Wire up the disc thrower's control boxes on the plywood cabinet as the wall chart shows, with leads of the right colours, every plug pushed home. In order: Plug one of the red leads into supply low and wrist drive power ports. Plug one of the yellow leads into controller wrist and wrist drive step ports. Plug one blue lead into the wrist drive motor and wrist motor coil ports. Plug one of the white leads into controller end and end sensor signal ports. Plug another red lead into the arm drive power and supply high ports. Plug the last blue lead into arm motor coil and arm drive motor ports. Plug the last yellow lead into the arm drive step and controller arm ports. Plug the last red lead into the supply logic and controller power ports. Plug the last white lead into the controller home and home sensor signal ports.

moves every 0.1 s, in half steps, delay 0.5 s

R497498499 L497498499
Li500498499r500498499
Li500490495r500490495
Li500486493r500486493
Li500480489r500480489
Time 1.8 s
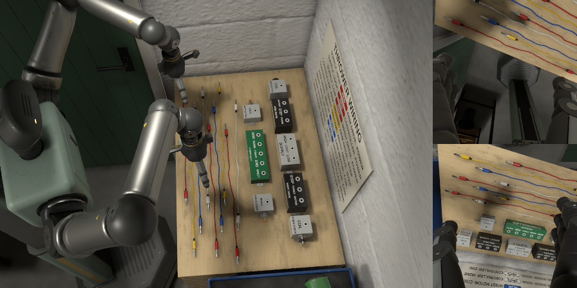C562 R466769384501600500463500593126t500425645i523574647m500574647r477574647e441687311 L445784468501600500538499407126t500576645i523426647m500426647r477426647e374697491

Li500485491r500485491
Li500487491r500487491
Li500491492r500491492
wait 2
Ri500503499r500503499
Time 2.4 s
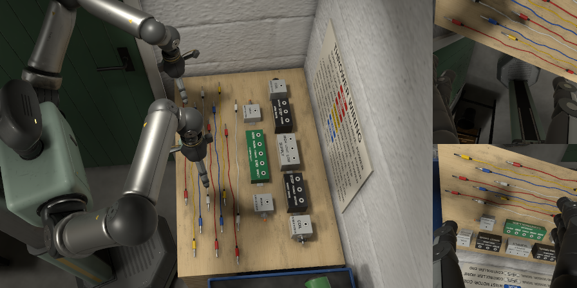C562 R465769384501600500463500593126t500425645i523574647m500574647r477574647e441687311 L445784468501600499538499407126t500576645i523409638m500426647r477409638e374697491

Ri500511495r500511495 Li500499500r500499500
Ri500517491r500517491 Li500500501r500500501
Ri500521487r500521487 Li500500501r500500501
Ri500517489r500517489
Ri500512492r500512492
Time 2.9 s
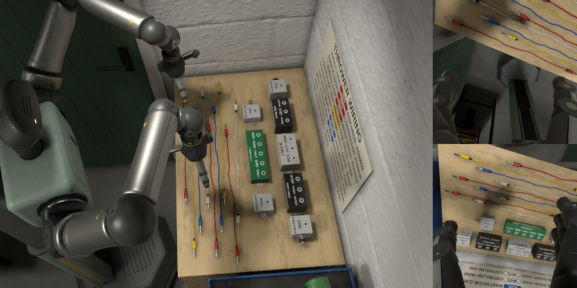C562 R465769384501600500463500593126t500425645i523574647m500574647r477574647e441687311 L445784468501600499538499407126t500576645i523398629m500426647r477398629e374697491

Ri500508494r500508494 Li500499499r500499499
hold
hold
R497500499t500504500m500496500 L498498496t500496500m500504500
R495500504502498499500t500507500m500493500 L501498493499500498500t500493500m500507500
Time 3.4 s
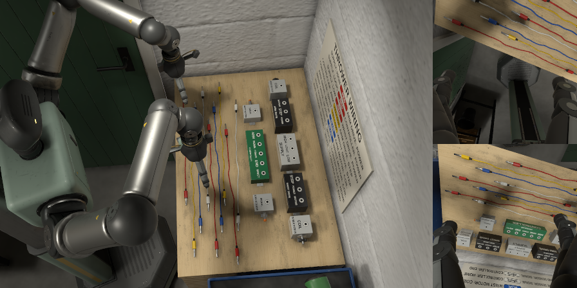C562 R465769384501600500463500593126t500424645i523597634m500574647r477597634e441687311 L445784468501600499538499407126t500576645i523398630m500426647r477398630e374697491

R495500504503498501500t500510500m500490500 L501498493t500490500m500510500
Rt500511500m500490500 Lt500489500m500510500
R497498499t500509500m500490500 Lt500491500m500511500
Rt500508499m500490499 Lt500492500m500511500
Rt500506499m500489499 Lt500494500m500511500
Rt500506500m500489500 Lt500494499m500511499
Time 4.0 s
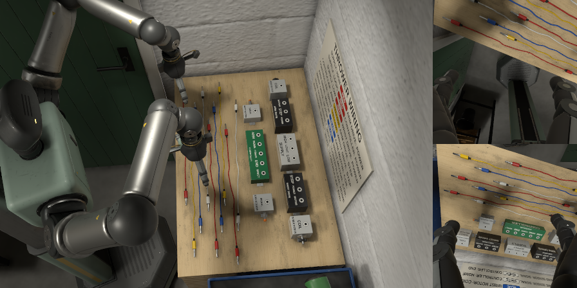C562 R465769384501600501462499592121t500429645i523603629m500568647r477603629e441687311 L446784467501600499538499407121t500570645i523399630m500432647r477399630e374697491

Rt500507500m500489499 Lt500494499m500511497
R497498497t500508500m500489494 L497498497t500493499m500511493
Rt500509499m500489489 Lt500492499m500511489
Rt500509499m500489486 Lt500491499m500511487
R497498499t500509496m500490489 Lt500491496m500510490
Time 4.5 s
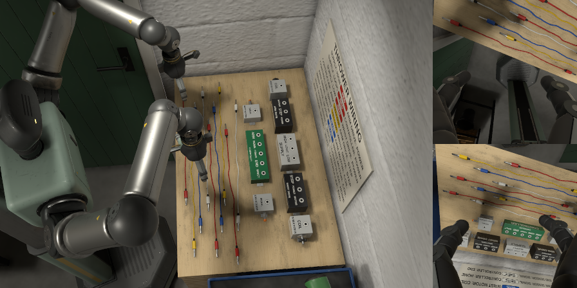C562 R465769384500600501462499592093t500442645i523603629m500552646r477603629e441687311 L446784467501600499538499407093t500558646i523399630m500448647r477399630e375697491

Rt500509493m500490494 L497498499t500490493m500510495
R497498499t500509490m500490498 Lt500491490m500510498
R497496499t500509488m500489500 L497496499t500490488m500511500
R497488499t500509490m500489500e500490504 L497488499t500490490m500510500e504492498
R497474499t500509494m500495500e502476504 L497474497t500491494m500505500e504476498
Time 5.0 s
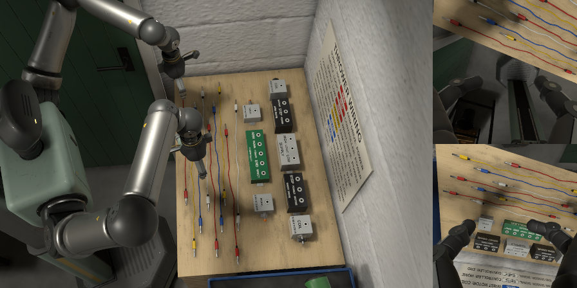C562 R465769384500600501462499592064t500452645i523603629m500533634r477603629e441687311 L446784467501600499538499407064t500548644i523399630m500467634r477399630e374697491

R497460497t500508498m500496500e502464504 L497460497t500493498m500504500e504462498
R497450497t500507500e500458504 L497450499t500494500e505458496
R497452497t500506500e500458504 L497450499t500494501e505458496
R497456499t500507500e501460506 L499454498t500493500e506460498
R499458498e502460506 L499456498e506460498
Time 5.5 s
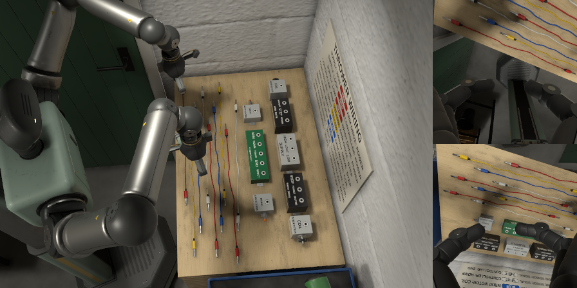C562 R465767384500600501462499592034t500467630i523603629m500519631r477603629e441686311 L446782467501600499538499407034t500532630i523399630m500481631r477399630e374696491

R499460498t500505500e502460506 L497460499t500495500e506460498
R497460499t500504500e502460506 L497460499t500496500e504460498
R497460499t500500499m500498499e504462505 L497460499t500500499i500499499m500501499r500499499e504462500
R497470499t500503498i500498501m500493497r500498501e508466503 L497470499t500498498i500501500m500506497r500501500e507466501
R497486499t500502500i500500499m500501500r500500499e506482504 L497486499t500498500i500499499m500500499r500499499e507482501
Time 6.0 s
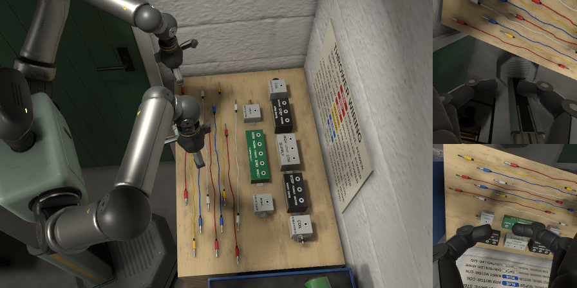C562 R465755384500600501462499592022t500477629i523603629m500516631r477603629e440675311 L446769467501600499537499407022t500523629i523399630m500484631r477399630e374685491

Rt500502499i500500499m500498499r500500499 Lt500498499m500502499
Rt500501501i500502499m500503502r500502499 Lt500498501i500497498m500497502r500497498
Ri500501500m500502501r500501500 Li500496496r500496496
Li500497497m500498501r500497497
Li500498498r500498498
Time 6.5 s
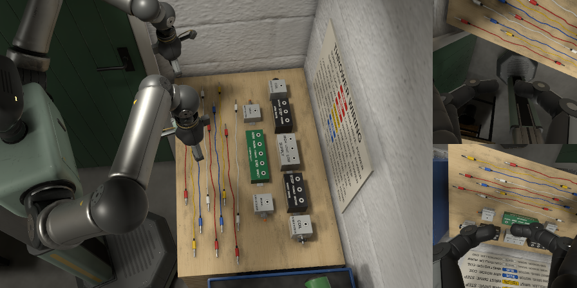C562 R465745384500600501462499592015t500481628i523601630m500513629r477601630e441664311 L446760467501600499538499407016t500520628i523401632m500487629r477401632e374674491

R497498497 B503500492
B509499476
B516497459
B520496446
B523496439
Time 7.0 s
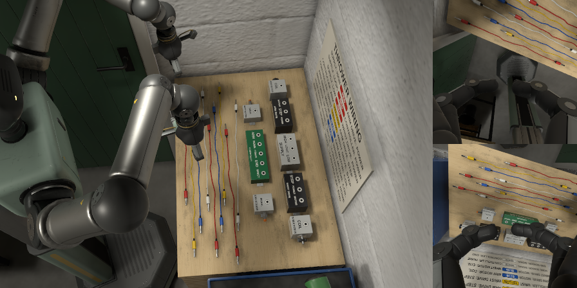C562 R465746384500600501462499592016t500482629i523603629m500516631r477603629e441663311 L446760467501600499538499407016t500518629i523398629m500484631r477398629e374673491

B524496436
B522496441
B518497451
B512498467
B506499483
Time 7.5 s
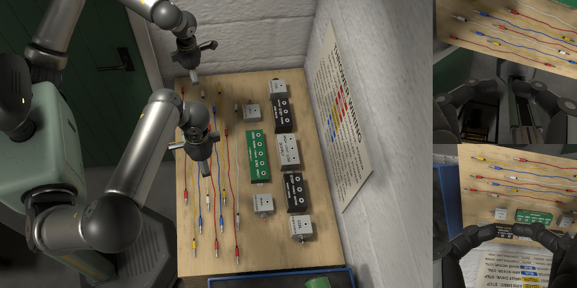C562 R473746370500600501475499597016t500482629i523602629m500516631r477602629e440663302 L465760454501600499525498403016t500518629i523397629m500484631r477397629e394673488

hold
hold
hold
hold
hold
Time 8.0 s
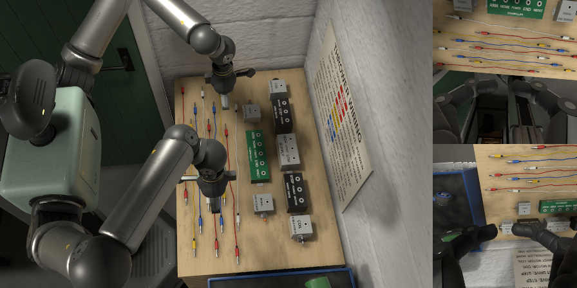C562 R480746347500600502493498600016t500482629i523602629m500516631r477602629e434663286 L488760432501600499507499400016t500518629i523397629m500484631r477397629e426673478

hold
hold
hold
hold
hold
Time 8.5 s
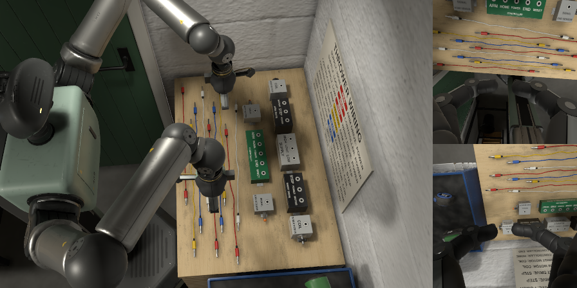C562 R480745348501600501493499600016t500482629i523602629m500516631r477602629e434663286 L487760432501600499507499400016t500518629i523397629m500484631r477397629e427673478

L499500498
L505504491499500498500
L510508483498500496500
L515512474498502494500e522518495
L519514464496502491500e526526495
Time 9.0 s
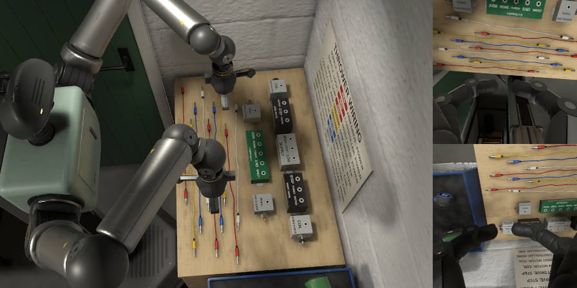C562 R480745348501600501493499600016t500482629i523602629m500516631r477602629e434663286 L487760432501600499507499400016t500518629i523397629m500484631r477397629e427673478

L525520452493500490500e530530494
L530522444491500489500e535534491
L535524433487500486500e538542492
L538526421484498483500e540550492
L538526414480496484500e541556489
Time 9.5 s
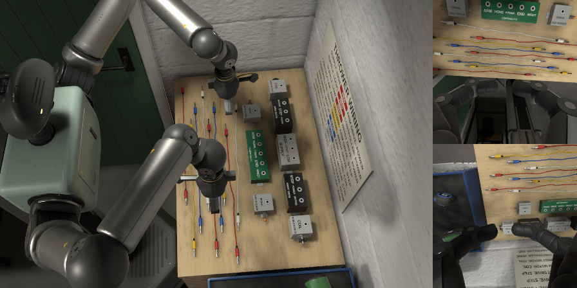C562 R480746348501600501493499600016t500482629i523602629m500516631r477602629e434663286 L491762428504600497506497400016t500518629i523397629m500484631r477397629e430675477

L539524407478494483500e543564488
L539520403473490483500e541570489
L538514401469484483500e537576491
L538510401465480484500e534582492
L539504407462476488500e530586489
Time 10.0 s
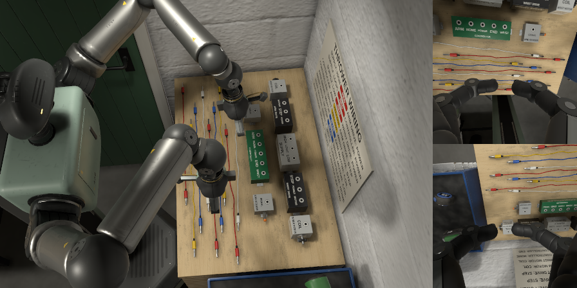C562 R480746348501600501493499600016t500482629i523602629m500516631r477602629e434663286 L501769410516598486506485401016t500518629i523397629m500484631r477397629e439685475

L540498416460472489500e526592489
L541494428459468491500e518596492
L544492440456464495500e516600491
L546492459458460498500e507596491
L546494476459456500500e501592491
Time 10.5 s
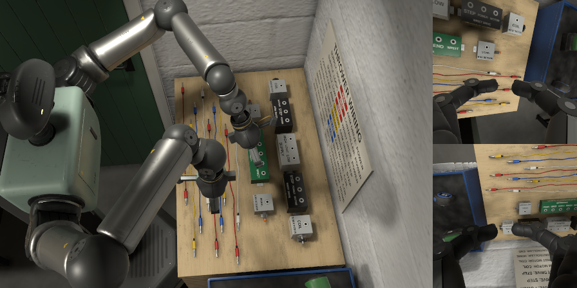C562 R480746348501600501493499600016t500482629i523602629m500516631r477602629e434663286 L513773382533587464515457411016t500518629i523397629m500484631r477397629e449704472

L546498491460454504500e495594489
L547504508463454505500e489592489
L544512522464454507500e485586489
L541520535467454510500e481580491
L538524543472454510500e480572489
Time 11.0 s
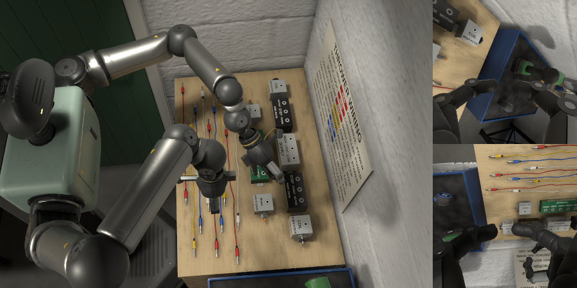C562 R480746348501600501493499600016t500482629i523602629m500516631r477602629e434663286 L527771366552568448539427443016t500518629i523397629m500484631r477397629e454729469

L530528546474458511500e478564490
L523534549479462511500e479556492
L518532547482466510500e480548493
L512532543485470511500e482542493
L509526535489476509500e486530493
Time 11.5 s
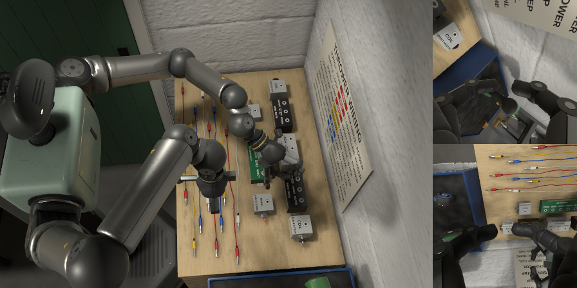C562 R480745348501600501493499600016t500482629i523602629m500516631r477602629e434663286 L540774372569556454560420492016t500518629i523397629m500484631r477397629e451753466

L505520528492482506500e489522494
L502514519494486502500e492516497
L498506510498492501500e497508497
hold
hold
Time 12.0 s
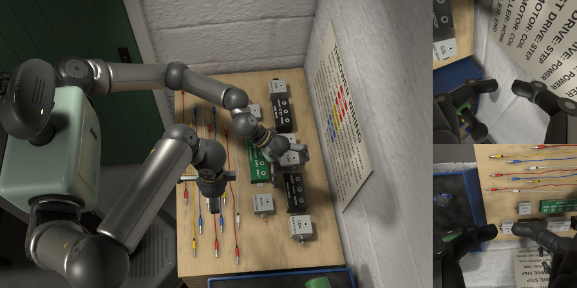C562 R480745348501600501493499600016t500482629i523602629m500516631r477602629e434663286 L546784385575557468565429527016t500518629i523397629m500484631r477397629e445767465

hold
L498496501
L501490502496498500500
L505480502488490498500e497508493
L509466507481482495500e493520488
L513454516473476494500e487528486
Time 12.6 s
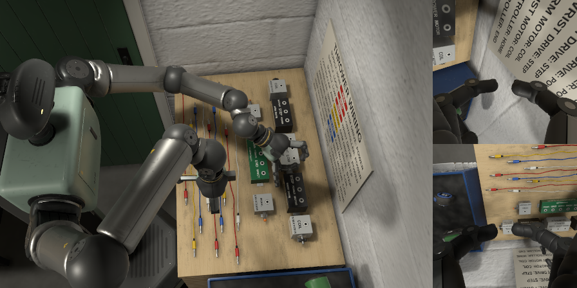C562 R480745348501600501493499600016t500482629i523602629m500516631r477602629e434663286 L547787389577558472564432535016t500518629i523397629m500484631r477397629e443771464

L515444531463466494500e483534481
L517440549455456495500e477540477
L514446574449448498500e472546475
L507456603442442503500e467548473
L495476631438436507500e460550473
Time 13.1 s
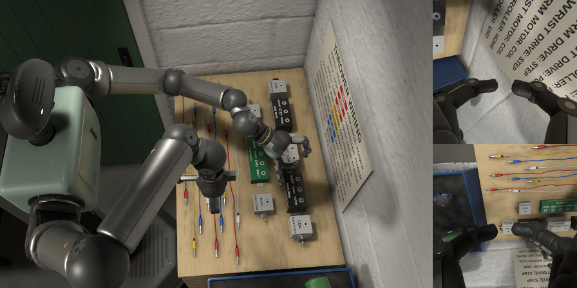C562 R480746348500600501493499600016t500482629i523602629m500516631r477602629e434663286 L549781390580553474559435548016t500518629i523397629m500484631r477397629e442773463

L479502655433430511500e455552476
L459530670430424515500e450552475
L437558679430422519500e444548476
L413582674430422523500e440544478
L392598661430424525500
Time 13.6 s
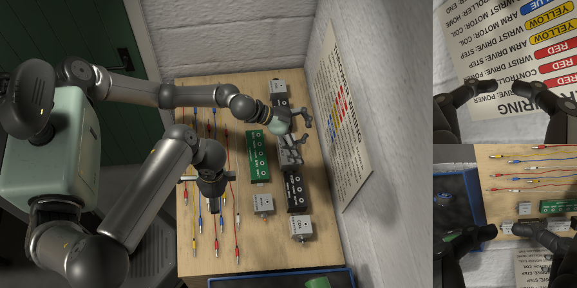C562 R480745348500600501493499600016t500482629i523602629m500516631r477602629e434663286 L553768412589545491525470592016t500517629i523397629m500484631r477397629e435785456

L376610642433426526500
L367608617440430523500
L364602595444434522500e441528495
L368592573450442521500
L385576551460452517500
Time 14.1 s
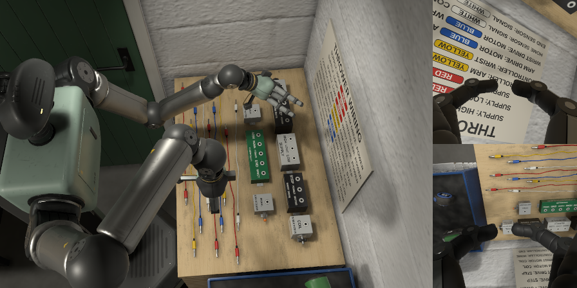C562 R480745348500600501493499600016t500482629i523602629m500516631r477602629e434663286 L535784459576563515456533584016t500517629i523397629m500484631r477397629e420800446

L405558538469460513500
L428540524476470510500
L453524513485480506500
L476512506493490505500
L492502501
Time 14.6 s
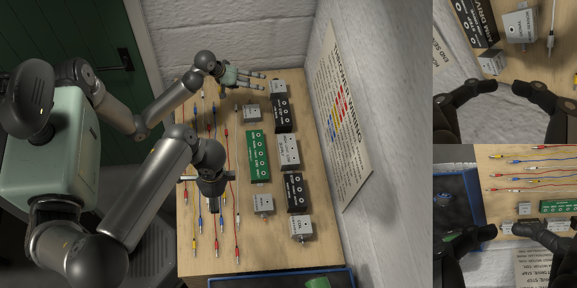C562 R480745348501600501493499600016t500482629i523602629m500516631r477602629e434663286 L499813486552584513415549520016t500517629i523397629m500484631r477397629e404809439

hold
hold
hold
hold
R497500499
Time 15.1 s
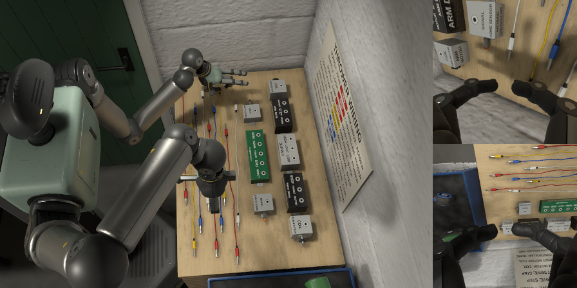C562 R480745348501600501493499600016t500482629i523602629m500516631r477602629e434663286 L485822490544589508411545494016t500517629i523397629m500484631r477397629e397811436

R499504503
R504512509502496499500
R509520516503492497500
R512528523503490497500e530522509
R514536529505490496500e539530510
R517546536507488495500e541536511
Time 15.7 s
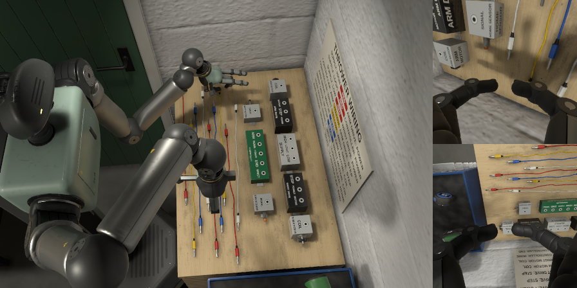C562 R480746348501600501493499600016t500482629i523602629m500516631r477602629e434663286 L485822490544589508411545494016t500517629i523397629m500484631r477397629e397811437

R517552545508486492500e545540514
R516560554509486492500e549550514
R513564562514484492500e551558513
R512566569517484493500e549564514
R507568573518486492500e550572516
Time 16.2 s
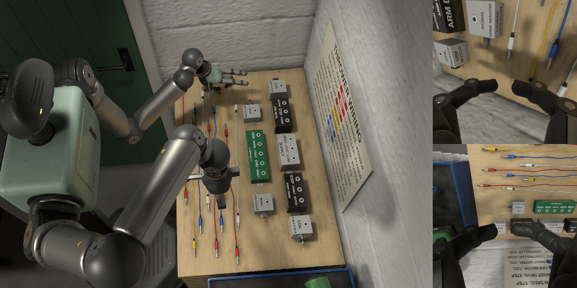C562 R484754354503600504485496599016t500482629i523602629m500516631r477602629e440668287 L485822490544589508411545494016t500517629i523397629m500484631r477397629e397811437

R503570579520488491500e549580514
R500566582522490491500e546586515
R495566585525492492500e541592515
R491562586527496493500e535598511
R488558583527500493500e529600512
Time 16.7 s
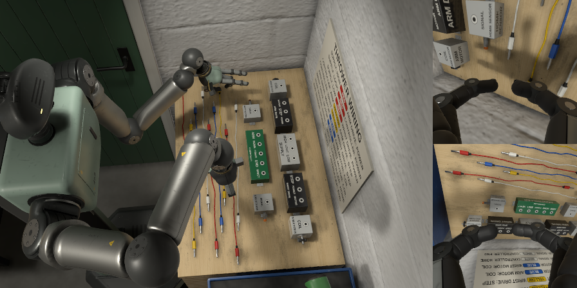C562 R488771371508598516470487595016t500482629i523602629m500516631r477602629e453681292 L485822490544589508411545494016t500517629i523397629m500484631r477397629e397811437

R486552580527502493500e522602510
R485544576527506493500e515598509
R485538567526510495500e509598511 Le504498500
R486536560524512496500e502598510 Le501500506
R488532553523514497500e496596510
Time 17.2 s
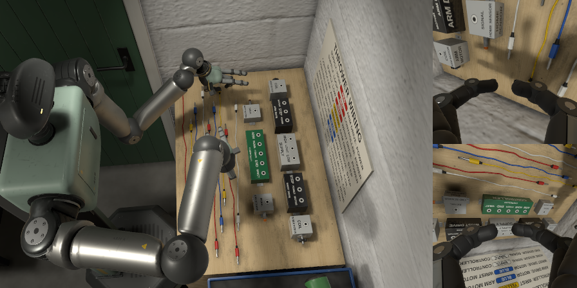C562 R488790395512592537463469587016t500482629i523602629m500516631r477602629e465705296 L485822490544589508411545494016t500517629i523397629m500484631r477397629e397811437

R489528546519516498500e492588512
R491524534517516499500e488576507
R491522530515516500500e486570508
R492518521513514499500e485560506
R494516516509512501500e485552506
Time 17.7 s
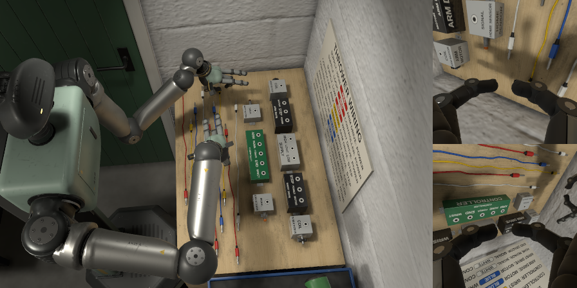C562 R485801415520581556468451581016t500482629i523602629m500516631r477602629e468731300 L485822490544589508411545494016t500517629i523397629m500484631r477397629e397811437

R496514510507512501500e486544504
R496510506506510499500e488534503
R497506503504508500500e491524499
hold
R497500499
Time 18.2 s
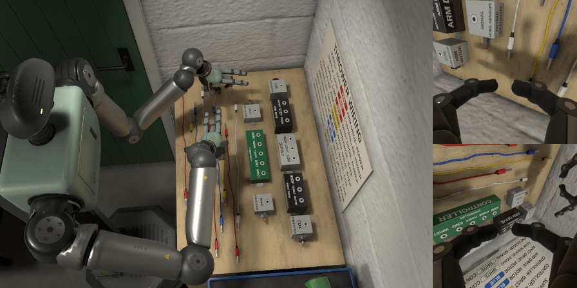C562 R483808424528573563479441578016t500482629i523602629m500516631r477602629e465751303 L485822490544589508411545494016t500517629i523397629m500484631r477397629e396811437

hold
hold
hold
R500496500502502499500
R506494504506506498500e494516501
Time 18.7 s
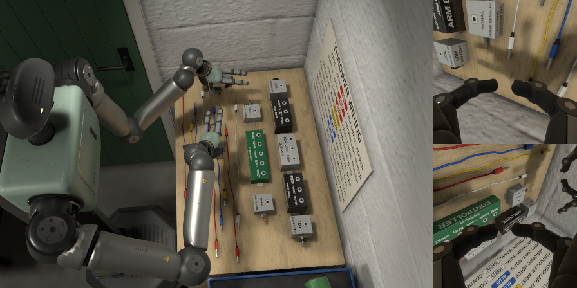C562 R483810425531571563485438577016t500482629i523602629m500516631r477602629e463759303 L485822490544589508411545494016t500517629i523397629m500484631r477397629e396811437

R514490507509514496500e488530503
R521486508511522495500e483540505
R531482506515530494500e475550506
R539484494515540494500e467560505
R543492478512548497500e459568506
R545502457510556502500e451574508
R542514436508562508500e444574506
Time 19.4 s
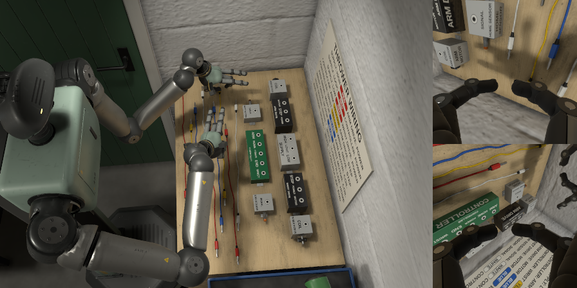C562 R485809427536568564489435575016t500482629i523602629m500516631r477602629e462762303 L485822490544589508411545494016t500517629i523397629m500484631r477397629e396811437

R529512429508564514500e439572515
R514502431511564521500e435568526
R502504428511564526500e435560532
R490518421509560531500
R480528417507556532500
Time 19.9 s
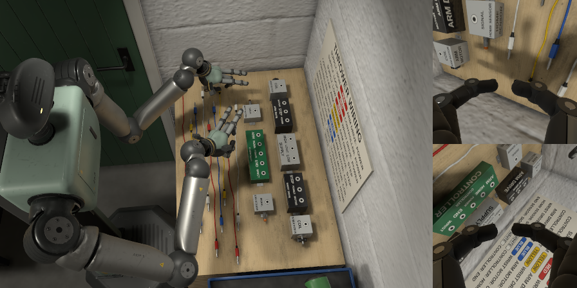C562 R497807423560561552516427567016t500482629i523602629m500516631r477602629e452779305 L485822490544589508411545494016t500517629i523397629m500484631r477397629e396811437

R474534418503552533500
R469534428502542530500
R469530442500532526500
R473524457500524520500
R483512475498514512500
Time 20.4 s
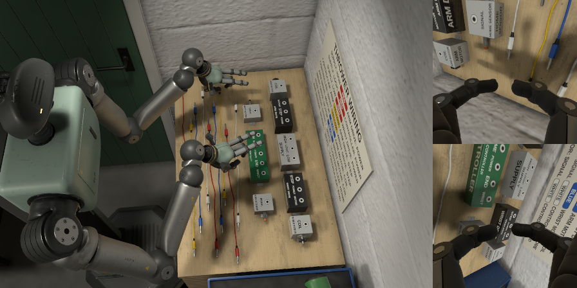C562 R501811402566573519564433537016t500482629i523602629m500516631r477602629e433798312 L485822490544589508411545494016t500517629i523397629m500484631r477397629e396811437

R493504488
hold
hold
hold
R487510505500502504500 L482504508499500503500
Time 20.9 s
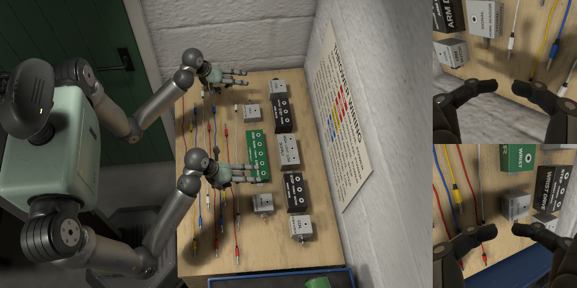C562 R493821384547588500588453508016t500482629i523602629m500516631r477602629e419806316 L485822490544589508411545494016t500517629i523397629m500484631r477397629e397811437

R473526514500502511500 L465514519499500509500
R456542519500502515500 L442526531500500515500
R440552521500502520500 L424534541499500518500
R424552521500502520500 L418536542500500520500
R416548516500502520500 L415538540500500520500
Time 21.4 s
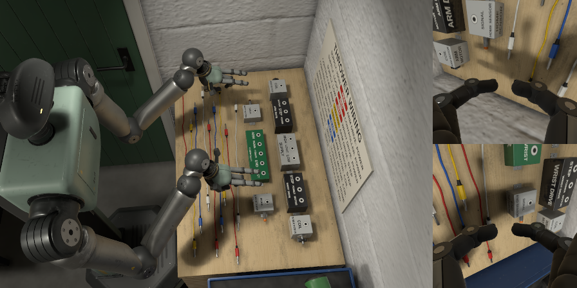C562 R492822383545589498589455507016t500482629i523602629m500516631r477602629e419806316 L485822490544589508411545494016t500517629i523397629m500484631r477397629e397811437

R410540512500502520500 L415538536500500520500
R406534509500504520500 L415538530498500520500
R402528505500504520500 L412540529500500520500
R408522502498502516500 L418536526499500518500
R426516499498500512500e455508502 L434528519499500513500
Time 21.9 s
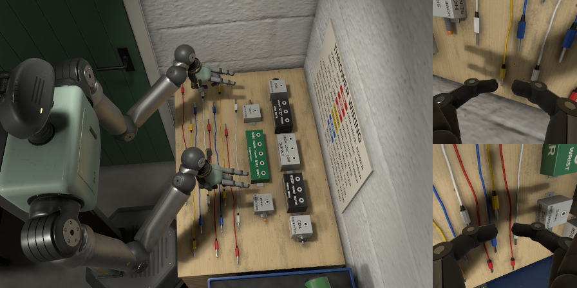C562 R479833388531595497595469505016t500482629i523602629m500516631r477602629e411809320 L468830499532595507406532494016t500517629i523397629m500484631r477397629e390812441

R451510497499500509500e465504504 L455518512499500509500
R475504498 L478508505
R493502499 L494500501501500502500
hold
hold
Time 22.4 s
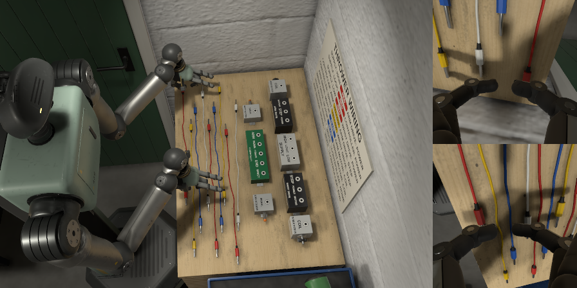C562 R453843390515599495599485503016t500482629i523602629m500516631r477602629e398813321 L445841508515599506401515493016t500517629i523397629m500484631r477397629e379813443

hold
hold
hold
L498498496
hold
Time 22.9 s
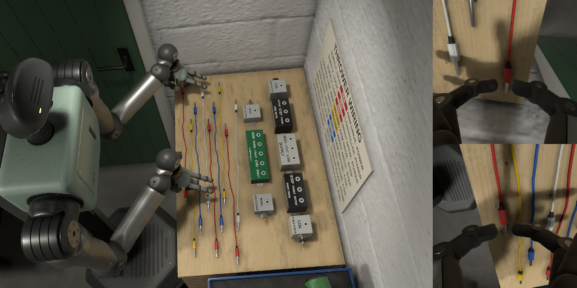C562 R447844390511599495599489503016t500482629i523602629m500516631r477602629e393813321 L439843510510599506401511494016t500517629i523397629m500484631r477397629e376813443

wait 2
R499508503 L500508496
R499520507502498499500 L501520491
R498532512 L502532488500498500500
R499538513500496500500 L502538488500496500500
R499534509 L500534489
R500526504 L499526494
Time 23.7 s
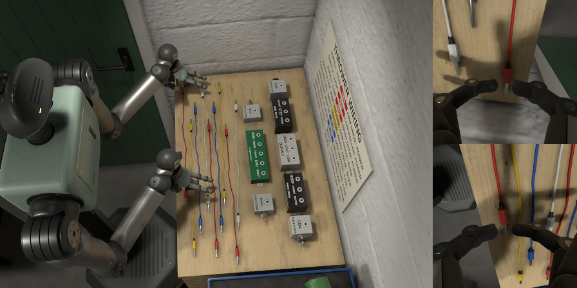C562 R446845391511599495599489503016t500482629i523602629m500516631r477602629e393813321 L439844510510599506401511494016t500517629i523397629m500484631r477397629e376813443

R500516500502500499500 L499516498502500499500
R499510498 L498510496
L497504497
hold
Lt500502501
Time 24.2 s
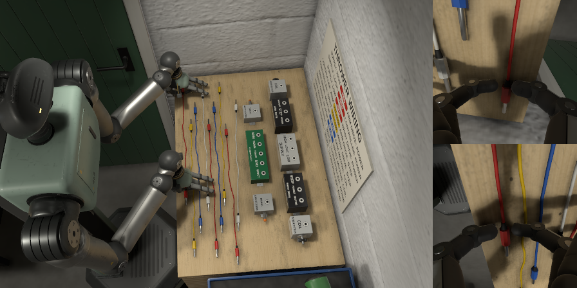C562 R447854394511599495599489505016t500482629i523602629m500516631r477602629e394813321 L440853507510599505401510492016t500517629i523397629m500484631r477397629e376814439

hold
Rt500501501m500498500 Lt500500501m500502500
R499502498t500504501m500495500 L499500498t500497501m500505500
R499500498
Rt500504501m500495500 Lt500497501m500505500
Rt500503501m500495500 Lt500497501m500505500
Rt500503501m500495500 Lt500497501m500505500
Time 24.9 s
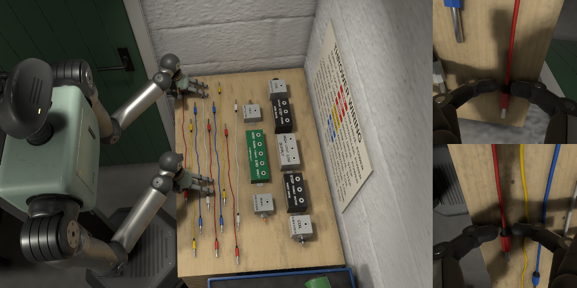C562 R447855394511599496599489505015t500483628i523602629m500516631r477602629e394813321 L440855507510599506401511492015t500516628i523397629m500484631r477397629e375814438

Rt500503501m500495500 Lt500497501m500505500
Rt500500499m500498498 Lt500501500m500502499
Rt500503498i500498502m500493496r500498502 L499498498t500498499i500503503m500506496r500503503
R498498496t500505497i500494505m500489494r500494505 L499496498t500495498i500506505m500510494r500506505
R498492496i500492506r500492506 L498492496t500495497m500510494
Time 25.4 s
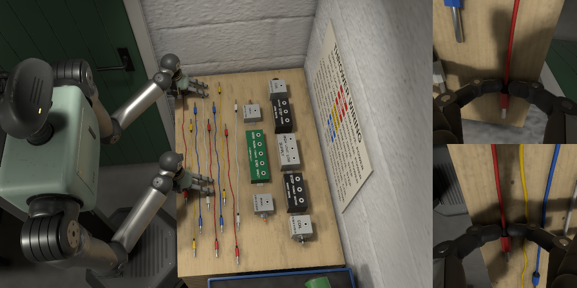C562 R447855394511599496599489505005t500487628i523602629m500510631r477602629e394813321 L440855507510599506401510492006t500513628i523397629m500490631r477397629e375814438

R499486498i500493506r500493506 L498486496i500506505r500506505
R498482501t500506497i500494505r500494505 L498482496t500496499i500506505m500506497r500506505
R498478505i500493504r500493504 L499476492i500507505r500507505
R499474507 L498472490i500507505r500507505e490500517
R499476507 L499474492t500496498m500507496e490500517
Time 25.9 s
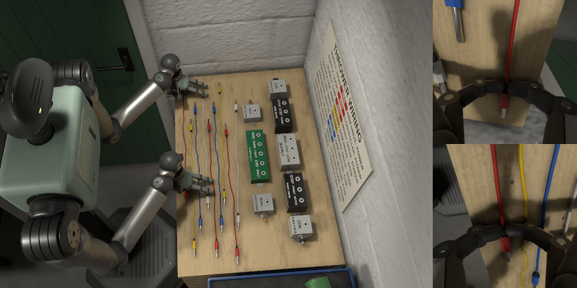C562 R447855394511599495599489505001t500488628i523600631m500507630r477600631e394813321 L440854507510599506401510492002t500512628i523399631m500493630r477399631e376814438

R497482503 L499482492i500505503r500505503e496498510
R498488501 L499490494e499498503
Le501500502
Li500503502r500503502
hold
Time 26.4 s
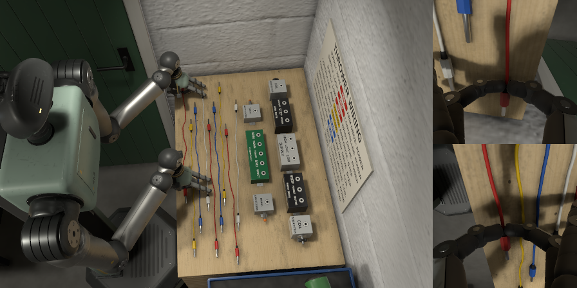C562 R447850395511599496599489505001t500489628i523588641m500507631r477588641e395813322 L440849506510599506401511492001t500512629i523409639m500493631r477409639e374814440

R497498499
L497496499e509500490
Li500500499r500500499e516502480
Le518502477
Li500500499r500500499e519502479
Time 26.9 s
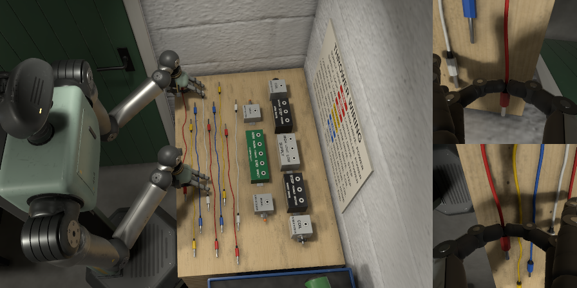C562 R447848396511599496599489505001t500489628i523584643m500507631r477584643e395813324 L440847505510599506401511492001t500512629i523415642m500493631r477415642e373814442

R498496501502500499500 L500496496502498499500i500504502r500504502e516500480
R501488506507504497500 L502488490503492497500i500506503r500506503e503500486
R503478512513506495500 L504478483507486495500e486500488
R508470514517510493500 L507470475509478492500e470500495
R519464514520512491500 L521466472510474487500
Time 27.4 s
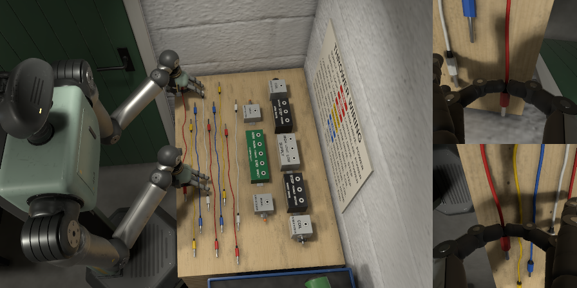C562 R447848396511599496599489505001t500489628i523584643m500507631r477584643e395813324 L440847505510599506401511492001t500512629i523417643m500493631r477417643e375814438

R533460510522514486500 L544470475509474481500
R545460505522516484500 L568476480509476475500t500497498m500506497
R556460498520516485500 L584480484507480471500i500497499r500497499
R560460494519518483500 L593480484509482470500i500496498m500505498r500496498
R563460490520518481500 L596480485508482468500i500495497m500506497r500495497
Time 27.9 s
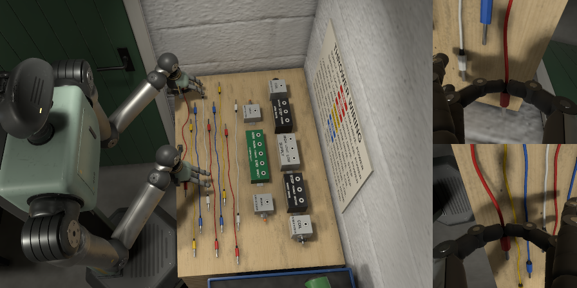C562 R448843399515599505599485498000t500489628i523584643m500507631r477584643e394813323 L442842502514598513403516480001t500512629i523422645m500493631r477422645e374814434

R563462490521518482500 L591482483506482469500i500497498m500507496r500497498
R565464490519518483500 L588478478502482469500t500496498i500500499r500500499
R567466489519518483500 L582478474499484468500t500495497i500502501m500508495r500502501
R567468489522518484500 L581478470497484467500i500503502m500509494r500503502
R564470488522518484500 L575480468495484467500t500494497i500503502m500510494r500503502
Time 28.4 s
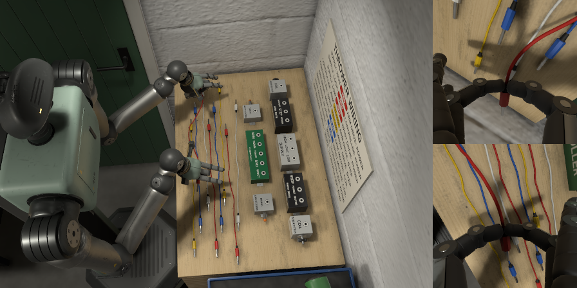C562 R463832400531593520594473478000t500489628i523584643m500507631r477584643e398813320 L464836498532591526416540463002t500512629i523419644m500493631r477419644e372814438

R564470488520518485500 L573478467492486466500
R566472487521518487500 L571478463490486467500i500502501r500502501
R565474485522516486500 L567478458489486468500
R565478485522516484500 L559476455485488469500
R564480486522518486500e516496491 L551476452483490470500
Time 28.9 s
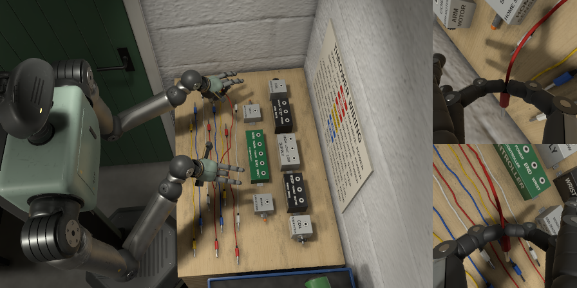C562 R483823398549582530584466457000t500489628i523584643m500507631r477584643e404812315 L488831492552578533439562450001t500511629i523420644m500493631r477420644e378814442

R565478485522518486500e516496496 L550476448483490470500e525492446
R565482485522516486500e510496502 L550478448481490471500e512494473
R565484485522518486500e509496507 L546476446479492472500e505498496
R565486485522518486500e509496511 L537478445476494473500t500496498i500501500m500507496r500501500e501498491
R567488484522518486500e510496513 L531478439474496474500t500498499i500499500m500505498r500499500e500500489
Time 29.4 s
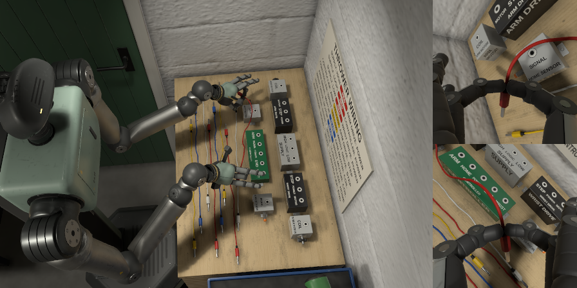C562 R502816395564568536571467438000t500489628i523584643m500507631r477584643e407811313 L507825482569564533466569436000t500511629i523422645m500493631r477422645e387813429

R566490483522516486500e513496516 L529478435472498475500i500496498r500496498e496502500
R569492479522518486500e516494517 L526478434473498477500i500494497m500505497r500494497e496502502
R570494481522518486500e519492520 L525478435473498477500e497500497
R572498480522518486500e522490521 L521476432471500478500t500497498i500496498r500496498e494500502
R568504482522516484500 L513478429470502480500e493502509
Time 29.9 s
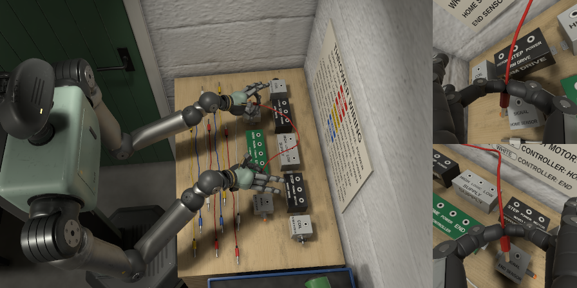C562 R521811392577552537555474421000t500489628i523584643m500507631r477584643e410810314 L520820467582551528489561421001t500511629i523422645m500493631r477422645e391812422

R561508485521514482500 L507478425469504483500i500498499r500498499e492502501
R551514491521512482500 L504478422467506484500e494502501
R540520496518508481500 L503476425468506485500e493500499
R529524501516506480500 L501478426468506485500e494500502
R516526502514504483500 L501480432470506487500e498500494
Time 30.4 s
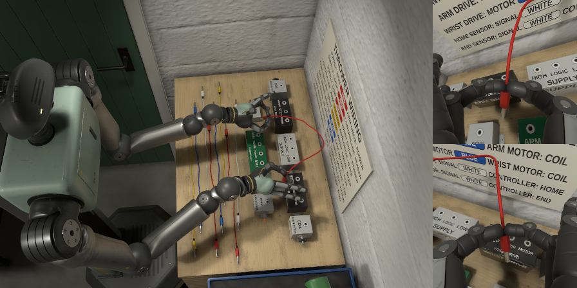C562 R541810387588535533539487409000t500489628i523584643m500507631r477584643e415808319 L528813449591538518502539408001t500512629i523416642m500493631r477416642e389812421

R510522504512502486500 L501486445476504490500e501500491
R507512501507502491500 L500488465486502493500e503500501
R502504499 L498494486494502496500
R498500501501500497500
L498498501
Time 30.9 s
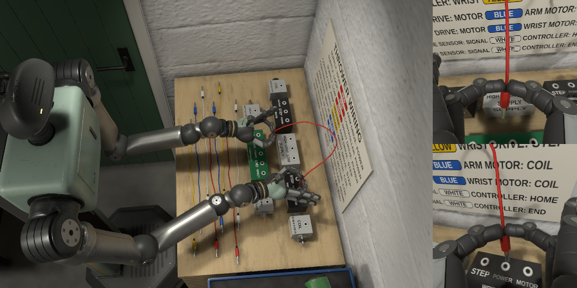C562 R554816385595514529530498405000t500489628i523584643m500507631r477584643e419806325 L530808428596527503501509400001t500512629i523415641m500493631r477415641e386812421

hold
hold
R496502500
R493508499
R491514499
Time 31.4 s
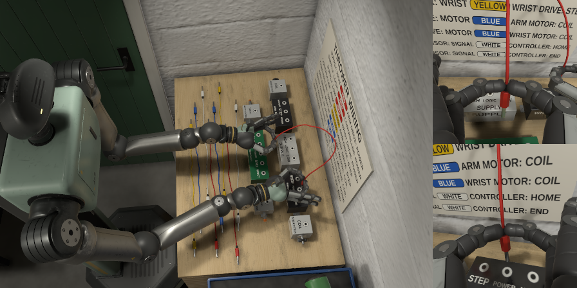C562 R555818386596507529529500404000t500489628i523584643m500507631r477584643e420805327 L531806422597523500500500400001t500512629i523415641m500493631r477415641e386812420

R493514499
R493514499
R496512500
R497512499
R497510499
R497510499
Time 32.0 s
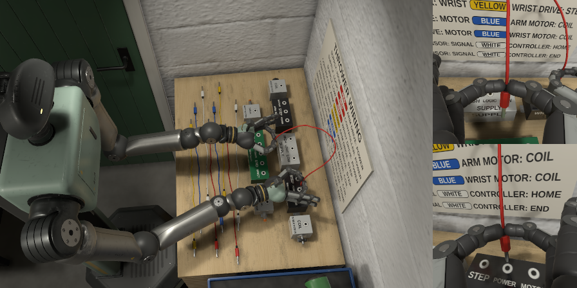C562 R554820386595507529529500404000t500489628i523584643m500507631r477584643e419805328 L531806422597523500499500400001t500512629i523415641m500493631r477415641e386812420

R497506499
hold
hold
hold
hold
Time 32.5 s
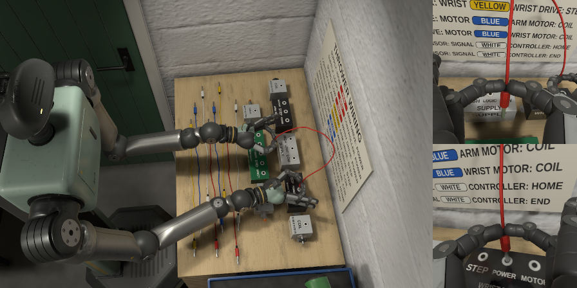C562 R554824386595507529529500404000t500489628i523584643m500507631r477584643e419805328 L531806422597523500499500400001t500512629i523415641m500493631r477415641e386812420

hold
R495502498499500503500
R492506497497500503500
R494510496497500503500
R497514497497502503500
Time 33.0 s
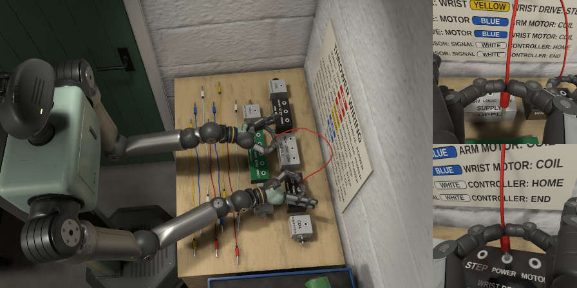C562 R554825386595507529529500404000t500489628i523584643m500507631r477584643e419805328 L531806422597523500499500400001t500512629i523415641m500493631r477415641e386812420

R497520499495502504500
R497526499494500507500
R497530497494500507500
R498526496495500504500
R496530495496500506500
R495532493494500507500
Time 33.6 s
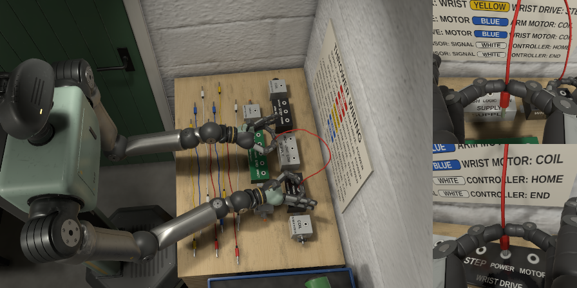C562 R553827385595509528528499404000t500489628i523584643m500507631r477584643e418805328 L531806422597523500499500400001t500512629i523415641m500493631r477415641e386812420

R495526493
R492518492
hold
hold
hold
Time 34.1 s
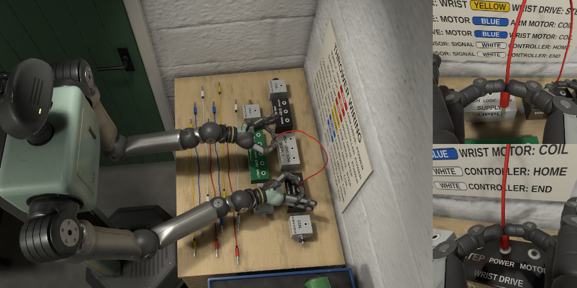C562 R553830386595514528529497404001t500489629i523584643m500507631r477584643e419805329 L531806422597523500499500400001t500512629i523415641m500493631r477415641e386812421

R497506497t500506497i500503498m500492495r500503498 L514502496500496496500
R497496499500500500500t500501498i500511493m500499497r500511493 L532506493501494491500
R497492499t500496499i500517488m500507499r500517488 L554510488501490487500e547494508
R497490499t500494500i500515489m500509500r500515489 L568512486501488482500e562488513
R495490498t500494500i500508494m500509501r500508494 L566518492501490482500m500506497e563484506
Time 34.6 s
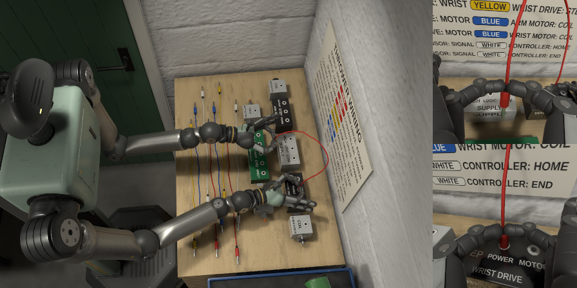C562 R553832386595515528529496404000t500488629i523584643m500506631r477584643e419805329 L531806422597523500499500400001t500512629i523415641m500493631r477415641e386812421

R488494497i500505496r500505496 L555524492499492487500t500496498i500501500m500507496r500501500e561484511
R480492493t500498500i500505496m500502500r500505496 L540530498499494494500i500503502r500503502e549486514
R471488493 L527530502i500505502r500505502
R461482490 L516524502t500497498i500502501m500505497r500502501
R451478488e463516474 L509514501i500499499r500499499
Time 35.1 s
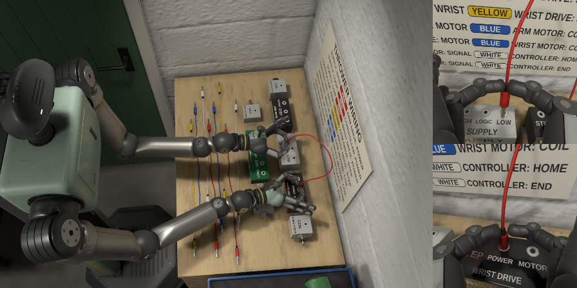C562 R553831386595515528529496404010t500485629i523597634m500513630r477597634e419805329 L544809420599512507507500400001t500512629i523415641m500493631r477415641e395811421

R442472486 L504508500i500496498r500496498
R438472487500498500500
R435472484498498501500 L497500499
R435470486 L497500499
R445476489497498499500
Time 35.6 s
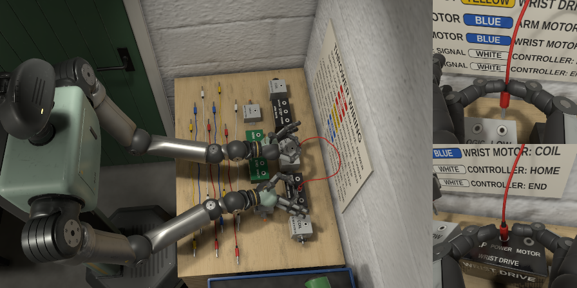C562 R546828383595515528529496404016t500482629i523602630m500516630r477602630e413808325 L554816420599507510510500401001t500512629i523419643m500493631r477419643e406808423

R463482494
R483490496
R496498500500500500500
hold
R498498501
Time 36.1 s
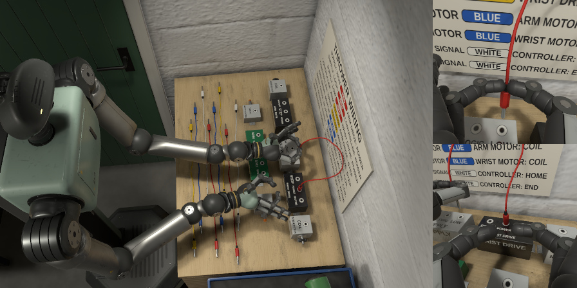C562 R529820379594516529530495405016t500482629i523603629m500516630r477603629e398813317 L554817420599507510510500401001t500512629i523415642m500493631r477415642e407807423

hold
hold
L498498501
hold
L496498502
L496498502
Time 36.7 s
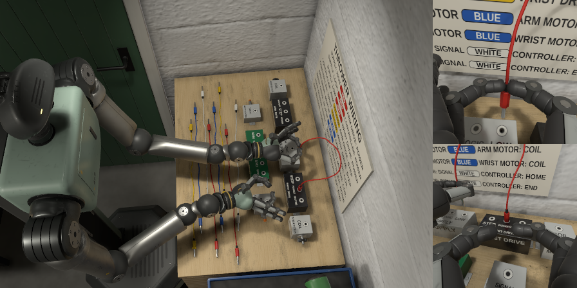C562 R526819379594516529530494405016t500482629i523603629m500516630r477603629e394813315 L554817420599507510510500401001t500512629i523415642m500493631r477415642e407807423

hold
hold
L496502500
L493508499
L490512498499500498500
L488512498
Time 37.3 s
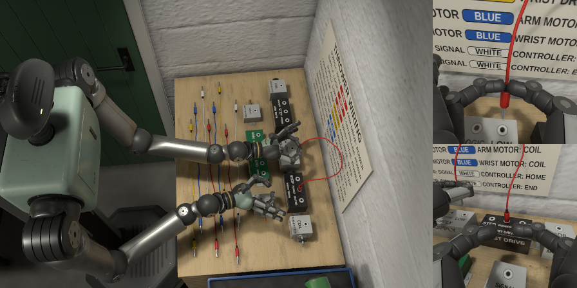C562 R526819379594516529530494405016t500482629i523603629m500516630r477603629e394813315 L554818420599507510510500401001t500512629i523415642m500493631r477415642e407807423

L491512499
L493514499
L496514500
L496512500
L497508499
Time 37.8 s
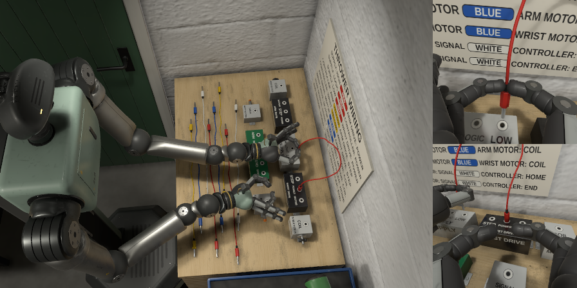C562 R526819379594516529530494405016t500482629i523603629m500516630r477603629e394813315 L553820420599507510510500401001t500512629i523415642m500493631r477415642e406808423

L497508499
L498504501
hold
hold
hold
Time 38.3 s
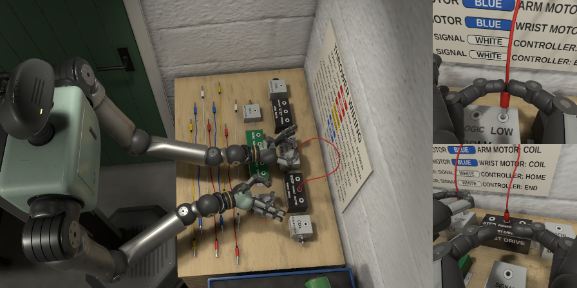C562 R526819379594516529530494405016t500482629i523603629m500516630r477603629e394813315 L552824420599507510510500401001t500512629i523415642m500493631r477415642e405808423

hold
L494500501501500502500
L491504499
L491510499500500504500
L494514501501500506500
L496518502502500506500i500499499m500506497r500499499
L498524501503500507500t500496498i500501500m500507496r500501500
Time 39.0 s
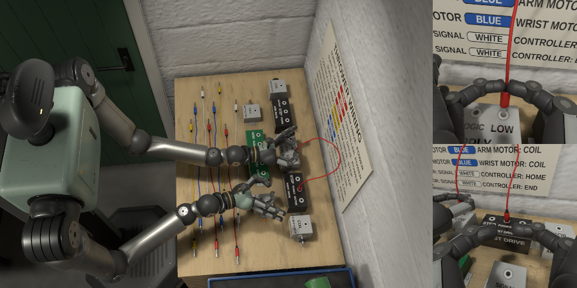C562 R526819379594516529530494405016t500482629i523603629m500516630r477603629e394813315 L552825420599507510510500401001t500512629i523415642m500493631r477415642e405808423

L498526501503498507500i500502501m500506496r500502501
L496526502503498507500m500507496
L495528504503500507500t500495498m500508496
L495532504503500507500t500495497i500501501m500508495r500501501
L495528504t500494497i500502501m500509495r500502501
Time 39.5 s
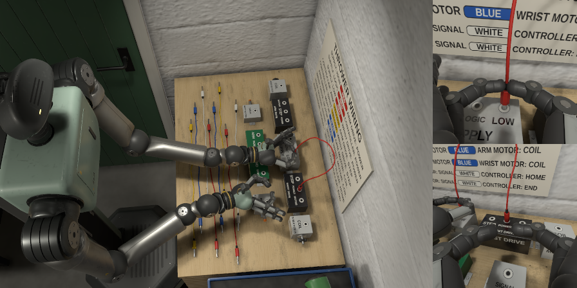C562 R526819379594516529530494405016t500482629i523603629m500516630r477603629e394813315 L551828420599511510510501401001t500512629i523415641m500493631r477415641e405808423

L493518505i500503502m500510494r500503502
Li500504502r500504502
hold
hold
hold
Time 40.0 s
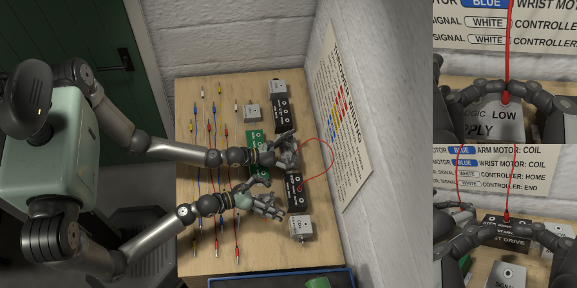C562 R526819379594516529530494405016t500482629i523603629m500516630r477603629e394813315 L551831420598514511511503401001t500512629i523417642m500493631r477417642e406808422

R481496497496498502500e494500485 L496506502501500502500i500499499m500508495r500499500
R460492493493498505500e476502475 L498496501500500500500t500499498i500489494m500501497r500489494
R434488487490496507500e456504469 L498492501t500504499i500483490m500493499r500486492
R411486486486494508500e441502464 L498490501t500506500i500482488m500491500r500486492
R403484482482494510500e438498461 L493490499i500485489m500490501r500487491
R404484480483494512500e440494462 L487492499i500491493m500495501r500489491
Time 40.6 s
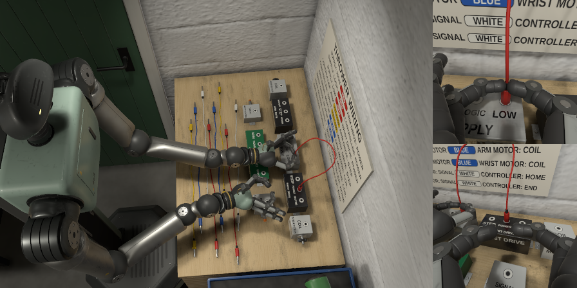C562 R526819379594516529530494405016t500482629i523603629m500516630r477603629e394813315 L551831420598514511511503401001t500512629i523421644m500494631r477421644e405808422

R406490479480490515500e446490460 L480492498503502501500m500498500r500493494
R413496478478488516500e454488459 L471488497507502506500
R416498477477486516500 L457482496513504514500r500496497
R420500475476484519500 L447476499515506520500
R429504476476484519500 L435470510516504517500r500498498e451514523
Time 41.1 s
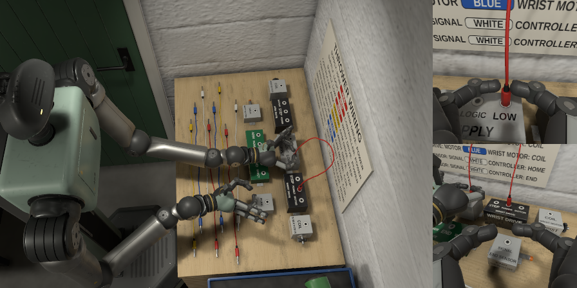C562 R507816375592526531535485408016t500482629i523603629m500516630r477603629e381814306 L551830420598514511511503401013t500516629i523402633m500486631r477404635e405808422

R440508478475484517500 L425468523515500515500
R450510480473484518500 L418466533513498510500
R456510479475482517500 L413464541511496506500
R458512479475482517500 L408464545513496505500
R460514478475482517500 L407464546514496507500
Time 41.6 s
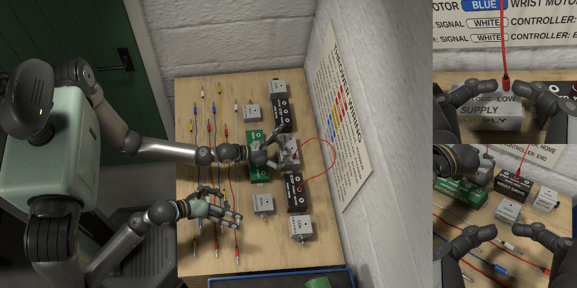C562 R483816368582546534549474417016t500482629i523603629m500516630r477603629e368810294 L541826419597523510507512401016t500518629i523398629m500484631r477398630e396811424

R464516481475482517500e497502503 L407470546515498511500e432500529
R470518480475482517500e474508537 L409476547517500514500e436496534
R474520480476480515500e459510563 L410480549520504517500
R477524477474478515500e466508564 L408484550522506521500
R478526479476478515500e490506537 L415490545522508526500
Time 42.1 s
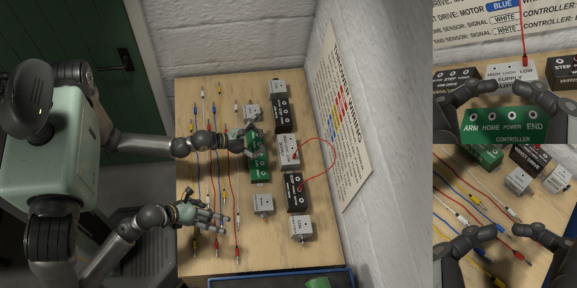C562 R469819362567566532566465434016t500482629i523603629m500516630r477603629e367808287 L518817428594531515506526404016t500518629i523398629m500484631r477397629e376814430

R481526476476478515500e510506509 L426494540520510526500
R485526474476480515500e517506504 L440502532520512526500
R489526474477480516500e521506504 L447506529519514529500
R492530477477478518500e526508511 L449510528517516530500
R496530480479480518500e530510513 L452510529517516530500e497492538
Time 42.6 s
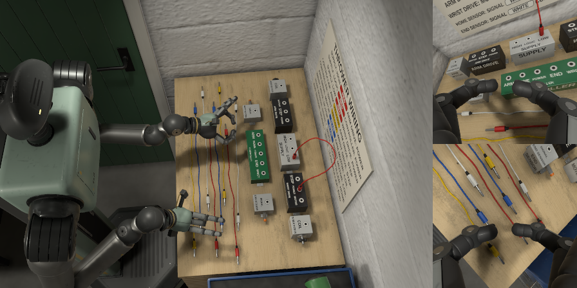C562 R461825356550582526582463457016t500482629i523603629m500516630r477603629e360809296 L493811441589542519499542409016t500518629i523398629m500484631r477397629e358812439

R498530481479480518500 L453512529517516530500e499498518
R500532478477480518500 L458514524516518528500e493502479
R499532477477480518500 L463520520514520527500e495510426
R497528477481482517500 L468522516513520525500e505512415
R497520484486486513500 L469524515513522525500
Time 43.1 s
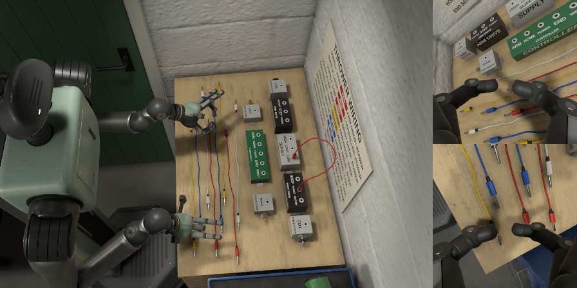C562 R457833349533593515594470483016t500482629i523603629m500516630r477603629e364810299 L476812449578561517475554420016t500518629i523398629m500484631r477397629e350809449

R498512490491490508500 L468526518515524524500
R497506497495494504500 L469528520515524524500
R496504500497498503500 L469530520513522525500
L476532515510524524500
L481534510506526525500
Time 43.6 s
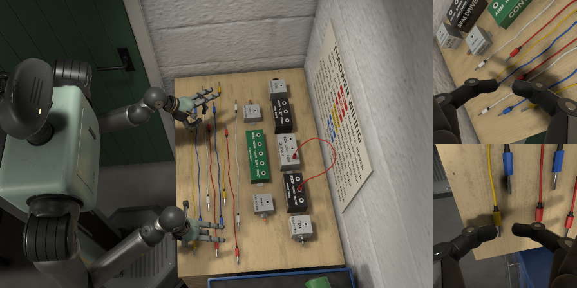C562 R457842343515599500599485506016t500482629i523603629m500516630r477603629e373812300 L464817455562577514447554434017t500518629i523398629m500484631r477397629e349810438

L485536506505524526500
L488536507506524525500
L487538510505526526500
R498498501 L487536510504526524500
L485536506504526524500
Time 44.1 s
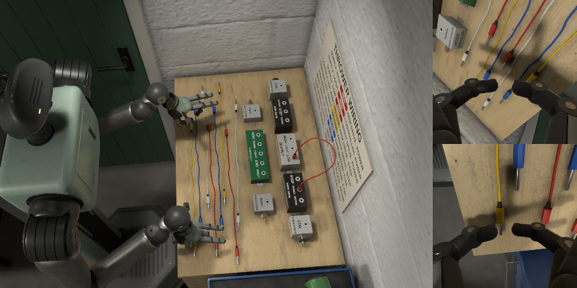C562 R456844342510599496599490512016t500482629i523603629m500516630r477603629e376812300 L456826459545588511423545456017t500518629i523398629m500484631r477397629e351811437

L487534505504524524500
L491528504503520518500
L493520503501514513500
L494510502501506506500
L498500501501502502500
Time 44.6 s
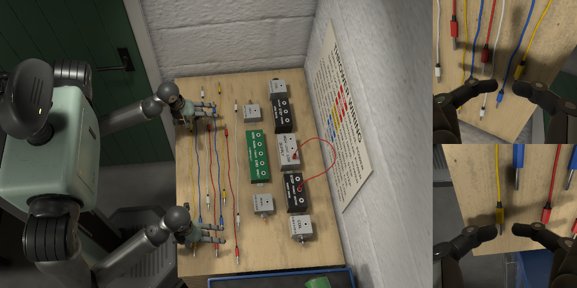C562 R456844342510599496599490512016t500482629i523603629m500516630r477603629e376812300 L453836461525597507406526478017t500518629i523398629m500484631r477397629e357812439

L497498499
hold
hold
hold
L499500498
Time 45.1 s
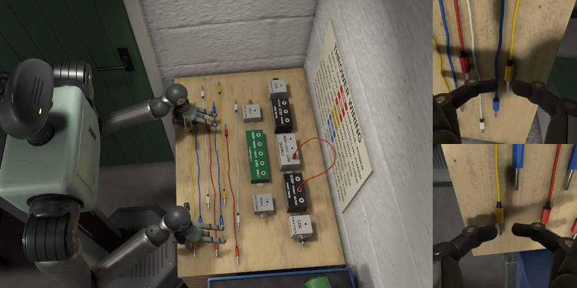C562 R456844342510599496599490512016t500482629i523603629m500516630r477603629e376812300 L450843463511599506401511494017t500518629i523398629m500484631r477397629e361813442

hold
L499500498
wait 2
R497510503499502498500 L498508496
R496522510499506498500 L498520490500498500500
R495532513500508500500 L498534486500496500500
R495538515502510499500 L498538486
R497536512 L498534490
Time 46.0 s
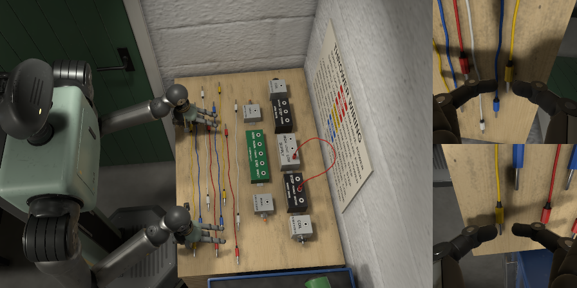C562 R456844342510599496599490512016t500482629i523603629m500516630r477603629e376812300 L450844462510599506401511495017t500518629i523398629m500484631r477397629e361813442

R496528506500504500500 L498526494
R496518502 L498518496
R497512499 L499510498
L498506501
R500504500t500500501
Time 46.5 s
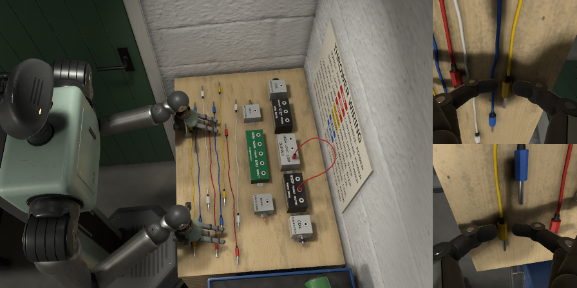C562 R456852345511599495599489505016t500482629i523603629m500516630r477603629e376812298 L451851460510599506401510493017t500518629i523398629m500484631r477397629e359812441

Rt500500502
hold
Rt500501502m500498500 Lt500499501m500502500
Rt500504501m500495500 L500502500t500496501m500505500
R502502499 L500500500
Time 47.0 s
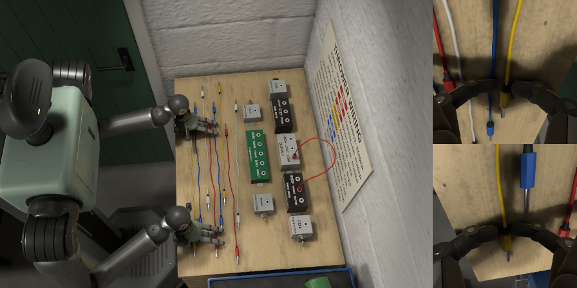C562 R455855345511599495599490504015t500483627i523603629m500516630r477603629e375812298 L450854459510599506401511493016t500517628i523398629m500484630r477397629e358812439

R502500499m500495500 Lt500496501m500505500
Rt500503501m500495500 L498500501t500497500m500505500
Rm500495500 Lt500497500m500505500
Rt500500501m500498500 Lt500497500m500505500
Rt500499500i500499501m500497498r500499501 Lt500496500m500505500
Rt500502499i500497503m500494496r500497503 Lt500501500m500502500
R497498499t500504497i500494505m500492494r500494505 L496498500t500499499i500501501m500504498r500501501
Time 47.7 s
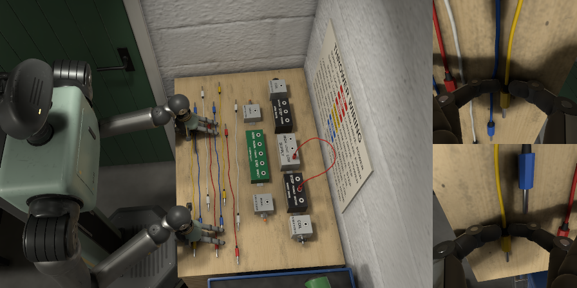C562 R456855345510599495599490504006t500487628i523603629m500511631r477603629e376812298 L451854459510599506401511493008t500513629i523398629m500487631r477397629e358812439

R497494499t500504498i500493506m500493495r500493506 L496494500t500496498i500505504m500508496r500506505
R498488501t500505498i500493505m500492496r500493505 L497488499t500494496i500506505m500510494
R498482501i500494505r500494505 L499482498t500495497i500506505m500507496r500506505
R498476505i500493505r500493505 L498478496t500495497i500506505m500508496r500506505
R497474508t500505498i500493504m500492496r500493504 L499474492i500506505m500509495r500506505
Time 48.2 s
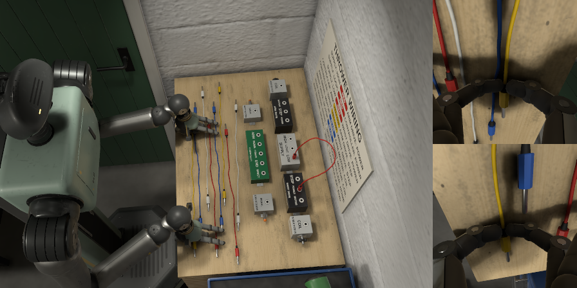C562 R456855345511599495599490504003t500487628i523601631m500508630r477601631e376812298 L451854459510599506401511493003t500511629i523398629m500490631r477397629e358812439

R499476507i500495503r500495503 L498476490i500507505r500507505
R498480505i500496503r500496503 L499480492t500494497i500506504r500506504
R497490503i500494503m500491495r500494503
Ri500496502r500496502 Li500504502r500504503
Ri500499500r500499500 Li500504502r500504503
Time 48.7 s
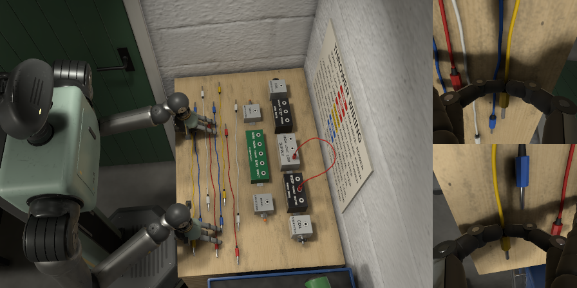C562 R455851346511599495599489504001t500488628i523591639m500507630r477591639e377812298 L451850459510599506401511493000t500511629i523405636m500492630r477405635e358812441

Ri500498501r500498501
R498498501 L499496498500498500500i500504502r500499499
R501492506503506497500 L501490493500494496500i500504502
R501482513506512493500 L503480486502490490500
R503472518511518489500 L507472480503484486500i500504502
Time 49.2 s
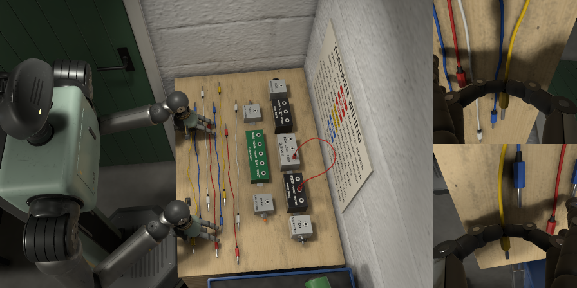C562 R455848347511599495599489504001t500488628i523583643m500507630r477583643e378812299 L451847457510599506401511493000t500510629i523413641m500492630r477412641e359812443

R508466525516524487500 L512466477503478481500
R524466531517528484500 L526470489501476476500
R543470534517528484500 L536478504499476472500
R558472534519528483500 L547484513499476472500
R566474533519528483500 L550488516499478472500
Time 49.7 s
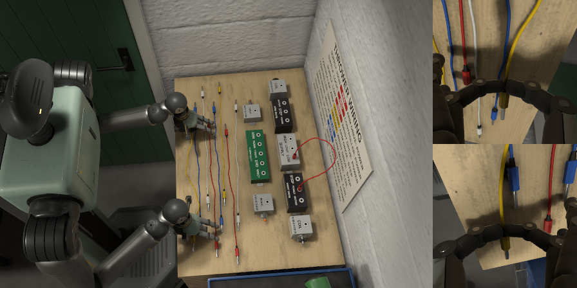C562 R456845349514599497599486498001t500488628i523581644m500507630r477581644e379812298 L452844455514599508402515487000t500510629i523418644m500492630r477416643e358812444

R568474532518526481500 L549488518498478470500
R566474533518526481500 L549486518498478470500
R564476534519526483500 L547486515496480471500
R566476533521526482500 L546484511494480470500
R565476531521526482500 L546484506492480471500
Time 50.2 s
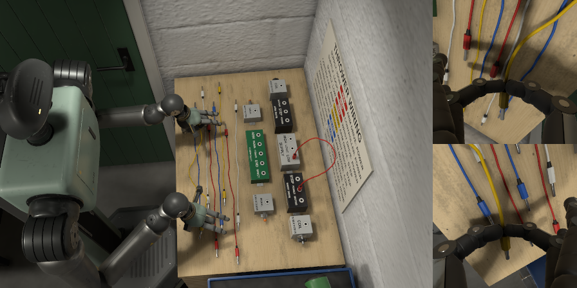C562 R467837358529595508592475469001t500488628i523581644m500507630r477581644e384813299 L462838456534593514413537466000t500510629i523421645m500492631r477416643e357810451

R565476531521526482500 L546484502492482471500
R565476531521526482500 L546484502490482472500
R565476531521524482500 L545484503489482470500
R563476530519524483500 L540482498487484471500
R564476534519524483500 L541480494484484472500
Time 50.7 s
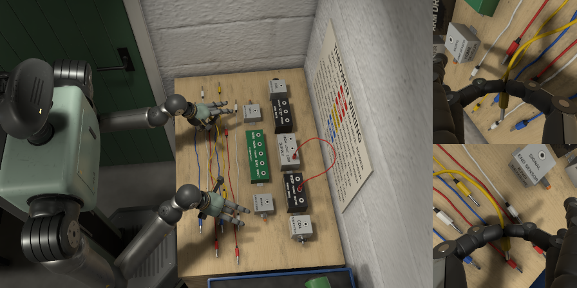C562 R487831368547587514576469442001t500488628i523581644m500507630r477581644e396812303 L476834460555581520435556449000t500510629i523421645m500492631r477416643e359812446

R565476531520524481500 L539480490482486473500
R566478533520524481500 L538480486479488472500e510498472
R563478530519522479500 L534482483477488473500e504500498
R562476532518522475500e547478528 L532482482478488474500e502502510
R563478532515522474500e545478535 L529480477476492475500e503502512
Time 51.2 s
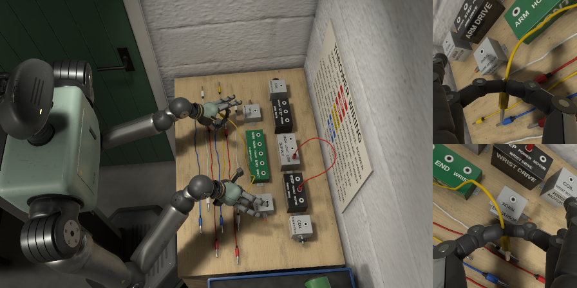C562 R506824377563576516554472421001t500488628i523581644m500507630r477581644e410809305 L489830461571567522461564433000t500510629i523421645m500492631r477416643e363813426

R563478530513520475500e537480545 L527480471475494476500e506500498
R560482529510516472500e531480548 L525478468473494477500e506498484
R559482527506514467500 L523478466473496477500e506500493
R556482524501512467500 L521478463474498479500e503502507
R552486526501512467500 L518478460472498481500e504500505
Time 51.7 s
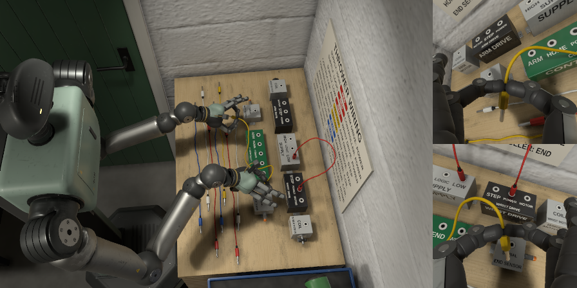C562 R525818386580559512530479407001t500488628i523581644m500507630r477581644e424804311 L500825457583552520485555418000t500510629i523421645m500492631r477416643e366813421

R548496521506510469500 L515478454469500483500e502500510
R538508512514506472500 L512478451467502484500e502502510
R528522505520502476500 L510478448467502484500e502500495
R522530500526500480500 L510478448470502485500e503500497
R516526497522498484500 L508482457476502489500e503502507
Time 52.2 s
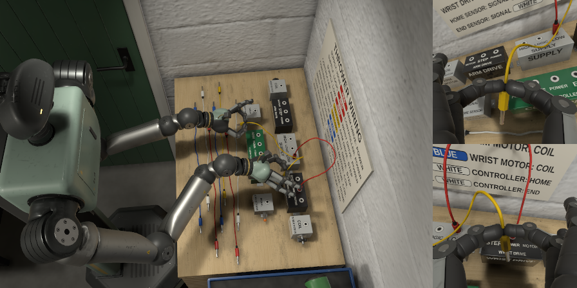C562 R543813393594533503510479403001t500488628i523581644m500507630r477581644e433798325 L507819447592537512499534406000t500510629i523421645m500492631r477416643e367813420

R508518499515498489500 L503488472484502494500e502502510
R503508501 L501492487491502495500e503500507
Le502500506
R497498499
hold
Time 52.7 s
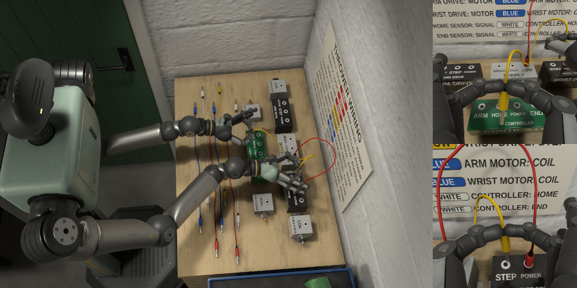C562 R552817396599511502502495400001t500488628i523581644m500507630r477581644e434794337 L512814434597525502501505400000t500510629i523421645m500492631r477416643e366813420

R498498496
hold
R498496496
R498496496
hold
hold
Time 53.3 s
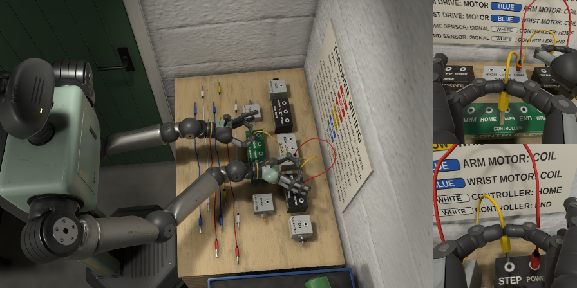C562 R553819397600507503503500400001t500488628i523581644m500507630r477581644e434793340 L512812432598522500500499400000t500510629i523421645m500492631r477416643e366813421

R498504496502500499500
R498510496504500498500
R497512497504500500500
R497512497504502500500
R498512496
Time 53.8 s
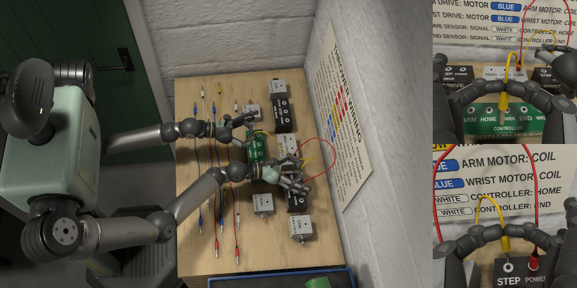C562 R553819396600507503503500400001t500488628i523581644m500507630r477581644e434793340 L512812432598522500500500400000t500510629i523421645m500492631r477416643e366813421

R499512498
R497510499
R497508497
R497504497
hold
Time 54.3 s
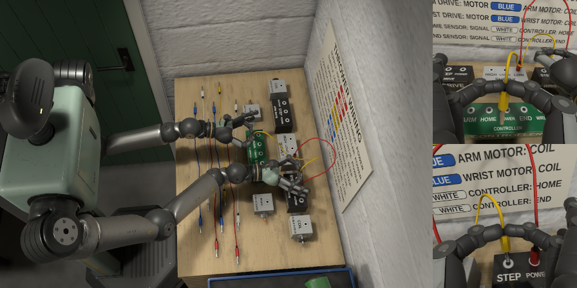C562 R553823396600507502502503400001t500488628i523581644m500507630r477581644e433793342 L512812432598522500500500400000t500510629i523421645m500492631r477416643e366813421

hold
R494500496498500501500
R491504495494500502500
R493510494495500504500
R497512497495500504500
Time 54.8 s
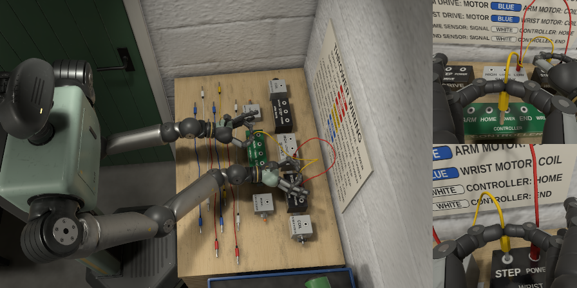C562 R553825396600507502502503400001t500488628i523581644m500507630r477581644e433792344 L512812432598522500500500400000t500510629i523421645m500492631r477416643e366813421

R497518497496500506500
R497524497496500506500
R498528494496500506500
R498526494496500506500
R495528493497500508500
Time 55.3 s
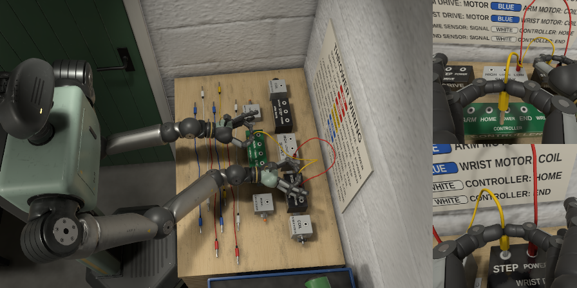C562 R553826395600509502502500400001t500488628i523581644m500507630r477581644e432793343 L512812432598522500500500400000t500510629i523421645m500492631r477416643e366813421

R497528493496500506500
R495522493
R494516492
hold
hold
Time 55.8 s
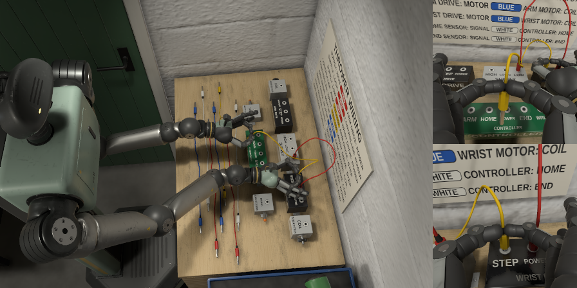C562 R553830396599513502503497400001t500488629i523581644m500506630r477581644e433792345 L512812432598522500500500400000t500510629i523421645m500492631r477416643e366813421

R496506495t500506497
R497498499500500500500t500504498i500505497m500495497r500505497
R497494499t500500499i500515491m500502499r500515491
R497490499t500497500i500516490m500507500r500516490
R495490498t500496500i500513491m500508500r500513491
R488492498i500507494r500507494
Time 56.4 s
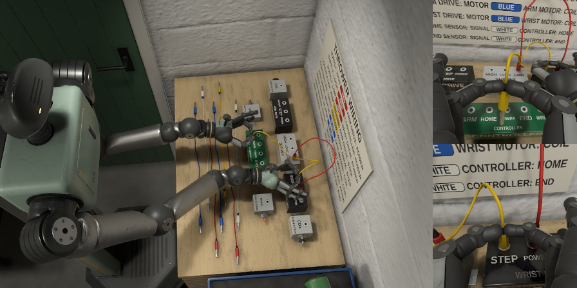C562 R553832396599514502503496400001t500488629i523581644m500506630r477581644e432792345 L512812432598522500500500400000t500510629i523421645m500492631r477416643e366813421

R480492498i500505496r500505496
R471490497i500504496m500501500r500504496e492516475
R461484495e488520466 L499498494
R454478494502500499500i500504496r500504496e482524462 L502500488500498500500
R452476479504500500500i500502498r500502498 L503502481501496497500e506500493
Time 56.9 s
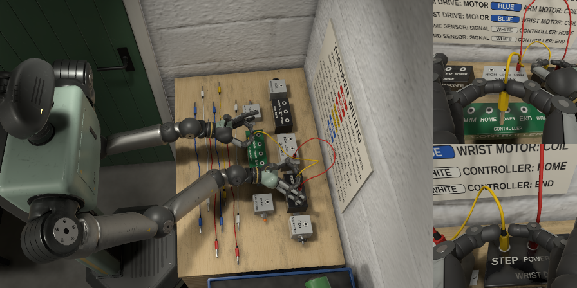C562 R552830396599514502503497400009t500485629i523597634m500513630r477597634e432793344 L512812432597522500500500400000t500510629i523421645m500492631r477416643e366813421

R460474458505502502500 L506504473502496495500e506502499
R469476437508502503500 L516508450501494491500e513500499
R473478422510502504500i500502498r500502498 L524512429499492487500e523500492
R473482416513502505500 L528516418501490487500e531500487
R468484416513502505500 L528518418501490487500e543502493
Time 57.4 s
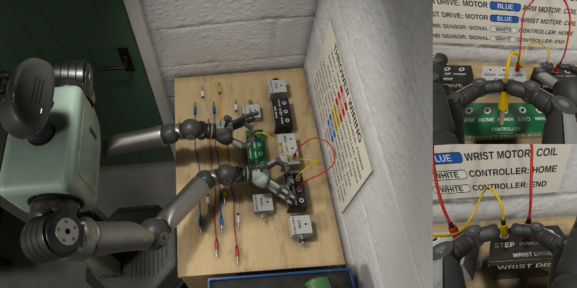C562 R543827395599514503503497400013t500484629i523598633m500515630r477598633e428798336 L513813431598522501501499400000t500510629i523421645m500492631r477416643e367813420

R466486421511502506500 L526520439502492488500e544500501
R465488428510502504500 L523526462501496493500e540498496
R471490447508500503500 L523530484e536500504
R480496467505500502500 L523532497e536502519
R488496483 L517526504e529500518
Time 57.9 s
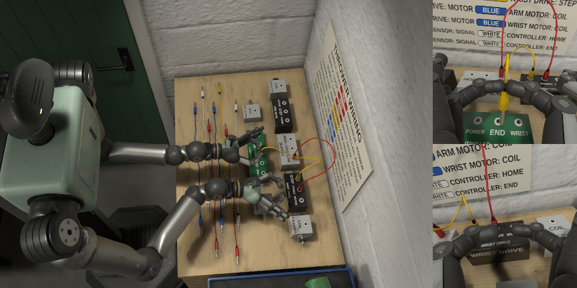C562 R535821376598519502501507400013t500484629i523596635m500515630r477596635e422805314 L519816414599512508508500400000t500510629i523421645m500492631r477416643e371813419

R494498492 L510516504e518498506
R496498495 L503506503e509500501
L498500501e504500500
Le504500498
hold
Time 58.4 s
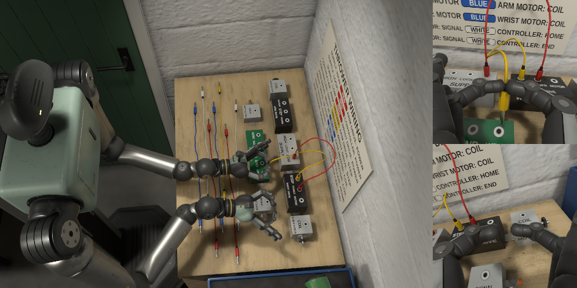C562 R528819361597522503500514401013t500484629i523595635m500515630r477595635e415806296 L526824407599507511511500401000t500510629i523421645m500492631r477416643e381813421

hold
hold
R497500503
L496498502499500498500
hold
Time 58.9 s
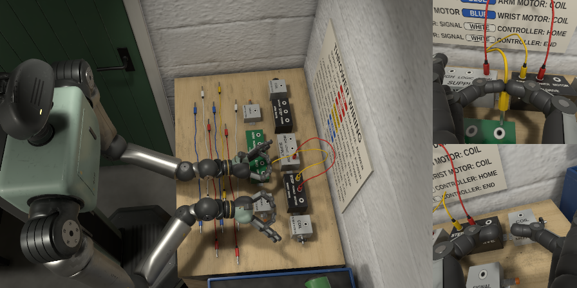C562 R527819360598522503500514401013t500484629i523595635m500515630r477595635e414805295 L527825407599508511511500401000t500510629i523421645m500492631r477416643e383813421

R498498501
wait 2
L494500502500500496500
L490504502500500489500
L486508502500500485500
L484506503500500485500
L487508501500500489500
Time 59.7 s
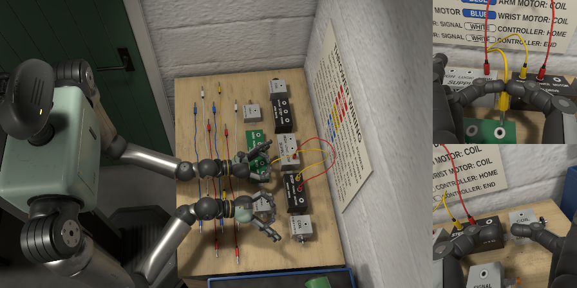C562 R527819360598522503500514401013t500484629i523595635m500515630r477595635e414806295 L527825408599507511511500401000t500510629i523421645m500492631r477416643e383813421

L494510501
R498498501 L496510500499500498500
L498510501
L498510501
L498506501
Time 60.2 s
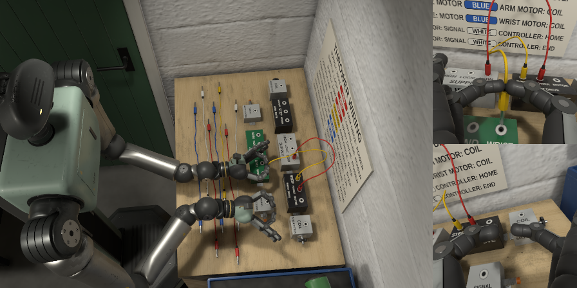C562 R527819360598522503500514401013t500484629i523595635m500515630r477595635e414806295 L525827408599498511511499401000t500510629i523421645m500492631r477416643e381813422

L498502501
hold
hold
L494502501
L487504499501500502500
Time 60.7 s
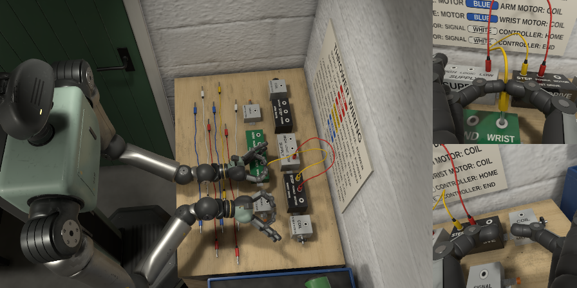C562 R527819360598522503500514401013t500484629i523595635m500515630r477595635e414806295 L524830408599495511511498401000t500510629i523421645m500492631r477416643e381813422

L485508500501500506500
L487510501501500508500
L492518501501500513500
L496522502503500516500
L498522501503500516500
L496524502503500516500
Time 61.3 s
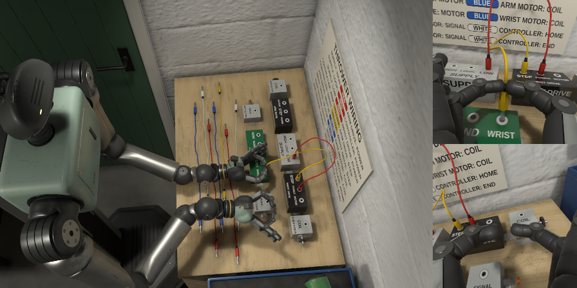C562 R527819360598522503500514401013t500484629i523595635m500515630r477595635e414806295 L523831408599496511511499401000t500510629i523421645m500492631r477416643e380813422

L496528502503500516500
L495530504503500516500
L496522506
L494514507501500506500
hold
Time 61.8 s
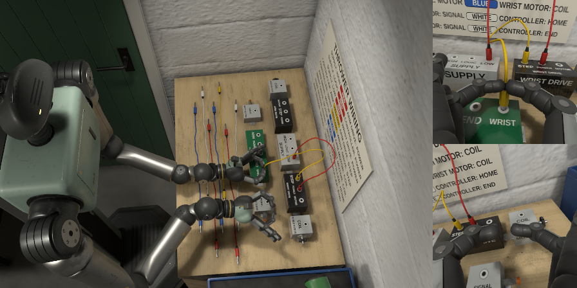C562 R527819360598522503500514401013t500484629i523595635m500515630r477595635e414806295 L522834408599506511510501401001t500510629i523421645m500492631r477416643e379813422

hold
R498498505501500502500 L497506503501500502500i500501500m500510494e503500507
R495496509499498503500 L498498501t500497497i500495497m500506496r500492495e504500505
R489492515495494504500 L500494500500500500500t500503499i500486492m500498498r500486490e503500501
R483488522492490506500 L498490501t500507500i500482489m500493499r500488491
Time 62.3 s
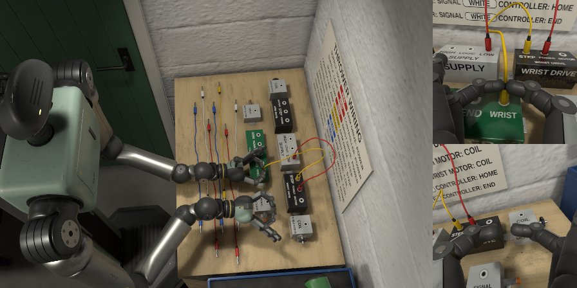C562 R527819360598522503500514401013t500484629i523595635m500515630r477595635e414806296 L522836408598515510510502401001t500510629i523421645m500492631r477416643e379813421

R474480537489484509500 L494490501t500507500i500484489m500492500r500487489
R465472552484478513500 L488492498i500488491m500493501r500489491
R460468560481476517500 L480492498503500503500i500492494m500497501
R459470563479476518500e524490505 L471488499507502506500
R460474558479474518500e526490504 L462484499512504512500r500497497
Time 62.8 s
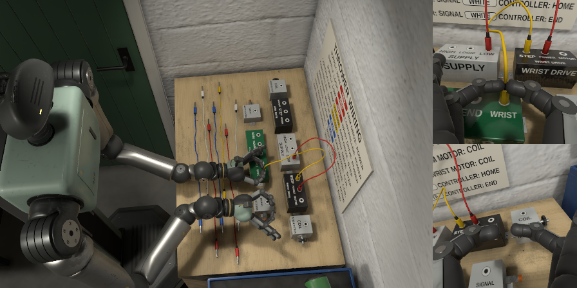C562 R526819362597524505502513401013t500484629i523595635m500515630r477595635e415805295 L522836408598516510510502401002t500511629i523416642m500492630r477411640e379813422

R462478549478474516500e523492503 L454478500519506518500r500499499
R461484541475476513500e519492503 L446470512523506518500
R460488534474476511500e517492504 L443464529525506518500r500498498
R460490534474476511500 L438460548527504517500r500498498
R461492532472476512500 L438460563528502514500
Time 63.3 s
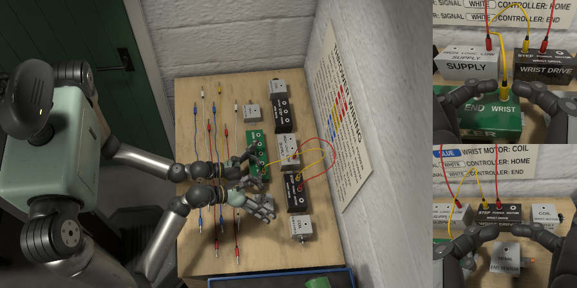C562 R518813376591538518520499402013t500484629i523595635m500515630r477595635e418804295 L518834407598518510509505401016t500517629i523397629m500484631r477398630e375813423

R462494529472474512500 L438458570529502512500
R462498523473476509500 L441460571529502512500
R459504515473476509500 L442468568529504516500
R460508508474476511500 L448476561528506519500
R458512505474476511500 L450480561528508521500e479490542
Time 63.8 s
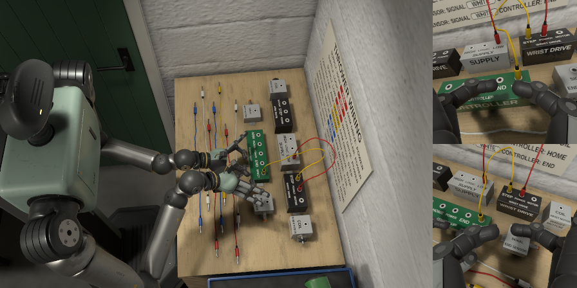C562 R507809387580554527543481412013t500484629i523595635m500515630r477595635e423802296 L504826413594532511502527404017t500518629i523398630m500484631r477399630e363813429

R460512502474478511500 L452484560526508521500
R460516498474478511500 L455488558526510521500
R458520494474476511500 L458494555525512524500
R459524485475478513500 L462500549524512527500
R459530476476478515500 L467502545522512526500
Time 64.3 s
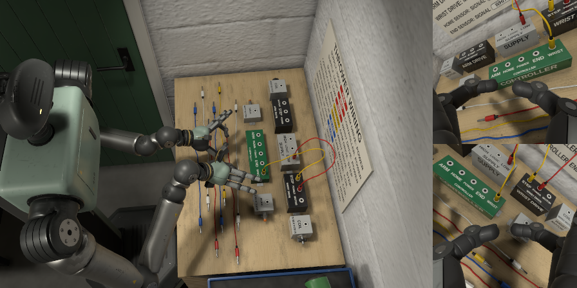C562 R497810392567569528564465432013t500484629i523595635m500515630r477595635e421804302 L487817431589542517492551415017t500518629i523398630m500484631r477399631e352811439

R458534472476478515500 L470504543520514526500
R457536470474478515500 L469506544521514528500
R460538467475480517500 L470510543520514526500e516498528
R459544461476480521500 L474512541520516526500e506502499
R457550449477482523500 L476516541518518527500e500516435
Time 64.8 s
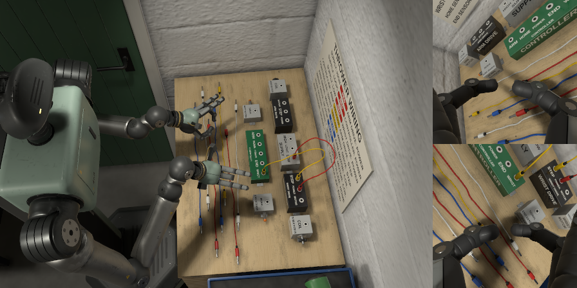C562 R485816391553581523581459457013t500484629i523595635m500515630r477595635e413808307 L475815447580557519470566431017t500518629i523398630m500484631r477399631e348808450

R455554441480484524500 L477520538514518527500e503522401
R457558436480484526500 L474524537514518527500
R459558439480484524500 L475526539514520529500
R469542457484488518500 L479528542510520528500
R480526474490492513500 L480530541508520529500
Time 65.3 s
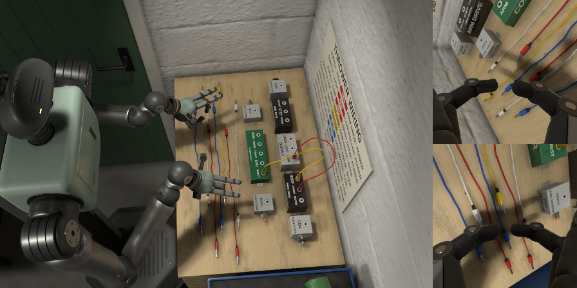C562 R474827382535593512593467484013t500484629i523595635m500515630r477595635e403812310 L467818458566572521444566450017t500518629i523398630m500484631r477399631e350807457

R489514485494496507500 L484534535505520528500
R492508491495498504500 L486536534501520528500
L485538532497520529500
L487538530495520530500
R499498498 L487538530495518530500
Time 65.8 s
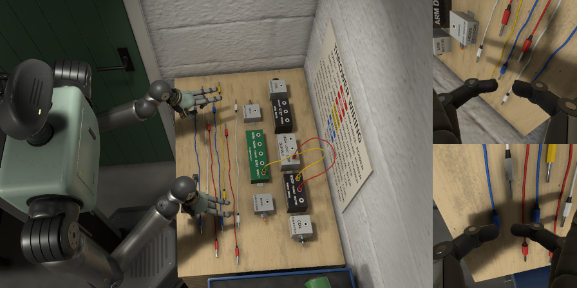C562 R463841366514599498599486503013t500484629i523595635m500515630r477595635e392813309 L460825469549585519421553470017t500518629i523398630m500484631r477399631e353811441

L488536529497518528500
L490528524497514523500
L493520514496510517500
L494508507
L496500502501502502500
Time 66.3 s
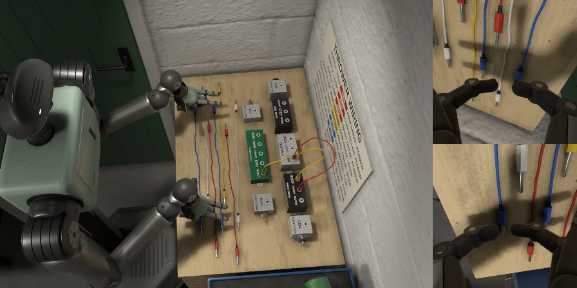C562 R461844364510599496599490505013t500484629i523595635m500515630r477595635e391813309 L456836478527596511405528487017t500518629i523398630m500484631r477399631e364813441

hold
hold
hold
hold
L499500498
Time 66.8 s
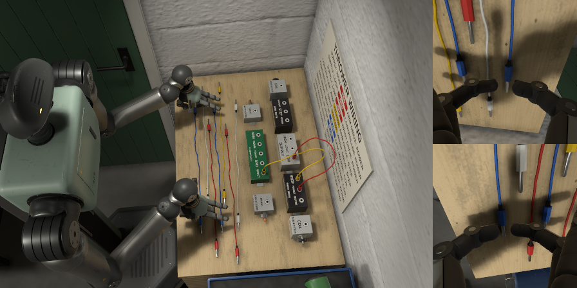C562 R461844364510599495599490505013t500484629i523595635m500515630r477595635e391813309 L454843483510599505401510498017t500518629i523398630m500484631r477399631e371813446

R498500496 L500500496
hold
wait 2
R499510503t500498500m500501500 L498508494
R498522505 L498522490499498498500
R497534508499500498500 L499534487
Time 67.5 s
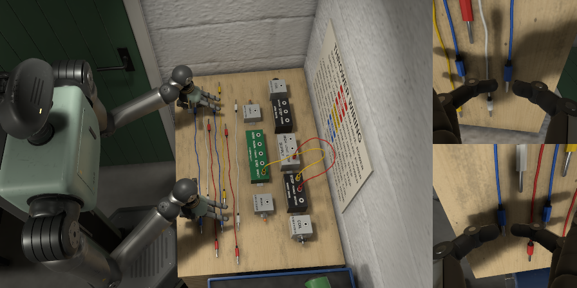C562 R461844364510599496599490505013t500484629i523595635m500515630r477595635e391813309 L454843483510599506401510498017t500518629i523398630m500484631r477399631e371813446

R498540510 L501538487500498500500
R497536508 L499534487500498500500
R497526503 L498526494
R497518499 L497518497
R497512499 L499510498
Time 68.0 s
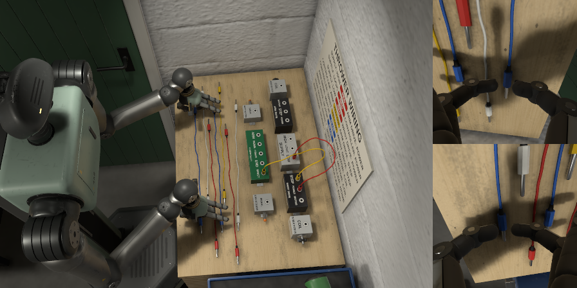C562 R461847365510599495599490505015t500483629i523595635m500515630r477595635e391813309 L454847482511599505401511497017t500518629i523398630m500484631r477399631e370813444

L499504498
Lt500500501
Rt500499502
hold
Rt500501502i500507494m500499500r500507494 Lt500499501m500502500r500498498
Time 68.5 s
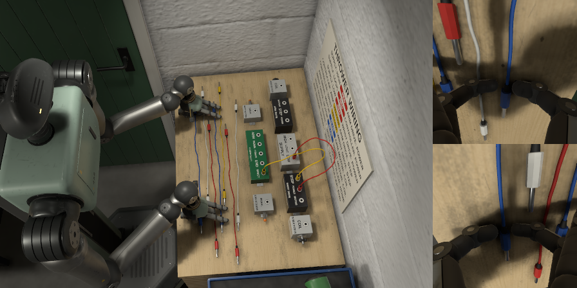C562 R461855366511599495599490505015t500483628i523595635m500515630r477595635e390813308 L454854480510599505401511496016t500518628i523398630m500484631r477399631e369814440

R500502500t500504502m500495500 Lt500496501m500505500
R500500500 L500500500m500505500
Rm500495500 Lm500505500r500498498
Rt500503501m500495500 Lt500497501m500505500
Rt500503501m500495500 Lt500497501m500505500
Rt500500501m500501500 Lt500497501m500505500
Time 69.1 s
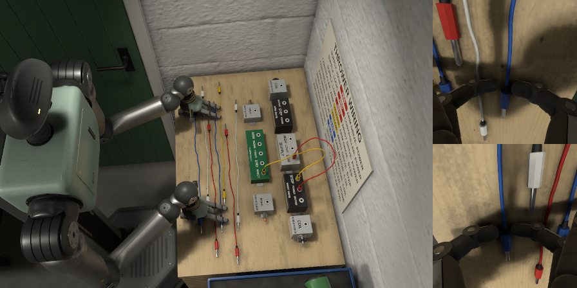C562 R461855366511599495599490505014t500483627i523597634m500515630r477597634e390813308 L454854480510599505401511496015t500517628i523398630m500485631r477399631e369814440

Rt500500499m500497498r500502498 Lt500501500m500502499
Rt500502498i500499501m500494496r500499501 L499500498t500498498i500501501m500506496r500499499
R499498498t500503498i500495504m500491495r500495504 L499498498t500495497i500505504m500510494r500503502
R499494498i500493506r500493505 L497492499i500508507m500510494r500506505
R499488498t500505498i500492506m500492496r500493505 L497486497r500507505
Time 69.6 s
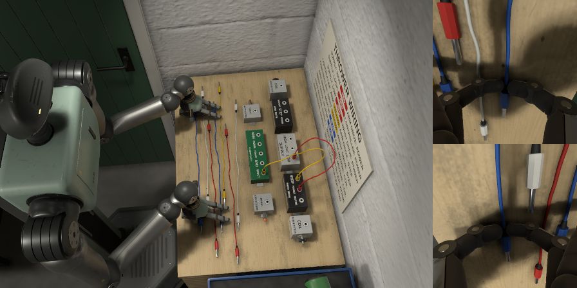C562 R461855366511599495599490505003t500488629i523600631m500509631r477600631e390813308 L454854480510599505401511496004t500512629i523398630m500491631r477400631e369814440

R498482501i500493505m500492496r500493505 L497482497t500496499i500506505m500506497r500505504
R497476503i500494504r500493504 L498476494i500507505
R497472508i500495503r500493504 L498472490r500505503
R499476507t500505498i500496503r500494503 L498476490t500496498m500507496r500503502
R498482505i500496502r500494503 L499482492
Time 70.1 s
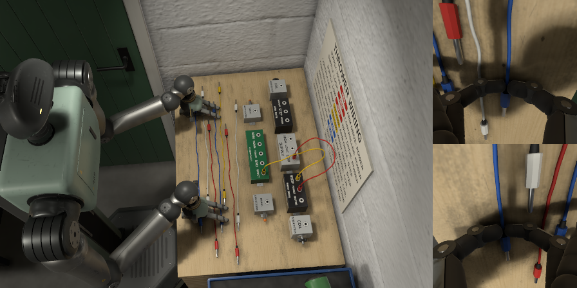C562 R461855366511599495599490505002t500488628i523595636m500507630r477594636e390813308 L454854480510599505401511496001t500512628i523403634m500494630r477406636e369814440

Rr500494503 Lr500503502
R497496499i500499500m500491495r500494503 L499496498r500502501
Ri500498501
Ri500496502
Lr500498498
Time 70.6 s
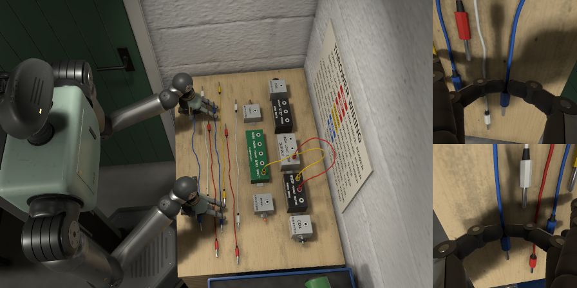C562 R461849368511599495599489505001t500488628i523587641m500507630r477585642e392813309 L454848478510599505401511496001t500512629i523413642m500493631r477412640e368813443

Lr500494496
Ri500497501
Lr500494496
Lr500494496
Lr500494496
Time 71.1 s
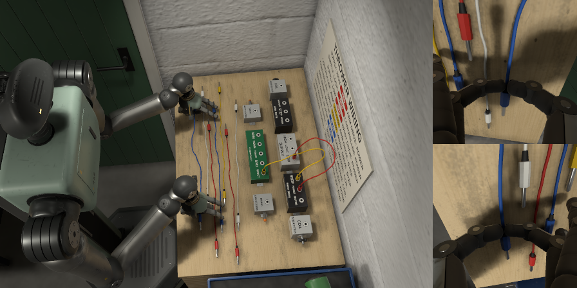C562 R461848368511599495599489505001t500489628i523582643m500507630r477578645e392813309 L454847478510599505401511496001t500512629i523414642m500493631r477414642e369813444

Lr500495496
Lr500498498
hold
hold
Li500497498r500497498
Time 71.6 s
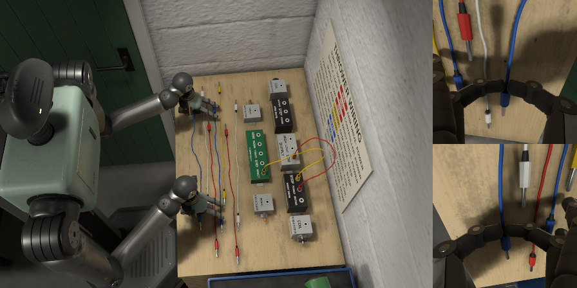C562 R461848368511599495599490505001t500489628i523579645m500507630r477578645e392813309 L454847478510599505401511496001t500512629i523414642m500493631r477405636e369813444

hold
hold
R501490506505504496500 L499490492501494497500i500497498
R501478513509506492500 L503482486504488494500r500497498
R503468518513510486500 L506472478506480489500i500497498
R511460521518514481500 L510466467504476483500
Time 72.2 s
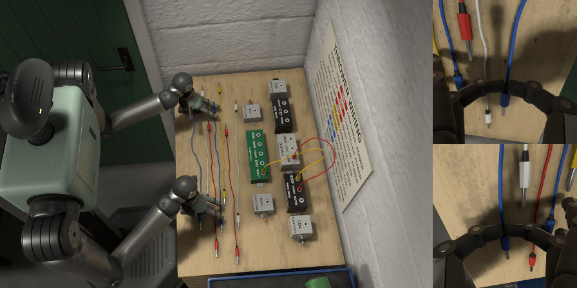C562 R461848368511599495599490505001t500489628i523579645m500507630r477578645e392813309 L454847478510599505401511496001t500512629i523414642m500493631r477406637e369813444

R527456512522516480500 L521466456500476478500
R538458503522518480500 L534466447496478476500
R546462496520520481500 L545468442494480475500
R549462492522522480500 L550470438493482473500
R549462492522520480500 L551470437492484471500
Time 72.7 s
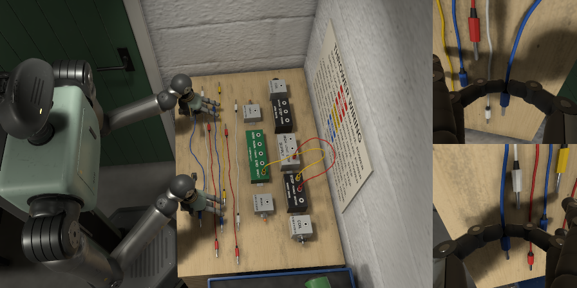C562 R462844371517599501599483500001t500489628i523579645m500507630r477578645e392813308 L455844475514599509402515488001t500512629i523413641m500493631r477402634e366813446

R549460492521520478500 L550470438489484470500
R549462492521520478500 L548472438487484471500
R553464491522520480500 L550472439486484471500
R554466490522520480500 L548474440485484474500
R554468490522522480500 L548474440483482475500
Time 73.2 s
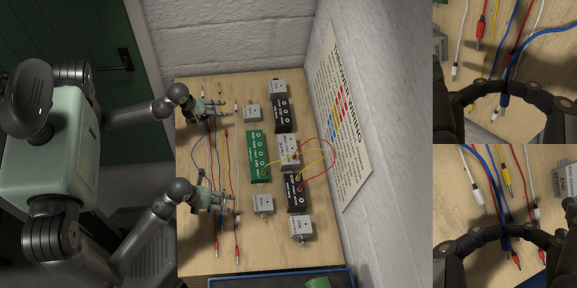C562 R473833373536592515592468478001t500489628i523579645m500507630r477578645e392813305 L466835462534593511412536468001t500512629i523412641m500493631r477402633e364812447

R554468490522522480500 L547474443483482475500e520506444
R556468489522520480500 L547476443481484476500e515504413
R557472486522520480500e507500506 L546476444481484476500e509500403
R557474485522520480500e510500502 L545476446479484476500e505494411
R560476483520520481500e508500514 L543476447478484479500e506494437
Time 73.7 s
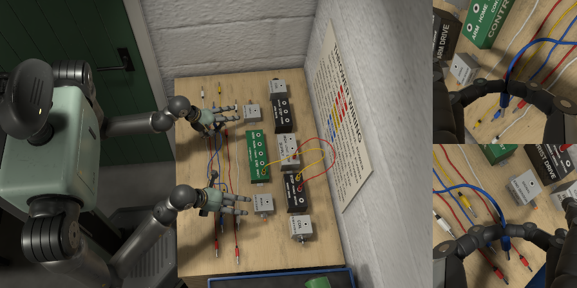C562 R488823371556579524578459453001t500489628i523579645m500507630r477578645e392813304 L481828445556583508431552450001t500512629i523412641m500493631r477402633e368813442

R561478485520522481500 L543476447478484479500e508496473
R564480486522522480500 L543478449477486477500e509498485
R563482484523520482500 L542480452478488479500e511500491
R565486479523520482500 L542480450476488480500e517500504
R568490475521522482500 L541480448476486480500e522500510
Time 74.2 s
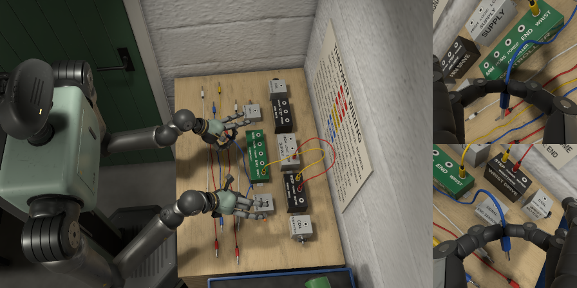C562 R505815368574562526559458431001t500489628i523579645m500507630r477578645e394813305 L495822430572569505452554430001t500512629i523412641m500493631r477401633e372814423

R572494474522522484500 L540482450474488480500e524500505
R573498473523522484500 L542482452474490480500e527500502
R576504470524522485500 L542482452472490481500e530498498
R574512469525522487500 L541482452472490481500e533498501
R566518472524520485500 L541482452472490481500e535496500
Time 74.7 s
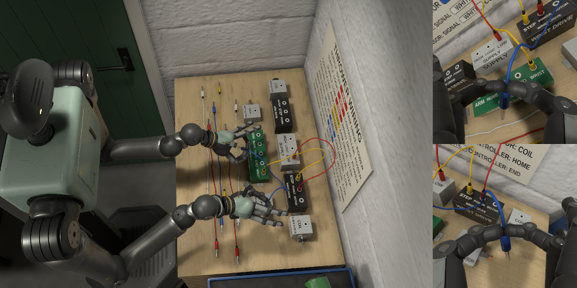C562 R524810363587544521537467413001t500489628i523579645m500507630r477578645e397813312 L508816416584555502473545415001t500512629i523412641m500493631r477401633e376813419

R554524479521516482500 L541484452471492482500e540496502
R541530489517510480500 L539484453471494484500e539494501
R528534499514506477500 L535486459474494485500e540492502
R518526501511504480500 L528488469479494487500e532492499
R509518501507504486500 L517492480485496491500e527496502
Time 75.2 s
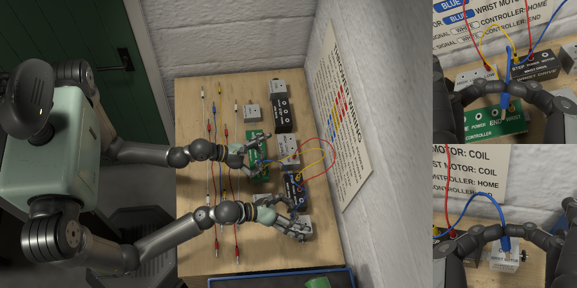C562 R545811355595528509514484402001t500489628i523579645m500507630r477578645e406811320 L521811403592539500490525404001t500512629i523412641m500493631r477401633e383813420

R503508501 L506494489e517498504
hold
L498496501
hold
hold
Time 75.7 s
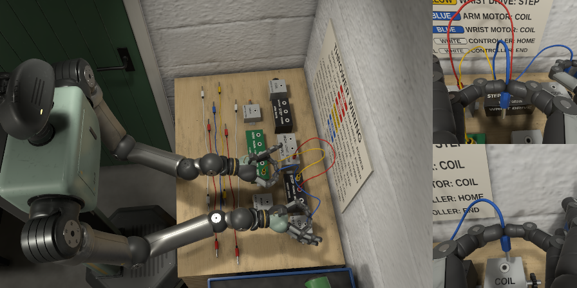C562 R556819352599510503503499400001t500489628i523579645m500507630r477578645e412808325 L532807391597525500499502400001t500512629i523412641m500493631r477401633e393811420

hold
hold
R496496502 L496498502
hold
L496498502
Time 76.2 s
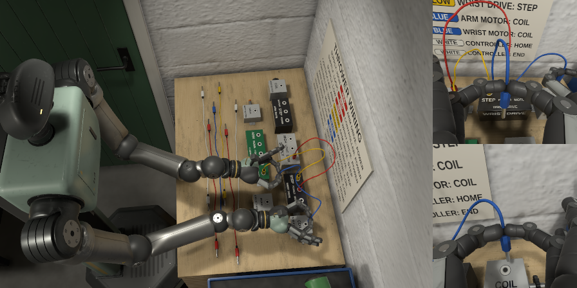C562 R557820352600507502502500400001t500489628i523579645m500507630r477578645e413808326 L533807390597523499500499400001t500512629i523412641m500493631r477401633e395811420

hold
hold
R495504504502500499500
R492508506
R491512504503498501500 L498498501
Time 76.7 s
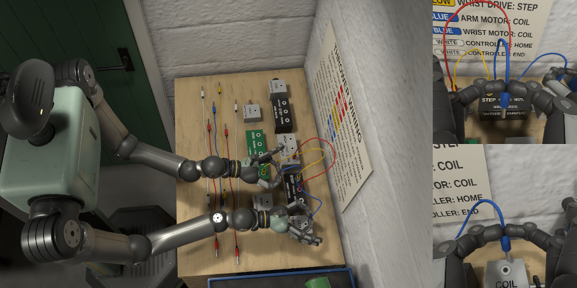C562 R557820352600507502502500400001t500489628i523579645m500507630r477578645e413808326 L533807390597523499500499400001t500512629i523412641m500493631r477401633e395811420

R493512503504498500500
R494514502
R496514502
R497512499
R498508501
R498502501
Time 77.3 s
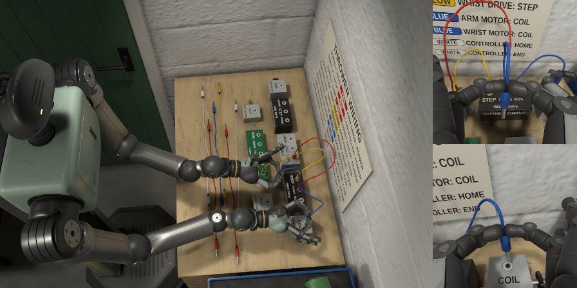C562 R556822353600507503503501400001t500489628i523579645m500507630r477578645e412808326 L533807390597523499500499400001t500512629i523412641m500493631r477401633e395811420

hold
hold
hold
hold
R495502498496500502500
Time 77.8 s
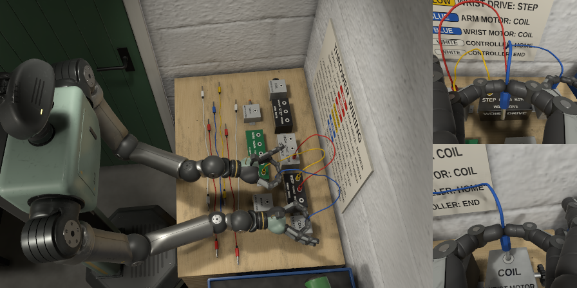C562 R555825354600507503503503400001t500489628i523579645m500507630r477578645e412808327 L533807390597523499500499400001t500512629i523412641m500493631r477401633e395811420

R492506497495500504500
R493512499495500504500
R496514500495500504500
R497520499496500506500
R497526499496500506500
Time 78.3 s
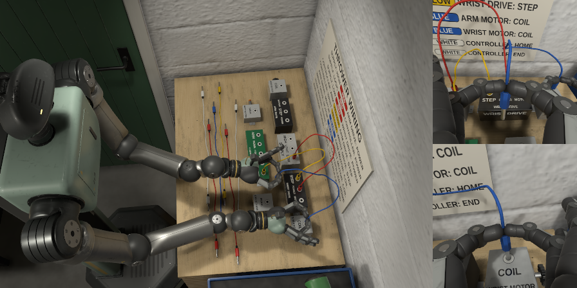C562 R555826353600507503503503400001t500489628i523579645m500507630r477578645e412808327 L533807390597523499500499400001t500512629i523412641m500493631r477401633e395811420

R497530499496500506500
R497528499497500508500
R495530498497500508500
R494532496496500506500
R496522495
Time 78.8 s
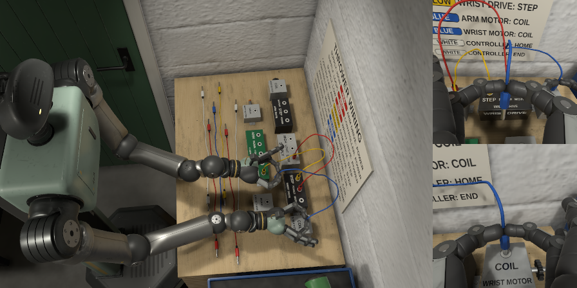C562 R555828353599511503503499400001t500488628i523579645m500507630r477578645e412808326 L533806390597523499500499400001t500512629i523412641m500493631r477401633e395811420

R493516494
R493516494
hold
hold
R497506497i500501499m500493495r500502499
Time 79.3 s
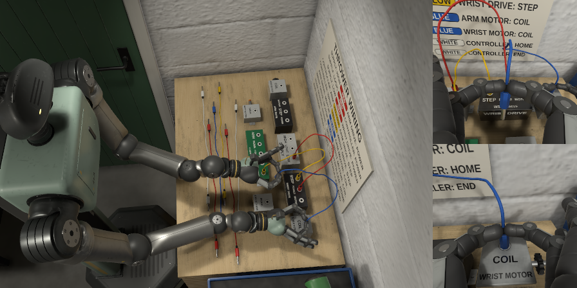C562 R555832353599514503503496400001t500488629i523579645m500507630r477578645e412808327 L533807390597523499500499400001t500512629i523412641m500493631r477401633e395811420

R498498501500500500500t500501499i500511494m500499498r500511494
R498494501t500496500i500518490m500507500r500517490
R498492501t500494500i500517489m500509500r500518489
R494492501t500494501i500513491m500509501r500515489
R492492501t500496500r500510492
R494496501m500502500r500504496 Le514498522
R496498500i500504496r500504496 Le526498546
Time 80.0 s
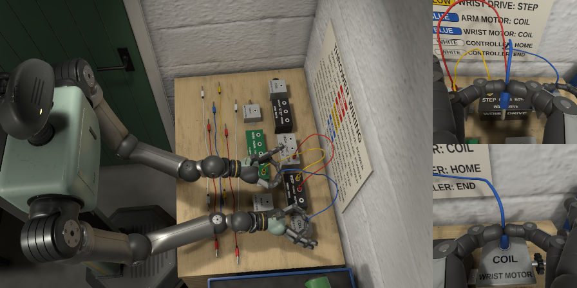C562 R555832353599514503503496400002t500488629i523584642m500507630r477584642e412808327 L533807390597523499500499400001t500512629i523412641m500493631r477401633e395811420

Ri500503497r500503497 L499500503e532496554
Rr500503498 Le533494551
R494496501 L498500501e528492540
R483492501i500503498r500503497 L499500498e518496516
R470488500 L501500493499498498500e509498496
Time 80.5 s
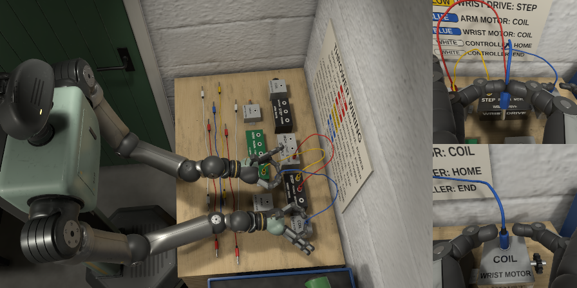C562 R554831353599514503503496400016t500482629i523600632m500516631r477600631e411809327 L533806390597523499500499400001t500512629i523412641m500493631r477401633e396811422

R458482498i500503497r500501499 L503502486500496496500
R452476494 L514504477501494491500
R449468487 L533510464501492487500
R448458474e454512469 L552514458500490485500
R450450460500500500500 L563516458501490487500e567462443
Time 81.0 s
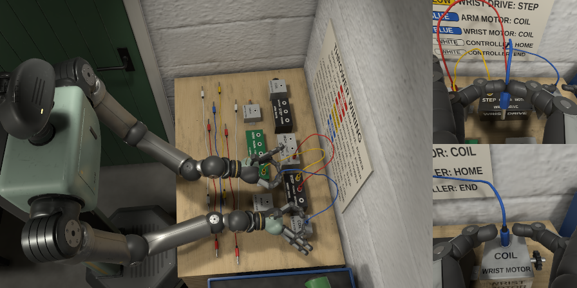C562 R552830353599514503503496400017t500482629i523600631m500516630r477602629e409809326 L534807390597523500500499400001t500512629i523412641m500493631r477401633e402810433

R454448452498500501500 L560516468500492489500e572456461
R453450451 L551518483499494494500e563458469
R460460458498500501500 L536524493501498497500e544468475
R470472471 L526528500e534474483
R482484484 L519526505500500500500e527478491
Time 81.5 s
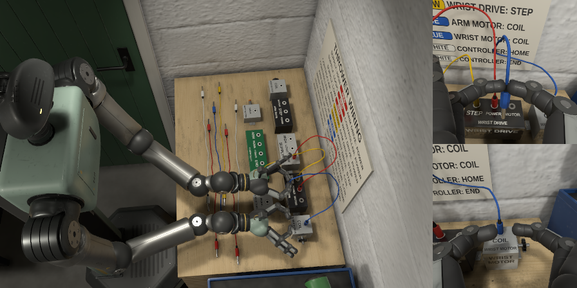C562 R539821349599514503503496400017t500482629i523603629m500516630r477603629e397813322 L543810382599512507507499400001t500512629i523412641m500493631r477401633e409807423

R492492491500502500500 L513520505e519484490
R496496495 L508512503
hold
hold
hold
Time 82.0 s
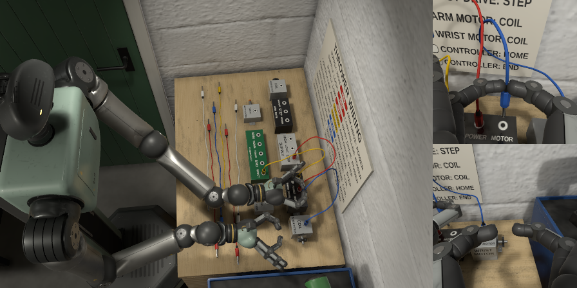C562 R529811338599515503504495400017t500482629i523603629m500516630r477603629e386814312 L555816378599507510510499401001t500512629i523412641m500493631r477401633e423797415

hold
hold
L494502501
L488508498
L486512497502500499500
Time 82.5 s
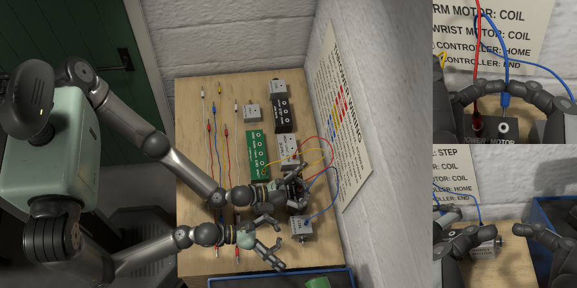C562 R529811337599516502503495400017t500482629i523603629m500516630r477603629e385814311 L557819378599508510510499401001t500512629i523412641m500493631r477401633e426795413

L487512499e504498498
L491512499e508494499
L496512502e509492496
L498510501e510492493
L498508501e508492494
L498504501e507494495
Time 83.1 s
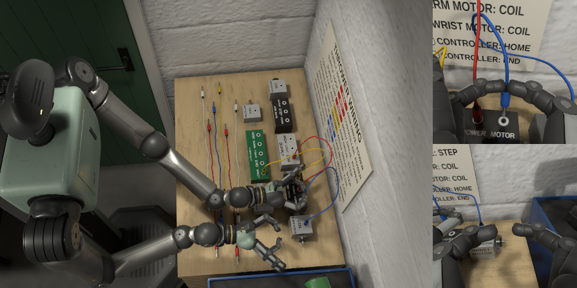C562 R529811337599515502503495400017t500482629i523603629m500516630r477603629e385814311 L555821377599507510510500401001t500512629i523412641m500493631r477401633e424796413

hold
hold
hold
hold
hold
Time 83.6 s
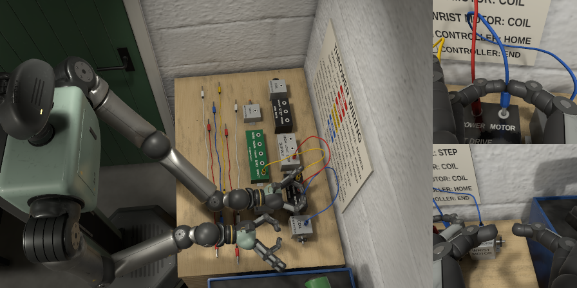C562 R529811337599515502503495400017t500482629i523603629m500516630r477603629e385814311 L554824377599507510510500401001t500512629i523412641m500493631r477401633e426794413

L497498503
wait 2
L496496502
hold
L496500502
L494504502497500503500
L494508502
L496512502500500504500
L496518502502500506500
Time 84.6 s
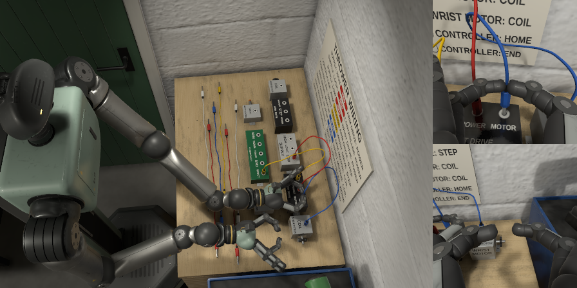C562 R529811337599515502503495400017t500482629i523603629m500516630r477603629e385814311 L554824377599507510510500401001t500512629i523412641m500493631r477401633e426794413

R498498501 L497522503503500507500
L497524503503500507500
L497524503503500507500i500497498r500497497
L496528506e509494496
L494530507503500507500t500497498i500497498r500497497e510496502
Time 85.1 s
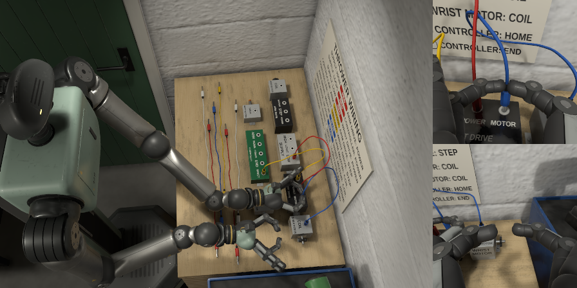C562 R529811337599515502503495400017t500482629i523603629m500516630r477603629e385814311 L554826377599509510510499401001t500512629i523412641m500493631r477401633e426795413

L496524506i500497498r500496497e504498500
L494518507i500497498e502500499
L492514508i500497498e500502500
Le499502498
hold
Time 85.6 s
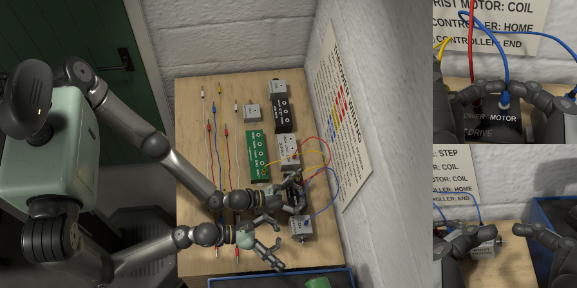C562 R528810336599515502503495400017t500482629i523603629m500516630r477603629e385814311 L554829377599514510510501401001t500512629i523410640m500493631r477400631e427794412

hold
hold
hold
hold
L495506504t500499500i500495496m500496500r500501501
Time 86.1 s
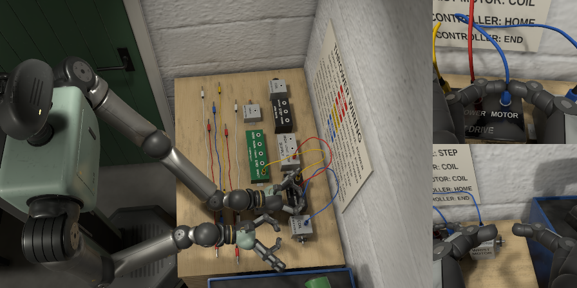C562 R528811336599515502503495400017t500482629i523603629m500516630r477603629e385814311 L554831377598515510510501401001t500513629i523406637m500494630r477396628e427793413

L497496503500500500500t500503500m500491500
L497492503t500504500m500489500
L497490503t500504500i500496496m500493500
L492492501t500503500i500496496m500498500
L487494499t500501500
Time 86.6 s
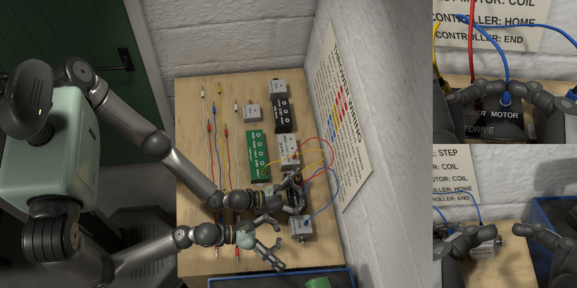C562 R528811336599515502503495400017t500482629i523603629m500516630r477603629e385814311 L554831377598515510510501401001t500513629i523406636m500494630r477396628e427793413

L480492500503500501500
L474488500508500503500t500499500m500501500
R495500504498498501500 L467484499515502511500
R492500508 L458480498522502517500e492514538
R487500514497496503500 L452480505524504520500
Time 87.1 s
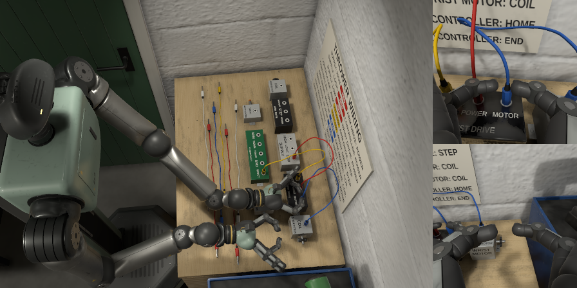C562 R529811337599516502503495400017t500482629i523603629m500516630r477603629e385814311 L553830377598515510510501401014t500516629i523402633m500485630r477397629e426794415

R480500524494492507500 L446482516523506523500
R467502540488486512500 L436484538514506527500
R454506554483482516500 L427486557507508532500
R449508559482480519500 L422488568503510533500e466516593
R451508558482480519500 L420490573501508534500e464510589
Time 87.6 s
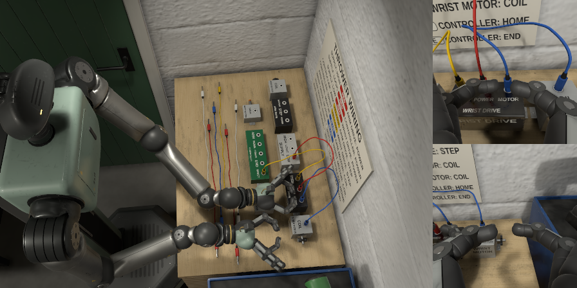C562 R528811337599516503504494400017t500482629i523603629m500516630r477603629e385814311 L545826377597523511508515401013t500516629i523402633m500486630r477397629e423798421

R453510553480478519500 L421490575500508537500e457508577
R453514548481478521500 L422490572500508537500
R453516544481478521500 L421490570500508537500
R454516541481478521500 L424490571502508536500
R457514538480478519500 L423490574503508533500
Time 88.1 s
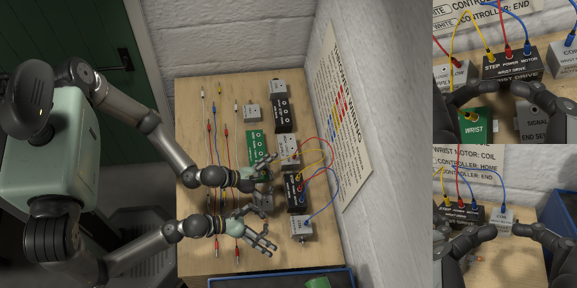C562 R517813350594530514520482404017t500482629i523603629m500516630r477603629e381814309 L526823389587549507494525403012t500516629i523402633m500486630r477397629e415804442

R459516537480478519500 L423492574503510533500
R461518532480478519500 L425494575509514531500
R462518529479478518500 L430498575515516526500
R462518529479478518500 L430500580518518523500
R464518528479478518500 L430500580518518523500
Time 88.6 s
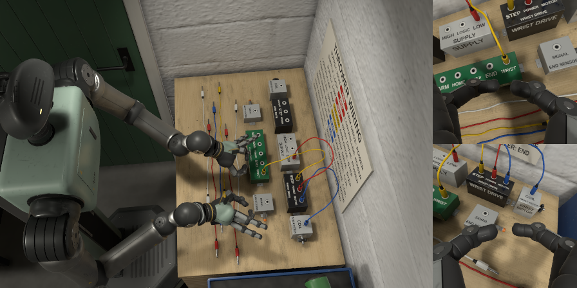C562 R504818363582551525544471415017t500482629i523603629m500516630r477603629e380814308 L504821409566575500478521405012t500516629i523402633m500486630r477397629e399808455

R465518526479478518500 L429500578520518522500
R466520523479478518500 L431502577520520522500
R466520521477478518500 L432502579520522522500
R469520520477478518500 L433502578519522520500
R469522520479478518500 L439508580519522520500
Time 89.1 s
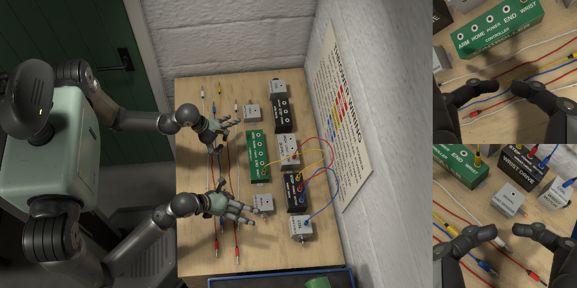C562 R494823371566569528565465433017t500482629i523603629m500516630r477603629e385814306 L483820429546589501458523412012t500516629i523402633m500486630r477397629e383812451

R469522520479478518500 L445512584519522518500
R470522517479478518500 L446512588519524518500
R471520514479478518500 L447512585519526518500
R471522513478478516500 L454518587514526518500
R472524510477478516500 L467522586510528518500
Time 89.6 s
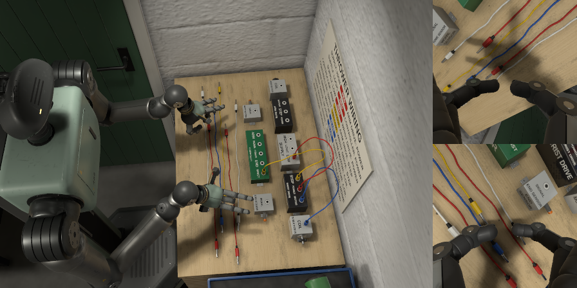C562 R485830377548584524583465456017t500482629i523603629m500516630r477603629e391813309 L464821450529595510436527428012t500516629i523402633m500486630r477397629e372811457

R475522508479478518500 L482526581506530519500
R474522511479478518500 L494530583503530518500
R474524511478478516500 L510536579500530515500
R475522508480480515500 L523540570496532510500
R481516506486484513500 L544544562493534505500
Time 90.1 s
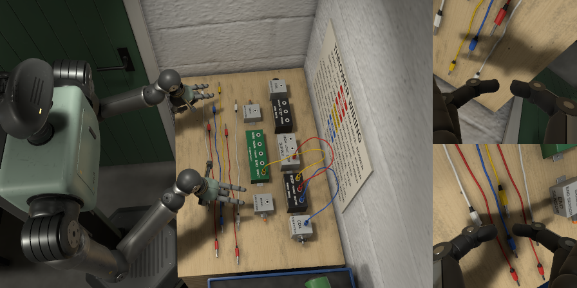C562 R476836381530594514594473481017t500482629i523603629m500516630r477603629e396813315 L450826475517597518417524450012t500516629i523402633m500486630r477397629e361809459

R488508503491490508500 L556544555492532501500
R492504501495496504500 L550536540493526499500
R494502501498498501500 L534524525495518498500
R495500498498498501500 L515512511
L503502503501502497500
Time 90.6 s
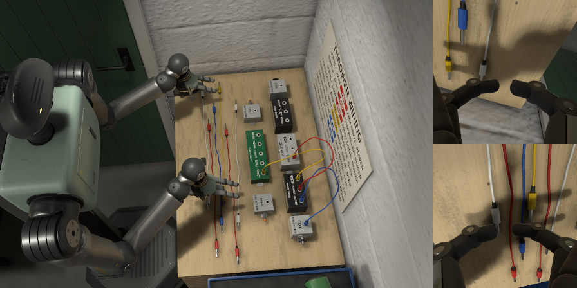C562 R469843384514599499599486505017t500482629i523603629m500516630r477603629e401812321 L452836496508599512403511477012t500516629i523402633m500486630r477397629e370812453

hold
hold
hold
hold
L498496496
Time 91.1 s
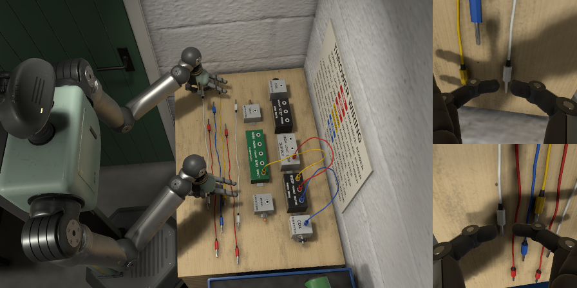C562 R468844385511599495599490509017t500482629i523603629m500516630r477603629e403812323 L461844504510599505401510493012t500516629i523402633m500486630r477397629e387812449

R498500496
L498498496
hold
hold
hold
R497508503502502499500 L499508494t500502500m500498500
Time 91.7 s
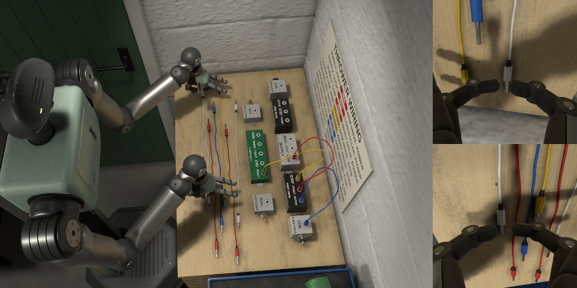C562 R468844384511599495599490509017t500482629i523603629m500516630r477603629e403812323 L461844504511599505401511494012t500516629i523402633m500486630r477397629e387812449

R497520508502504499500 L499518487501500502500
R498532510500506500500 L497530484
R498538512500508500500 L500536485
R498534510 L501532487500498500500
R498524505502502499500 L499524494
R498518501 L498516496
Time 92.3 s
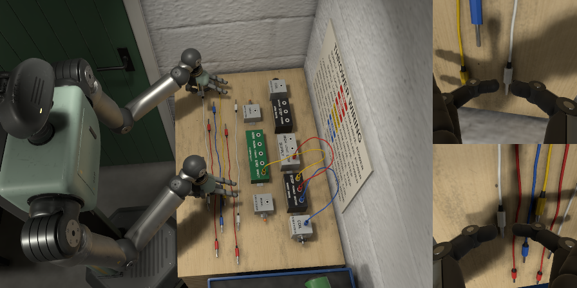C562 R468846385511599496599489508017t500482629i523603629m500516630r477603629e402812323 L462845503510599505401511493014t500516629i523402633m500485630r477397629e387812448

R499512498 L497510499
L497504499
R498504496t500500501 Lt500501501
Rt500500502
Lt500502502
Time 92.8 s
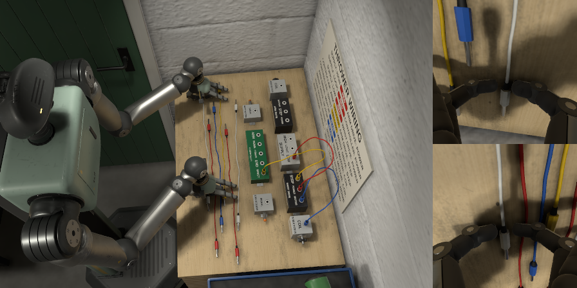C562 R468854388511599495599490504017t500482629i523603629m500516630r477603629e403812323 L462854501509599506401510493016t500517629i523402633m500484630r477397629e385813446

Rt500500502m500499500 Lt500500502m500501500
R501502497t500503501m500495500 L499500498t500496502m500505501
Lm500505500
Rt500503501m500495500 Lm500505500
Rt500503501m500495500 Lt500497501m500505500
R498500496m500495500 Lt500497501m500505500
Rt500503501m500495500 Lm500505500
Rt500498501m500499500 L499500498t500501500m500502499
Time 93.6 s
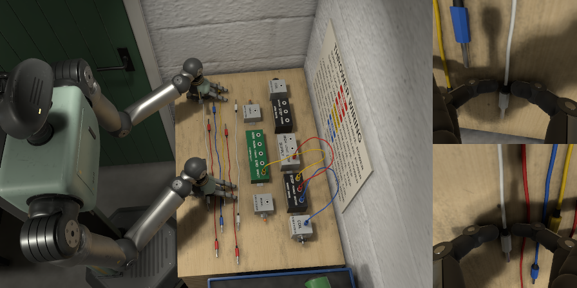C562 R468855388511599496599490504014t500484628i523603629m500515630r477603629e402812323 L461855501509599506401510493014t500516628i523402633m500485631r477397629e385813445

Rt500500499i500498502m500497497r500498502 Lt500498499i500497498m500506497r500502502
R499498498t500504498i500494505m500492495r500494505 L499498498t500496497i500501501m500510494r500506505
R499494498t500505498m500490495 L499494498t500495497i500505504m500510494r500507506
R499486498i500494505r500494505 L498486496i500507506r500507505
R497482499i500494505m500493496r500494505 L498480496i500507505r500506505
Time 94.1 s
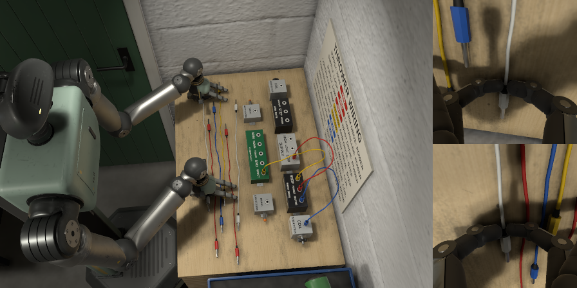C562 R468855388511599496599489504003t500488628i523603629m500509631r477603629e402812323 L462854501509599506401510493003t500511629i523402633m500491631r477397629e385813445

R497476503t500504499i500494505m500494497r500494505 L497476493t500495498i500505504r500507505
R499474507i500493505r500493505 L498472490i500503502r500507504
R499476507i500493504r500494504 L498476490
R498480505i500496503 L499482492m500509495r500506504
Ri500495503m500493496r500496502 L499488494i500501501r500507504
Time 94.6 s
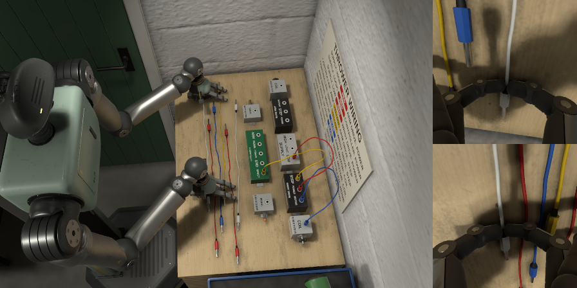C562 R468854388511599495599489504001t500488628i523597634m500506630r477597634e403812323 L462854501509599506401510493001t500512628i523405636m500493630r477404634e385813445

hold
Ri500498501r500496502
Ri500499501r500495502 Lt500494497r500503501
Ri500498501r500495502
Ri500499500r500495502 Li500499499r500503501
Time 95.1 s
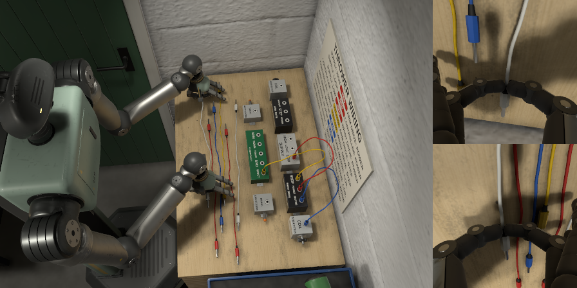C562 R468848389511599496599489504001t500488629i523588640m500507631r477589640e404811325 L462848499510599506401510493001t500511628i523411640m500493630r477413640e384813447

Ri500502499r500496502 Le505500491
Ri500499500
R499492503504502498500 L499492494503496497500e500502489
R499484509507504495500i500500499 L502486488504492494500
R501472513513508490500i500498501 L504476479507484491500
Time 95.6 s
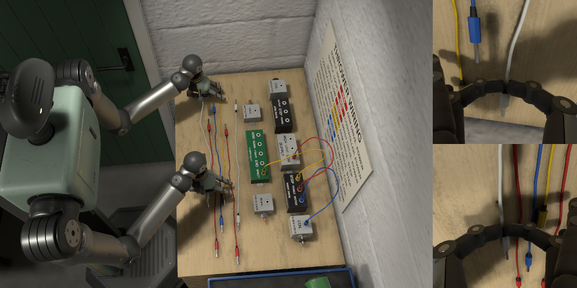C562 R468848390511599495599489504001t500488629i523585642m500507631r477582643e404811325 L462847499510599506401510493001t500511628i523413641m500493631r477420644e385813447

R504464516519512488500i500496502 L506466469511478485500
R509462511521514487500 L514460461510476476500
R514462503522516486500 L523460458505480472500
R519462494522518486500 L532462454505484470500
R521464489522518486500 L539464453504484468500
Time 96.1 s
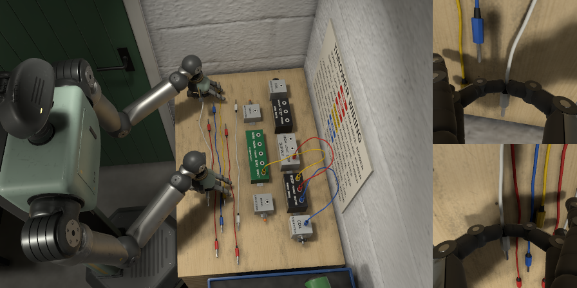C562 R468846391512599498599488502001t500488629i523583643m500507631r477578645e404811325 L462846498511599507401512490000t500511628i523416643m500493631r477422645e384813445

R523464488522518486500 L541462452502486464500
R522464486523518488500 L541462452502486464500
R521466487523518488500 L538466451500486465500
R521468489522518486500i500499500m500494496 L536468452497486467500
R524468485522520486500t500503499i500501499m500496498r500503499 L537470449490486467500
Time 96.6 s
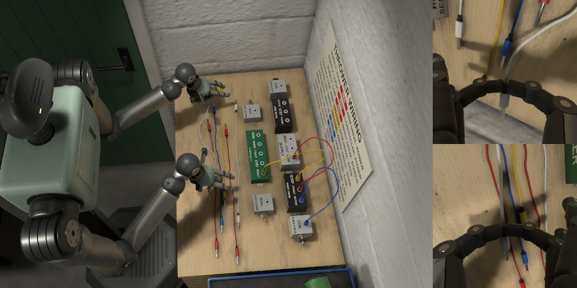C562 R472837393525596514596477485001t500488629i523579645m500507631r477578645e401812322 L468836489530594519410534473000t500511628i523416643m500493631r477422645e375814442

R526470485521520487500i500504498r500505498 L538472451489488468500
R524474485521518487500i500506497r500506497 L537472449489488468500
R524472485522518486500i500505497m500495497r500505497 L536472448489486468500
R524474485523520488500 L535474448487486469500
R525474487522520486500e481500495 L533478449482488468500t500497498m500506496e492494451
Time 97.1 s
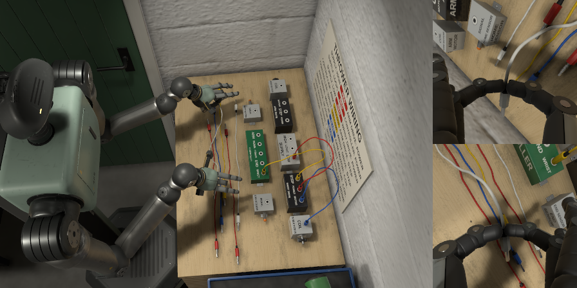C562 R479827391540587528588472463001t500488629i523579645m500507631r477578645e395813318 L481827476555580526430560461000t500511628i523416643m500493631r477422645e369814440

R527478486522520486500i500502499e485500489 L533482445479490470500t500498499i500494496m500505498r500498499e489494468
R531480485522520484500e484500494 L533484445477492473500t500497499i500493495m500505497r500496498e490498491
R532482484522522484500 L533484445477492473500t500497499r500495498e494498496
R531484487522520484500r500501500 L533484445476492473500i500493495m500505497r500495498e495500504
R531488487520520485500 L530488442474492474500i500493495r500496498e499500498
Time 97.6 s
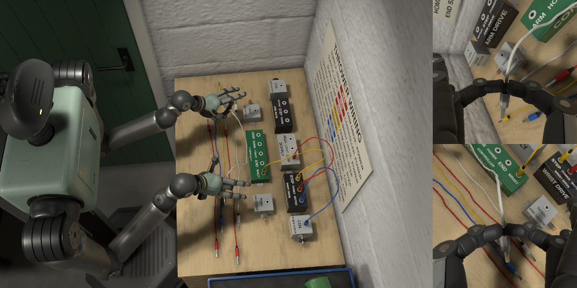C562 R487820387555575537577472442001t500488629i523584642m500507631r477584642e389814318 L492819463573563526456572446000t500511628i523416643m500493631r477422645e370814424

R532492484520522485500 L529492440472494475500e501500493
R536494483520522485500 L528496438471494478500e503500501
R539498484520520485500r500500499 L529496440469496478500e508500508
R541504485519522483500 L526500439468496481500e509502511
R543508484517522484500 L525504437467498484500e512502497
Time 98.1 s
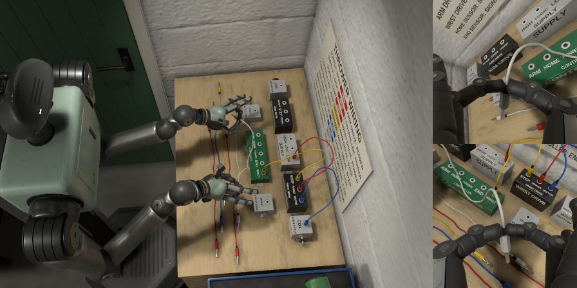C562 R496814384571559538560477423001t500488629i523586641m500507631r477586641e384814317 L502815448585547521481567429001t500512629i523414642m500493631r477417643e368813420

R542512482514520483500t500504498i500499501m500494496r500499501 L524504438467500484500i500495496r500499499e512500497
R542518482514520481500t500503498m500495497 L523506436465500484500e514500503
R540524487516518480500m500494497 L523514451469498483500e513500499
R535528491516516480500i500498501r500497501 L522522469471498482500
R529530496513514479500i500499500m500495497r500499500 L522528484472496479500e512502502
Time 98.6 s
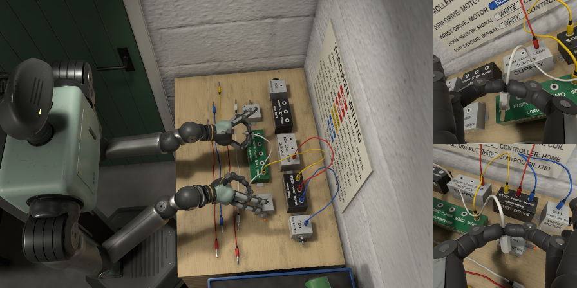C562 R507813380585541532540486410001t500488629i523586641m500507631r477586641e382814319 L511814432593534515498547412001t500512629i523412641m500493631r477415641e369813420

R524532501511512480500r500501499 L520532496473494477500e517504519
R517528504510508483500i500502499 L515528500479496481500e516502517
R510520502507504486500r500502499 L510520502485498485500e513500505
R504510500503502492500 L504508500492498491500e510500498
hold
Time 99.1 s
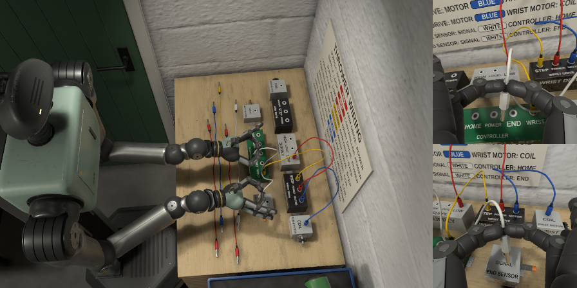C562 R519819376595522520522494403001t500488629i523585642m500507631r477584642e384814324 L518817418597522509505518402001t500511629i523412641m500493631r477414641e372813418

L497498499
hold
hold
hold
hold
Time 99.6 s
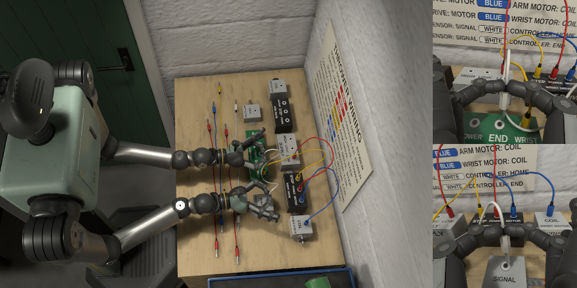C562 R524826376599507515515500401001t500488629i523586641m500507631r477585641e387813327 L523824417599507510510499400001t500511629i523412641m500493631r477414641e375813421

R496498502 L498498501
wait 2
R499504503504500498500 L498506501499500498500
R500508504505500496500 L497512503500500496500
R502512504503500497500 L498516505499500494500
R501512502 L498516505499500494500
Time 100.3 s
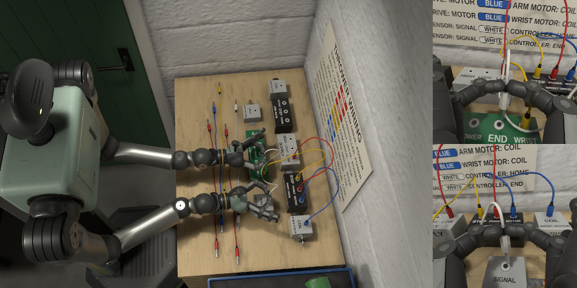C562 R524826376599507515515500401001t500488629i523586641m500507631r477586641e387813328 L522824417599507510510499400001t500511629i523412641m500493631r477414641e375813421

R498512501502500499500 L499516503
R498510501 L497514499
R497510499 L497510499
R499508498 L497508499
hold
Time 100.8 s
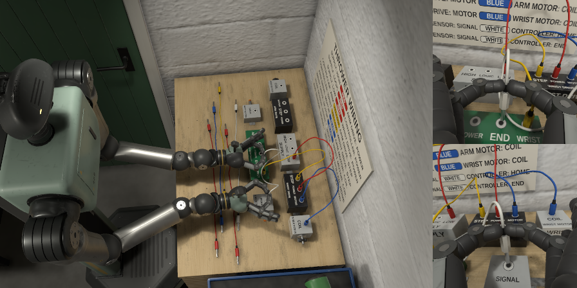C562 R524827377599505515515502401001t500488629i523586641m500507631r477586641e387813329 L522826418599504510510499401001t500511629i523412641m500493631r477414641e375813421

hold
hold
R493502499498500501500 L494502501499500503500
R490506496496500502500 L489506500
R491508495495500504500 L491510499502500504500
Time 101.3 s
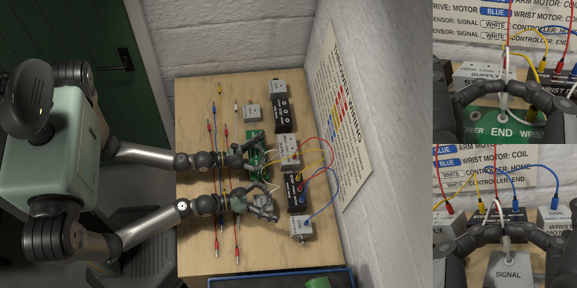C562 R524831377599505515515502401001t500488629i523586641m500507631r477586641e388813329 L522830419599503510510499401001t500511629i523412641m500493631r477414641e376813422

R495512498496500506500 L495514498503500507500
R497518499496500506500 L497520499502500510500m500506497r500501501
R499522498494500507500i500499500m500494496 L498524501502500510500t500496498i500496498m500507496r500503502
R499526498495500509500t500504498i500497502m500493496r500497502 L501522502502500510500r500502502
R497526499495500509500t500505497i500495502m500492495r500495503 L498526501503500512500r500502501
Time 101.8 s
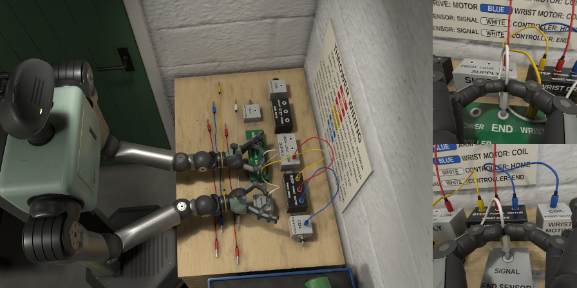C562 R524832377599506515515501401001t500488629i523586641m500507631r477586641e387813329 L522831419599504510510498401001t500511629i523412641m500493631r477414641e375813422

R497530497495500509500i500495503r500494503 L496530502503500512500t500495497i500500499m500508495r500502501
R497534497495500509500t500506497i500495502m500491495 L497532503504500509500i500503502m500509495
R496528495m500490494r500497501 L497524503502500506500t500494496i500505503m500510494r500502501
Rr500498501 L495516504i500507504r500503502
Ri500499501 Li500505503r500504502
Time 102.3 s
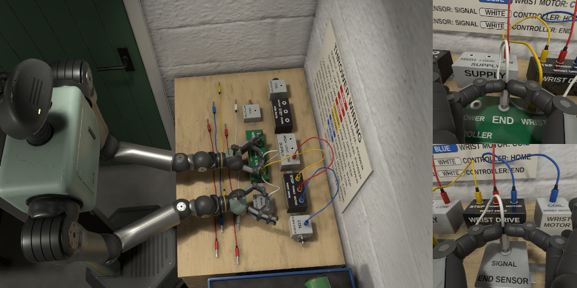C562 R523835377598511515515498401001t500488629i523585641m500507631r477585641e388813329 L521834418599511510510501400001t500512629i523410639m500493631r477416642e376813421

R496516495t500507496 Li500504502
Li500504502
hold
R496514495
R497506497500502500500t500504497i500506497m500495495r500506497 L496506502501500502500t500496498i500495497m500506496r500494497
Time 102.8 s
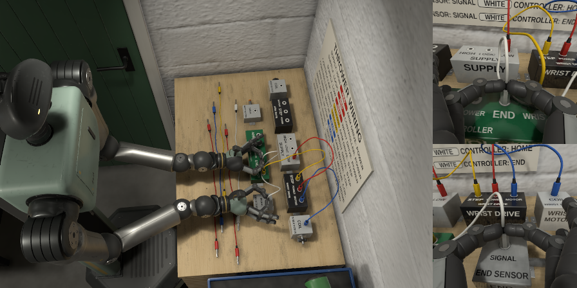C562 R523837377598515515515497401001t500488629i523579644m500507631r477579644e388813329 L521836418598515510510502400001t500512629i523414641m500493631r477418643e376813421

R498498501t500498499i500517490m500503498r500514492 L497498499500500500500t500500499i500486492m500499498r500485491
R498492501500500500500t500495500i500518489m500509499r500522486 L497494499t500504500m500494500r500482489
R496490500t500494500m500509500r500516489 L497492499i500487491m500493500r500484489
R493492499i500511491r500512491 L493490499t500504500r500488491
R488494498 L488492498t500502500
R479490496499500503500t500499500 L480492498501502502500i500496497
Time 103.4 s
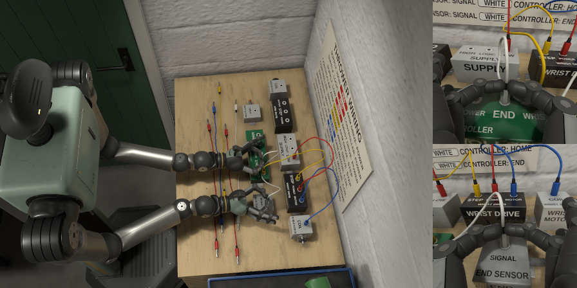C562 R523837377598514514515497401001t500488629i523581644m500507631r477581644e388813329 L521836418598515510510502400001t500512629i523417643m500493631r477419644e376813421

R470488495496498506500 L471488497505504507500
R458480494489494511500 L459482496510506513500i500496497
R450474495484492518500 L449476498514508518500i500496496
R447464503478490520500e472500479 L434472504518510521500e448496526
R447458509476486519500 L422470511519510520500i500497497e439494530
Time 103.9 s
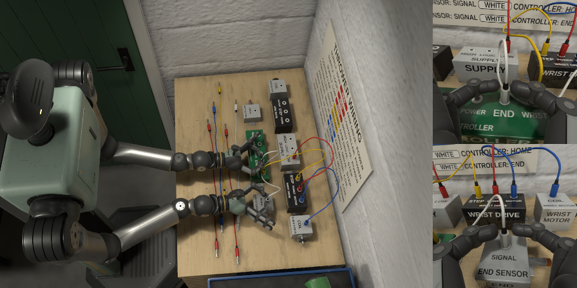C562 R522836376598515514515497401016t500483629i523601630m500516630r477602630e386813329 L520835418598515510510502400012t500516629i523403634m500486631r477398630e374813421

R453460513475484517500 L415470521520508517500e433490526
R457464512475482517500 L411470525522506517500e430484523
R460474504475480517500 L410472528523506518500
R465484493476480519500 L417476529523508518500
R468492485476478519500 L426480529524512520500
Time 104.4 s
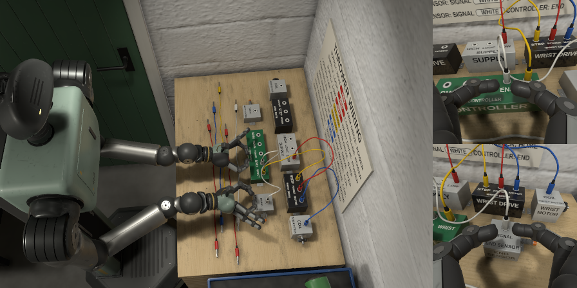C562 R510829376593531518523485404016t500482629i523602629m500516630r477603629e377813324 L506829418595529505501515401013t500516629i523400632m500486631r477398629e362813425

R470498480477478518500 L436486529525514522500
R470504476477478516500 L440488532524514525500
R471506473477478516500 L445492530523514523500
R473510472476478519500 L455496528521516524500
R474512470476478519500 L466500527520516526500
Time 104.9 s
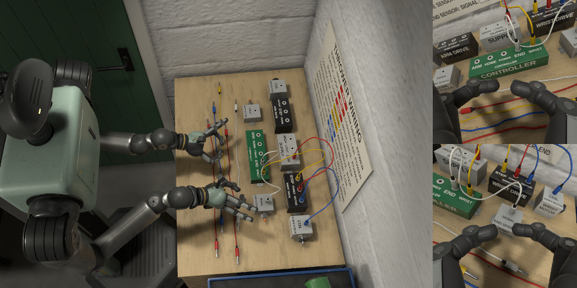C562 R499822377583551524544469416016t500482629i523602629m500516630r477603629e376814321 L482823425589545506489534407013t500516629i523400631m500486631r477398629e343808431

R477516466476478519500 L475504528520516526500
R479520466476478519500 L479506526519518524500
R479520466477478518500 L479506526519518524500
R477520466476478519500 L479506528520516526500e535506552
R480520467476478519500 L487510530519518524500e533516495
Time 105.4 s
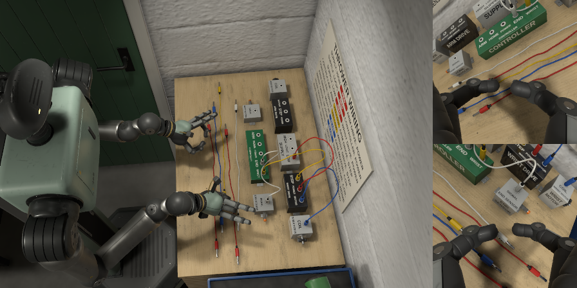C562 R490825370567569527566461435016t500482629i523602629m500516630r477603629e379814312 L467821433578563505467548419013t500516629i523400631m500486631r477398629e336805439

R482522462476480519500 L495516528518520523500e530520448
R481526460479480522500 L497520528518522523500e533518449
R482528458477480523500 L500522530518524521500e538514473
R483526464477480523500 L501522532516524522500e543514493
R484526463477480523500 L503524533516524523500e545512505
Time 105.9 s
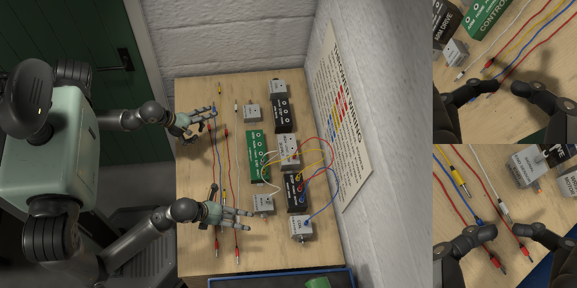C562 R484831361548585521584462461016t500482629i523602629m500516630r477603629e381814312 L461823440561579506442550435013t500516629i523400631m500486631r477398629e342806450

R484526463477480523500 L510528535513524525500e554512505
R484526463479482522500 L516530532508522525500e565512499
R488520472486486517500 L521530528506522525500
R490512482489492511500 L521530528505522528500
R493506490493496505500 L521530528505522526500
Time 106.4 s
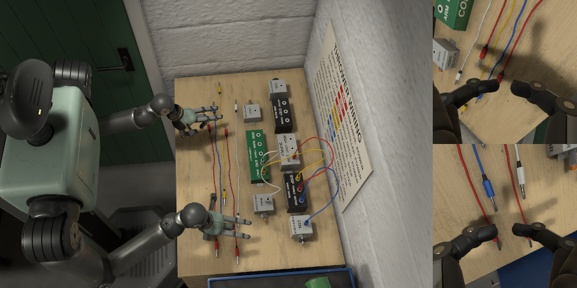C562 R479838350527596509596475485016t500482629i523602629m500516630r477603629e386814310 L461829448545589507420543458013t500516629i523400631m500486631r477398629e351811439

R496502495497498503500 L521528528504522524500
R497500497498498501500 L516522523504518520500
L511514515502510514500
L502506506501506508500
L498500501501502502500
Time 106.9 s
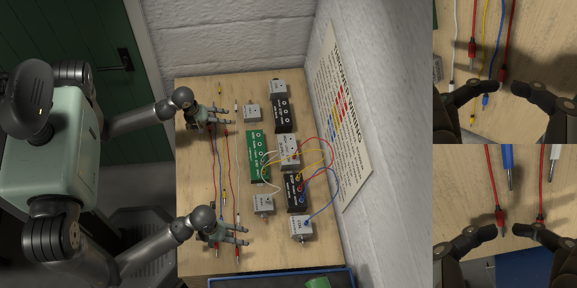C562 R476844342511599496599489501016t500482629i523602629m500516630r477603629e391813308 L466838457523597506405524480013t500516629i523400631m500486631r477398629e368814440

hold
hold
R497510503 L499510494499496498500t500502500m500498500
R497522508500498500500 L502522490499492498500
R494534511501496502500 L501534487502490499500
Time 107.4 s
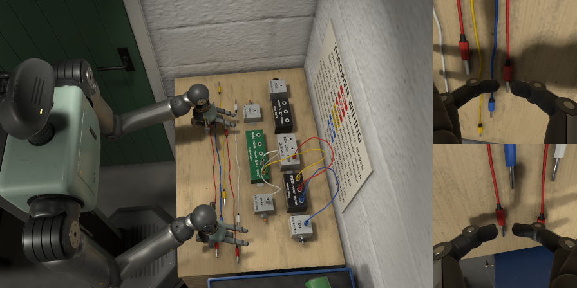C562 R476844342511599495599489502016t500482629i523602629m500516630r477603629e392813307 L469843461509599506401510492013t500516629i523400631m500486631r477398629e379813443

R495540513500494500500 L503540486502488499500
R496536510 L501536491
R497526503 L498526496499496498500
R498518501 L498518496
R497510499 L499512498
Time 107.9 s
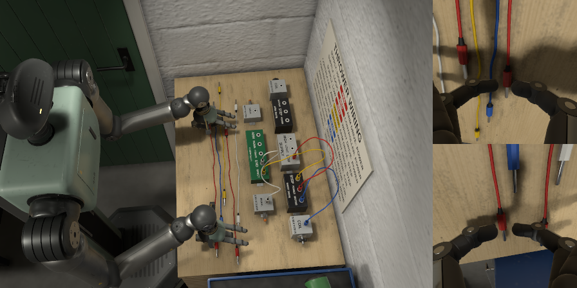C562 R476847343511599495599489503016t500482629i523602629m500516630r477603629e391813307 L469847460510599506401511488016t500517629i523400631m500484631r477398629e378814442

hold
R500506500
Rt500498502 Lt500501502
Rt500498503
R502504499500500500500t500500502m500499500 Lt500499502i500498498m500502500
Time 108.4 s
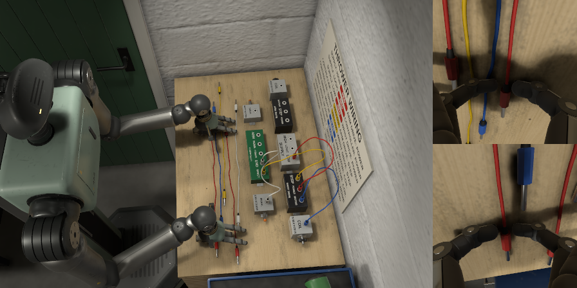C562 R475855345511599495599490505016t500483628i523602629m500516630r477603629e389813308 L470854459510599507402511483016t500517628i523400631m500484631r477398629e377814442

R500502500t500503502m500495500 L499502498t500496502m500505500
R500500500 L500500500m500505500
Rt500503501m500495500 Lm500505500
Rt500503501m500495500 Lt500497501m500505500
Rm500495500 Lm500505500
Rt500503501m500495500 Lt500497501m500505500
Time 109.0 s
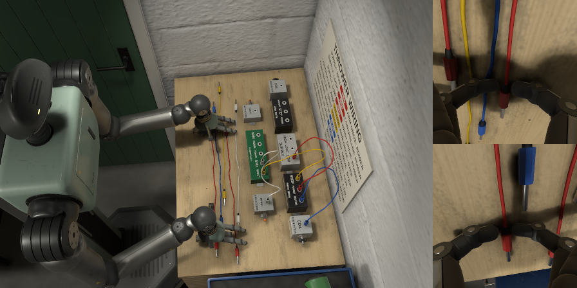C562 R475855345510599496599490505015t500483627i523602629m500516630r477603629e389813308 L470855459510599507402511483015t500517627i523400631m500485631r477398629e377814442

Rt500499500m500498499 Lt500501500m500502498
Rt500501499i500497503m500496497r500497503 Lt500498499i500499499m500506496r500503503
R499498498t500503498i500495504m500492495r500494505 L497498499t500495497i500502502m500510494r500506505
R499494498i500494505m500492495r500494505 L497494499i500505504
R500488500t500505498i500494505m500491495r500494505 L499488498i500506505r500506505
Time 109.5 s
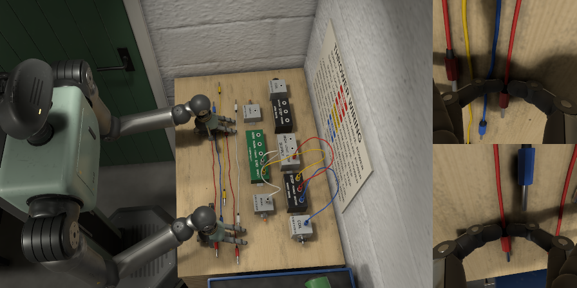C562 R475855345510599496599490505004t500488628i523602629m500509631r477603629e389814308 L470854459510599507402511483004t500512628i523400632m500491631r477398629e377814442

R499482503t500504498i500494505m500493496r500494505 L498482496i500506505m500509495r500506505
R498476505i500493505r500494505 L498476494i500506504r500507505
R497472508t500504498i500493504r500494504 L499472492
R497476508i500493504r500496503 L501476491
R498482505t500505498i500493504m500493496r500497502 L499482494r500505503
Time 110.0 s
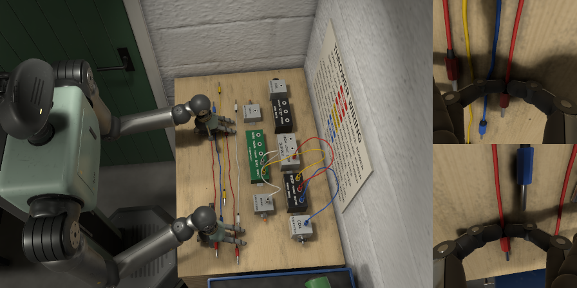C562 R475855345510599495599490505002t500488628i523597633m500507630r477597634e389814308 L470854458510599507402511483001t500512628i523404635m500493630r477403634e377814442

R499490503i500493504r500496502 L498488496r500506503
Ri500493504m500492496r500499501
Ri500493503r500498501 Lr500505502
Rr500497502 Lr500505502
Rt500505497i500506497m500491495r500502498 Lr500505502
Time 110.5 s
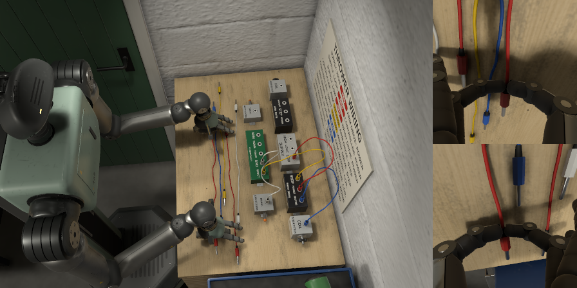C562 R475849346511599495599490505001t500488628i523588640m500507630r477590639e391813308 L470848457510599507402511483001t500512628i523415642m500493630r477411639e378813443

Ri500506497r500504497
Ri500506497
Ri500506496r500506496
Ri500506496r500506496
Ri500506496r500506496
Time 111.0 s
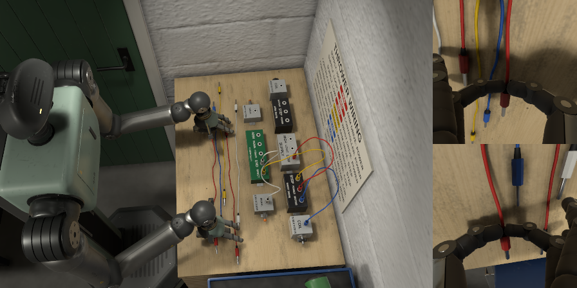C562 R475848347511599495599490505001t500488628i523578645m500507630r477586642e392813308 L470847457510599507402511483001t500512628i523415643m500493630r477419643e378813444

Ri500506496r500505496
R497498499i500506496r500504497
hold
hold
hold
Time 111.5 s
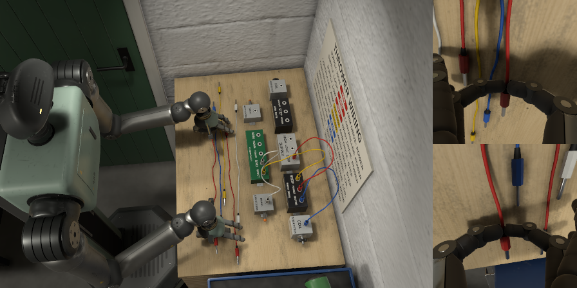C562 R475848347511599495599490505001t500488628i523589639m500507630r477594636e392813308 L470847457510599507402511483001t500512628i523415643m500493630r477421644e378813444

Le503500492
Le503502481
Le504502474
L499498498e506502473
R499494503502502499500 L500494496501498497500e504502479
R501484513502506495500 L502486488501494493500
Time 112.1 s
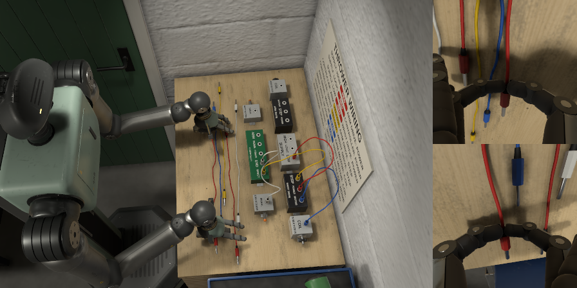C562 R475848347511599495599490505001t500488628i523595635m500507630r477599633e392813308 L470847457510599507402511483001t500512628i523415643m500493630r477421644e378813444

R503470518506512489500 L505474481502490488500
R508460518511518485500 L512460467500486480500
R511456511513522479500 L522452454500488474500
R519460494512524477500 L537446445498494470500
R523468482512524477500 L550446439496498469500
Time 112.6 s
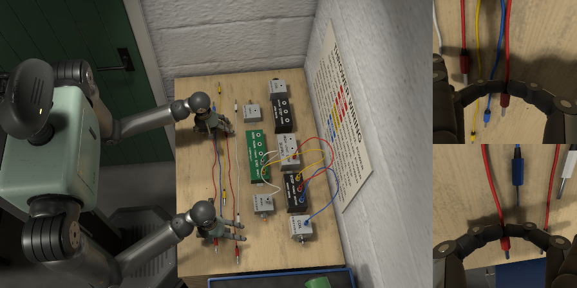C562 R475848347511599496599490505001t500488628i523595635m500507630r477599633e392813308 L470847456510599507402512482001t500512628i523415643m500493630r477421644e378814438

R525470476514524477500 L555446435492500466500t500495498m500508496r500501501
R523472477514522477500 L551450435489500468500m500509495
R520472476515522479500 L546452435484498468500t500494497
R521470478517524478500 L542456434482496468500t500496498m500507496
R521472478517524478500 L532464437479492472500t500495498m500508496
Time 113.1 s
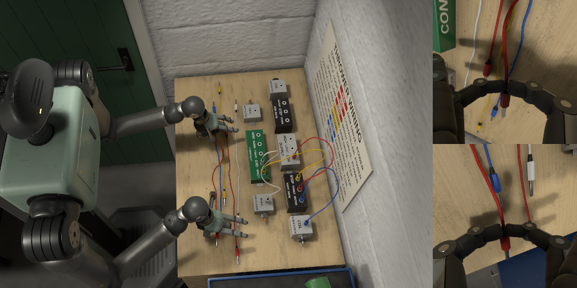C562 R479838350526597501596475486001t500488628i523595635m500507630r477599633e392813304 L476836447529595509409530473001t500512628i523415643m500493630r477421644e376814441

R522472475518524477500 L526470439476490473500t500496498m500507496
R521472478519524479500 L519478442473488477500m500508495
R521472478520526481500 L511482445472486479500t500497499m500506497
R521472478520524481500 L504488448471484482500i500494496m500505497r500497498
R519472479520524481500 L499494452470484485500i500493495r500494497
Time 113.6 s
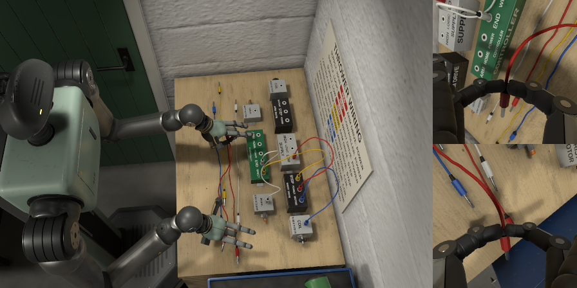C562 R486830344546589506583460461001t500488628i523595635m500507630r477599633e387812298 L491823429555583501422552467001t500512629i523415643m500493631r477422645e378814440

R518474481520524481500 L493498457469484489500i500492495r500494497
R518476481519522483500 L491500463472484490500r500495497
R513482484516518487500 L490500472480488493500
R507488491509510490500 L493500483487492495500
R503494497504504494500
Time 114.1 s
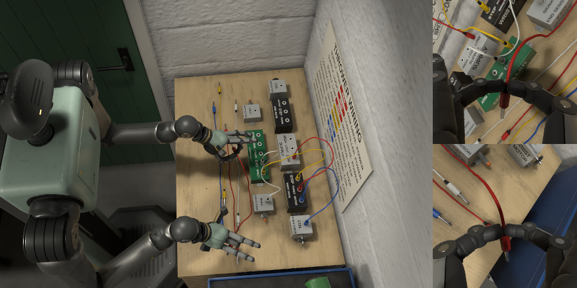C562 R493823338564576509562455436001t500488628i523595635m500507630r477599633e380813300 L497817413572569490439556444001t500512629i523415643m500493631r477422645e375814436

hold
L498500501i500498499r500498500
hold
hold
hold
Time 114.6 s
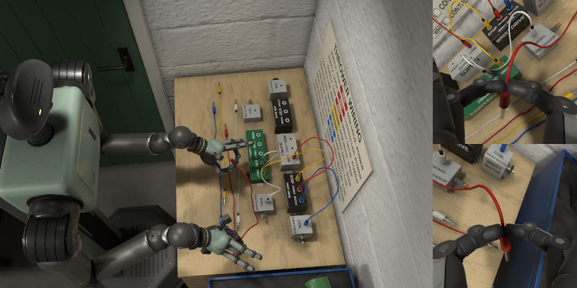C562 R498817333575566508544460420001t500488628i523595635m500507630r477599633e374814310 L496817404579560486452546426001t500512629i523409638m500493631r477416641e367814426

Lr500499499 B501504507
B504514521
L500498504498500501500 B507525536
Li500501501r500501500 B509534550
B510541561
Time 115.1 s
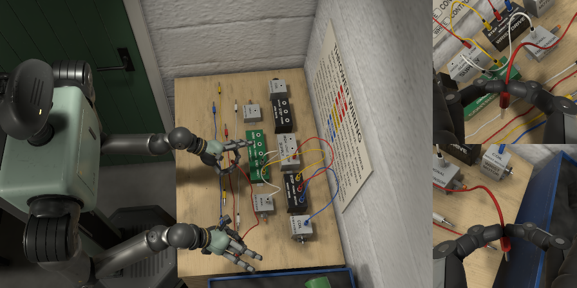C562 R498817333575565508543460419001t500488628i523595635m500507630r477599633e373814311 L496817404579559486452546425001t500512629i523407637m500493631r477413641e367814426

L496500506 B511544565
Li500500499 B511544566
B510541563
B508535554
B507526540
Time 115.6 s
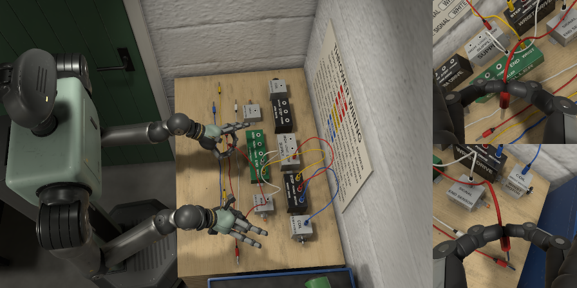C562 R503817357574565516552460424001t500488628i523595635m500507630r477599633e382814322 L494817427580560494460546421001t500512629i523407637m500493631r477413640e363813436

B505516525
hold
hold
hold
hold
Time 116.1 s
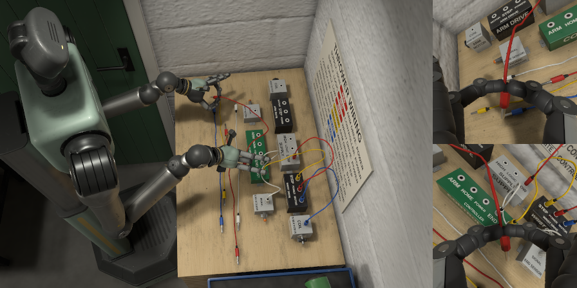C562 R505817415568565532568460439001t500488628i523595635m500507630r477599633e396814351 L480817481579560512479545413001t500512629i523411640m500493631r477414641e351813458

hold
hold
hold
hold
hold
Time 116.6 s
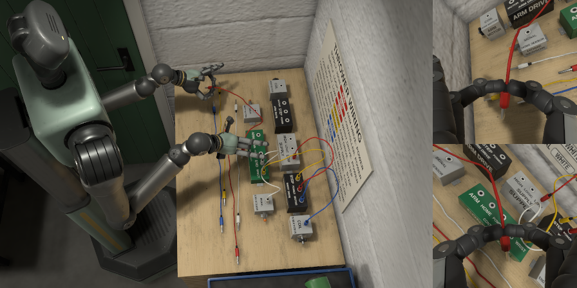C562 R505817424567565536570460441001t500488628i523595635m500507630r477599633e397814357 L476817489579559516483546413001t500512629i523412640m500493631r477414641e348813461

hold
hold
hold
hold
hold
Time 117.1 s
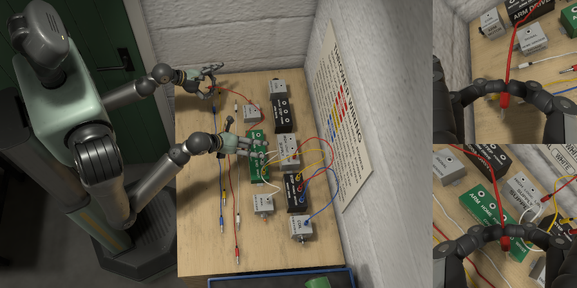C562 R505817425567565536570460441001t500488628i523595635m500507630r477599633e398814357 L476817490579560516483545413001t500512629i523412640m500493631r477414641e348813461

R502496499504504498500 L514496492497498497500
R508496499507508497500 L535494485492498492500
R512494497511510495500 L561492474489496489500
R516494496513512495500 L579490466486494487500e558498499
R518492497515516494500 L588490461485494485500e563498510
R521492498517518493500 L588490462487496484500t500496498i500496497m500507496r500502501e562496519
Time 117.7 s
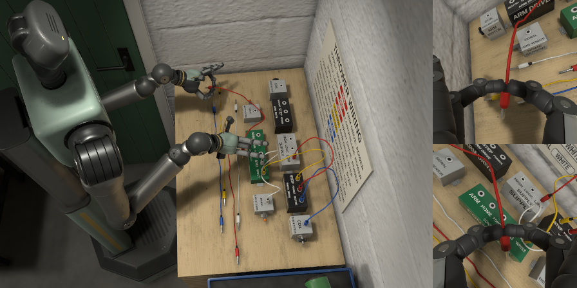C562 R505817425567565536570460441001t500488628i523595635m500507630r477599633e398814357 L476817490579560516483545413001t500512629i523412640m500493631r477414641e348813461

R521490498517518493500 L588488462487496486500i500497498r500504502e565494525
R520490496517516493500 L586490463489498485500t500495497i500498499m500508495r500505503e566490533
R520490496518516492500 L588490461492500486500t500494497i500499499m500509495r500505503e570486537
R520492496518518492500 L588490462495500487500m500510494r500504502e574482536
R521490498518518492500 L590488462496502486500r500503502e577476539
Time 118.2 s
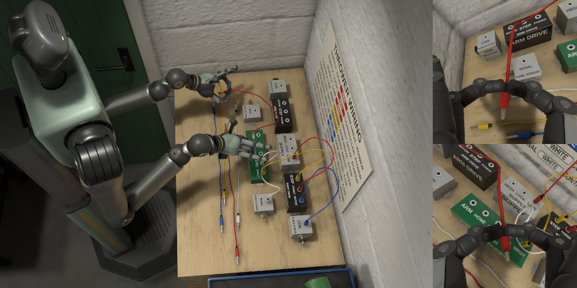C562 R509816424573559535562464430001t500488628i523595635m500507630r477599633e395814360 L495816482584553513491537408001t500512629i523412640m500493631r477414641e361813460

R523490497518516490500 L588490462499504487500i500503502r500502501e581468542
R523490497516516491500 L585492466502504488500i500505503r500502501e577464524
R521490498516516491500 L582494467501504487500e572462500
R523490497518516490500 L563500473494504485500e551470498
R522490495517518488500 L542508486484504483500e532480508
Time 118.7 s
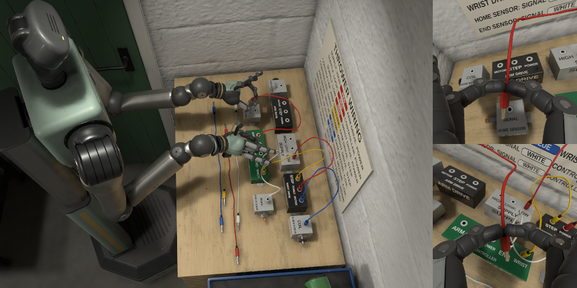C562 R515814423582548531547474416001t500488628i523595635m500507630r477599633e393814365 L520813472590542511497530405000t500511629i523411640m500493631r477420644e380810468

R521490498515516489500 L524516494479504481500e513490505
R522488500515516489500 L513520501474504479500e506496498
R522490500515514489500 L512524502471504478500i500502501m500509495e506496493
R519492498514512492500e518502507 L512524502472502479500t500497498m500506497e513492499
R514494498510510493500e523502497 L507516501479502485500i500500499m500505497r500497498e515490505
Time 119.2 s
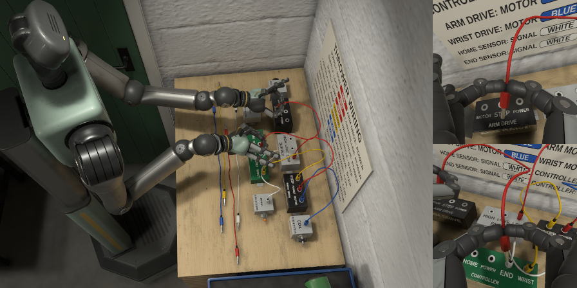C562 R523811422590537524532485406001t500488628i523595635m500507630r477599633e393813371 L543811463595531507498528404000t500511629i523416643m500493631r477422645e399801473

R510494498507508495500e520502496 L504510500486502488500i500498499r500495497e513490505
Re512502497 Lr500494497
Li500498499r500495498
L496498500500500500500i500499499r500496498
hold
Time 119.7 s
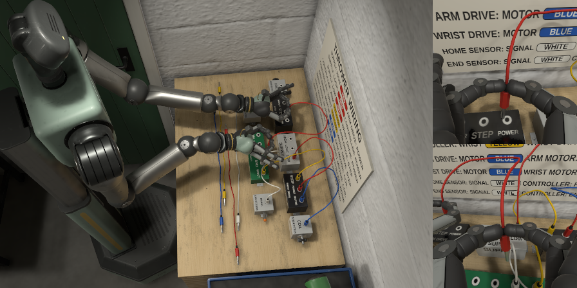C562 R529809422595526516517497402001t500488628i523595635m500507630r477599633e395813376 L549817463599513499499505400000t500511629i523417643m500493631r477422645e402799473

hold
hold
L498496501
L496496502
L496496502
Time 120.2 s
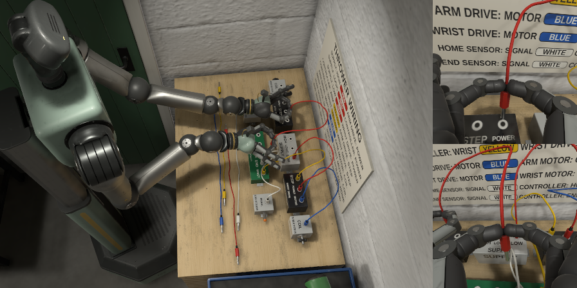C562 R531808422596523513514499401001t500488628i523595635m500507630r477599633e397813375 L550818462600507498498499400001t500512629i523415642m500493631r477415642e403798473

hold
hold
hold
L497504499499500498500
L497510499
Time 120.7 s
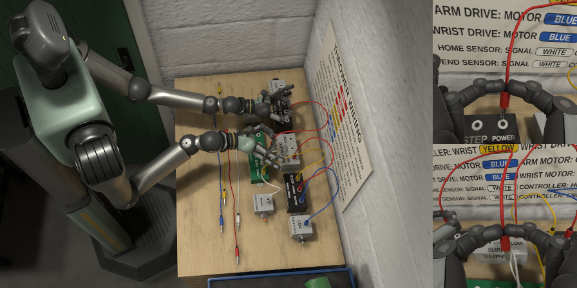C562 R531808422596523513514499401001t500488628i523595635m500507630r477599633e398813375 L550818462600507498498499400001t500512629i523414641m500493631r477414641e403798473

L497514499
L499514498499500498500
L499514498
L497512499e510492502
L496510502e509492507
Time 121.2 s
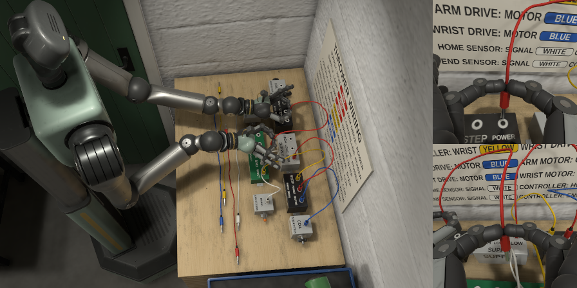C562 R531808422596523513514499401001t500488628i523595635m500507630r477599633e398813375 L550819462600507498498499400001t500512629i523414641m500493631r477414641e403798473

L496510502e509494507
hold
hold
R497498499502500499500
hold
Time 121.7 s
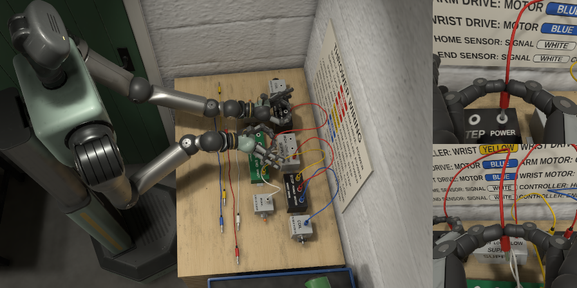C562 R531808422596523513514499401001t500488628i523595635m500507630r477599633e398813375 L550824462600506498498499400001t500512629i523414641m500493631r477414641e405797473

R498498501
hold
L494502501499500503500
L490506502
L490508502502500504500
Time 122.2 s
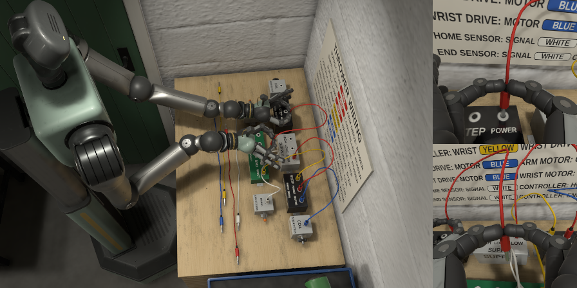C562 R531808421596523513514500401001t500488628i523595635m500507630r477599633e397813375 L550825462600506498498499400001t500512629i523414641m500493631r477414641e406797473

L492514501502500506500t500496498m500506496
L494520502503500507500i500503501m500507496r500503502
L497524503503500507500t500495497i500505502m500508495r500505503
L499520503505500507500i500505503m500509495r500506503
L497526503505498507500t500494497i500504502
L495530504503498507500m500510494
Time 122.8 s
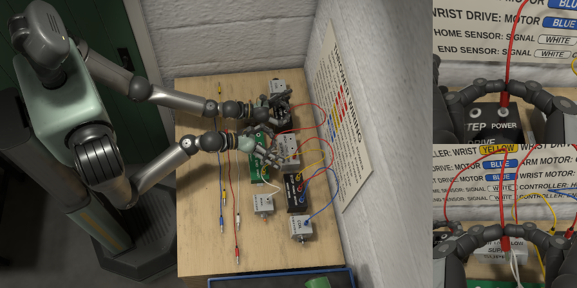C562 R531808422596523514514500401001t500488628i523595635m500507630r477599633e397813375 L549825462600508498498499400001t500512629i523414641m500493631r477414641e404797474

L493534505503500507500t500494497r500502501
L494530507502500506500i500501501
Li500501501
hold
hold
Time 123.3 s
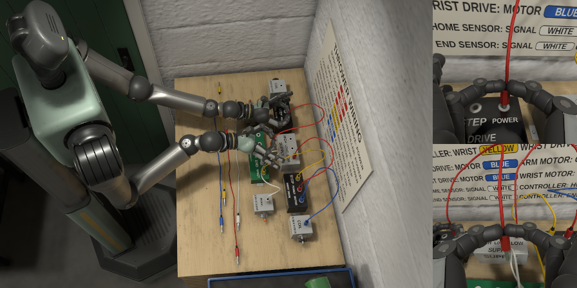C562 R531808422596523514514500401001t500488628i523595635m500507630r477599633e398813375 L549828462599512498498501400001t500511629i523419644m500493631r477420644e405797474

hold
hold
hold
L495506504501500502500
L496496502500500500500t500497498i500493496m500505496r500493497
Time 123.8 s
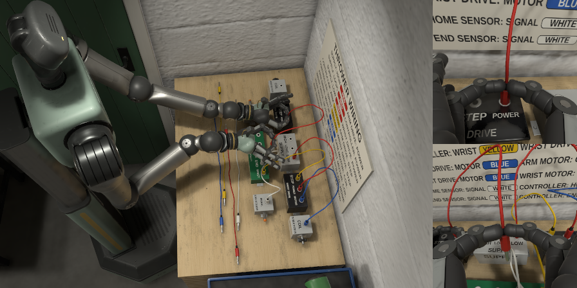C562 R531808422596523513514500401001t500488628i523595635m500507630r477599633e398813375 L549831462599515498498502400001t500512629i523422645m500493631r477422645e406797474

R501498502 L497492499t500502499i500486492m500496499r500484491
R502498506499502498500 L497490499t500506500i500478486m500491500
R505500511500502496500 L494490501t500506500i500482487m500490500r500487491
R508500514500502496500 L489492500i500488491m500493501r500488491
R505500511 Lm500497500
Li500496496
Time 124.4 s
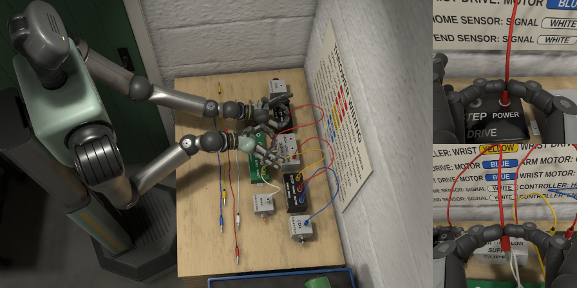C562 R531809422596523514514500401001t500488628i523595635m500507630r477599633e398814375 L549830462599515498498502400001t500512629i523419644m500493631r477418643e405797474

Li500498498
Li500498498
Li500497497
hold
L496498502
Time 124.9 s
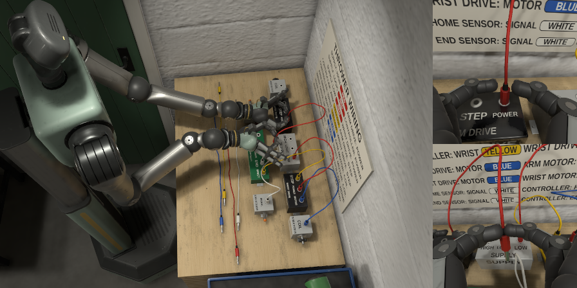C562 R533809424597521512512500401001t500488628i523595635m500507630r477599633e399813378 L548829462599515498498502400016t500517629i523399631m500484631r477398630e403798474

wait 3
R509502511500504496500 L486492502
R523504527501506491500e530496524 L471486504502498499500
R536506548502508488500e558496523 L454478509
R547512558501510487500e573490534 L441472514503496497500
R548516556500510485500e575488533 L433470522503496497500e435532530
R542520543500508489500e565486529 L432470529504496498500e434526534
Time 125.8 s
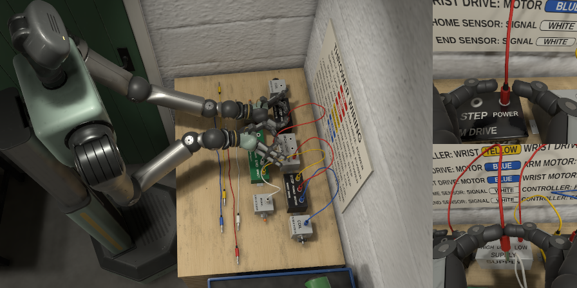C562 R533809424597521512512500401001t500488628i523595635m500507630r477599633e399813378 L548829462599515498498502400017t500518629i523399631m500484630r477397629e403798474

R535528520499504494500 L433474537506496498500e436522534
R527530506 L436476538505496496500e441516530
R517526499 L451482532503496497500e456510525
R511518500 L470488521e475504517
L485494511
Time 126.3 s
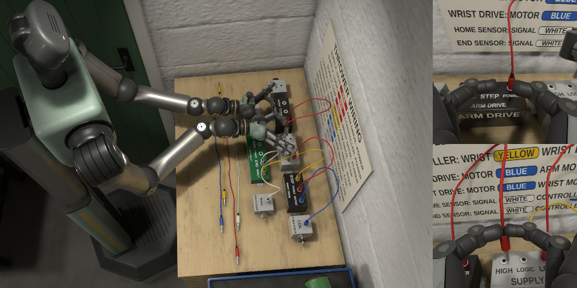C562 R545813437600509504504499400001t500488628i523595635m500507630r477599633e414811385 L534823467599514502501504400017t500518629i523399631m500484630r477397629e389806479

R502502499 L495496504
hold
hold
hold
R495504498503500501500
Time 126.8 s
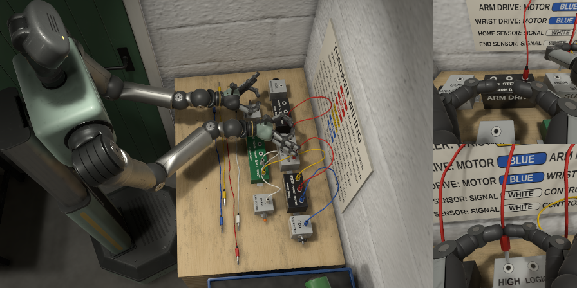C562 R551819439600507503503499400001t500488628i523595635m500507630r477599633e421809388 L521818475599512505504507400017t500518629i523399631m500484630r477397629e374810486

R494510496
R494512496
R495512498502500499500
R495512498
R497514499
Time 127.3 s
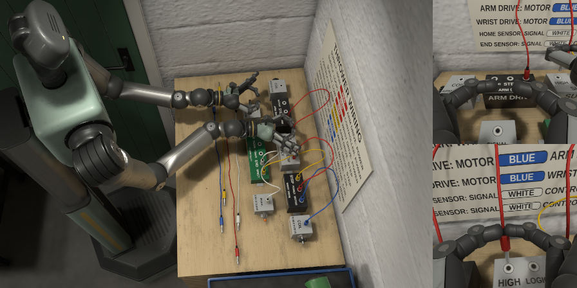C562 R551820439600507503503500400001t500488628i523595635m500507630r477599633e422809388 L521818475599512505504507400017t500518629i523399631m500484630r477397629e374810487

R497512499
R498508501
hold
hold
hold
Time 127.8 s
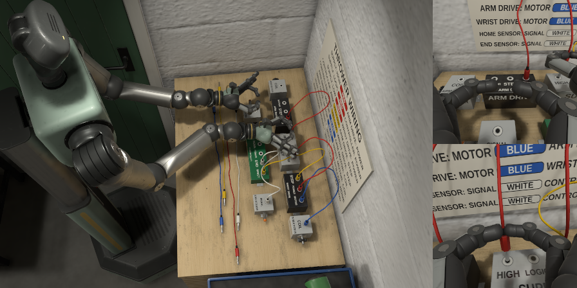C562 R550824439600508503503501400001t500488628i523595635m500507630r477599633e420810388 L521818475599512505504507400017t500518629i523399631m500484630r477397629e374810487

hold
hold
R497504497499500503500
R494508496498500505500
R494512496498500505500
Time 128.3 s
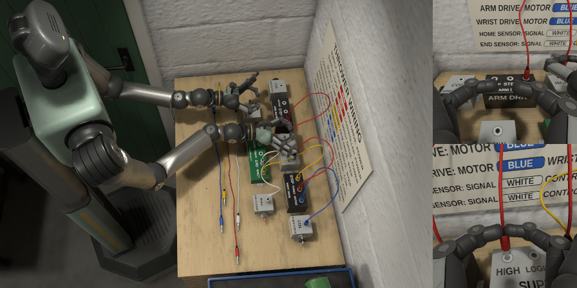C562 R550825439600508503503501400001t500488628i523595635m500507630r477599633e421809389 L521818475599512505504507400017t500518629i523399631m500484630r477397629e374810487

R497514497498500505500
R497520499498500505500
R499526498496500506500t500504498i500505496r500502498
R498532496496500506500
R497528497496500506500r500502498
R494530496496500506500r500502498
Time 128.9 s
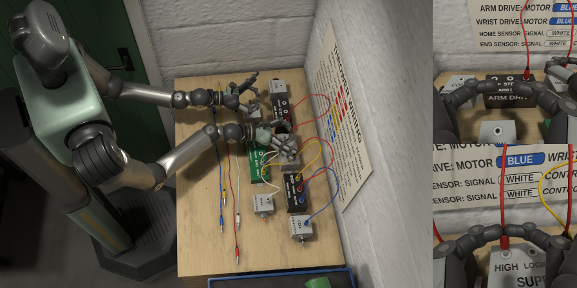C562 R550827438599510503503500400001t500488628i523595635m500507630r477599633e420809388 L521818475599512505504507400017t500518629i523399631m500484630r477397629e374810487

R496528495498500505500i500502499r500503497
R495522493t500503498i500501499
R492516492
hold
hold
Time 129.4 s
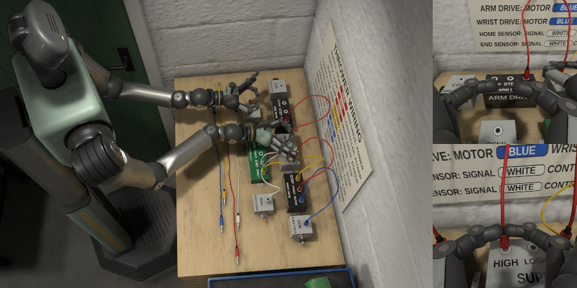C562 R550830439599514503503497400001t500488629i523599631m500507630r477600631e421809389 L520818475599512505504507400017t500518629i523399631m500484630r477397629e374810487

R495506498t500501500i500502499m500505500r500500501 L500486496503494503500
R496498500500500500500t500497500m500509500 L503470492508490508500
R497494499t500494500m500513500 L505450487512484512500
R497490497t500493500m500509500 L506438482513480516500
R493490499t500496500m500504500 L497446484515484520500
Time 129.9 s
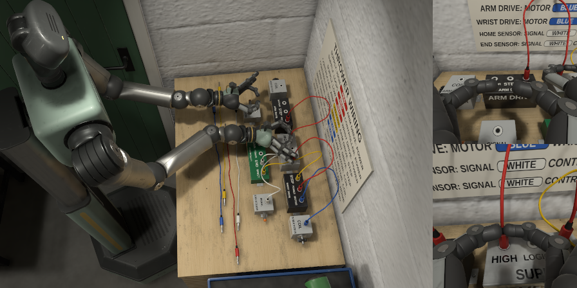C562 R550832438599515503503497400001t500487629i523600630m500506630r477603629e421809389 L520818475599512505504507400017t500518629i523399631m500484630r477397629e374810487

R488494498t500499500m500500501 L491456489517490525500
R480492500499500503500m500499500 L483472496519498529500
R471488499496498506500m500499500 L480478500519504529500
R459482500489494511500e477510477 L475492502517510530500e518490527
R448476496486492517500 L471500504516514528500
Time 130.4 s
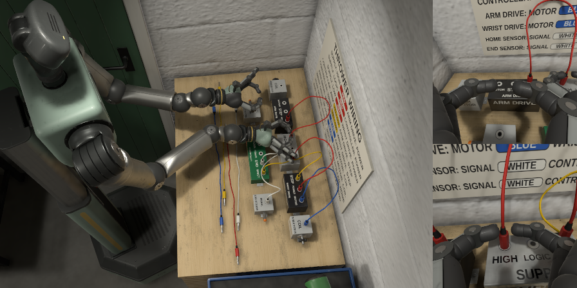C562 R550831439599515503503497400016t500483629i523603629m500517630r477602629e420809389 L522809473597520517514515402017t500518629i523399631m500484630r477397629e379810480

R440470482484490518500r500501499 L470508506516518528500
R434466467486488517500 L468512507516518528500
R429466452488488514500 L466516506514520527500
R427466440490488513500e449508432 L466518508514520527500
R427470435488486514500 L466522508513522525500
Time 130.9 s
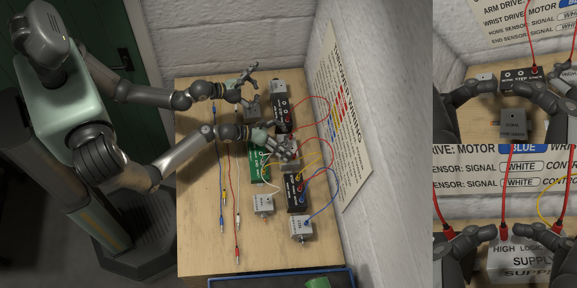C562 R544829438598520504506493400017t500482629i523602629m500517630r477602630e415811386 L517803472589541522507534406017t500518629i523399631m500484630r477397629e386807481

R429474435487484514500 L465526509511524526500
R431480436482482514500 L463530509511524526500
R432486433478482516500 L465530510511524526500
R440490436477482518500 L465530510510524524500
R446494440477480518500e487488434 L463532511510524524500
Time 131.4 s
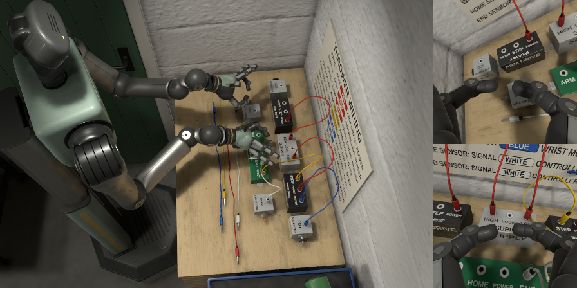C562 R526821428593536511519483403017t500482629i523602629m500517630r477603629e402814372 L509807473579560514480545413017t500518629i523399631m500484630r477397629e384807486

R456502447477480518500 L465532510512524523500
R461506449476480519500 L468532511512524523500
R465508454476480519500 L468532511512526523500
R466510456475482517500e505490461 L468532511512526523500
R467512458475482517500e490494487 L468532511512526523500
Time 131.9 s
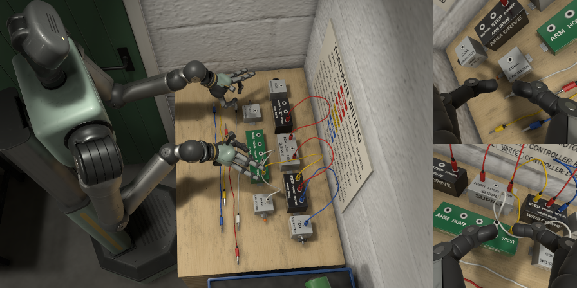C562 R507816410583552519538471412017t500482629i523602629m500517630r477603629e391812353 L499816476564577504450546426017t500518629i523399631m500484630r477397629e380810475

R469514457476480519500e468502522 L468532511512528523500
R473518457476480519500e460508554 L468532511511528521500
R476522458477480516500e473506553 L470532511511526521500
R476524460477478516500e488504529 L470532511514526522500
R478526459477478518500e503502503 L470534511514528522500
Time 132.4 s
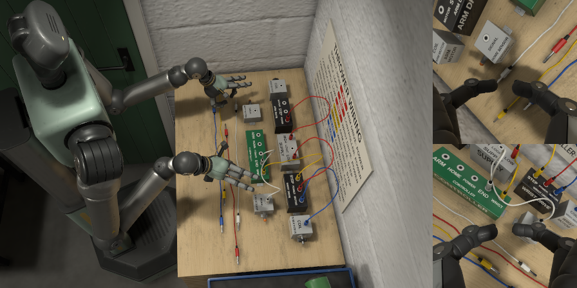C562 R496818397569569520559461430017t500482629i523602629m500517630r477603629e390809338 L490826478546589500425539446017t500518629i523399631m500484630r477397629e380810469

R478526459477480518500e512500486 L469532509511526521500
R480528458479480518500e513500484 L471530508510524519500
R481532460481478521500e518502490 L476522506509520516500
R484534463482478523500e524504496 L484514504505512511500
R489536463482480523500 L491508504502506506500
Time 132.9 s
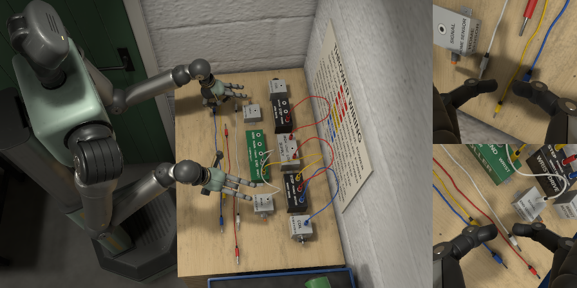C562 R489824385553584515578459453017t500482629i523602629m500517630r477603629e382810349 L481835481526596501407526472017t500518629i523399631m500484630r477397629e382809470

R489538463482480525500 L494504502502504504500
R489538463484480524500 L496500500
R488536466483480522500
R489526474486484517500
R493518483492490512500
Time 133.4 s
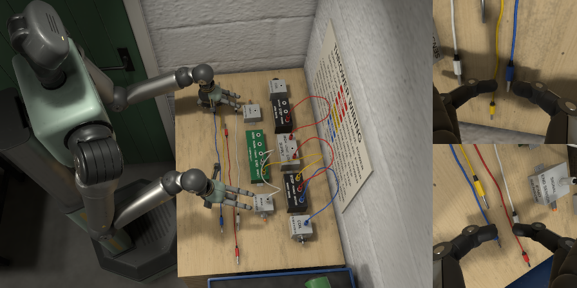C562 R483833374534594507592468477017t500482629i523602629m500517630r477603629e385810347 L475842483511599506401512493017t500518629i523399631m500484630r477397629e382809472

R494508492496496506500
hold
R498498501500500500500
hold
hold
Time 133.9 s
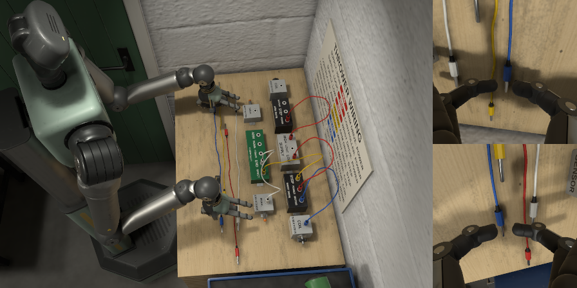C562 R481843365513599496599487499017t500482629i523602629m500517630r477603629e391810343 L474843483510599506401510495017t500518629i523399631m500484630r477397629e382809472

hold
hold
R496498502
hold
hold
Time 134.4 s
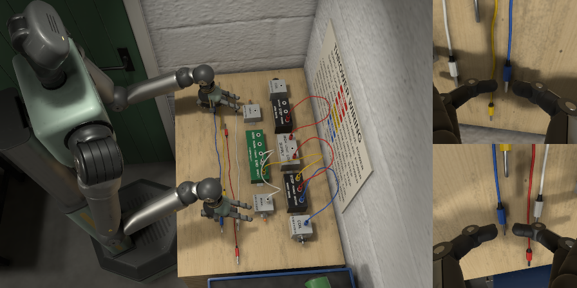C562 R480844363510599495599490501017t500482629i523602629m500517630r477603629e392810343 L474843483510599506401510495017t500518629i523399631m500484630r477397629e382809472

hold
R498510505500498500500 L498510496
R498522512 L499522494500498500500
R497534514498496501500 L501534491499496498500
R497540514497496499500 L500540489499496498500
R498536510499496498500 L498538490
R496526506 L498528494
R497518503 L497518499
R498512501 L498512501
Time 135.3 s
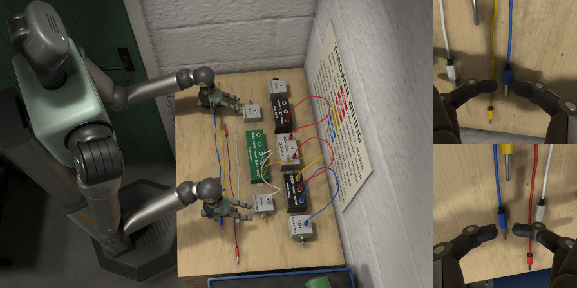C562 R480846365510599495599490501017t500482629i523602629m500517630r477603629e391811344 L474846482510599506401510494017t500518629i523399631m500484630r477397629e382809473

hold
Rt500499502
Lt500501502m500501500
Rt500499503
Rm500498500 Lt500500502i500498498m500502500
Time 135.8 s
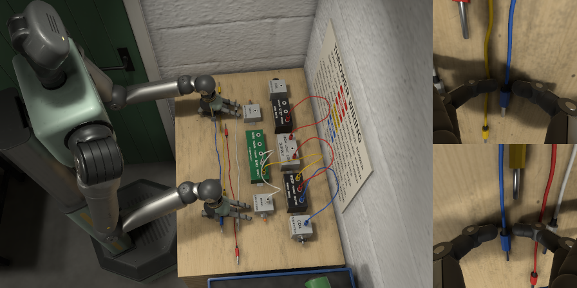C562 R480855367510599495599490504016t500483628i523602629m500517630r477603629e389811346 L475854480510599506401510493017t500518628i523399631m500484630r477397629e380810475

Rt500503502m500495500 L500502500t500497502m500505500
R500502500
Rm500495500 L500500500t500497501m500505500
Rt500503501m500495500 Lt500497501m500505500
Rm500495500 Lt500497501m500505500
Rt500502501m500495500 Lt500497501m500505500
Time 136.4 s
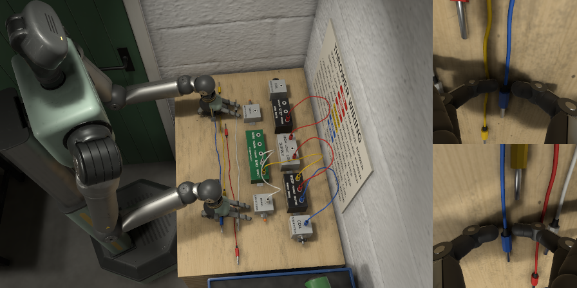C562 R480855367510599495599490504015t500483627i523602629m500516630r477603629e389811346 L474855480510599506401510493015t500517628i523400631m500484630r477397629e380810475

Rt500498501m500499499 L498502501t500501501m500501500
R500500500t500499500i500499501m500497497r500498502 Lt500499499i500498498m500505497r500501501
R500498500t500503499i500494505m500492496r500494505 L498498501t500496498i500501501m500508495r500504503
R500494500t500505498m500490495 L498494501t500495497i500505504m500510494r500507506
R498488501i500494505r500494505 L498488501i500506505r500506505
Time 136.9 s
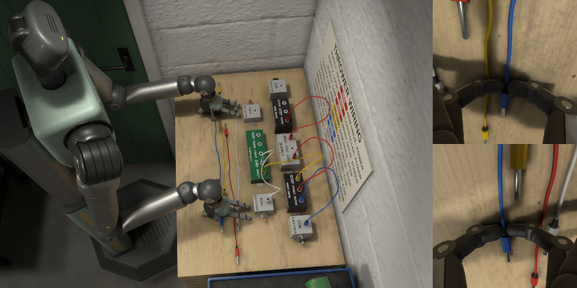C562 R480855367510599495599490504004t500488628i523602629m500509631r477603629e389811346 L475854480510599506401511493004t500513628i523400632m500491631r477397629e380810475

R497482503t500505498i500494505r500494505 L497482499i500507505r500506505
R496476506i500494505r500494505 L498476494t500495498i500506504r500506505
R497472508t500505498i500493505r500493505 L499472492r500507505
R499476507r500493504 L499474492i500505503
R499482507 L499482494i500506503m500509495
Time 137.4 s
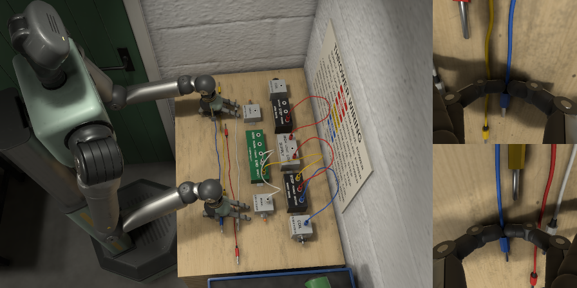C562 R480855367510599495599490504001t500488628i523598633m500506630r477598633e389811346 L475854480510599506401511493001t500512628i523403634m500493630r477402633e380810474

R498490505t500505498i500497502m500491495r500495503 L498490496i500506503r500503502
Ri500497502r500493504 Li500505503
Li500506503
hold
Ri500502498r500504497
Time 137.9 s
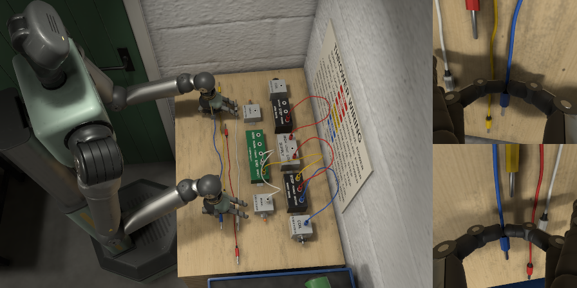C562 R480849368511599495599489504001t500488628i523589640m500506630r477588640e391810343 L475848479510599506401511493001t500512628i523412640m500493630r477410639e381810473

Ri500503498r500506497
Ri500504497r500506497
Ri500506496r500506496
Ri500505496r500506496
Ri500506496r500506496
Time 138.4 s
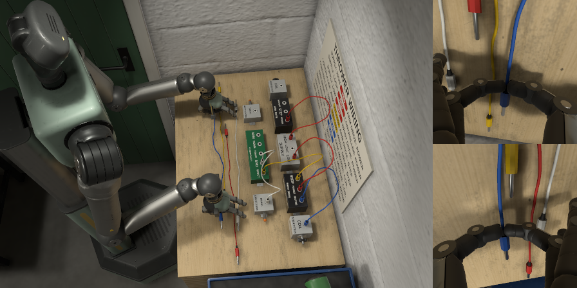C562 R480848369511599495599490504001t500488628i523586642m500506630r477581644e392810343 L475847478510599506401511493001t500512628i523420645m500494630r477413641e381809473

Ri500506496r500506496
Ri500506496r500506496
hold
hold
Ri500503497r500503497
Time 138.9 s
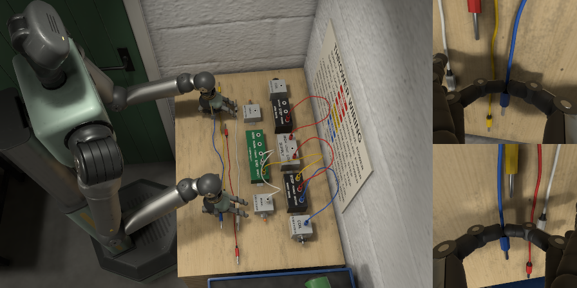C562 R480848369511599495599490504001t500488628i523592637m500506630r477591638e392810343 L475847478510599506401511493001t500512628i523421645m500494630r477413641e381809473

hold
hold
R498490505501506497500i500503497 L499488494498496494500
R499482513503512492500i500503497r500503498 L503478486496492486500
R500472522505516487500 L506468478493486479500
R500466530506520484500 L511460476491482473500
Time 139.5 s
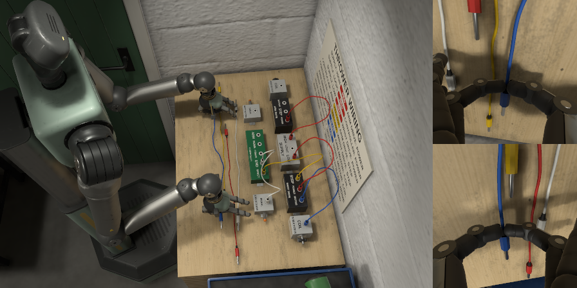C562 R480848369511599495599490504001t500488628i523598633m500506630r477598633e392810343 L475847478510599506401511493001t500512628i523421645m500494630r477413641e381809473

R501464539512522482500 L521460482490482472500
R502468545518520481500 L530466494490482472500
R503468553523518482500 L537468500489482470500
R503468558523518484500 L536470504489482470500
R501470558523516484500 L536470504489482470500
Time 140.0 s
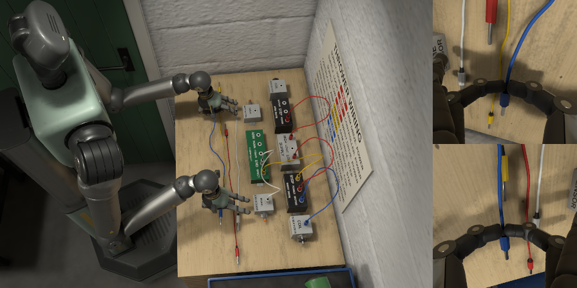C562 R481844372517598496598483494001t500488628i523596635m500506630r477598633e392810340 L477842475521598504404522484001t500512628i523421645m500494630r477413641e378810472

R501470558525516483500 L536470504489482470500
R503470558525516483500 L540472507487482471500
R505472557525516483500 L541474511484484472500
R508474555526516485500 L543474510482484473500
R511474556527518486500 L543472510482482473500e504498483
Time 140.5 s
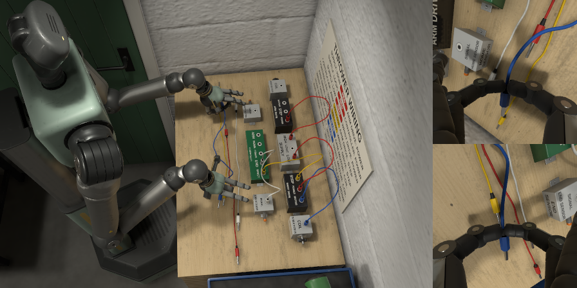C562 R482835386533594509591470472001t500488628i523596635m500506630r477599632e390809340 L487833474547588501417544465001t500512628i523421645m500494630r477413641e375811472

R511472556528520488500 L544474516482482473500e508498483
R511474556526518489500 L546476522480482474500e512496486
R514474557526518489500e523506503 L546478522478482474500e515496494
R515476557526518489500e523508512 L546476522476484475500e518496506
R517476556526518489500e513510531 L545478524477484477500e520496511
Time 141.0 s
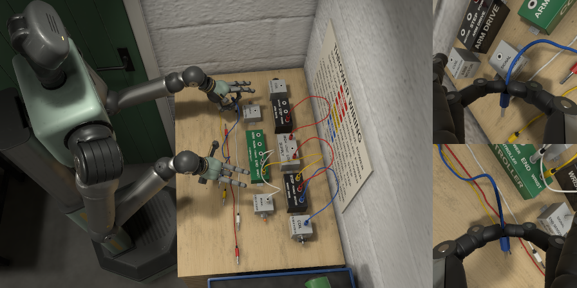C562 R484828402549584524580467450001t500488628i523596635m500506630r477599632e385810346 L499825476568573500438557446001t500512628i523421645m500494630r477413641e374812469

R518476558526520489500e503508549 L547480528476484480500t500496498i500502500m500506496e523494518
R522476558526520489500 L547482530474484480500t500498499i500499499m500504498r500499499e526490520
R526478556524520490500 L546482532474484480500t500497499i500496498r500498498e527490523
R528478555524520490500 L547484534474484480500m500506497r500498499e530488524
R530478555523520488500 L548486536473484483500t500497499i500496498m500505498r500501500e534486509
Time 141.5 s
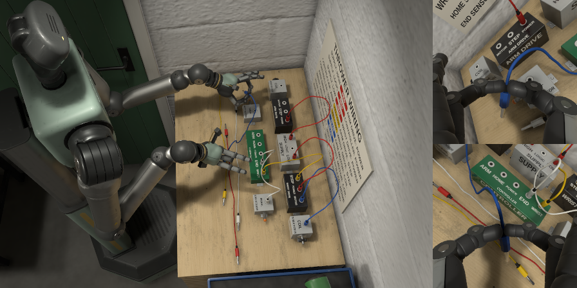C562 R489822418562571533566475430001t500488628i523596635m500506630r477599632e389811347 L513819482583555500463556426001t500512628i523421645m500494630r477413641e378811468

R536480559522520486500 L551486537473484483500i500497498r500501501e542482506
R543480560522522486500 L551486539472484486500m500506497r500499499e543480519
R546482561520522485500e541500556 L551488543470484487500t500496498i500500501m500507496r500501501e545476520
R550482561517522484500e559500547 L549492544472486486500t500495497i500503502m500508495r500501501
R556484559513520484500e573496545 L543500534474488485500i500504502r500503501
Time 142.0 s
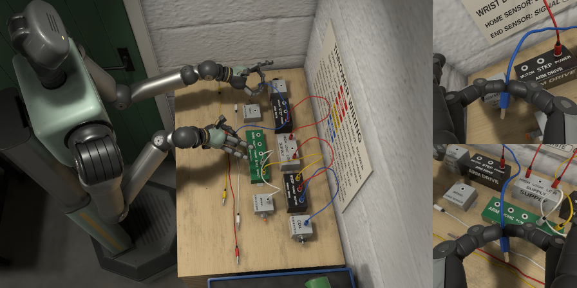C562 R497815434575557535550487414001t500488628i523596635m500506630r477599632e390813363 L527814491592539502484541410001t500512629i523419643m500493631r477411640e385808473

R562486558510520483500e583492547 L539510525477488482500t500494497m500509495r500500499
R563488556507518482500e596486542 L531522513482490477500i500503501m500510494r500499499
R561490550504516483500e599480538 L524530505485494476500m500509495r500504502
R551492539503514486500e577478537 L515528500487496479500t500495497i500502501m500508495r500507504
R534494525500510489500e549482529 L509518501492496486500t500497498i500500501m500505497r500505503
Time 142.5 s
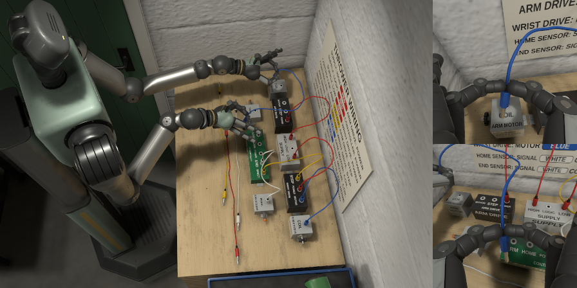C562 R510810451588540527530499405001t500488628i523596635m500506630r477599632e398813378 L541812503596527506502517401001t500512629i523418643m500494631r477412641e397802476

R514494512e527488517 L501508497497498493500t500497499i500497499r500502500
R501496502e511494506 L497498499i500495498r500498499
Li500495497r500497498
Li500496497r500496498
hold
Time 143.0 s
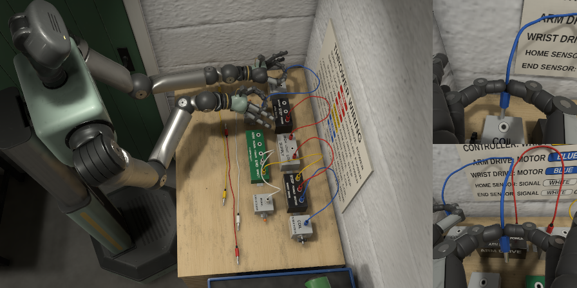C562 R527808464596525514515500401001t500488628i523596635m500506630r477599632e421809390 L549819506599510510510500400000t500512629i523422645m500494631r477418643e405797477

hold
R499498498502500499500
R500498496
Li500498500r500499499
hold
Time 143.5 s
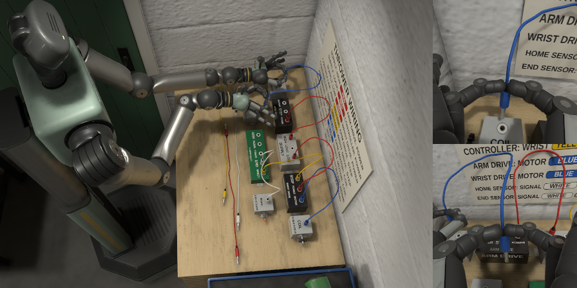C562 R528808465596523513514499401000t500488628i523596635m500506630r477599632e424808391 L549819506599508510510499401001t500512629i523416642m500493631r477416642e406796477

hold
hold
hold
Li500499499
L497498497
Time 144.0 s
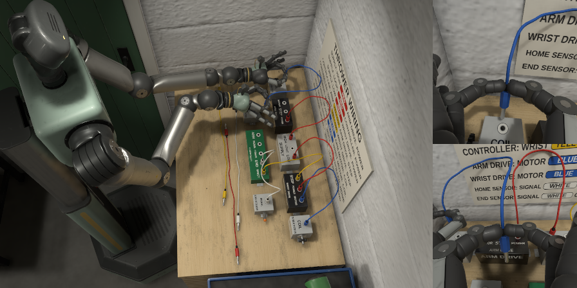C562 R528808464596523513513500401000t500488628i523596635m500506630r477599632e424808391 L549819506599508510510499401001t500512629i523414641m500493631r477415641e406796477

L492502497499500498500
L488508497i500501500
L488510497499500498500
L490510498
L493514499
L495514498
L497508499
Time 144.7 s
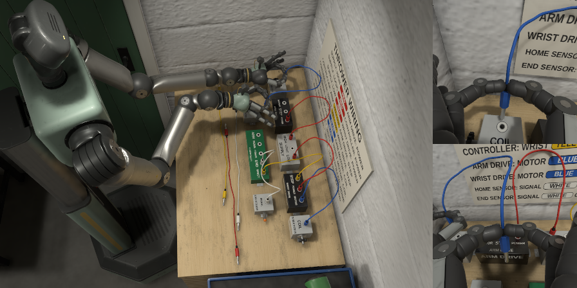C562 R528808465596523513514500401000t500488628i523596635m500506630r477599632e424808391 L548820506599507510510498401001t500512629i523413640m500493631r477414641e405796477

L499506498
R497498499 L499502498
hold
hold
hold
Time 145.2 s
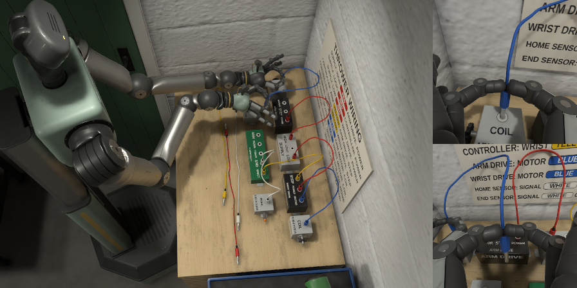C562 R528808465596523513514500401000t500488628i523596635m500506630r477599632e424808391 L547824505599507510510498401001t500512629i523414641m500493631r477414641e404797477

hold
L497498497
hold
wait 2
L493500499
L490504498501500502500
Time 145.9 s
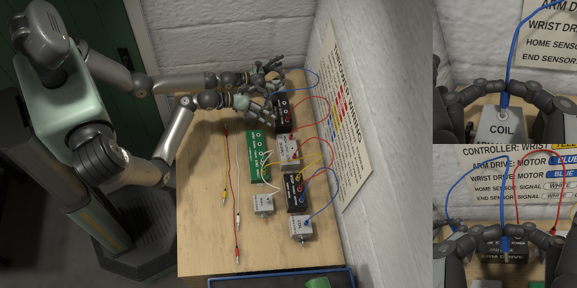C562 R528808465596523513514500401000t500488628i523596635m500506630r477599632e424808391 L547825505599507510510498401001t500512629i523414641m500493631r477414641e405797477

L491508499502500506500
L494512501502500506500
L496518500501500508500
L497522499501500508500t500496498i500501501m500506497r500501501
L497522499503500507500i500503502m500507496r500503502
L496524500503500507500t500495497i500505503r500505503
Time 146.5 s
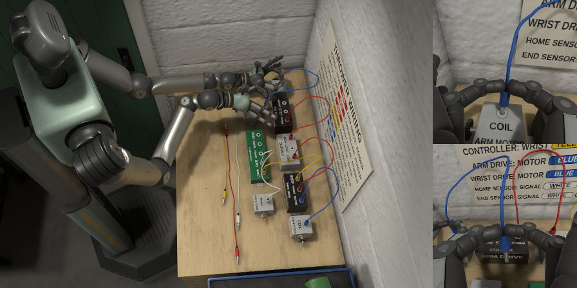C562 R528808465596523513514500401000t500488628i523596635m500506630r477599632e424808391 L546825505599507510510498401001t500512629i523414641m500493631r477414641e404797477

L496528500503500507500i500505503m500509495r500505503
L494532501501500508500t500494497i500504502r500504502
L492532501t500494496i500503501m500510494r500503501
L494522502r500503501
Li500502501
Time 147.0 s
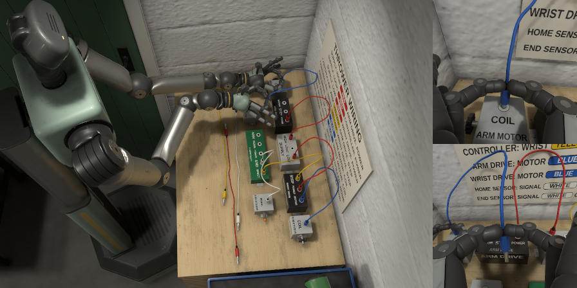C562 R528808465596523513514500401000t500488628i523596635m500506630r477599632e424808391 L546828505599512510510501401001t500512629i523415641m500493631r477415641e404797477

hold
hold
hold
hold
hold
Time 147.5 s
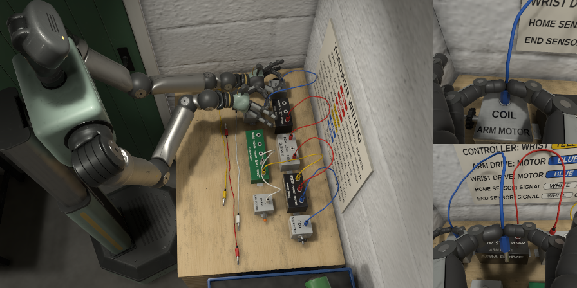C562 R528808465596523513514500401000t500488628i523596635m500506630r477599632e425808391 L546831505598515510510502401001t500512629i523421644m500493631r477421644e405797478

Le496502517
Le494502527
Le494500527
Le497498523
L494508501t500495497i500497498m500507495r500497499
L497500497500500500500t500500499i500486492m500500498r500488494
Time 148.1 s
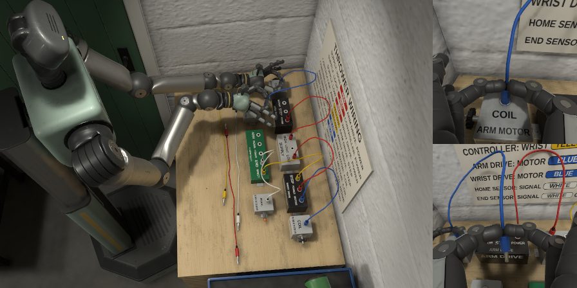C562 R528808464596523513514500401000t500488628i523596635m500506630r477599632e424808391 L546831505598515510510502401001t500512629i523422645m500493631r477422645e405797478

L496496495t500505500i500482490m500493500r500479487
L496492495t500506500i500482489m500491500
L495490498t500506500i500487490m500491500r500488491
L491492499m500495500r500493494
L481492497t500501500m500498500
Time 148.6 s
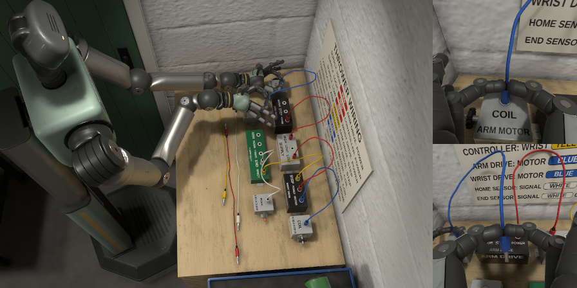C562 R528808465596523513514500401000t500488628i523596635m500506630r477599632e424808391 L546831505598516510510502401001t500512629i523421644m500493631r477420644e403797483

L474490496i500496496
L463484494i500497498e462522503
L453478492
L441468490502500499500i500496496
L434456487504500498500i500498498
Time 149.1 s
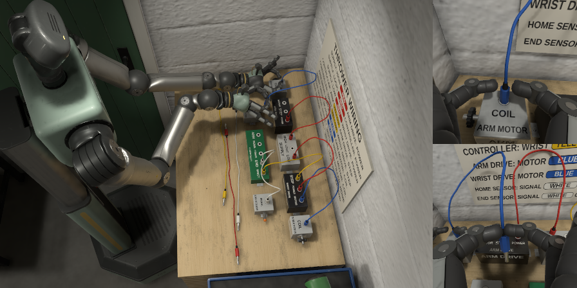C562 R528808465596523513514500401000t500488628i523596635m500506630r477599632e424808391 L545829505598515510510502401016t500518629i523401632m500484630r477399630e401799483

L432444483506498499500
L433434481509498501500
Re522496495 L452448484
R498498501e549492481 L479478492504500498500
Re564488477
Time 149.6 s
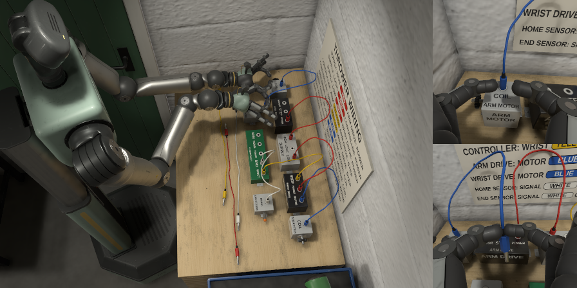C562 R528808465596523513514500401000t500488628i523596635m500506630r477599632e424808391 L532823503598515511510503401016t500518629i523398630m500484630r477397629e388806481

Re564482477
R499500498e565478479
Re562474482
Re560472488
R497498499e559468490
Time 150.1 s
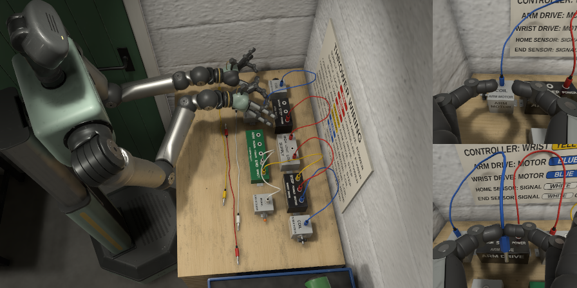C562 R528807465596523513514500401000t500488628i523596635m500506630r477599632e429807389 L520812500598515512511508401016t500518629i523398629m500484630r477397629e374811478

Re558466493
Re555464496
R498502501e541470500 L487474495503500501500
R497504503e521480504 L468438485509498501500
R494506507e506492508 L464416481513496499500
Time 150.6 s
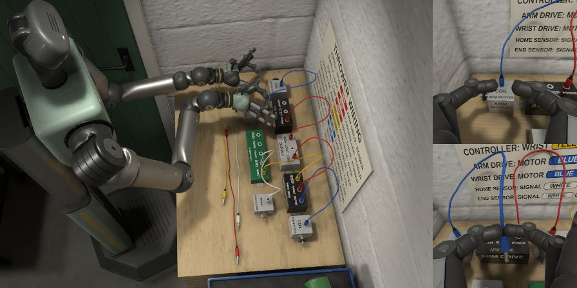C562 R528808465597523513513500401000t500488628i523596635m500506630r477599632e446801384 L520812500598515512511509401016t500518629i523398629m500484630r477397629e374811478

R494510511499502498500 L474406480513496499500
R498526525500504496500 L495404483513498501500
R505540543501504491500 L514406487512498502500e544488507
R520538552500506489500 L520424491509498501500
R536520550500508489500 L516450496506498499500
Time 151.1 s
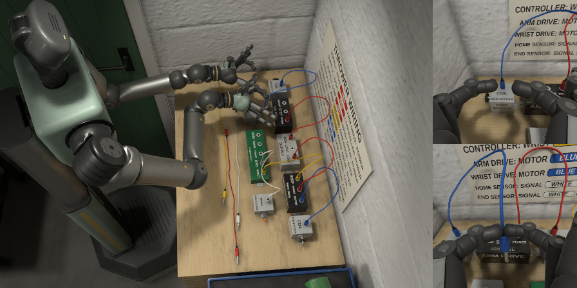C562 R528809465597522513513500401000t500488628i523596635m500506630r477599632e458793383 L517804498598515514512513402016t500518629i523398629m500484630r477397629e372812477

R548496541502508488500 L507470497
R556480529502506488500 L503480497502500499500
R555480516501504493500e504464550 L501490497
R547492508500502496500e504470540 L501496497502500499500
R536510502e493480535
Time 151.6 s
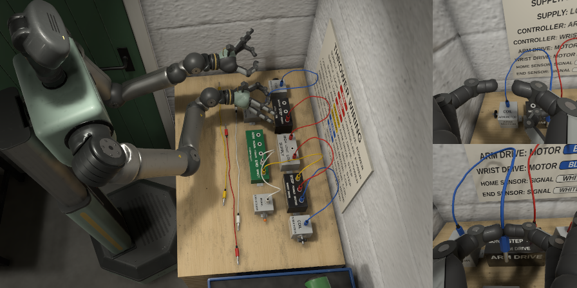C562 R532817475598516508508499400000t500488628i523596635m500506630r477599632e452793395 L518782495597514518514523404016t500518629i523398629m500484630r477397629e378810477

R526522500500500500500e486480539
R517524499e484480535
R511516500e490484528
R506508498
L498496496
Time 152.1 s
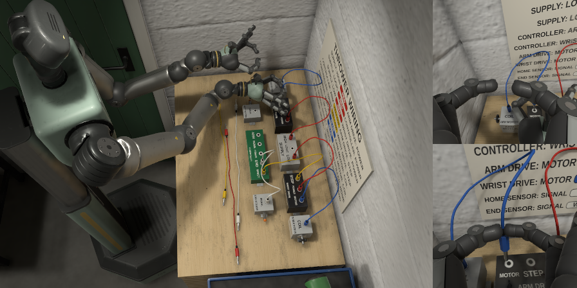C562 R546815481600508503503499400000t500488628i523596635m500506630r477599632e449785411 L519778494597513518514524404016t500518629i523398629m500484630r477397629e381809477

hold
hold
hold
hold
hold
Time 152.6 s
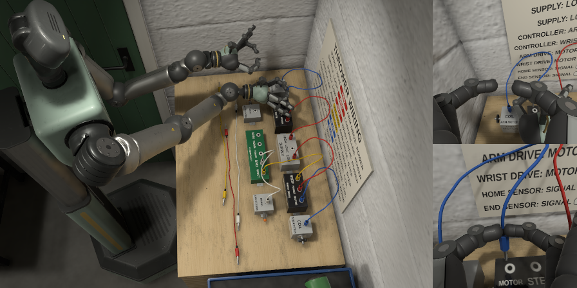C562 R550820482600508503503499400000t500488628i523596635m500506630r477599632e446781419 L519778495597513518514524404016t500518629i523398629m500484630r477397629e381809477

R495494493
R495492493
hold
hold
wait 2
Re504496500
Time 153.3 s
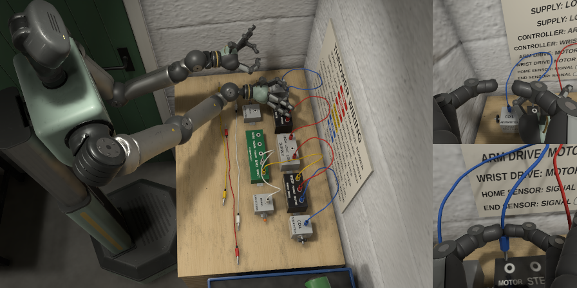C562 R550820481600508503503499400000t500488628i523596635m500506630r477599632e447782418 L519778495597513518514524404016t500518629i523398629m500484630r477397629e381809477

R497498497e512496493
Re517498488
Re519498488
R497498497e515498489
R493504494e507500495
R491508493 L497498499
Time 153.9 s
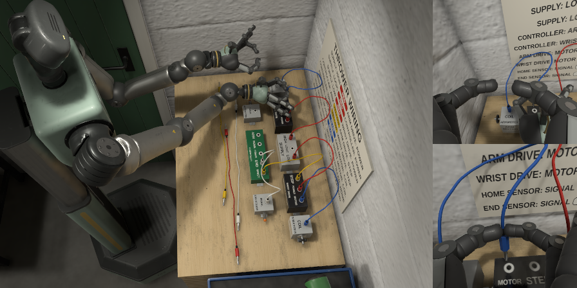C562 R549819481600508503503499400000t500488628i523596635m500506630r477599632e447782417 L519778494597513518514524404016t500518629i523398629m500484630r477397629e381809477

R491510493
R491510495
R495510498
R497508499
R497508499
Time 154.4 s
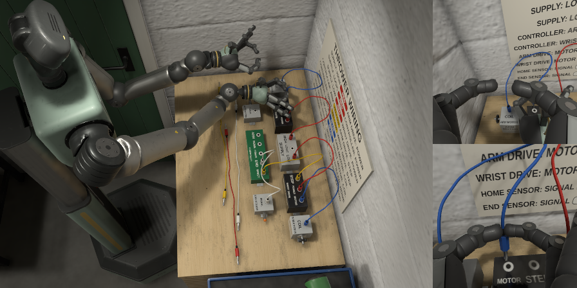C562 R549820481600508503503500400000t500488628i523596635m500506630r477599632e451782413 L519778494597513518514524404016t500518629i523398629m500484630r477397629e381809477

R498506496
hold
hold
R497502497501500502500
R496506495500500504500
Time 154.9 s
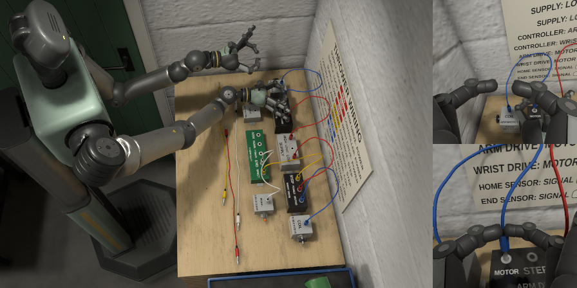C562 R548824480600508503503500400000t500488628i523596635m500506630r477599632e449783415 L519778494597513518514524404016t500518629i523398629m500484630r477397629e381809477

R494510496498500505500
R496514495498500505500
R496518495498500505500
R498522494496500506500
R498524496496500506500
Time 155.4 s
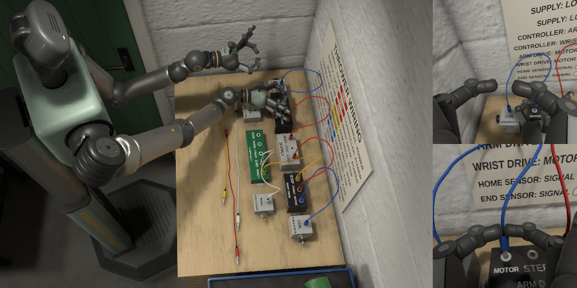C562 R548825480600508503503500400000t500488628i523596635m500506630r477599632e448783416 L519778494597513518514524404016t500518629i523398629m500484630r477397629e381809477

R496526495496500506500i500503498r500503497
R495526493496500506500t500504498
R495522493495500504500
R494516492i500503498r500503497
R493516490i500503497
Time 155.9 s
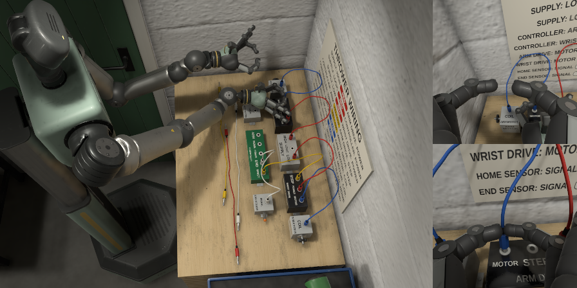C562 R548828480599512503503498400001t500488629i523596635m500506630r477599632e448783416 L519778494597513518514524404016t500518629i523398629m500484630r477397629e381809477

hold
hold
hold
R495506493498500501500t500499500m500507500r500499501 L496496495499500507500
R497498497500500500500t500495500m500512500 L488494492497500514500
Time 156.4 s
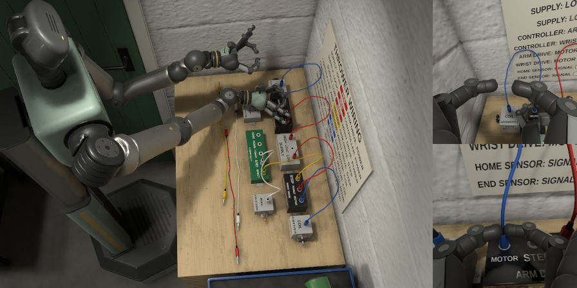C562 R548831480599515502503496400001t500488629i523599633m500506630r477602629e446782418 L519778494597513518515524404016t500518629i523398629m500484630r477397629e381809477

R497496499t500493500m500514500 L479492487497502523500
R497494497499500498500t500493500m500508500 L469490483495504530500
R496492495m500502500 L460492487501508532500
R496490495t500499500m500498500 L453498492507510532500
R492490497t500501500 L449502498513510531500
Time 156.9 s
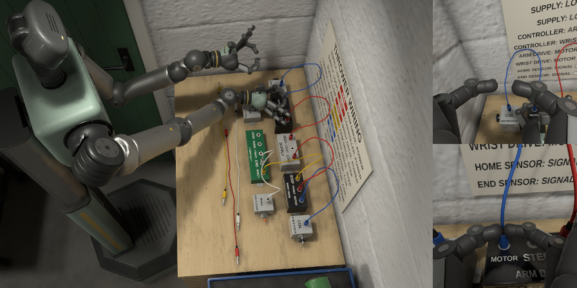C562 R548831480599515502503497400001t500487629i523597634m500506630r477604628e447783417 L518778494597515518514524404016t500518629i523398629m500484630r477397629e381809477

R488492497 L444506502517512530500
R481492497496500502500 L439512509518514527500
R474488496493502503500 L435518510521514524500
R465482495486506508500 L430522515525512522500
R460478498478508514500e515496489 L431524521526512520500
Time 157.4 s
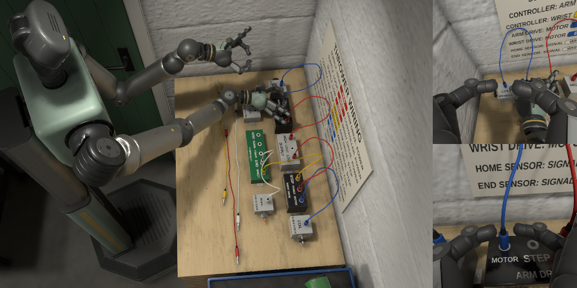C562 R548830480599515502503497400019t500481628i523597634m500517630r477603629e447783417 L510778491591540513503526403016t500518629i523398629m500484630r477397629e384808477

R459478500476508519500e517490495 L430526525528512519500
R464484498479508522500 L432526525529512516500
R473490498488506527500 L433528526530512515500
R484496498498506531500 L437528525530512513500
R490498498503506533500 L453520518524510510500
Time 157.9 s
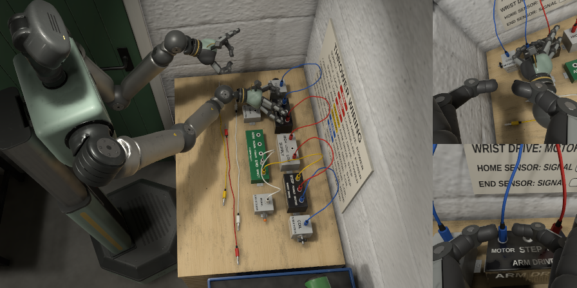C562 R542828480598518500501490400016t500482628i523597634m500516630r477603629e449785413 L493782494580558513483542411016t500518629i523398629m500484630r477397629e381810474

R490500498504504535500 L472512510514506507500
R487500495504502535500 L484508504509502505500
R485500489506500534500 L490504502
R481498486508498534500
R478494483510494535500 L497498497500500500500
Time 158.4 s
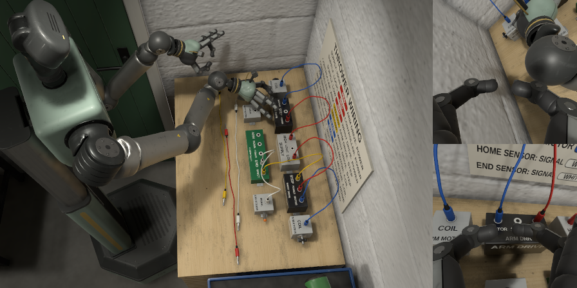C562 R534825480591540490500476403016t500482628i523597634m500516630r477603629e454783410 L474790501573566521466561428016t500518629i523398629m500484630r477397629e367813476

R474492479510492535500
R469492474509490531500
R462492466508488529500
R455488460510484528500
R447484453508480523500 L499498498
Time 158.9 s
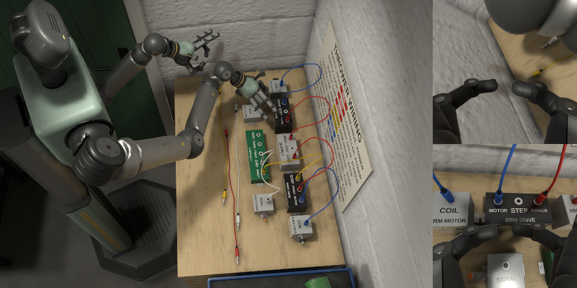C562 R530827479573568492506482402016t500482628i523597634m500516630r477603629e456784405 L470792503571566524462564434016t500518629i523398629m500484630r477397629e362813479

R437482444503478518500
R431480440499476513500
R428478437498474510500
R430478437493474505500e487520427
R430478437489474500500
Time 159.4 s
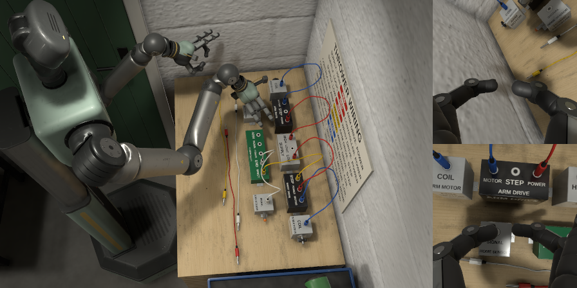C562 R520825472550587506521495402016t500482628i523597634m500516630r477603629e453793394 L469792503571566524462564434016t500518629i523398629m500484630r477397629e362813478

R444482450491480499500
R460488467494486501500
R478494483496492500500
hold
hold
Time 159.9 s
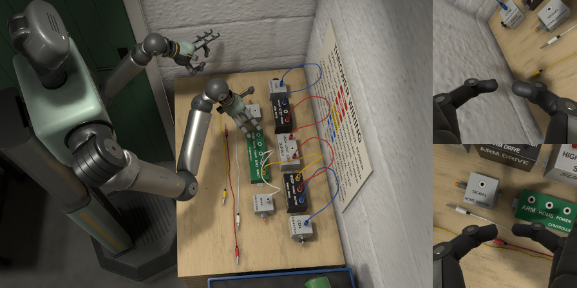C562 R502820456537591516544498410016t500482628i523597634m500516630r477603629e450801374 L470792503571566524462564434016t500518629i523398629m500484630r477397629e362813478

hold
hold
hold
R498500501
R499500503
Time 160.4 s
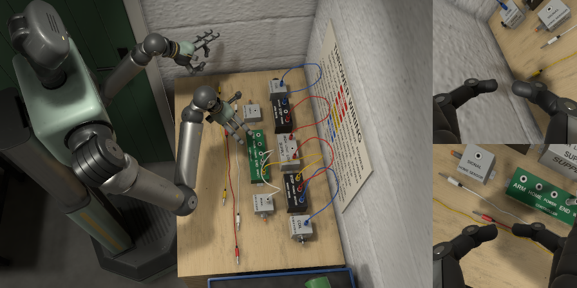C562 R493817447537592515554493416016t500482628i523597634m500516630r477603629e450801364 L470792503571566524462565434016t500518629i523398629m500484630r477397629e362813479

hold
hold
hold
B499499495
B497496481
B494493463
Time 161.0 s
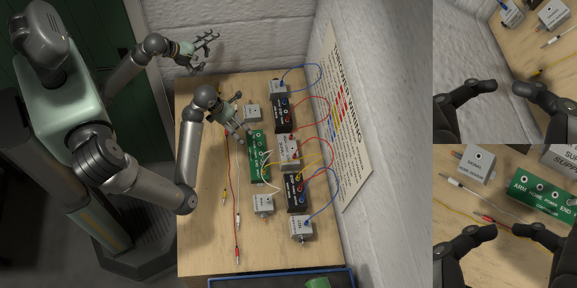C562 R493817448536592515554493416016t500482628i523597634m500516630r477603629e450801364 L470792503571566524462565434016t500518629i523398629m500484630r477397629e362813479

B491490450
B490489446
B492490452
B495493467
B498497485
hold
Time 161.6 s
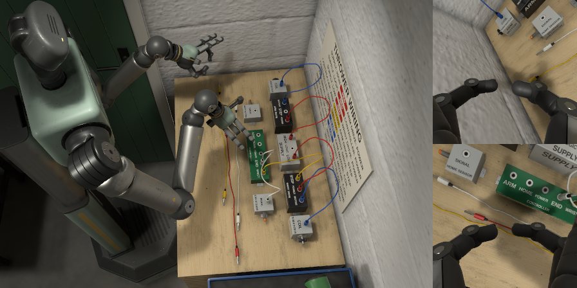C562 R495817439537592513549492413016t500482628i523597634m500516630r477603629e447801357 L474792496572566519458564436016t500518629i523398629m500484630r477397629e366813476

hold
hold
hold
hold
hold
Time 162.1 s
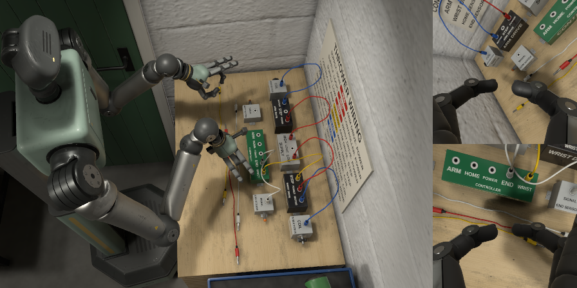C562 R496817412539592508536493407016t500482628i523597634m500516630r477603629e436801340 L484792471574566510449565443016t500518629i523398629m500484630r477397629e374813470

hold
hold
Ri500499501r500489509
Ri500491506r500484512
Ri500495504r500484512
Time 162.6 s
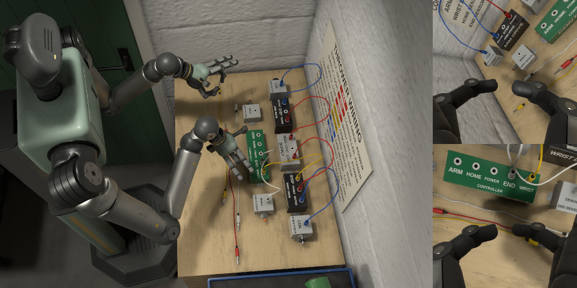C562 R496817414539592508536493407016t500482628i523597634m500516630r477603629e436801341 L484792472574566509449565443016t500518629i523398629m500484630r477397629e374813470

Ri500494504r500487508
Ri500494503r500491505
Ri500496502
Ri500495502r500495502
Ri500493503r500496501
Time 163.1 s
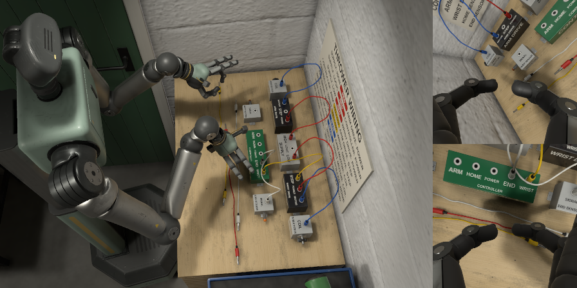C562 R496817414539592508536493407016t500482629i523595636m500516630r477595635e436801341 L484792472574566509449565443016t500518629i523398629m500484630r477397629e374813470

Ri500493503r500496501
Ri500493503r500495501
Ri500493502r500494501
Ri500494502r500494501
Ri500494501r500494501 L496500500
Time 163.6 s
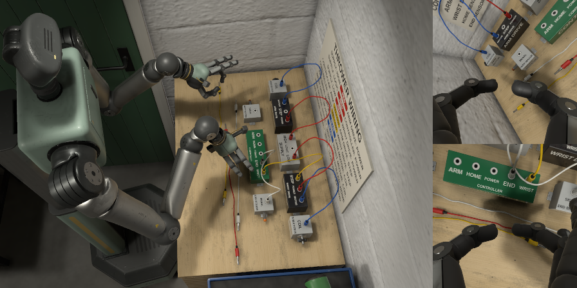C562 R496817414539592508536493407016t500482629i523585642m500516630r477580644e436801341 L484792472574566509449565443016t500518629i523398629m500484630r477397629e374813470

R495504504497494499500i500494501r500494501 L484504509504502505500
R493510509497486497500i500494501r500494501 L469508524510504509500
R490516517494478496500i500494501 L453518537516506513500
R487522521492472497500i500495500r500497500 L441526549522508517500
R485526521490470498500i500496500 L443536555522512521500
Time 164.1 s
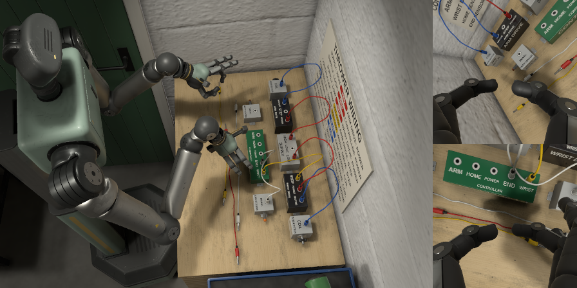C562 R496817414539592508536493407016t500482629i523574646m500516630r477571646e436801341 L484792472574566509449565443016t500518629i523398629m500484630r477397629e374813470

R485528521490468496500 L454544556522514526500
R484528513490466498500t500500499 L471548549518514527500
R483526505489468500500 L485550546515514526500
R480526498489468500500 L493554544512514528500
R477526492490468502500 L500558541511514530500
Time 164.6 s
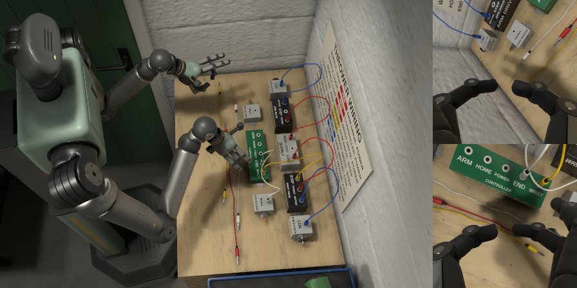C562 R494822418539592510552487416016t500482629i523565647m500516630r477564647e433804342 L472797482567573515439565455016t500518629i523398629m500484630r477397629e368814465

R471526484489468505500 L509560537506514530500
R469524474488468507500 L518564538503516532500
R466522460487470510500 L527568534500518530500
R463522448485470511500 L534570533497518529500
R461520438486472513500 L539572531495516528500
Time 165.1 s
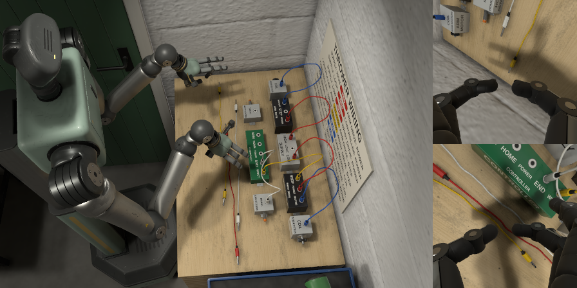C562 R489830420536592512575479437016t500482629i523564647m500516630r477564647e424808344 L466812495548586517418551474016t500518629i523398629m500484630r477397629e368814460

R458516431485474515500 L542570528494516527500
R457512425483478516500 L530550520495512519500
R459510424483482516500 L518530512498508512500
R466508436486486513500 L509516507501504506500
R477504456491490508500 L503508503499502503500
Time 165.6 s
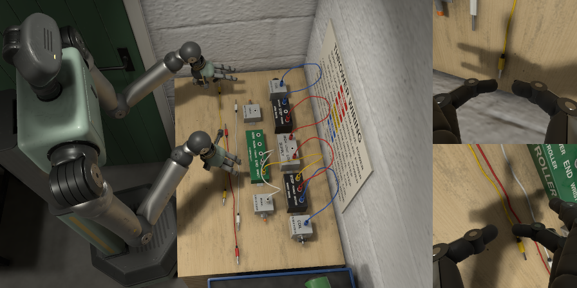C562 R480836410524596510592480465016t500482629i523564647m500516630r477564647e413811342 L473832505524597511404525489016t500518629i523398629m500484630r477397629e382812466

R488502477494496507500 L501502502
R496500495 L500500500500500500500
hold
hold
R504506498502498504500
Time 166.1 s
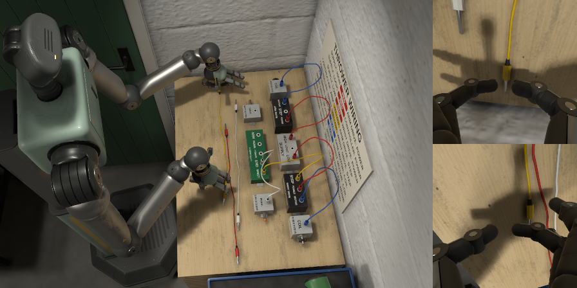C562 R470840391511599500598490484016t500482629i523564647m500516630r477564647e404812334 L480843509510599506401511496016t500518629i523398629m500484630r477397629e393808473

R507516497501496506500
R506528498501498506500
R503534501
R500536500
R497530499500500500500
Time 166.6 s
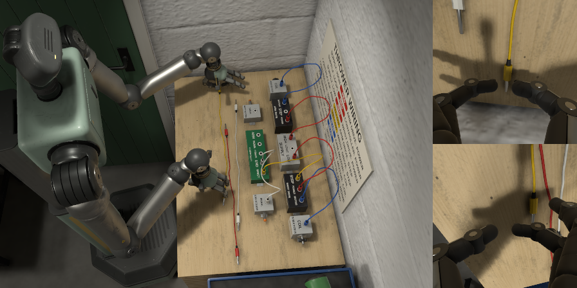C562 R470840390508600499599492486016t500482629i523564647m500516630r477564647e403812333 L480843509510599505401510497016t500518629i523398629m500484630r477397629e394808473

R487522501
R475514502
R465504504
R460496504
R477482501
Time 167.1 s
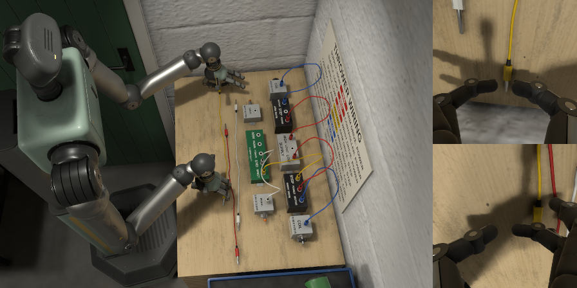C562 R471849389504600499599496487016t500482629i523564647m500516630r477564647e401813337 L480843509510599505401510496016t500518629i523398629m500484630r477397629e394808473

R502470499
R535470500497500497500
R557476502493500494500
R564484501492500492500
R555488501494500492500
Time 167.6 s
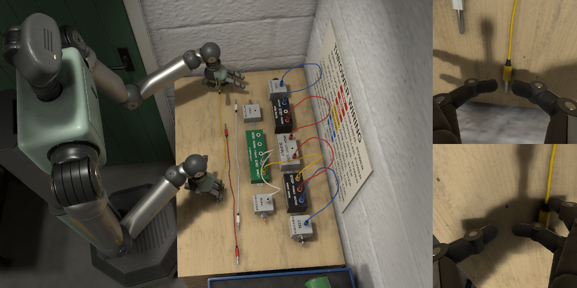C562 R464851390504600499599496487016t500482629i523564647m500516630r477564647e396813334 L480843509510599505401510496016t500518629i523398629m500484630r477397629e394808473

R532492499
R510496498499500498500
hold
hold
R499502503499502498500t500495505i500525492m500498499r500525492 L498510496
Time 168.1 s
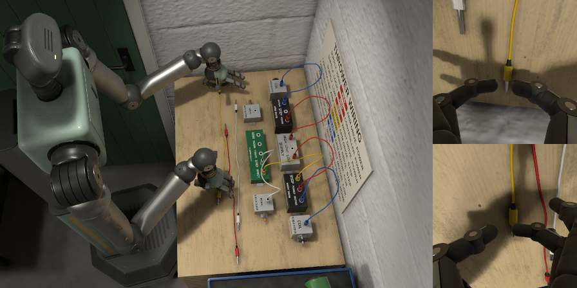C562 R476844391509599495599491487016t500482629i523564647m500516630r477564647e406812336 L480843509510599505401510496016t500518629i523398629m500484630r477397629e394808473

R500506504t500485510i500535486m500489494r500535486 L499522492
R501508506500504500500t500479507i500534483m500500501r500534483 L499534487500498500500
R499510507500506500500t500486499m500503502 L500538485
R499512507t500495493 L497536488500498500500
R500516504500504500500t500503494 L498528494
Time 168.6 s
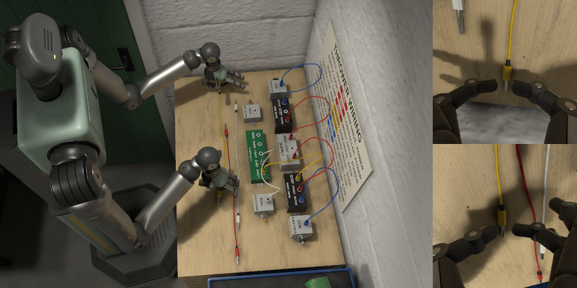C562 R479844390510599494599489487016t500482629i523565647m500516630r477564647e409811337 L480843509510599506401510496016t500518629i523398629m500484630r477397629e393808473

R499522503t500508497 L499518498
R498528501t500508499 L499510498
R499528498t500507500 L499506498
R500526500t500507500
R500520500t500506500
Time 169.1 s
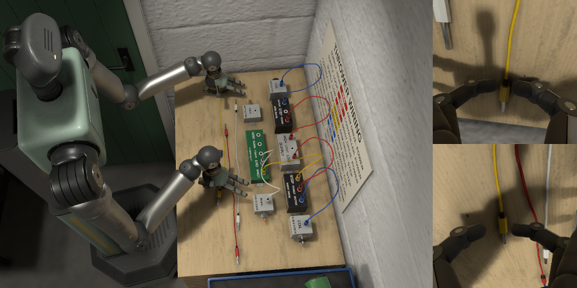C562 R479847392510599493598489484030t500467631i523600631m500515630r477600632e410811337 L480853506510599506401510495016t500518629i523398629m500484630r477397629e391809474

R500514500t500505500 Lt500501502
R499510498t500501500m500498499
Rt500505498i500500499m500488494r500501499 Lt500502502
Rt500510495i500497502m500481488r500497502 Lt500502503
Rt500510496i500494505m500484490r500494505
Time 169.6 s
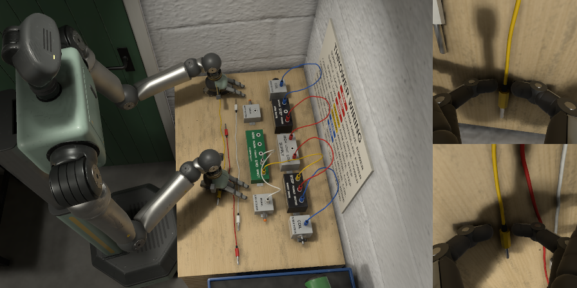C562 R479855393510599493598489483021t500477629i523600631m500516631r477600632e408812339 L480855506510599506401510495016t500517628i523398629m500484630r477397629e390809474

Rt500498504i500504497m500510505r500504496 Lt500502503
Rt500497505i500505496m500513507r500505496 Lt500502503
Rt500496506m500515507
Rt500497505i500505495m500504503r500506495
R497502499t500502503m500495500 L499504498t500497501m500504500
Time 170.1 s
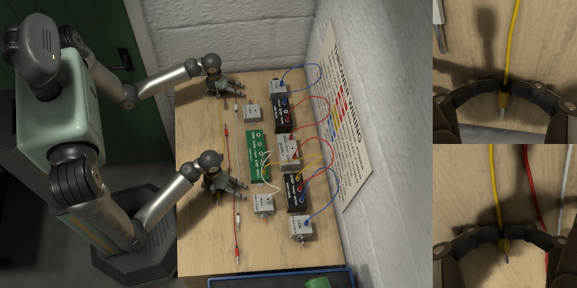C562 R479856393509599493598489483003t500485625i523596635m500505625r477596635e407812339 L480855506510599506401510495016t500517628i523398629m500484630r477397629e390809474

R497502499t500504502m500494499 L499502498t500496501m500505500
Rm500494499
Rt500503501m500494499 Lt500497501m500505500
Rt500502501m500495500 Lt500497501m500505500
Rt500498501m500499499 Lt500497501m500505500
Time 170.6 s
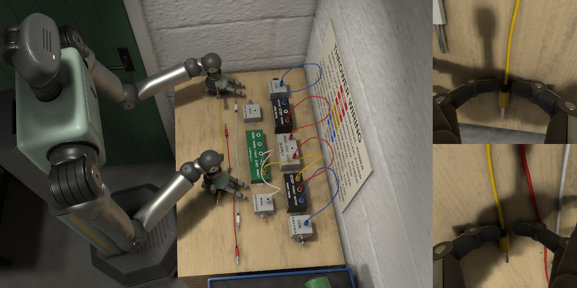C562 R479855393510599493598489483014t500485627i523599632m500517632r477600631e407812339 L480854506510599506401510495016t500517628i523398629m500484630r477397629e390809474

Rt500501499i500503497m500495497r500499501 Lt500497500m500505500
Rt500503498i500499500m500491495r500496504 Lt500501500m500502499r500501501
R499500498t500505498i500497503m500490495r500492507 L497500499t500497498i500504503m500507496r500504504
R499496498i500496503 L497496499t500495497i500506505m500510494r500506505
R499490498i500496503r500493505 L497490499i500506505r500506505
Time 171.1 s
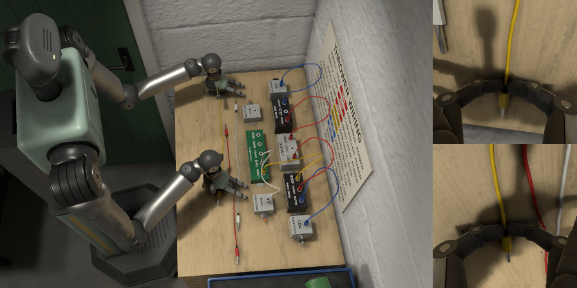C562 R479855393510599493598489483003t500489628i523598633m500510631r477602630e407812339 L480854506510599506401510495004t500512629i523398629m500491631r477397629e390809474

R498484501i500496503r500494505 L499482498i500506505r500506505
R497478503t500503499i500495503m500494497r500494504 L498476494i500506505r500506505
R499472507i500497502r500493504 L499472492i500507505r500507505
R499474507r500495503 L499474492i500507504m500509495
R501480506i500497501r500495503 L499480492i500507504
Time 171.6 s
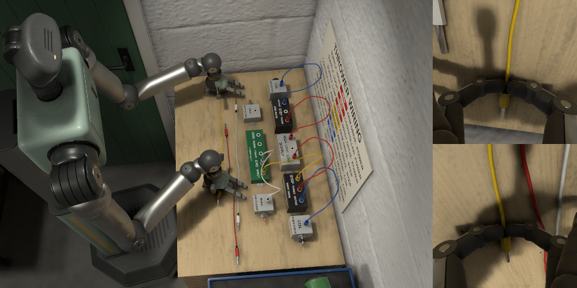C562 R479855393510599493598489483001t500489628i523593637m500508630r477595635e407812339 L480854506510599506401510495001t500512628i523402632m500493630r477402633e390809474

R500488504i500498501r500495503 L499488494i500507504r500504503
R498494501i500497501r500496502 Lt500494497i500507504r500505503
Ri500496502 Li500507504r500504502
Lr500501500
Ri500495503r500498501 Li500503501r500501500
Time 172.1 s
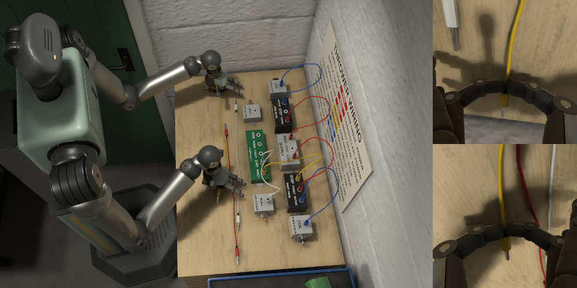C562 R480849394510599493598489483001t500489628i523589640m500508631r477586641e410811339 L480848505510599506401510495001t500512628i523411640m500493630r477410639e391809473

Lr500503502
Li500502500r500505502
hold
hold
Lr500503501
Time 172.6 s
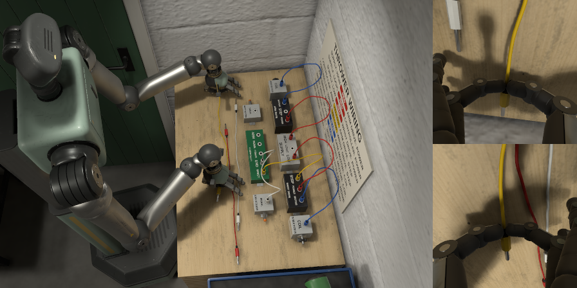C562 R480848394510599493598489483001t500489628i523583643m500508631r477582644e411811339 L480847504510599506401510495000t500511628i523420644m500493631r477415642e391809472

Le508498494
hold
Le512496493
Le516494491
R500492504501500497500 L500494496500496496500
R500486511504502494500 L502486490499492492500
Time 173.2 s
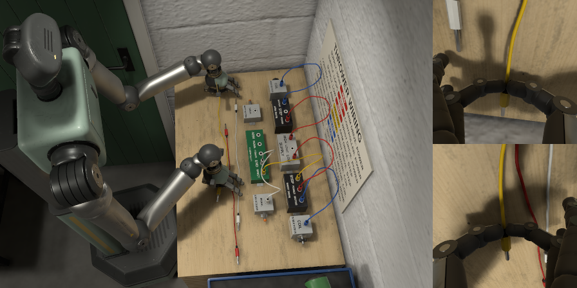C562 R480848394510599493598489483001t500489628i523580645m500508631r477580645e411811339 L480847504510599506401510495000t500511628i523423645m500493631r477420644e391809472

R501476517508506488500 L503474481498486486500
R500472522511508485500 L506464473498480479500
R504468524512508482500 L513460470496478476500
R505466528516508480500i500501499m500495497 L524458475495478474500
R508468529518508481500t500502500i500503498r500502499 L530458479495478472500
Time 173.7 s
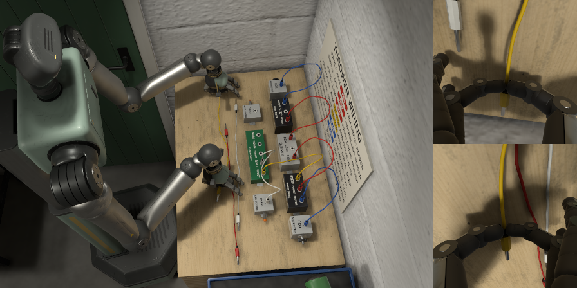C562 R480848395510599493598489483001t500489628i523580645m500508631r477580645e411811339 L480847504511599506401511494000t500511628i523423645m500493631r477422645e393809470

R510472528521508482500i500504498r500503498 L533458481495478472500
R509474527521508482500t500502499i500504498r500504497 L534460483493478473500
R509474527521508482500i500503498r500504497 L536460483492480471500
R509474527521508482500 L537460480491480469500
R509474527521508482500 L535464481488480472500
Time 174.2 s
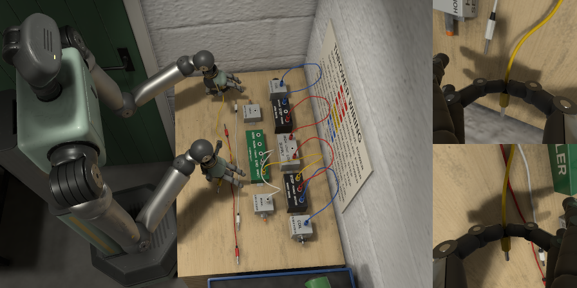C562 R481840401525597502594477474001t500489628i523580645m500508631r477580645e412811336 L485838498529596507407529476000t500511628i523423645m500493631r477422645e389810465

R512474528521508482500 L535468481486480473500
R512474528522508484500i500502499r500501500 L539468479486482471500e493500520
R512474528522508484500 L538470482484482472500e494500518
R512474528523510484500 L538470482481482471500
R514474527523512484500e465508530 L539472479482484473500
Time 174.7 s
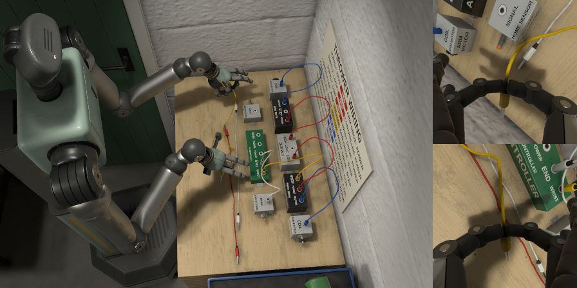C562 R485833409541590518587468462002t500489629i523584642m500508631r477584641e407812336 L496827493552585509426550456000t500511628i523423645m500493631r477422645e385811467

R514474527523512484500e466506532 L541476478480484474500
R515476526522510484500e464504533 L542478480478484474500t500495498m500508496e506498493
R516478523522510484500t500503499e463502531 L540480481478486474500t500496498m500507496e508498492
R515478524522510484500e469502529 L542480480478486474500m500506496
R516476523522512484500 L543482478476486475500m500507496
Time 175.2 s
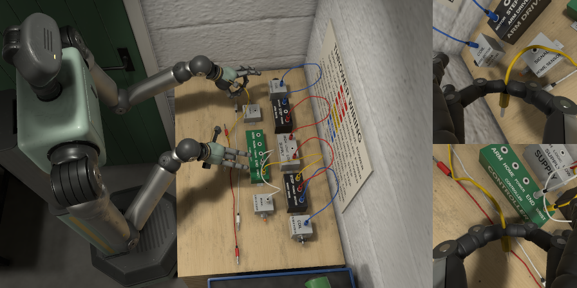C562 R489826418555577531578465448002t500489629i523586641m500508631r477586641e400813340 L507818488570571509450558436000t500511628i523423645m500493631r477422645e384811471

R518478521522512486500t500502499 L544484477475488476500
R517480519522512486500 L546488476473488477500t500497499i500497499m500505498r500497499
R519482518523512488500 L549490477473488477500i500494498r500495498
R520482517523512488500 L548494475474490479500m500506496e527488476
R523486512523512488500 L550496474472490479500t500496498i500499499m500507496r500499499e528488499
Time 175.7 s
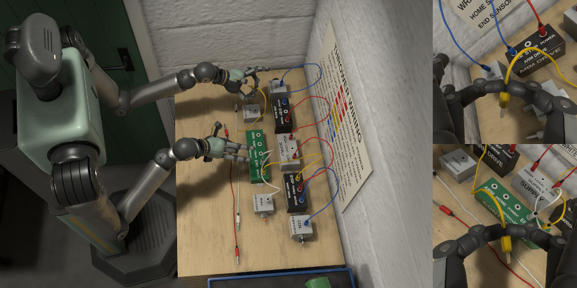C562 R494820425569561539567467433001t500489629i523586641m500508631r477586641e391814348 L519812483584554508474553419001t500511629i523423645m500493631r477422645e386811468

R524488510524512490500 L549500477472492479500t500495497i500503501m500508495r500502501e529490516
R524492505525512492500 L546508480472492479500m500509495r500503501e528490510
R525492502523512492500 L542516486474492479500t500494496i500503501m500510494e527490502
R523496497522512495500 L537522489477492477500i500502501r500502501e524490505
R522498495522512495500 L527532497479492476500t500494497i500502501m500509495e521490504
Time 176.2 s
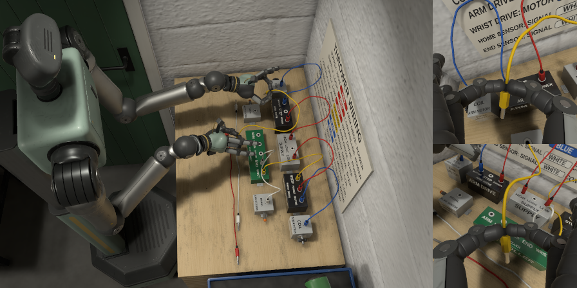C562 R500814431580544542555476420001t500489629i523586641m500508631r477586641e387814353 L533810477593537507493534406001t500512629i523417643m500493631r477418643e392809458

R517500495518508497500 L518528501482492479500m500510494r500501501e518490497
R513500495513506499500 L511522500487494484500m500509495e517492493
R508500494508504499500 L506510499493498490500t500496498m500506496e513494495
Lt500497498i500497499m500505497r500498499e508496499
L497498499i500495498r500495497
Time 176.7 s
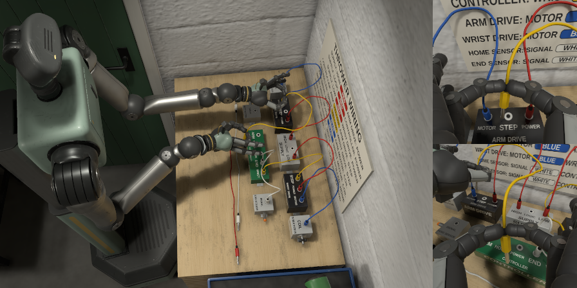C562 R508812432587529540544491411001t500489629i523586641m500508631r477586641e386814357 L546813472598519507506510401000t500511629i523421644m500493631r477421644e399806460

Li500494497r500494497
Lr500495497
hold
L497502499i500498499r500498499
L496506500497500499500
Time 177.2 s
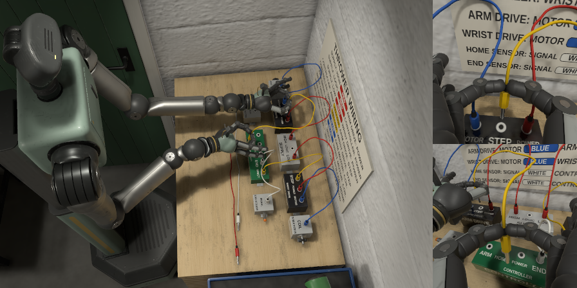C562 R511813431589523538539501408001t500489629i523586641m500508631r477586641e387814358 L550818473599507510510499401001t500511629i523421644m500493631r477422645e402805459

L494510501
L491514499
L494514501
L496512502
L498510501
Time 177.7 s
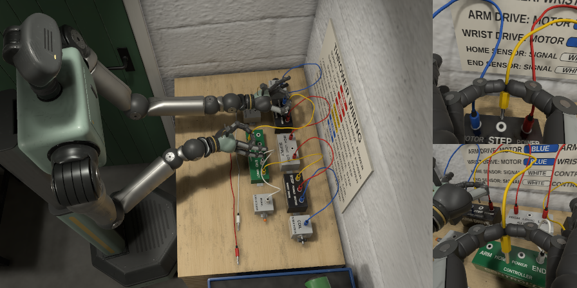C562 R511813431589523538539501408001t500489629i523586641m500508631r477586641e387814358 L550818473599507510510499401001t500511629i523416642m500493631r477415641e402805459

L497510499
L497508499
L497506499
L497504499
hold
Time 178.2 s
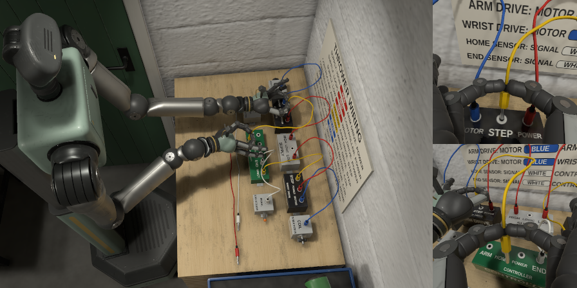C562 R511813431589523538539501408001t500489629i523586641m500508631r477586641e387814358 L549822473599507510510498401001t500511629i523415641m500493631r477414641e402805460

hold
hold
hold
hold
L497496499
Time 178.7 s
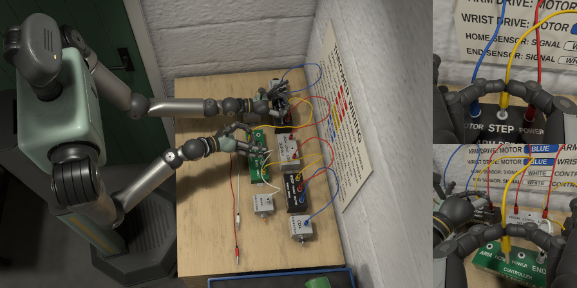C562 R511813431589523538539501408001t500489629i523586641m500508631r477586641e387814358 L549825473599507510510498401001t500511629i523415641m500493631r477414641e402805460

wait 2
L494502501
L489504500501500502500
L491508499502500506500
L494514501503500507500
L496520502503500507500
L498524501503500507500t500496498i500501501m500507496r500501501
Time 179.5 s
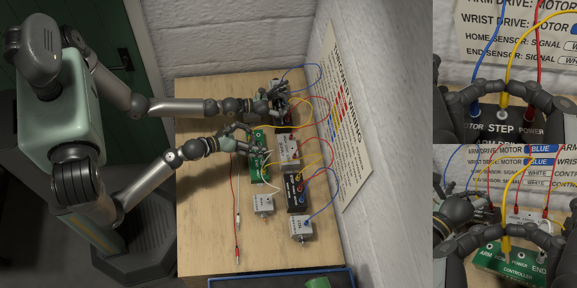C562 R511813431589523538539501408001t500489629i523586641m500508631r477586641e387814358 L549825473599507510510498401001t500511629i523415641m500493631r477414641e402805460

L498526501503498507500t500495498i500504502r500504502
L496526502501498508500t500495497i500505503m500508495r500505502
L494530501501500508500t500494497i500505502m500509495r500504502
L494534502501500508500i500504502m500510494r500504502
L494528502t500493496
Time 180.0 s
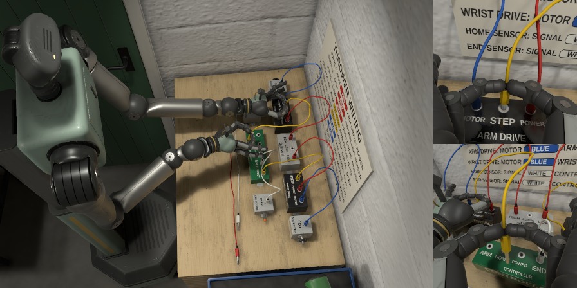C562 R511812431589523538539501408001t500489629i523586641m500508631r477586641e387814358 L547827473599511510510500401001t500512629i523415641m500493631r477414641e401805460

L493518505502500504500i500502501
L491516504r500502501
hold
R498498501
hold
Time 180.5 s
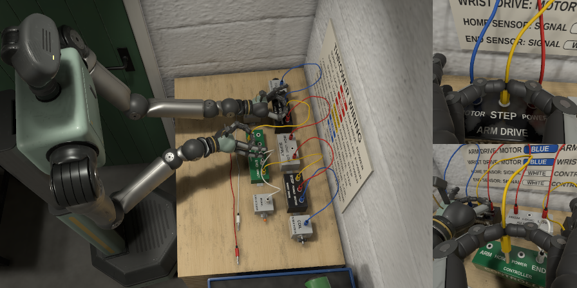C562 R511812431589523538539501408001t500489629i523586641m500508631r477586641e387814358 L548831473598515511510502401001t500512629i523420644m500493631r477419644e402805460

L493516503
L493514503
L494506502501500502500t500496497i500494497m500506495r500494497
L496498500500500500500t500501499i500484491m500499498r500486492
L496494500t500504499i500483490m500494499r500482490
L496490500i500487491m500493500r500484489
L493490499t500504500i500488491r500487490
L490494498t500502500
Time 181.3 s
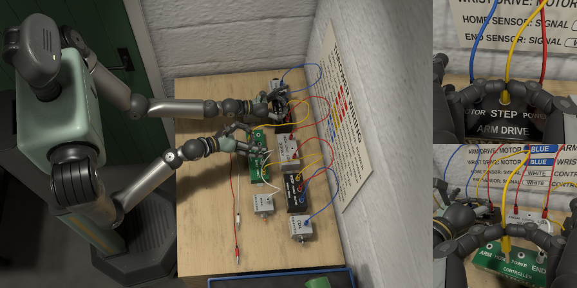C562 R511812431589523538539501408001t500489629i523586641m500508631r477586641e387814358 L548831473598515511510502401001t500512629i523422645m500493631r477422645e402805460

Re520502485 Lm500499500
Re537504465
Re547502456
Re549500457
R498498501e544498466 L495496498
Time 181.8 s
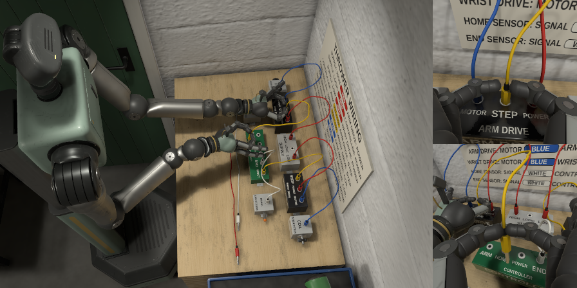C562 R511812431589523538539501408001t500489629i523586641m500508631r477586641e387814358 L547830473598516511510502401011t500515629i523403634m500487630r477402633e401805459

R498500505499502498500e527498486 L482492499
R500502511501502497500 L469488498
R504502516502504495500 L457480496
R509506527503506492500 L450476500
R518512547503510488500 L441474514504498500500e444518506
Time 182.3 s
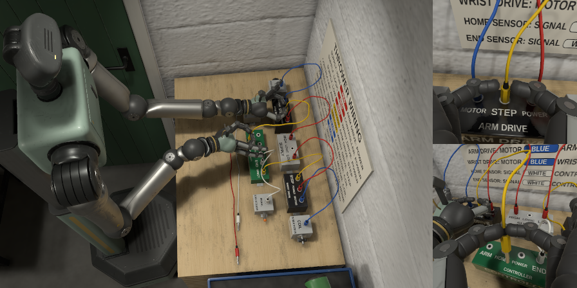C562 R512812431590523538539501408001t500489629i523586641m500508631r477586641e395814349 L547830473598516511510502401012t500516628i523397629m500486630r477398629e400806459

R526518561504512483500 L435472530509496501500
R526524556505512485500 L432470549513496501500
R524528542504508490500t500503498i500499500e534490549 L436472553516496502500
R522530521t500502499r500499500e534492525 L453480537512496502500
R523530508e526492515 L470486521507498501500
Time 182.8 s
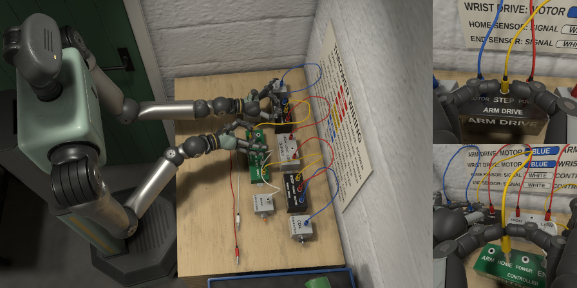C562 R513813434591519535536501407001t500489629i523586641m500508631r477586641e399814351 L538826472598516511510503401012t500516628i523397629m500486630r477398629e391809457

R516526502i500501500 L485490511504498500500
R509516501500500500500r500501500 L492494506
L494498502502500499500
hold
hold
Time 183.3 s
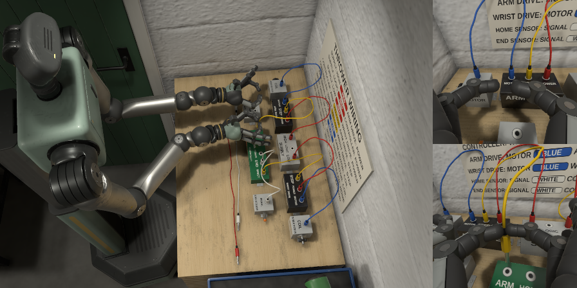C562 R520820447596508528528500404001t500489629i523585641m500508631r477586641e406812366 L521819484597516516514514402012t500516628i523397629m500486630r477398629e375813462

hold
hold
hold
R501498497
L498498496
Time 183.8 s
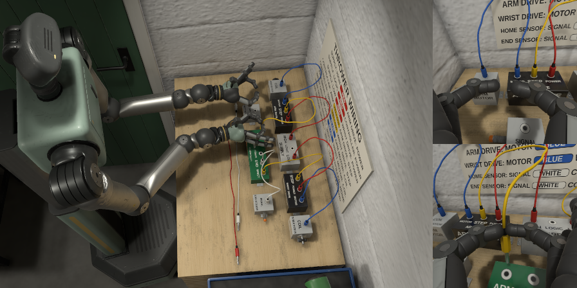C562 R523824448596508528528500404001t500489629i523586641m500508631r477586641e408811368 L519818486597516517514516402012t500516628i523397629m500486630r477398629e373813463

R498498496
hold
hold
R496502500
R492508501
R487510501501498497500
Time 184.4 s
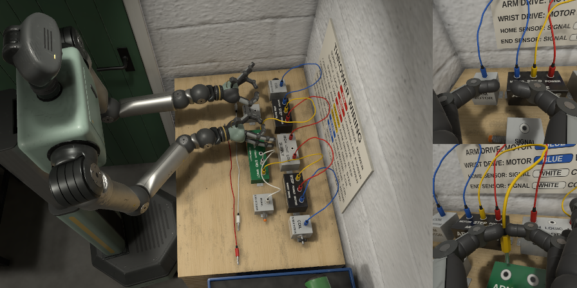C562 R523824448596508528528500404001t500489629i523586641m500508631r477586641e408811368 L519818485597516517514516402012t500516628i523397629m500486630r477398629e373813462

R487512501
R491512499
R494510501
R497510499
R499512498
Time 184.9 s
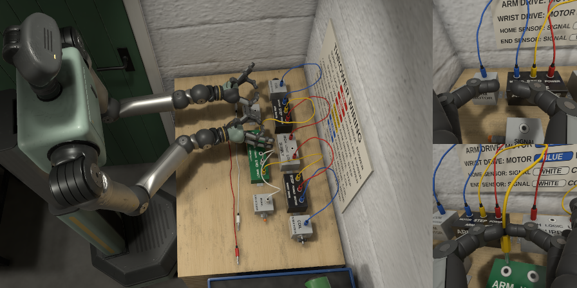C562 R522826448596508528528500404001t500489629i523586641m500508631r477586641e407811368 L519818485597516517514516402012t500516628i523397629m500486630r477398629e373813462

R499510498
R497506499
R497502499
hold
hold
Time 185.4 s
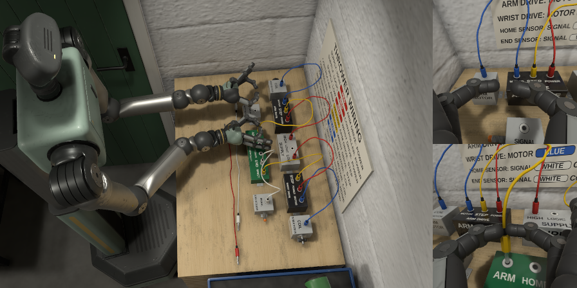C562 R521830448595507529529500404001t500489629i523586641m500508631r477586641e406811368 L519818485597516517514516402012t500516628i523397629m500486630r477398629e373813462

R494502496
R491504493499500503500
R491508495498500505500
R494514496498500505500
R497520497495500504500
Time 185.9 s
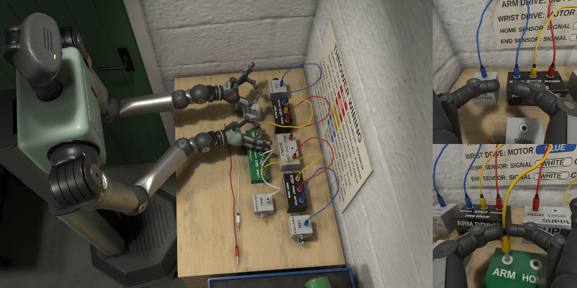C562 R521831448595507529529500404001t500489629i523586641m500508631r477586641e406811368 L519818485597516517514516402012t500516628i523397629m500486630r477398629e373813462

R498524496493500505500t500503498i500498501m500494497r500499501
R498524496493500505500t500504498i500497501r500497501
R498526496494500507500t500505497i500496502m500493496
R498530494i500495502m500492496r500497501
R497532493495500504500t500506497i500496502m500491495r500496502
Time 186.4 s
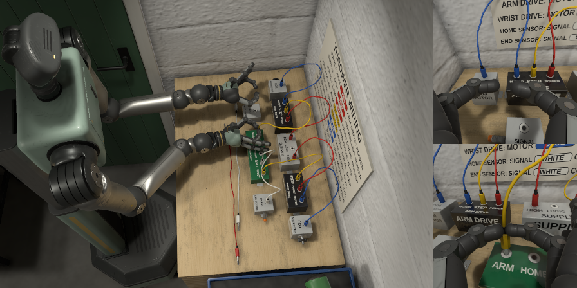C562 R519833447595510529529500404001t500489629i523586641m500508630r477586641e405811368 L519818485597516517514516402012t500516628i523397629m500486630r477398629e373813462

R497522493495500504500
Ri500498501r500496502
R494518492i500498501
hold
hold
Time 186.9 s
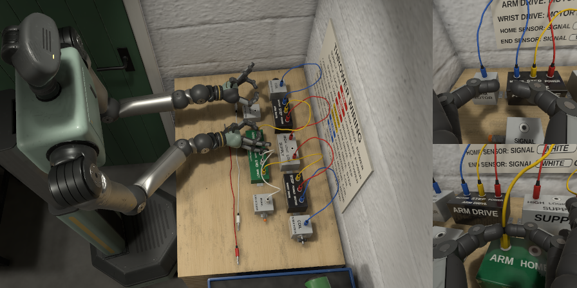C562 R519837448595514529529497404001t500489629i523581643m500508631r477583643e405811369 L519818485597516517514516402012t500516628i523397629m500486630r477398629e373813462

Li500503503r500506505
Li500505505
hold
Li500506505r500506504
Li500504503r500506504
Lr500506504
Li500502502r500506504
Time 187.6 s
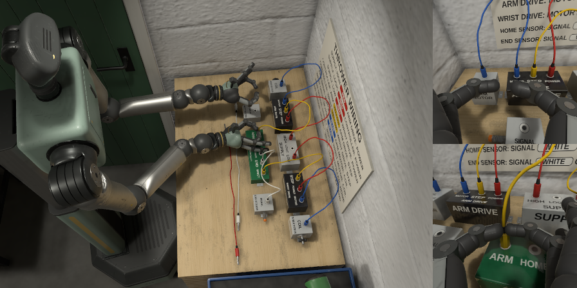C562 R519837448595515529530497405001t500489629i523578645m500508631r477578645e405811369 L519818485597516517514516402012t500516628i523399630m500486630r477400631e373813462

Li500504503r500506504
Lr500506504
Li500499500r500506504
Lr500505503
Li500498498
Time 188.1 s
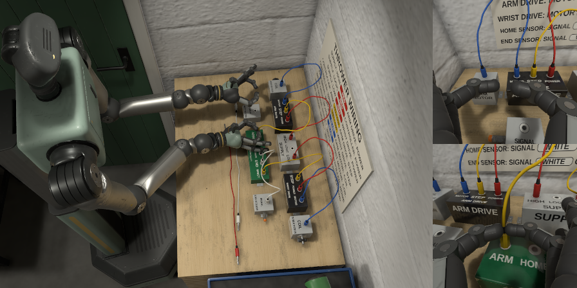C562 R519837448595515529530497405001t500489629i523578645m500508631r477578645e405811369 L519818485597516517514516402013t500516629i523406637m500486630r477409637e373813462

R497516493 Li500501501r500505502
R498508494498500501500t500503497i500506497m500495496r500506497 L499500498501500502500i500501500r500505502
R497498499500500500500t500498499i500514492m500502499r500514492 L496500495503500503500i500499499r500505501
R497494499t500494500i500521487m500508500r500522486e507500495 L492500492506502504500i500502501r500505501
R497492499t500493500i500516490m500509500r500518488 L485500489510504509500i500507503r500505501
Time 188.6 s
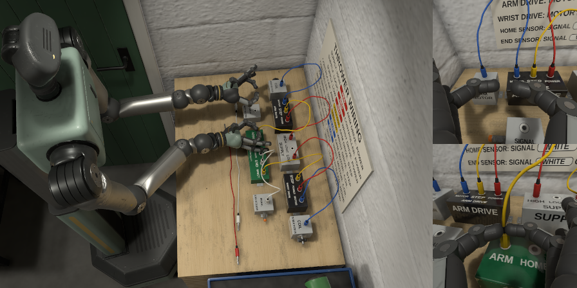C562 R519837448595515529530497405001t500489629i523578645m500508631r477578645e405811369 L519818485597516517514516402013t500516629i523408638m500486630r477417643e373813462

R495490498i500512491 L475500482517504514500i500507504r500506501
R488492497t500497500m500503500r500505496 L468502477524506520500i500507503r500506501
R480492493498498501500t500499500 L465504474525508524500i500507503r500506501
R472490490493496503500i500502498 L465506474526510526500r500507501
R464482487484492509500 L465508474524512527500i500506502
R457476481478490514500 L465508474523512527500i500506501
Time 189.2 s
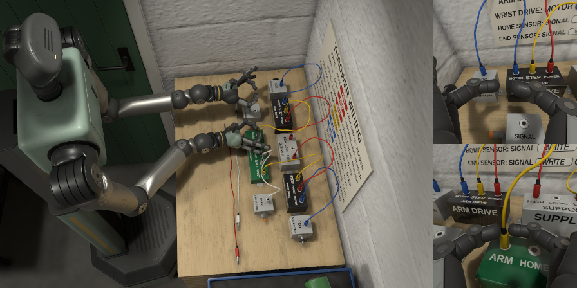C562 R520837447595515529529497404011t500485629i523597634m500513630r477598633e406811368 L518819484597520516512521403013t500516629i523412640m500486630r477425645e372814463

R455474467473490518500 L465508474523514527500i500506501
R459476450474488520500i500503497 L466508475522516526500i500506501
R464476431474488522500e493504433 L465510478520516526500i500507501
R468478416475490524500e496500430 L467512479519518529500i500507501
R473480411476490525500e500496435 L469510478516520528500i500506501
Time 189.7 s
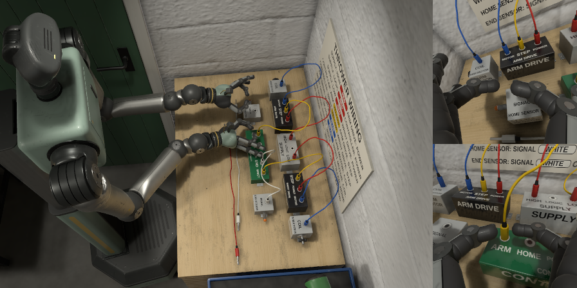C562 R514834446593520531533492406017t500482629i523601631m500516630r477602629e402813363 L509821477591538515497544410013t500516629i523422645m500486630r477435647e366814465

R477484414475488524500e504494438 L468510481516520528500
R478488418474486520500e508492438 L466512482514520529500
R482492423473486518500 L469512483514520529500
R486492426473484518500 L471510482514522527500
R486494426472482516500 L470512485512524528500
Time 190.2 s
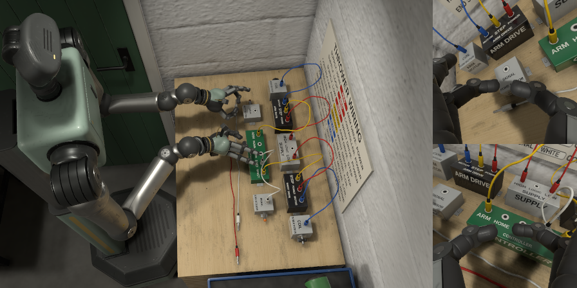C562 R503828430583545532546477414017t500482629i523601631m500516630r477602629e398814346 L499825471581558511471556422013t500516629i523433646m500486630r477436647e366814470

R485496424472484516500 L470512485512524528500
R487500423472484516500 L471512484512524528500
R490504426472482516500 L473514488509522527500
R491508428472482516500 L473514488509524527500
R493508427472482516500 L473512488509524527500
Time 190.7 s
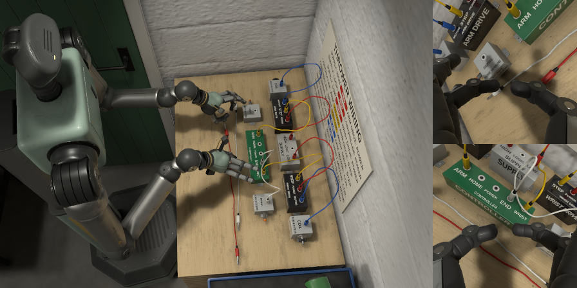C562 R498826408568567528562467428017t500482629i523601631m500516630r477602629e398812331 L491828465565576506442554439013t500516629i523436647m500486630r477436647e369813476

R493510423472482516500 L475512487507524527500
R495512422473480518500 L477514486507526527500
R497516421476480519500 L475514487507526527500
R499520420476480521500 L474514489505524528500
R500524419476480521500 L477512492506522525500
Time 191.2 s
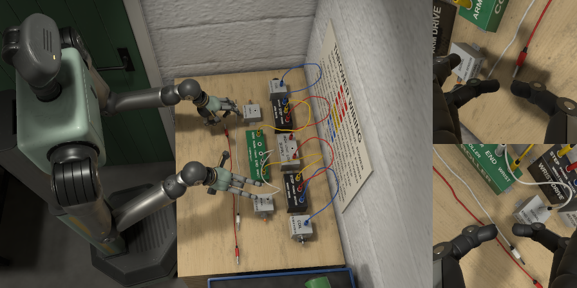C562 R494827388553583519578462450017t500482629i523601631m500516630r477602629e385814348 L483833461544590501418541460013t500516629i523436647m500486630r477436647e373814469

R503526414478478520500 L483510492504518520500
R504530412483478520500 L489506494503512512500
R505536411484478520500 L492502497503506507500
R507540410487476521500
R506532428492482517500 L496500500499500503500
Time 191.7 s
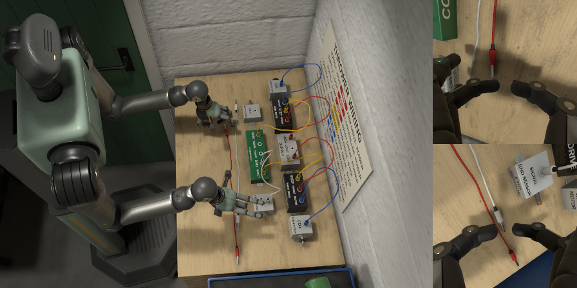C562 R493831366535593507591468475017t500482629i523601631m500516630r477602629e390814356 L476837457520598499403520483013t500516629i523436647m500486630r477436647e380813464

R503520451494488511500
R501508476495494504500 L498498501500500500500
hold
R496498502
R496498502500500500500
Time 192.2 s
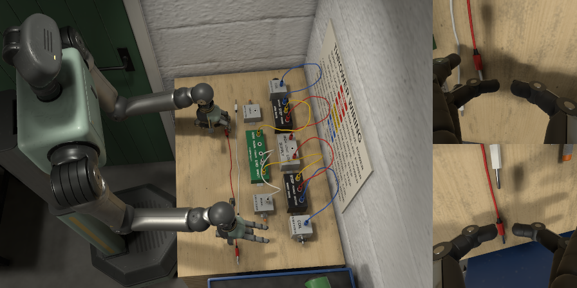C562 R494841341516599498599484500017t500482629i523601631m500516630r477602629e400814353 L473839456509600501401509494013t500516629i523436647m500486630r477436647e383812463

R498498501
hold
hold
hold
L496498502
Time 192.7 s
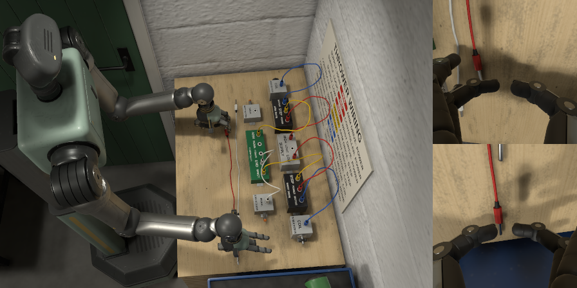C562 R495844335511599496599489506017t500482629i523601631m500516630r477602629e403814351 L473839456508600501401508494013t500516629i523436647m500486630r477436647e383812462

R497498503 L495500504
hold
hold
hold
L500504496499490503500
L505510491498482505500
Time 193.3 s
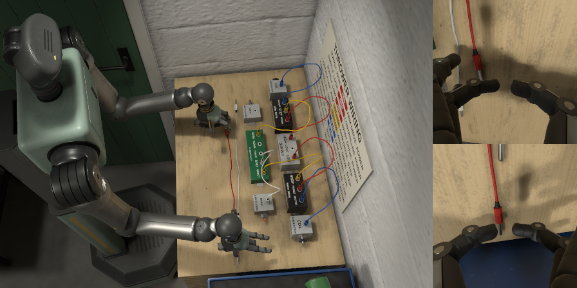C562 R495844335511599496599490506017t500482629i523601631m500516630r477602629e404813351 L473839456508600501401508494013t500516629i523436647m500486630r477436647e383812462

L505520491499482507500
L504528494500484504500
L501536497
L497536499500498500500
L487530499
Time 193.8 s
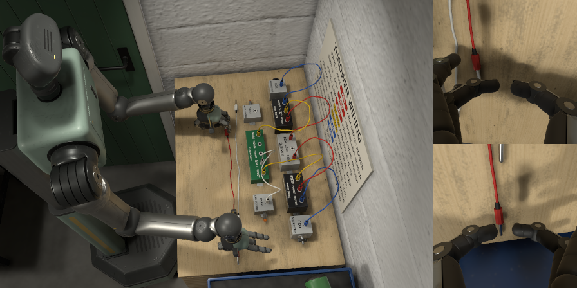C562 R495844335511599496599489506017t500482629i523601631m500516630r477602629e403814351 L473840456507600500401507489013t500516629i523436647m500486630r477436647e384812463

L477520497
L463510494
L449502491
L443498489
L448496490
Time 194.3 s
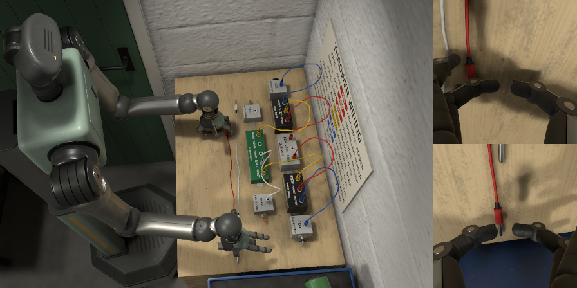C562 R495844335511599496599490506017t500482629i523601631m500516630r477602629e403814351 L474849454503600501402503480013t500516629i523436647m500486630r477436647e385812463

L465486493
L488474498
L523472503504500498500
L552472504507498495500
L565478505508498492500
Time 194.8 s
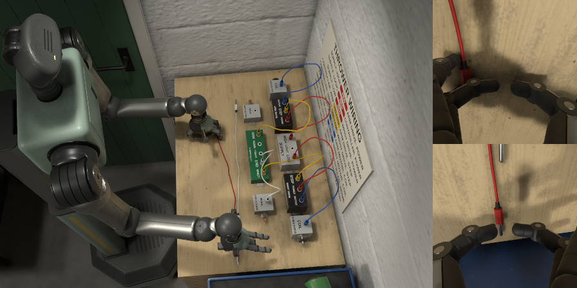C562 R495844335511599496599490506017t500482629i523601631m500516630r477602629e403814351 L462851452504600501402504480013t500516629i523436647m500486630r477436647e374814464

L562486504508500492500
L538492503
L510496502501500497500
hold
hold
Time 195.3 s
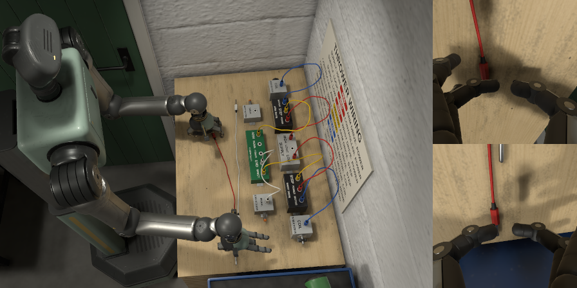C562 R495844335511599496599490506017t500482629i523601631m500516630r477602629e404813351 L467844452506600504402507479013t500516629i523436647m500486630r477436647e377813466

R493510505 L499502498500498500500t500502500i500475492m500498500r500476492
R491522510500502500500 L500504496500496500500i500466486r500466486
R487534514 L499506494500494500500i500472487r500472487
R485538515499502498500 L499508494500490500500t500500498i500485490r500484490
R488536512 L501508491499490498500i500491493r500492494
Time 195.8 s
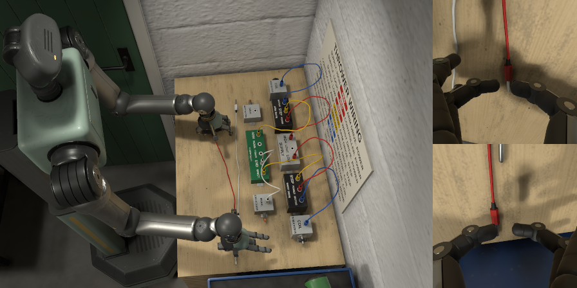C562 R495844335511599496599489506017t500482629i523601631m500516630r477602629e403814351 L474843452509599507403510479013t500516629i523436647m500486630r477436647e384812468

R492528506500502500500 L501510493499490498500
R496518502 L499514494r500496497
R498512501 L500518496500496500500
Rt500500501 L499524498i500499499
L498526501
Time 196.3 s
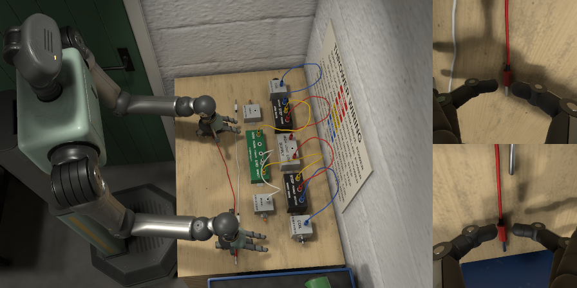C562 R492852338511599495599489505017t500482629i523601631m500516630r477602629e399814350 L475845451508599508404510474015t500517627i523403633m500484631r477403633e385811468

L500524500
Rt500499503 L500522500
L500516500
L498512501
Rt500499503
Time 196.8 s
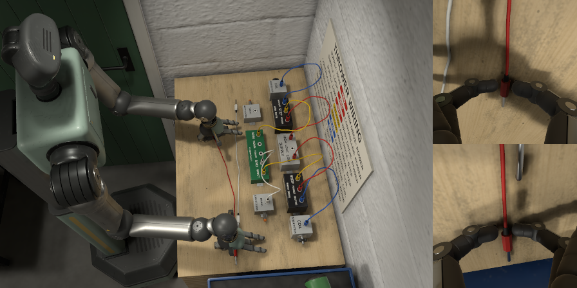C562 R491855338511599495599490504015t500483627i523601631m500516630r477602629e397814349 L475850450508599508405510469016t500518629i523398629m500484631r477398629e385811468

Rt500498504
Lt500501502
hold
Rt500499502i500502498m500499500 Lt500500502m500502500
R500504500t500503501m500495500 Lt500497501m500505500
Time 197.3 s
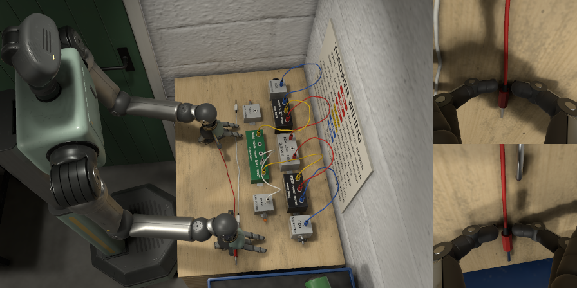C562 R491855338511599495599490504015t500483627i523601631m500516630r477602629e397814349 L475854450509599508405511469015t500517628i523398629m500484631r477398629e384811468

R500500500 L500502500t500496501
Rt500504501m500495500 Lm500505500
Rt500503501m500495500 Lt500497501m500505500
R498500501t500503500m500495500 Lt500498501m500505500
Rt500503500m500495500 Lt500497501m500505500
Rt500499500m500499499 Lt500501501m500502499
Rt500501499i500501499m500496497r500499501 Lt500498499i500503503m500506496r500503502
R498498501t500504498i500498502m500491495r500495504 L496498502t500496498i500506505m500510494r500506505
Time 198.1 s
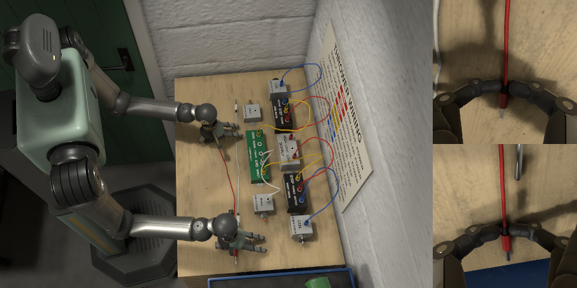C562 R492855338510599495599490504008t500486628i523600632m500512630r477602629e397814349 L475855449508599508405510469007t500514627i523398629m500489631r477398629e384812468

R498492501t500505498i500494504m500490495r500492507 L496494502t500495498i500506505m500510494r500506505
R496486502i500493505 L498488501i500506505r500506505
R497482503t500505498i500494505r500494505 L499482498i500506505r500506505
R498476505t500506497i500493504r500494505 L500476496i500507505m500509495r500507505
R498472510t500504498i500493504m500494497 L501474493i500507505r500507504
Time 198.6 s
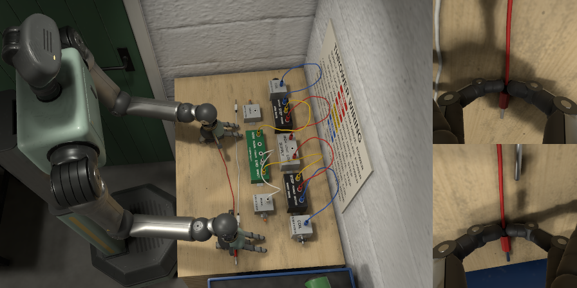C562 R492855338511599495599489504003t500488628i523600632m500509630r477602629e397814349 L475854449508599508405511469003t500512628i523398629m500492631r477398630e384812468

R498476510t500503499i500496502m500495498r500499501 L501476493i500507504r500507504
R499482507i500498501r500501499 L499480494t500495498i500507504r500507504
R500488504i500501500r500503498 Lr500507504
Li500506503r500507504
Rt500504498i500502499r500504497
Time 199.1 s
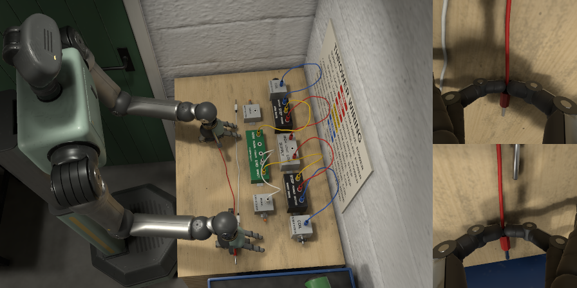C562 R492852339511599495599489504001t500488628i523591638m500507630r477593637e398814350 L475851449509599508405511469001t500512628i523407637m500493630r477407637e385811468

hold
Ri500503498 Li500504502m500510494r500502501
Ri500506496r500502498
Ri500506496
Ri500506496r500502498
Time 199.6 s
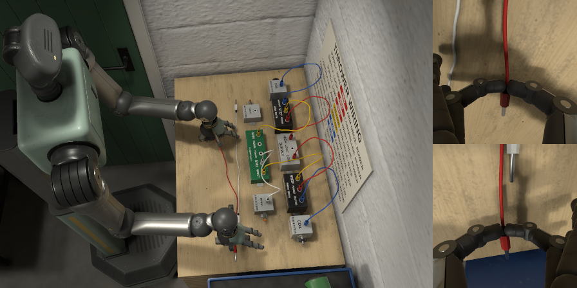C562 R492848340511599495599489504001t500488629i523588640m500507631r477592638e399814351 L476847448509599508405511469001t500512628i523416642m500493631r477418643e386811468

Ri500505496r500502498
Rr500502498
Ri500502498
hold
hold
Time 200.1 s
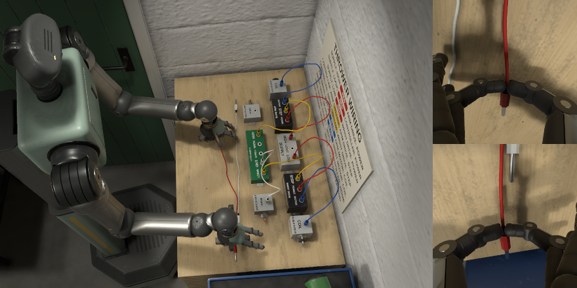C562 R492848340511599495599489504001t500488629i523593637m500507631r477591638e399814350 L476847448508599508405511469000t500512628i523421645m500494631r477421645e386811468

hold
Ri500503498r500503498
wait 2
R499490507500504496500i500503498 L498490496498494496500
R499482513503510492500i500503498r500503498 L502482488496488491500
R500474522505516487500i500503497 L503472481493482483500
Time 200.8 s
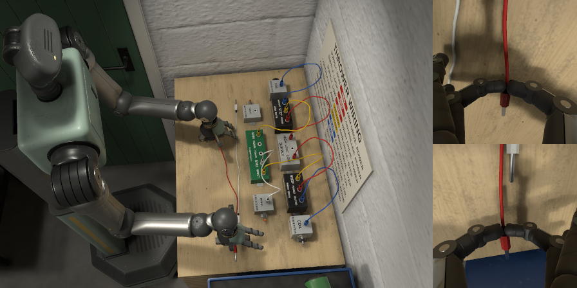C562 R492848340511599495599489504001t500488629i523595636m500507631r477588641e399814350 L476847448508599508405510469000t500512628i523422645m500494631r477421645e386811468

R504468529506520482500 L508460477490478481500
R508468534508520479500 L517446478485476476500
R515472535510520478500 L528438484484478472500
R517476536513520479500 L535434490484482472500
R520476537515520479500 L540426492481484471500
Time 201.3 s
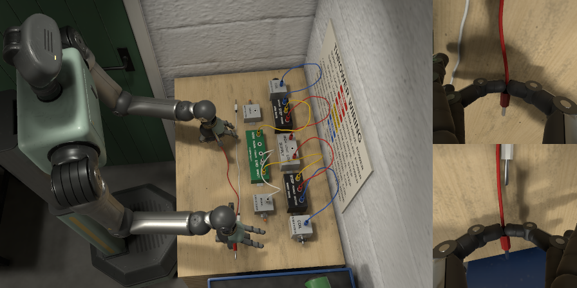C562 R492846342514599496599485499001t500488629i523599633m500507631r477589640e398814351 L476845446513599507408514463000t500512628i523422645m500494631r477421645e386811468

R522478536514518477500 L540424492481484471500
R521480534514518477500 L537428491483484470500
R519480533515518479500 L537428491483484470500
R519480535517518478500 L540426492481484471500
R519480533517518480500 L542432491482484473500
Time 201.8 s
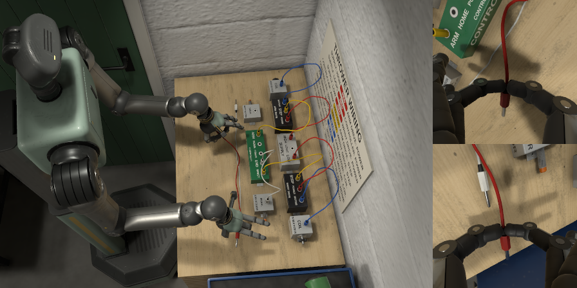C562 R496838351533594501592468477001t500488629i523601631m500507631r477591639e393814352 L484829441536593498423528443000t500512629i523422645m500494631r477421645e385811469

R516480532520518481500 L545436489480484474500t500496498i500501500m500507496
R518480532520516481500 L548438490477484473500t500498499i500499499m500505498r500499499
R516480532520516481500 L546440491477484473500t500497499i500496498m500505497r500497498
R513480531520518481500e484498498 L548442490478482474500m500506496
R512480528520518481500e484498503 L549444488478482474500t500496498i500498499m500507496r500499499
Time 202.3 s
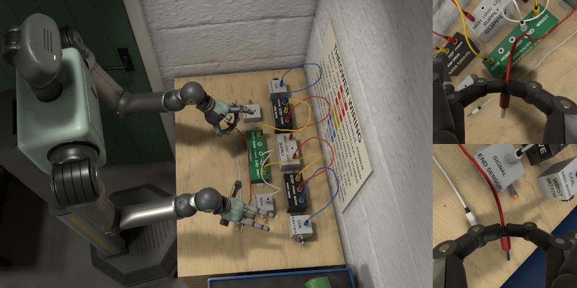C562 R503833361552585506578455457001t500488629i523601630m500507631r477591638e388814353 L496809439560579491442536427000t500512629i523422645m500494631r477421645e388811467

R511482526521516482500e483496527 L554454488476482475500t500497499m500505497r500499500
R510482528523516482500e482494538 L558464488475482478500t500496498i500499499m500506496r500499499e520490481
R510482528523516482500e483494522 L561472489476480480500i500499500m500507496r500499500e528488505
R509482527522514484500e486498502 L561484489476480480500t500495497i500501501m500508495r500502501e531488517
R508482525522514484500e488500492 L564506488479480481500i500503501m500509495r500503501e526488500
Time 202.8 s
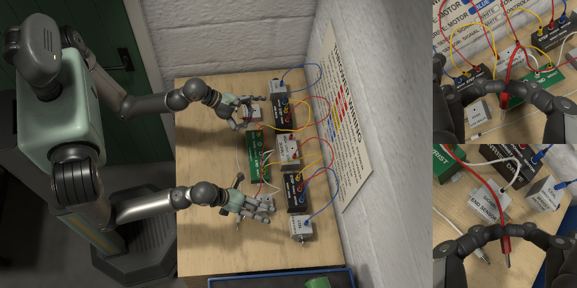C562 R508828370567573511561453436000t500489629i523601630m500507631r477591638e384814356 L511792436579560488463531412001t500512629i523419644m500493631r477419643e393809461

R506482524523514484500e487500490 L567530484481478482500t500494497i500503501m500510494e529486496
R503482523525514483500e485498500 L564552486489478485500i500502501r500502501e531484502
R503482523525512483500e485498500 L555568492499480487500e527484493
R503482523525512483500e489498494 L547582493508484488500r500501501e524484485
R500482522526512485500e488498498 L539590494513486490500i500501500e531480496
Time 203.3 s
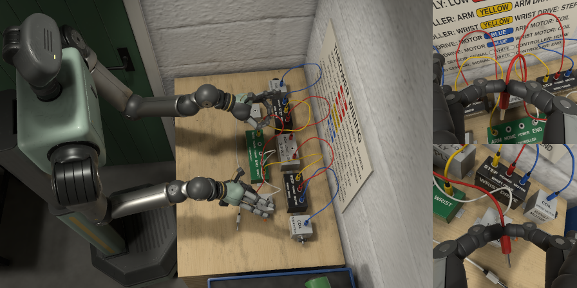C562 R512823377579559514544461419000t500489629i523601630m500507631r477591638e379813361 L528785433591541493485515402001t500512629i523419644m500493631r477419644e400806459

R500482520526512485500e490498496 L533582497508490488500t500497498i500498499m500506496r500498499e530480494
R498482520525512483500e493500490 L531568502497494484500i500494497r500494497e522484484
R497482519523510484500e490498498 L525554502486498478500i500492496r500492496e519486488
R496484517522508486500e489496511 L520540502479500476500t500496498m500507496e520484496
R497488514519508488500e494498507 L514528503481502482500i500498499m500508495r500498499e521484493
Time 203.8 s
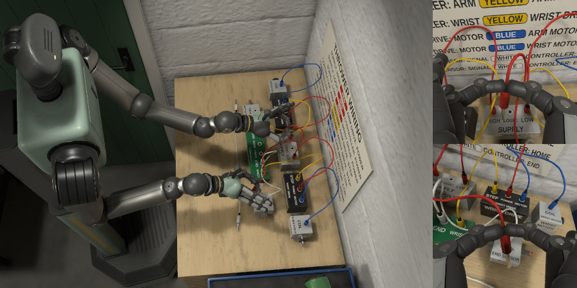C562 R514818383589543515527476407000t500489629i523601630m500507631r477591638e375812360 L545802430596528508505513401000t500511629i523421645m500494631r477422645e407802457

R498490510513506490500e501500497 L510518502486502487500i500502501m500506496r500503501e517486493
R498494505507502495500e503502497 L503508501t500497499i500502501m500505497r500502501e511492495
Li500501500r500499500
Li500499499
Li500498499r500498499
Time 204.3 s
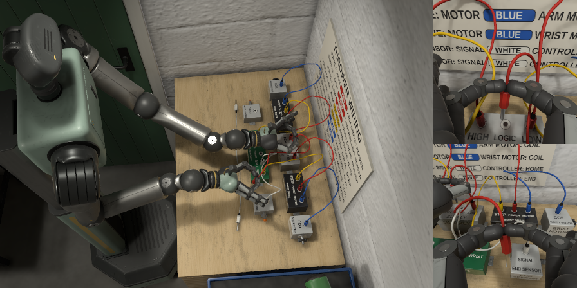C562 R514813388595527514516496401000t500489629i523601630m500507631r477591638e372811360 L553818431599512511511504401001t500512629i523415641m500493631r477415642e414797455

hold
hold
hold
hold
hold
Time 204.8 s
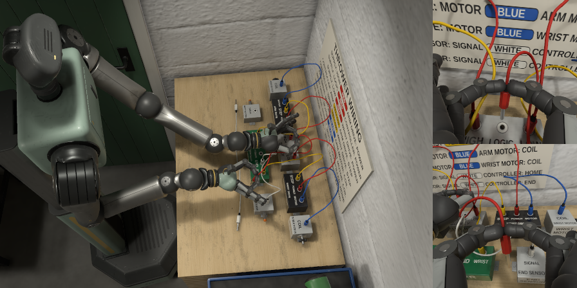C562 R514813389596523513514500401000t500489629i523601630m500507631r477591638e371811359 L554819431599508510510499401001t500512629i523416642m500493631r477414642e416796455

hold
hold
L496502500499500498500
L491506499497500497500e503498501
L490510498e505498502
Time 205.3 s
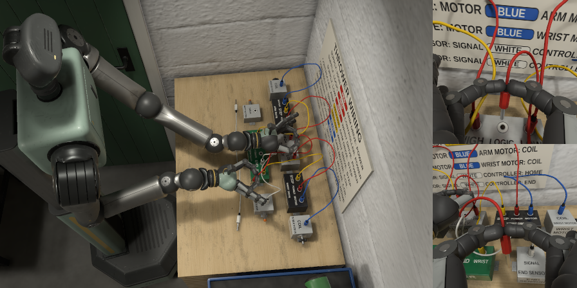C562 R514813389596523513514500401000t500489629i523601630m500507631r477591638e371811359 L554820431599508510510499401001t500512629i523414641m500493631r477414641e416796455

L494512501e506496499
L496510500e507494495
L496510500e506494493
L497508499498500501500e507494495
L498508501e507494497
Le507496497
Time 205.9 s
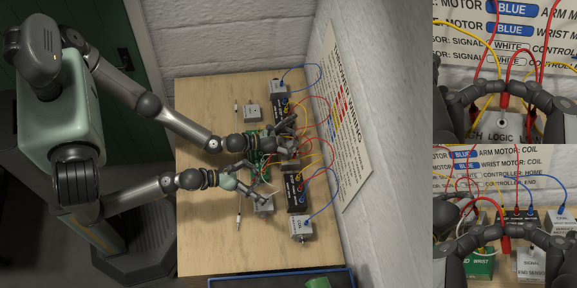C562 R514813389596523513514499401000t500489629i523601630m500507631r477591638e371811359 L553822430599507510510497401001t500512629i523414641m500493631r477414641e416796455

hold
hold
hold
hold
hold
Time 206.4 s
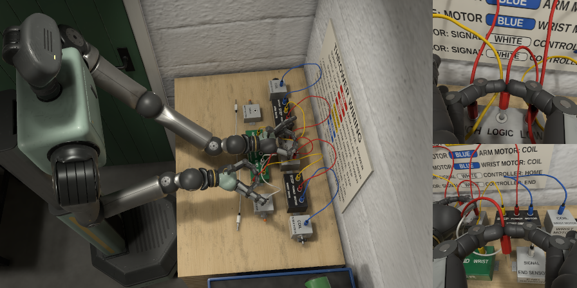C562 R514813389596523513514499401000t500489629i523601630m500507631r477591638e371811359 L553824430599507510510497401001t500512629i523414641m500493631r477414641e417795454

hold
L492502501503500501500
L486504502503500503500
L486506502502500506500
L487510501502500510500t500496498m500506497
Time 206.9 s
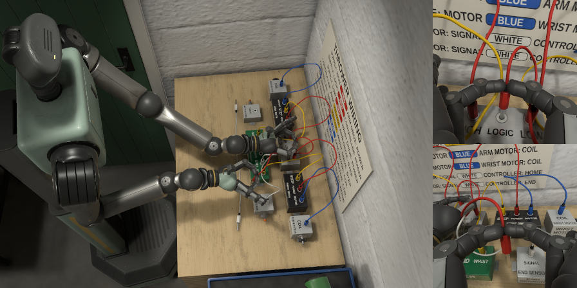C562 R514813389596523513514499401000t500489629i523601630m500507631r477591638e371811359 L553825430599507510510497401001t500512629i523414641m500493631r477414641e417795454

R498498501 L492516501502500514500i500503501m500507496r500503501
L497522503503498516500t500495497i500505502m500508495r500504502
L499522503503498516500i500505503m500509495r500505502
L496524502503500516500t500494496i500504502m500510494r500504502
L495528504503500518500i500503502r500504502
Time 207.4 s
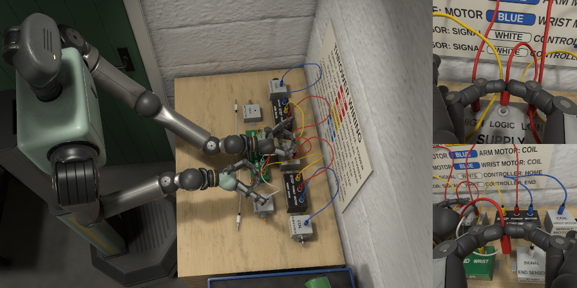C562 R514813389596523513514499401000t500489629i523601630m500507631r477591638e371811359 L551826430599510510510499401001t500512629i523414641m500493631r477414641e415796456

L496532506503500516500
L496524506500500511500i500502501
L492518508
hold
hold
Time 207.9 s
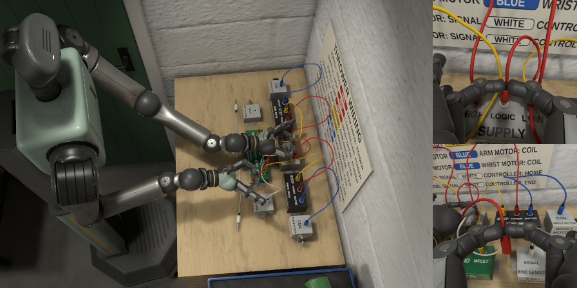C562 R514812389596523513514499401000t500489629i523601630m500507631r477591638e371811359 L551829430597523510510502401001t500512629i523420644m500493631r477420644e415796457

hold
L495506504501500502500i500498499m500509494r500498499
L496498502500500500500t500498498i500488494m500503497r500489494
L498494501t500502499i500481488m500495498r500481488
L496490502t500504500i500482488m500493500r500482489
L494490501t500504500i500487491m500492500r500487491
L488492498i500492494m500495501r500492493e498502510
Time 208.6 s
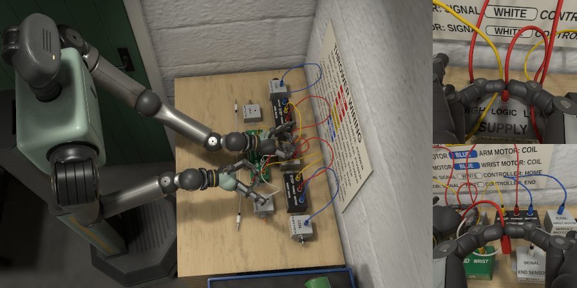C562 R514813389596523513514500401000t500489629i523601630m500507631r477591638e371811359 L551831430595528510510502401001t500512629i523422645m500493631r477422645e415796457

L480490498i500495496m500498500r500495495
L469488498r500495496
R498498505 L457482496i500497497r500496497
R496496510501502497500 L455470495
R496496521e507502501 L472452501
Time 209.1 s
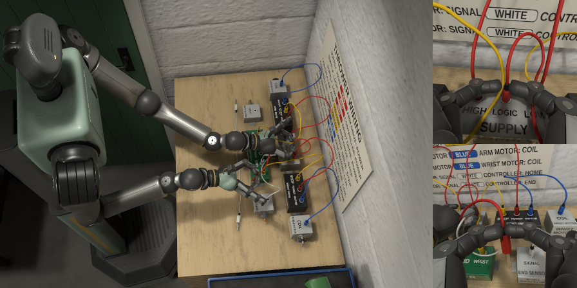C562 R514813389596523513514499401000t500489629i523601630m500507631r477591638e371811359 L550830430595528510510502401009t500515629i523402633m500488630r477402633e414797458

R495498535500504496500e517506493 L499434507500498500500t500499500
R498500557501506491500e526506500 L518424523498496501500r500501501
R504504581502508488500e538506517 L520422537499494503500
R509508592502508488500e557506521 L502440560499494503500r500502501
R511512587501508491500e559504527 L485462572r500501501
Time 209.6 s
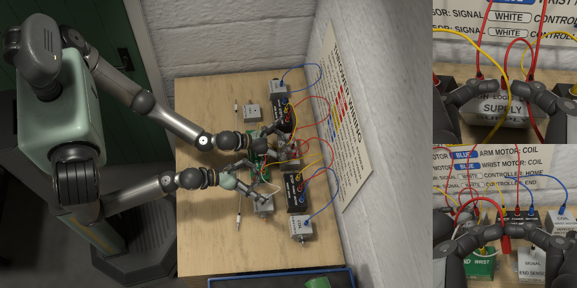C562 R514812390597523513513500401000t500489629i523601630m500507631r477591638e371811360 L542825429595528510510502401013t500516629i523400631m500486631r477396627e408802462

R507506551 L484484548498498501500
L491492515
hold
hold
hold
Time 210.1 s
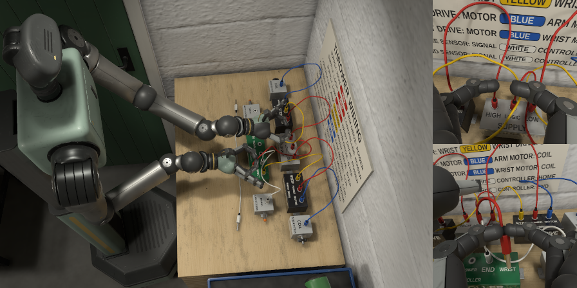C562 R515813407599515508508500400000t500489629i523601630m500507631r477591638e380813362 L544807437594530513514501401012t500515629i523400631m500486631r477397629e410800468

hold
R498500501
R500500500 L498498501
hold
hold
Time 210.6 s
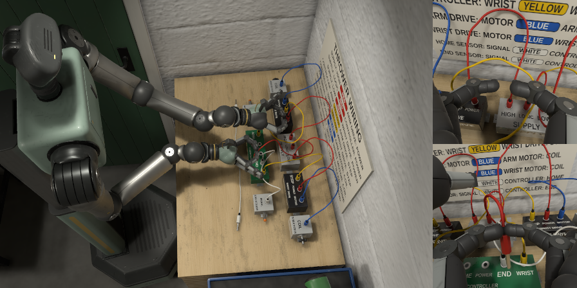C562 R516814413599513506506500400000t500489629i523601630m500507631r477591638e384813365 L542805443594531514514500401012t500515629i523400631m500486631r477397629e408801472

hold
hold
Le494506481
L497496499e487510464
Le490506472
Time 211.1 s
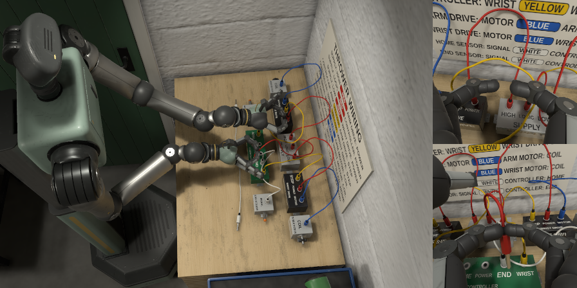C562 R516814413599513506506500400000t500489629i523601630m500507631r477591638e384813365 L542806444594530514514500401012t500515629i523400631m500486631r477397629e408801472

R497498499501500497500
hold
R498500501500500500500
hold
hold
R501500513e520502500 L496498517
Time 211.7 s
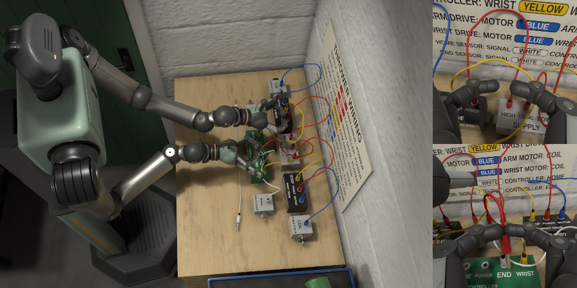C562 R516814413599513506506500400000t500489629i523601630m500507631r477591638e384813365 L542805444594531514514500401012t500515629i523400631m500486631r477397629e406803467

R508506529501502497500e539504501 L490500537
R516514548499504494500e557500512 L481506562501498502500
R521518560499504494500e567496524 L472512582
R521522550500502496500e561494520 L458520581498498501500
R520526531e552494510 L446528573498498501500
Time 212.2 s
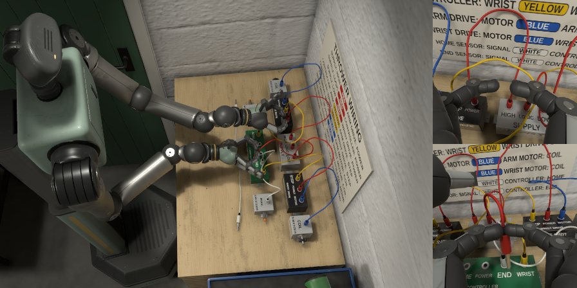C562 R516815413599512506506500400000t500489629i523601630m500507631r477591638e384813365 L542805444594531514515500401012t500515629i523400631m500486631r477397629e406803467

R519528509499500498500e544494501 L438534559
R519526498e533496501 L435538547501498502500
R514522498e519496505 L447534533
R508516499501500502500e511498506 L463524520
R504508498 L481512510
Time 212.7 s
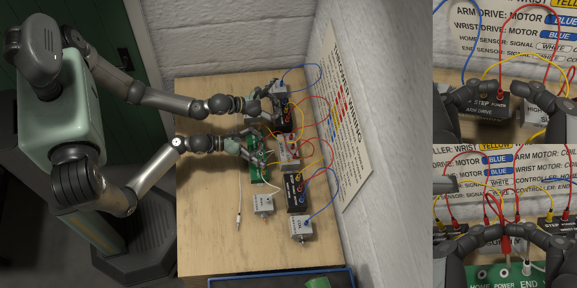C562 R521819425600508504504500400000t500489629i523601630m500507631r477591638e398812368 L536808461594532515516500401012t500515629i523400631m500486631r477397629e397806477

L494502502
L499498498
hold
hold
hold
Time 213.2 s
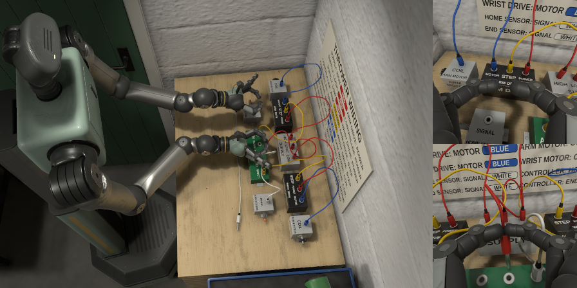C562 R526825427600507503503500400000t500489629i523601630m500507631r477591639e405811368 L521817473593532516517500401012t500515629i523400631m500486631r477397629e381809486

L498498496
hold
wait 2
Ri500503498r500503498
hold
hold
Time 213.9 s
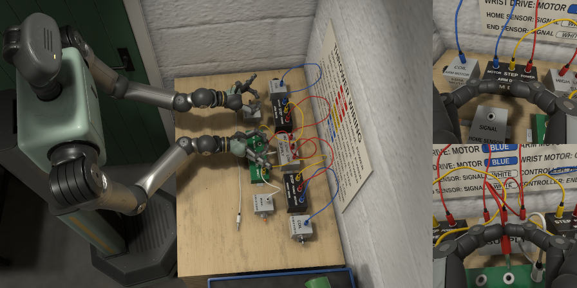C562 R526826427600508503503499400000t500489629i523601630m500507631r477591639e405811368 L520818473593533516517501401012t500515629i523400631m500486631r477397629e381810486

Rr500503498
hold
Rr500503498
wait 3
R493502499502502495500
R488506498504502490500
R484510498505502487500
R481512497507502486500
R481516497507500491500
R484520498507502495500 L499498498
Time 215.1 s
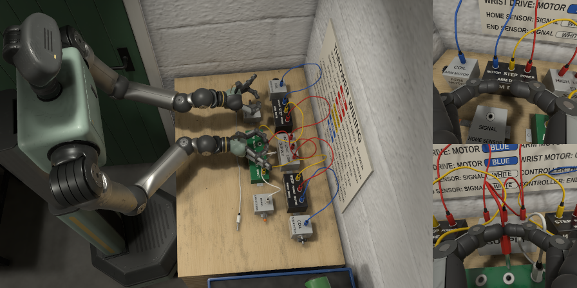C562 R526826427600507503504499400000t500489629i523604628m500507631r477593637e405811368 L520818473593533516517501401012t500515629i523400631m500486631r477397629e381810486

R490522496
R493520494e507498510
R495518493
R496520491r500503498
hold
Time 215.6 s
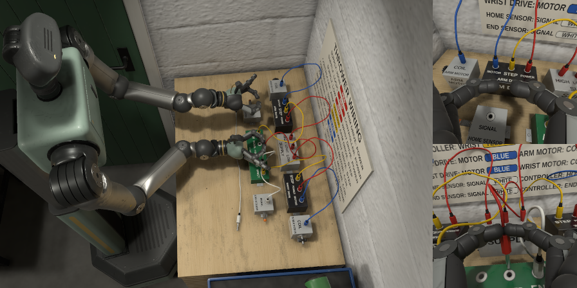C562 R524827427600496504504501400000t500489629i523604628m500507631r477588641e404811368 L520818473593533516517501401012t500515629i523400631m500486631r477397629e381810486

R496514491507502501500r500503498
Rr500503498
hold
Rr500506497
R497508497504500500500
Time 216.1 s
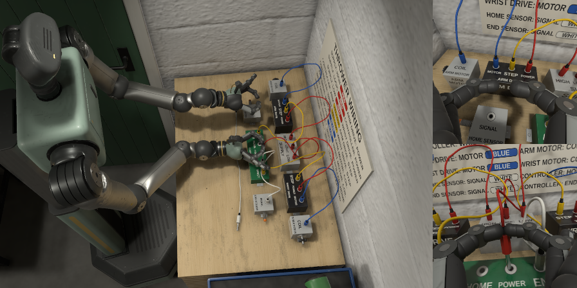C562 R523830427600495503504501400000t500489629i523604628m500507631r477584643e405811369 L520818473593532516517501401012t500515629i523400631m500486631r477397629e381810486

R495504498502500499500
hold
R491504495r500504497
R489504494505502502500r500503498
R489504494
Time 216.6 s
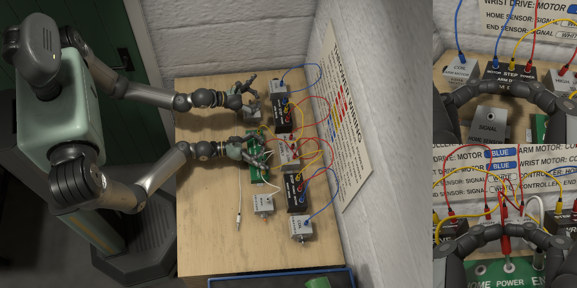C562 R523830427600495503503500400000t500489629i523604628m500507631r477582644e405811370 L520818473593532516517501401012t500515629i523400631m500486631r477397629e381810486

R490504491r500508495
R490504491
R488504492r500508495
R488504492503502501500
R492508492
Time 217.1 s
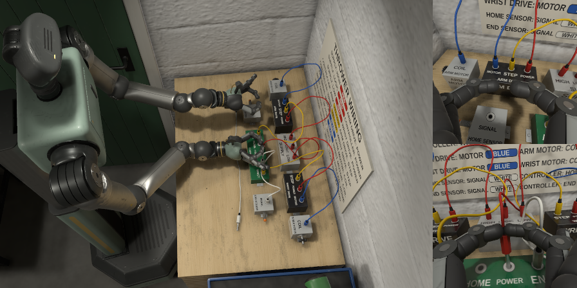C562 R522830427600495504504499400000t500489629i523604628m500507631r477581645e405811369 L520818473593533516517501401012t500515629i523400631m500486631r477397629e381810486

R495510493
R496514495
R498516494r500509496
hold
hold
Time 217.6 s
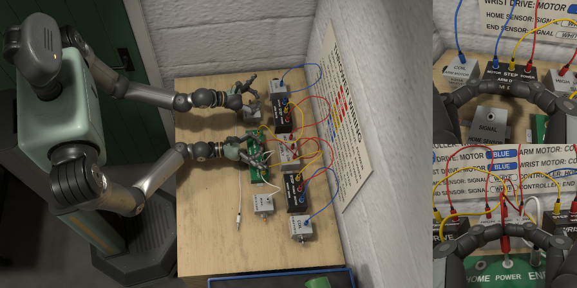C562 R521829427600495504504499400000t500489629i523604628m500507631r477577646e403812367 L520818473593533516517501401012t500515629i523400631m500486631r477397629e381810486

hold
R497512493504502505500
R496516491504502509500
R494520492503502512500
R494524492504502514500 L498498496
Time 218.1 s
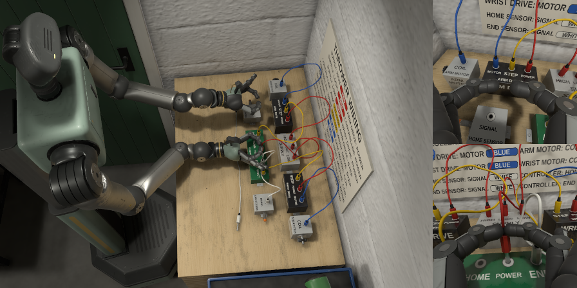C562 R521830427600495504504498400000t500489629i523604628m500507631r477578646e404812368 L520818473593533516517501401012t500515629i523400631m500486631r477397629e381810486

R496528491502502514500
R496536491501504517500
R495542489503504518500r500509495
R495544487503504518500r500509496
R494548485503504516500t500502499r500509496
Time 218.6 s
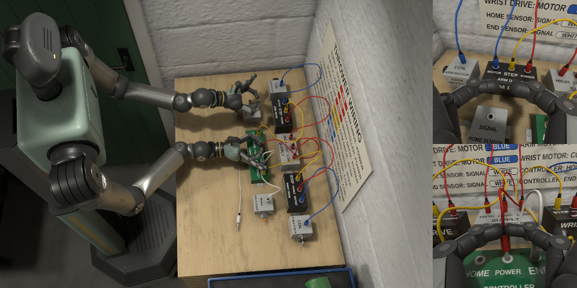C562 R521832427600500504504497400001t500489629i523604628m500507631r477577647e403812368 L520818473593532516517501401012t500515629i523400631m500486631r477397629e381810486

R495540487502502514500r500509496
Rr500507497
R494538485r500506497
hold
Rr500506497
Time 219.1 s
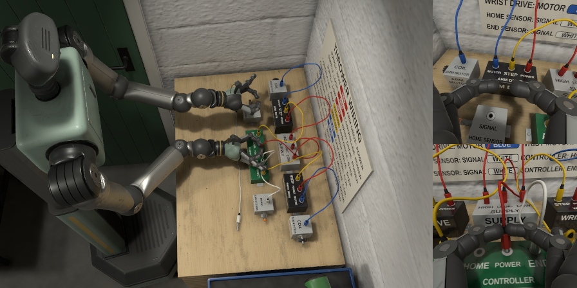C562 R521834427599511503504495400001t500489628i523604628m500508631r477574648e403812368 L520818473593532516517501401012t500515629i523400631m500486631r477397629e381810486

Rr500508496
Rt500502499r500509496
Rr500509496 Li500498498
Li500503503r500505505
Li500505504
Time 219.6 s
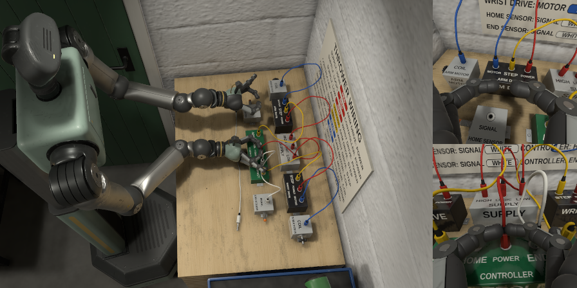C562 R521837427599515503504495400001t500489629i523604628m500508631r477571649e402812368 L520818473593532516517500401012t500515629i523400631m500486631r477397629e381810486

Li500505504r500505505
Li500506504r500506504
Li500506504r500506504
Li500505504r500503502
Li500506504r500498498
Li500504502r500497498
Li500501500r500497498
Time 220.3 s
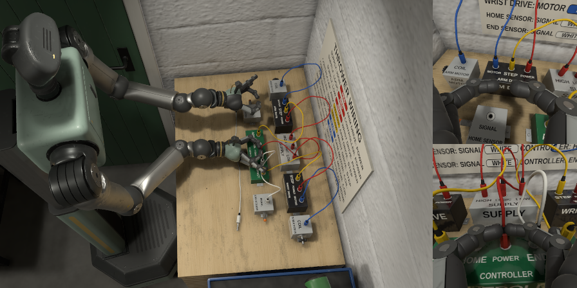C562 R521837427599515503504495400001t500488629i523604628m500507631r477571649e402812368 L520818473593532516517501401012t500515629i523404635m500486631r477402633e381810486

Li500501500
Li500503502
Li500504502r500498499
Li500504502
Li500502501
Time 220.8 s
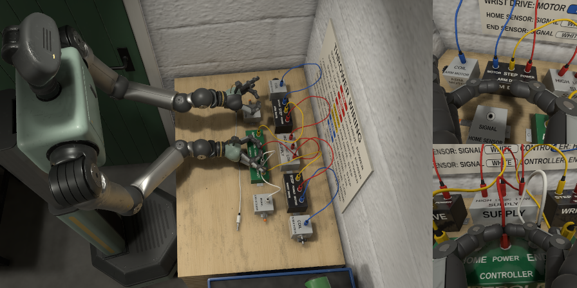C562 R521837427599515503504495400001t500488629i523604628m500507631r477571649e402812368 L520818473593532516517501401012t500515629i523413641m500486631r477410639e381810486

Li500502501r500502501
L503500497i500502501
Lr500503502
Lr500504503
Li500501500r500504503
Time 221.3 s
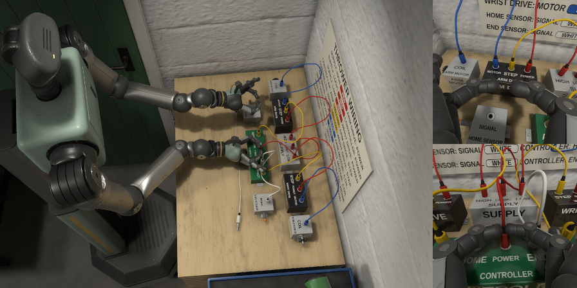C562 R521837427599515503504496400001t500488629i523604628m500507631r477571649e402812368 L520818473593532516517501401012t500515629i523417643m500486631r477407637e381810486

Lr500502501
Rr500518491 L498498496i500505501r500502501e494506481
L500498496i500506502e489512455
Li500507502r500504502e488514436
Rr500518491 L500498496i500507502e488512431
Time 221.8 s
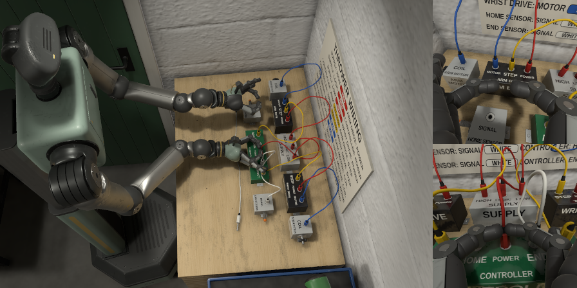C562 R521837427599515503504496400001t500488629i523604628m500507631r477571649e402812368 L521818473593532516517501401012t500515629i523419644m500486631r477411640e381810486

Li500506501r500504502e489508429
Rr500517491 L499496498i500506501r500504501e493506427
L501496497i500506500r500504501e497502427
L501498497499500498500i500505500r500504501e499496426
R496514491t500498500i500499501m500505499r500530480 L502496499501500502500r500506502e507494445
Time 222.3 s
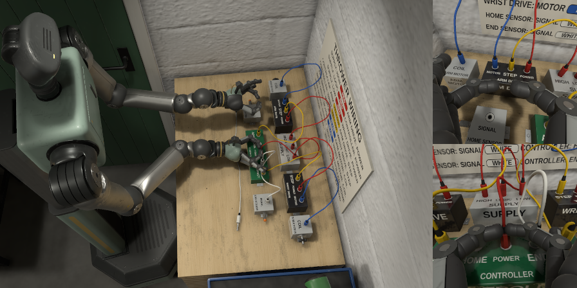C562 R521837427599515504504496400001t500489629i523604628m500508631r477572649e402812368 L521818473593533516517501401012t500515629i523426646m500486631r477415642e379812478

R496504495501502502500t500495500m500508499r500533478 L505494507506500508500r500506502e517496480
R497496497502502499500t500494500m500509499r500535475 L511486515510502518500r500506501
R496494491t500494501r500535473 L512482523514502527500r500505501
R492494486t500498500m500503500r500534472e502498499 L511478526518502532500r500505501
R488494483r500534471 L513474525519502533500r500506501
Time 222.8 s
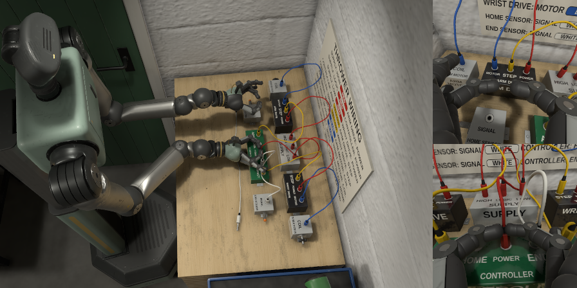C562 R521837427599515504504496400001t500489629i523604628m500508631r477572649e402812368 L520818473593533516517500401012t500515629i523435647m500486631r477421644e378813458

R480492483496506502500t500501500r500535469 L513476525518504532500r500506501
R468490481493504505500m500498500r500537466 L508482523516508532500r500505500
R455484480489502511500m500497500r500539465 L500486522516512532500
R444476476484500518500r500538465 L495488519515514531500
R437472468481494521500r500534466 L494492518513516531500
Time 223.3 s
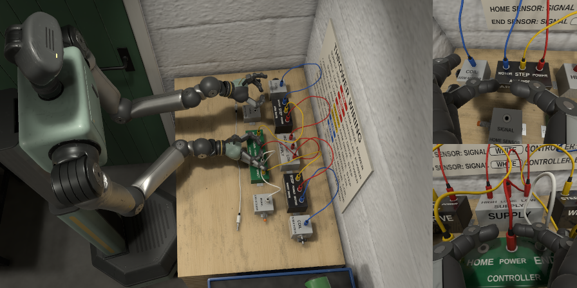C562 R521836429599514506506497400016t500483629i523603629m500517630r477581645e403812367 L524815479584550519513515402012t500515629i523436647m500486631r477430646e387811459

R427472466484488524500r500526468e461506449 L499494518511518530500t500500498
R415466454488490523500e453502442 L494494518510520528500
R399460441490492522500r500533463e443498442 L483494516511522526500
R394460434488494518500 L472496512510524524500
R407466440486492517500 L471502508509526522500
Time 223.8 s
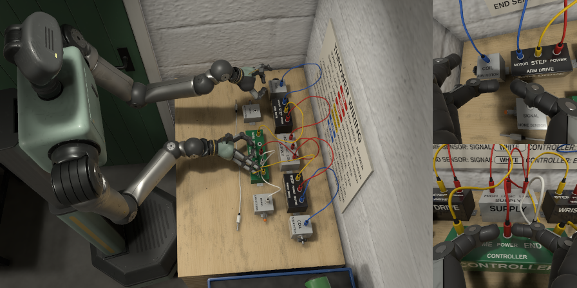C562 R512833427596524511513491401013t500484629i523603629m500515630r477596635e397813361 L525812485568570520496530405013t500516631i523436647m500486631r477436647e402805472

R436480440483488516500r500514480 L480510509508528523500
R447484442478486516500r500516479 L484514509506528524500
R457488449477482516500r500497503 L480514509507528521500
R463492455477480516500r500493508e506488454 L475518506506528519500
R469496457476478515500r500492509 L467520505505530517500
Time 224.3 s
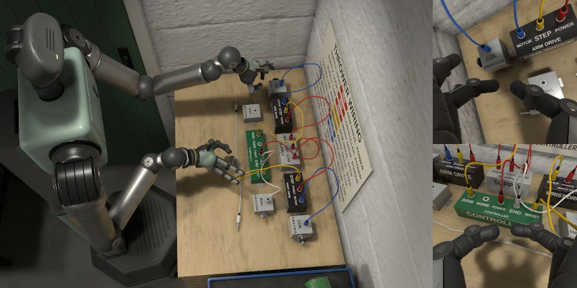C562 R490825415586545526535486407013t500484629i523603629m500515630r477607625e385813339 L522812490552584515468535412012t500515629i523436647m500486631r477436647e409800476

R476500458474478515500 L464520502505532517500
R482502462474478515500r500496503 L461522499506532515500
R484502468476478515500e483494490 L461524499506532515500
R488502466475478513500r500499501e423512559 L461524499504532514500
R487504464475480513500e407522609 L461524499504530514500
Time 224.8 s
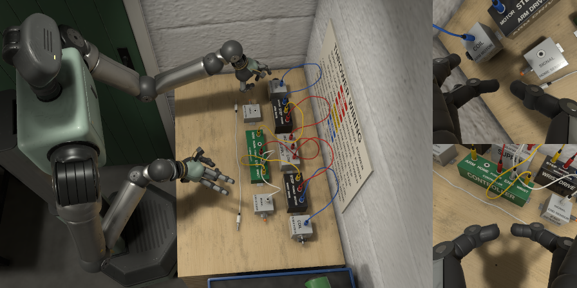C562 R477822401572562530555476420013t500484629i523603629m500515630r477607624e381809322 L516817491537592508439531427012t500515629i523436647m500486631r477436647e412798475

R489508463475480513500e440518608 L459526500504530514500
R498514464475478513500e484514579 L455528497505532511500
R504518459475478513500e507512553 L453534492505534511500
R506518458477478512500e524510527 L452534490505534511500
R510520457475476513500 L450532489503534512500
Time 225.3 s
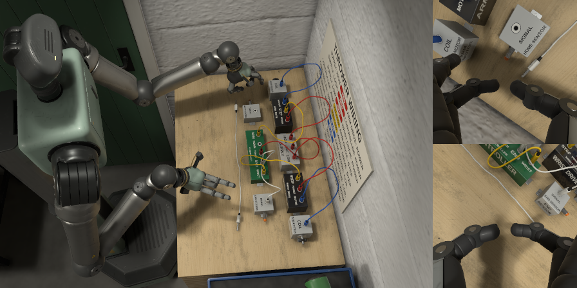C562 R473824390556578527573468440013t500484629i523603629m500515630r477603629e377807319 L506824491526597503416524451012t500515629i523436647m500486631r477436647e409801472

R512522458476476515500 L450532489503532512500
R516524461479478518500 L455530491504530509500
R522528460481478521500 L465522495503522507500
R526528463482480523500 L482510499500512504500
R527530462482480523500 L490506498499506503500
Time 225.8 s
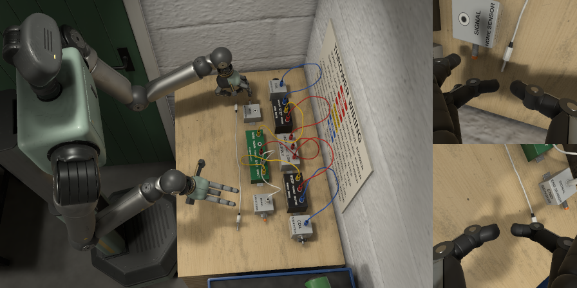C562 R472828380541589518588467465013t500484629i523603629m500515630r477603629e370811339 L493833489516599500403515480012t500515629i523436647m500486631r477436647e402805469

R526528463483482522500 L493504499501504502500
R518522471488486518500 L495500498
R509512481491490510500
R501504493
hold
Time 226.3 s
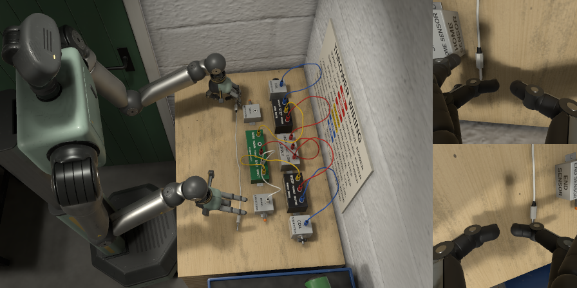C562 R478836369520598507598480490013t500484629i523603629m500515630r477603629e383813343 L484839488509600499400509501012t500515629i523436647m500486631r477436647e396808466

hold
hold
hold
hold
L497498503
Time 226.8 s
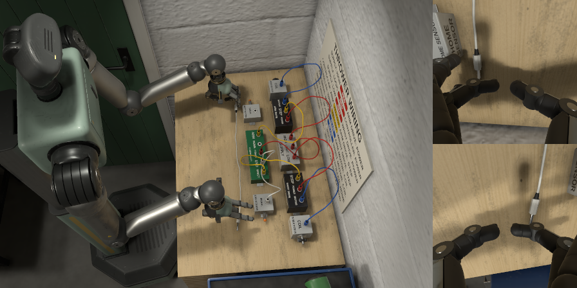C562 R481841363509600501600491501013t500484629i523603629m500515630r477603629e394814343 L484839487508600500400508502012t500515629i523436647m500486631r477436647e395808466

hold
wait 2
Ri500494505r500495504
Ri500487510r500488510
Ri500486511r500485511
Ri500487508r500488508
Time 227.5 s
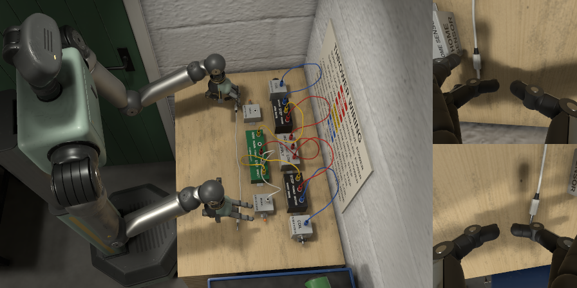C562 R481841363509600501600491501013t500484629i523603629m500515630r477603629e394814343 L484839488508600500400508502012t500515629i523436647m500486631r477436647e395808466

Ri500492505r500496503
Ri500496502r500505497
Ri500494502r500507496
Rr500503498
Ri500494502
Ri500493502r500498501
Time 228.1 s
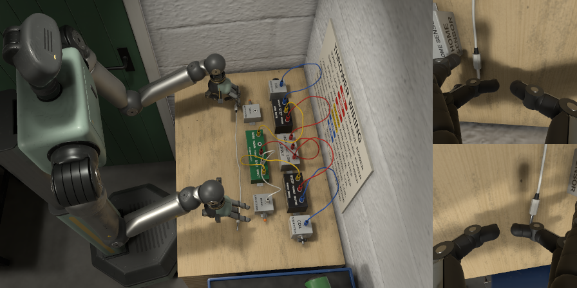C562 R481841363509600501600491501013t500484629i523589640m500515630r477587641e394814343 L484839488508600500400508502012t500515629i523436647m500486631r477436647e395808466

Ri500493502
Ri500493502r500498501
Ri500493502r500497501
Ri500493501r500494503
Ri500494501
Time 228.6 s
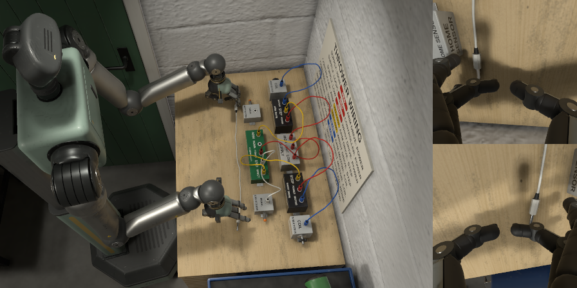C562 R481841363509600501600491501013t500484629i523579644m500515630r477590639e394814343 L484839488508600500400508502012t500515629i523436647m500486631r477436647e395808466

Ri500495500r500494503
Rr500495502
Rr500495501
Rr500496501
Rr500495501
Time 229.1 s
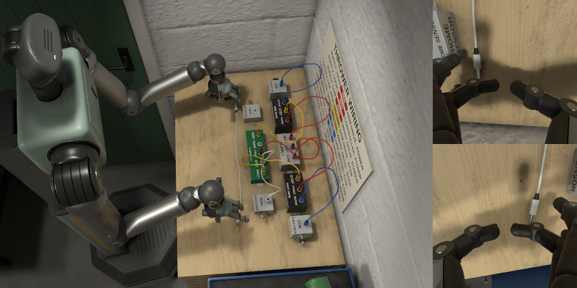C562 R481841363509600501600491501013t500484629i523568647m500515630r477584642e394814343 L484839488508600500400508502012t500515629i523436647m500486631r477436647e395808466

Rr500494501
Rr500494501
Rr500494501
Rr500493501
hold
Rr500496500
Rr500498500
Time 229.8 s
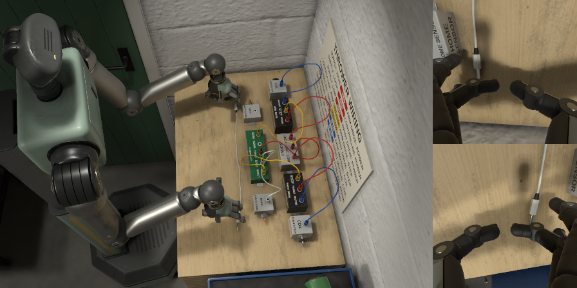C562 R481841363509600501600491501013t500484629i523564647m500515630r477574645e394814343 L484839488508600500400508502012t500515629i523436647m500486631r477436647e395808466

hold
hold
hold
hold
hold
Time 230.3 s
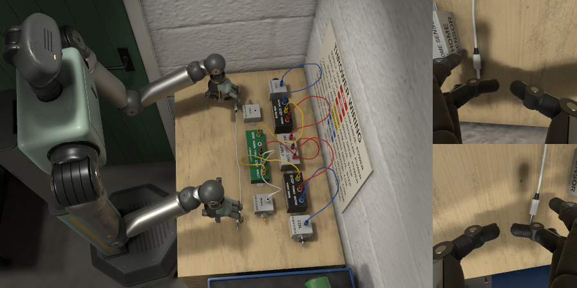C562 R481841363509600501600491501013t500484631i523564647m500515630r477565647e394814343 L484839488508600500400508502012t500515629i523436647m500486631r477436647e395808466

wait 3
R502502504500510504500 L501510497500496504500
R506506508499520507500 L505524496499494509500
R508514509499522507500 L504534498501496506500
R507522506501518506500 L500540500501498502500
R502530504502512504500 L493536499
R496534502 L488528498
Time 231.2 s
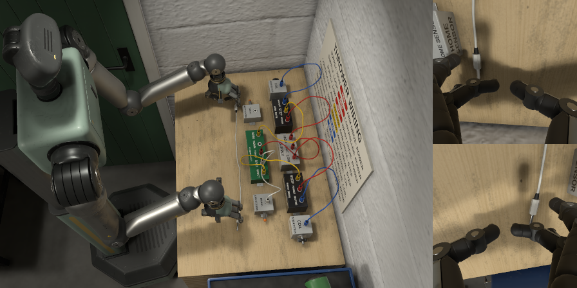C562 R481841363509600501600491501012t500485629i523564647m500515630r477564647e394814343 L484839488508600500400508502012t500515629i523436647m500486631r477436647e395808466

R492532501500500500500 L471516499
R486524502 L454504498
R470512506 L443500498
R451502508 L441500499
R443498509 L439498500
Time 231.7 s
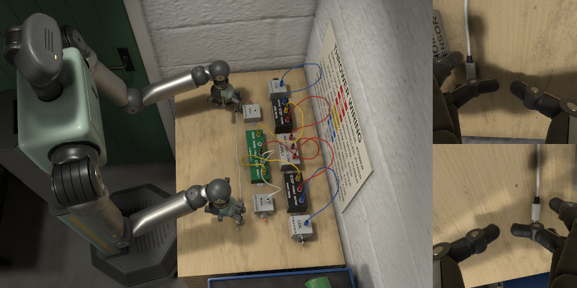C562 R483846365503600499599497485012t500485629i523564647m500515630r477564647e398814343 L484848487504600500400504499012t500515629i523436647m500486631r477436647e396808468

R443498509 L441498499
R443500509 L441500499
R447498507 L446498501
R466486506 L465486500
R490474502 L489474500
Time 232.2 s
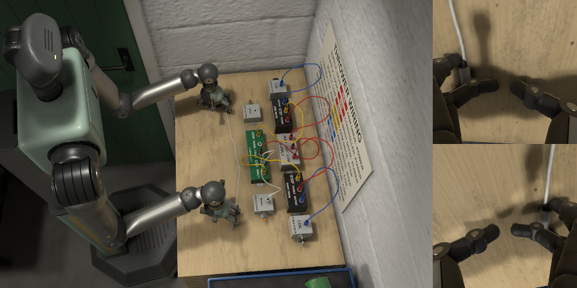C562 R477852366503600499599497485012t500485629i523564647m500515630r477564647e391814342 L472851487504600500400504499012t500515629i523436646m500486631r477436647e384811465

R524470501497500497500 L523472497502500499500
R554472499493500494500 L553472493504498494500
R566480498492500492500 L566478492507498491500
R563486499492500492500 L561484491507500491500
R537492500 L536490493
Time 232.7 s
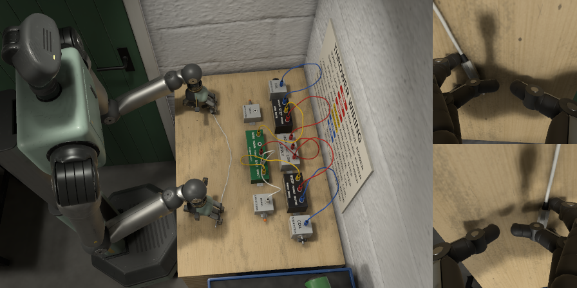C562 R463850368503600499599497485012t500485629i523564647m500515630r477564647e380812336 L458849487505600500400505499012t500515629i523436646m500486631r477436647e373813461

L508496499501500497500
L496498500
hold
hold
hold
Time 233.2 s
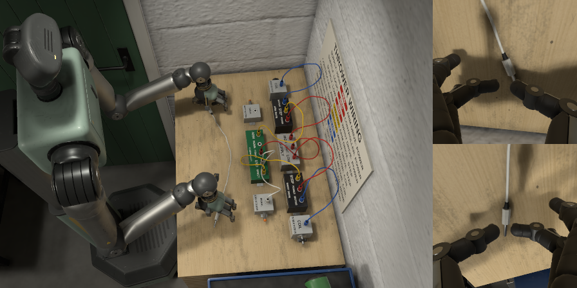C562 R477844368508599494598491485012t500485629i523564647m500515630r477564647e394813335 L472843485509599505400510498012t500515629i523436646m500486631r477436647e382812466

L500500500
L500500500
hold
hold
hold
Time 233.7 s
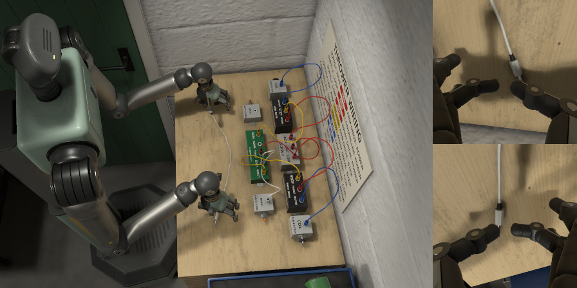C562 R478844368509599493598490485012t500485629i523564647m500515630r477564647e395813335 L473843485511599505401511498012t500515629i523436646m500486631r477436647e382812466

R499500503500504500500t500494505i500524492m500499499r500524492 L497500497500494500500t500506505i500476492m500501499r500476492
R498502505500506500500t500483511i500535486m500490495r500535486 L497502493500486500500t500517510i500465486m500510494r500465486
R499506507499508498500t500477507i500534483m500501501r500534483 L496504491500478500500t500523506i500466483m500498500r500466483
R497508508499512498500t500485499 L495506489500472500500t500515498
R498508510500512500500t500494493m500506503 L495506489500470500500t500506493
R498508510500510500500t500502494 L495504489500470500500t500498494
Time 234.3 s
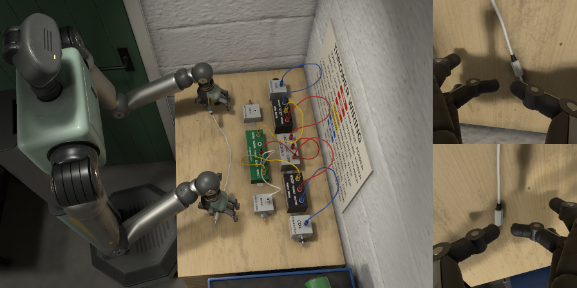C562 R478844368509599493598490485012t500485629i523564647m500515630r477564647e395813335 L473843485511599505401511498012t500515629i523436646m500486631r477436647e382812466

R497514508500508500500t500507496 L495504489500470500500t500493497
R497520503t500508498 L495508487500470500500t500492499
R498522501502502499500 L496512491500478500500t500493500
R498524501t500507500 L496518495500486500500t500493500
R498524501t500506500 L497522497t500494500
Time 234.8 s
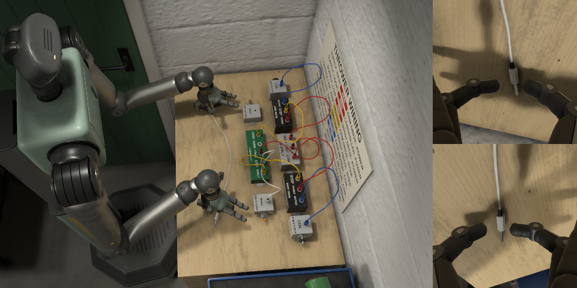C562 R478846370509599492597490476029t500468632i523599632m500514630r477601630e396812334 L473845483509599507403510477030t500532632i523401633m500485630r477401633e381812469

R498520501t500505500 L497524499t500495500
R498514501t500505500 L498524501t500498500m500501500
R497510499t500505497i500502498m500491495r500497503 L498522501t500494497i500498498m500511495r500498498
R499506498t500509495i500499501m500483490r500495504 L497516499t500499500i500496496m500500501r500496496
Rt500508496i500496503r500494505 L499512498t500498500m500501500
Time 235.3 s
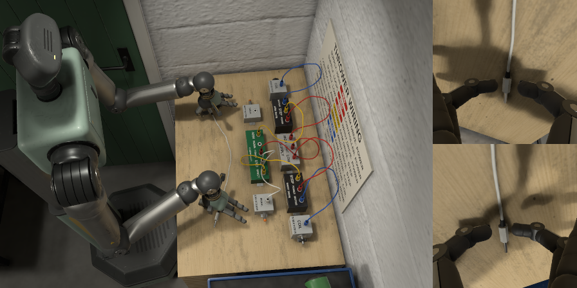C562 R478852371509599492596490472022t500476629i523599633m500515631r477602629e395813335 L472848480507599509411510455022t500524629i523402633m500484630r477402633e380812472

Rt500499503i500504496m500508504r500502498 Li500496496m500494502r500496496
Rt500497504m500512506
Rt500496504i500507494m500514506 Lt500500502
Rt500495504m500506502 Lt500501502
Rt500500503m500498500 Lt500499502i500495495m500501501r500495495
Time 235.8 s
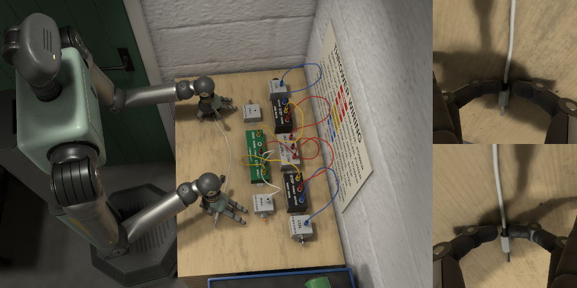C562 R478855371509599492596490472007t500484626i523597634m500508627r477600631e394813335 L472854480507599509411510455011t500518628i523403634m500490628r477402634e379812472

Rt500504502m500494499 Lt500496501m500505500
L500500500
R498502501m500495500 Lt500496501m500505500
Rt500502501m500495500 Lt500497501m500505500
Rt500502501m500495500 Lt500497501m500505500
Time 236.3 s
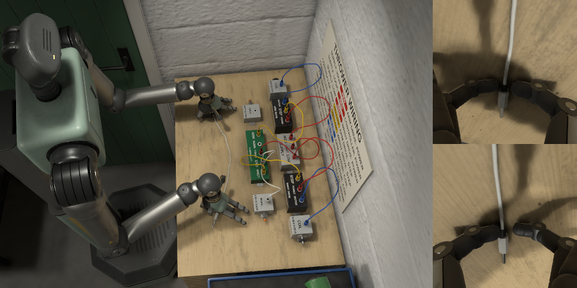C562 R478855371509599492596489472015t500485627i523602629m500518631r477602629e394813335 L472854480506599509411510455016t500517628i523403634m500484630r477403634e379812472

Rt500498501m500499500 Lt500497501m500505500
Rt500501500i500498502m500496498r500499501 Lt500501500m500502499
Rt500503498i500494505m500492495r500496504 Lt500498499i500497497m500506497r500497497
R499498498t500505498m500490495r500494505 L498498501t500496497i500501500m500510494r500501500
R499494498i500494505m500491495r500494505 L498494501t500495497i500503503m500510494r500504503
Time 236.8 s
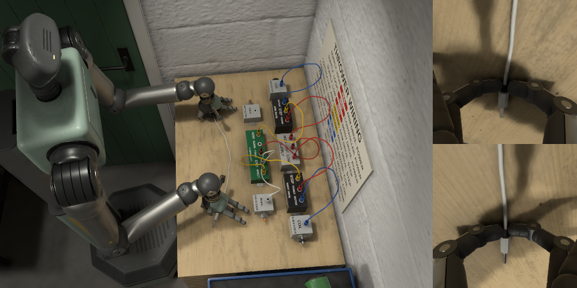C562 R478855371509599492596490472004t500489628i523603629m500511631r477602629e394813335 L472854480507599509411510455005t500512628i523403634m500489631r477402633e379812472

R498488501i500494505r500494505 L497488499i500504503r500504503
R499482503i500494505r500494505 L498480496i500503502r500503502
R500476504i500493505m500491495r500493505 L499476494i500503502r500501501
R499474507r500494504 L503474492t500495498i500505503
R501476508 L503476492
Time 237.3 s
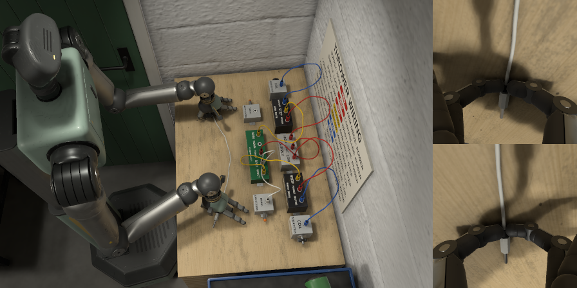C562 R478855371509599492596490472001t500489628i523598633m500508630r477599632e394813335 L472854480507599509411510455002t500512628i523404635m500492631r477404635e379812472

R501482506i500497502r500495503 L502482495i500505503r500500499
R500488504 L499490498i500505503m500509495
Ri500497502r500495503
hold
hold
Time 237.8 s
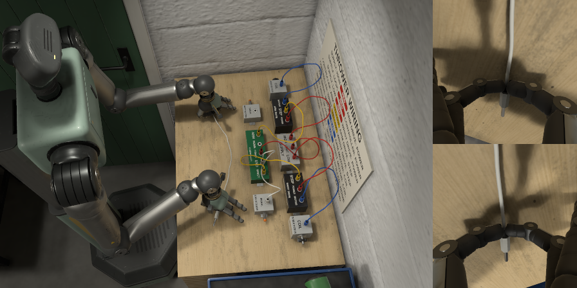C562 R478850372509599492596489472001t500489628i523590639m500508630r477590639e396813335 L473850479507599509411510455001t500511628i523410639m500493630r477411640e380812472

hold
L497498499
hold
hold
L496498502
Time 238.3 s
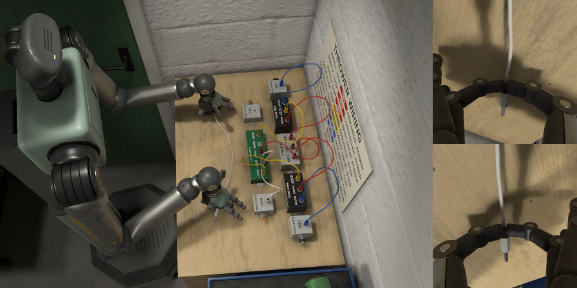C562 R478848373509599492596489472001t500489628i523586642m500508630r477584643e397813335 L473847478507599509411510455001t500511628i523416643m500493631r477416643e381812472

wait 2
Ri500502498r500502498
Ri500503498r500506496
Ri500504497
Ri500506496r500506496
Ri500505496r500506496
Ri500506496r500506496
Ri500506496r500506496
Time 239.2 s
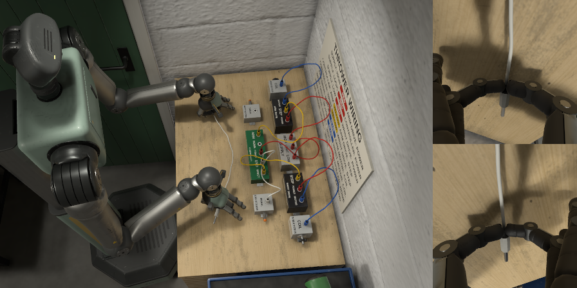C562 R478848373509599492596489472001t500489628i523586641m500508630r477584642e397813335 L473847478507599509411510455001t500511628i523416643m500493631r477416643e381812472

Ri500506496r500506496
hold
hold
Ri500503497r500503497
hold
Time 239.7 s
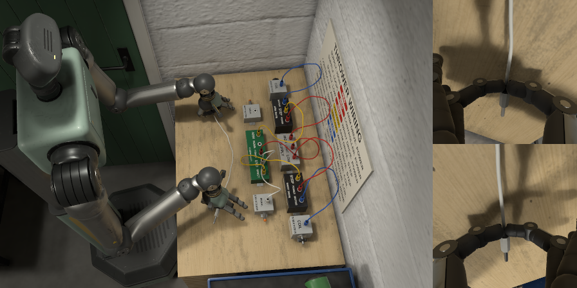C562 R478848373509599492596489472001t500489628i523594636m500508630r477594636e397813335 L473847478507599509411510455001t500511628i523416643m500493631r477416643e381812472

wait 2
Ri500503497r500503497e494504516
Rr500503497e486506528
Re487504530
Re488504529
R497494503500504496500 L499490494499496494500
R498486510503508492500e493500505 L503480486499492487500
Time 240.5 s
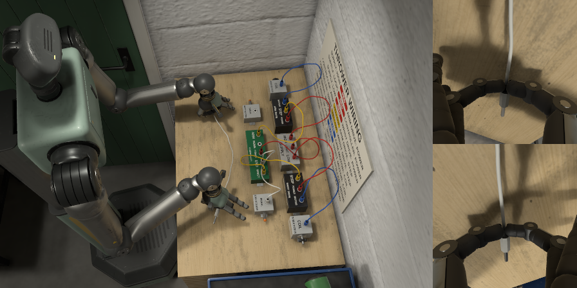C562 R478848373509599492596489472001t500489628i523597634m500508630r477598634e397813335 L473847478507599509411510455001t500511628i523416643m500493631r477416643e381812472

R501474517509514485500 L506468478498490479500
R503466527513520479500 L509458475495486474500
R508464534514520477500 L513454479494482470500
R516468537518516477500 L520456491493482468500
R522472541522512475500 L523458499490484467500
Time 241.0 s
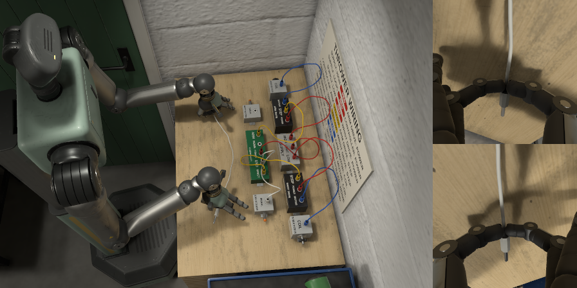C562 R478848374510599492595488471001t500489628i523596635m500508630r477596635e394814341 L473846478508599509412512454001t500511628i523416643m500493631r477416643e381812472

R523474544522512475500 L522460501490484467500
R525474544522512475500 L522460501491482469500
R525476544524512475500 L524460501489482470500
R526476546526512474500 L526464500487484469500t500496498i500501501m500507496
R526476546527514476500 L527466502487484469500t500498499i500501500m500504498
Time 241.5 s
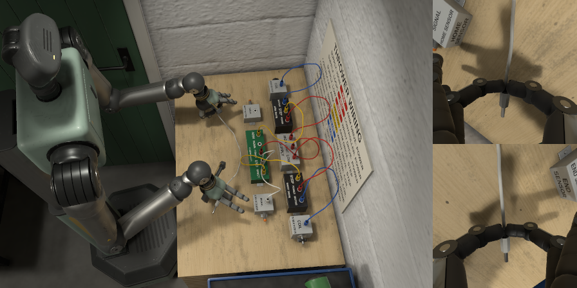C562 R481840381527596501586477455001t500489628i523596635m500508630r477596635e391813338 L477836473531595508424530442001t500511628i523416643m500493631r477416643e375813473

R529476547527516477500 L527466502487484469500t500497499i500498499m500505497r500493496
R527478547526516478500 L529468501487484471500i500496497r500493495e487502484
R527480547524516479500 L529472501486484471500t500497499i500497498m500505497r500492495e489502479
R526480546524516481500 L529476503484486472500i500498498e492502460
R527480547526518480500 L530476505481486471500i500500499e494500446
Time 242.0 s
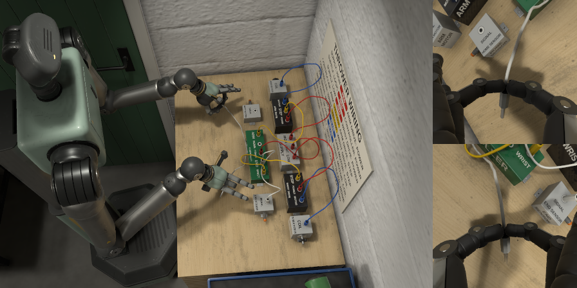C562 R489833394549585517574469440001t500489628i523596635m500508630r477596635e391813334 L485825474556582507446543428001t500511628i523416643m500493631r477416643e370814471

R525480548524518481500 L528478503481484471500e497498447
R527478549523520482500 L529484503482484473500t500496498i500502501m500506496e499496452
R528480551522522480500 L532488504482486473500i500503502m500507496r500501500e505494461
R532482556521522478500 L533492506478488474500i500504502m500506496e505496481
R533482558519522479500 L535498505476488473500t500497498i500502501m500505497e505500502
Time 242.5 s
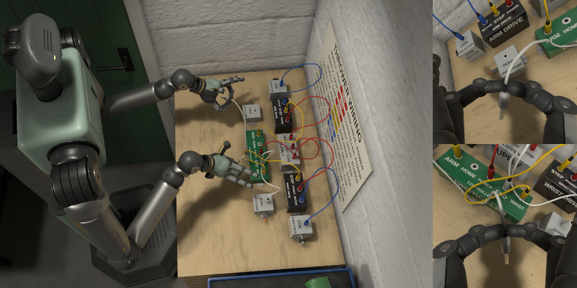C562 R498827407568569526557473422001t500489628i523596635m500508630r477596635e406809323 L494817474576565507470544415001t500511629i523414641m500493631r477410640e367814463

R531480558512522477500 L537504506476488475500r500497498e509500505
R534482559509524475500 L540510507476488475500i500498499
R533492551509524475500 L537516506476490475500t500497499i500497499r500494496
R530504539511520474500 L532524504478492474500m500506497e512500503
R526518521514516472500 L527530502482494473500i500500501m500505497r500498499e506504524
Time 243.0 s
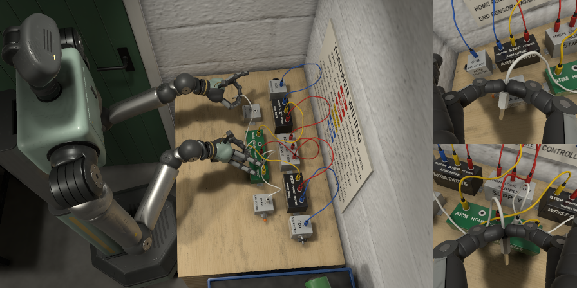C562 R507822421584548524536484408001t500489628i523596635m500508630r477596635e413811338 L503813476589545508492532405001t500511629i523417642m500493631r477411640e367813452

R525528507519514472500 L524536501484496472500i500501500r500499499e509502522
R518530501517510478500 L518530501487498475500i500501500
R513522499513506484500 L511520500492498482500i500499499
R506512498 L506510498496498491500r500501501
L501502497i500498499r500502501
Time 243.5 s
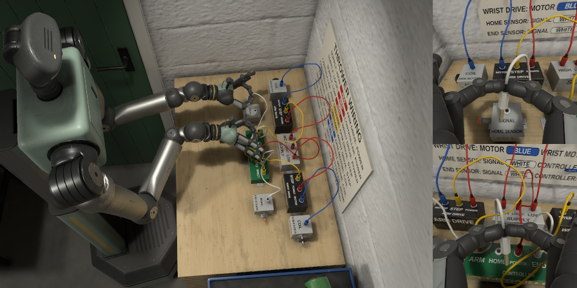C562 R517819435596526509513488402000t500489628i523596635m500508630r477596635e415810362 L514817478596525510507510401001t500511629i523415642m500492631r477409638e370813452

hold
Lr500499499
Lr500502501
hold
hold
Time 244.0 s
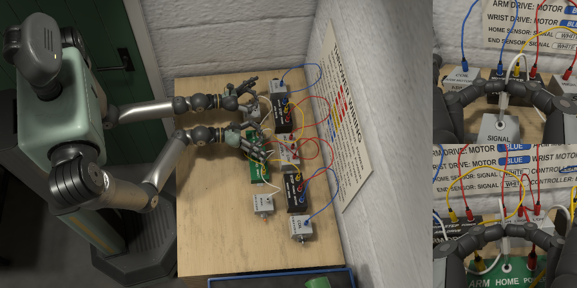C562 R522825437600508503503499400000t500489628i523596635m500508630r477596635e415809370 L519823478599508511511499401001t500511629i523415642m500492631r477408638e372813455

L498496496r500503501
hold
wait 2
R499502498500500496500 L498504501498500496500
R500508500501500493500 L496510502498500494500
R499510503499500494500 L496512502498502494500
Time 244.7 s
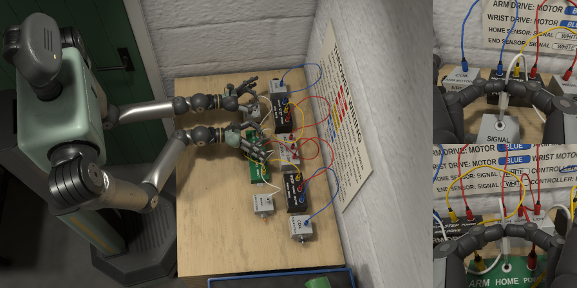C562 R521825436600508503503499400000t500489628i523596635m500508630r477596635e415809370 L519823478599508511511499401001t500511629i523414641m500492631r477412640e373813455

R498510501 L496514502499502494500
R497512499 L496514502
R497512499 L497512499499500498500
R499510498502500499500 L499510498
R499508498 L499510498
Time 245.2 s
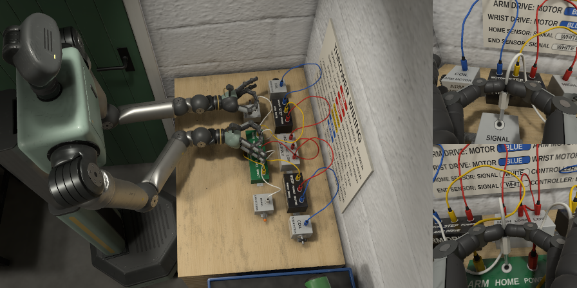C562 R522826437600505503503499400000t500489628i523596635m500508630r477596635e415809370 L519825478599505510511498401001t500511629i523414641m500492631r477414640e373813455

L499508498
R498500501 L497508499
hold
hold
hold
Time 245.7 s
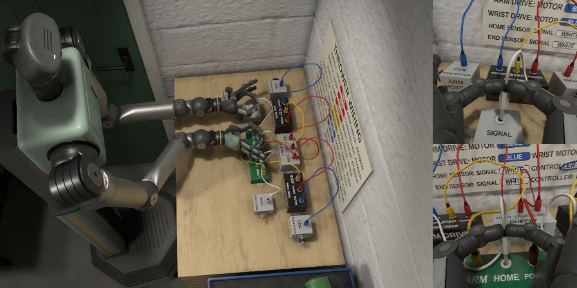C562 R522830436600504503503499400000t500489628i523596635m500508630r477597634e415808372 L519829478599503510510497401001t500511629i523414641m500492631r477414640e373813456

R495500498501500502500 L496500500501500502500
R490504498502500504500 L491504499503500503500
R490510498502500504500 L491510499504500505500
R493514499501500506500 L494514501503500507500
R496518500499500507500 L496518500502500510500t500497498m500506497r500500501
R499522498497500508500 L498522501502500510500i500501501r500501501
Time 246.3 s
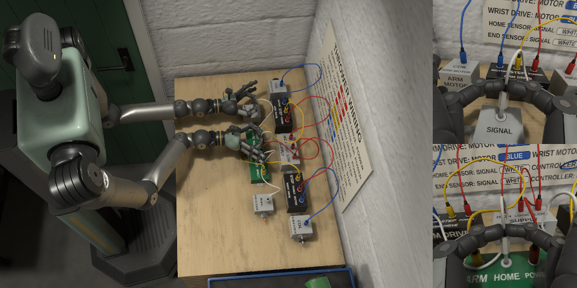C562 R522830437600504503503499400000t500489628i523596635m500508630r477597634e415808372 L519830478599503510510497401001t500511629i523414641m500492631r477414640e373813456

R499526498498500510500e505500502 L500524500502500510500t500496498i500503501m500507496r500503502
R498526496498502510500i500503498r500503497e505500502 L500526500502500510500t500495497i500504502m500508495r500505503
R498528494497500508500 L498528501502500510500i500504502m500509495r500505502
R498530494497500508500 L496532502502500510500t500494497i500503502r500504502
R497528493t500503498i500503498r500503498 L497524503i500503502m500510494r500503501
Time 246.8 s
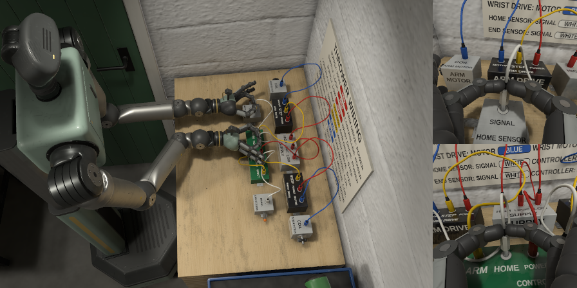C562 R520832437600508503503499400001t500489628i523596635m500508630r477597634e414808372 L517833479599508510510500400001t500511629i523414641m500492631r477414640e372813456

Ri500503497 Lt500494496i500503501r500502501
Rt500504498 L494514502r500502501
R495510493
hold
hold
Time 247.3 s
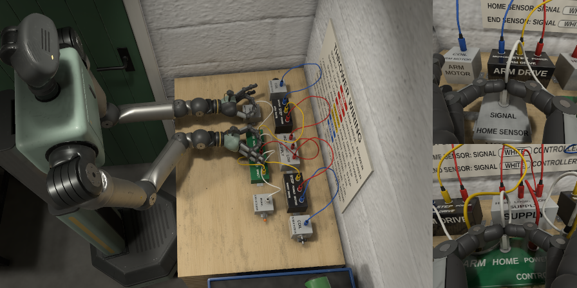C562 R520836437599514503503497400001t500489629i523598633m500507630r477596635e415808372 L517836479598514510510502400001t500511629i523419643m500493631r477419644e373813457

R498504496t500500499i500507494m500504501r500504497 L496506502501500502500
R498496496500500500500t500496500m500508501 L497498499500500500500t500497498i500494497m500506496r500494497
R498492496501500497500t500495499i500504496m500510500 L499494498t500502499i500484491m500498498r500486492
R498490496t500495500m500507500r500502498 L497492499t500506500i500480488m500492499r500479487
R493492499t500497500m500502500 L495490498t500506500i500483489m500491500r500484490
R488494498t500499500 L490492498t500505500i500489491r500488491
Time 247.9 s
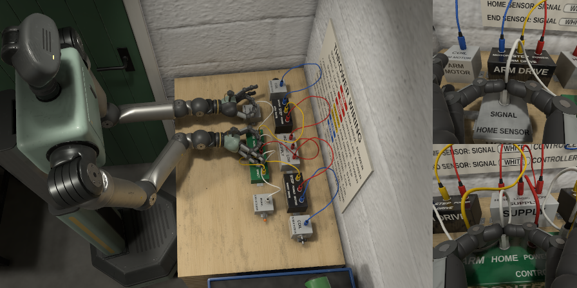C562 R520837436599515503503497400001t500488629i523598634m500507630r477599632e414808372 L517836479598515510509502400001t500511629i523422645m500493631r477421645e373813457

R480492500t500501500 L481492497
R473490498m500499500 L472490497t500501500m500499500
R460484498 L459484496i500498499
R453478496501500502500r500503497 L452478494
R454470494501498506500 L454470498499496503500
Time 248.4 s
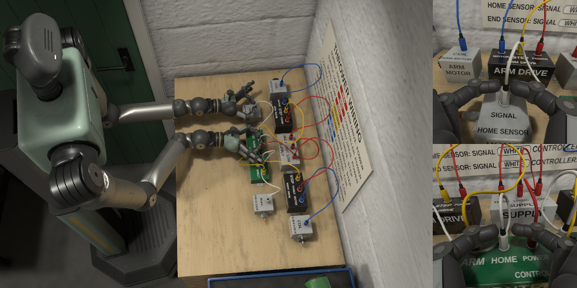C562 R520836436599514503503497400014t500483629i523602629m500515631r477601631e414809371 L517835479598515510510502400013t500516629i523401632m500486630r477402633e372813456

R459464489499496509500r500504496e487508471 L460464502498494510500
R468458485500494515500r500505495e495506467 L469458504496490517500
R475456482500494520500r500506494e496504469 L476458506495486519500e491496484
R483462486500494515500 L483466505496488517500e496500500
R488474492500494511500r500506493 L487476505498492510500e500502504
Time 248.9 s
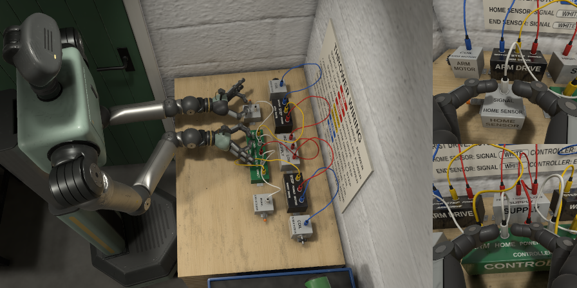C562 R510832436599516503504498400012t500484629i523602629m500514631r477600631e409811368 L508831478598515510510502401016t500518629i523397629m500484630r477398629e363814454

R492486497r500506493 L493488505498496505500
Rr500506493 L496496502
Rr500505494
Rr500505493
Rt500498500m500502500r500505493 L497498499t500502500m500498500
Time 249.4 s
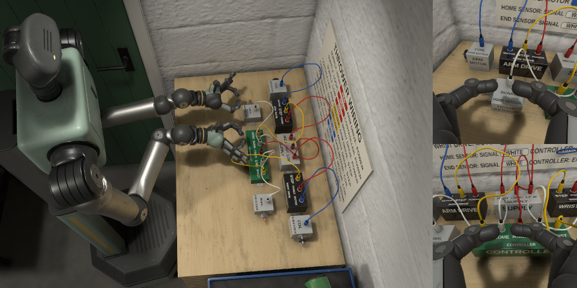C562 R503822433595529509510499401012t500484629i523602629m500514631r477601630e406812360 L500822480594529518519500402016t500518629i523397629m500484630r477397629e358813450

R495496498t500494500m500505500r500505493 L496496500t500505500m500495500
R493492499498502501500t500491500m500509500r500506491 L493492499t500509500m500491500
R491488499t500489500m500511500r500507490e489500511 L490488498t500511501m500489500
R488486498t500488501m500512500r500508489e481500510 L488486498t500512500m500488500
R488486497t500488502m500511501r500508489e478502509 L488486498t500510501m500491501
R488484497r500507489e481502510 L488484498t500507501
R488484498t500495501r500507489e487502510 L488484498m500497501
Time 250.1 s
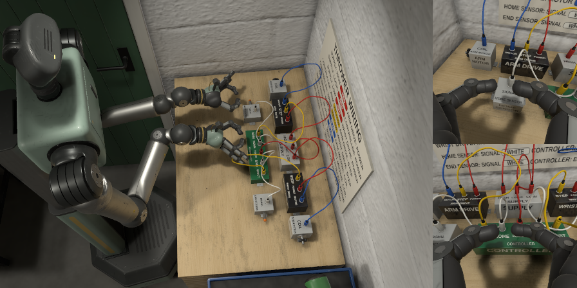C562 R503821433595531510511499401015t500483629i523602629m500516631r477602630e406813359 L500821480593531519520500402019t500519629i523397629m500482630r477397629e357813450

R488484498r500507489e491500508 L488484498
R488484498r500507489e487500510 L488484498
R486484497r500506490e481500512 L488486498
R486486497r500506490e478500514 L488486498
R490488498r500506490e480498515 L490490498
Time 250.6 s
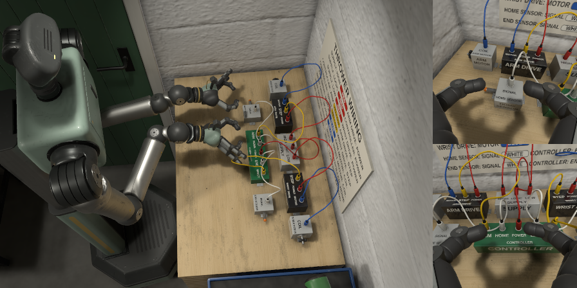C562 R500818432594531510511499401046t500468630i523602629m500531631r477606626e402813361 L497818480593531519520500402047t500533629i523397629m500468631r477397629e356813450

Rr500506490e488498512
Rr500506490
Rr500507489
Rr500507489
Rr500501499
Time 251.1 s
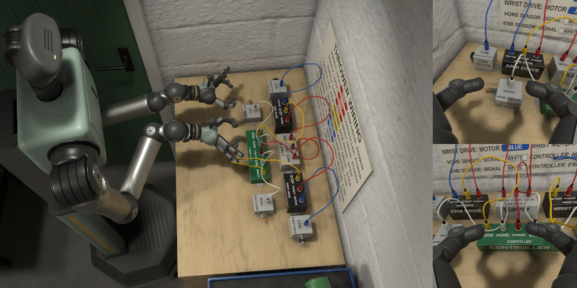C562 R498814432594531510511499401049t500465630i523602629m500533631r477607625e397813363 L495814480593531519520500402050t500535630i523397629m500467632r477397629e354812449

Rr500488511
R496498500r500485513
R496498500r500485512
hold
Rr500498501
Rr500501499
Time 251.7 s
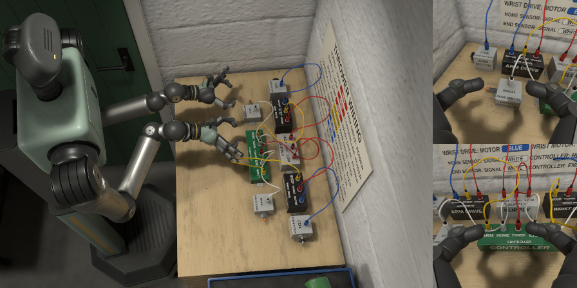C562 R498814432594531511511499401049t500466631i523602629m500533631r477607625e396813363 L494814480593531519520500402050t500535630i523397629m500467632r477397629e353812449

hold
Rr500504497
Rr500505497
hold
hold
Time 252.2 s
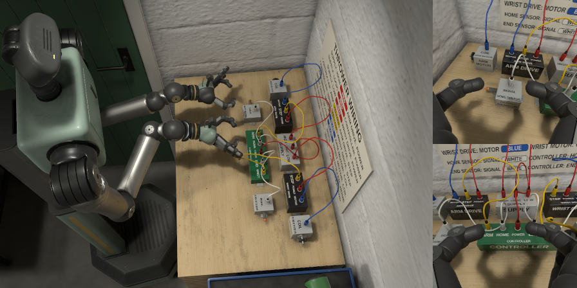C562 R497813432595531509511498401049t500466631i523602629m500533631r477587641e396813364 L494814480593531519520500402050t500535630i523397629m500467632r477397629e353812449

Rr500501499
hold
Rr500498501
Rr500495503
Rr500494503
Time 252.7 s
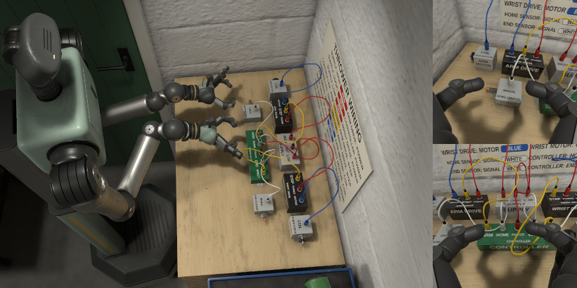C562 R497813432595531509510498401049t500466631i523602629m500533631r477588641e396813364 L494814480593531519520500402050t500535630i523397629m500467632r477397629e353812449

hold
Rr500496502
Rr500495502
Rr500495502
hold
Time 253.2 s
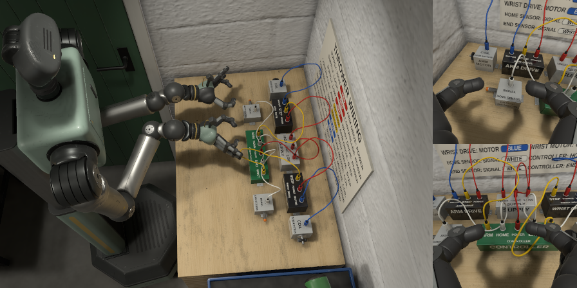C562 R497813432595531509510498401049t500466631i523602629m500533631r477587641e396813364 L494814480593531519520500402050t500535630i523397629m500467632r477397629e353812449

Rr500496501
Rr500496501
Rr500496501
Rr500496501
hold
Rr500498500
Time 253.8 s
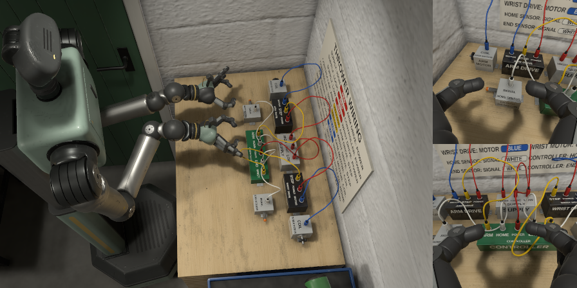C562 R497813432595531509510498401049t500466631i523602629m500533631r477578645e396813364 L494814480593531519520500402050t500535630i523397629m500467632r477397629e353812449

hold
hold
hold
hold
hold
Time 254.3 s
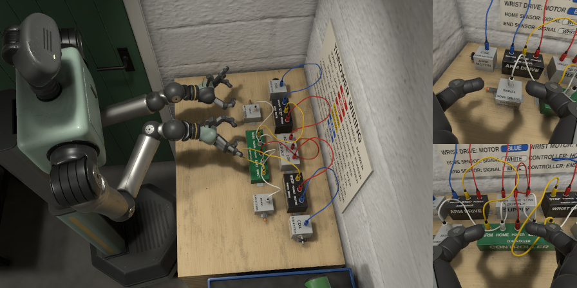C562 R497813432595531509510498401049t500466631i523602629m500533631r477573647e396813364 L494814480593531519520500402050t500535630i523397629m500467632r477397629e353812449

done
